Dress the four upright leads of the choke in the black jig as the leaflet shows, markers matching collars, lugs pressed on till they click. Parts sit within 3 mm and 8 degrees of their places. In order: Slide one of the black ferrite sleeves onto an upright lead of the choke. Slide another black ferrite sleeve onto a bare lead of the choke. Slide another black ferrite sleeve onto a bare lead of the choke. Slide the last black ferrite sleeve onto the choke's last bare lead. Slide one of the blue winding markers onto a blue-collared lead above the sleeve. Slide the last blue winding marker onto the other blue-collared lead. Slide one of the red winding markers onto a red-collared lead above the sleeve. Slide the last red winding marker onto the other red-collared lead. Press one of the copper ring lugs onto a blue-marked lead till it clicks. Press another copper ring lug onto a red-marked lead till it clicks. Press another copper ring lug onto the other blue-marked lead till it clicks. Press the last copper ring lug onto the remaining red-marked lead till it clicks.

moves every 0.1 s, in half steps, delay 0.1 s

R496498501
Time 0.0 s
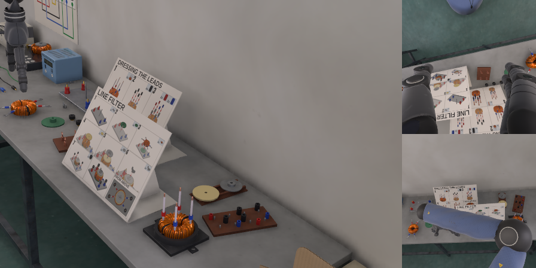C527 R364654637500600501459499591152t500408677i515590678m485590678e380538533

B502500500
B506500501
B512500503
B519501504
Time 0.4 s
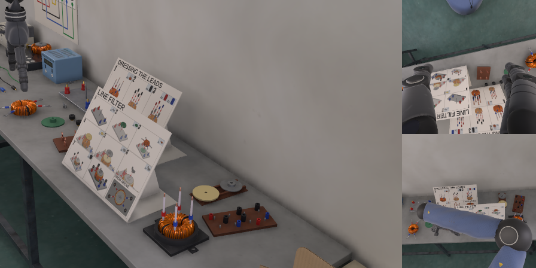C527 R364654638500600501459499591152t500408677i515590678m485590678e381538534

B525501505
R500500503 B530501506
B534501508
B539501509
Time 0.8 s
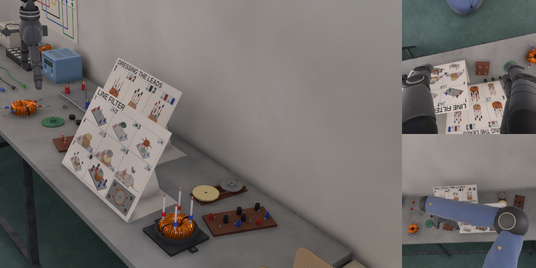C527 R374654646500600500457499590152t500408677i515590678m485590678e390538541

B543502509
B545502509
B547502510
B548502511
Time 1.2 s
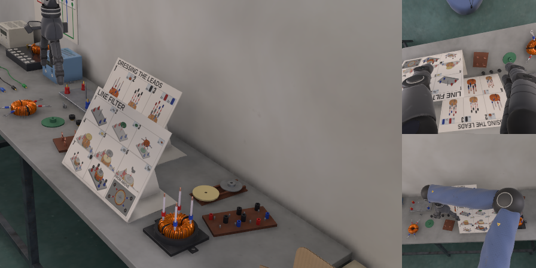C527 R389654660500600501454499589152t500408677i515590678m485590678e411538557

B548501510
B547501510
B545502510
B543502509
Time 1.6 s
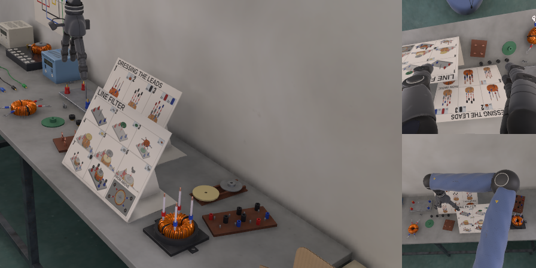C527 R402654673500600501452499588152t500408677i515590678m485590678e424538568

B539501508
B535501507
B530501506
B524501505
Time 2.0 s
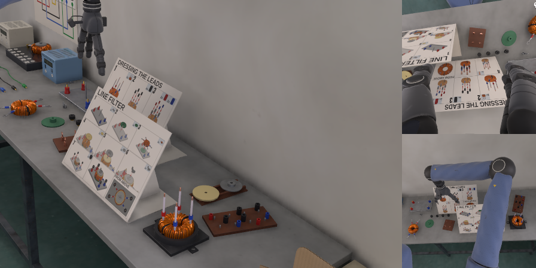C527 R415654685500600500450499586152t500408677i515590678m485590678e441538583

B518501504
B511500503
B506500501
hold
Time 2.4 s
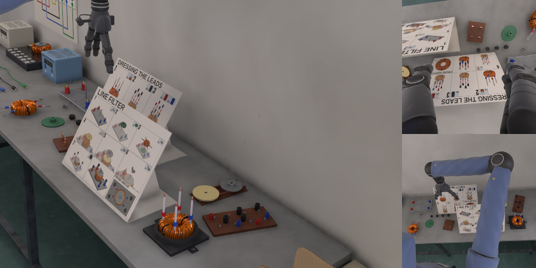C527 R418654689500600500449499586152t500408677i515590678m485590678e446538587

hold
hold
hold
R509502495t500502500i500498500m500498500
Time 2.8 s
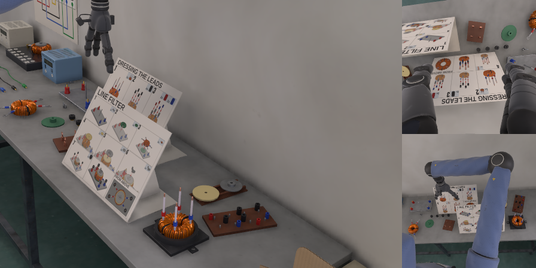C527 R418654689500600501449499586152t500408677i515590678m485590678e446538587

R522502483t500511500i500489500m500489500
R543506464500498500500t500512500i500488500m500488500
R562510449500496500500t500511499i500489499m500489499
R581516438500494500500t500508499i500490499m500490499e528510432
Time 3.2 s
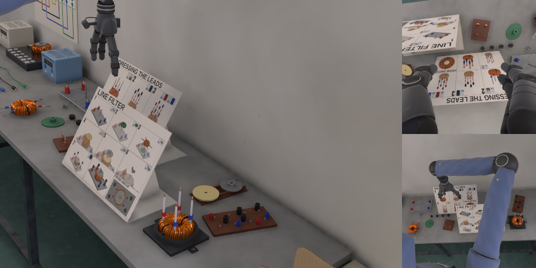C527 R425656684500600500448499586137t500419677i515579679m485579679e448539583

R591518431500494500500t500506500i500489500m500489500e525508426
R596518427499492499500t500506500i500488500m500488500e525512421
R596518427499490499500t500506500i500488500m500488500e524516425
R596518427499490499500t500507500i500488500m500488500e519514429
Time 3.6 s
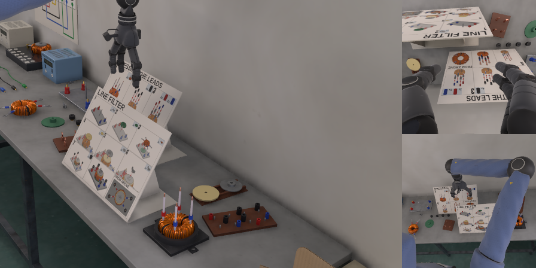C527 R449660667499600500443499582113t500428677i515564678m485564678e455541562

R596518427499488499500t500508500i500488500m500488500e516514431
R596518427499488499500t500508500i500488500m500488500e513514434
R597516426499488499500t500509500i500488500m500488500e512514435
R597516426499488499500t500509500i500488500m500488500e510516440
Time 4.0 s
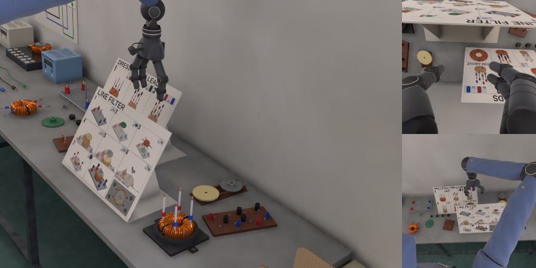C527 R468664652499600500436499577093t500436677i515552678m485552678e457543551

R596518427500488497500t500510500i500488500m500488500e508516447
R597518426500488497500t500510500i500488500m500488500e508516452
R596516427499486499500t500510500i500488500m500488500e506516459
R594518429499486499500t500512500i500488500m500488500e506518465
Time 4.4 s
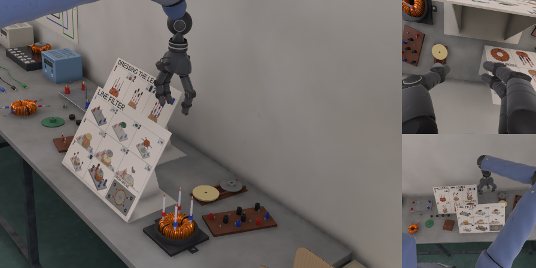C527 R490669636499600500429499571067t500448677i515538678m485538678e459546538

R594520429500488497500t500512500i500488500m500488500e506518471
R597518426500490497500t500512500i500488500m500488500e510530469
R597518426499490499500t500512500i500495500m500495500e514548471
R597520426499490499500t500512500i500495500m500495500
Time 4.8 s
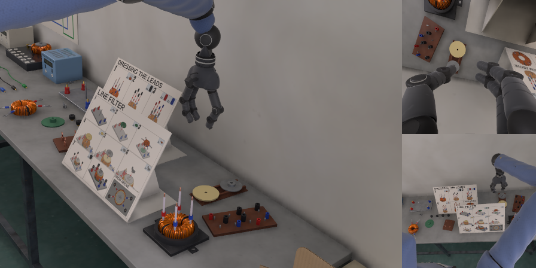C527 R511673620499600500423499564039t500462677i515524678m485524678e460550530

R596520427499490499500t500513500
R594518429500492497500t500502499i500497499m500497499
R593520430499494496500t500509496i500491497m500491497e513548496
R583520436499496496500t500502500i500499500m500499500e514552504
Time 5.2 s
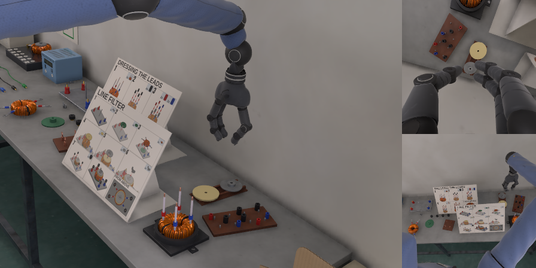C527 R533679604499600500419499558025t500473676i515521678m485521678e462557526

R571520444t500511498i500494499m500494499e513544515
R549514464t500515496i500491497m500491497e509526519
R526506482t500499501i500502501m500502501
R506500495t500495503i500506502m500506502
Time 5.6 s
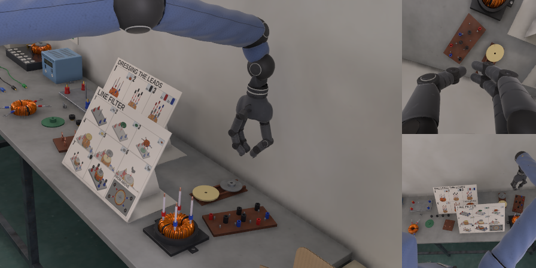C527 R547683593499600500418499557004t500486673i515512675m485512675e464564526

R499500499
R497500500t500497501
R496500501500500500500
Ri500501500m500501500
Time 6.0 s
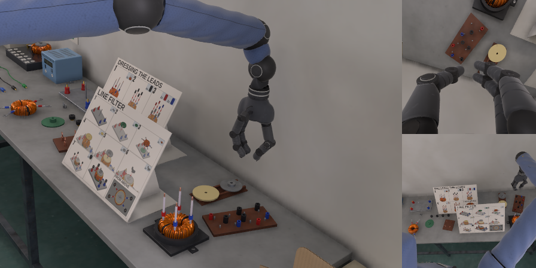C527 R548684593500600500418500557019t500478677i515520678m485520678e464565526

R497498503
hold
hold
hold
hold
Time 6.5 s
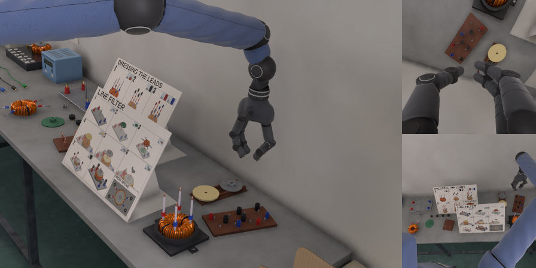C527 R548684593500600500418500557020t500478676i515521678m485521678e464565527

hold
R494494500
R493492501
hold
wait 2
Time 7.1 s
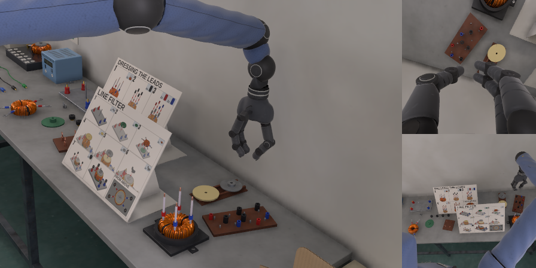C527 R547683593500600500418500557020t500478676i515521678m485521678e464565526

R501508501
R508524503500498500500
R520548504500494500500e512552535
R528572504500488500500e516576545
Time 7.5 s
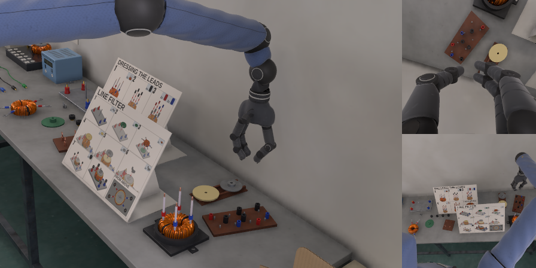C527 R549687593500600500417500556020t500478676i515521678m485521678e465567528

R534594505499484499500
R536604508500480497500
R531598507500482497500e508600560
R522582504500488497500e503594551
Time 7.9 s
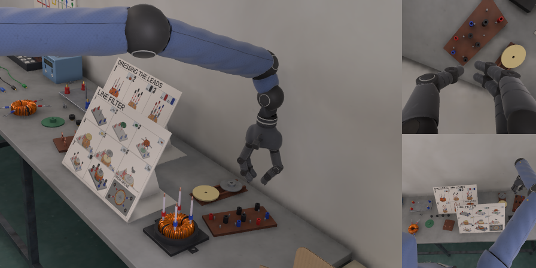C527 R557708595499600500411499545020t500478676i515521678m485521678e468582538

R511556501500494497500e498570537
R504528502e501544526
R497510500e502534514
R494504500e501528513
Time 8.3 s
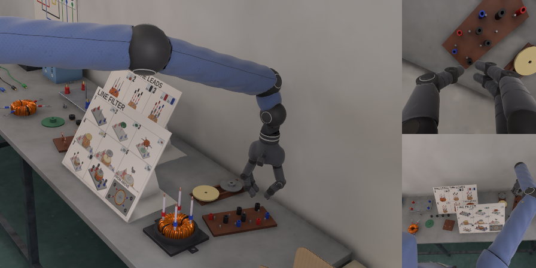C527 R560720595500600500409500542020t500478676i515521678m485521678e468595544

R497500500e501524516
hold
R497498500
R497498500
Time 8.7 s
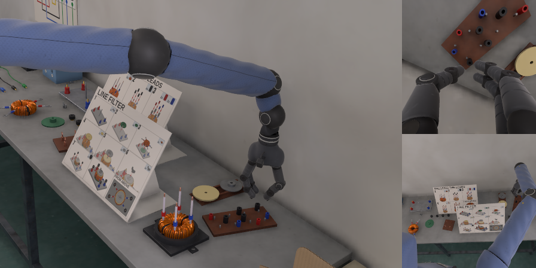C527 R560720595500600500409500542020t500478676i515521678m485521678e468597544

hold
hold
hold
R494504500
R494514500
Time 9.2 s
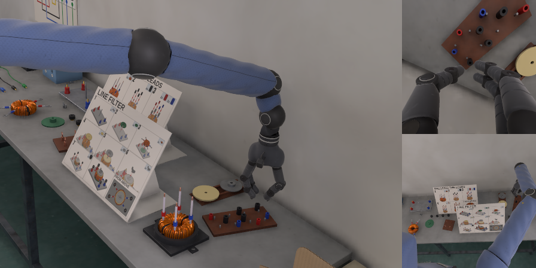C527 R560721595500600500409500542020t500478676i515521678m485521678e468597544

R494526500
R496532501500498500500
R496528501
R494518500
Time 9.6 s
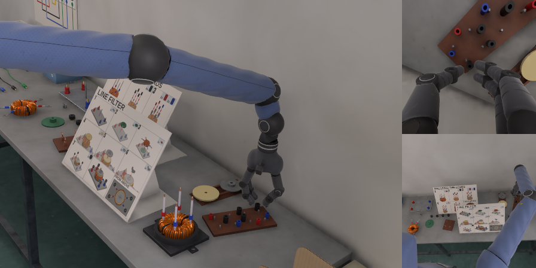C527 R560727595500600500409500541020t500478676i515521678m485521678e468601545

R494508500
hold
hold
Rt500504500i500496500m500496500
Ri500495500m500495500
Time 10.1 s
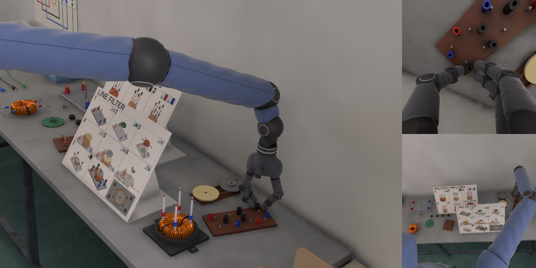C527 R560730595500600500409500541020t500478676i515521678m485521678e468603546

Rt500504500i500495500m500495500
Rt500504500i500495500m500495500
Rt500504500i500495500m500495500
Rt500499500i500499500m500495500
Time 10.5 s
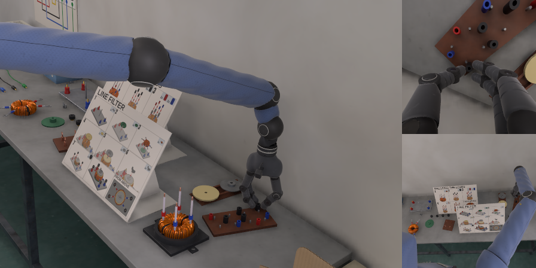C527 R560730595500600500409500541011t500482676i515516678m485516678e468603546

Rt500499500m500495500
Ri500500499m500495500
Rt500503499i500497499m500499499
Rt500506498i500494498m500498498
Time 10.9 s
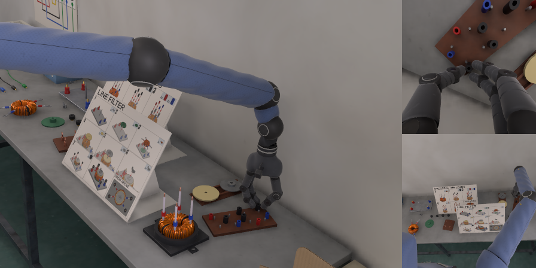C527 R560730595500600500409500541008t500482677i515516678m485509678e468603546

Rt500510496i500492497m500496497
Rt500510496i500491497m500495498
Rt500508497
Ri500490497
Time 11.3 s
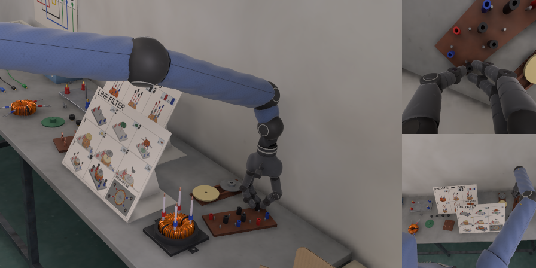C527 R560730595500600500409500541002t500485675i515515678m485506676e468603546

hold
Ri500489496
hold
hold
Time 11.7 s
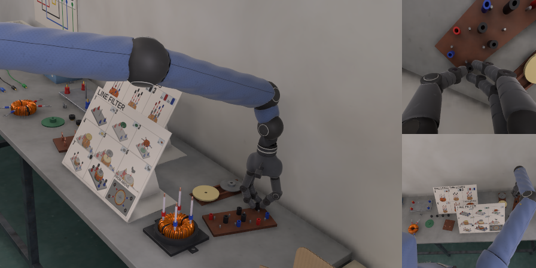C527 R560729595500600500409500541001t500486675i515515679m485504675e468603546

R497494500
R497486500
R494476500
R494462500
R496454498500502500500
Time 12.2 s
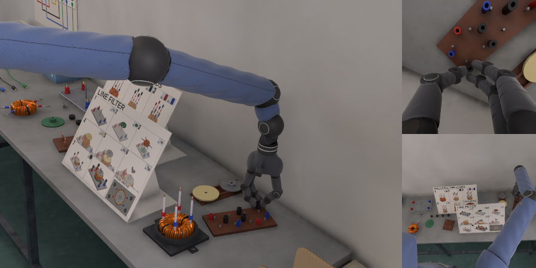C527 R560727595500600500409500541001t500486675i515515679m485504675e468602545

R496460498
R496472498
R497484500
hold
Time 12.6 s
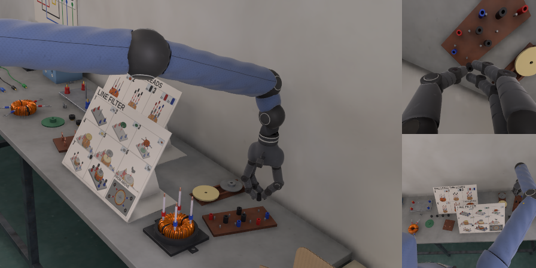C527 R560720595500600500409500542001t500486675i515515679m485504675e468597543

hold
hold
R486486494
R475474487500504500500
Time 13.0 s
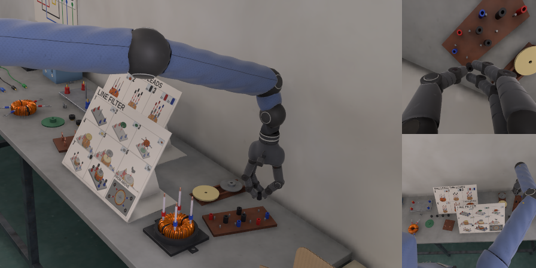C527 R560719595500600500409500542001t500486675i515515679m485504675e468596542

R457460474501516501500
R438452464503528503500e496470415
R427450455503538503500
R424448455503544503500
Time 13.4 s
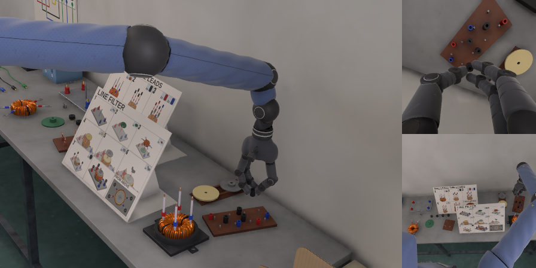C527 R552713590500600500414500552001t500486675i515515679m485504675e468590527

R426452456501548504500
R430458461503548506500t500505499i500488496
R431460462503550506500e480488424
R434458460503550506500e479474435
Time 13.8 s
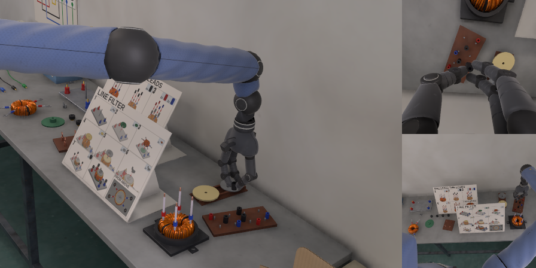C527 R535702579499600503441497580001t500486676i515514679m485504675e462585499

R433456461503548506500t500507498m500499500e477476435
R430454461503548506500e471474429
R424452455503550506500e466476423
R419450452503548506500e463484423
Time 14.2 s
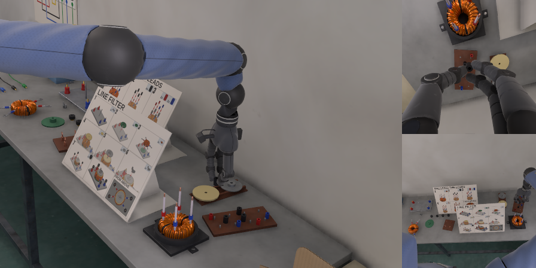C527 R523694572498600505469495595001t500485676i515514679m485503675e457580486

R419452452501538504500
R426456456501528504500
R445470469500514506500e474492456
R466482483e485478481
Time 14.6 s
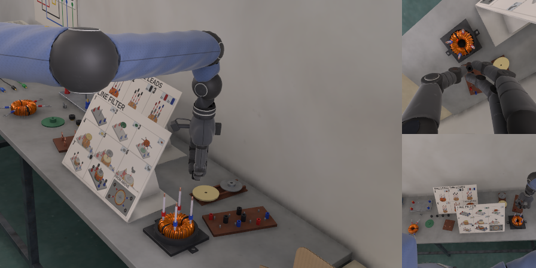C527 R507685562499600507497493600001t500486676i515514679m485503675e448578468

R483492496e496480498
R492498500499500501500
R497500500
hold
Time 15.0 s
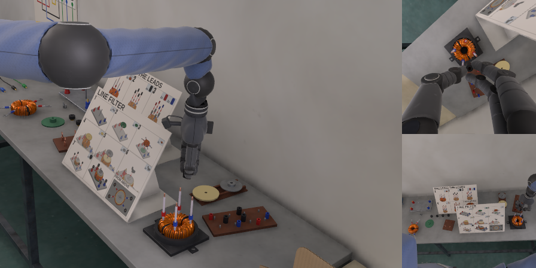C527 R503683559497600507499493600001t500486676i515514679m485503675e446574465

hold
R496498501
hold
hold
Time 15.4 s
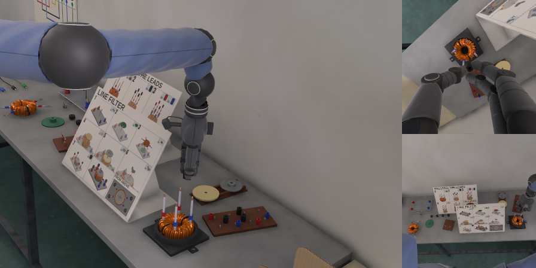C527 R503683559497600507499493600001t500486676i515514679m485503675e446574465

hold
R503502497
R512508492
R521518487
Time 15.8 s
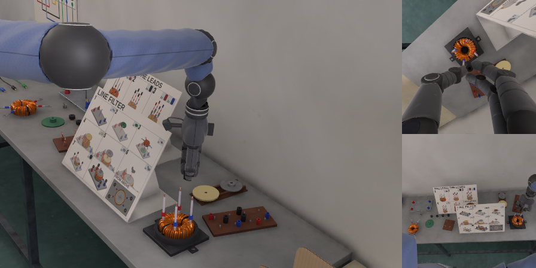C527 R504685558497600507499493600001t500486676i515514679m485503675e446575466

R526526482
R519522485
R507512493
R500504500
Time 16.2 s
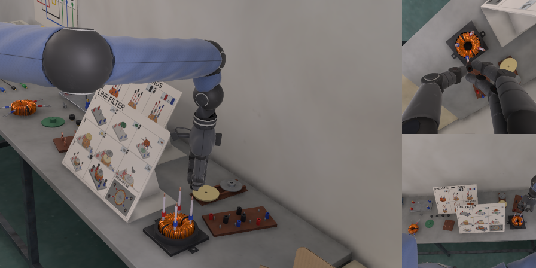C527 R509690555496600507499493600001t500486676i515514679m485503675e447576466

R496502501
R496500501
hold
hold
R497498500
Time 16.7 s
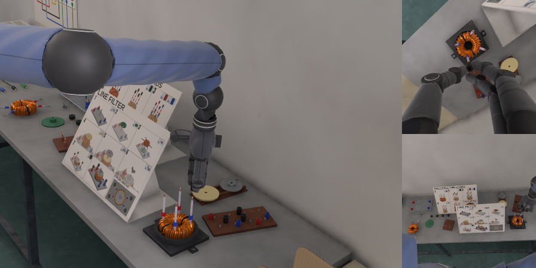C527 R509691555497600507499493600001t500486676i515514679m485503675e447577466

hold
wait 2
R497498503
R497504503t500507497i500488495m500499500
R497508503
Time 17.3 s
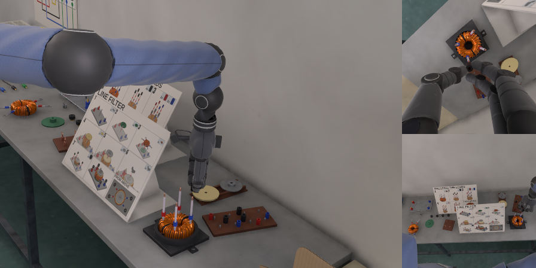C527 R509691555497600507499493600001t500486676i515514679m485503675e447577466

R497508500
R497506500
R497506500
R496508501
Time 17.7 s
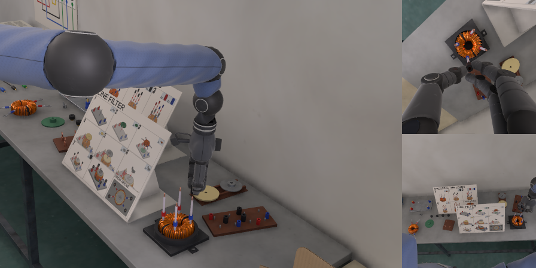C527 R509693555497600507499493600000t500486676i515514679m485502675e447578466

R496508501
R497508500
R499506501
R497508503
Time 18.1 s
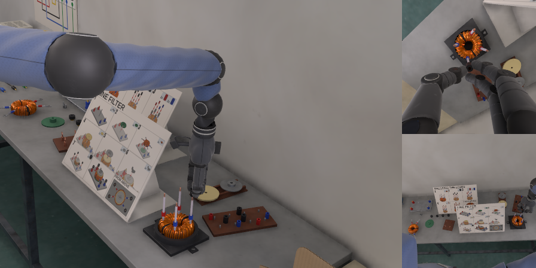C527 R509696555497600507499493600000t500486676i515514679m485502675e448579467

R496508501
R497508500
R497506500
R497506500
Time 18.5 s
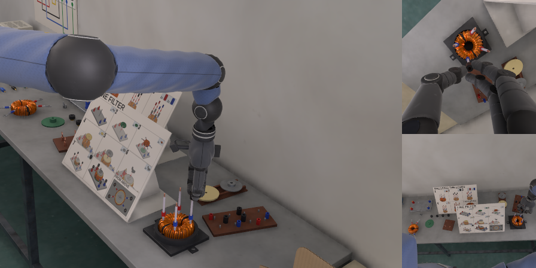C527 R509698555497600507499493600000t500486676i515514679m485502675e448580467

R497506500e501500501
R496508501
R497506503
R499508501
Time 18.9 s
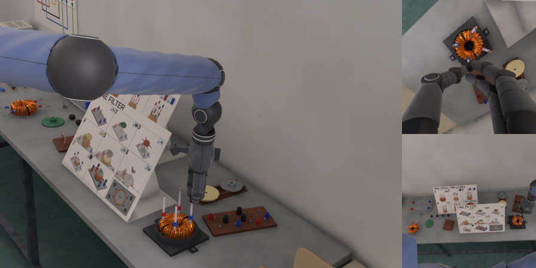C527 R509701555497600507499493600000t500486676i515514679m485502675e448580467

R499508501
R496508501
R496506501
R497506500
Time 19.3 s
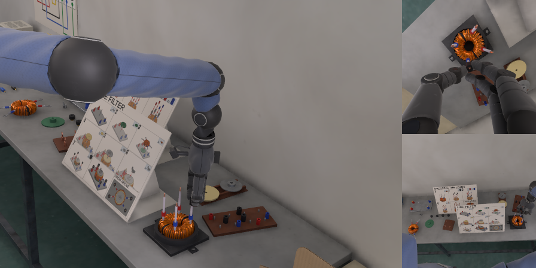C527 R509703555497600507499493600000t500486676i515514679m485502675e449581468

R497508500
R497508500
R499508501
R497506503
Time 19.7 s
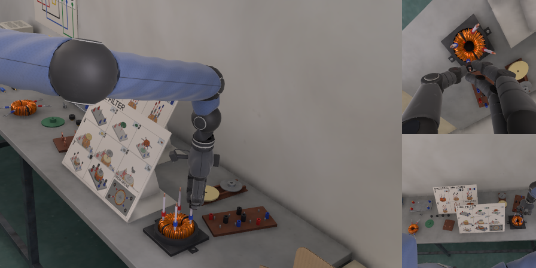C527 R509706555497600507499493600000t500486676i515514679m485502675e449582468

R496506501
R497508500
R497508500
R499508501
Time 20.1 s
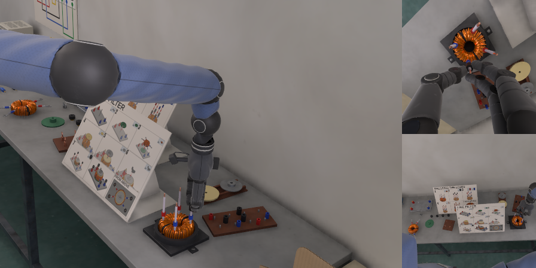C527 R509708555497600507499493600000t500486676i515514679m485502675e449583469

R497508503
R496508501
R497506500
R497506500
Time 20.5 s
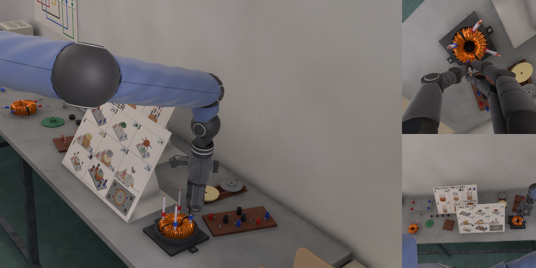C527 R509710556497600507499493600000t500486676i515514679m485502675e450584469

R497506500
R497506500
hold
hold
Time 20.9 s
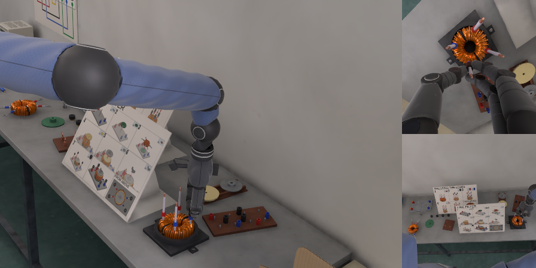C527 R509712555497600507499493600000t500486676i515514679m485502675e450585469

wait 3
Rt500503499i500493497
Rt500499500i500499500
Rt500498500i500501500m500502500
Rt500497500i500503500m500503500
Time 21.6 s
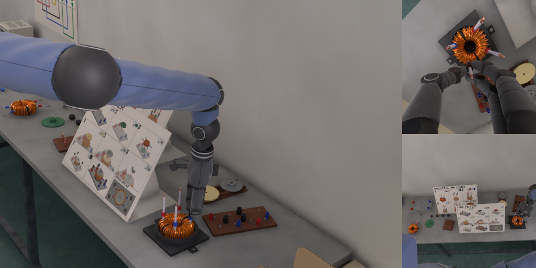C527 R509713555497600507499493600002t500484676i515515679m485502675e450585469

Rt500496500i500504500m500505500
Rt500493500i500507499m500513501
R497496503t500495500i500505499m500514502
Ri500503499m500512502
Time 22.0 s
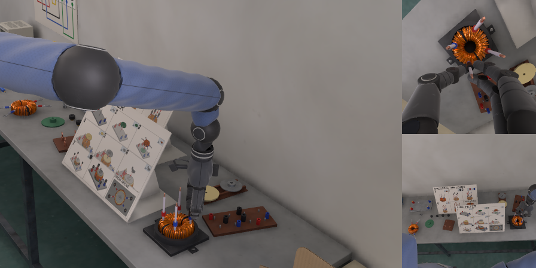C527 R509713555497600507499493600016t500478676i515521678m485513676e450585469

Rm500507502
Ri500499500m500504501
hold
hold
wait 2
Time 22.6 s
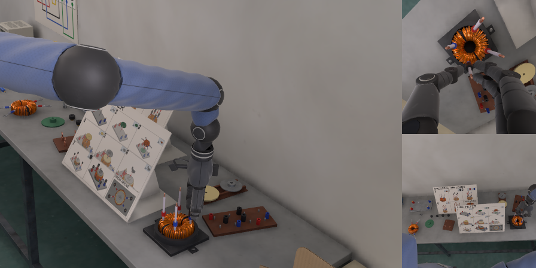C527 R509713556497600507499493600020t500478676i515521678m485520678e450585469

R497490500
R497476500e499492499
R496458501e496482496
R497438503e495478494
R499432501e495480494
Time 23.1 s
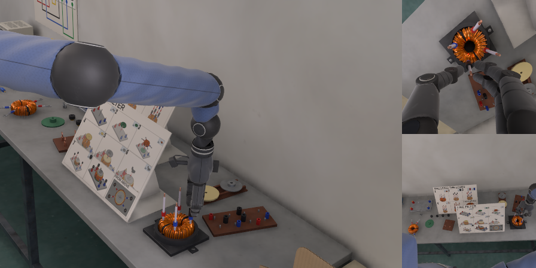C527 R509708556497600507499493600020t500478676i515521678m485520678e449583468

R501436501e497480500
R507456505500496500500
R519484512500486500500
R529506517499472499500
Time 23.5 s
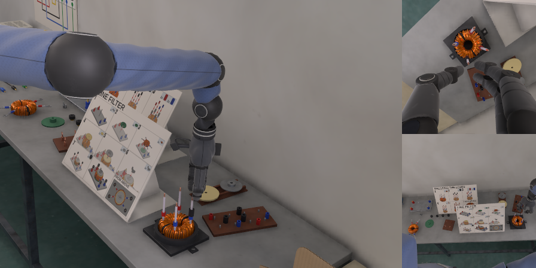C527 R510696556497600507497492600020t500478676i515521678m485521678e449578469

R530516521499462499500
R527520521499456499500
R523520522499454496500e524496551
R519516521499454496500
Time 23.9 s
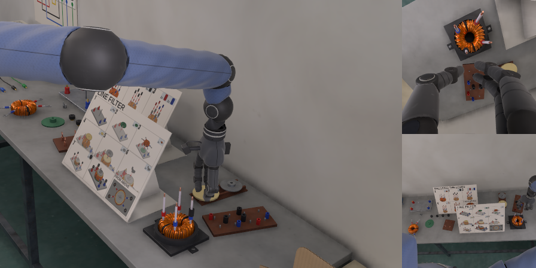C527 R516700560496600506472493596020t500478676i515521678m485521678e453578476

R517514519499452496500
R517516519499452496500
R519516521499452496500e517518533
R517518522500452497500e517524533
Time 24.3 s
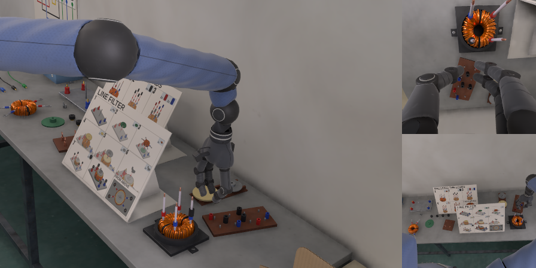C527 R521704564497600504440495580020t500478676i515521678m485521678e456577485

R516518518500454497500e516520536
R517516519499452496500e516508542
R517516522499452496500e516512542
R519518524499454496500e514524533
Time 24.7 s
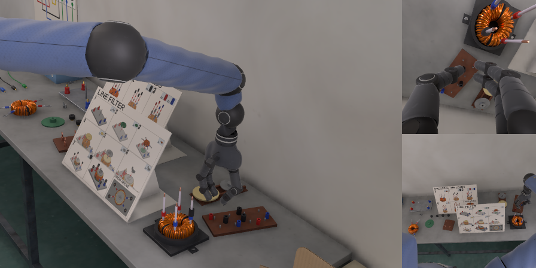C527 R526709569498600501413497550020t500478676i515521678m485521678e460580494

R520522525499454496500e515528538
R520526522500456497500
R521526524500460497500
R516526518500472497500
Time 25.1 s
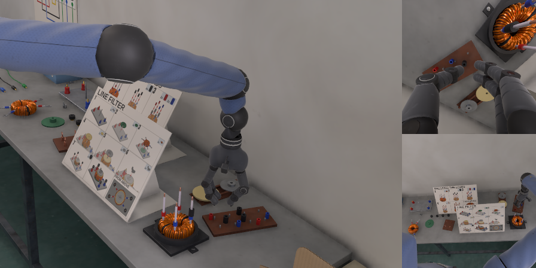C527 R530714574499600501402499522020t500478676i515521678m485521678e462583500

R508520512500486497500
R501512504
R499506501
Re501522501
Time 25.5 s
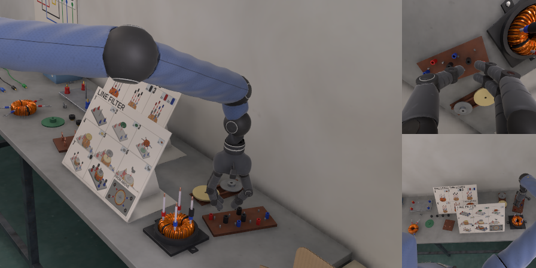C527 R533719576500600500400500508020t500478676i515521678m485521678e464585505

R499498501e501528499
R497500500e501524499
hold
hold
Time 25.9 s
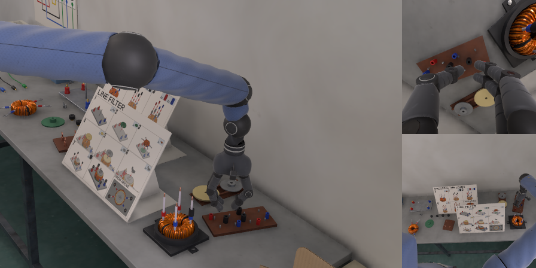C527 R534720576500600501400500508020t500478676i515521678m485521678e464588503

hold
R497496500
hold
hold
R497504500
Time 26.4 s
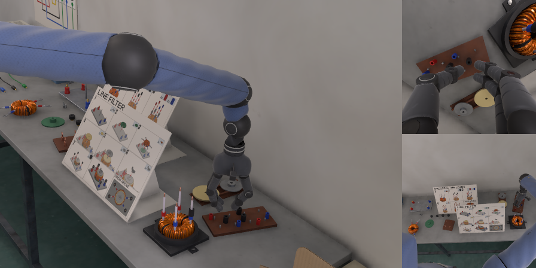C527 R534720576500600501400500508020t500478676i515521678m485521678e464589503

R497514500
R500526500
R500534500
R499530499
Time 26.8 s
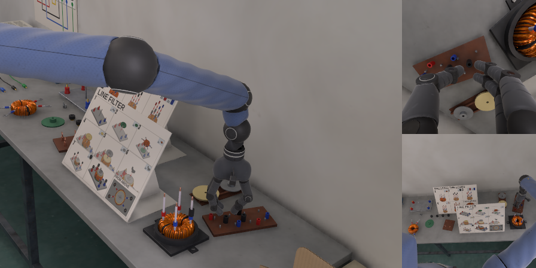C527 R534725576500600500400500508020t500478676i515521678m485521678e464591504

R497520500
R497506500499500499500
hold
hold
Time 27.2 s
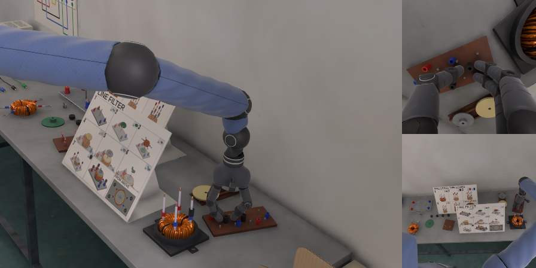C527 R534729576500600500400500508020t500478676i515521678m485521678e465594506

hold
Rt500504500i500496500m500497500
Ri500495500m500496500
Rt500504500i500495500
Rt500504500i500495500m500496500
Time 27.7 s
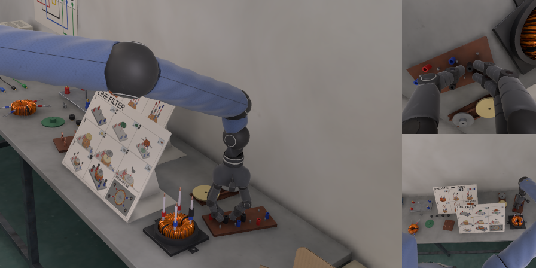C527 R534729576500600500400500508013t500481676i515517678m485517678e465594506

Rt500504500i500495500m500496500
Rt500504500i500495500m500496500
Rt500499500i500500499m500496500
Ri500500499m500496500
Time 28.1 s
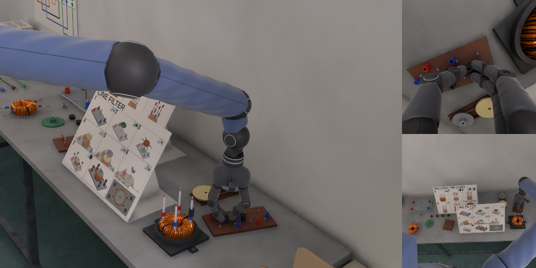C527 R534729576500600500400500508008t500483677i515515679m485513678e465594506

Rm500496500
Rm500496500
Rm500499500
Rt500504499i500497499m500499499
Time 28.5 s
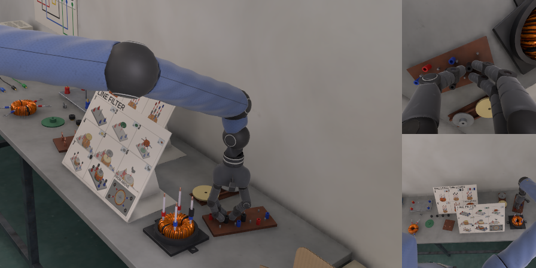C527 R534729576500600500400500508008t500482677i515515678m485509678e465594506

Rt500508497i500494498m500497498
Rt500510496i500492497m500495497
hold
Ri500491497m500497499
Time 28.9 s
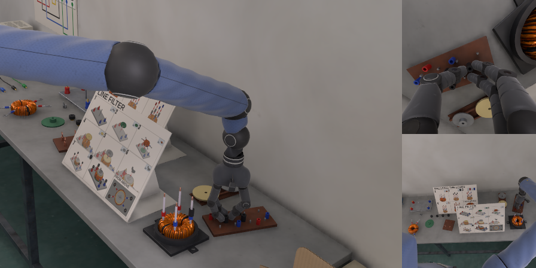C527 R534729576500600500400500508002t500486675i515515678m485506676e465594506

Rt500506498
hold
hold
hold
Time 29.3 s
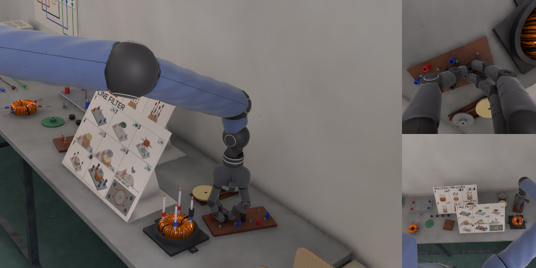C527 R534729576500600500400500508001t500486675i515515678m485504675e465594506

R497494503
R497488503
R499478501
R497462500
R497452500
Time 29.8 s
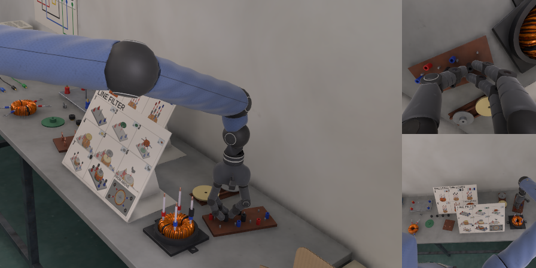C527 R534728576500600500400500508001t500486675i515515678m485504675e464593505

R497460500
R497472500
R497484500i500490496m500499500
hold
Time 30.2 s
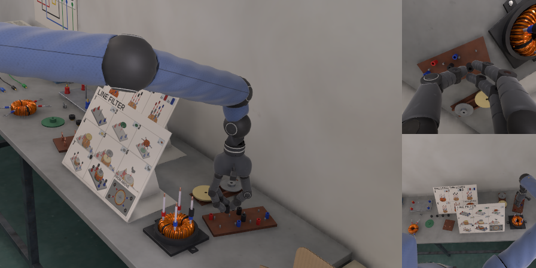C527 R534720576500600500400500508001t500486675i515515678m485504675e464589503

hold
R496486501
R489472499501502501500
R472452496500504503500e495480486
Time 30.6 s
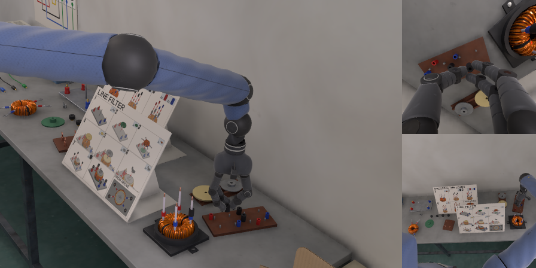C527 R534718576500600500400500508001t500486675i515515678m485503675e463588502

R454438490498506504500e490468474
R436424485498510504500
R419422479498514507500
R411422478497516508500
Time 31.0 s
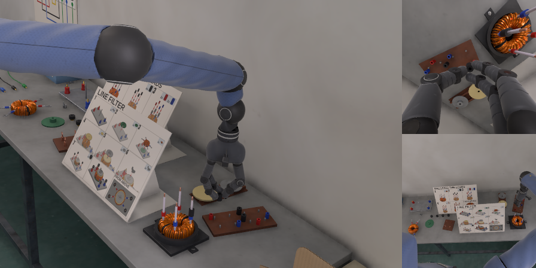C527 R525707574498600500401498513001t500486675i515515678m485503675e461582495

R409428480497516508500e478474452
R413442484498512507500e478460461
R424458487498508507500e482466471
R445476493e490486482
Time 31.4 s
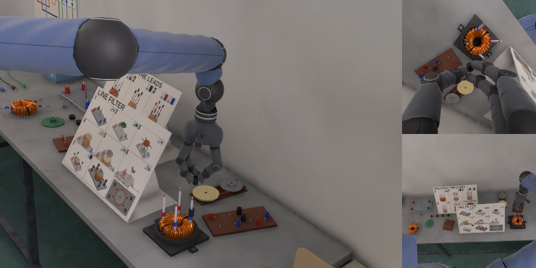C527 R507692569495600499403495524001t500486675i515515678m485503675e455575482

R466492498e495500488
Re501502501
R494502500
R496500501
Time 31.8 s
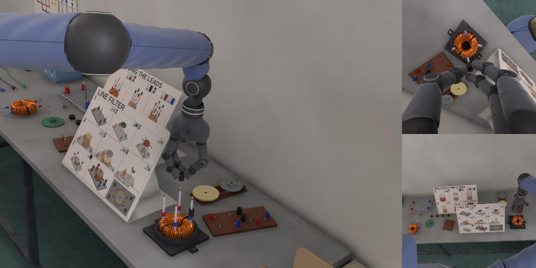C527 R499690568493600499403493525001t500486675i515515678m485503675e453572479

Ri500489496
hold
hold
R499498501
hold
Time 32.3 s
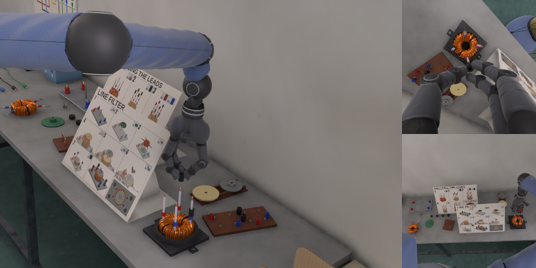C527 R499691568492600498404493525001t500486675i515515678m485503675e453572479

hold
hold
R496498501
R496504501
R496508501
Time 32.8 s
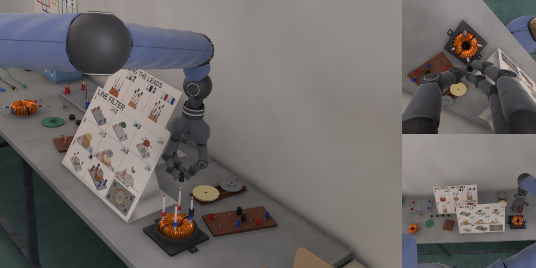C527 R499691568492600498404493525001t500486676i515515678m485503675e453573480

R496508501
R499506501
R499506501
R496508501
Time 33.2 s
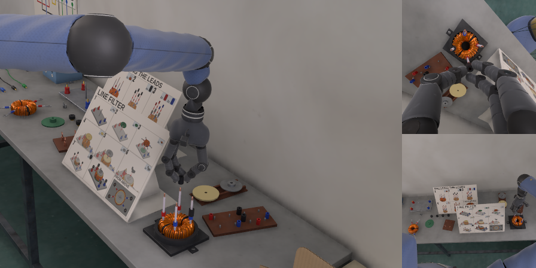C527 R499693568492600498404493525001t500486676i515515678m485503675e454574480

R496508501
R497506500
R497506500
R497508500
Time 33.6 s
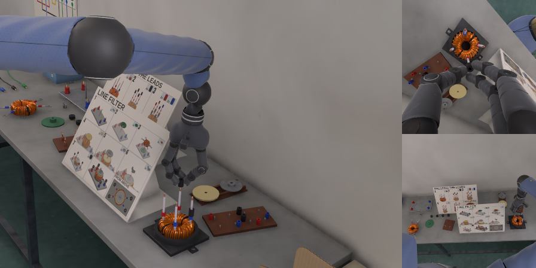C527 R499696568492600498404493525001t500486676i515515678m485503675e454575480

R496508501
R496508501
R496508501
R497508500t500505498i500488495
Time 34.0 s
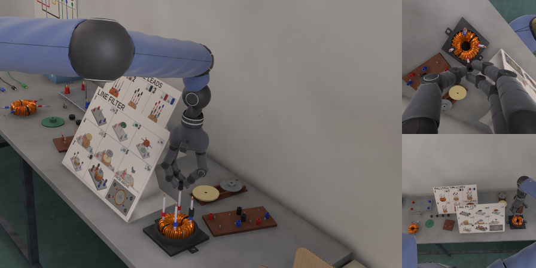C527 R499698568492600498404493525001t500486676i515515678m485503675e454576480

R499508501
R499508501
R496506501
R496506501
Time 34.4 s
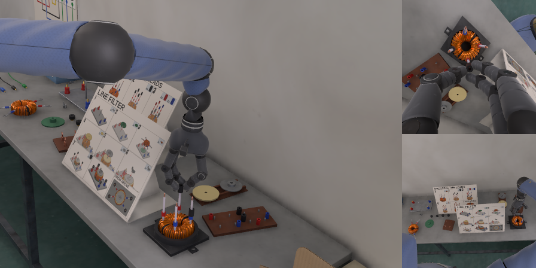C527 R499701568492600498404493525001t500485676i515514678m485503675e455577481

R497508500
R497508500
R497508500
R497508500
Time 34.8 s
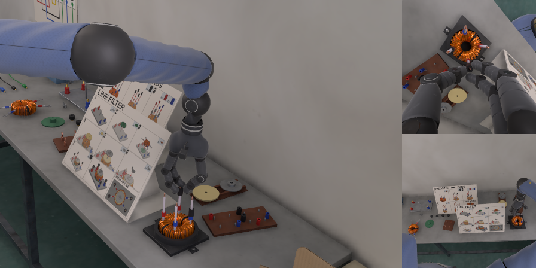C527 R499703568492600498404493525001t500485676i515514678m485503675e455579481

R497508500
R499508501
R499508501
R497506500e503502506
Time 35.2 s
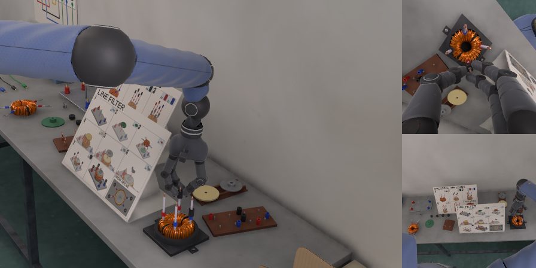C527 R499705568492600498404493525001t500485676i515514678m485503675e455580482

R497508500
R497508500
R497508500
R499506501
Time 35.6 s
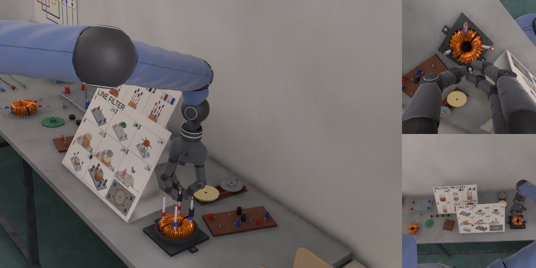C527 R499708568492600498404493525001t500485676i515514678m485503675e456580482

R499508501
R496508501
R497508500
R497508500
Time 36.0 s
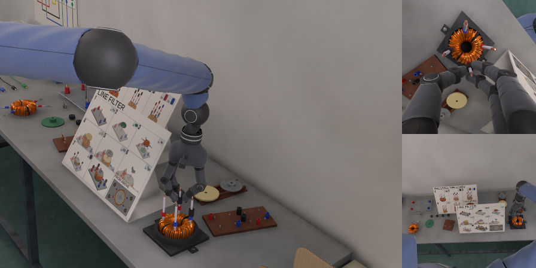C527 R499710568492600498404493525001t500485676i515514678m485503675e456581483

R499508501
R499504501
hold
hold
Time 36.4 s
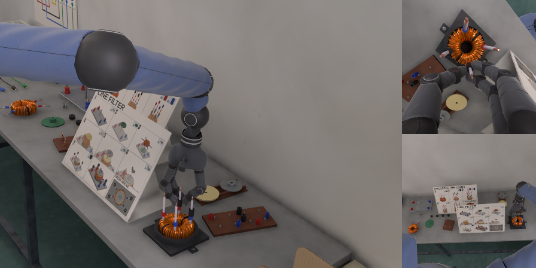C527 R499713568492600498404493525001t500485676i515514678m485503675e456582483

Rt500504499i500491497
Rt500501500i500497499
Rt500499500i500501500m500501500
Rt500498500i500502500m500503500
Rt500497499i500503499m500504500
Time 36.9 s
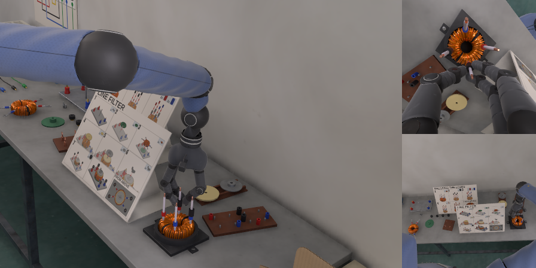C527 R499713568492600499404493525003t500484676i515516678m485503675e456582483

Rt500496499i500504499m500505500
Rt500495500i500505500m500512502
Rt500496501i500503500m500512502
Rm500511502
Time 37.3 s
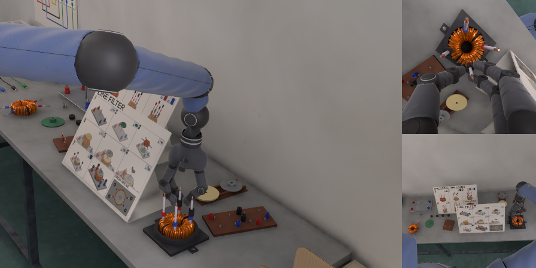C527 R499713568492600499404493525011t500480675i515519677m485509675e456582483

hold
Rm500503501
Ri500500501m500502501
R496494501
R496484501
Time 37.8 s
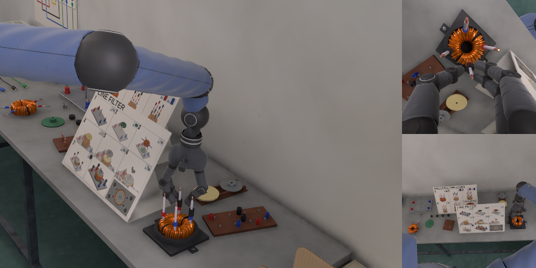C527 R499713568492600499404493525020t500478676i515521678m485520678e456582483

R497468500
R499448501
R499432501e493472493
R498426504e495470497
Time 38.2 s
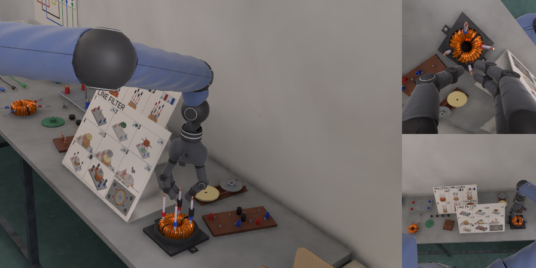C527 R499707568492600499404493525020t500478676i515521678m485521678e455580481

R504430507500496500500e497472503
R526452517500486500500e508480527
R548480529500476500500e520488552
R562508536500466497500e525496564
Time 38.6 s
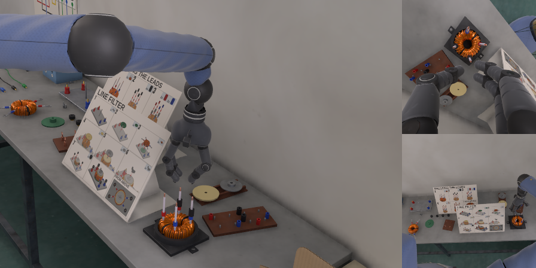C527 R501693570493600499402493521020t500478676i515521678m485521678e455573482

R567526536502456496500
R563534532502452496500
R558536526503452495500
R558538523503452495500
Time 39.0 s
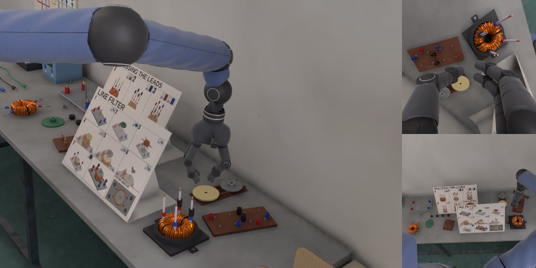C527 R516698577494600498401494491020t500478676i515521678m485521678e460573496

R557542521503450495500
R560546524503450495500e518542553
R564548523505454493500e518550553
R565552525503460495500e518550565
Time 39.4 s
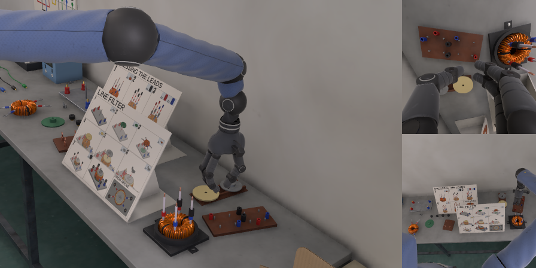C527 R531709583497600499413497451020t500478676i515521678m485521678e465580511

R562548525503468495500e515558559
R542538516502482496500e511554542
R519522507
R505510503
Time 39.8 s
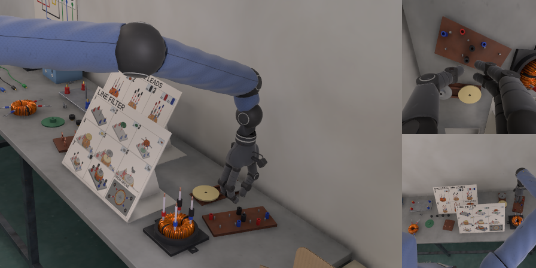C527 R543719587499600500423499436020t500478676i515521678m485521678e467589520

R499502501
R497500500
hold
hold
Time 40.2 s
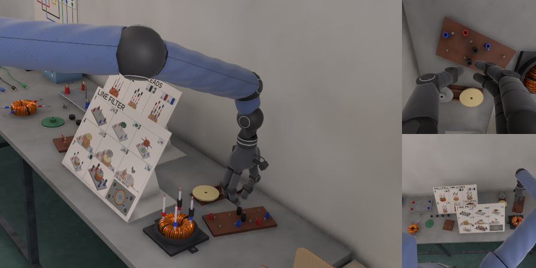C527 R543720587500600500423500436020t500478676i515521678m485521678e467589521

R499498501
hold
hold
hold
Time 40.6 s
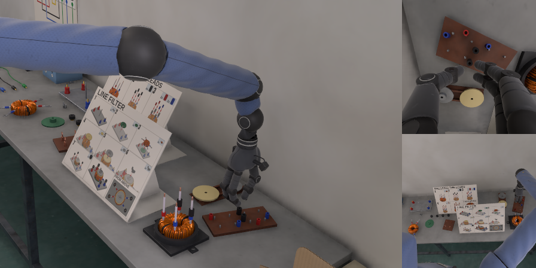C527 R543720588500600500423500436020t500478676i515521678m485521678e467589521

R496504501
R496514501500498500500
R496526501
R496534501
R496530498
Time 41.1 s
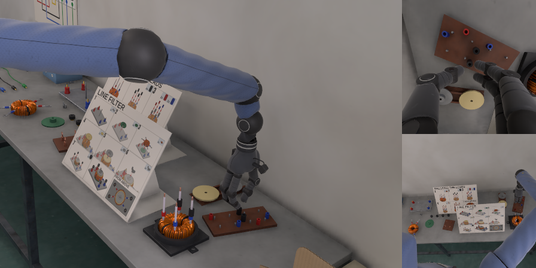C527 R543725588500600500424500435020t500478676i515521678m485521678e467593522

R497518500
R496506501
R496500501
hold
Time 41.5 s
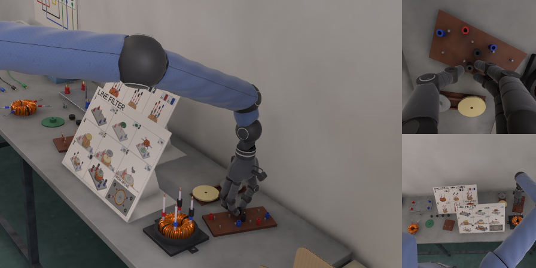C527 R543729588500600500424500435020t500478676i515521678m485521678e468595523

hold
Rt500504500i500494500m500495500
hold
Rt500504501i500494500m500495500
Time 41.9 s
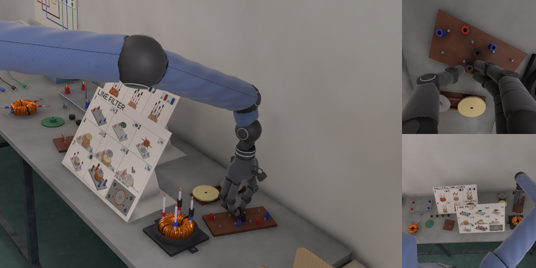C527 R543729588500600500424500435016t500480676i515518679m485519678e468595522

Rt500504500i500494499m500495500
Rt500505500i500497499m500495500
Rt500500499i500499500m500495500
Rt500499500m500495500
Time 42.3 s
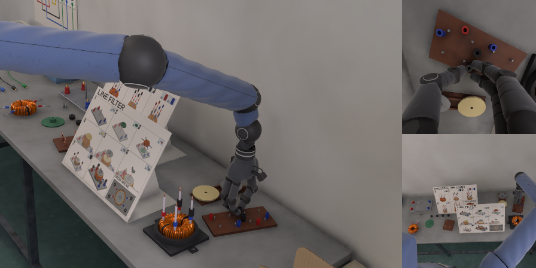C527 R543729588500600500424500435008t500483677i515515679m485513678e468595522

Rm500495500
Rt500504499i500497499m500499499
Rt500508497i500494498m500498498
Rt500511496i500492497m500496497
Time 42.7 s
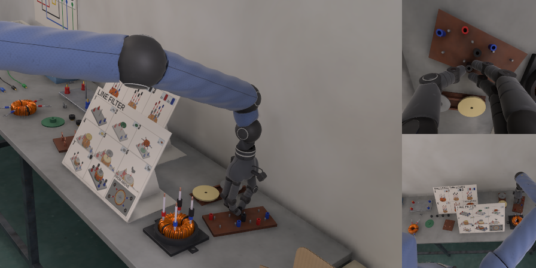C527 R543729588500600500424500435006t500483677i515515679m485509678e468595522

Rt500510496i500491496
Rt500508497i500490496m500496499
Ri500489496
hold
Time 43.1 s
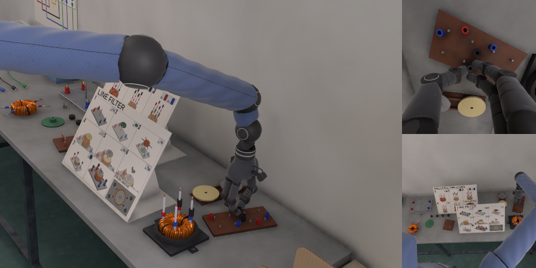C527 R543729588500600500424500435001t500486675i515516679m485505675e468595522

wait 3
R497490500
R497482500
R497470500
R496458501
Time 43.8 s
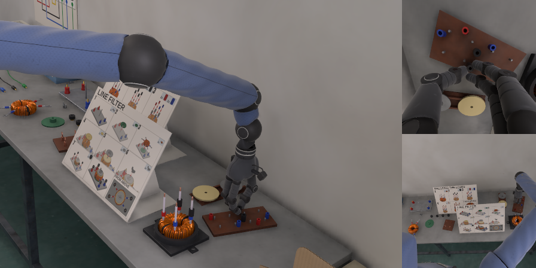C527 R543728588500600500424500435001t500486676i515516679m485504675e467594522

R499454501
R499464501
R496478501
hold
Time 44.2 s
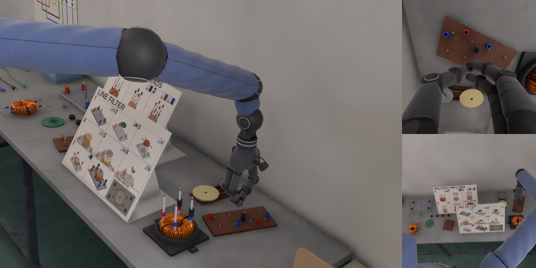C527 R543720588500600500424500435001t500486676i515516679m485504675e467589520

hold
hold
R492486497
R481474490499504499500
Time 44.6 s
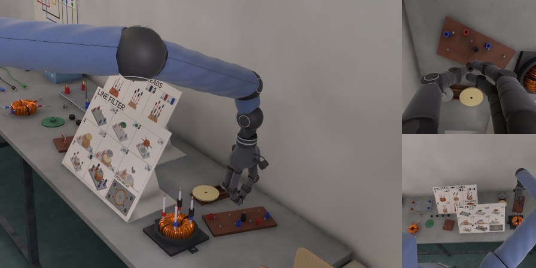C527 R543719588500600500424500435001t500486676i515516679m485504675e467589520

R463458480500516500500t500506498i500488495
R445448469499528501500
R437446463497538503500
R434446463498546504500e485482441
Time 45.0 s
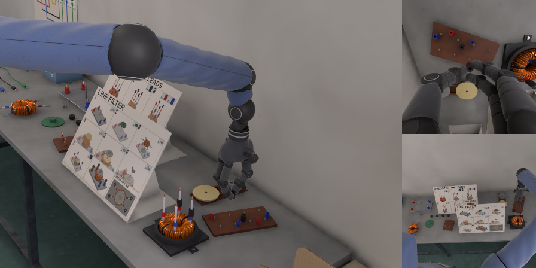C527 R535711582500600499415500447001t500486676i515515678m485504675e465585510

R437452465498548504500
R438454467498548504500
R441458467497548505500e483490451
R441460467497548505500e482474459
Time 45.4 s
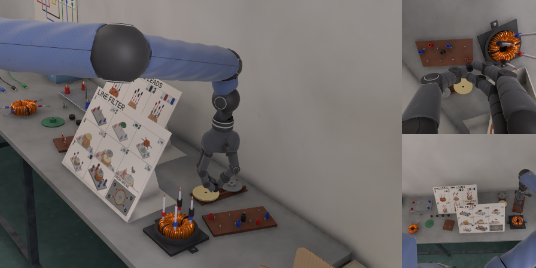C527 R521701575498600499402498480001t500486676i515515678m485504675e461581494

R437460468497550505500e481476458
R434460468498548504500e478486452
R427462464498548504500e473478446
R418468463498548504500e469480442
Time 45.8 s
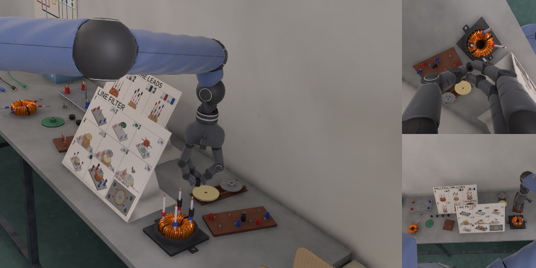C527 R508693567496600499401496516001t500486676i515515678m485504675e455576483

R414476467498540504500e470496443
R417488470498530504500e473510446
R439496480498516504500
R462502491
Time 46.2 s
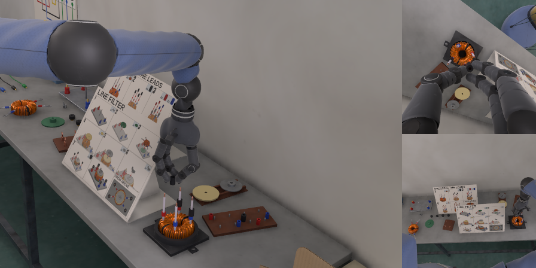C527 R490689560494600500409495542001t500486676i515515678m485504675e447574468

R483506499
R493504501
R496500501
R497498500
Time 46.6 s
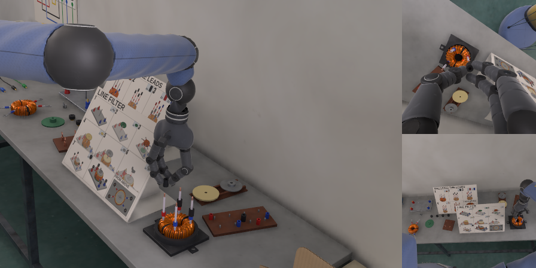C527 R488691559493600499409494542001t500486676i515515678m485504675e447575467

R497498500
hold
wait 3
R497498500
R497504500
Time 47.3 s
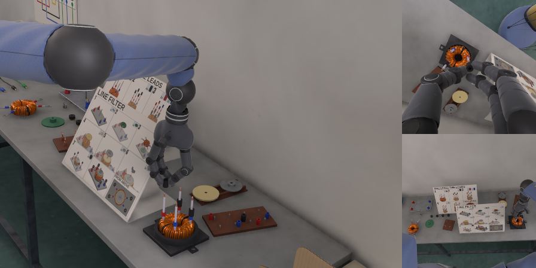C527 R488691559493600499409494542001t500486676i515515678m485504675e447575467

R497508500
R496508501
R496506501
R497506500
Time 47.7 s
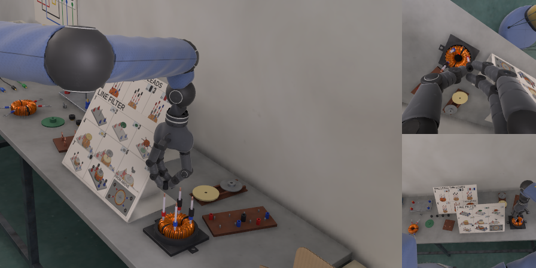C527 R488693559493600499409493542001t500486676i515515678m485504675e448576467

R497508500
R497508500
R496508501
R496508501
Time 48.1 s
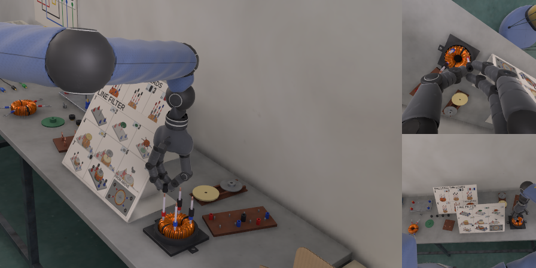C527 R488695559493600499409493542001t500486676i515515678m485504675e448577468

R499508501
R499506501
R496506501
R496508501
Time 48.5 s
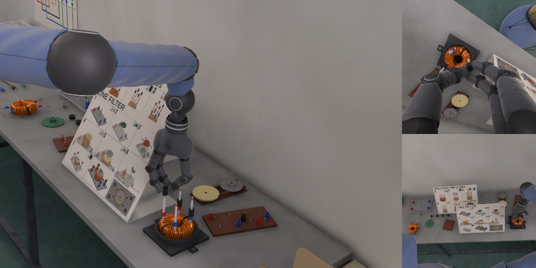C527 R488698559493600499409494542001t500486676i515515678m485504675e448578468

R497508500
R497508500
R496508501
R496508501
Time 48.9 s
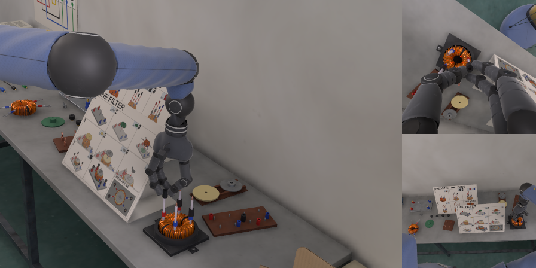C527 R488700559493600499409494542001t500486676i515515678m485504675e448579468

R497506500
R499506501
R499508501
R499508501
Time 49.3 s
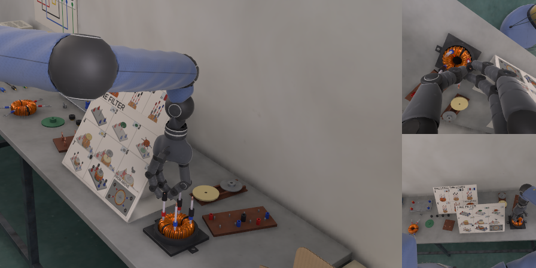C527 R488703559493600499409493542001t500486676i515515678m485504675e449580468

R497508500e501502501
R497508500e503500506
R497508500
R499508501
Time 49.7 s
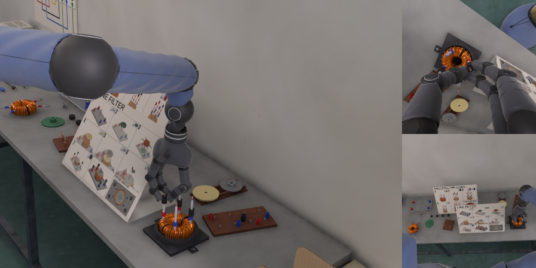C527 R488705559493600499409493542001t500486676i515515678m485504675e449580469

R499506501
R497508500
R497508500
R497508500
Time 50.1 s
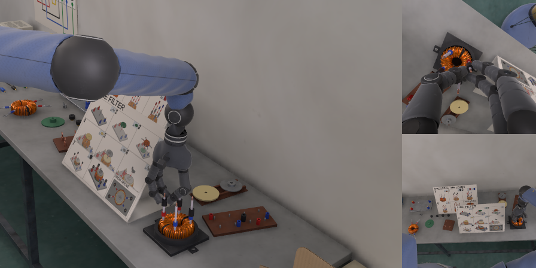C527 R488707559493600499409494542001t500486676i515515678m485504675e449581470

R497508503
R497508503
R497506500
R497506500
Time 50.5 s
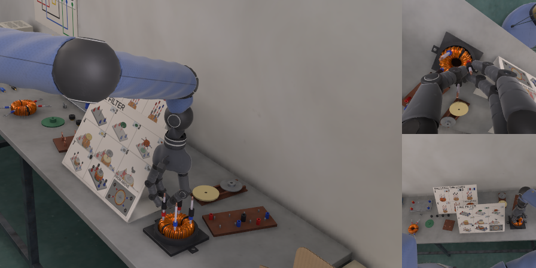C527 R488710559493600499409494542001t500486676i515515678m485504675e450582470

R497508500
R499508501
R499506501
hold
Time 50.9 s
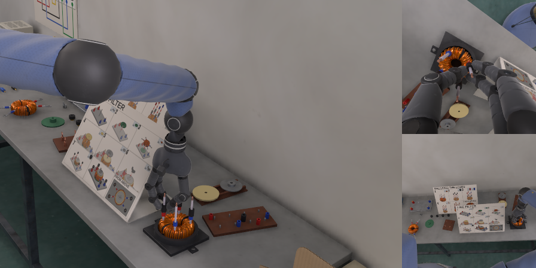C527 R488712559493600499409494542001t500486676i515515678m485504675e450583470

R497498500
hold
hold
Rt500503499i500493497
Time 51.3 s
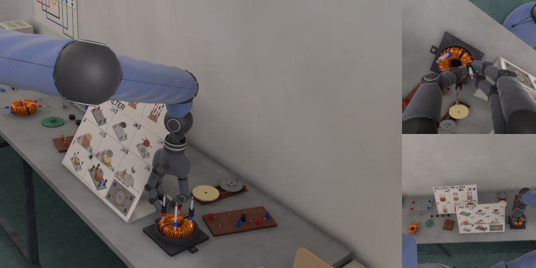C527 R488713559493600499409494542001t500486676i515515678m485504675e450584470

Rt500501500i500499500
Rt500499500i500501500m500502500
Rt500497500i500502500m500503500
Rt500496499i500503499m500505500
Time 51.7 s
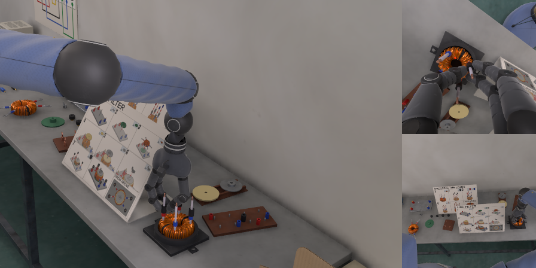C527 R488713559493600499409494542003t500485676i515517679m485504675e450584470

Rt500493500i500506499m500511501
Rm500512502
Ri500502500m500511502
hold
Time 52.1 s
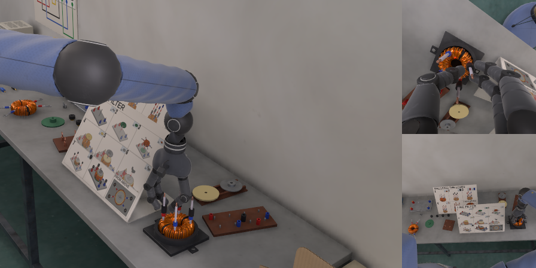C527 R488713559493600499409494542016t500479676i515521678m485513676e450584470

Rm500504501
hold
hold
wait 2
R497492503m500501500
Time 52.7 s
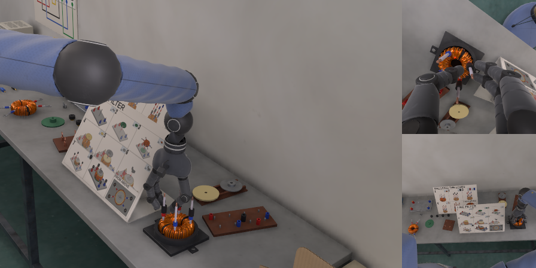C527 R488713559493600499409494542020t500478676i515521678m485520678e450584470

R497480503
R497462500
R497444500
R497434500e492474491
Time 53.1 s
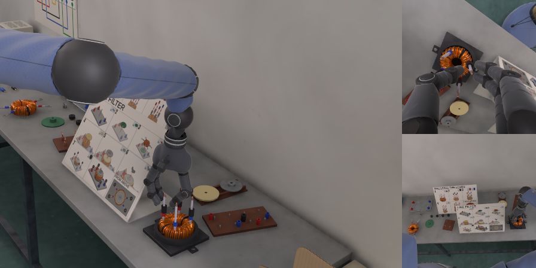C527 R488708559493600500409494542021t500478676i515521678m485521678e450582469

R497434503
R508442506
R532456512500496500500
R560470519500490500500
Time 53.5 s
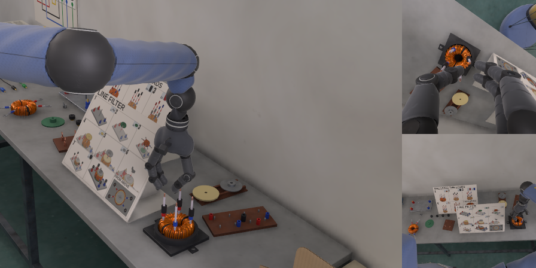C527 R492694560493600500409494541021t500478676i515521678m485521678e448576469

R586488527499482499500e531486561
R603508534499474496500e537490577
R606526534500470494500e537502580
R604540532502466493500e537514583
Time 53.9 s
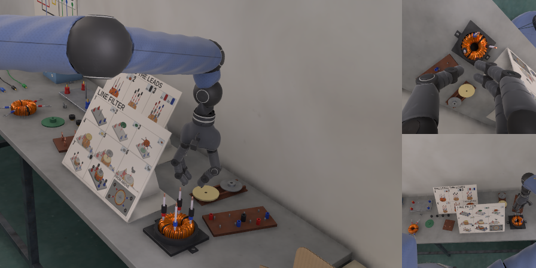C527 R513696567494600499403495524021t500478676i515521678m485521678e456574484

R599552532502466493500e534522583
R596558532502466493500e534532588
R592564533502470493500e531536591
R585562534502476493500e527546586
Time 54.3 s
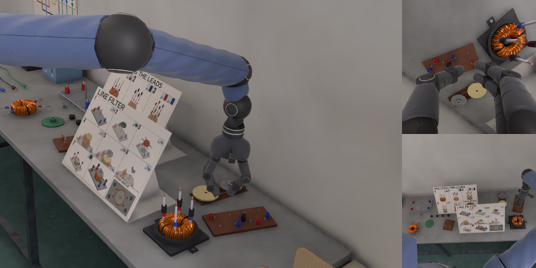C527 R534708574497600500400497500021t500478676i515521678m485521678e463579504

R572556532500482492500e522566572
R551546524500490494500
R529530514502496496500
R512514508
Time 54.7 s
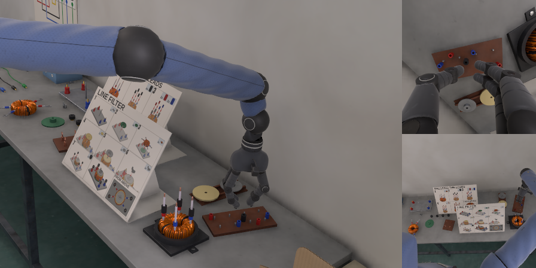C527 R546718579498600500400498491021t500478676i515521678m485521678e466588515

R501506501
hold
R497500500
hold
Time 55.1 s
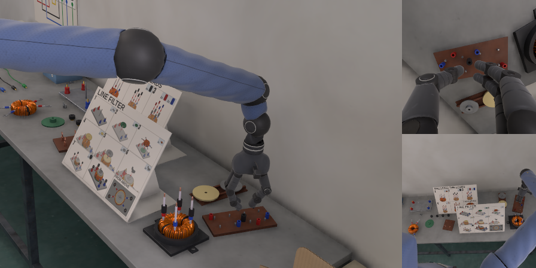C527 R547720579500600500400500491021t500478676i515521678m485521678e467590517

hold
hold
R496496501
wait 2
R499504501
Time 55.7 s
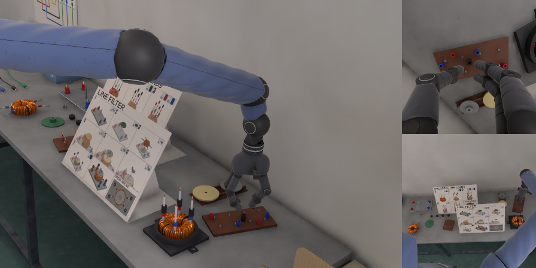C527 R547720580500600500400500491021t500478676i515521678m485521678e467590517

R499514501
R497528500499498499500
R497534500
R497530500
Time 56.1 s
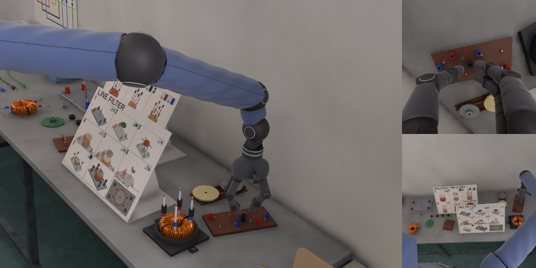C527 R547725579500600500400500490021t500478676i515521678m485521678e467592518

R497518500
hold
R496498501
hold
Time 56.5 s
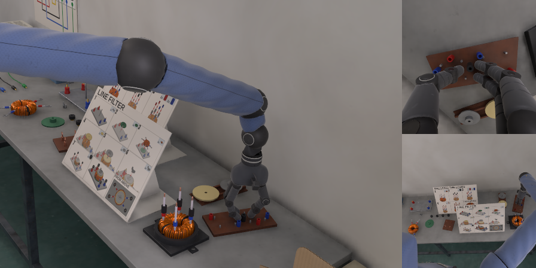C527 R547729579500600500400500490021t500478676i515521678m485521678e467595519

hold
Rt500503500i500496500m500496500
Rt500504500
Rt500504500i500495500m500496500
Rt500504500i500495500m500496500
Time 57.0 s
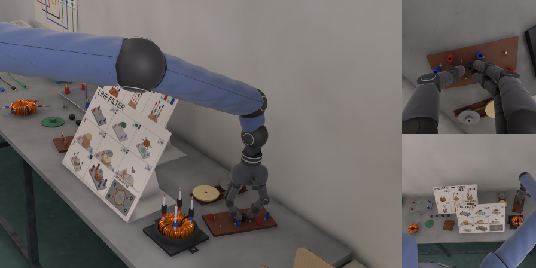C527 R547729579500600500400500490015t500480676i515518678m485518678e467595519

Rt500504500i500495500m500496500
Rt500504500i500495500m500496500
Rt500499500i500500499m500495500
Ri500501499m500495500
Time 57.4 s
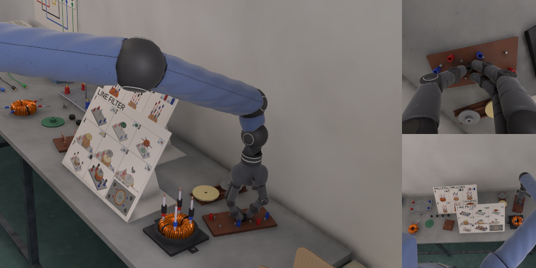C527 R547729579500600500400500490008t500483677i515515679m485513678e467595519

Rm500495500
Rm500495500
Rt500504499i500498500m500499499
Rt500507498i500495499m500498498
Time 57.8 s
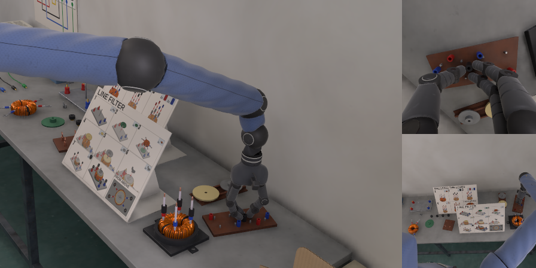C527 R547729579500600500400500490008t500482676i515516678m485508678e467595519

Rt500503500i500498500m500499500
Rt500501500
Rt500503498i500496498m500497499
Rt500507496i500493497m500494497
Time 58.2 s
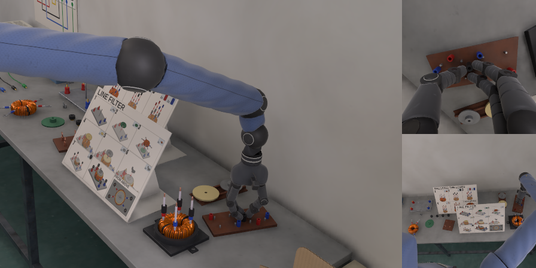C527 R547729579500600500400500490004t500484676i515515678m485507678e467595519

Rt500507497
Ri500493498m500496499
Ri500492497
R497488500
R497476500
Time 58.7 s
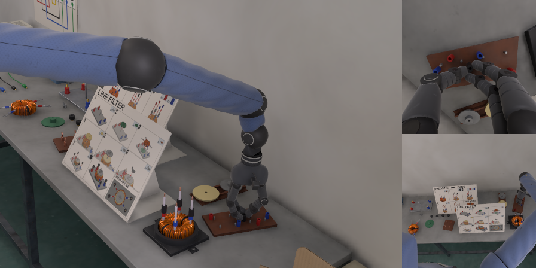C527 R547729579500600500400500490000t500486675i515515678m485502675e467595519

R497462500i500491497
R496454501
R497458500499502501500
R497470500
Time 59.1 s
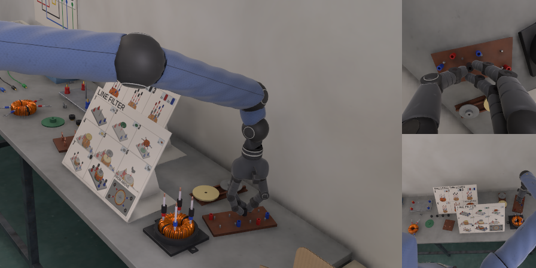C527 R547723580501600500400501490000t500486675i515515678m485501675e467592517

R497486500
hold
R497496500
hold
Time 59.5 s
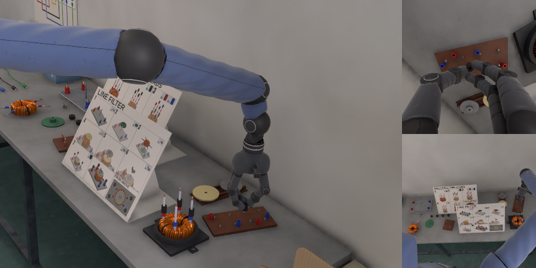C527 R547720579500600499400500491000t500486675i515515678m485501675e467590517

R494494500
R490484495500498500500
R482472489500496500500
R464454478500486500500
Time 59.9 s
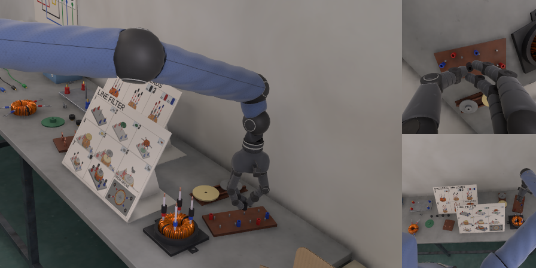C527 R547718579500600499400500490000t500486675i515515678m485501675e467589516

R445438466499472501500e486456445
R433430455497462503500e481448437
R427432455497454503500e478452437
R427440455497450505500e476458441
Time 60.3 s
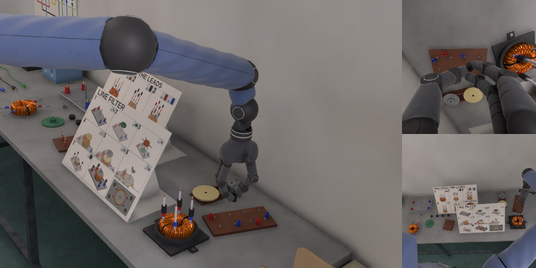C527 R535705571500600498405500469000t500486675i515515678m485501675e463580503

R429444459497450505500
R429452459496452504500
R423454456496450504500
R413458452495450507500e468478437
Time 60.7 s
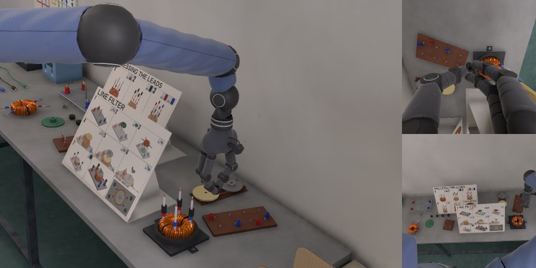C527 R518694560500600495426497433000t500486675i515515678m485501675e454569483

R408464451497452505500e465482434
R406478453496462504500e465494434
R412492458497472503500e469506442
R436502471497484503500
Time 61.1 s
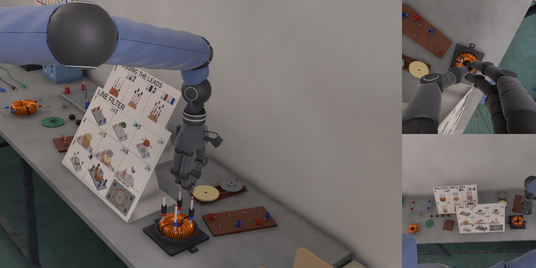C527 R499689550501600493449495414000t500486675i515515678m485501675e446567468

R463506485
R483506496
R494504500
hold
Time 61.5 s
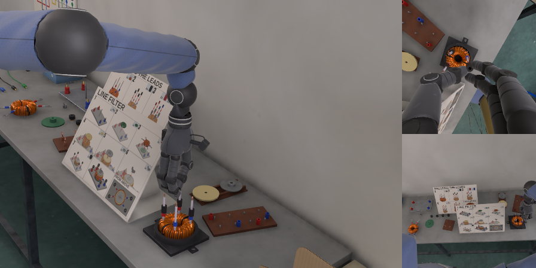C527 R494691548500600492451493413000t500486675i515515678m485501675e445568465

R497500500i500490496
hold
hold
R496496501
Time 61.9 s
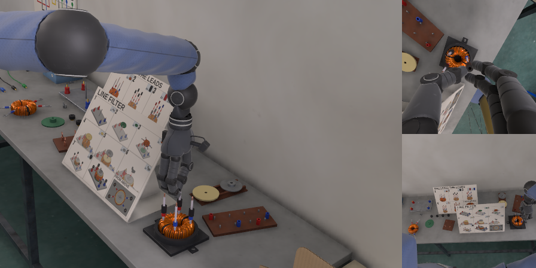C527 R494691547500600492451493413000t500486675i515515678m485501675e445569465

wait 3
R497498503
R498502504
R498506504
R497508503
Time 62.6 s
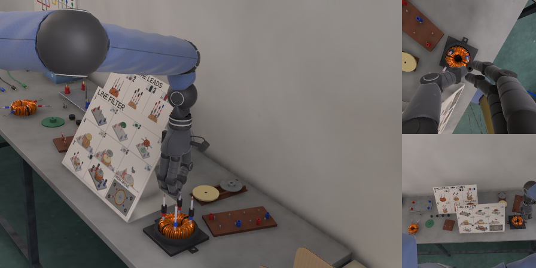C527 R494692548500600492451493413000t500486675i515515678m485501675e445569466

R496508501
R496506501
R496506501
R497508500
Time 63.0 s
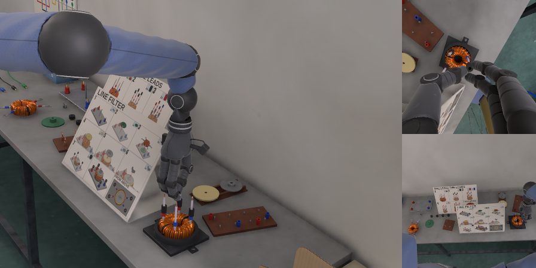C527 R494694548500600492450493413000t500486675i515515678m485501675e446570466

R497508500
R496508501
R496508501
R499506501
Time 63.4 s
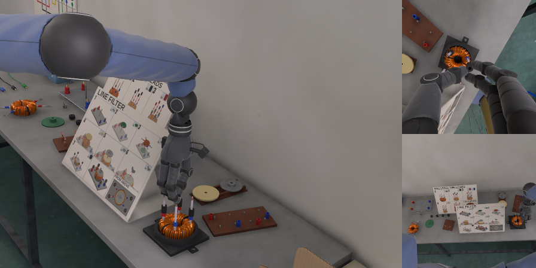C527 R494696548499600492450493413000t500486675i515515678m485501675e446571467

R499506501
R496508501
R496508501
R497508500
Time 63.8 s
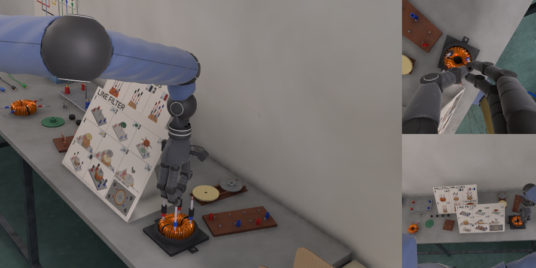C527 R494699548500600492450493413000t500486675i515515678m485501675e446572467

R497508500t500505499i500490496m500499500
R497506500
R496506501
R496506501
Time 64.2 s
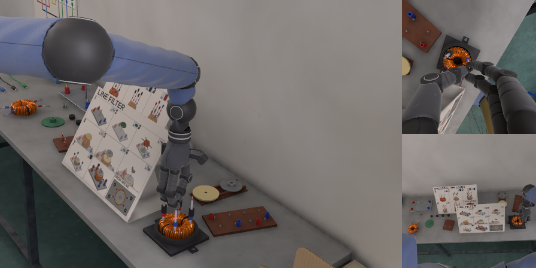C527 R494701548500600492451493413000t500486676i515514677m485501676e447573467

R497508503
R499508501
R497508500e504502507
R497508500t500506498i500489496m500498499
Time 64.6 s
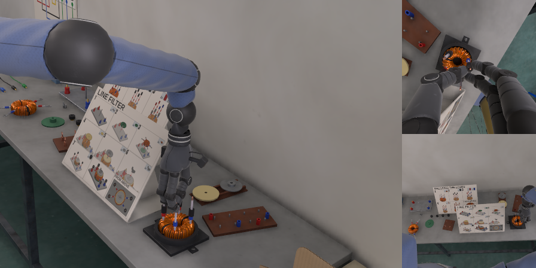C527 R494704548500600492451493413000t500486676i515514677m485501676e447574468

R496506501
R496506501e503516500
R499508501e503526497
R499510501e503528497
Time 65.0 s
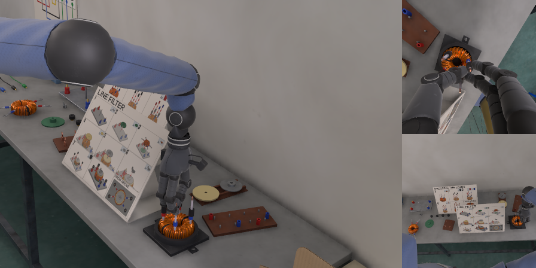C527 R494706548499600492451493413000t500486676i515515678m485501675e448576468

R497508500e500520494
R497506500
R496506501
R497508503
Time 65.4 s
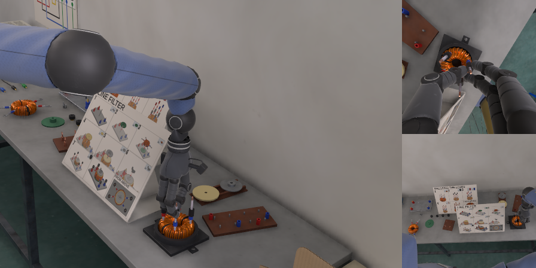C527 R494709548500600492451493413000t500486676i515514678m485501675e448578468

R499508501
R499508501
R496508501
R496506501
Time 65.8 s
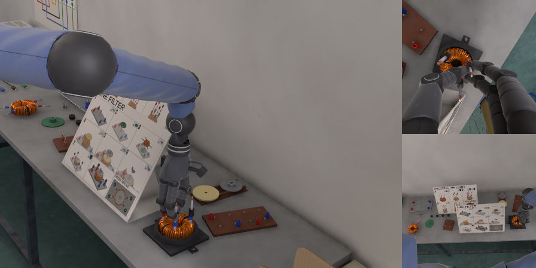C527 R494711548499600492450493413000t500486676i515514678m485501675e448579468

R497504500
R499502501
hold
hold
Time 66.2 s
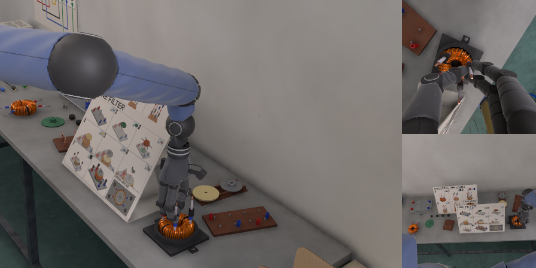C527 R494713548500600492450493413000t500486676i515514678m485500675e449580469

Rt500505498i500491497
Rt500502499i500496499m500499500
Rt500499500i500501500m500501500
Rt500498500i500502500m500502500
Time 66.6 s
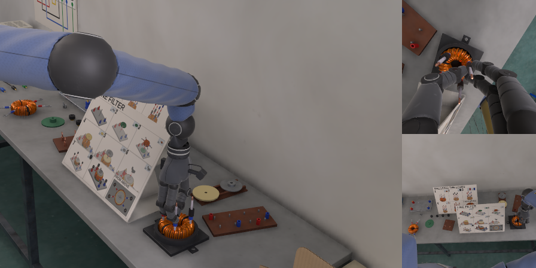C527 R494713548500600492450493413000t500485676i515515678m485500675e449580468

Rt500497500i500503500m500504500
Rt500496500i500503499m500505500
Rt500493500i500507500m500515502
Rt500495500i500505500m500515502
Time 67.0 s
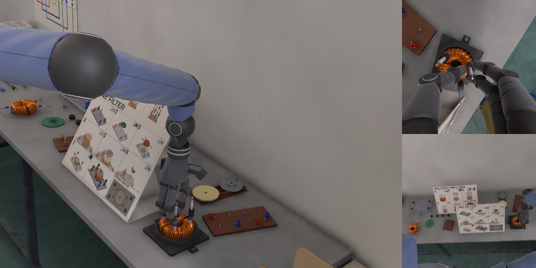C527 R494713548500600492451493413007t500482676i515518678m485505675e449580469

Ri500502500m500513502
Ri500499500m500507501
Rm500504501
hold
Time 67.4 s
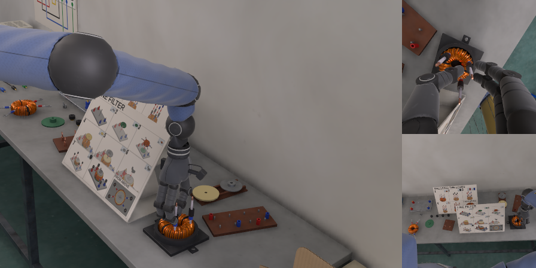C527 R494713548500600492451493413020t500478676i515521678m485519678e449580468

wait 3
R496484501
R496468501
R497446500
R499430501
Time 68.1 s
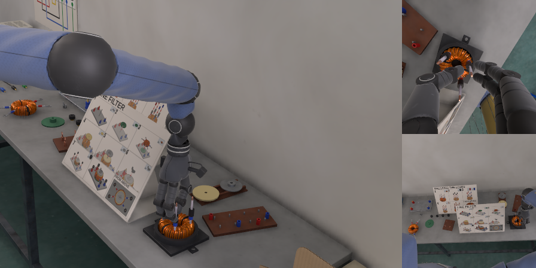C527 R494710548500600493451493413020t500478676i515521678m485520678e448579468

R503424503e492472494
R510426508500504500500
R534444520500518500500
R560466534500534500500
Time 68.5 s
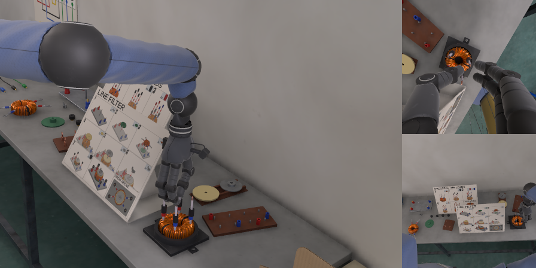C527 R495695549500600493450494414020t500478676i515521678m485520678e446573465

R576486542500544500500
R574500541499548499500e536498570
R567508536500550497500e532502565
R561510532502550496500
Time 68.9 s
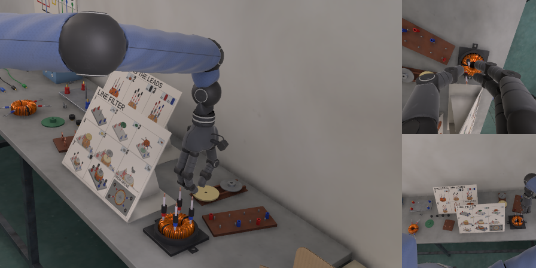C527 R511692557498600494426494433020t500478676i515521678m485520678e452572478

R556514530500552494500
R554516530500552494500
R554518530502550496500
R552518528502550496500
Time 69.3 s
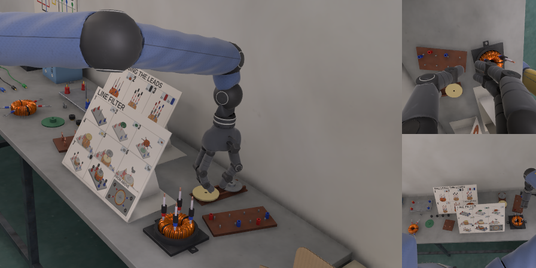C527 R524695563497600495406495466020t500478676i515521678m485520678e458574490

R551520527502550496500
R551520527500550494500
R551522527500552494500e520532558
R552522528502552496500e519532563
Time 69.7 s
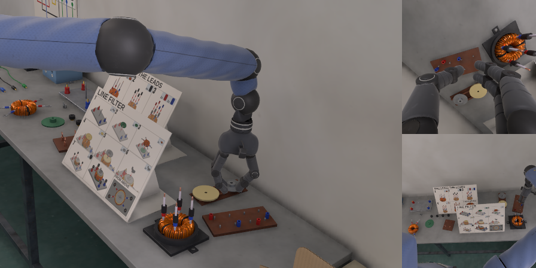C527 R536700570497600497400497503020t500478676i515521678m485520678e462580500

R555524528502550496500
R556528530500550494500
R561532532500550494500
R568534533502550496500
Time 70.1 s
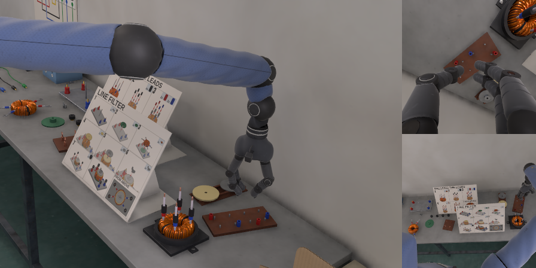C527 R548706576498600499409498541020t500478676i515521678m485520678e466587514

R566538532502542496500
R562542530499532496500
R550538525499520496500e500556626
R530528519499510496500
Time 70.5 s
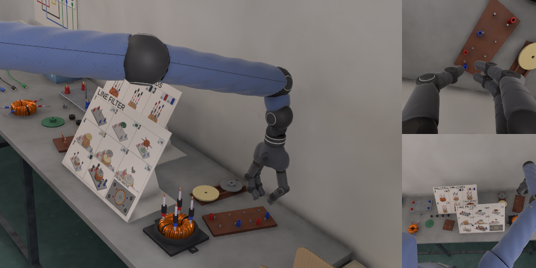C527 R563715582498600500426499567020t500478676i515521678m485520678e468599536

R514512506
R501504499
R496500498
R493500498
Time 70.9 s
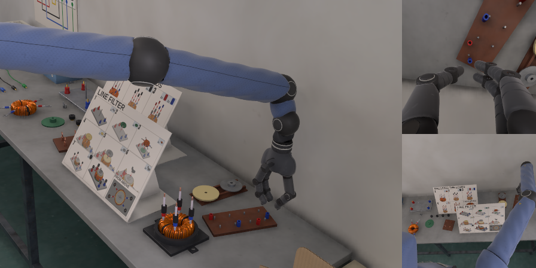C527 R568720585499600500429500571020t500478676i515521678m485520678e468603547

R493500501
hold
hold
hold
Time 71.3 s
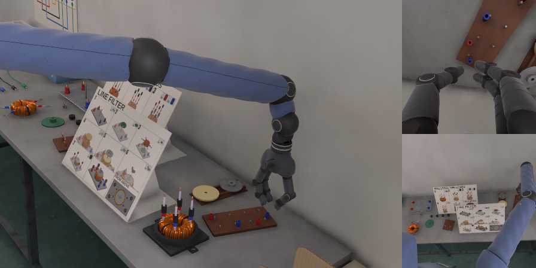C527 R568721585500600500429500570020t500478676i515521678m485520678e468604547

R492506497t500503500i500497500m500498500
R490516495t500502500i500499500
R490526495t500502500i500498500
R490532495501500499500t500502499i500498499m500497499
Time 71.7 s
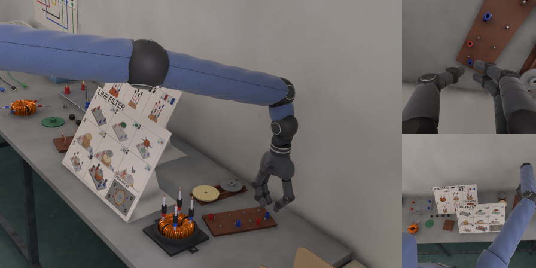C527 R568724584500600500429500570017t500480676i515519678m485519678e468605547

R490528498t500501500i500499500m500499500
R493518498t500503499i500498499m500497499
R493508501t500506498i500496499m500496499
Rt500508497i500494498m500494498
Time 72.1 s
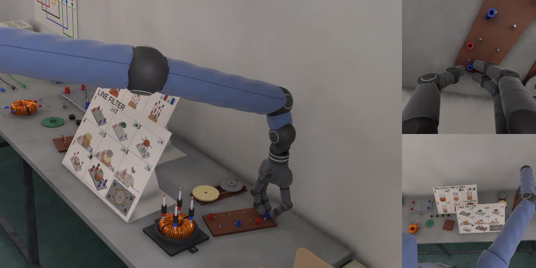C527 R568730584500600500429500570013t500482676i515518677m485517678e468608546

Rt500498501i500501501m500502501
R494496500
Rt500493503
Rt500497502
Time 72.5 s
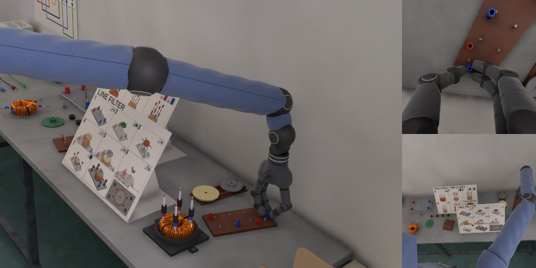C527 R568730584500600500429500570012t500482676i515517678m485517678e468609546

Rt500499500
R494496500
hold
hold
R494496500
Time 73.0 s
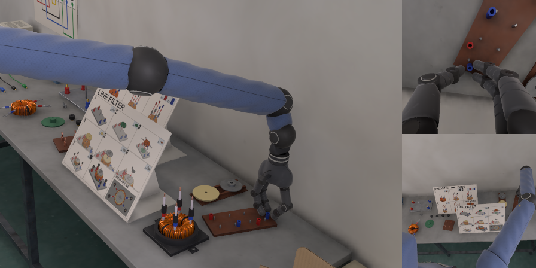C527 R568730584500600500429500570015t500480676i515518678m485518678e468609547

hold
Rt500502500i500498500m500497500
Rt500504500i500495500m500495500
Rm500495500
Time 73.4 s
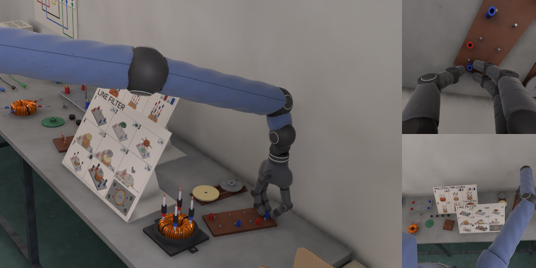C527 R568730584500600500429500570012t500482676i515516678m485516678e468609547

Rt500504500i500495500m500494500
Rt500504500i500495500m500495500
Rt500499500i500499500m500494500
Rt500501499i500498499m500499499
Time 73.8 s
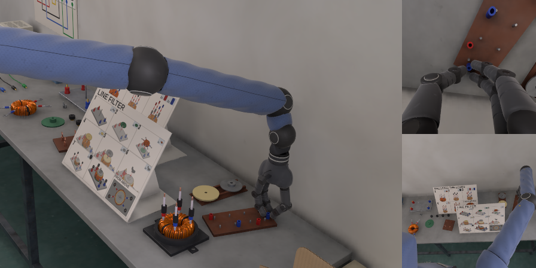C527 R568730584500600500429500570004t500485677i515513679m485510678e468609547

Rt500505498i500496498m500497498
Rt500509496i500494497m500496497
Rt500509496i500493497
Rt500507497i500492497m500496498
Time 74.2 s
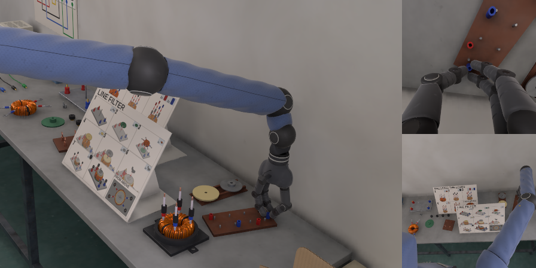C527 R568730584500600500429500570000t500488675i515513678m485506676e468609547

Rt500506498
Ri500491497
Rm500499500
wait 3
R492490500
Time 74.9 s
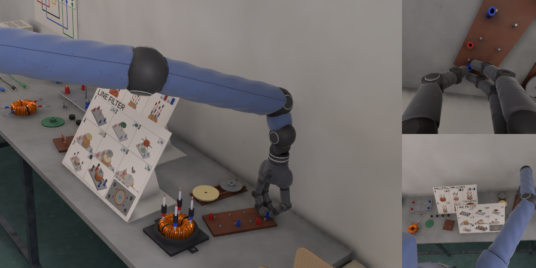C527 R568730584500600500429500570000t500488675i515513678m485504675e468609547

R492480500
R494464500
R494454500
R493456498499500501500
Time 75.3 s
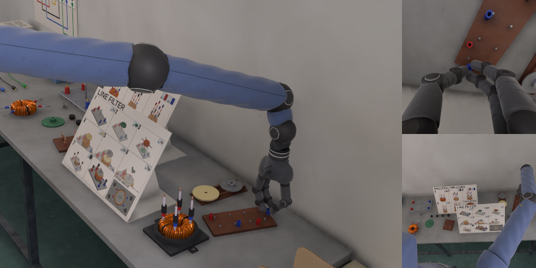C527 R568725584501600501429500570000t500488675i515513678m485504675e468606545

R493468498
R494484500
Rt500505498i500490496
hold
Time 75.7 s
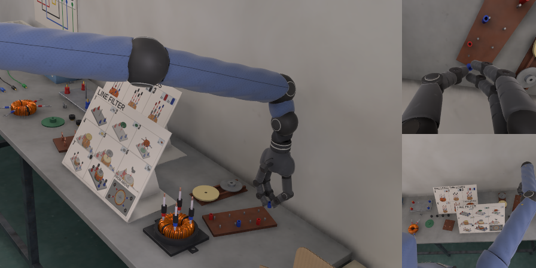C527 R568720584500600500429500570000t500488675i515513678m485504675e468603545

hold
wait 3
R492494500
hold
R493496498
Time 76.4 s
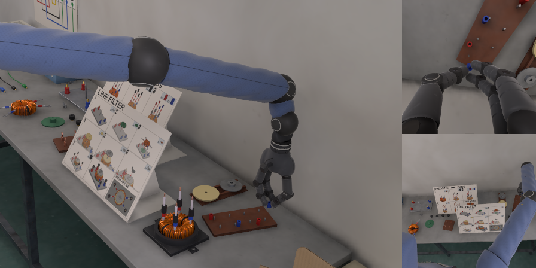C527 R567720584500600500429500570000t500488675i515513678m485504675e468603544

hold
hold
R489486497
R482474492500502500500
R464460481501510501500
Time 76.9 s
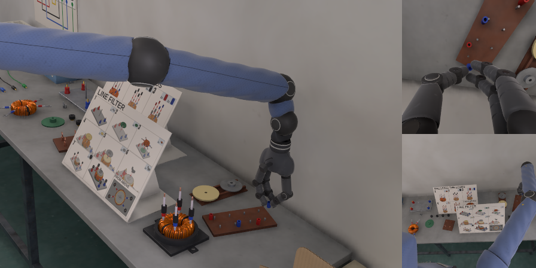C527 R567718584500600500429500571000t500488675i515513678m485504675e468600540

R442452474501518501500
R427446466503526503500
R416444460504534504500e485464390
R412448458504540504500e480458394
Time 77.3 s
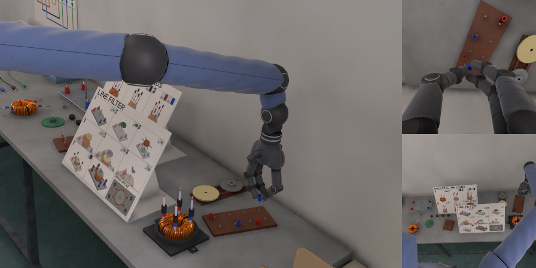C527 R557710579500600501438499579000t500488675i515513678m485504675e467594521

R407452457503544506500e474468394
R405456457504546507500e471472402
R402460454504546507500e467478403
R401460452504544507500e461490400
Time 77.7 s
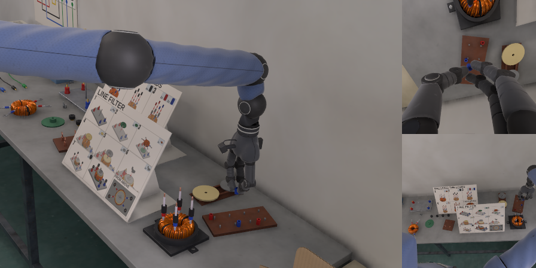C527 R535699568498600504470496595000t500488675i515513678m485504675e459583489

R398462452504542507500e457498401
R406466455503532506500t500505499i500489495e459486419
R418474463503520506500e464482436
R440484476501510504500
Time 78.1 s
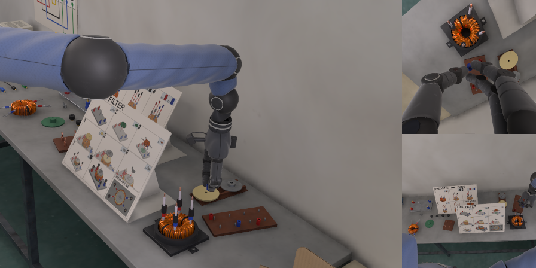C527 R517693559497600507494493600000t500488675i515512678m485504675e451581472

R461494484
R481500493
R493502498
hold
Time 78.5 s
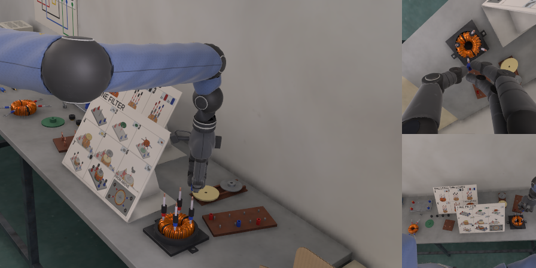C527 R508691555497600507499493600000t500487676i515512678m485503675e447580465

R496498501
hold
hold
R499498501
R499498501
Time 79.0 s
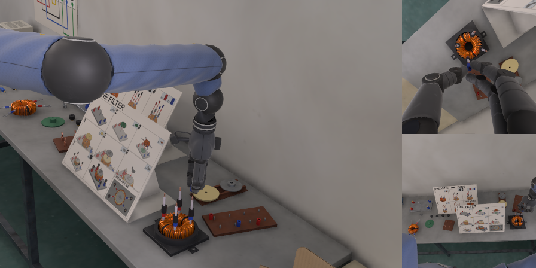C527 R508692555496600507499493600000t500487676i515512678m485503675e447581465

hold
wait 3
R499496501
R500496503
hold
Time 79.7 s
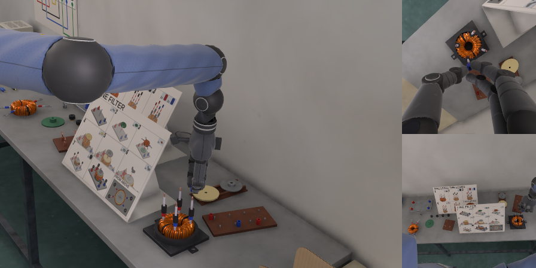C527 R508692555496600507499493600000t500487676i515512678m485503675e447581465

hold
hold
R497498500
R497504500
R497508500
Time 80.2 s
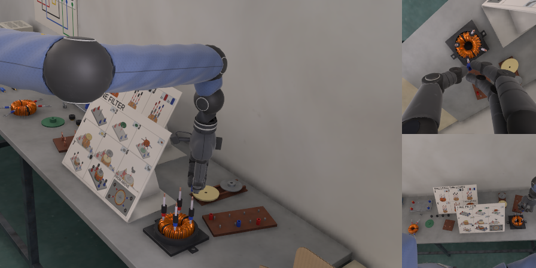C527 R509692555496600507499493600000t500487676i515512678m485503675e447581466

R496508501
R496508501
R496508501
R497508500
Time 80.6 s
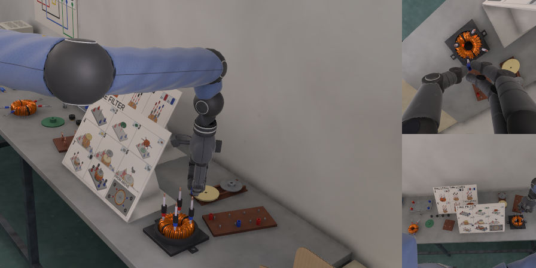C527 R509694555496600507499493600000t500487676i515512678m485503675e447582466

R497506500
R497506500
R496508501
R496508501t500507497i500490496m500499500
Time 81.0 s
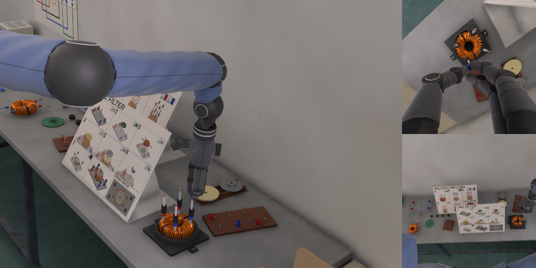C527 R509697555496600507499493600000t500487676i515512678m485503675e448583466

R497508503
R497508500
R497508500
R497508500
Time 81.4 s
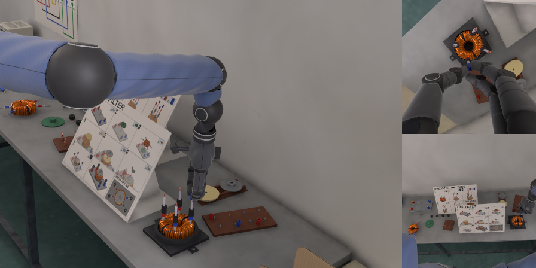C527 R509699555496600507499493600000t500487676i515512678m485503675e448584466

R496508501
R497508500
R497506500
R497506500e504498507
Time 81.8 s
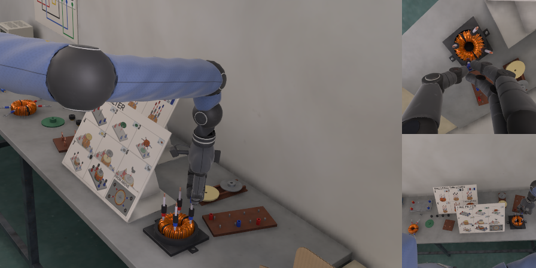C527 R509702555496600507499493600000t500487676i515512678m485503675e448585466

R497508500e504498507
R499508501e503504503
R497510500
R497508500
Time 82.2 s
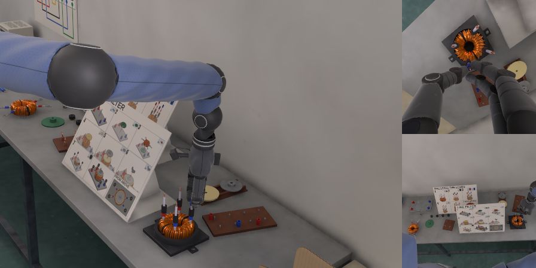C527 R509704555496600507499493600000t500488676i515512678m485503675e448584467

R497508500
R497508500
R497508500
R497506500
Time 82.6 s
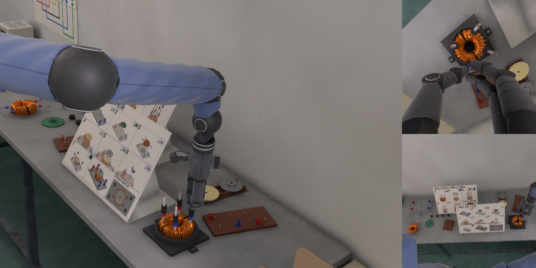C527 R509707555496600507499493600000t500488676i515512678m485503675e449585468

hold
hold
hold
Rt500503499i500494498
Rt500501500i500499500
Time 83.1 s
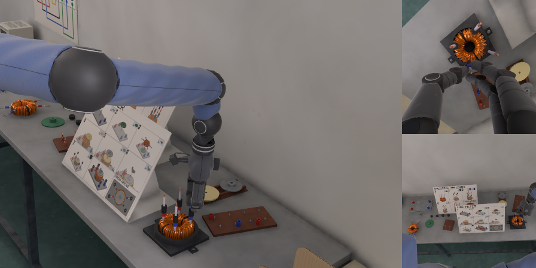C527 R509708555496600507499493600000t500488676i515512678m485503675e449586468

Rt500499500i500501500m500501500
Rt500497500i500502500m500503500
Rt500496499i500503499m500505500
Rt500494500i500504500m500509501
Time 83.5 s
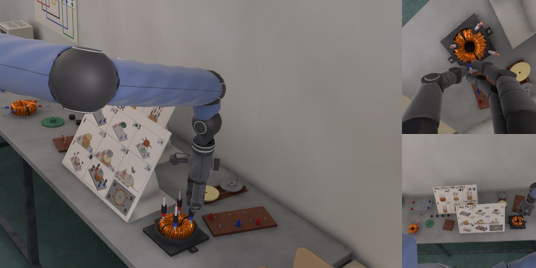C527 R509708555496600507499493600001t500486676i515515678m485504675e449586468

Rt500496501i500505500m500510502
Ri500502500m500509502
Rt500499501m500506502
Ri500499500m500504501
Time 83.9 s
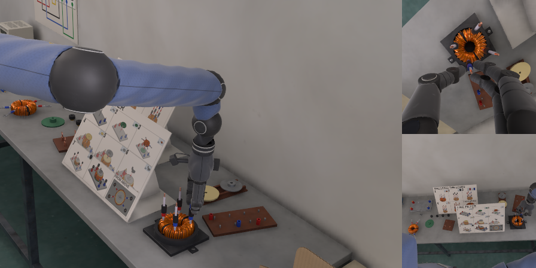C527 R509708555496600507499493600013t500481677i515519678m485514677e449586468

hold
hold
R496492501
R496478501m500501500
R497462500
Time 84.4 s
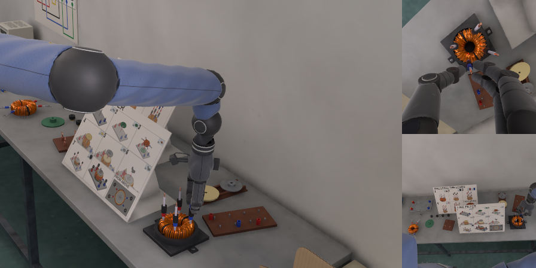C527 R508707555496600507499493600014t500481677i515518678m485517678e449586467

R499444501
R501442504500498500500
R512462511500492500500
R522490515500482500500
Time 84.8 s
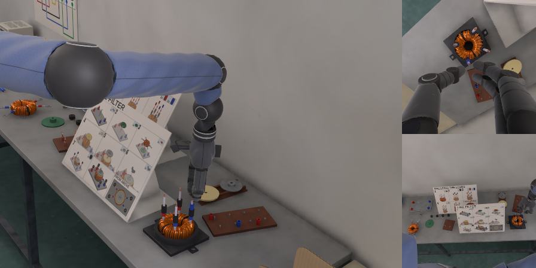C527 R509697555496600508498492600015t500481677i515518678m485518678e447583466

R530506519499468499500e525494545
R532512517499456499500e523490544
R526510517500452497500e520494541
R523510514500450497500e519498539
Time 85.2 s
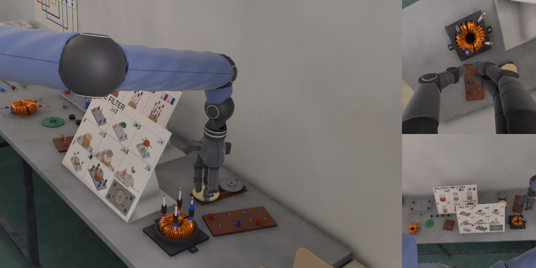C527 R516699559495600506472492596015t500481677i515518678m485518678e452581474

R522510512500450497500e518498538
R522510515500450497500e516498536
R519512512499450496500e515500535
R519510512500452494500e514498533
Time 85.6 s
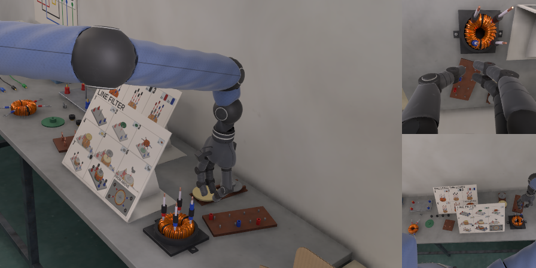C527 R522702562494600504435493575015t500481677i515518678m485518678e456579483

R521510511502450496500
R521510511500450497500
R518512511500450497500
R516510512500452497500
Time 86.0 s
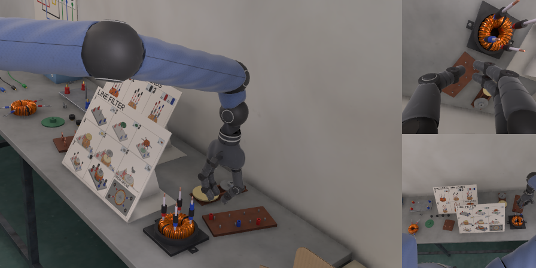C527 R526705564495600503414494550015t500481677i515518678m485518678e458579488

R516510512499452496500
R519512510499450496500e513522529
R518512511500450497500e511520528
R519514510500450497500
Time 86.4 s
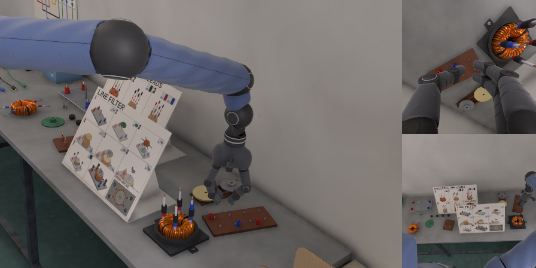C527 R531708566496600501401496515015t500481677i515518678m485518678e460579494

R521512514502450496500e511516530
R521514514502450496500e511528528
R522518512500450497500e511526530
R525520513499452496500e511524533
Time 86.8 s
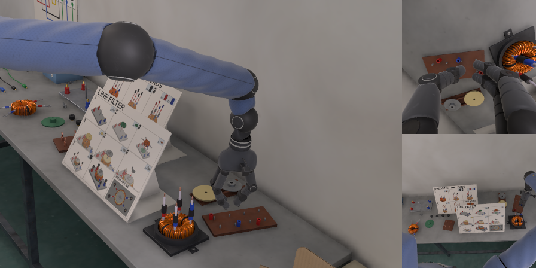C527 R536712569498600500403498477015t500481677i515518678m485518678e462582500

R522524512499458496500e511534533
R518524511500466497500e509534525
R511522506501482499500e507526523
R505516506501494499500
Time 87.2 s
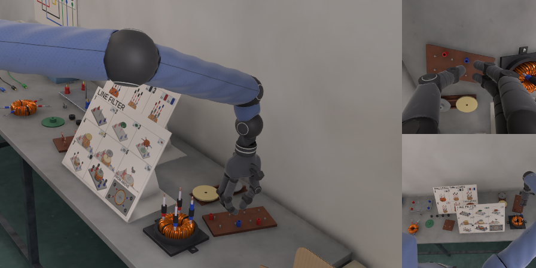C527 R541718571499600500413499450015t500481677i515518678m485518678e464587505

R500508503
R497504503
hold
R497498500
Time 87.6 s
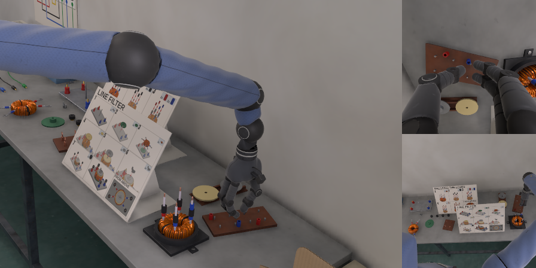C527 R542721572500600500414500449015t500481677i515518678m485518678e465589507

hold
R497498500
hold
hold
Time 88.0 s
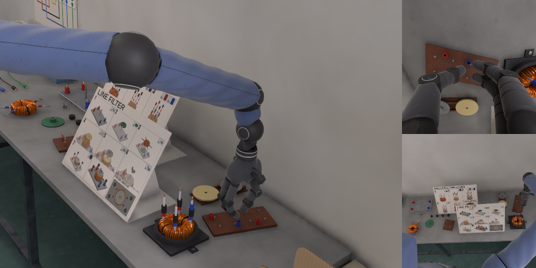C527 R542721572500600500414500450015t500481677i515518678m485518678e465589507

hold
R497504503
R499514501
R499526501
R499532501499500499500
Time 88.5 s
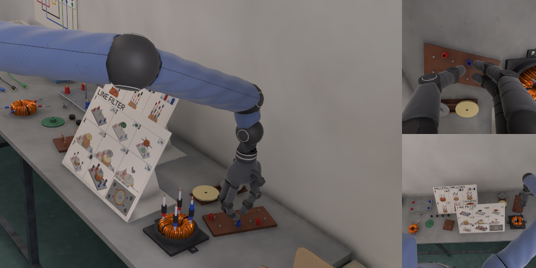C527 R542725572500600500414500450015t500481677i515518678m485518678e465591508

R499528501
R499518501
R497506500
hold
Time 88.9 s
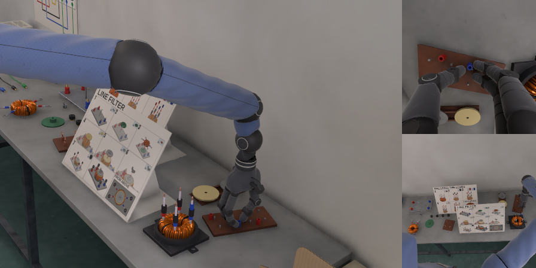C527 R542730572500600500414500450015t500481677i515518678m485518678e465594510

hold
hold
Rt500505500i500496500m500496500
Ri500495500
Rt500505500i500495500m500496500
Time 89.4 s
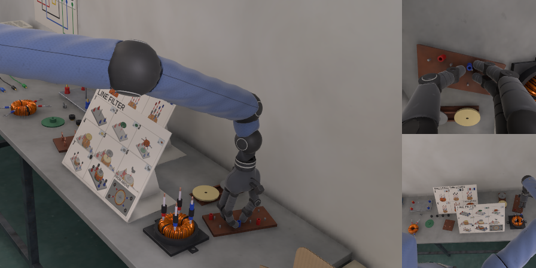C527 R542730572500600500414500450013t500482677i515518678m485518678e465594509

Rt500505500i500495500m500496500
Rt500501500i500499500m500496500
Rm500496501
Ri500500499m500495500
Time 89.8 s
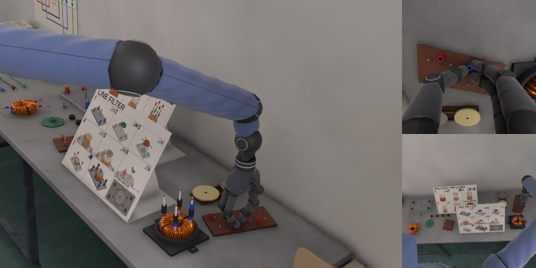C527 R542730572500600500414500450004t500486677i515514679m485513678e465594509

Rm500495500
Rt500505498i500496499m500498499
Rt500509497i500493498m500497498
Rt500511496i500491497m500496497
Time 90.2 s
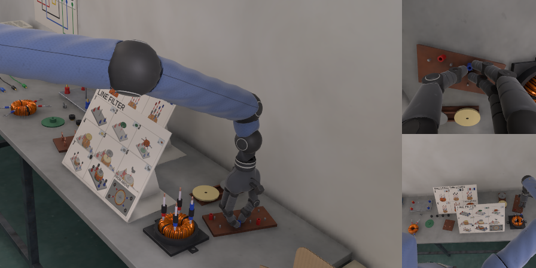C527 R542730572500600500414500450002t500486677i515514678m485508678e465594509

Ri500491497
Ri500489496
hold
Rt500507497
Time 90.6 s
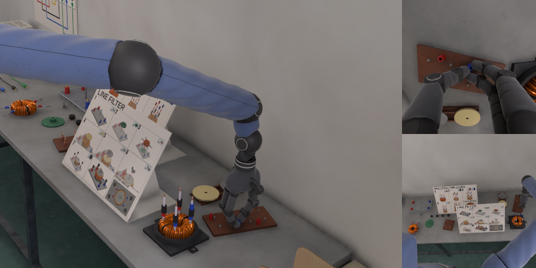C527 R542730572500600500414500450000t500490676i515514679m485505676e465594509

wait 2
R497488503
R499476501
R499462501
R499454501
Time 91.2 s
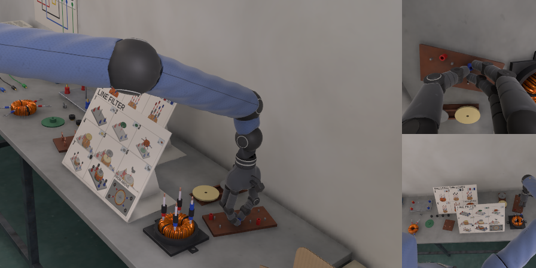C527 R543726572500600500414500450000t500490676i515514679m485505676e465592509

R496458501
R497472500
R499484501
hold
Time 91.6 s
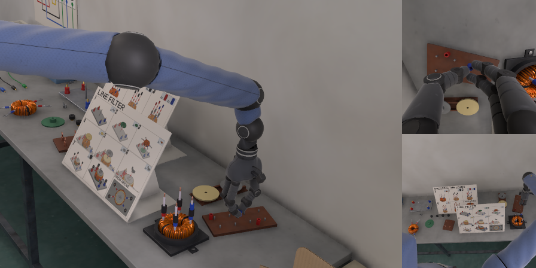C527 R543720572500600500414500450000t500490676i515514679m485505676e465589507

hold
hold
R495484497
R488470492500498500500
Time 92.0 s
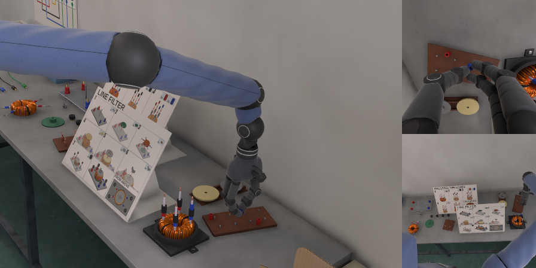C527 R542720572500600500414500449000t500490676i515514679m485505676e465589507

R473450482499492501500
R456434469499484501500e485460457
R439422456496476501500
R422420446494468503500
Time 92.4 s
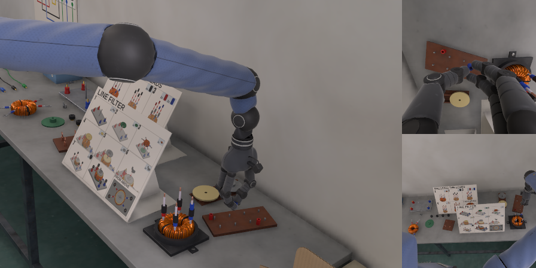C527 R536709567500600499418500442000t500490676i515514679m485505676e462583500

R412424444494464503500t500506497i500488495
R407434447494462505500
R398446449494464505500e463474429
R392456457493466504500e463482431
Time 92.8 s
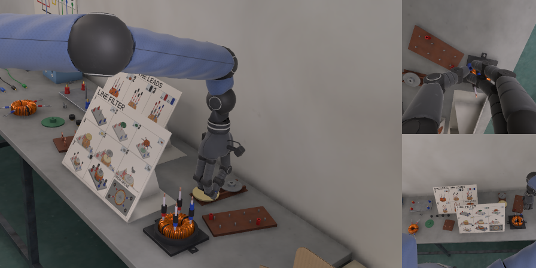C527 R517694555501600495436497423000t500489676i515514678m485505676e454573481

R397474469493474504500e470494446
R408490481496484504500e478502461
R434500489498492504500
R462506497
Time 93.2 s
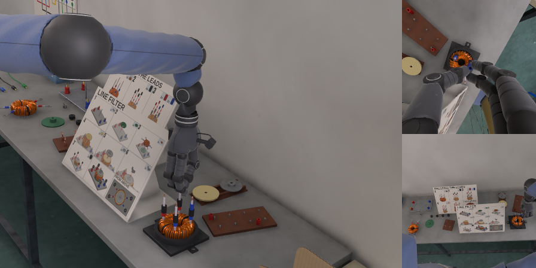C527 R497690549501600492450494414000t500489676i515514678m485505676e446571467

R483506499
R494504500
hold
R496498501
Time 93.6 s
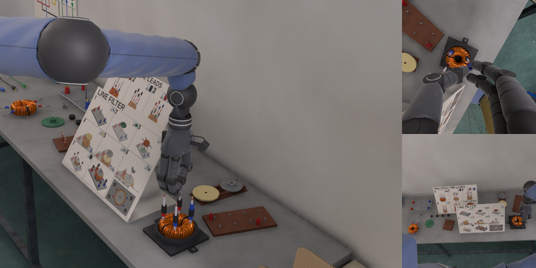C527 R494692548500600492450493413000t500489676i515514678m485505676e445572465

R496498501
hold
hold
R497500503
R498504504
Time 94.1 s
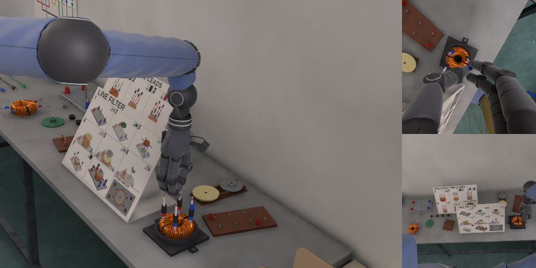C527 R494692548500600492450493413000t500489676i515514678m485505676e445572465

R497506505
R497508503
R496508501
R497508500
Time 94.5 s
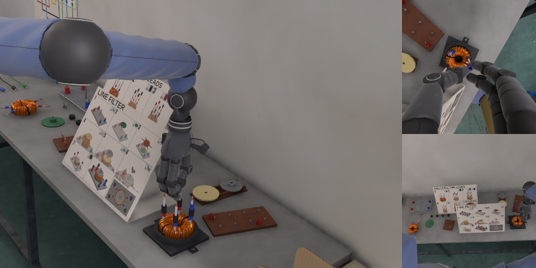C527 R494694549500600492450493413000t500489676i515514678m485505676e446573466

R497506500
R496506501
R496508501
R496508501
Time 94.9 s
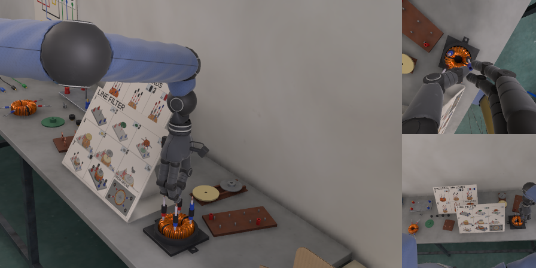C527 R494696549500600492450493413000t500489676i515514678m485505676e446574466

R497508500
R499508501
R497508503
R496508501
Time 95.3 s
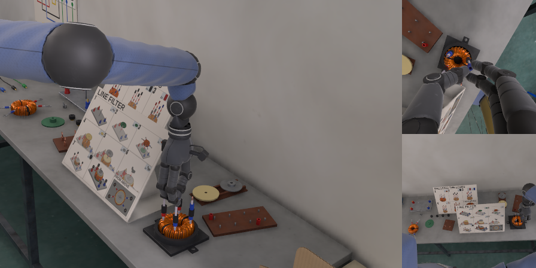C527 R494699549500600492450493413000t500489676i515514678m485505676e447575467

R497508500
R497508500
R497508500
R497512500
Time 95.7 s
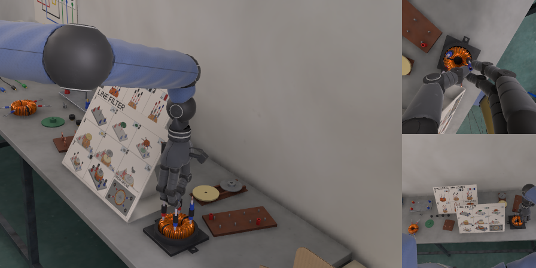C527 R494701549500600492450493413000t500490676i515514678m485505676e447575467

R499496501
hold
hold
Rt500506498i500487495
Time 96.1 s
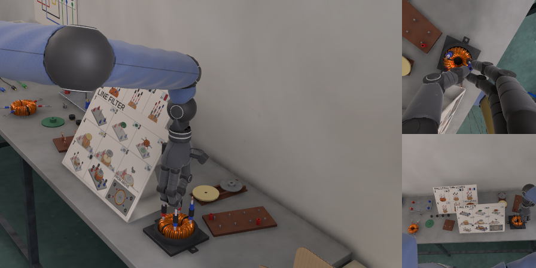C527 R495701549500600492450493413000t500489676i515514678m485505675e447576467

hold
hold
hold
R494500500
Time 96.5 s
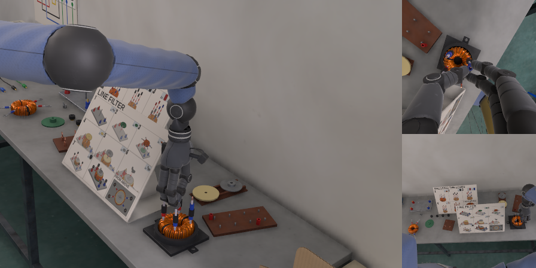C527 R495701549500600492450493413000t500489676i515513678m485505675e447576467

R493506501
R493508501
R496508501
R496508501
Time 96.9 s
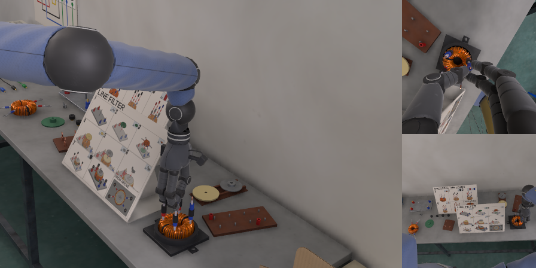C527 R494703549500600492450493413000t500489676i515513678m485504675e447577467

R496508501
R497508503
R497506503
R497506503
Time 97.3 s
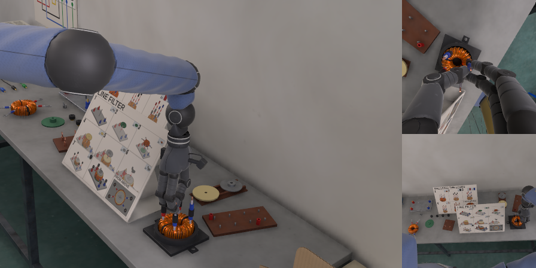C527 R494705549500600492450493413000t500489676i515513678m485504675e448577467

R496508501
R496510501
R497508503
R497502503
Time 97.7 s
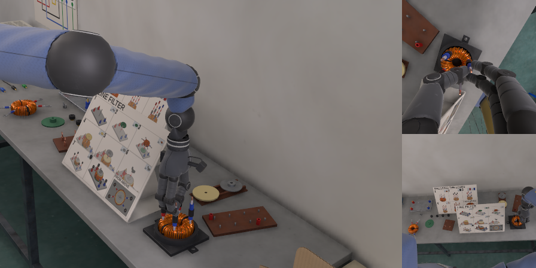C527 R494708549500600492450493413000t500489676i515513678m485504675e448578468

hold
hold
Rt500504499i500492497
Rt500501500i500498499
Rt500499500i500501500m500501500
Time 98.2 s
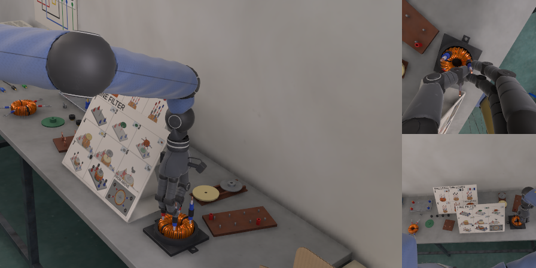C527 R494708549500600492450493413000t500489676i515514678m485504675e448579468

Rt500498500i500502500m500503500
Rt500496499i500503499m500504500
Rt500494500i500504500m500507501
Rt500494500i500505500m500509502
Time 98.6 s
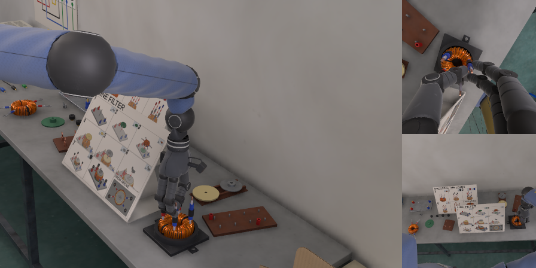C527 R494708549500600492450493413005t500485676i515518678m485508675e448579468

Ri500502500m500508502
Ri500499500m500506502
Rm500504501
hold
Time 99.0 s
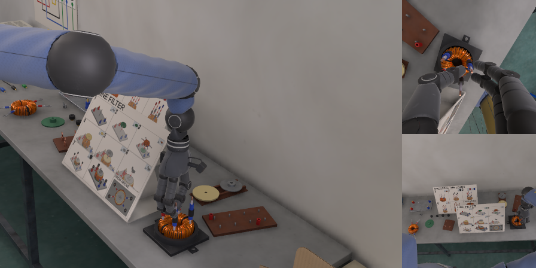C527 R494708549500600492450493413014t500481676i515519678m485516678e448579468

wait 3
R497494500
R497482500
R496466501
R497446503e495480497
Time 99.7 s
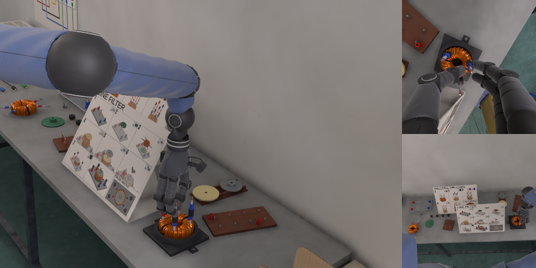C527 R494707549500600492450493413014t500481676i515518678m485518678e448578467

R500434503500502500500
R510434508499510499500
R519448512500522500500
R532468520500536500500
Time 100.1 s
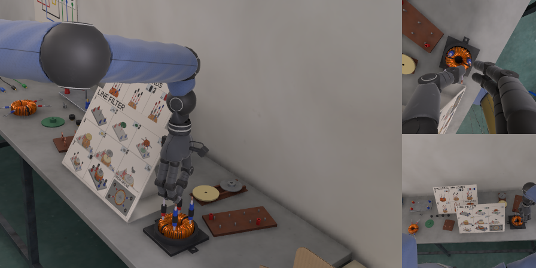C527 R495694549501600492448494415014t500481676i515518678m485518678e446574466

R541484522500544497500
R541494522500548497500e518498532
R539498519501548499500e518502532
R534502517503548497500e516508526
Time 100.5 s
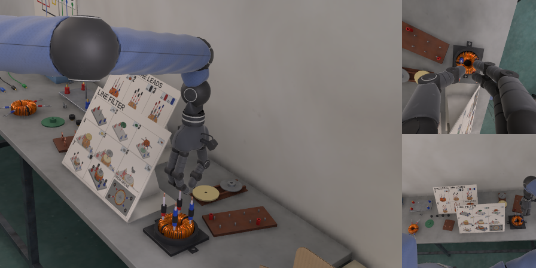C527 R503691553499600493424494435014t500481676i515518678m485518678e449572472

R532504514502550496500
R530506513502550496500
R532506514502548496500
R529506514502546496500
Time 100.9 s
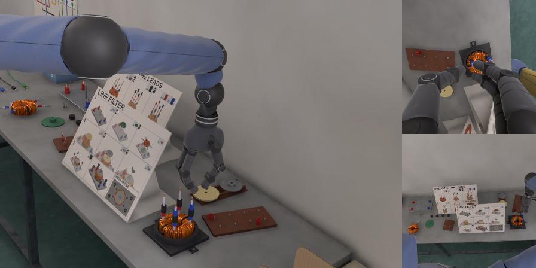C527 R511692557498600495406496467014t500481676i515518678m485518678e452574477

R528506513502548496500
R526506511502548496500e509512516
R525508510502548496500e509512516
R526508511502548496500e509514516
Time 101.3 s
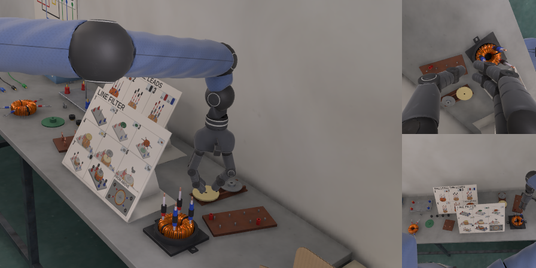C527 R518694559498600497400498503014t500481676i515518678m485518678e455576481

R526508511503548497500
R525508510503548497500
R525508510502548496500
R525510510500548497500
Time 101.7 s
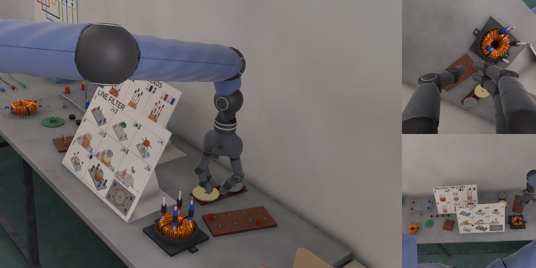C527 R525697562499600499408499538014t500481676i515518678m485518678e456579484

R525508510500548497500
R523508511500548497500e513512529
R523510511499550499500
R525508510499548499500
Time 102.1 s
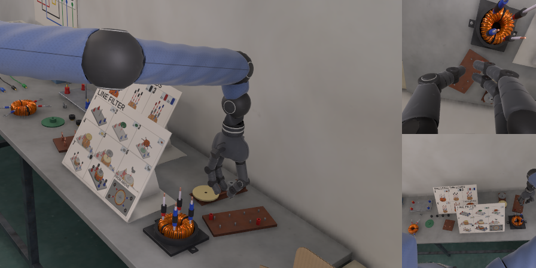C527 R531700564500600500428500569014t500481676i515518678m485518678e458582488

R525510510501548499500
R526512508501548499500
R526512508499548499500e512516535
R526512511499548499500e513504542
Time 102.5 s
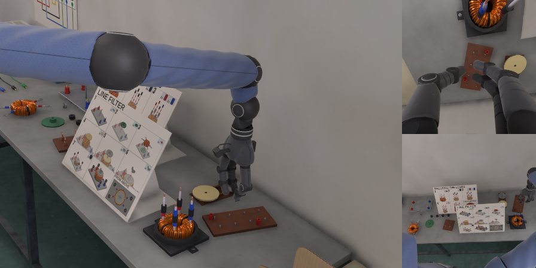C527 R537703566499600500457500590014t500481676i515518678m485518678e461586494

R528510513500548497500e515506546
R529512511500548497500e512514540
R529516511499548499500
R531518510499548499500
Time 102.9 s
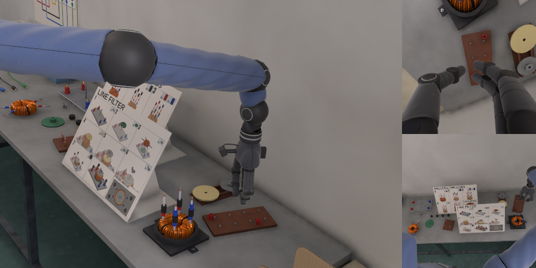C527 R544706568500600500493500600014t500481676i515518678m485518678e463586502

R533518513500548497500
R535522512500548497500
R536526513500546497500
R539530513500540497500
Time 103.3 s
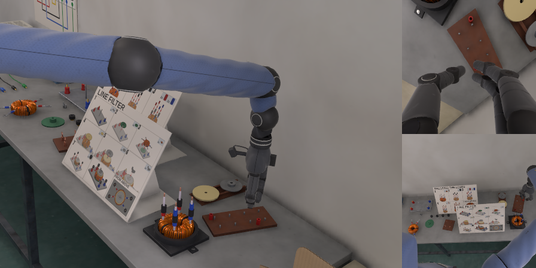C527 R552711571500600500529501596014t500481676i515518678m485518678e466593511

R536534513499528499500
R523528511499514499500
R511518506500504497500
R501510501
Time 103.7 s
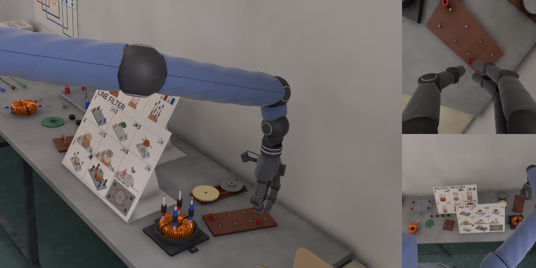C527 R559719573499600499549501587014t500481676i515518678m485518678e468600523

hold
R497498500
R497498500
hold
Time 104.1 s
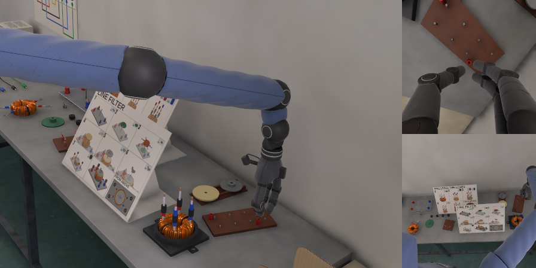C527 R560721573500600500549500587014t500481676i515518678m485518678e468601523

hold
R497496500
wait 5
R494496500
hold
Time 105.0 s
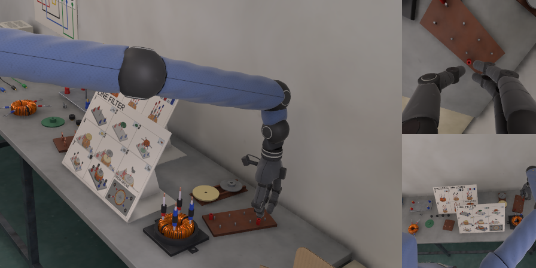C527 R560721573500600500549500587014t500481676i515518678m485518678e468602523

hold
R497498500
R496504498
R494514500
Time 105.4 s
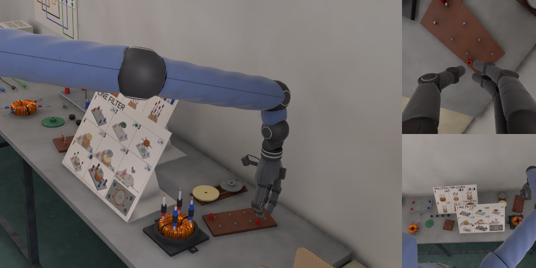C527 R560721573500600500549500587014t500481676i515518678m485518678e467602523

R494526500
R494534500
R494530500
R496518501e501516526
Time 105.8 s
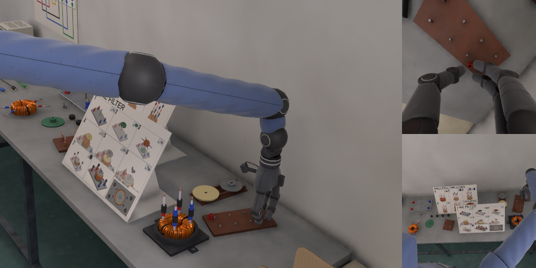C527 R560728573500600500549500587014t500481676i515518678m485518678e467605524

R497506500
hold
hold
hold
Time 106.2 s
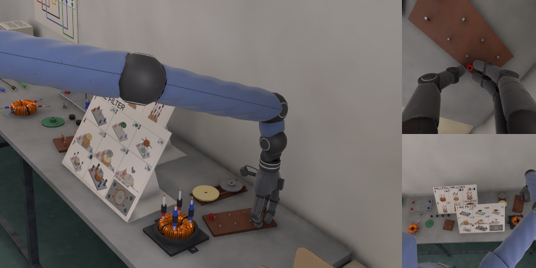C527 R560730573500600500549500587014t500481676i515518678m485518678e467606525

Rt500504500i500496500m500496500
Ri500495500
Rt500504500i500495500m500495500
Rt500504500i500495500m500495500
Rt500502500i500498500m500495500
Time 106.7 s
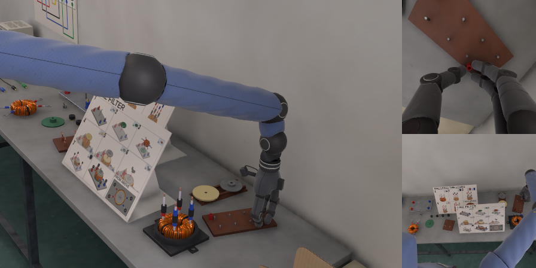C527 R560730573500600500549500587007t500484676i515514678m485514678e467606525

Rt500499500i500500499m500495500
Rt500501500i500498499m500498500
Rt500505498i500495498m500499499
Rt500509497i500492498m500497498
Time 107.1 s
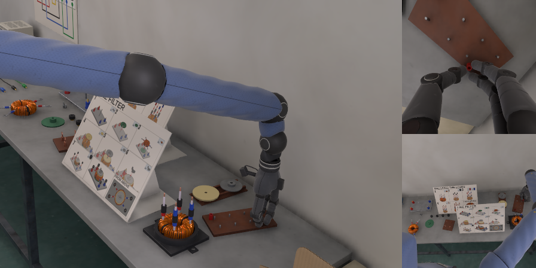C527 R560730573500600500549500587004t500485677i515514678m485509678e467606525

Rt500510496i500491497m500495497
Ri500491497
Ri500490496
hold
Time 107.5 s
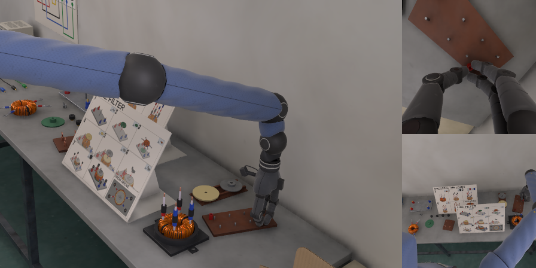C527 R560730573500600500549500587000t500489676i515514679m485505675e467606525

Ri500489496
hold
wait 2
R496488501
R496476501
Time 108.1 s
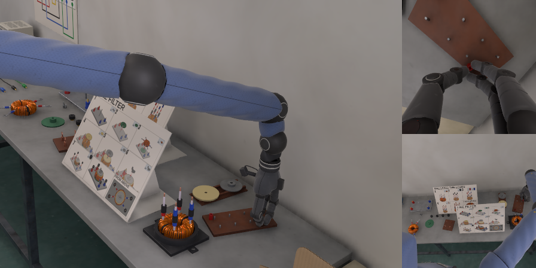C527 R560729573500600500549500587000t500489676i515513679m485505675e467606525

R496462501
R496454501
R496460501501500501500
R496470498
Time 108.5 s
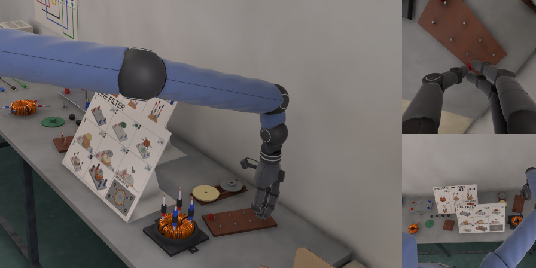C527 R560722573500600500549500587000t500489676i515513679m485505675e467602523

hold
R497492500
hold
hold
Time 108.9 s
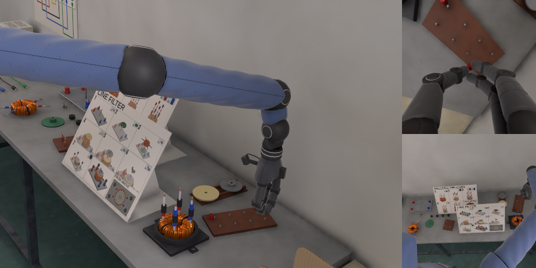C527 R560720573500600500549500587000t500489676i515513679m485505675e467601522

R489486499
R476474497
R452458495
R427448490503498500500
R406440488506496500500
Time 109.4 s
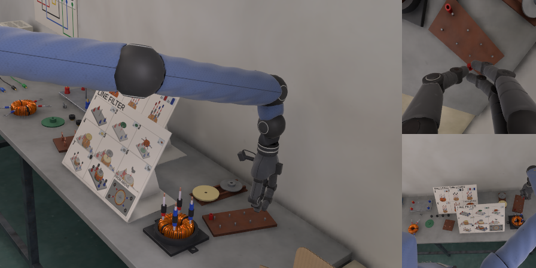C527 R555716572500600500549500587000t500489676i515513679m485505675e466597514

R390438486507494502500e470468395
R384440488505494503500
R382444488505494503500
R379448488505494503500
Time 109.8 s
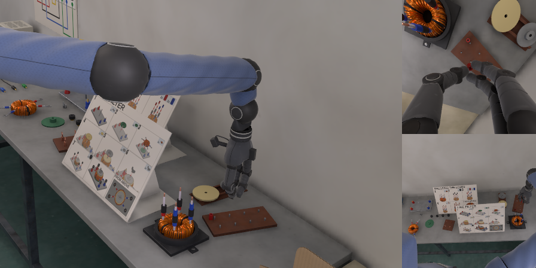C527 R533703570501600504546496589000t500489676i515513679m485504675e460590490

R382452488505494503500e462488419
R390458489504496504500e466466439
R406468491504496504500e471452456
R434480495e482472474
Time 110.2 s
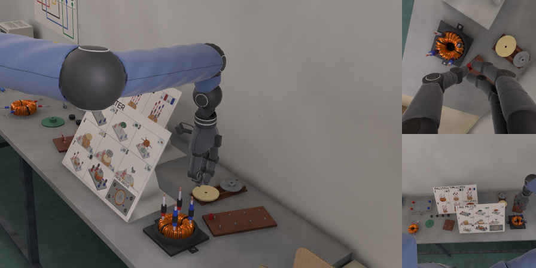C527 R509693567501600507543493590000t500489676i515513679m485504675e451585471

R458490498e490492482
R480498499
R493502498
R497502500500500503500
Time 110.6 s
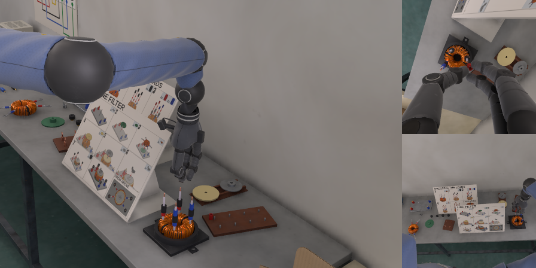C527 R499691566500600509542492590000t500489676i515513679m485504675e448581466

hold
hold
R496496501
hold
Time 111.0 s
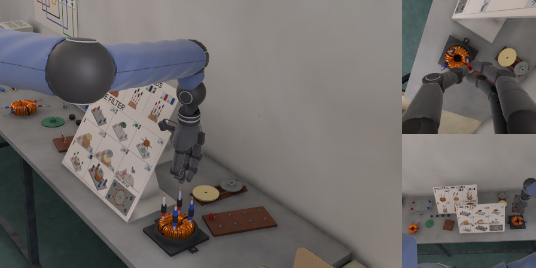C527 R499692566499600509542493590000t500489676i515513679m485504675e448581467

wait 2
Rt500506498i500488495
hold
R499500499
R499504496
R499506496
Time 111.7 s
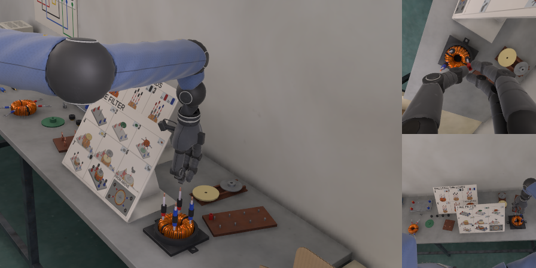C527 R499692566499600509542493590000t500488676i515513678m485504675e448581467

R499508499
R499508501
R497508503
R496508501
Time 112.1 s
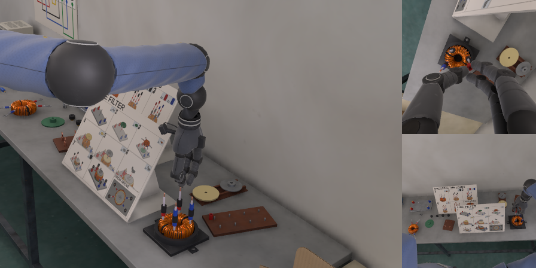C527 R500695565499600509542493590000t500488676i515513678m485504675e448582467

R494508500
R496508501
R497508500
R497508500
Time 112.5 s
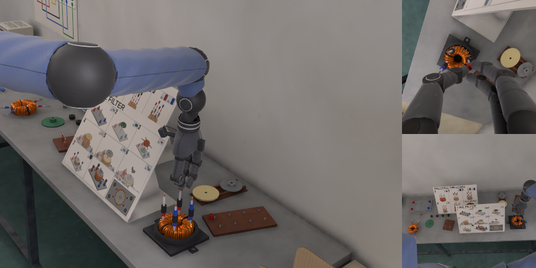C527 R500697565499600509542493590000t500488676i515513678m485504675e448584467

R497508500
R496508501
R496508501
R499508501
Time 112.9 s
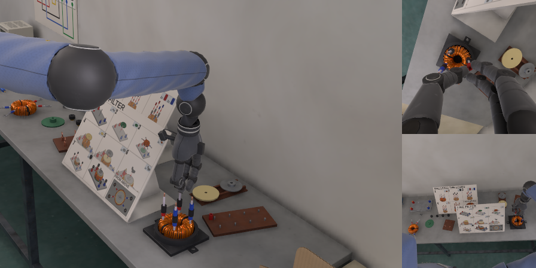C527 R500700565499600509542493590000t500488676i515513678m485504675e448585467

R499508501
R497510500
R497508500
R497506500
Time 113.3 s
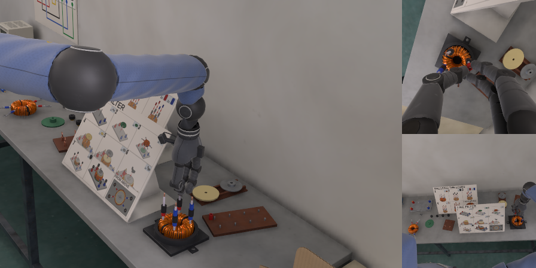C527 R500702565499600509542493591000t500488676i515513678m485504675e449586467

R497508500
R497508500
R497508500e501500501
R499510499
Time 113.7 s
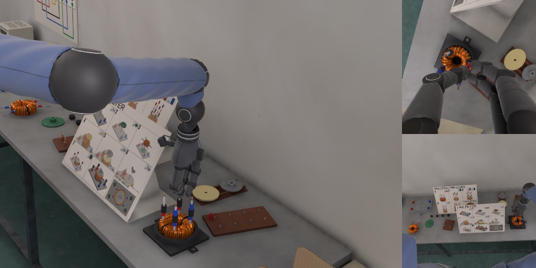C527 R499704565499600509542493591000t500488676i515513678m485504675e449587468

R499510499
R497508500
R497508500
hold
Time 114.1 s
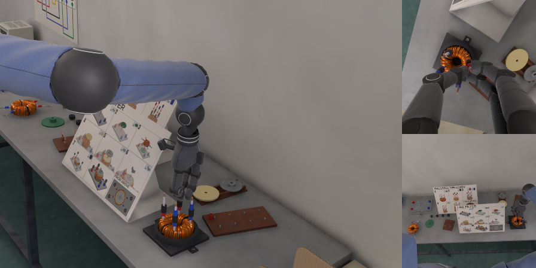C527 R500707565499600509542493590000t500488676i515513678m485504675e449587468

R497500500
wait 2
Rt500504498i500492497
Rt500501499i500498499
Rt500499500i500501500m500501500
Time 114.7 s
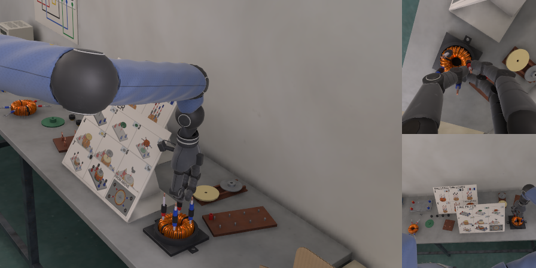C527 R500708565499600509542493590000t500488676i515513678m485504675e449587468

Rt500498500i500502500m500503500
Rt500496500i500503500m500504500
Rt500495500i500504499m500507500
Rt500495501i500504500m500509502
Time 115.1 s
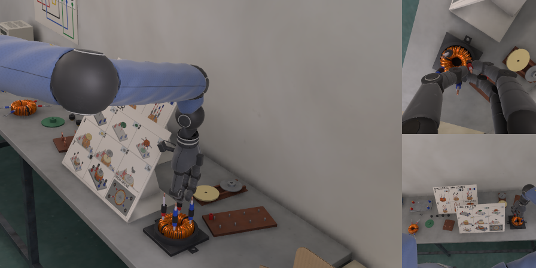C527 R500708565499600509542493590002t500486676i515516679m485506675e449587468

Ri500502500m500508503
Rm500506502
Rt500499500i500499500m500504501
Rt500499500
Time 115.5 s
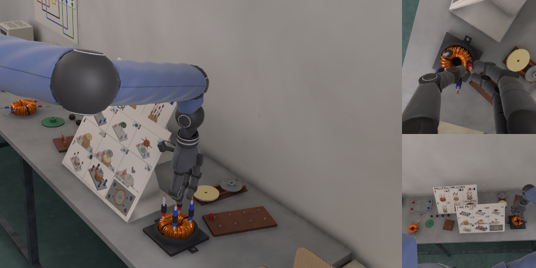C527 R500708565499600509542493590013t500482677i515519678m485515677e449587468

hold
R497494500
R497480500
R497464503
R497446503
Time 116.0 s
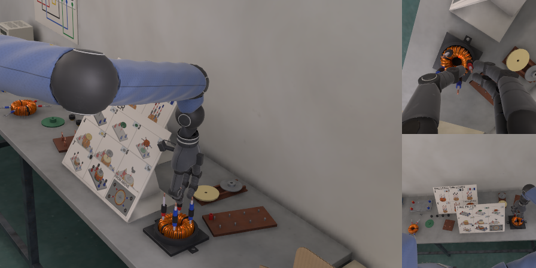C527 R500707565499600509542493590014t500481677i515518678m485517678e449587468

R499438501499498499500
R504454504499492499500e501482504
R511476509499484499500e509486519
R519492512497470500500e515488529
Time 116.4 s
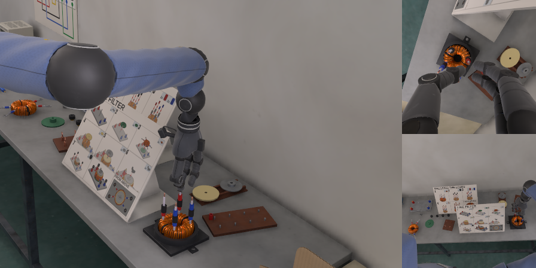C527 R500696565500600509540492591014t500481677i515518678m485517678e448583467

R519502512497460500500
R521502514497452497500
R516504512497450497500
R514502512497450497500
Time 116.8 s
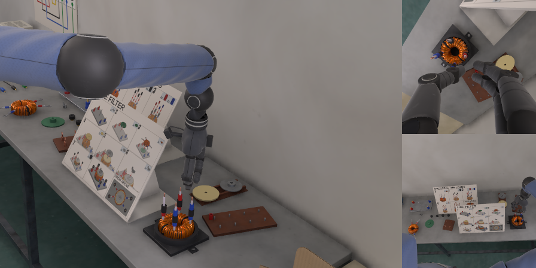C527 R505696568498600507513494599014t500481677i515518678m485517678e451581473

R512504511497450497500e514492530
R514504509497450497500e513490529
R514504512497450497500e513494529
R512506511497450497500e513496529
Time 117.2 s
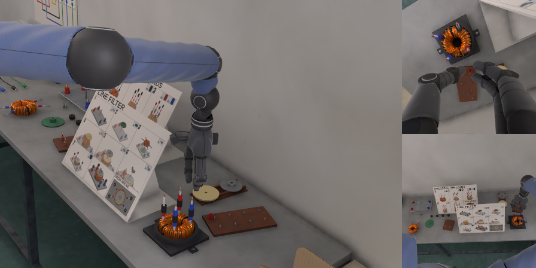C527 R509698570498600504470496595014t500481677i515518678m485517678e455579481

R509506510497450497500e510496523
R508506509499450496500e509496522
R508508506497450497500
R508506509497450497500
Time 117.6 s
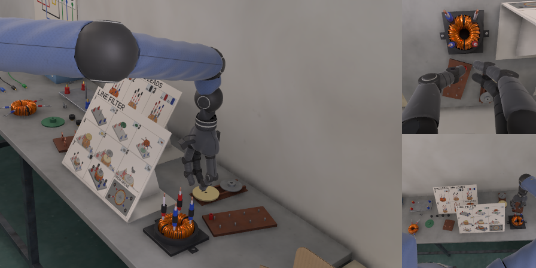C527 R511700572499600502441498581014t500481677i515518678m485517678e456577484

R507508510499450499500
R507510507499450499500
R507510507499450499500e507498520
R507508507500450497500e506494519
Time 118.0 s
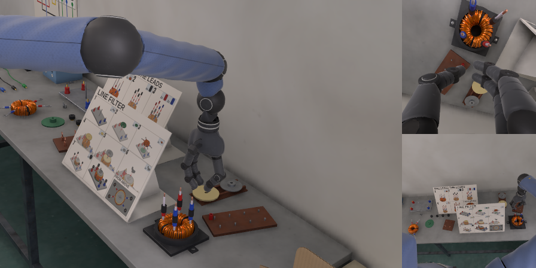C527 R514703573500600500415500553014t500481677i515518678m485517678e458577489

R505508506501450499500
R505510506500448500500
R505512506500450500500e508516515
R505512509500450500500e508526512
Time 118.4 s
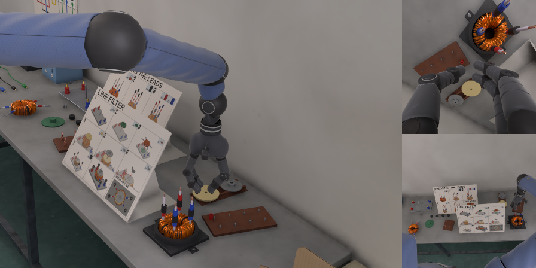C527 R516706575500600500401500512014t500481677i515518678m485517678e459576493

R505514506500450500500
R505512506500450500500
R503512506501450499500
R503514506501450499500e505526506
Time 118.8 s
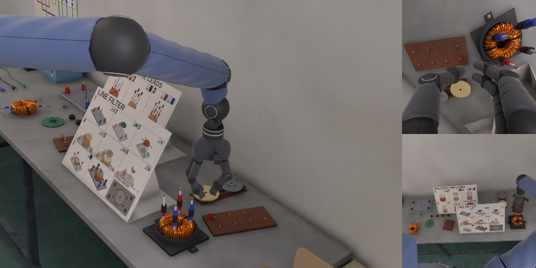C527 R518709576500600500402500479014t500481677i515518678m485517678e460578495

R504518504499450499500e507528510
R505520503499450499500
R504520504500450500500
R503520506500456500500e506520513
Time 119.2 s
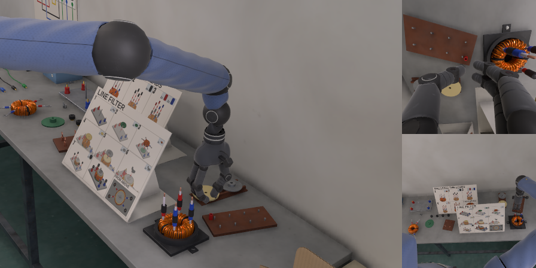C527 R519714577500600500420500440014t500481677i515518678m485517678e461581497

R501520507500462500500e505532506
R501520504501478499500e504528504
R500516500501492499500e504522507
R499508501
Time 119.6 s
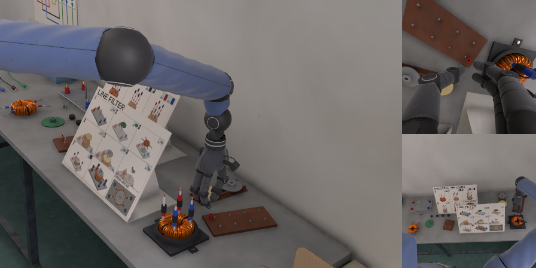C527 R520719578500600500435500424014t500481677i515518678m485517678e462585498

R497502503
R496500501500500500500
R497500500
hold
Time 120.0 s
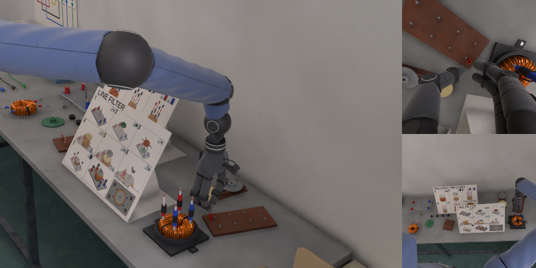C527 R520721578500600500436500423014t500481677i515518678m485517678e462586498

hold
hold
R499504501
R499514501
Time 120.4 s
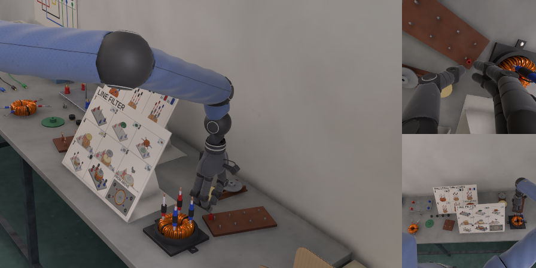C527 R520721578500600500436500423014t500481677i515518678m485517678e462586498

R499526501
R500532503
R499530501
R497520500499500499500
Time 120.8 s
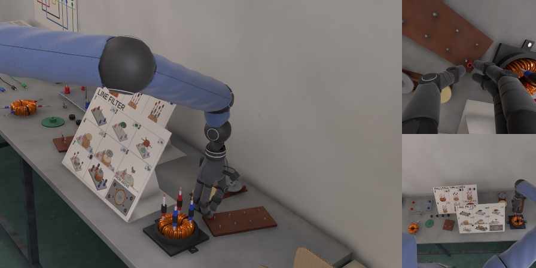C527 R521728578500600500436500423014t500481677i515518678m485517678e463589500

R497506500
hold
R497496500
hold
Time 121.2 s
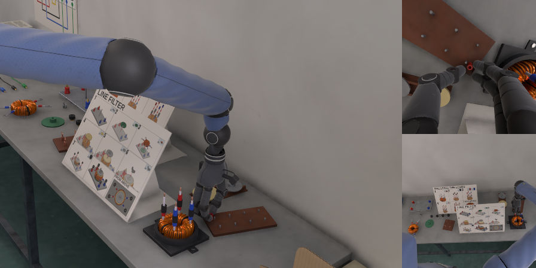C527 R521730578500600499436500423014t500481677i515518678m485517678e463591501

hold
hold
R499498501
hold
R499496501
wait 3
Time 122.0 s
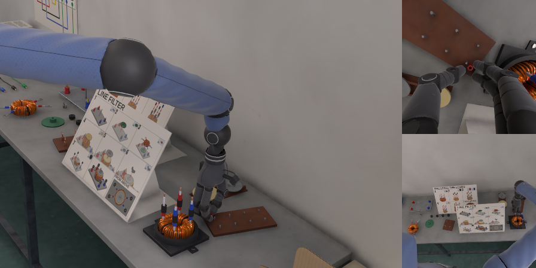C527 R521730578500600499436500423014t500481677i515518678m485517678e463591501

Rt500505500i500495500m500496501
hold
Rt500505500i500495500m500496500
Rt500505500i500495500m500494500
Rt500501500i500499500m500494500
hold
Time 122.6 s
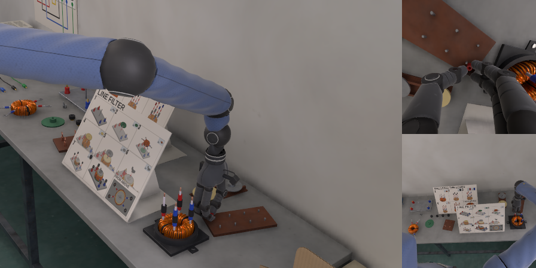C527 R521730578500600499436500423004t500486677i515514679m485512678e463591501

Rt500503499i500497499m500499499
Rt500507497i500494498m500498498
Rt500510496i500491497m500496497
Rt500510495i500490496m500495497
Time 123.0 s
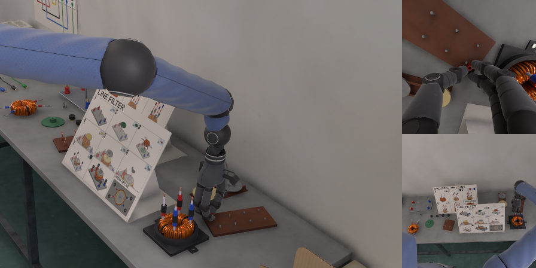C527 R521730578500600499436500423001t500487677i515514679m485509678e463591501

Rt500509496
Rt500507497i500489496m500498499
hold
Rm500499500
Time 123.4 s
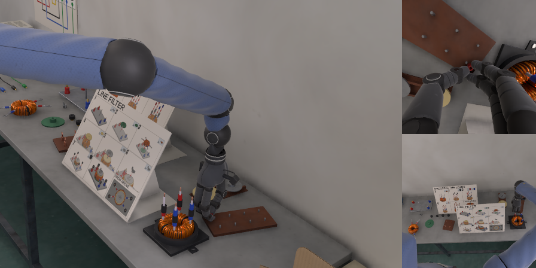C527 R521730578500600499436500423000t500489675i515514679m485505675e463591501

hold
hold
R497492500
R497482500
R497470500
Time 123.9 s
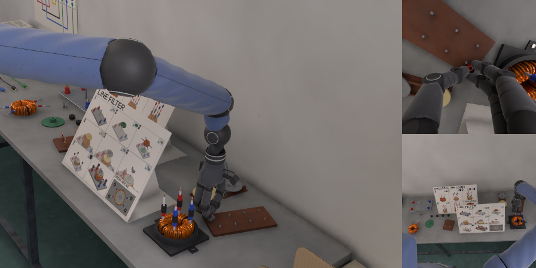C527 R521729578500600499436500423000t500489676i515514679m485505675e463591501

R497456500
R497454500
R496466501
R497480503
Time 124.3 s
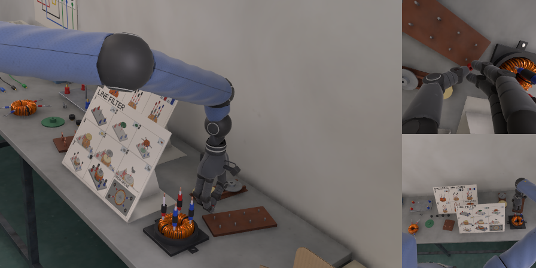C527 R521721578501600500436500423000t500489676i515514679m485505675e462587499

R499490501501500501500
hold
R497496500
hold
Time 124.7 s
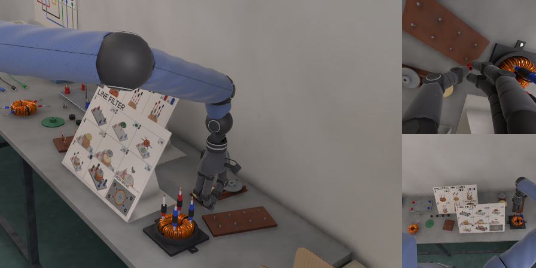C527 R521720578500600500436500423000t500489676i515514679m485505675e462587498

Ri500488495
R496494501
R496484501
R495472497500506500500e500490503
R489456491499518501500e496482493
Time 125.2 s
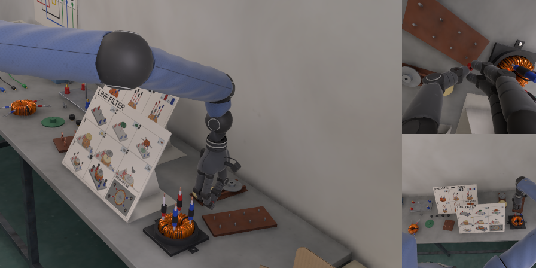C527 R521718578500600500436500423000t500489676i515514679m485505675e462586498

R482442486496528501500
R475438482496538501500
R473440479497544503500
R470446479497546503500
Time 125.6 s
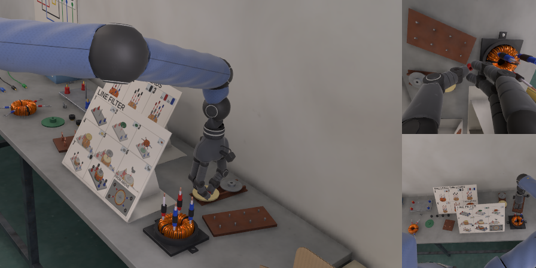C527 R517707574499600499419499441000t500489676i515514679m485505675e460581493

R469452477496546504500
R466456480496546504500e490490477
R464460478497546503500e487476477
R460464477497546503500e487470479
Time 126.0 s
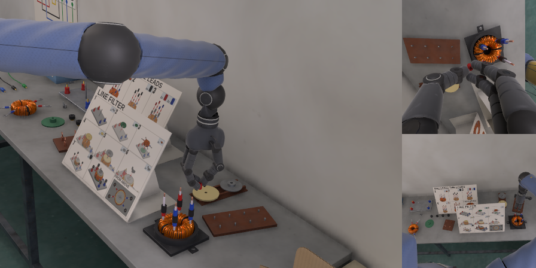C527 R510696569497600498403496476000t500489676i515514679m485505675e456577484

R455466476496546504500e485482471
R448470475496546504500e485496468
R442478471496544504500e482494465
R436484474497540503500e479484465
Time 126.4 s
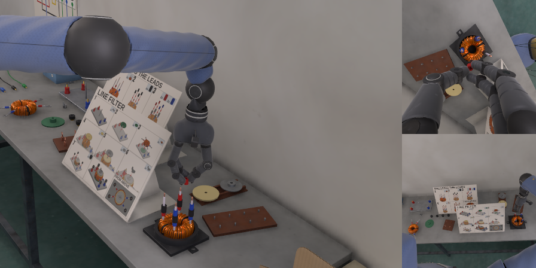C527 R501691564494600497400494506000t500489676i515514679m485505675e453574478

R434494481498532504500t500506498i500487495e481496464
R448500487500518503500e486504472
R469504493e494508487
R486504499
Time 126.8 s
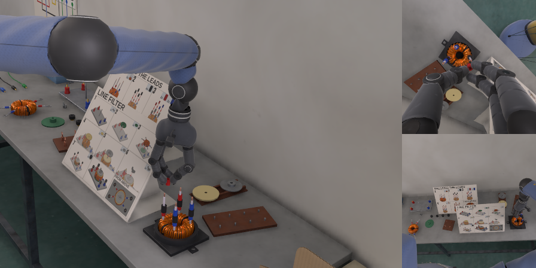C527 R489690560493600498404493525000t500489676i515513679m485504675e448572470

R494504500
R497502500499500501500
hold
hold
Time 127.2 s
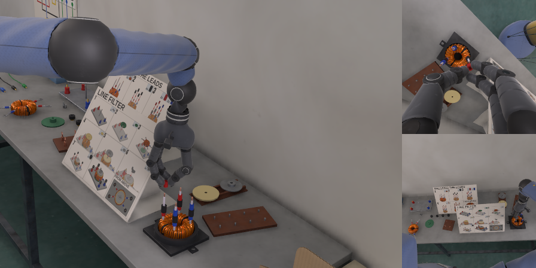C527 R488692560492600497404493525000t500488676i515513678m485504675e448573470

hold
hold
R497500503
R496504504
R496508504
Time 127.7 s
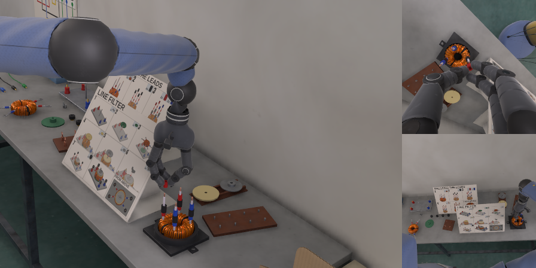C527 R488692560492600497404493525000t500488676i515513678m485504675e449573470

R496508501
R497508500
R497508500
R496508501
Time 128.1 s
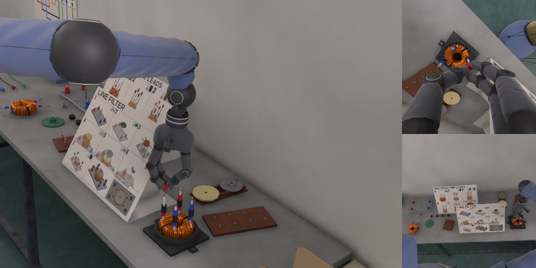C527 R488695560492600497404493525000t500488676i515513678m485504675e449574471

R496508501
R497508503
R497508503
R497508500
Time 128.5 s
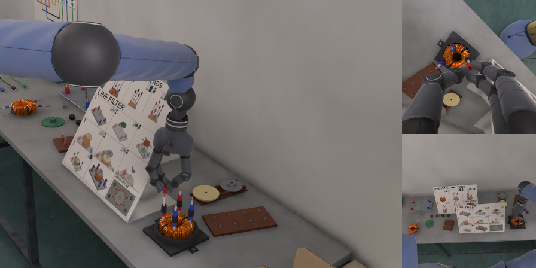C527 R488698560492600497404493525000t500488676i515513678m485504675e450575471

R497508500
R496508501
R496508501
R497508500
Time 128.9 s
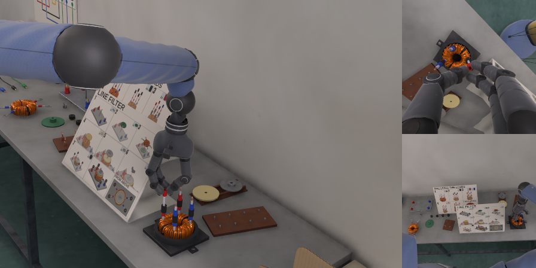C527 R488700560491600497404492525000t500488676i515513678m485504675e450576471

R497508500
R497510500
R499510501
R497508503501500499500
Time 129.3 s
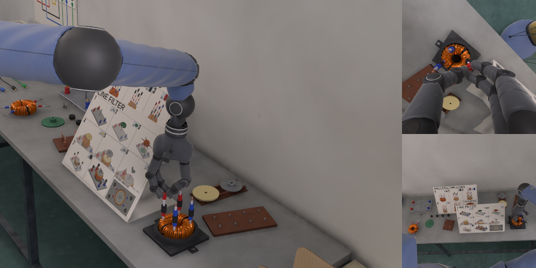C527 R488703560491600497404492525000t500488676i515513678m485504675e450578472

R497506503
R499508501
R499510501
R499510501
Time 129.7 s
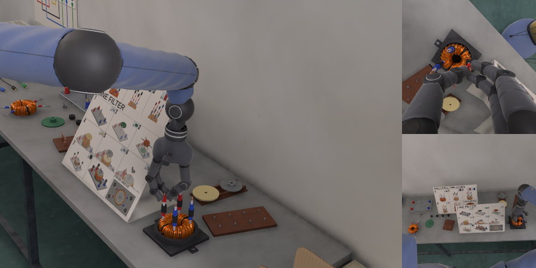C527 R488705560492600498404493525000t500488676i515513678m485504675e450579472

R499508501e504502507
R497508500
R497506503
R497506500
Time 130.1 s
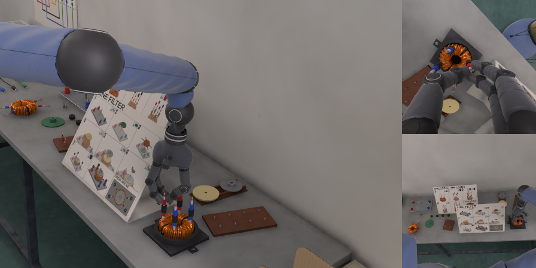C527 R488707560492600498404493525000t500488676i515513679m485504675e451579473

hold
hold
hold
Rt500505498i500491496
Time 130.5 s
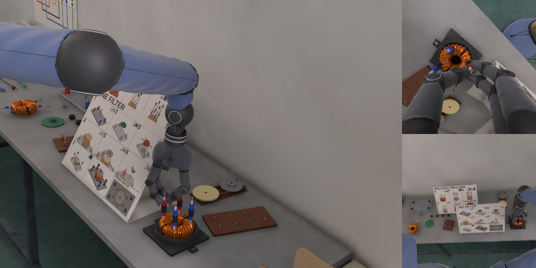C527 R488708560492600498404493525000t500489676i515513678m485504675e451579472

Rt500502500i500497499
Rt500499500i500501500m500501500
Rt500498500i500502500m500503500
Rt500496500i500503500m500504500
Rt500495500i500504500m500505501
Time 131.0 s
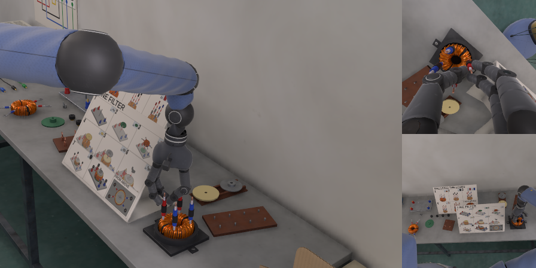C527 R488708560492600498404493525001t500487677i515515679m485506675e451579472

R497496503t500494500i500504500m500508502
Ri500502499m500509502
hold
Rm500505501
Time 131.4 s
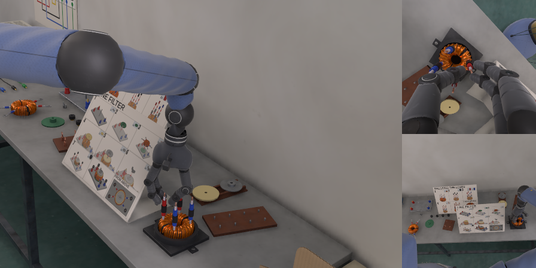C527 R488708560492600498404493525013t500481677i515519678m485514677e451579473

R497496500
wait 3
R497494500
R497484500
R497470503
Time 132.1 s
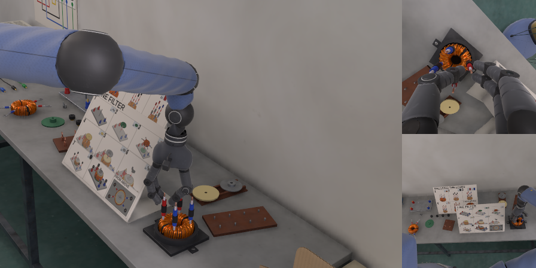C527 R488708560492600498404493525015t500480677i515519678m485517677e451579472

R497448503
R494432503
R477432507e492474494
R456440520
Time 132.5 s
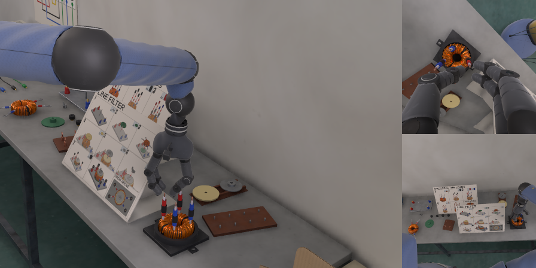C527 R488698560492600498404493525015t500480677i515519678m485517677e449576470

R427450536499502501500
R403460547499504501500
R389472556499506499500e508486517
R385480563500506500500e513484529
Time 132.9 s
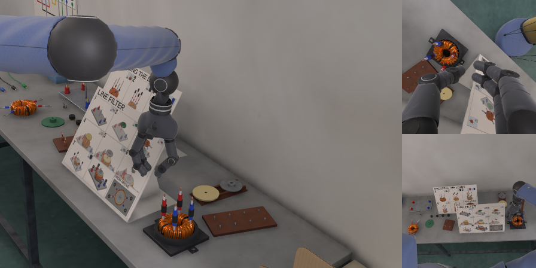C527 R474688567493600498404493527015t500480677i515519678m485517678e448572470

R387486566500506500500e519488542
R389490568500508500500i500499500e523490549
R390492572500508500500e528490561
R391494576501508501500e530490575
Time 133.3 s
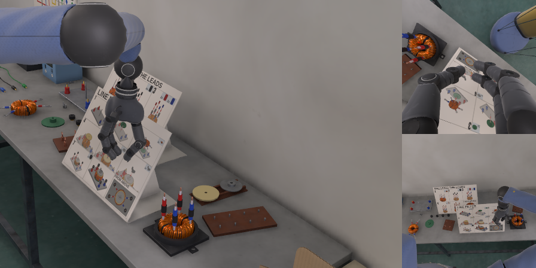C527 R450685580495600498405496532015t500480677i515519678m485517678e452568480

R395496581503510500500e529488589
R399498585501510499500e531488604
R403500590501508499500e531492618
R407500594500508500500e527492629
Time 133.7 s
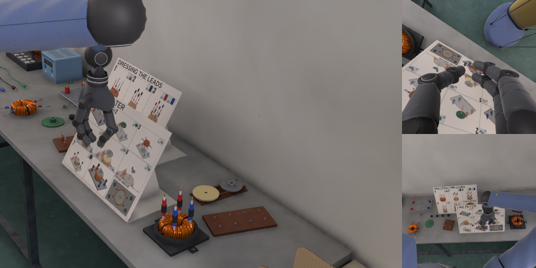C527 R429684597496600498408497538014t500480677i515518678m485517678e459564501

R413502595501510501500e517496633
R415504600503510500500e511500638
R422504605501510499500e505502643
R431504608501510499500e497506640
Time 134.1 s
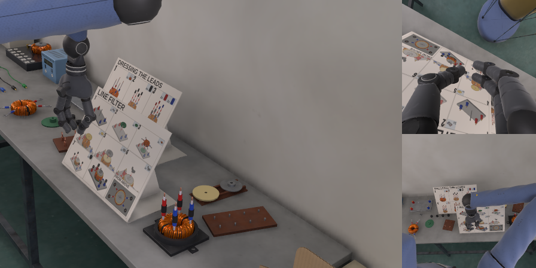C527 R410685618497600499410498544014t500480677i515518678m485517678e464561533

R436508614501508499500e491510637
R443508616503508497500e485512629
R450510618503508497500e478514625
R457514620501508499500e474516618
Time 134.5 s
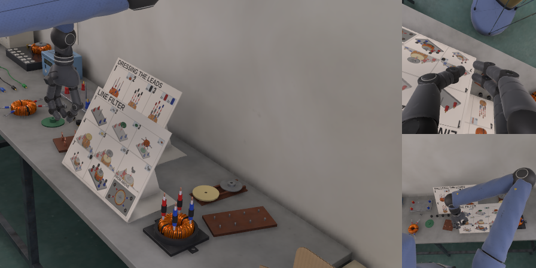C527 R396687642499600499414500551014t500480677i515518678m485517678e461562566

R465516623501506499500e472520609
R474518623503506497500e469522600
R482524621503506497500e467528595
R491530618e466532587
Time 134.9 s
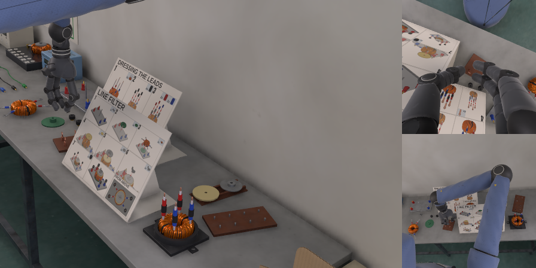C527 R389691671500600499417500555014t500480677i515518678m485517678e452566598

R497538605503502500500e468538575
R501542585e474540558
R504534553
R502522523503500497500
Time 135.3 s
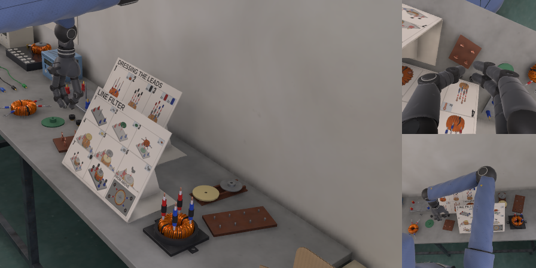C527 R388699691499600499418500557014t500480677i515518678m485517678e446572610

R501512504
R500506500
R500502500
R499502501
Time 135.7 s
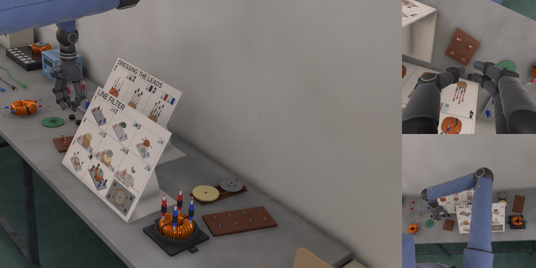C527 R389702694500600500418500557014t500480677i515518678m485517678e446575612

hold
hold
hold
R492506494503496503500
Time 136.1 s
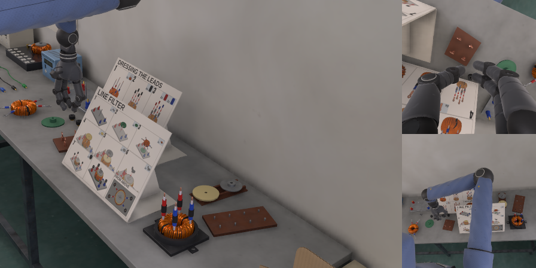C527 R389703694500600500418500557014t500480677i515518678m485517678e446575612

R488518487507494505500
R484530479515486511500
R483538475520480517500
R483542472523476520500
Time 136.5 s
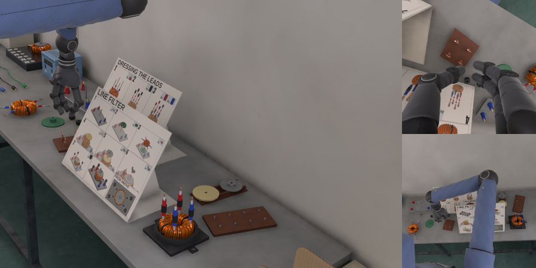C527 R386708691494600507414492550014t500480677i515518678m485517678e450579607

R483542475525476518500e549566405
R488534484519484515500e533550430
R492524494511492509500e521538460
R494512500e511518482
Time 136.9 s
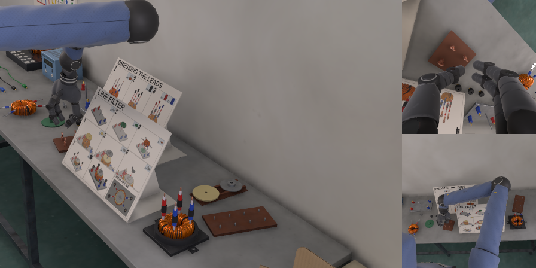C527 R384715687481596519410475535014t500480677i515518678m485517678e458591591

R494512500501498501500e506516492
hold
R500500500
hold
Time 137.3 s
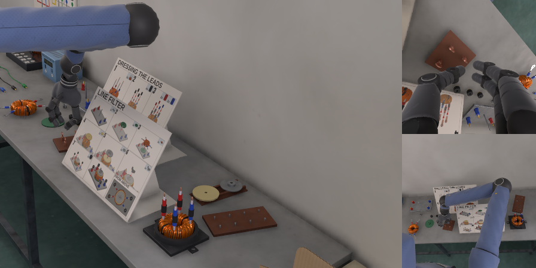C527 R383718687480596520410474534014t500480677i515518678m485517678e459594589

hold
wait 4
R497500500
hold
hold
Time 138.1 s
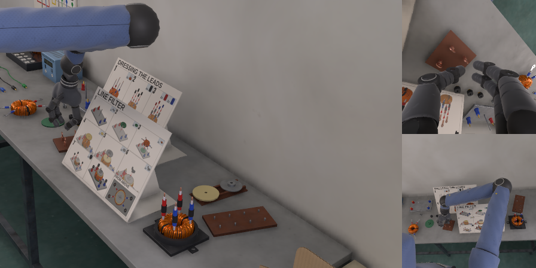C527 R384718687480596520410474534014t500480677i515518678m485517678e459594588

hold
R499506501
R499516501
R499528501
R499536501
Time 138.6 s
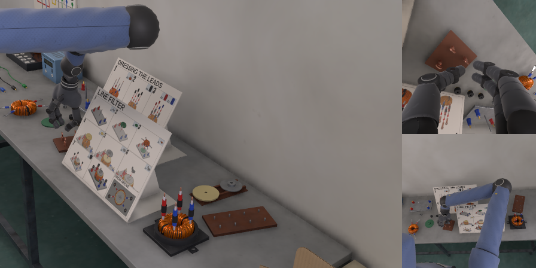C527 R384720687480596520410474534014t500480677i515518678m485517678e459595588

R497530500
R497520500
hold
R496502501
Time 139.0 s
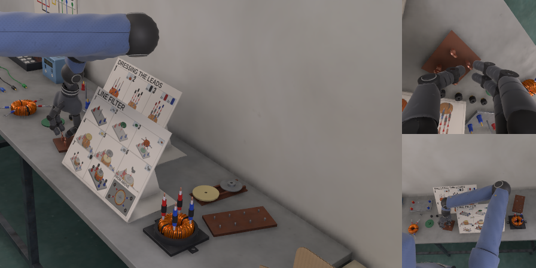C527 R384727687480596520410474534014t500480677i515518678m485517678e459600589

hold
hold
Rt500504500i500497500m500497500
Rt500505500i500496500m500496500
Rt500505500i500496500
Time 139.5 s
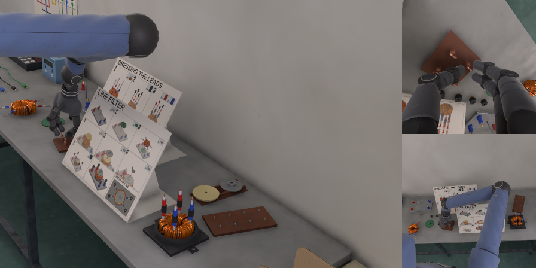C527 R384727687480596520410474534014t500481677i515517678m485517678e459601589

Rt500505500i500496500m500496500
Rt500505500i500496500m500496500
Rt500505500i500496500
Rt500505500i500496500m500496500
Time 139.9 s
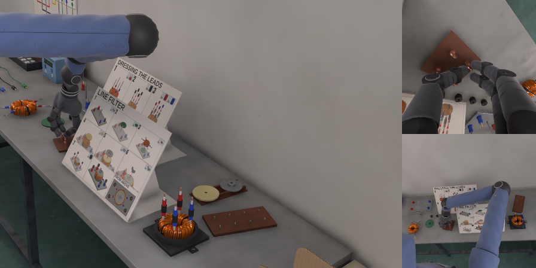C527 R384727687480596520410474534002t500487677i515512678m485512678e459601589

Rt500503500i500496500m500496500
Rt500501500i500500501m500501500
Rt500507497i500495498m500496498
Rt500513493i500490495m500492496
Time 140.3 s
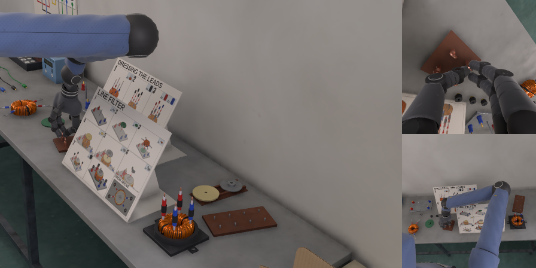C527 R384727687480596520410474534000t500491677i515509678m485509678e459601589

Rt500518490i500486492m500487494
Rt500515492i500486493
hold
hold
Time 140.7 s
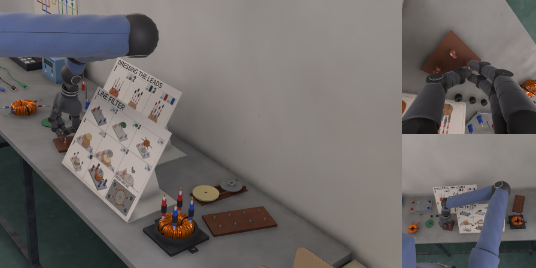C527 R384727687480596520410474534000t500495675i515508677m485505676e459601589

hold
R497496500
R499486501
R499472501
R497454500e503466497
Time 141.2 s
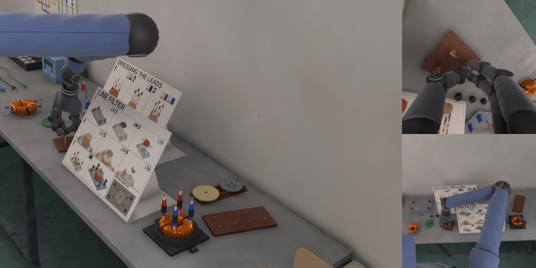C527 R384725687480596520410474534000t500495675i515508677m485505676e459600589

R493440501
R484428503
R476430503
R476444506499500499500e494464511
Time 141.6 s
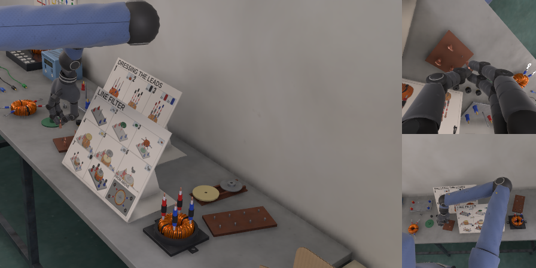C527 R382712687480596521410474534000t500495675i515508677m485505676e459592588

R481466503e494472511
R489482502
hold
hold
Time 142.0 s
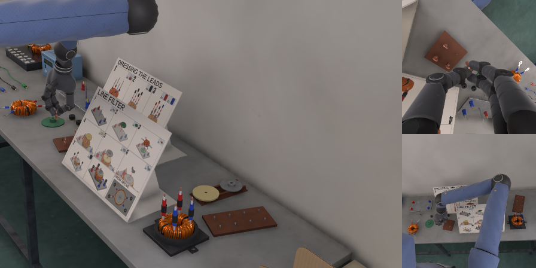C527 R379706687481596520409475534000t500495675i515508677m485505676e458585590

hold
R496488496
R498474486
R501464459
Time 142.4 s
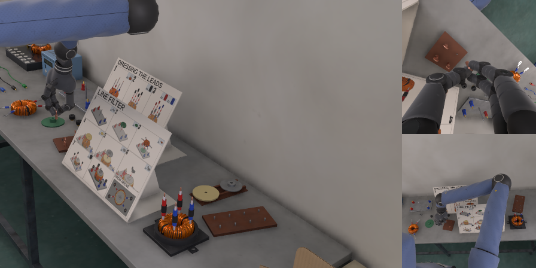C527 R379704687481596520409475534000t500495675i515508677m485505676e458585590

R505460428
R517462402e529474401
R526470385499498501500e529476383
R536476382499496501500e527482368
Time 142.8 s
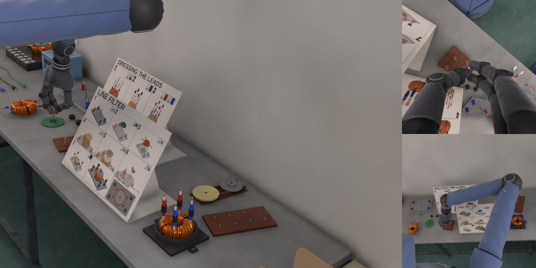C527 R382697670481596521409475534000t500495675i515508677m485505676e462580576

R543482383499496501500e523488355
R550484388499496501500t500513494i500486494e515492352
R557486390499496501500e505494347
R564488392499496501500e497494341
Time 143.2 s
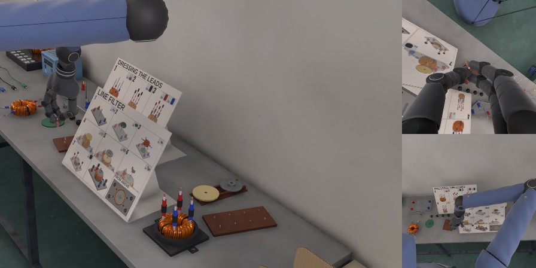C527 R392693645480596521409474531000t500495675i515508677m485505676e467576547

R569490395499496501500t500513493i500485493e489498341
R575490401499496501500e480500346
R579492402m500490496e471502354
R583492407497496500500e466504364
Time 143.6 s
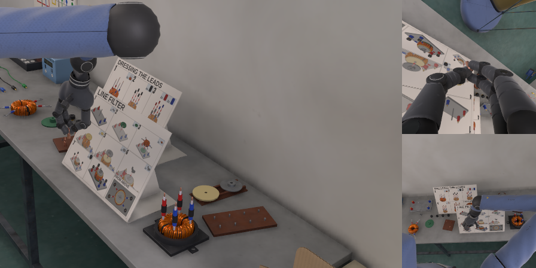C527 R410691620478595521408473529000t500495675i515508677m485505676e463575505

R587492411497496500500e463506372
R591494413499496501500e458506382
R592492417499496501500e459506397
R595492417497496500500e460508407
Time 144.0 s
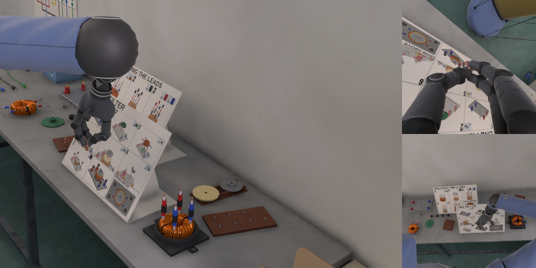C527 R430690600476595520408472526000t500495675i515508677m485505676e454576480

R596492422497496500500e463504423
R598494423497496500500e468506440
R599494425497496500500e472504448
R602492425e474504453
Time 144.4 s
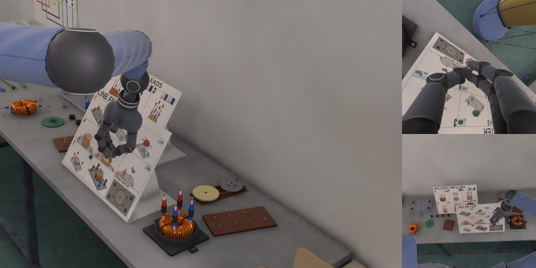C527 R451689583475595519407471523000t500495675i515508677m485505676e446578465

R602492425499498499500e479504468
R602492425499496499500e484500477
R602492427e491500487
R602494427e496496496
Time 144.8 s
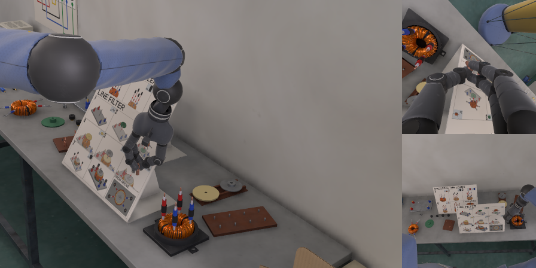C527 R471687568474595519407470521000t500495675i515508677m485505676e443578459

R600496426496498498500
R589496431
R573498440
R549502459
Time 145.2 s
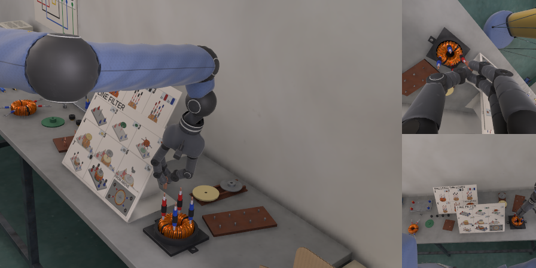C527 R491687553473595518407470520000t500495675i515508677m485505676e442577459

R527502479
R510500491
R501500499499500499500
R499500501
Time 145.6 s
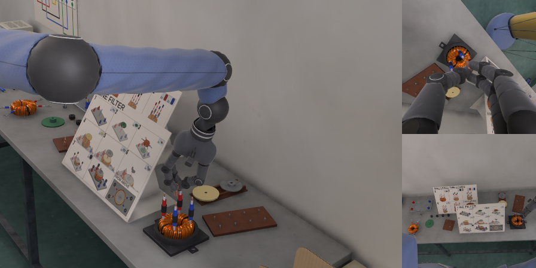C527 R497688548474595518407471521000t500495675i515508677m485505676e442578459

R499500501
hold
R496498501
hold
hold
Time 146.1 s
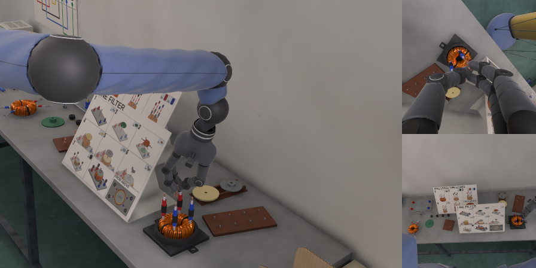C527 R497689548474595517407471521000t500495675i515508677m485505676e443578459

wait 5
R499498501
R499502501t500513494i500484492
R499506501
R497508500
R497508500
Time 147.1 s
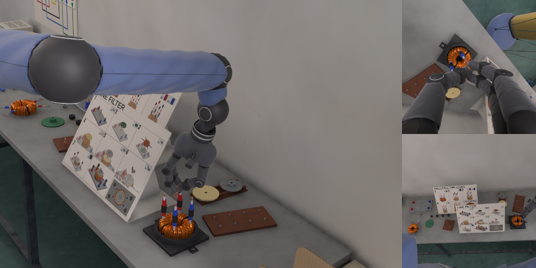C527 R497690548474595517407471521000t500495675i515507677m485505676e443579460

R497506500
R499506501
R499506501e503498503
R497506500
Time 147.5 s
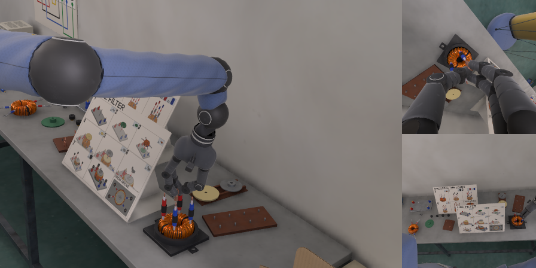C527 R497693548474595517407471521000t500495675i515507677m485505676e443579460

R496506501
R496508501
R499508501
R497508500
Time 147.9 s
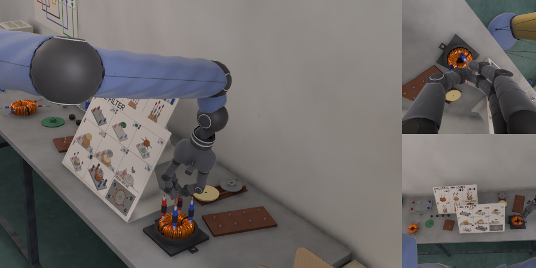C527 R497695548474595517407471521000t500495675i515507677m485505676e444579460

R497496500
hold
hold
hold
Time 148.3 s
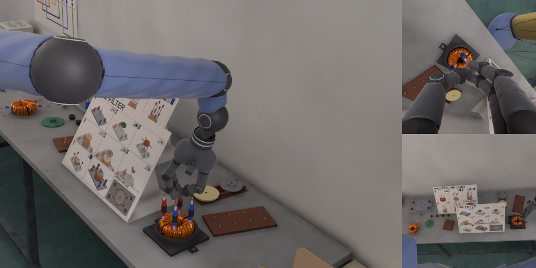C527 R497695548474595517407471521000t500495675i515507677m485505676e443579460

hold
hold
hold
R496496501
R496492501501500499500
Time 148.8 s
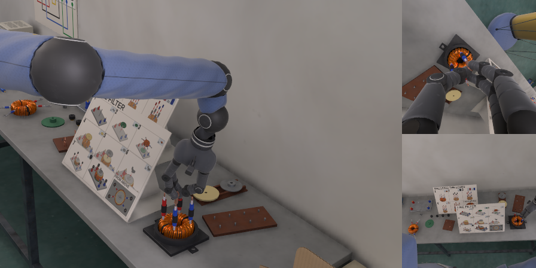C527 R497694548474595517407471521000t500495675i515507677m485505676e443579460

hold
R497494500
R497498500
R497502500
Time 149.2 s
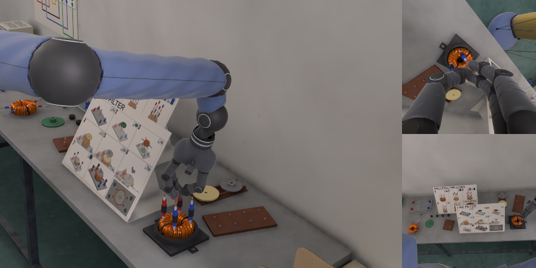C527 R497694548475595518406471520000t500495675i515507677m485505676e443579459

R499502501
R499502501
R497504500
R497506500
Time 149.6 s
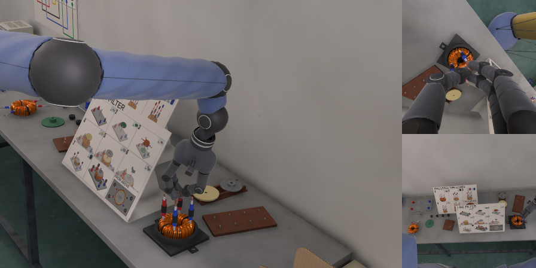C527 R497695548475595518406471520000t500495675i515507676m485505676e443580460

R497496500
hold
hold
R496498501
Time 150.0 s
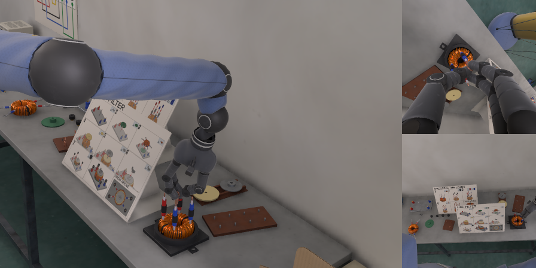C527 R497695548474595518407471521000t500495675i515507676m485505676e443580460

hold
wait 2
R496496501
R496494501499500501500
hold
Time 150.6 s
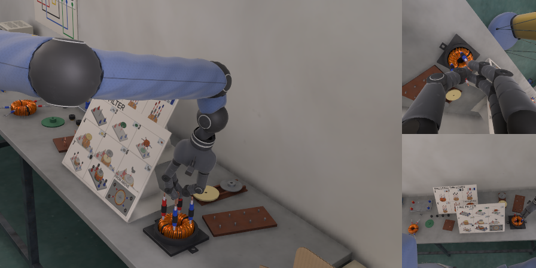C527 R497694548474595518407471521000t500495675i515507676m485505676e443580460

R497494503
R496496504
R496498504
R496502501
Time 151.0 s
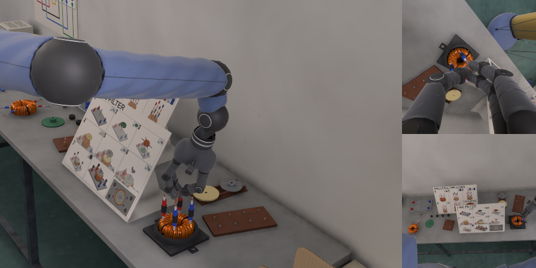C527 R497694548474595517407471521000t500495675i515507676m485505676e443580460

R497502500
R497504500
R497506500
R497506500
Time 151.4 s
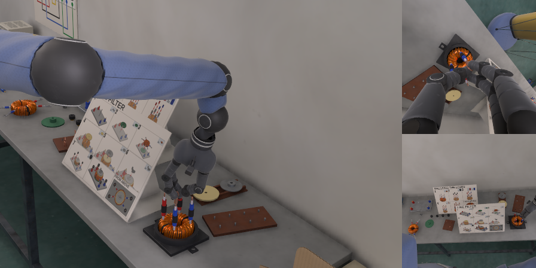C527 R497695548474595517407471521000t500495675i515507676m485505676e444580460

R496504501
hold
hold
R497496500
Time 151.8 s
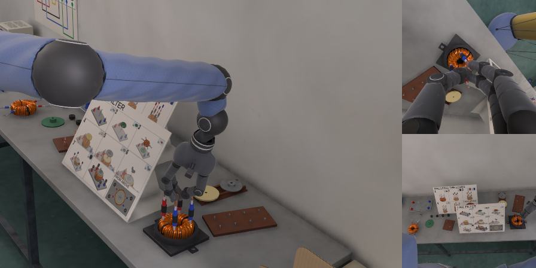C527 R497697548474595517407471521000t500495675i515507677m485505676e444580460

R497498500
R497502500
R497506500
R497508500
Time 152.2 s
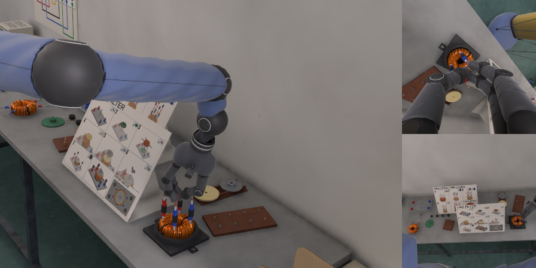C527 R497697548474595518407471521000t500495675i515507677m485505676e444581460

R497508500
R497512500
R496516501
R494516500
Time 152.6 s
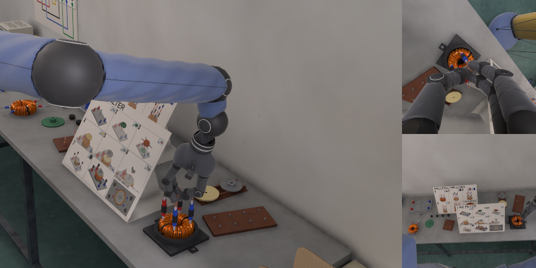C527 R497698548474595518407471521000t500496675i515508676m485505676e444581461

R497496500t500515492i500487495
hold
hold
Ri500486494
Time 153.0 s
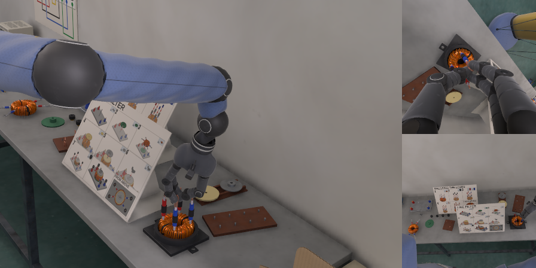C527 R497698548474595517407471521000t500496675i515508677m485505676e444581461

hold
hold
R494496500
R494494500
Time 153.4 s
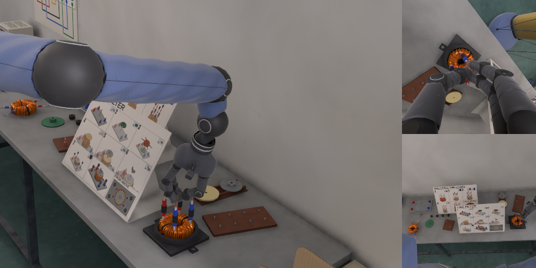C527 R497698548474595517407471521000t500496675i515508677m485505676e444581461

hold
R496494501
hold
hold
Rt500508496i500493497m500495498
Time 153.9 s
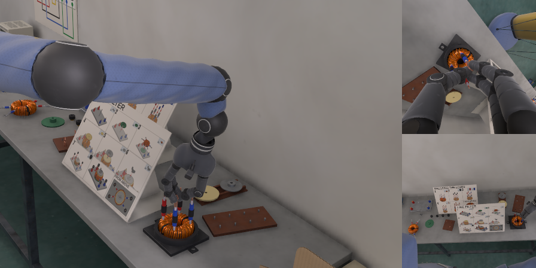C527 R497698548474595518407471521000t500496675i515508677m485505676e444581460

Rt500501500i500499500m500499500
R497494500t500498500i500502500m500501500
Rt500497500i500503500m500503500
Rt500496499i500504499m500504499
Rt500490500i500508500m500509500
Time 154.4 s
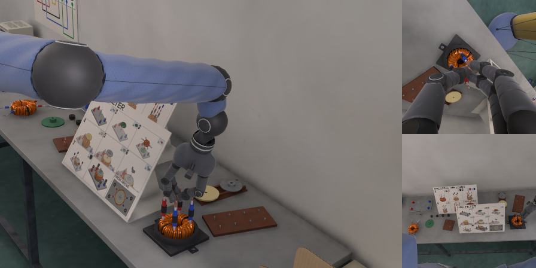C527 R497697548474595518407471521000t500493675i515511677m485507676e444581460

Rt500487501i500510500m500509501
Ri500507501m500508502
Rt500495501i500502501
hold
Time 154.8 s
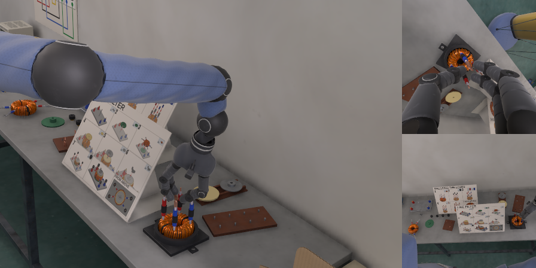C527 R497697548474595517407471521013t500481676i515519677m485515677e444581460

hold
Rm500501500
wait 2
R497488503
R497476503
R494462503
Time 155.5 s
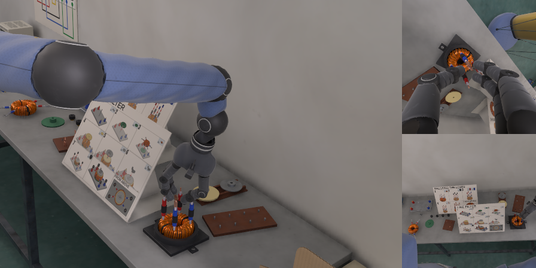C527 R497697548474595517407471521015t500480676i515518678m485518678e444581460

R486452505
R467444517
R444440537e492484491
R429436559e496478498
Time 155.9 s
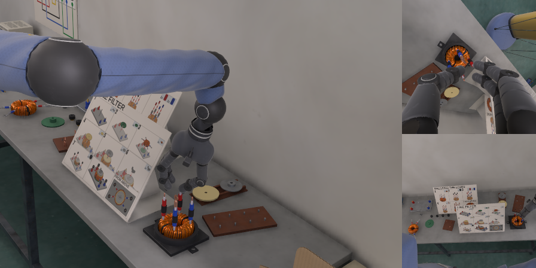C527 R494687550474595518407471521015t500480676i515518678m485518678e442579458

R422434578500500500500e504480510
R424436592499502501500e514480525
R431438600e522472539
R438442607501502501500e526470550
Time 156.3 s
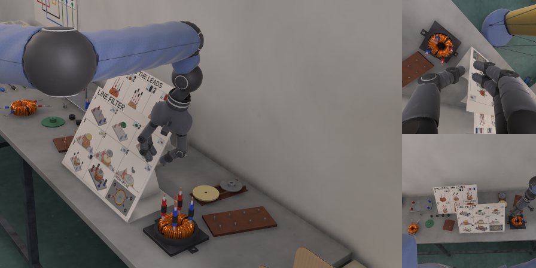C527 R479674565476595517406472522015t500480676i515518678m485518678e442574459

R442444612501502501500e529468560
R446448613501502501500e532470568
R448450619501504501500e534472577
R450454621e534472583
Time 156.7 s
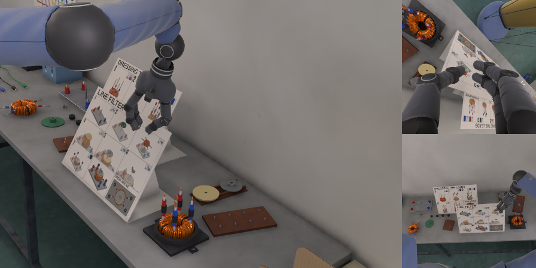C527 R465661591476595517407472524015t500480676i515518678m485518678e450564477

R451458622501502499500e532472587
R454464622501504499500e531478591
R452470624e529482595
R451476625503504500500e524482602
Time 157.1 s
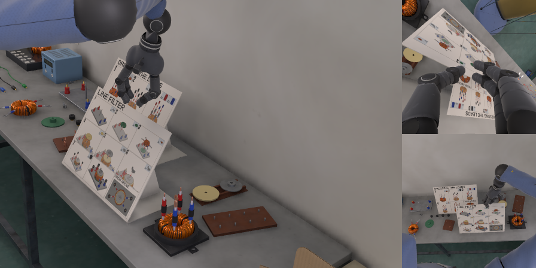C527 R457654614477596518407473526015t500480676i515518678m485518678e455559492

R451480625e522486602
R447486623501504499500e520492609
R443496622e517498609
R440506619501504499500e513502607
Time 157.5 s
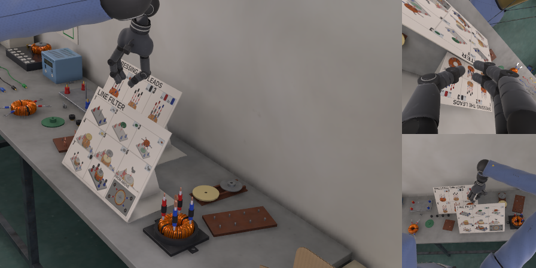C527 R445650644478596518408473528015t500480676i515518678m485518678e461554523

R434514615e510510607
R426526609501504499500e507516607
R424540601e506528602
R417552591e505538598
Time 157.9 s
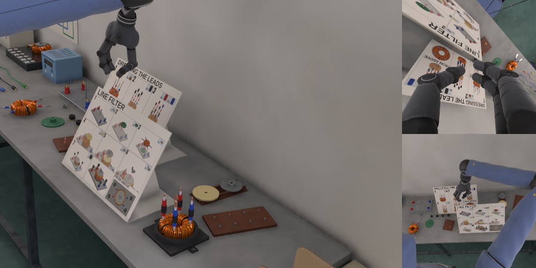C527 R433654666479596518408474530015t500480676i515518678m485518678e462555542

R417566578503504497500e502548592
R417578566e500552584
R416590554e499560579
R421600541503502500500e499566568
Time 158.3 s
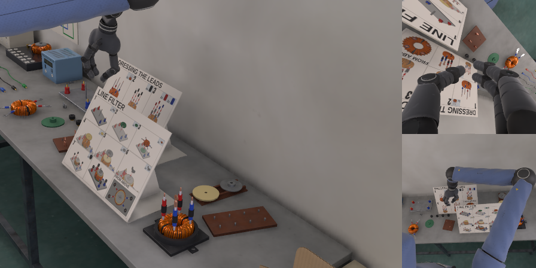C527 R416668683480596519409475532015t500480676i515518678m485518678e462563564

R428608530
R435616521501502499500
R447620513501502499500
R459618508e497582535
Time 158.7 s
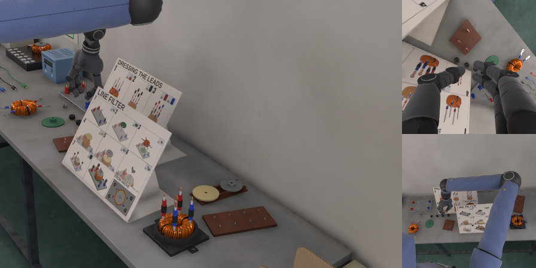C527 R400691691480596519409475533015t500480676i515518678m485518678e461578580

R472610501
R484586501501502499500
R493556498
R499526499
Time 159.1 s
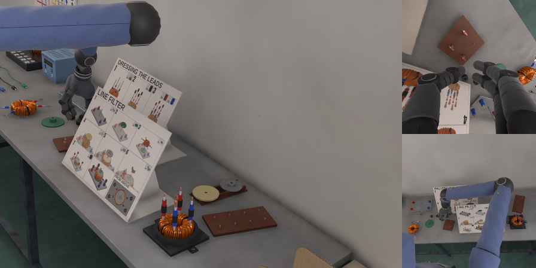C527 R394714692480596520409475534015t500480676i515518678m485518678e460593587

R499512499
R499506499
hold
hold
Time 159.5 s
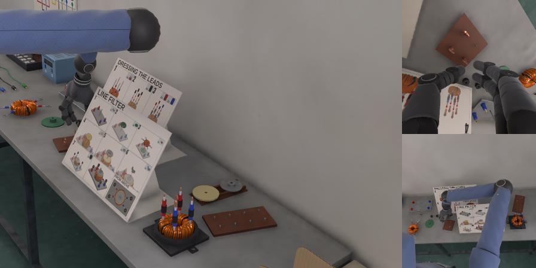C527 R394718692481596520409475534015t500480676i515518678m485518678e460596587

hold
R497500500
hold
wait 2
R499506501
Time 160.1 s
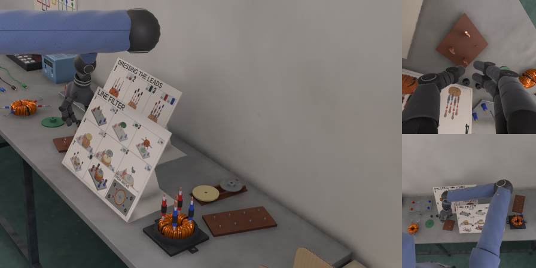C527 R394718692481596520409475534015t500480676i515518678m485518678e460597586

R500516503
R503526503
R503532503e499524501
R499528501e500518500
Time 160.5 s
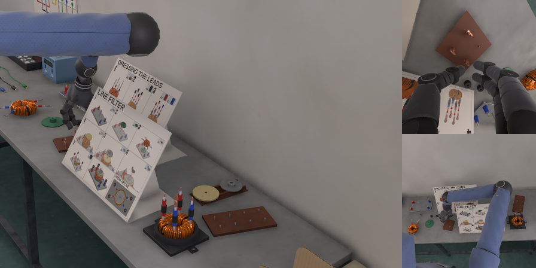C527 R395724692480596520410475534015t500480676i515518678m485518678e460600587

R499518501e500512500
R497510500500500500500e500510500
hold
hold
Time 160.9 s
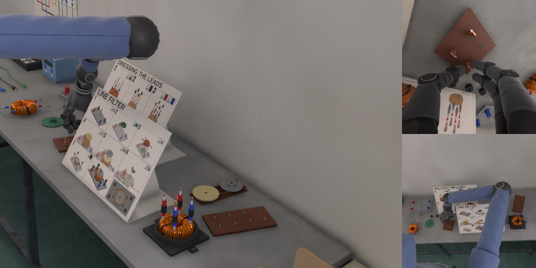C527 R395727693480596520410474534015t500480676i515518678m485518678e460602588

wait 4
R500500500
hold
hold
hold
Rt500505500i500495500m500496500
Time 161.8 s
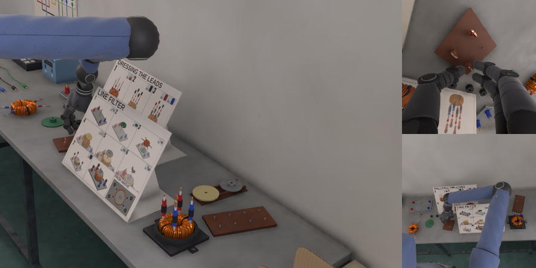C527 R395727693480596520410474534015t500480676i515518678m485518678e460602587

hold
Rt500505500i500495500m500496500
Rt500505500i500494500m500495500
Rt500505500i500495500
Rt500505500i500494500m500495500
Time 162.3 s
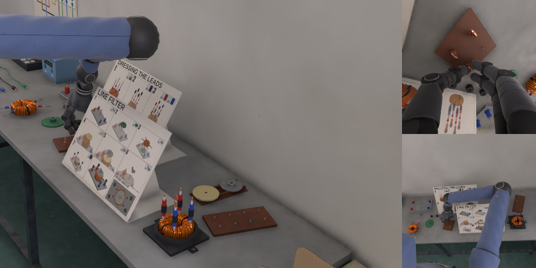C527 R395727693480596520410474534005t500486677i515513678m485514678e460602587

Rt500504500m500495500
Rt500501499i500498499m500499499
Rt500508497i500493497m500495498
Rt500514493i500488494m500491495
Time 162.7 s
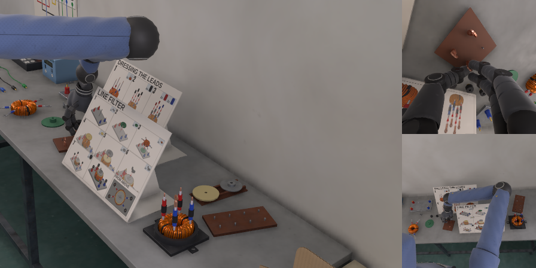C527 R395727693480596520410474534000t500490677i515509679m485508678e460602587

Rt500517491i500486493m500488494
Rt500514492i500486493
Rt500514493i500485493m500490496
hold
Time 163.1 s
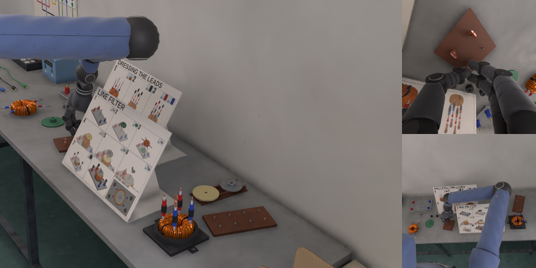C527 R395727693480596520410474534000t500495674i515507677m485505675e460602587

hold
hold
R497490500
R497480500
R499464501
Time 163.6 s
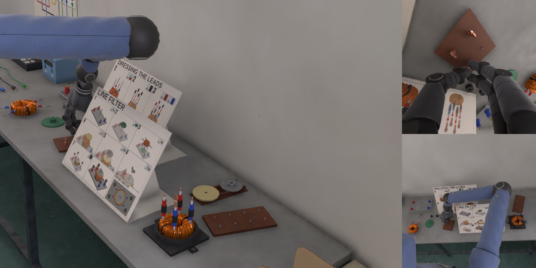C527 R395726692480596520410474534000t500494675i515507677m485505676e460602587

R499446501
R503432506
R512426511e503450492
R518436511e500458494
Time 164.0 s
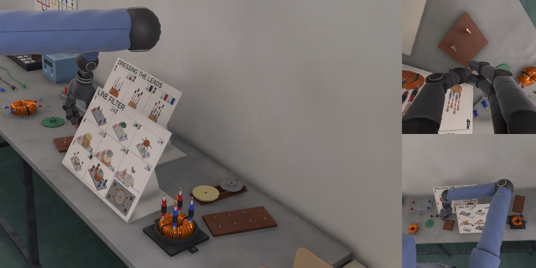C527 R397712693481596520410474534000t500494675i515507677m485504676e460592585

R515454511e503468492
R508476506
R503488503500500500500
R499496501
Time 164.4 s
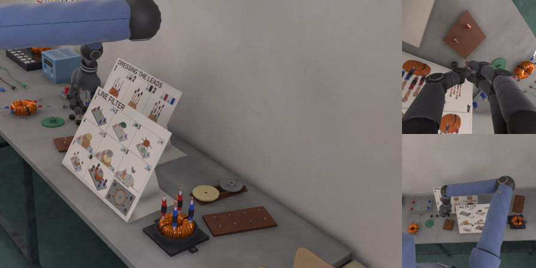C527 R400706695480596520410474534000t500494675i515507677m485504676e460588585

hold
hold
R499484501
R499466501
R500438497
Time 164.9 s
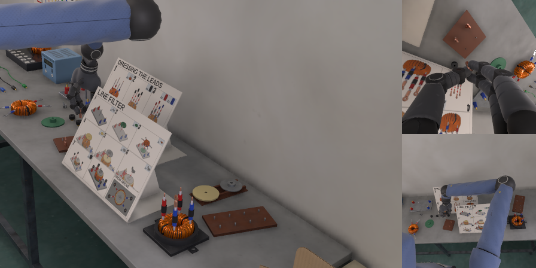C527 R400705695480596520410474534000t500494675i515507677m485504676e460587584

R500412492
R505390482500498500500e502432466
R511380471e503422452
R519380459499496501500e503424438
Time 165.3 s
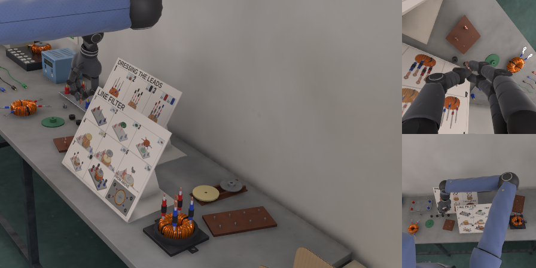C527 R401688692480596521409474534000t500494675i515507677m485504676e461576579

R524386446e504432427
R532396434e505440412
R538406423497496503500e505450401
R544420412e504462391
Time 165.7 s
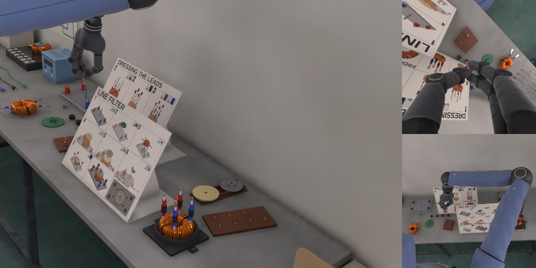C527 R406663681480596521409474532000t500494675i515507677m485504676e462560563

R548434403497496503500e502470383
R552450397499496501500e498480378
R555460394499496501500e495490375
R558474391497496503500e492500381
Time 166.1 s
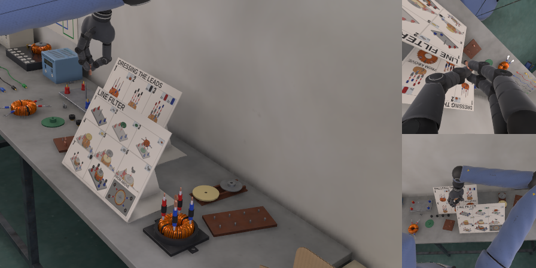C527 R417649660479596520408473530000t500494675i515507677m485504676e462553538

R562486390497496503500e489508380
R562498390497496500500e486514383
R562506390497496500500e482516387
R564516392497496503500e480524397
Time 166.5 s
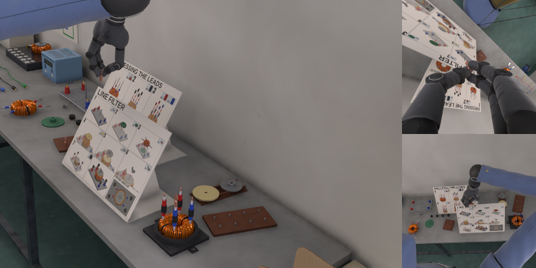C527 R431646636477595519408472527000t500494675i515507677m485504676e459554511

R566522394496496501500e480528403
R568530396497496500500e478532410
R566536397497496500500e476528417
R568542399497496500500e471508426
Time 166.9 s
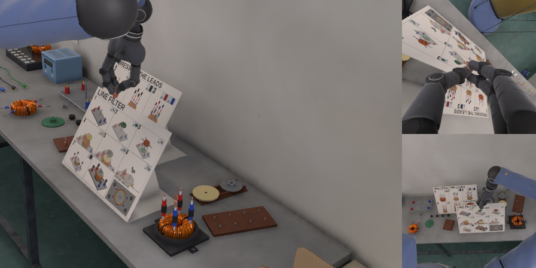C527 R446650613476595518407471525000t500494675i515507677m485504676e454559489

R568546402497496500500e472508433
R567550407e478522442
R567556407497496500500e482532447
R569558409t500513494i500484493e484534455
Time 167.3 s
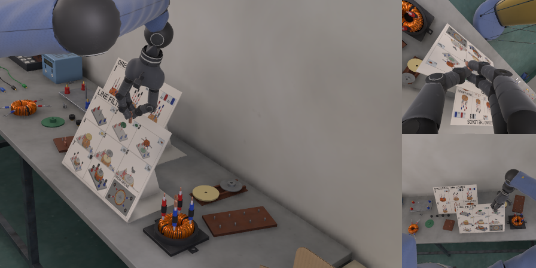C527 R461660592474595517407471523000t500494675i515507677m485504676e449563475

R570562413499498499500e486534461
R568566417499498499500e492534473
R568568420e494530478
R560566430
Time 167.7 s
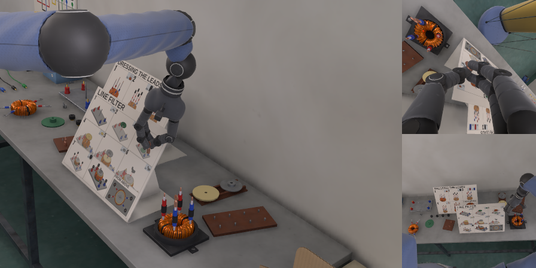C527 R476674573473595517407470521000t500494675i515506678m485504676e445570466

R550560442
R533542462
R519522480
R506508495
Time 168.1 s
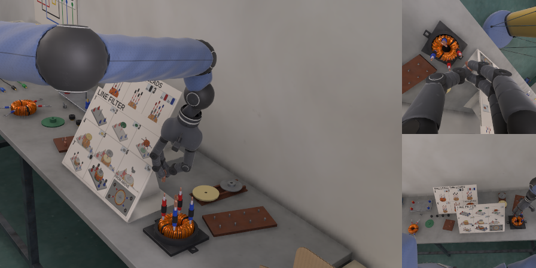C527 R488687560473595516407470521000t500494675i515506678m485504676e445575464

R499502499
R496500501
R497500500499500499500
R499500501
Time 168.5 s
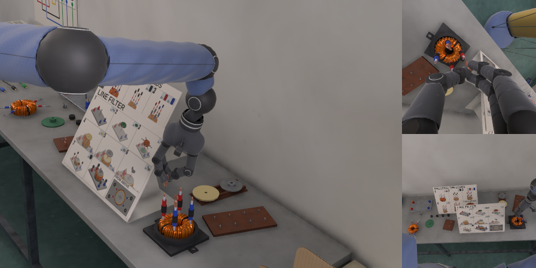C527 R489688559473595516407470521000t500494675i515506678m485504676e445576463

hold
hold
hold
hold
hold
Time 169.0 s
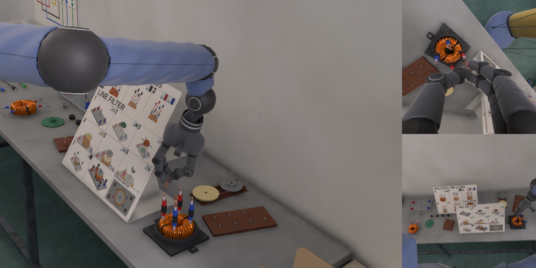C527 R489689560474595516407471521000t500494675i515506678m485504676e445576464

R496496501
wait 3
R496500501
R494504500
R494508500
R496508498
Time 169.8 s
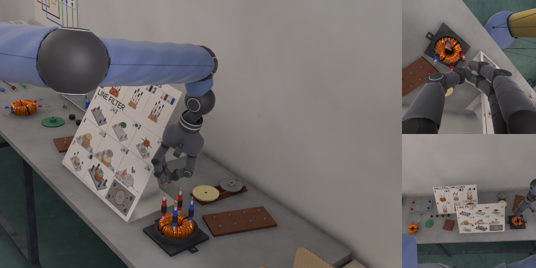C527 R489690559474595516407471521000t500494675i515506678m485504676e445576464

R497508500
R497508500
R496508501
R496508501
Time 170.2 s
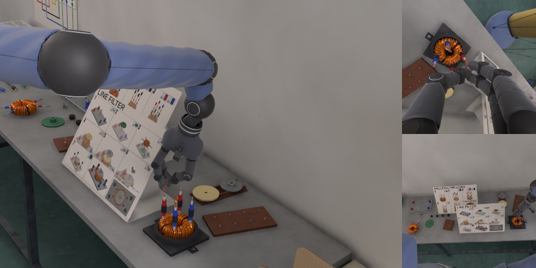C527 R488693559474595515407471521000t500494675i515506678m485504676e446577464

R496508501
R499508501
R499506501
R497508500i500484492m500490496
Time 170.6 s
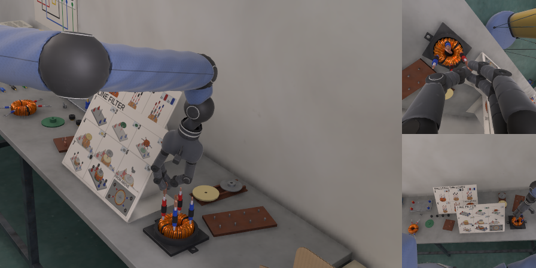C527 R489695559474595515407471521000t500494675i515506678m485504676e446578464

R496506501
hold
hold
hold
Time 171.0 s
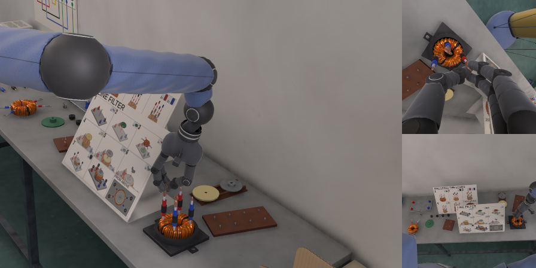C527 R488696559474595516407471521000t500494675i515506678m485504676e446579464

R497498500e503496506
R497502500
R497504500
R499506501
R499508501
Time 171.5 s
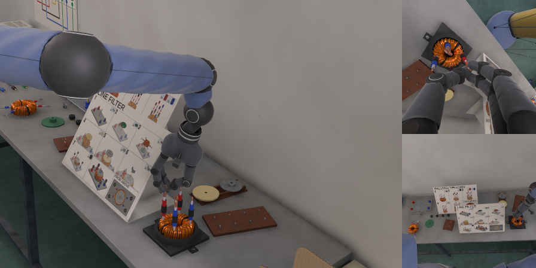C527 R488697559474595516407471521000t500494675i515506678m485504676e446578465

R497510500
R497512500
R497516500
R499498501t500515492i500485494m500490495
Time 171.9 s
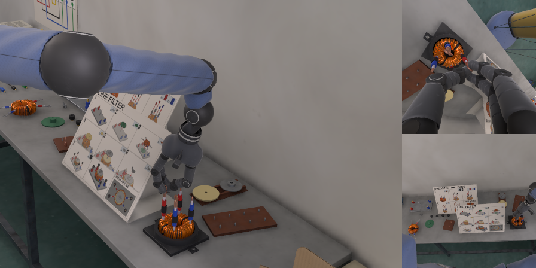C527 R489698559474595515407471521000t500495675i515507677m485504676e447579465

hold
hold
hold
Ri500484493
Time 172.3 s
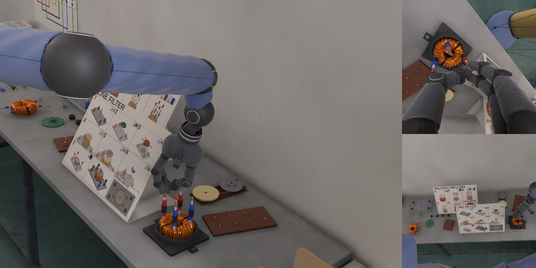C527 R489698559474595515407471521000t500495675i515507678m485504676e447579465

hold
hold
R497496500
R497494500
R497494500
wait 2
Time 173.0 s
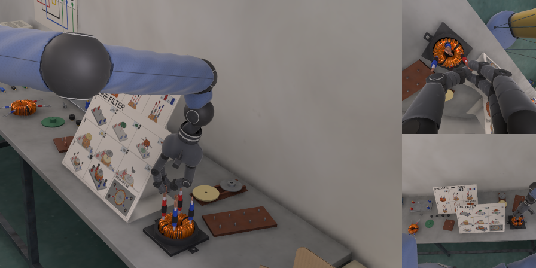C527 R489698559474595516407471521000t500495675i515507678m485504676e446579465

Rt500510495i500490495m500493497
Rt500502499i500498499m500498499
R497494500t500499500i500501500m500501500
Rt500498500i500502500m500502500
Rt500497500i500503500m500503500
Rt500495500i500506499m500506500
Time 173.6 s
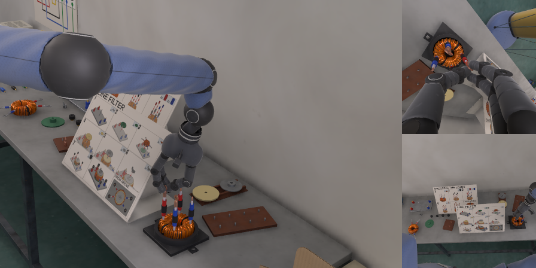C527 R489697559474595516407471521000t500493675i515509679m485506676e446579465

Rt500488501i500510499m500510501
Rt500488501m500509501
Rt500493501i500505500m500507501
Rm500504501
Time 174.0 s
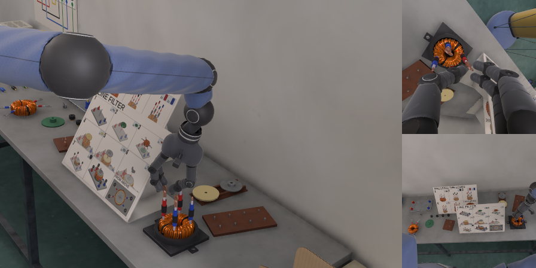C527 R489697559474595516407471521013t500481676i515518678m485515677e446578465

hold
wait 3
R496492501
R496480501
R496464504
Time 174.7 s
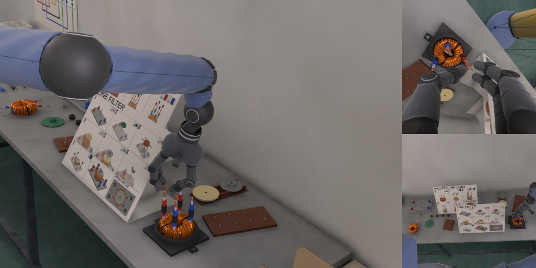C527 R488696559474595516407471521015t500481676i515519678m485517678e446578464

R491446511
R478436523
R449434545e500478506
R423442564499500499500e502476511
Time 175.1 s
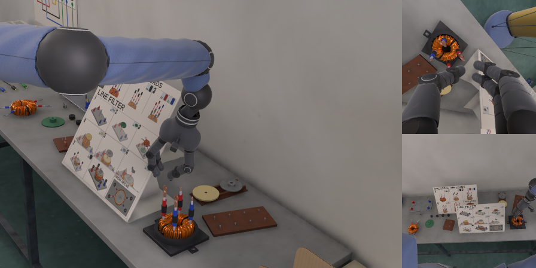C527 R483684564474595516407471521015t500481676i515519678m485518678e445574463

R406454571499502499500e502482509
R394464571e505492512
R389472568500502500500e508492517
R389480565499502499500e511490525
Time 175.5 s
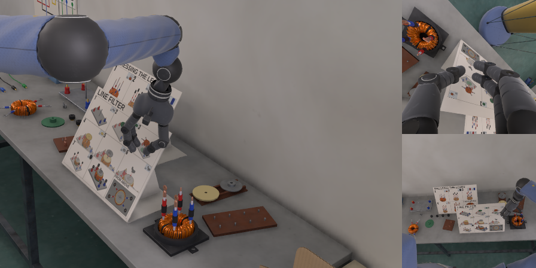C527 R465676578476596515406473522015t500481676i515519678m485518678e445571465

R385482566499504499500e514490528
R386484568e518490538
R386484568499504501500e523488549
R386486570497504500500e529486560
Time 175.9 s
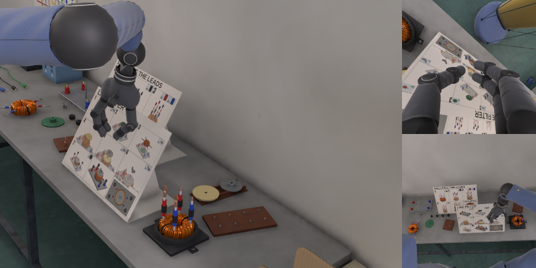C527 R438673593479597514406476526015t500481676i515519678m485518678e450566476

R389488571499504499500e529480574
R391488576499502499500e532478590
R394488582499502499500e533476605
R399490585500504500500e528480615
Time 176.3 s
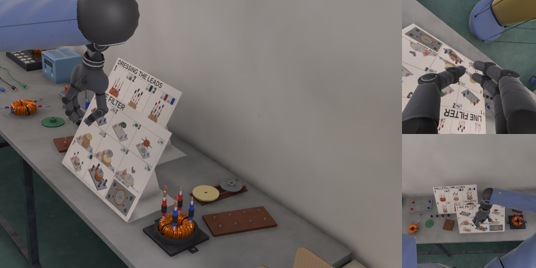C527 R418671607481597512406478528015t500481676i515519678m485518678e456562491

R405492591499504499500e527480629
R413494597499504499500e521484643
R422498605499504499500e513486647
R433504608500504500500e504492642
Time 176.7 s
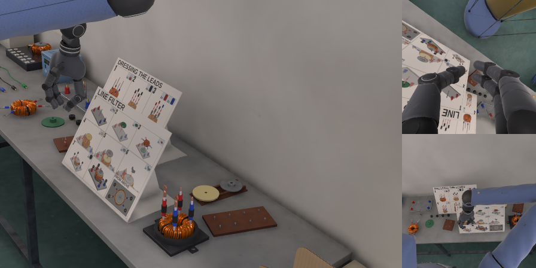C527 R397670630484598511407481532015t500481676i515519678m485518678e462554531

R444514615500504500500e498504644
R457524620500502497500e494514643
R471540617500502497500e492530631
R483558612500504497500e491544618
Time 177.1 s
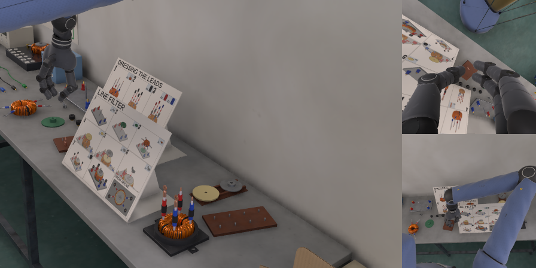C527 R388675655485598509407483534015t500481676i515519678m485518678e460556564

R493578597e493558597
R501596582500502497500e496570585
R505610563e496582571
R505614544503502497500e500586548
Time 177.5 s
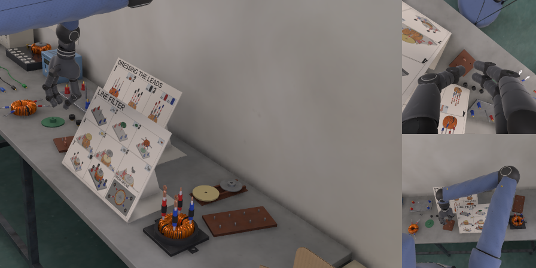C527 R387692671486599508408484535015t500481676i515519678m485518678e458565581

R504610526e500584535
R502594514501502499500
R500564506
R500536500
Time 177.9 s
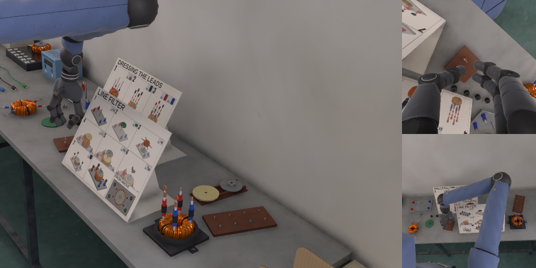C527 R388715677486599508408484536015t500481676i515519678m485518678e458584591

R500514500
R499506501
R499504501
hold
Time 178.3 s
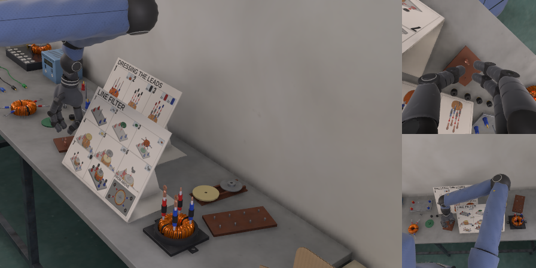C527 R388717677487599509408485536015t500481676i515519678m485518678e458585591

hold
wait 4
R497500500
hold
hold
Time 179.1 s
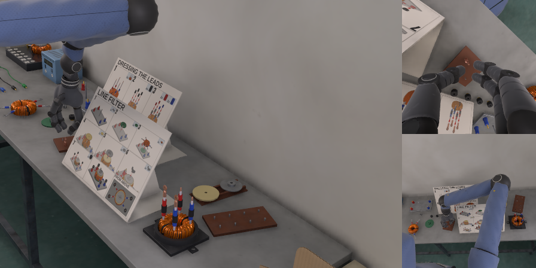C527 R389718677487599509408485536015t500481676i515519678m485518678e458586591

R499500501
R499506501
R500516503
R500528503
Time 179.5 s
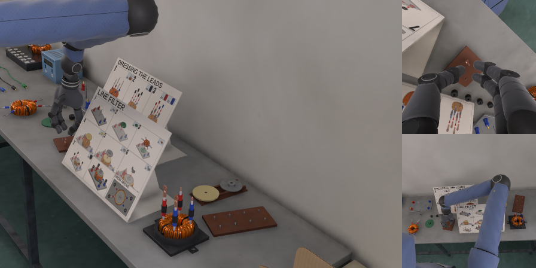C527 R389720677487599509408484537015t500481676i515519678m485518678e458587591

R501534501e500524503
R500530500e500518503
R499520501
R499510501
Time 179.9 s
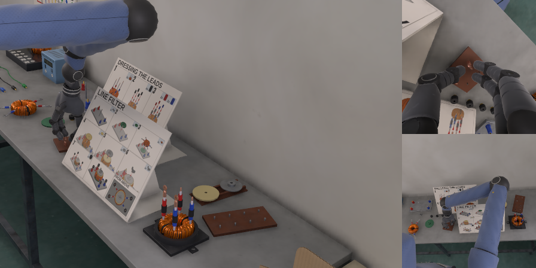C527 R389726677487599509408484536015t500481676i515519678m485518678e458591592

hold
R497498500
hold
Rt500504500i500497500m500496500
Rt500505500i500496500m500495500
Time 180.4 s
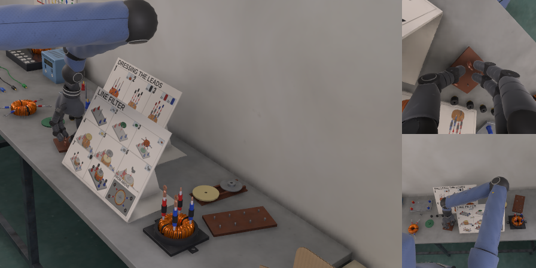C527 R389727677487599509408484536015t500481676i515519678m485518678e458592592

Rt500505500
Rt500505500i500496500m500495500
Rt500505500i500496500m500495500
Rt500505500i500496500m500495500
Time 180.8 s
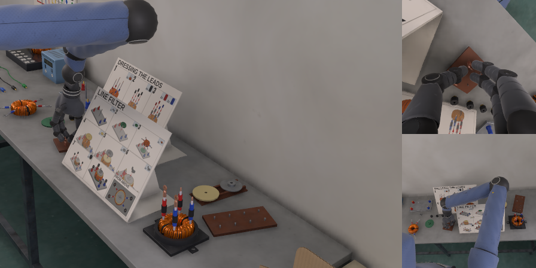C527 R389727677487599509408484536003t500487677i515514678m485512678e458592592

Rt500504500i500496500m500495500
Ri500496500m500497500
Ri500496500
Rt500503499i500499500m500497499
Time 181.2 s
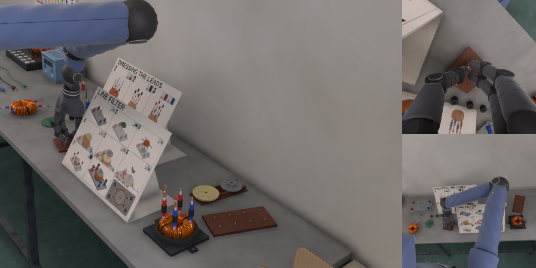C527 R389727677487599509408484536000t500491677i515510678m485507678e458592592

Rt500510495i500494497m500492496
Rt500517492i500489495m500487494
Rt500517491i500487494m500486494
Ri500487494m500487494
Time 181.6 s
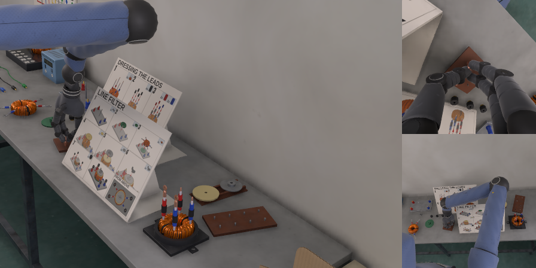C527 R389727677487599509408484536000t500495675i515508677m485505677e458592592

R497496500
R497486500i500487494
R497472500
R497454500
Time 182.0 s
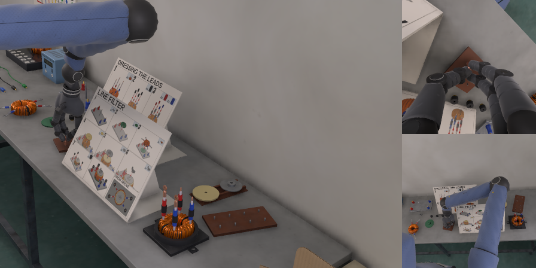C527 R389725677487599509408484536000t500495675i515508677m485504677e458591592

R500442494
R507432478e507450469
R511426461e511444452
R517426450e516446434
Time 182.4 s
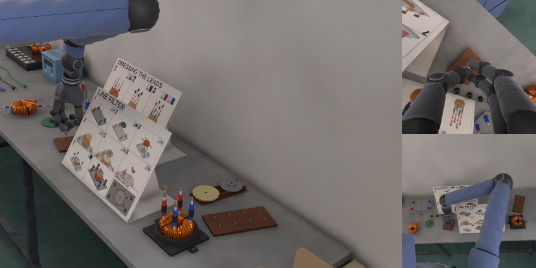C527 R391713674487599509408485536000t500495675i515508677m485504677e459583588

R522434440e517454426
R525442435497502500500e517456420
R525446435
R523448436
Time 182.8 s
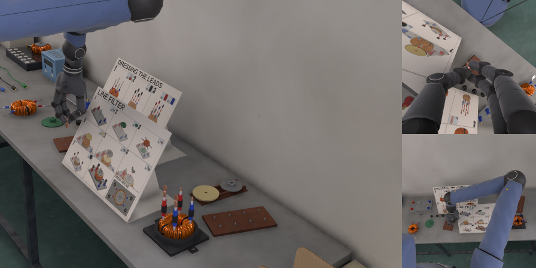C527 R396699660488599509408485537000t500495675i515508677m485504677e462572573

R520454442
R515466457i500487494
R507480472
R503490489
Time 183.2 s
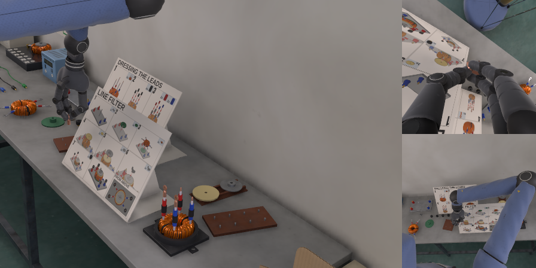C527 R400691649487599509408485537000t500495675i515508677m485504677e464565557

hold
hold
hold
R505496490e501494483
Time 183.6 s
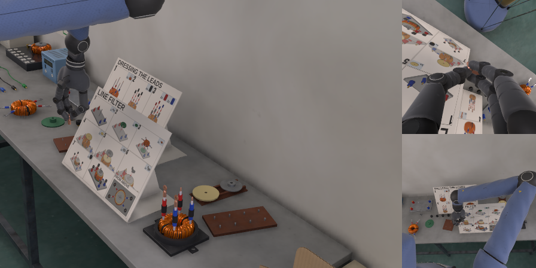C527 R401690648487599509408485537000t500495675i515508677m485504677e464565555

R515492478
R532486458
R547484439500498500500
R561482421e502496380
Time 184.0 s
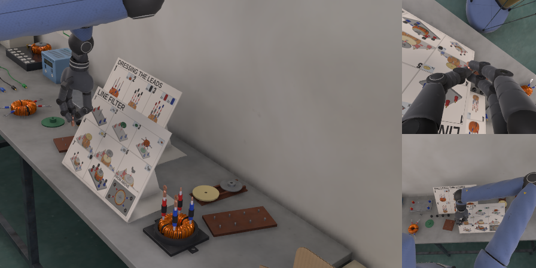C527 R406688641488599509408485537000t500495675i515508677m485504677e464563548

R569480409500496500500e494492365
R573480405500496500500e488496361
R573482405499496501500e483500362
R574482406499496501500e476502368
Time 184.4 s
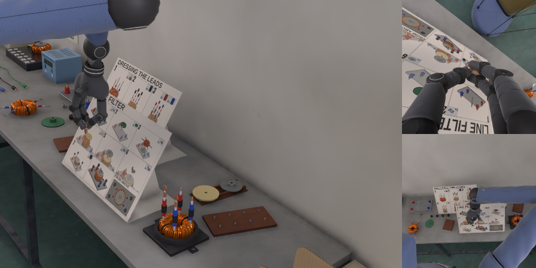C527 R422685622487599509408484535000t500495675i515508677m485504677e463562520

R576482408500496500500e470506374
R577484409500496500500e467510382
R581486408499496501500t500514493e465510392
R583488412497496500500e467514406
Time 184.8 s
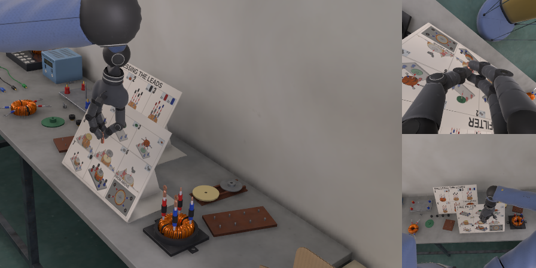C527 R439682601485598510407483532000t500495675i515508677m485504677e457563493

R585488415499496499500i500486494e466514417
R588490418499494499500e468512429
R591492421m500487494e473512443
R596494424497496500500e480512456
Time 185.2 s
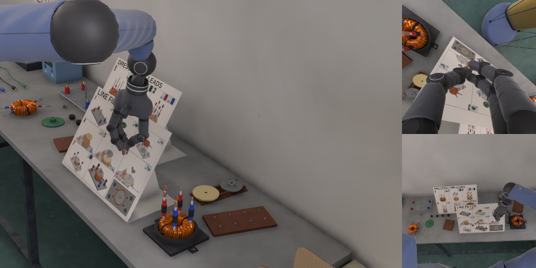C527 R458680582484598510406482528000t500495675i515508677m485504677e449566474

R599496430497496500500e486506472
R603498435499496499500t500515492e491506484
R607500439499496499500e499506496
R610508446e509504513
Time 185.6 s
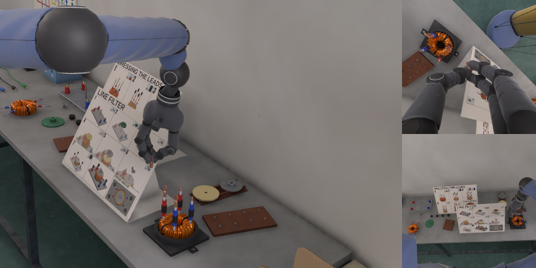C527 R480680567483598510405481525000t500495675i515507677m485504677e445567466

R609514456499498499500i500486493e517500528
R598520468
R582526480
R551524491
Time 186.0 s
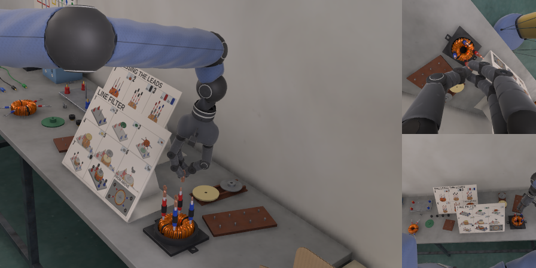C527 R502684558482598510405480524000t500495675i515507677m485504677e447568470

R526516499
R506508500
R499504501
R497500503
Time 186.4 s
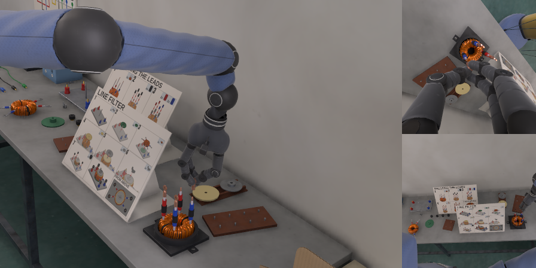C527 R508688556482598509405481524000t500495675i515507677m485504677e450569473

hold
R497498503
hold
hold
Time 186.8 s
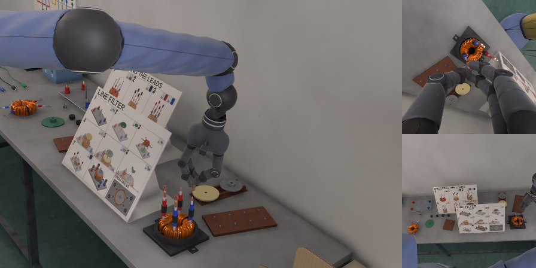C527 R508688557483598509405481524000t500495675i515507677m485504677e450570473

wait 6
R496502501
R496506501
R497508500
R497508500
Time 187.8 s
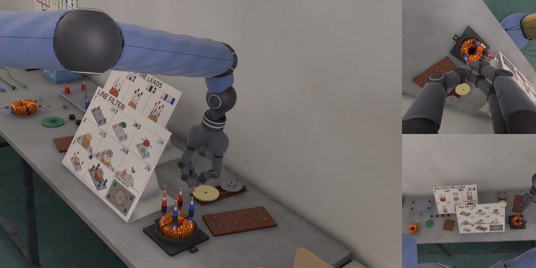C527 R508689557483598509405481524000t500495675i515507677m485504677e450570474

R496506501
R496506501
R496506501
R497506500
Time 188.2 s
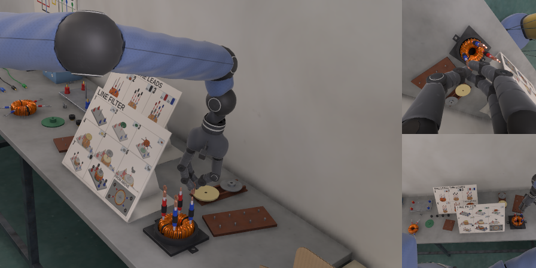C527 R508692557483598509405481524000t500495675i515507677m485504677e450571474

R499506501
R496506501
R496506501
R497506500
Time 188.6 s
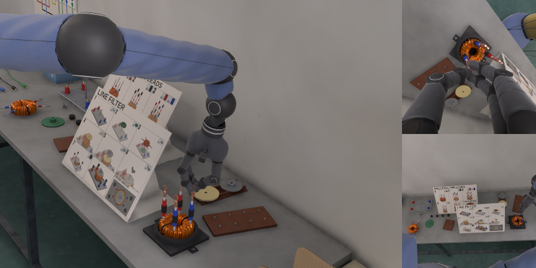C527 R508694557483598509405481524000t500495675i515507677m485504677e451572474

R497506500
R496506501
hold
hold
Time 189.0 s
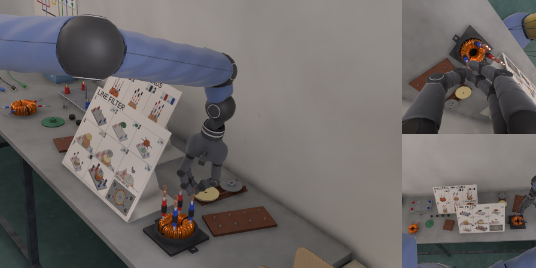C527 R508696557483598509405481524000t500495675i515507677m485504677e451573474

hold
R497498500
R497502500
R499504501
R499506501e506500513
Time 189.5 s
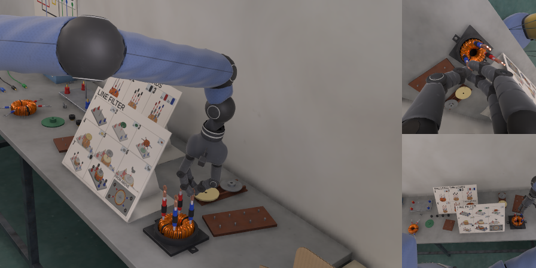C527 R508697557483598509405481524000t500495675i515507677m485504677e451573474

R497506500t500514493
R497508500
R497512500
R497516500
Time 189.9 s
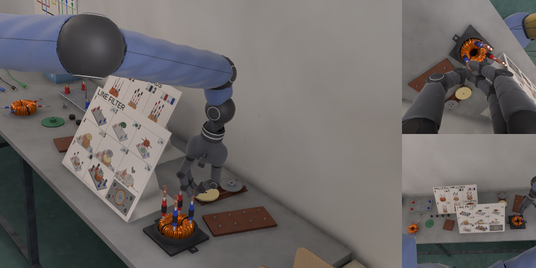C527 R508697557483598509405481524000t500495675i515507677m485504677e451573475

R496518498
R499498501t500515492i500488495
R497496500
hold
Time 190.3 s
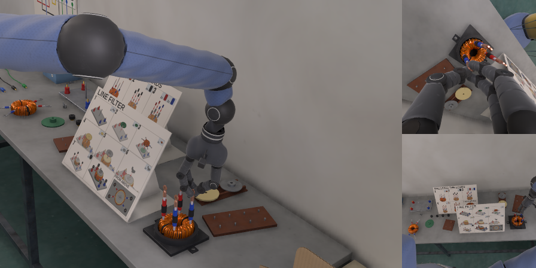C527 R508698557483598509405481524000t500495675i515508677m485504677e451573476

hold
hold
hold
hold
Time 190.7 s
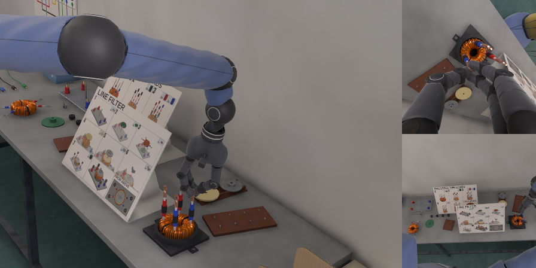C527 R508698557483598509405481524000t500495675i515508677m485504677e451573475

R496496498
R496494498
hold
hold
hold
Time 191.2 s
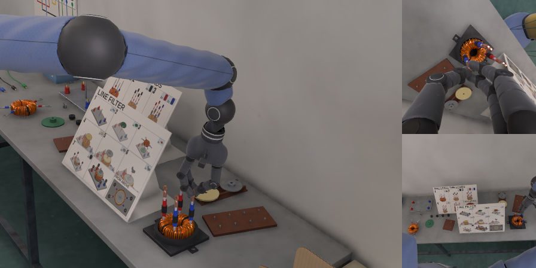C527 R508698557483598509405481524000t500495675i515507677m485504677e451573475

Rt500508496i500494497m500493497
Rt500501500i500500501m500499500
Rt500499500i500502500m500501500
Rt500498500i500503500m500503500
Rt500497499i500504499m500504499
Rt500491500i500509500m500510500
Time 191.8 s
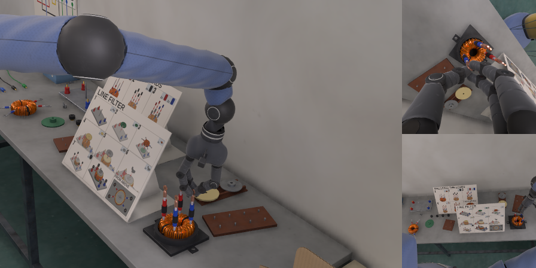C527 R508697557483598509405481524000t500493676i515510677m485506677e451573475

Rt500487501i500512501m500511501
Rt500488501i500507501
Rt500494501i500501501
Rt500499500m500502500
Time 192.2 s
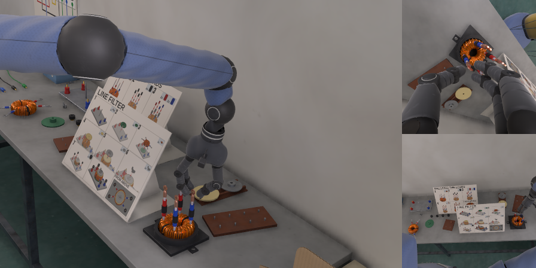C527 R508697557483598509405481524015t500480676i515520678m485516678e451573475

hold
Rt500501500
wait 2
R496490501
R496476501
R494458505
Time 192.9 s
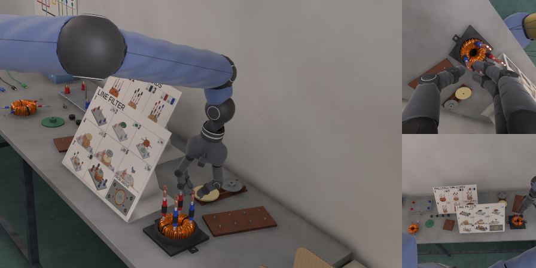C527 R508696557483598509405481524014t500481676i515518678m485518678e451573474

R488440511
R466428522500494500500
R437428538500484497500e490468495
R411434551500474497500e492466500
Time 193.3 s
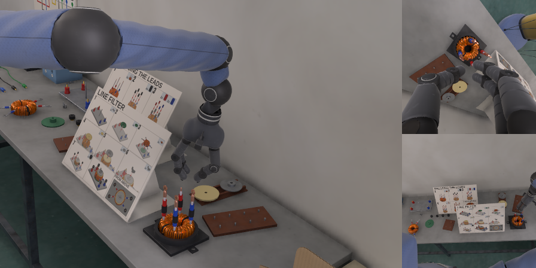C527 R503684560484598509404482521014t500481676i515518678m485518678e449569472

R395442557500466497500e494472503
R388454555500462497500e497476505
R385462552502458496500e498476510
R385466552502454496500e501476513
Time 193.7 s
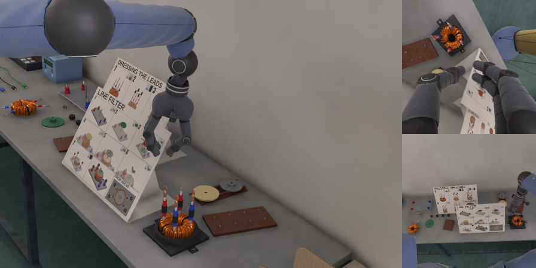C527 R481673571486599505401486496014t500481676i515518678m485518678e447562472

R387468551502452496500e503474521
R390470551502450496500
R394474550502450496500
R397474550502450496500
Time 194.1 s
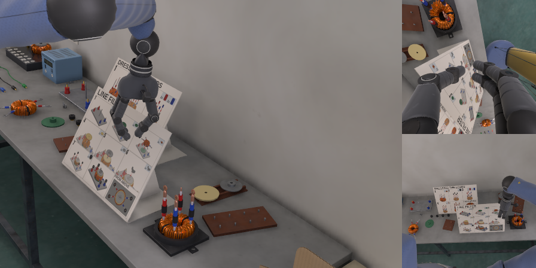C527 R457667582490599502408491461014t500481676i515518678m485518678e447555476

R404476549502452496500e510468547
R407476552502450496500e511462554
R411476553502450496500e511464560
R414476553503452497500e508466563
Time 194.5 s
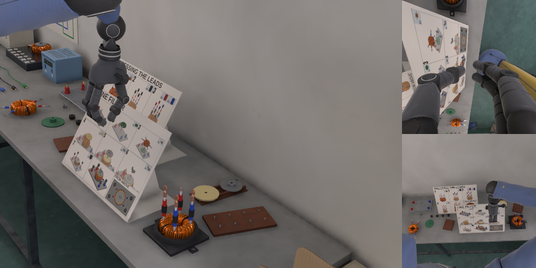C527 R437662592495600499428496430014t500481676i515518678m485518678e450547488

R415476555502452496500
R419476559502450496500
R424478563502450496500
R428476567499452499500e501460594
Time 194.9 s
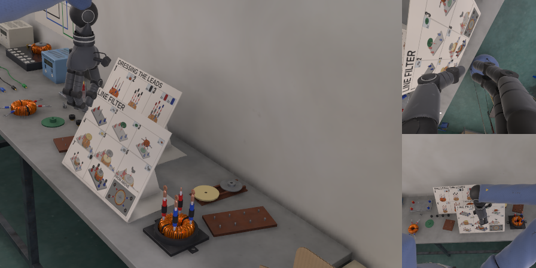C527 R420657604500600499458499409014t500481676i515518678m485518678e451538505

R431476570494452500500e496456609
R434478576493452501500e491458618
R439480579491452502500
R446482584490452501500
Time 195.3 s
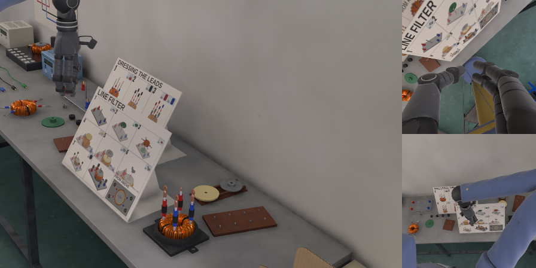C527 R406653619502600495493495400014t500481676i515518678m485518678e450527531

R453486588490452501500e476474629
R458492594490452501500e469478630
R465500599490452501500e465488628
R472514600490454501500e465498626
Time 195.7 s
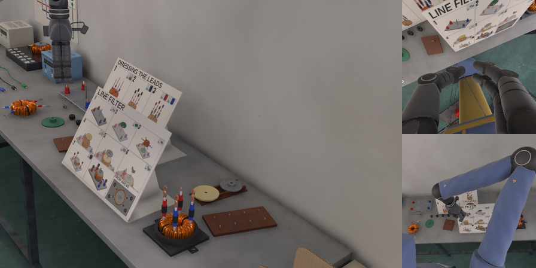C527 R396651641505599486533485407014t500481676i515518678m485518678e442520568

R480526604492452500500e462508628
R488546600492452500500e465522626
R495566593492452500500e467536621
R501586582492452500500e468548614
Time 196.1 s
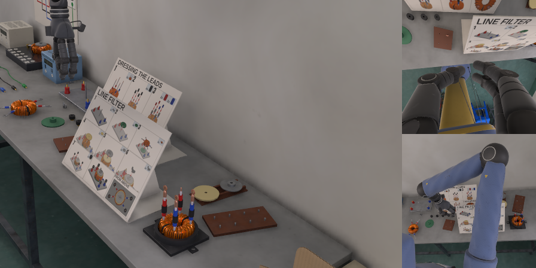C527 R394659660509598482560480423014t500481676i515518678m485518678e435522590

R505602571492454500500e473562608
R506612554494456500500e477566594
R505620541496460498500
R504624529496464498500
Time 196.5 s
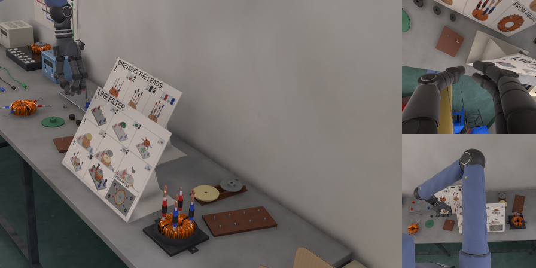C527 R395681675515596479582476449014t500481676i515518678m485518678e428533614

R505626520496470498500
R504620513499480499500
R501610507
R501582501
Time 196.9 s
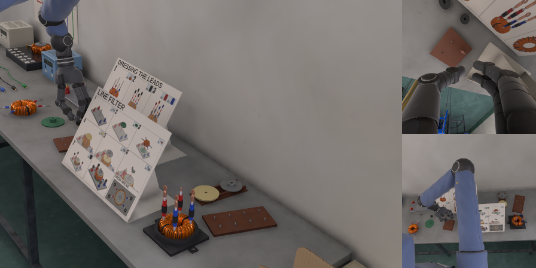C527 R396708679520596478590474466014t500481676i515518678m485518678e425551629

R499550499e514550506
R497524497e520542495
R497510497e522534488
Re516526491
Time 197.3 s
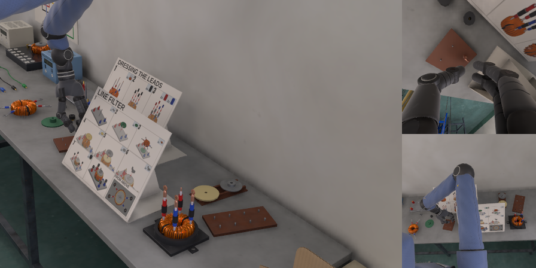C527 R396718679520596479590474466014t500481676i515518678m485518678e427563632

R500502500
R499500501
hold
hold
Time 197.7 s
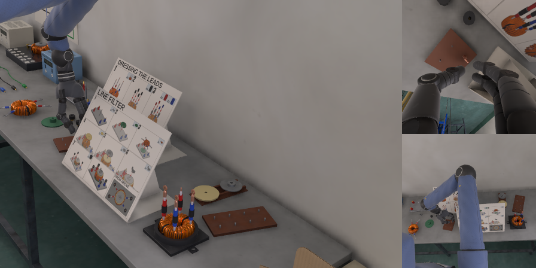C527 R397719679520596479590474466014t500481676i515518678m485518678e429566631

hold
hold
hold
R499500499
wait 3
R497506503
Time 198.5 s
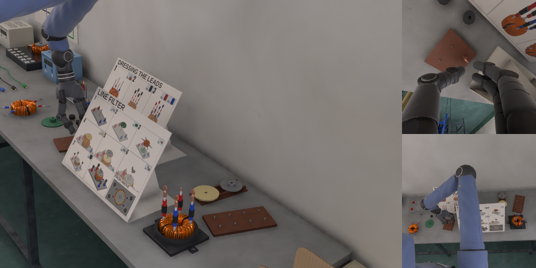C527 R397719679520596479590474466014t500481676i515518678m485518678e429566631

R496514504
R497524505
R497530505
R498526504
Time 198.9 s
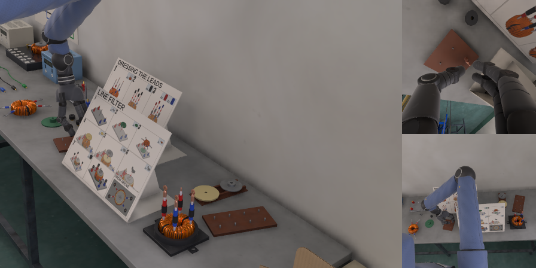C527 R397724680520596479590474466014t500481676i515518678m485518678e429571633

R499518501
R497508500
hold
hold
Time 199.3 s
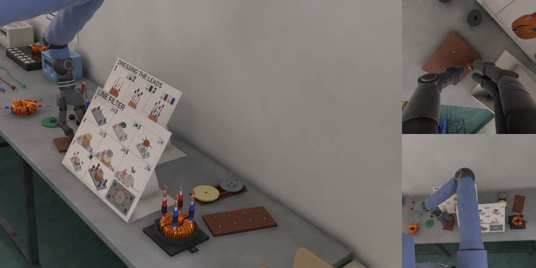C527 R397727680520596479590474466014t500481676i515518678m485518678e429573634

Rt500504500i500496500m500496500
Ri500495500m500495500
Rt500504500i500495500
Rt500504500i500495500m500495500
Rt500504500i500495500m500495500
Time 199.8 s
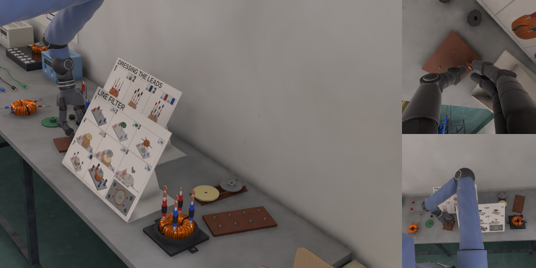C527 R397727680520596479590474466007t500484676i515514678m485514678e429573634

Rt500504500i500495500m500495500
Rt500504500i500495500m500495500
Rt500502500i500499500m500499500
Rt500505498i500495498m500496498
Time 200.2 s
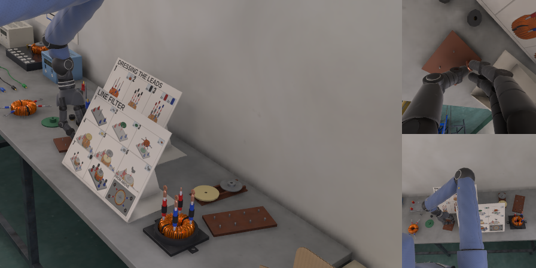C527 R397727680520596479590474466000t500489676i515508678m485508678e429573634

Rt500512495i500490496m500491496
Rt500518491i500485493m500486494
hold
Ri500485493m500489495
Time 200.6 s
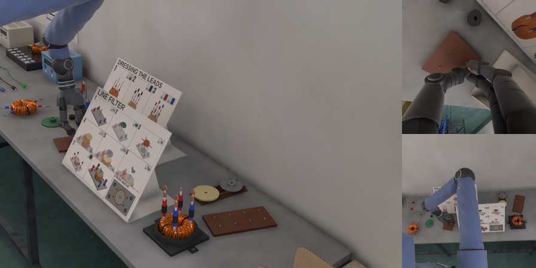C527 R397727680520596479590474466000t500493675i515506678m485504676e429573634

hold
R497496500
R497486500
R497472500
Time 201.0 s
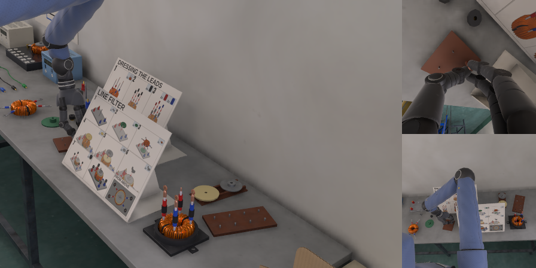C527 R397726680520596479590474466000t500493675i515506678m485503676e429572633

R496454498501500501500
R495440497
R491430490
R484430482
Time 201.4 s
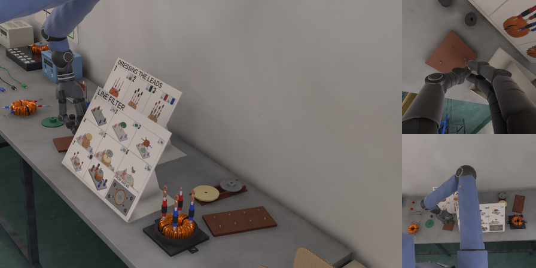C527 R396718680520596480590475466000t500493675i515506677m485503676e430566631

R485444484
R488464489
R492484494
hold
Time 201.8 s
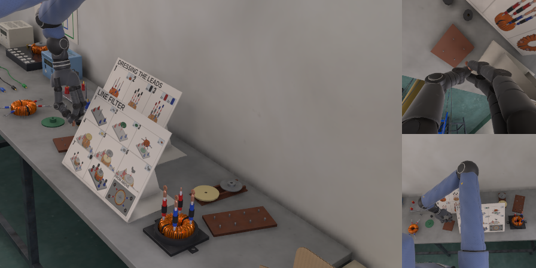C527 R394706677520596480590475466000t500493675i515506677m485503676e430557627

hold
hold
R497482500e496486498
R497464500500502500500
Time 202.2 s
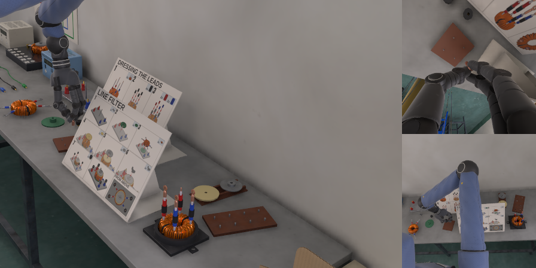C527 R393706676519596480590475466000t500493675i515506677m485503676e430557627

R499436499501510499500
R500410494503520500500
R507390483506532500500
R514382471508542500500e524426416
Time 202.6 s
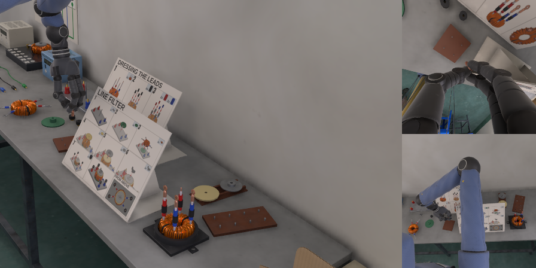C527 R394694676518596480588475459000t500493675i515506677m485503676e431548622

R522394453508546500500e515408406
R527412438508548500500e521422395
R532436425508550500500e543458383
R537462418508550500500e554490381
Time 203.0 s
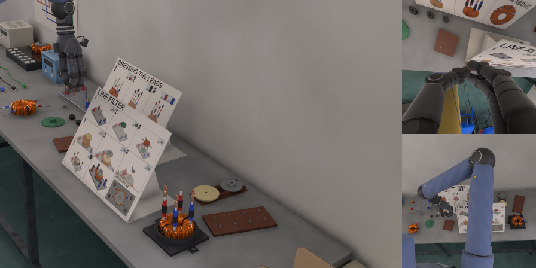C527 R398671666512598482569479431000t500493675i515506677m485503676e435530601

R541478417508550500500e555502378
R540486419508550500500e550510379
R538490423508550500500e545514379
R535494425508548500500e538518380
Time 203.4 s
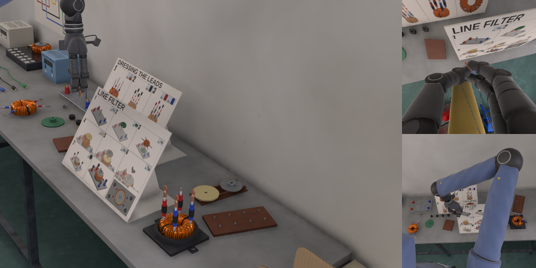C527 R408665647505599488535487407000t500493675i515506677m485503676e448530568

R536494427508548500500e533522379
R538494428508548500500e528522378
R539494430508548500500e521524376
R540496431507548499500e517526375
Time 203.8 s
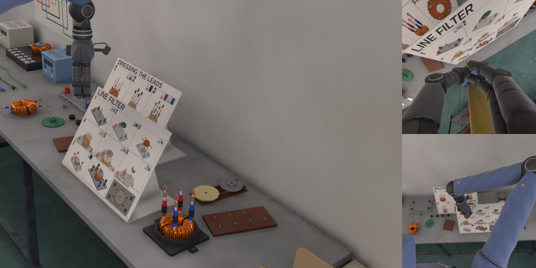C527 R417664631501600494499494400000t500493675i515506677m485503676e454534541

R542494433506550500500e509526379
R543492434504550502500e503526384
R543492437501548504500e499526391
R546494440497546508500e498528402
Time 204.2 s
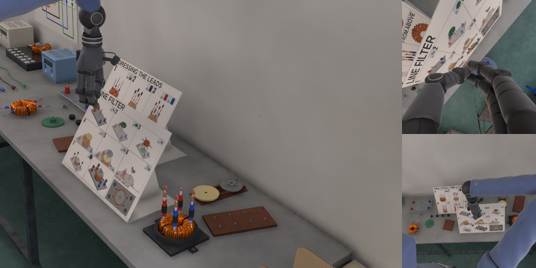C527 R427663616498600499463498407000t500493675i515506677m485503676e454539517

R548494440497548511500e494530406
R551494440497548511500e489530410
R553494439494548511500e489530416
R557494441494548511500e487532420
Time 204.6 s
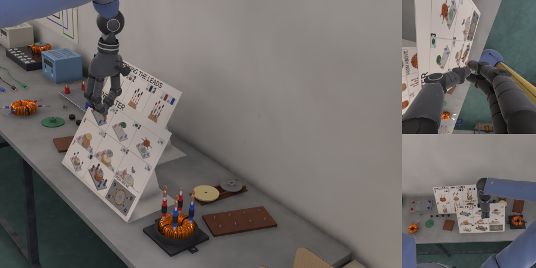C527 R437663604490600500436494423000t500493675i515506677m485503676e453543502

R561496442495548510500e486532424
R562498444495548510500e485532430
R565500444495548510500t500514493i500485492e485532438
R571504444494548511500e487534444
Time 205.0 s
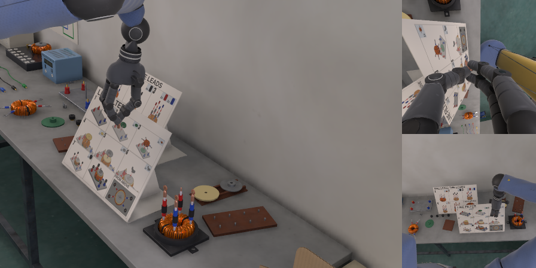C527 R452662590481598502412484456000t500493675i515506677m485503676e449552482

R576508447497546511500e490534456
R585514448495548510500e492532461
R593524448495548510500e497534473
R599534454495546510500e504534486
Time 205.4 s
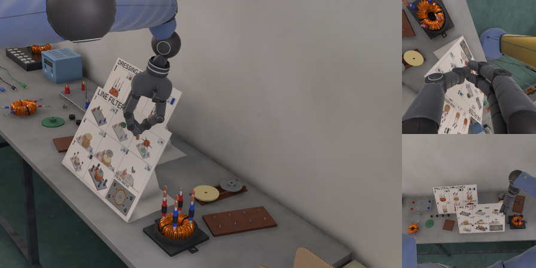C527 R470665578473596508404474490000t500493675i515506677m485503676e447558474

R603550459495544510500e511536501
R601560469495538507500e518536514
R586570479497524503500e524532530
R564570488
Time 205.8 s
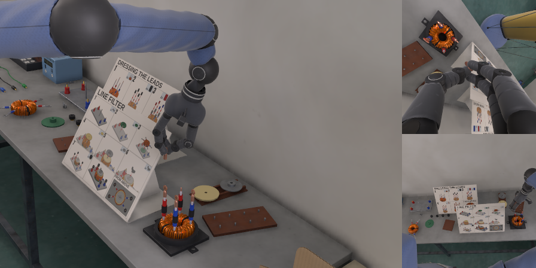C527 R490675570469594514407467517000t500493675i515506677m485503676e449564475

R534550496
R511528501e511530509
R500512503500500497500
R499506501
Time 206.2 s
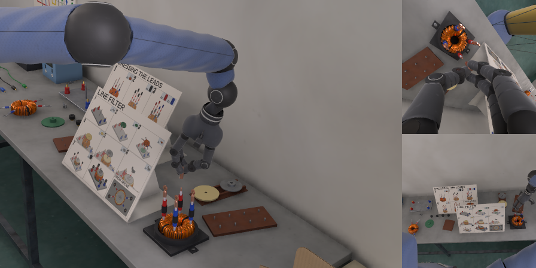C527 R500687568469594515408466521000t500493675i515506677m485503676e453569479

R498500504500500497500
R497500503
hold
hold
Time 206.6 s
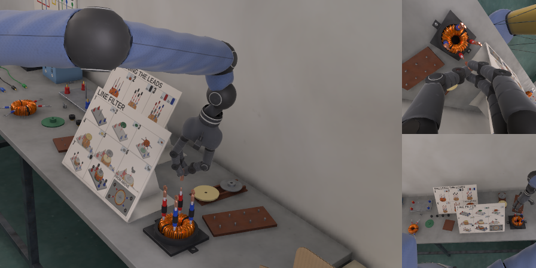C527 R500688568470594515408467522000t500493675i515506677m485503676e453571479

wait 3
R496496504
hold
R496496501
hold
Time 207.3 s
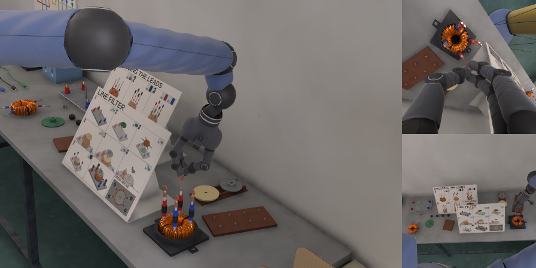C527 R500688569470594515408467521000t500493675i515506677m485503676e453571479

hold
hold
R499500499
R499504496
R499506496
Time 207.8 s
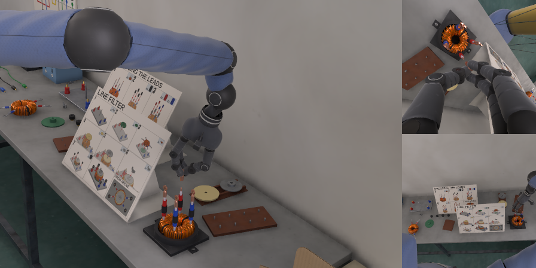C527 R500689568470594515408467521000t500493675i515506677m485503676e453571479

R497506497
R497508500
R496508501
R496506501
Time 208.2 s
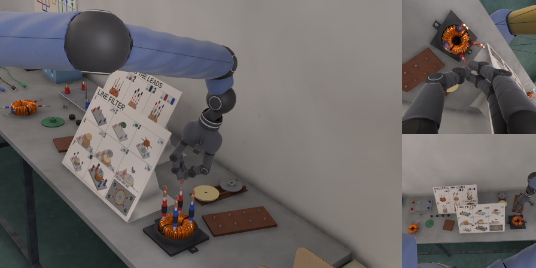C527 R500691568470594515408467521000t500493675i515506677m485503676e453572479

R496506501
R497506500
R497506500
R499508501
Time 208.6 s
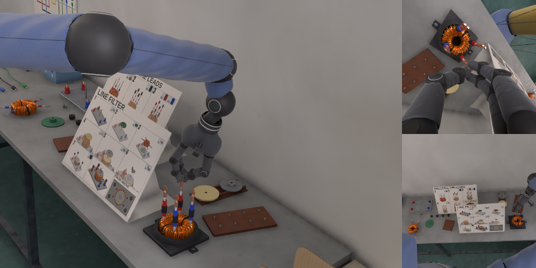C527 R500693568470594515408467521000t500493675i515506677m485503676e453573479

R499508501
R496508501
R496506501
R497504500
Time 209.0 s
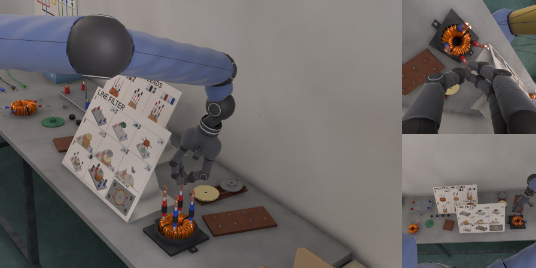C527 R500695568470594515408467521000t500493675i515505677m485503676e454574480

hold
hold
hold
R496498501
R496502501
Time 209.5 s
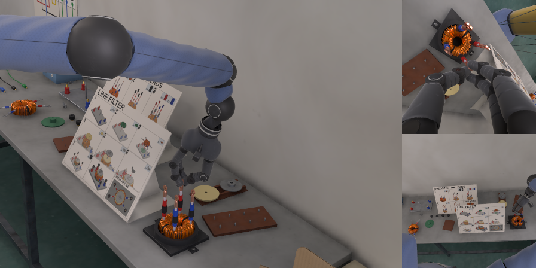C527 R500696568470594515408467521000t500493675i515505677m485503676e454575480

R497506503
R499506501
R497508500t500513494i500484492
R497512500
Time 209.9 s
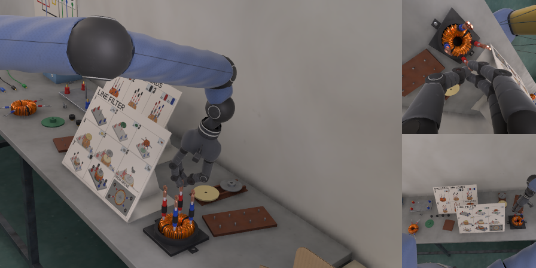C527 R500697568470594515408467521000t500494675i515506677m485503676e454575480

R497514500
R494514500
R494516500
R497498500t500514493i500486494
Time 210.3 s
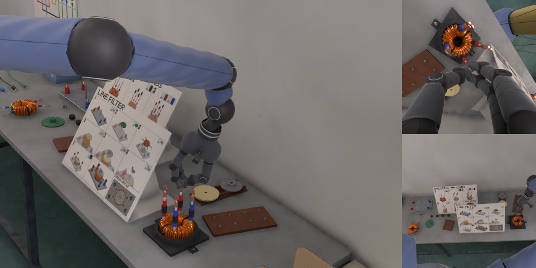C527 R500698568470594515408467521000t500494674i515506677m485503676e454576480

hold
hold
Rm500489495
hold
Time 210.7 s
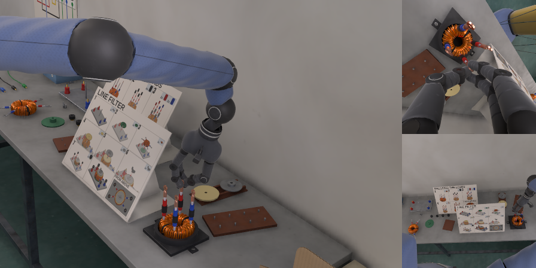C527 R500698568470594515408467522000t500495675i515506677m485503676e454576480

hold
R494496500
R494494500
R494494500
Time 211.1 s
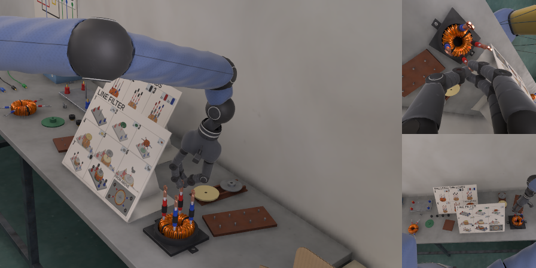C527 R500698568470594515408468521000t500494675i515506677m485503676e454576480

hold
R496494501
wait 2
Rt500508496i500493497m500494498
Rt500501500i500499500m500499500
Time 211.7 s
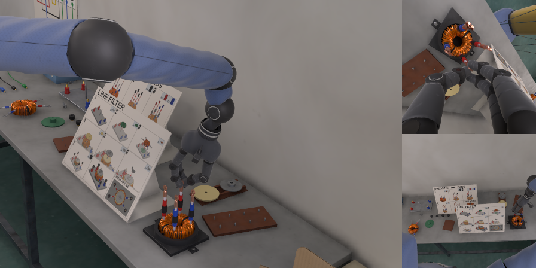C527 R500698568470594515408468521000t500494675i515506678m485503676e454576479

Rt500498500i500502500m500501500
Rt500497500i500503500m500503500
Rt500496499i500504499m500504499
Rt500491500i500508499m500510500
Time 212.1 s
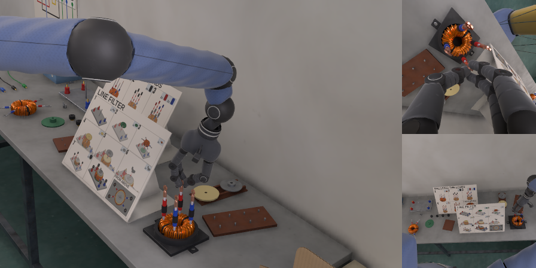C527 R500697568470594515408467521000t500491675i515509678m485505677e454575480

Rt500480501i500518500m500518501
Rt500475501i500525500m500524501
Rt500473501i500526501m500529501
Rt500479500i500522500m500525500
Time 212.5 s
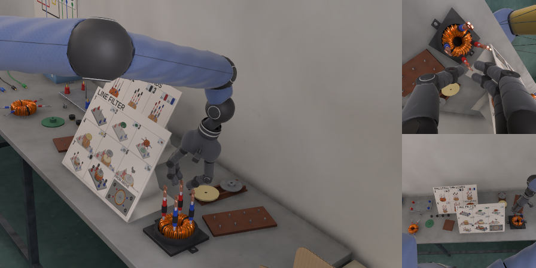C527 R500697568470594515408467521034t500470676i515528678m485525677e454575480

Rt500487500m500516500
Rm500508500
hold
hold
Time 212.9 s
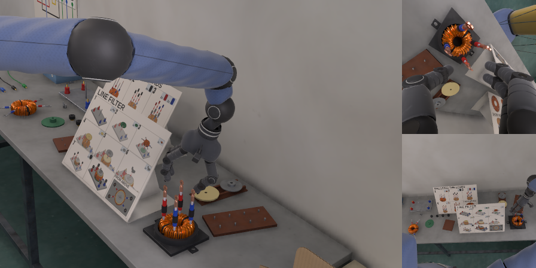C527 R500697568470594515408467521069t500453676i515545678m485545678e454575480

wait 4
R497488500
R497476500
R496460498
R495448494499500496500
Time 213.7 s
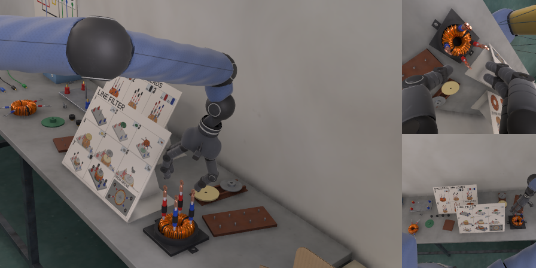C527 R500694568470594515408467521069t500453676i515545678m485545678e454575479

R491438484494500487500
R483432469486502475500e471464459
R481426461482502468500
R481424464482502465500
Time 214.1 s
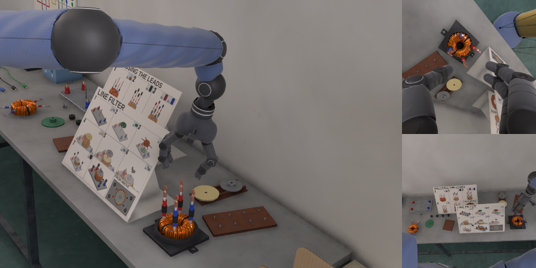C527 R498681562483598509405481524070t500453676i515545678m485545678e449569472

R486436472484500474500
R492458483489500485500
R496478493
hold
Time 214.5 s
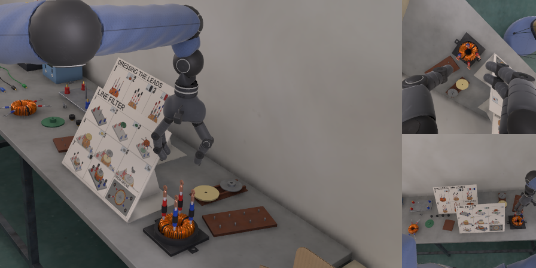C527 R497670557500600501403500526070t500453676i515545678m485545678e443564465

hold
hold
hold
hold
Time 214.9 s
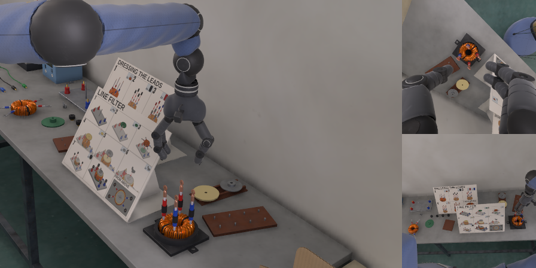C527 R497670556500600500403500526070t500453676i515545678m485545678e443564464

R497496500
hold
hold
hold
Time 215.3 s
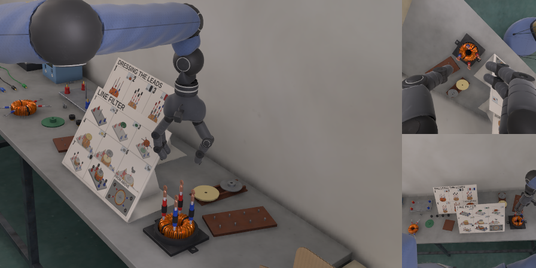C527 R497670556500600500403499526070t500453676i515545678m485545678e443564464

hold
hold
hold
hold
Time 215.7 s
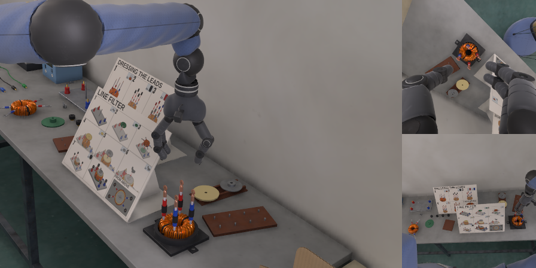C527 R497670556500600500403499526070t500453676i515545678m485545678e443564464

done
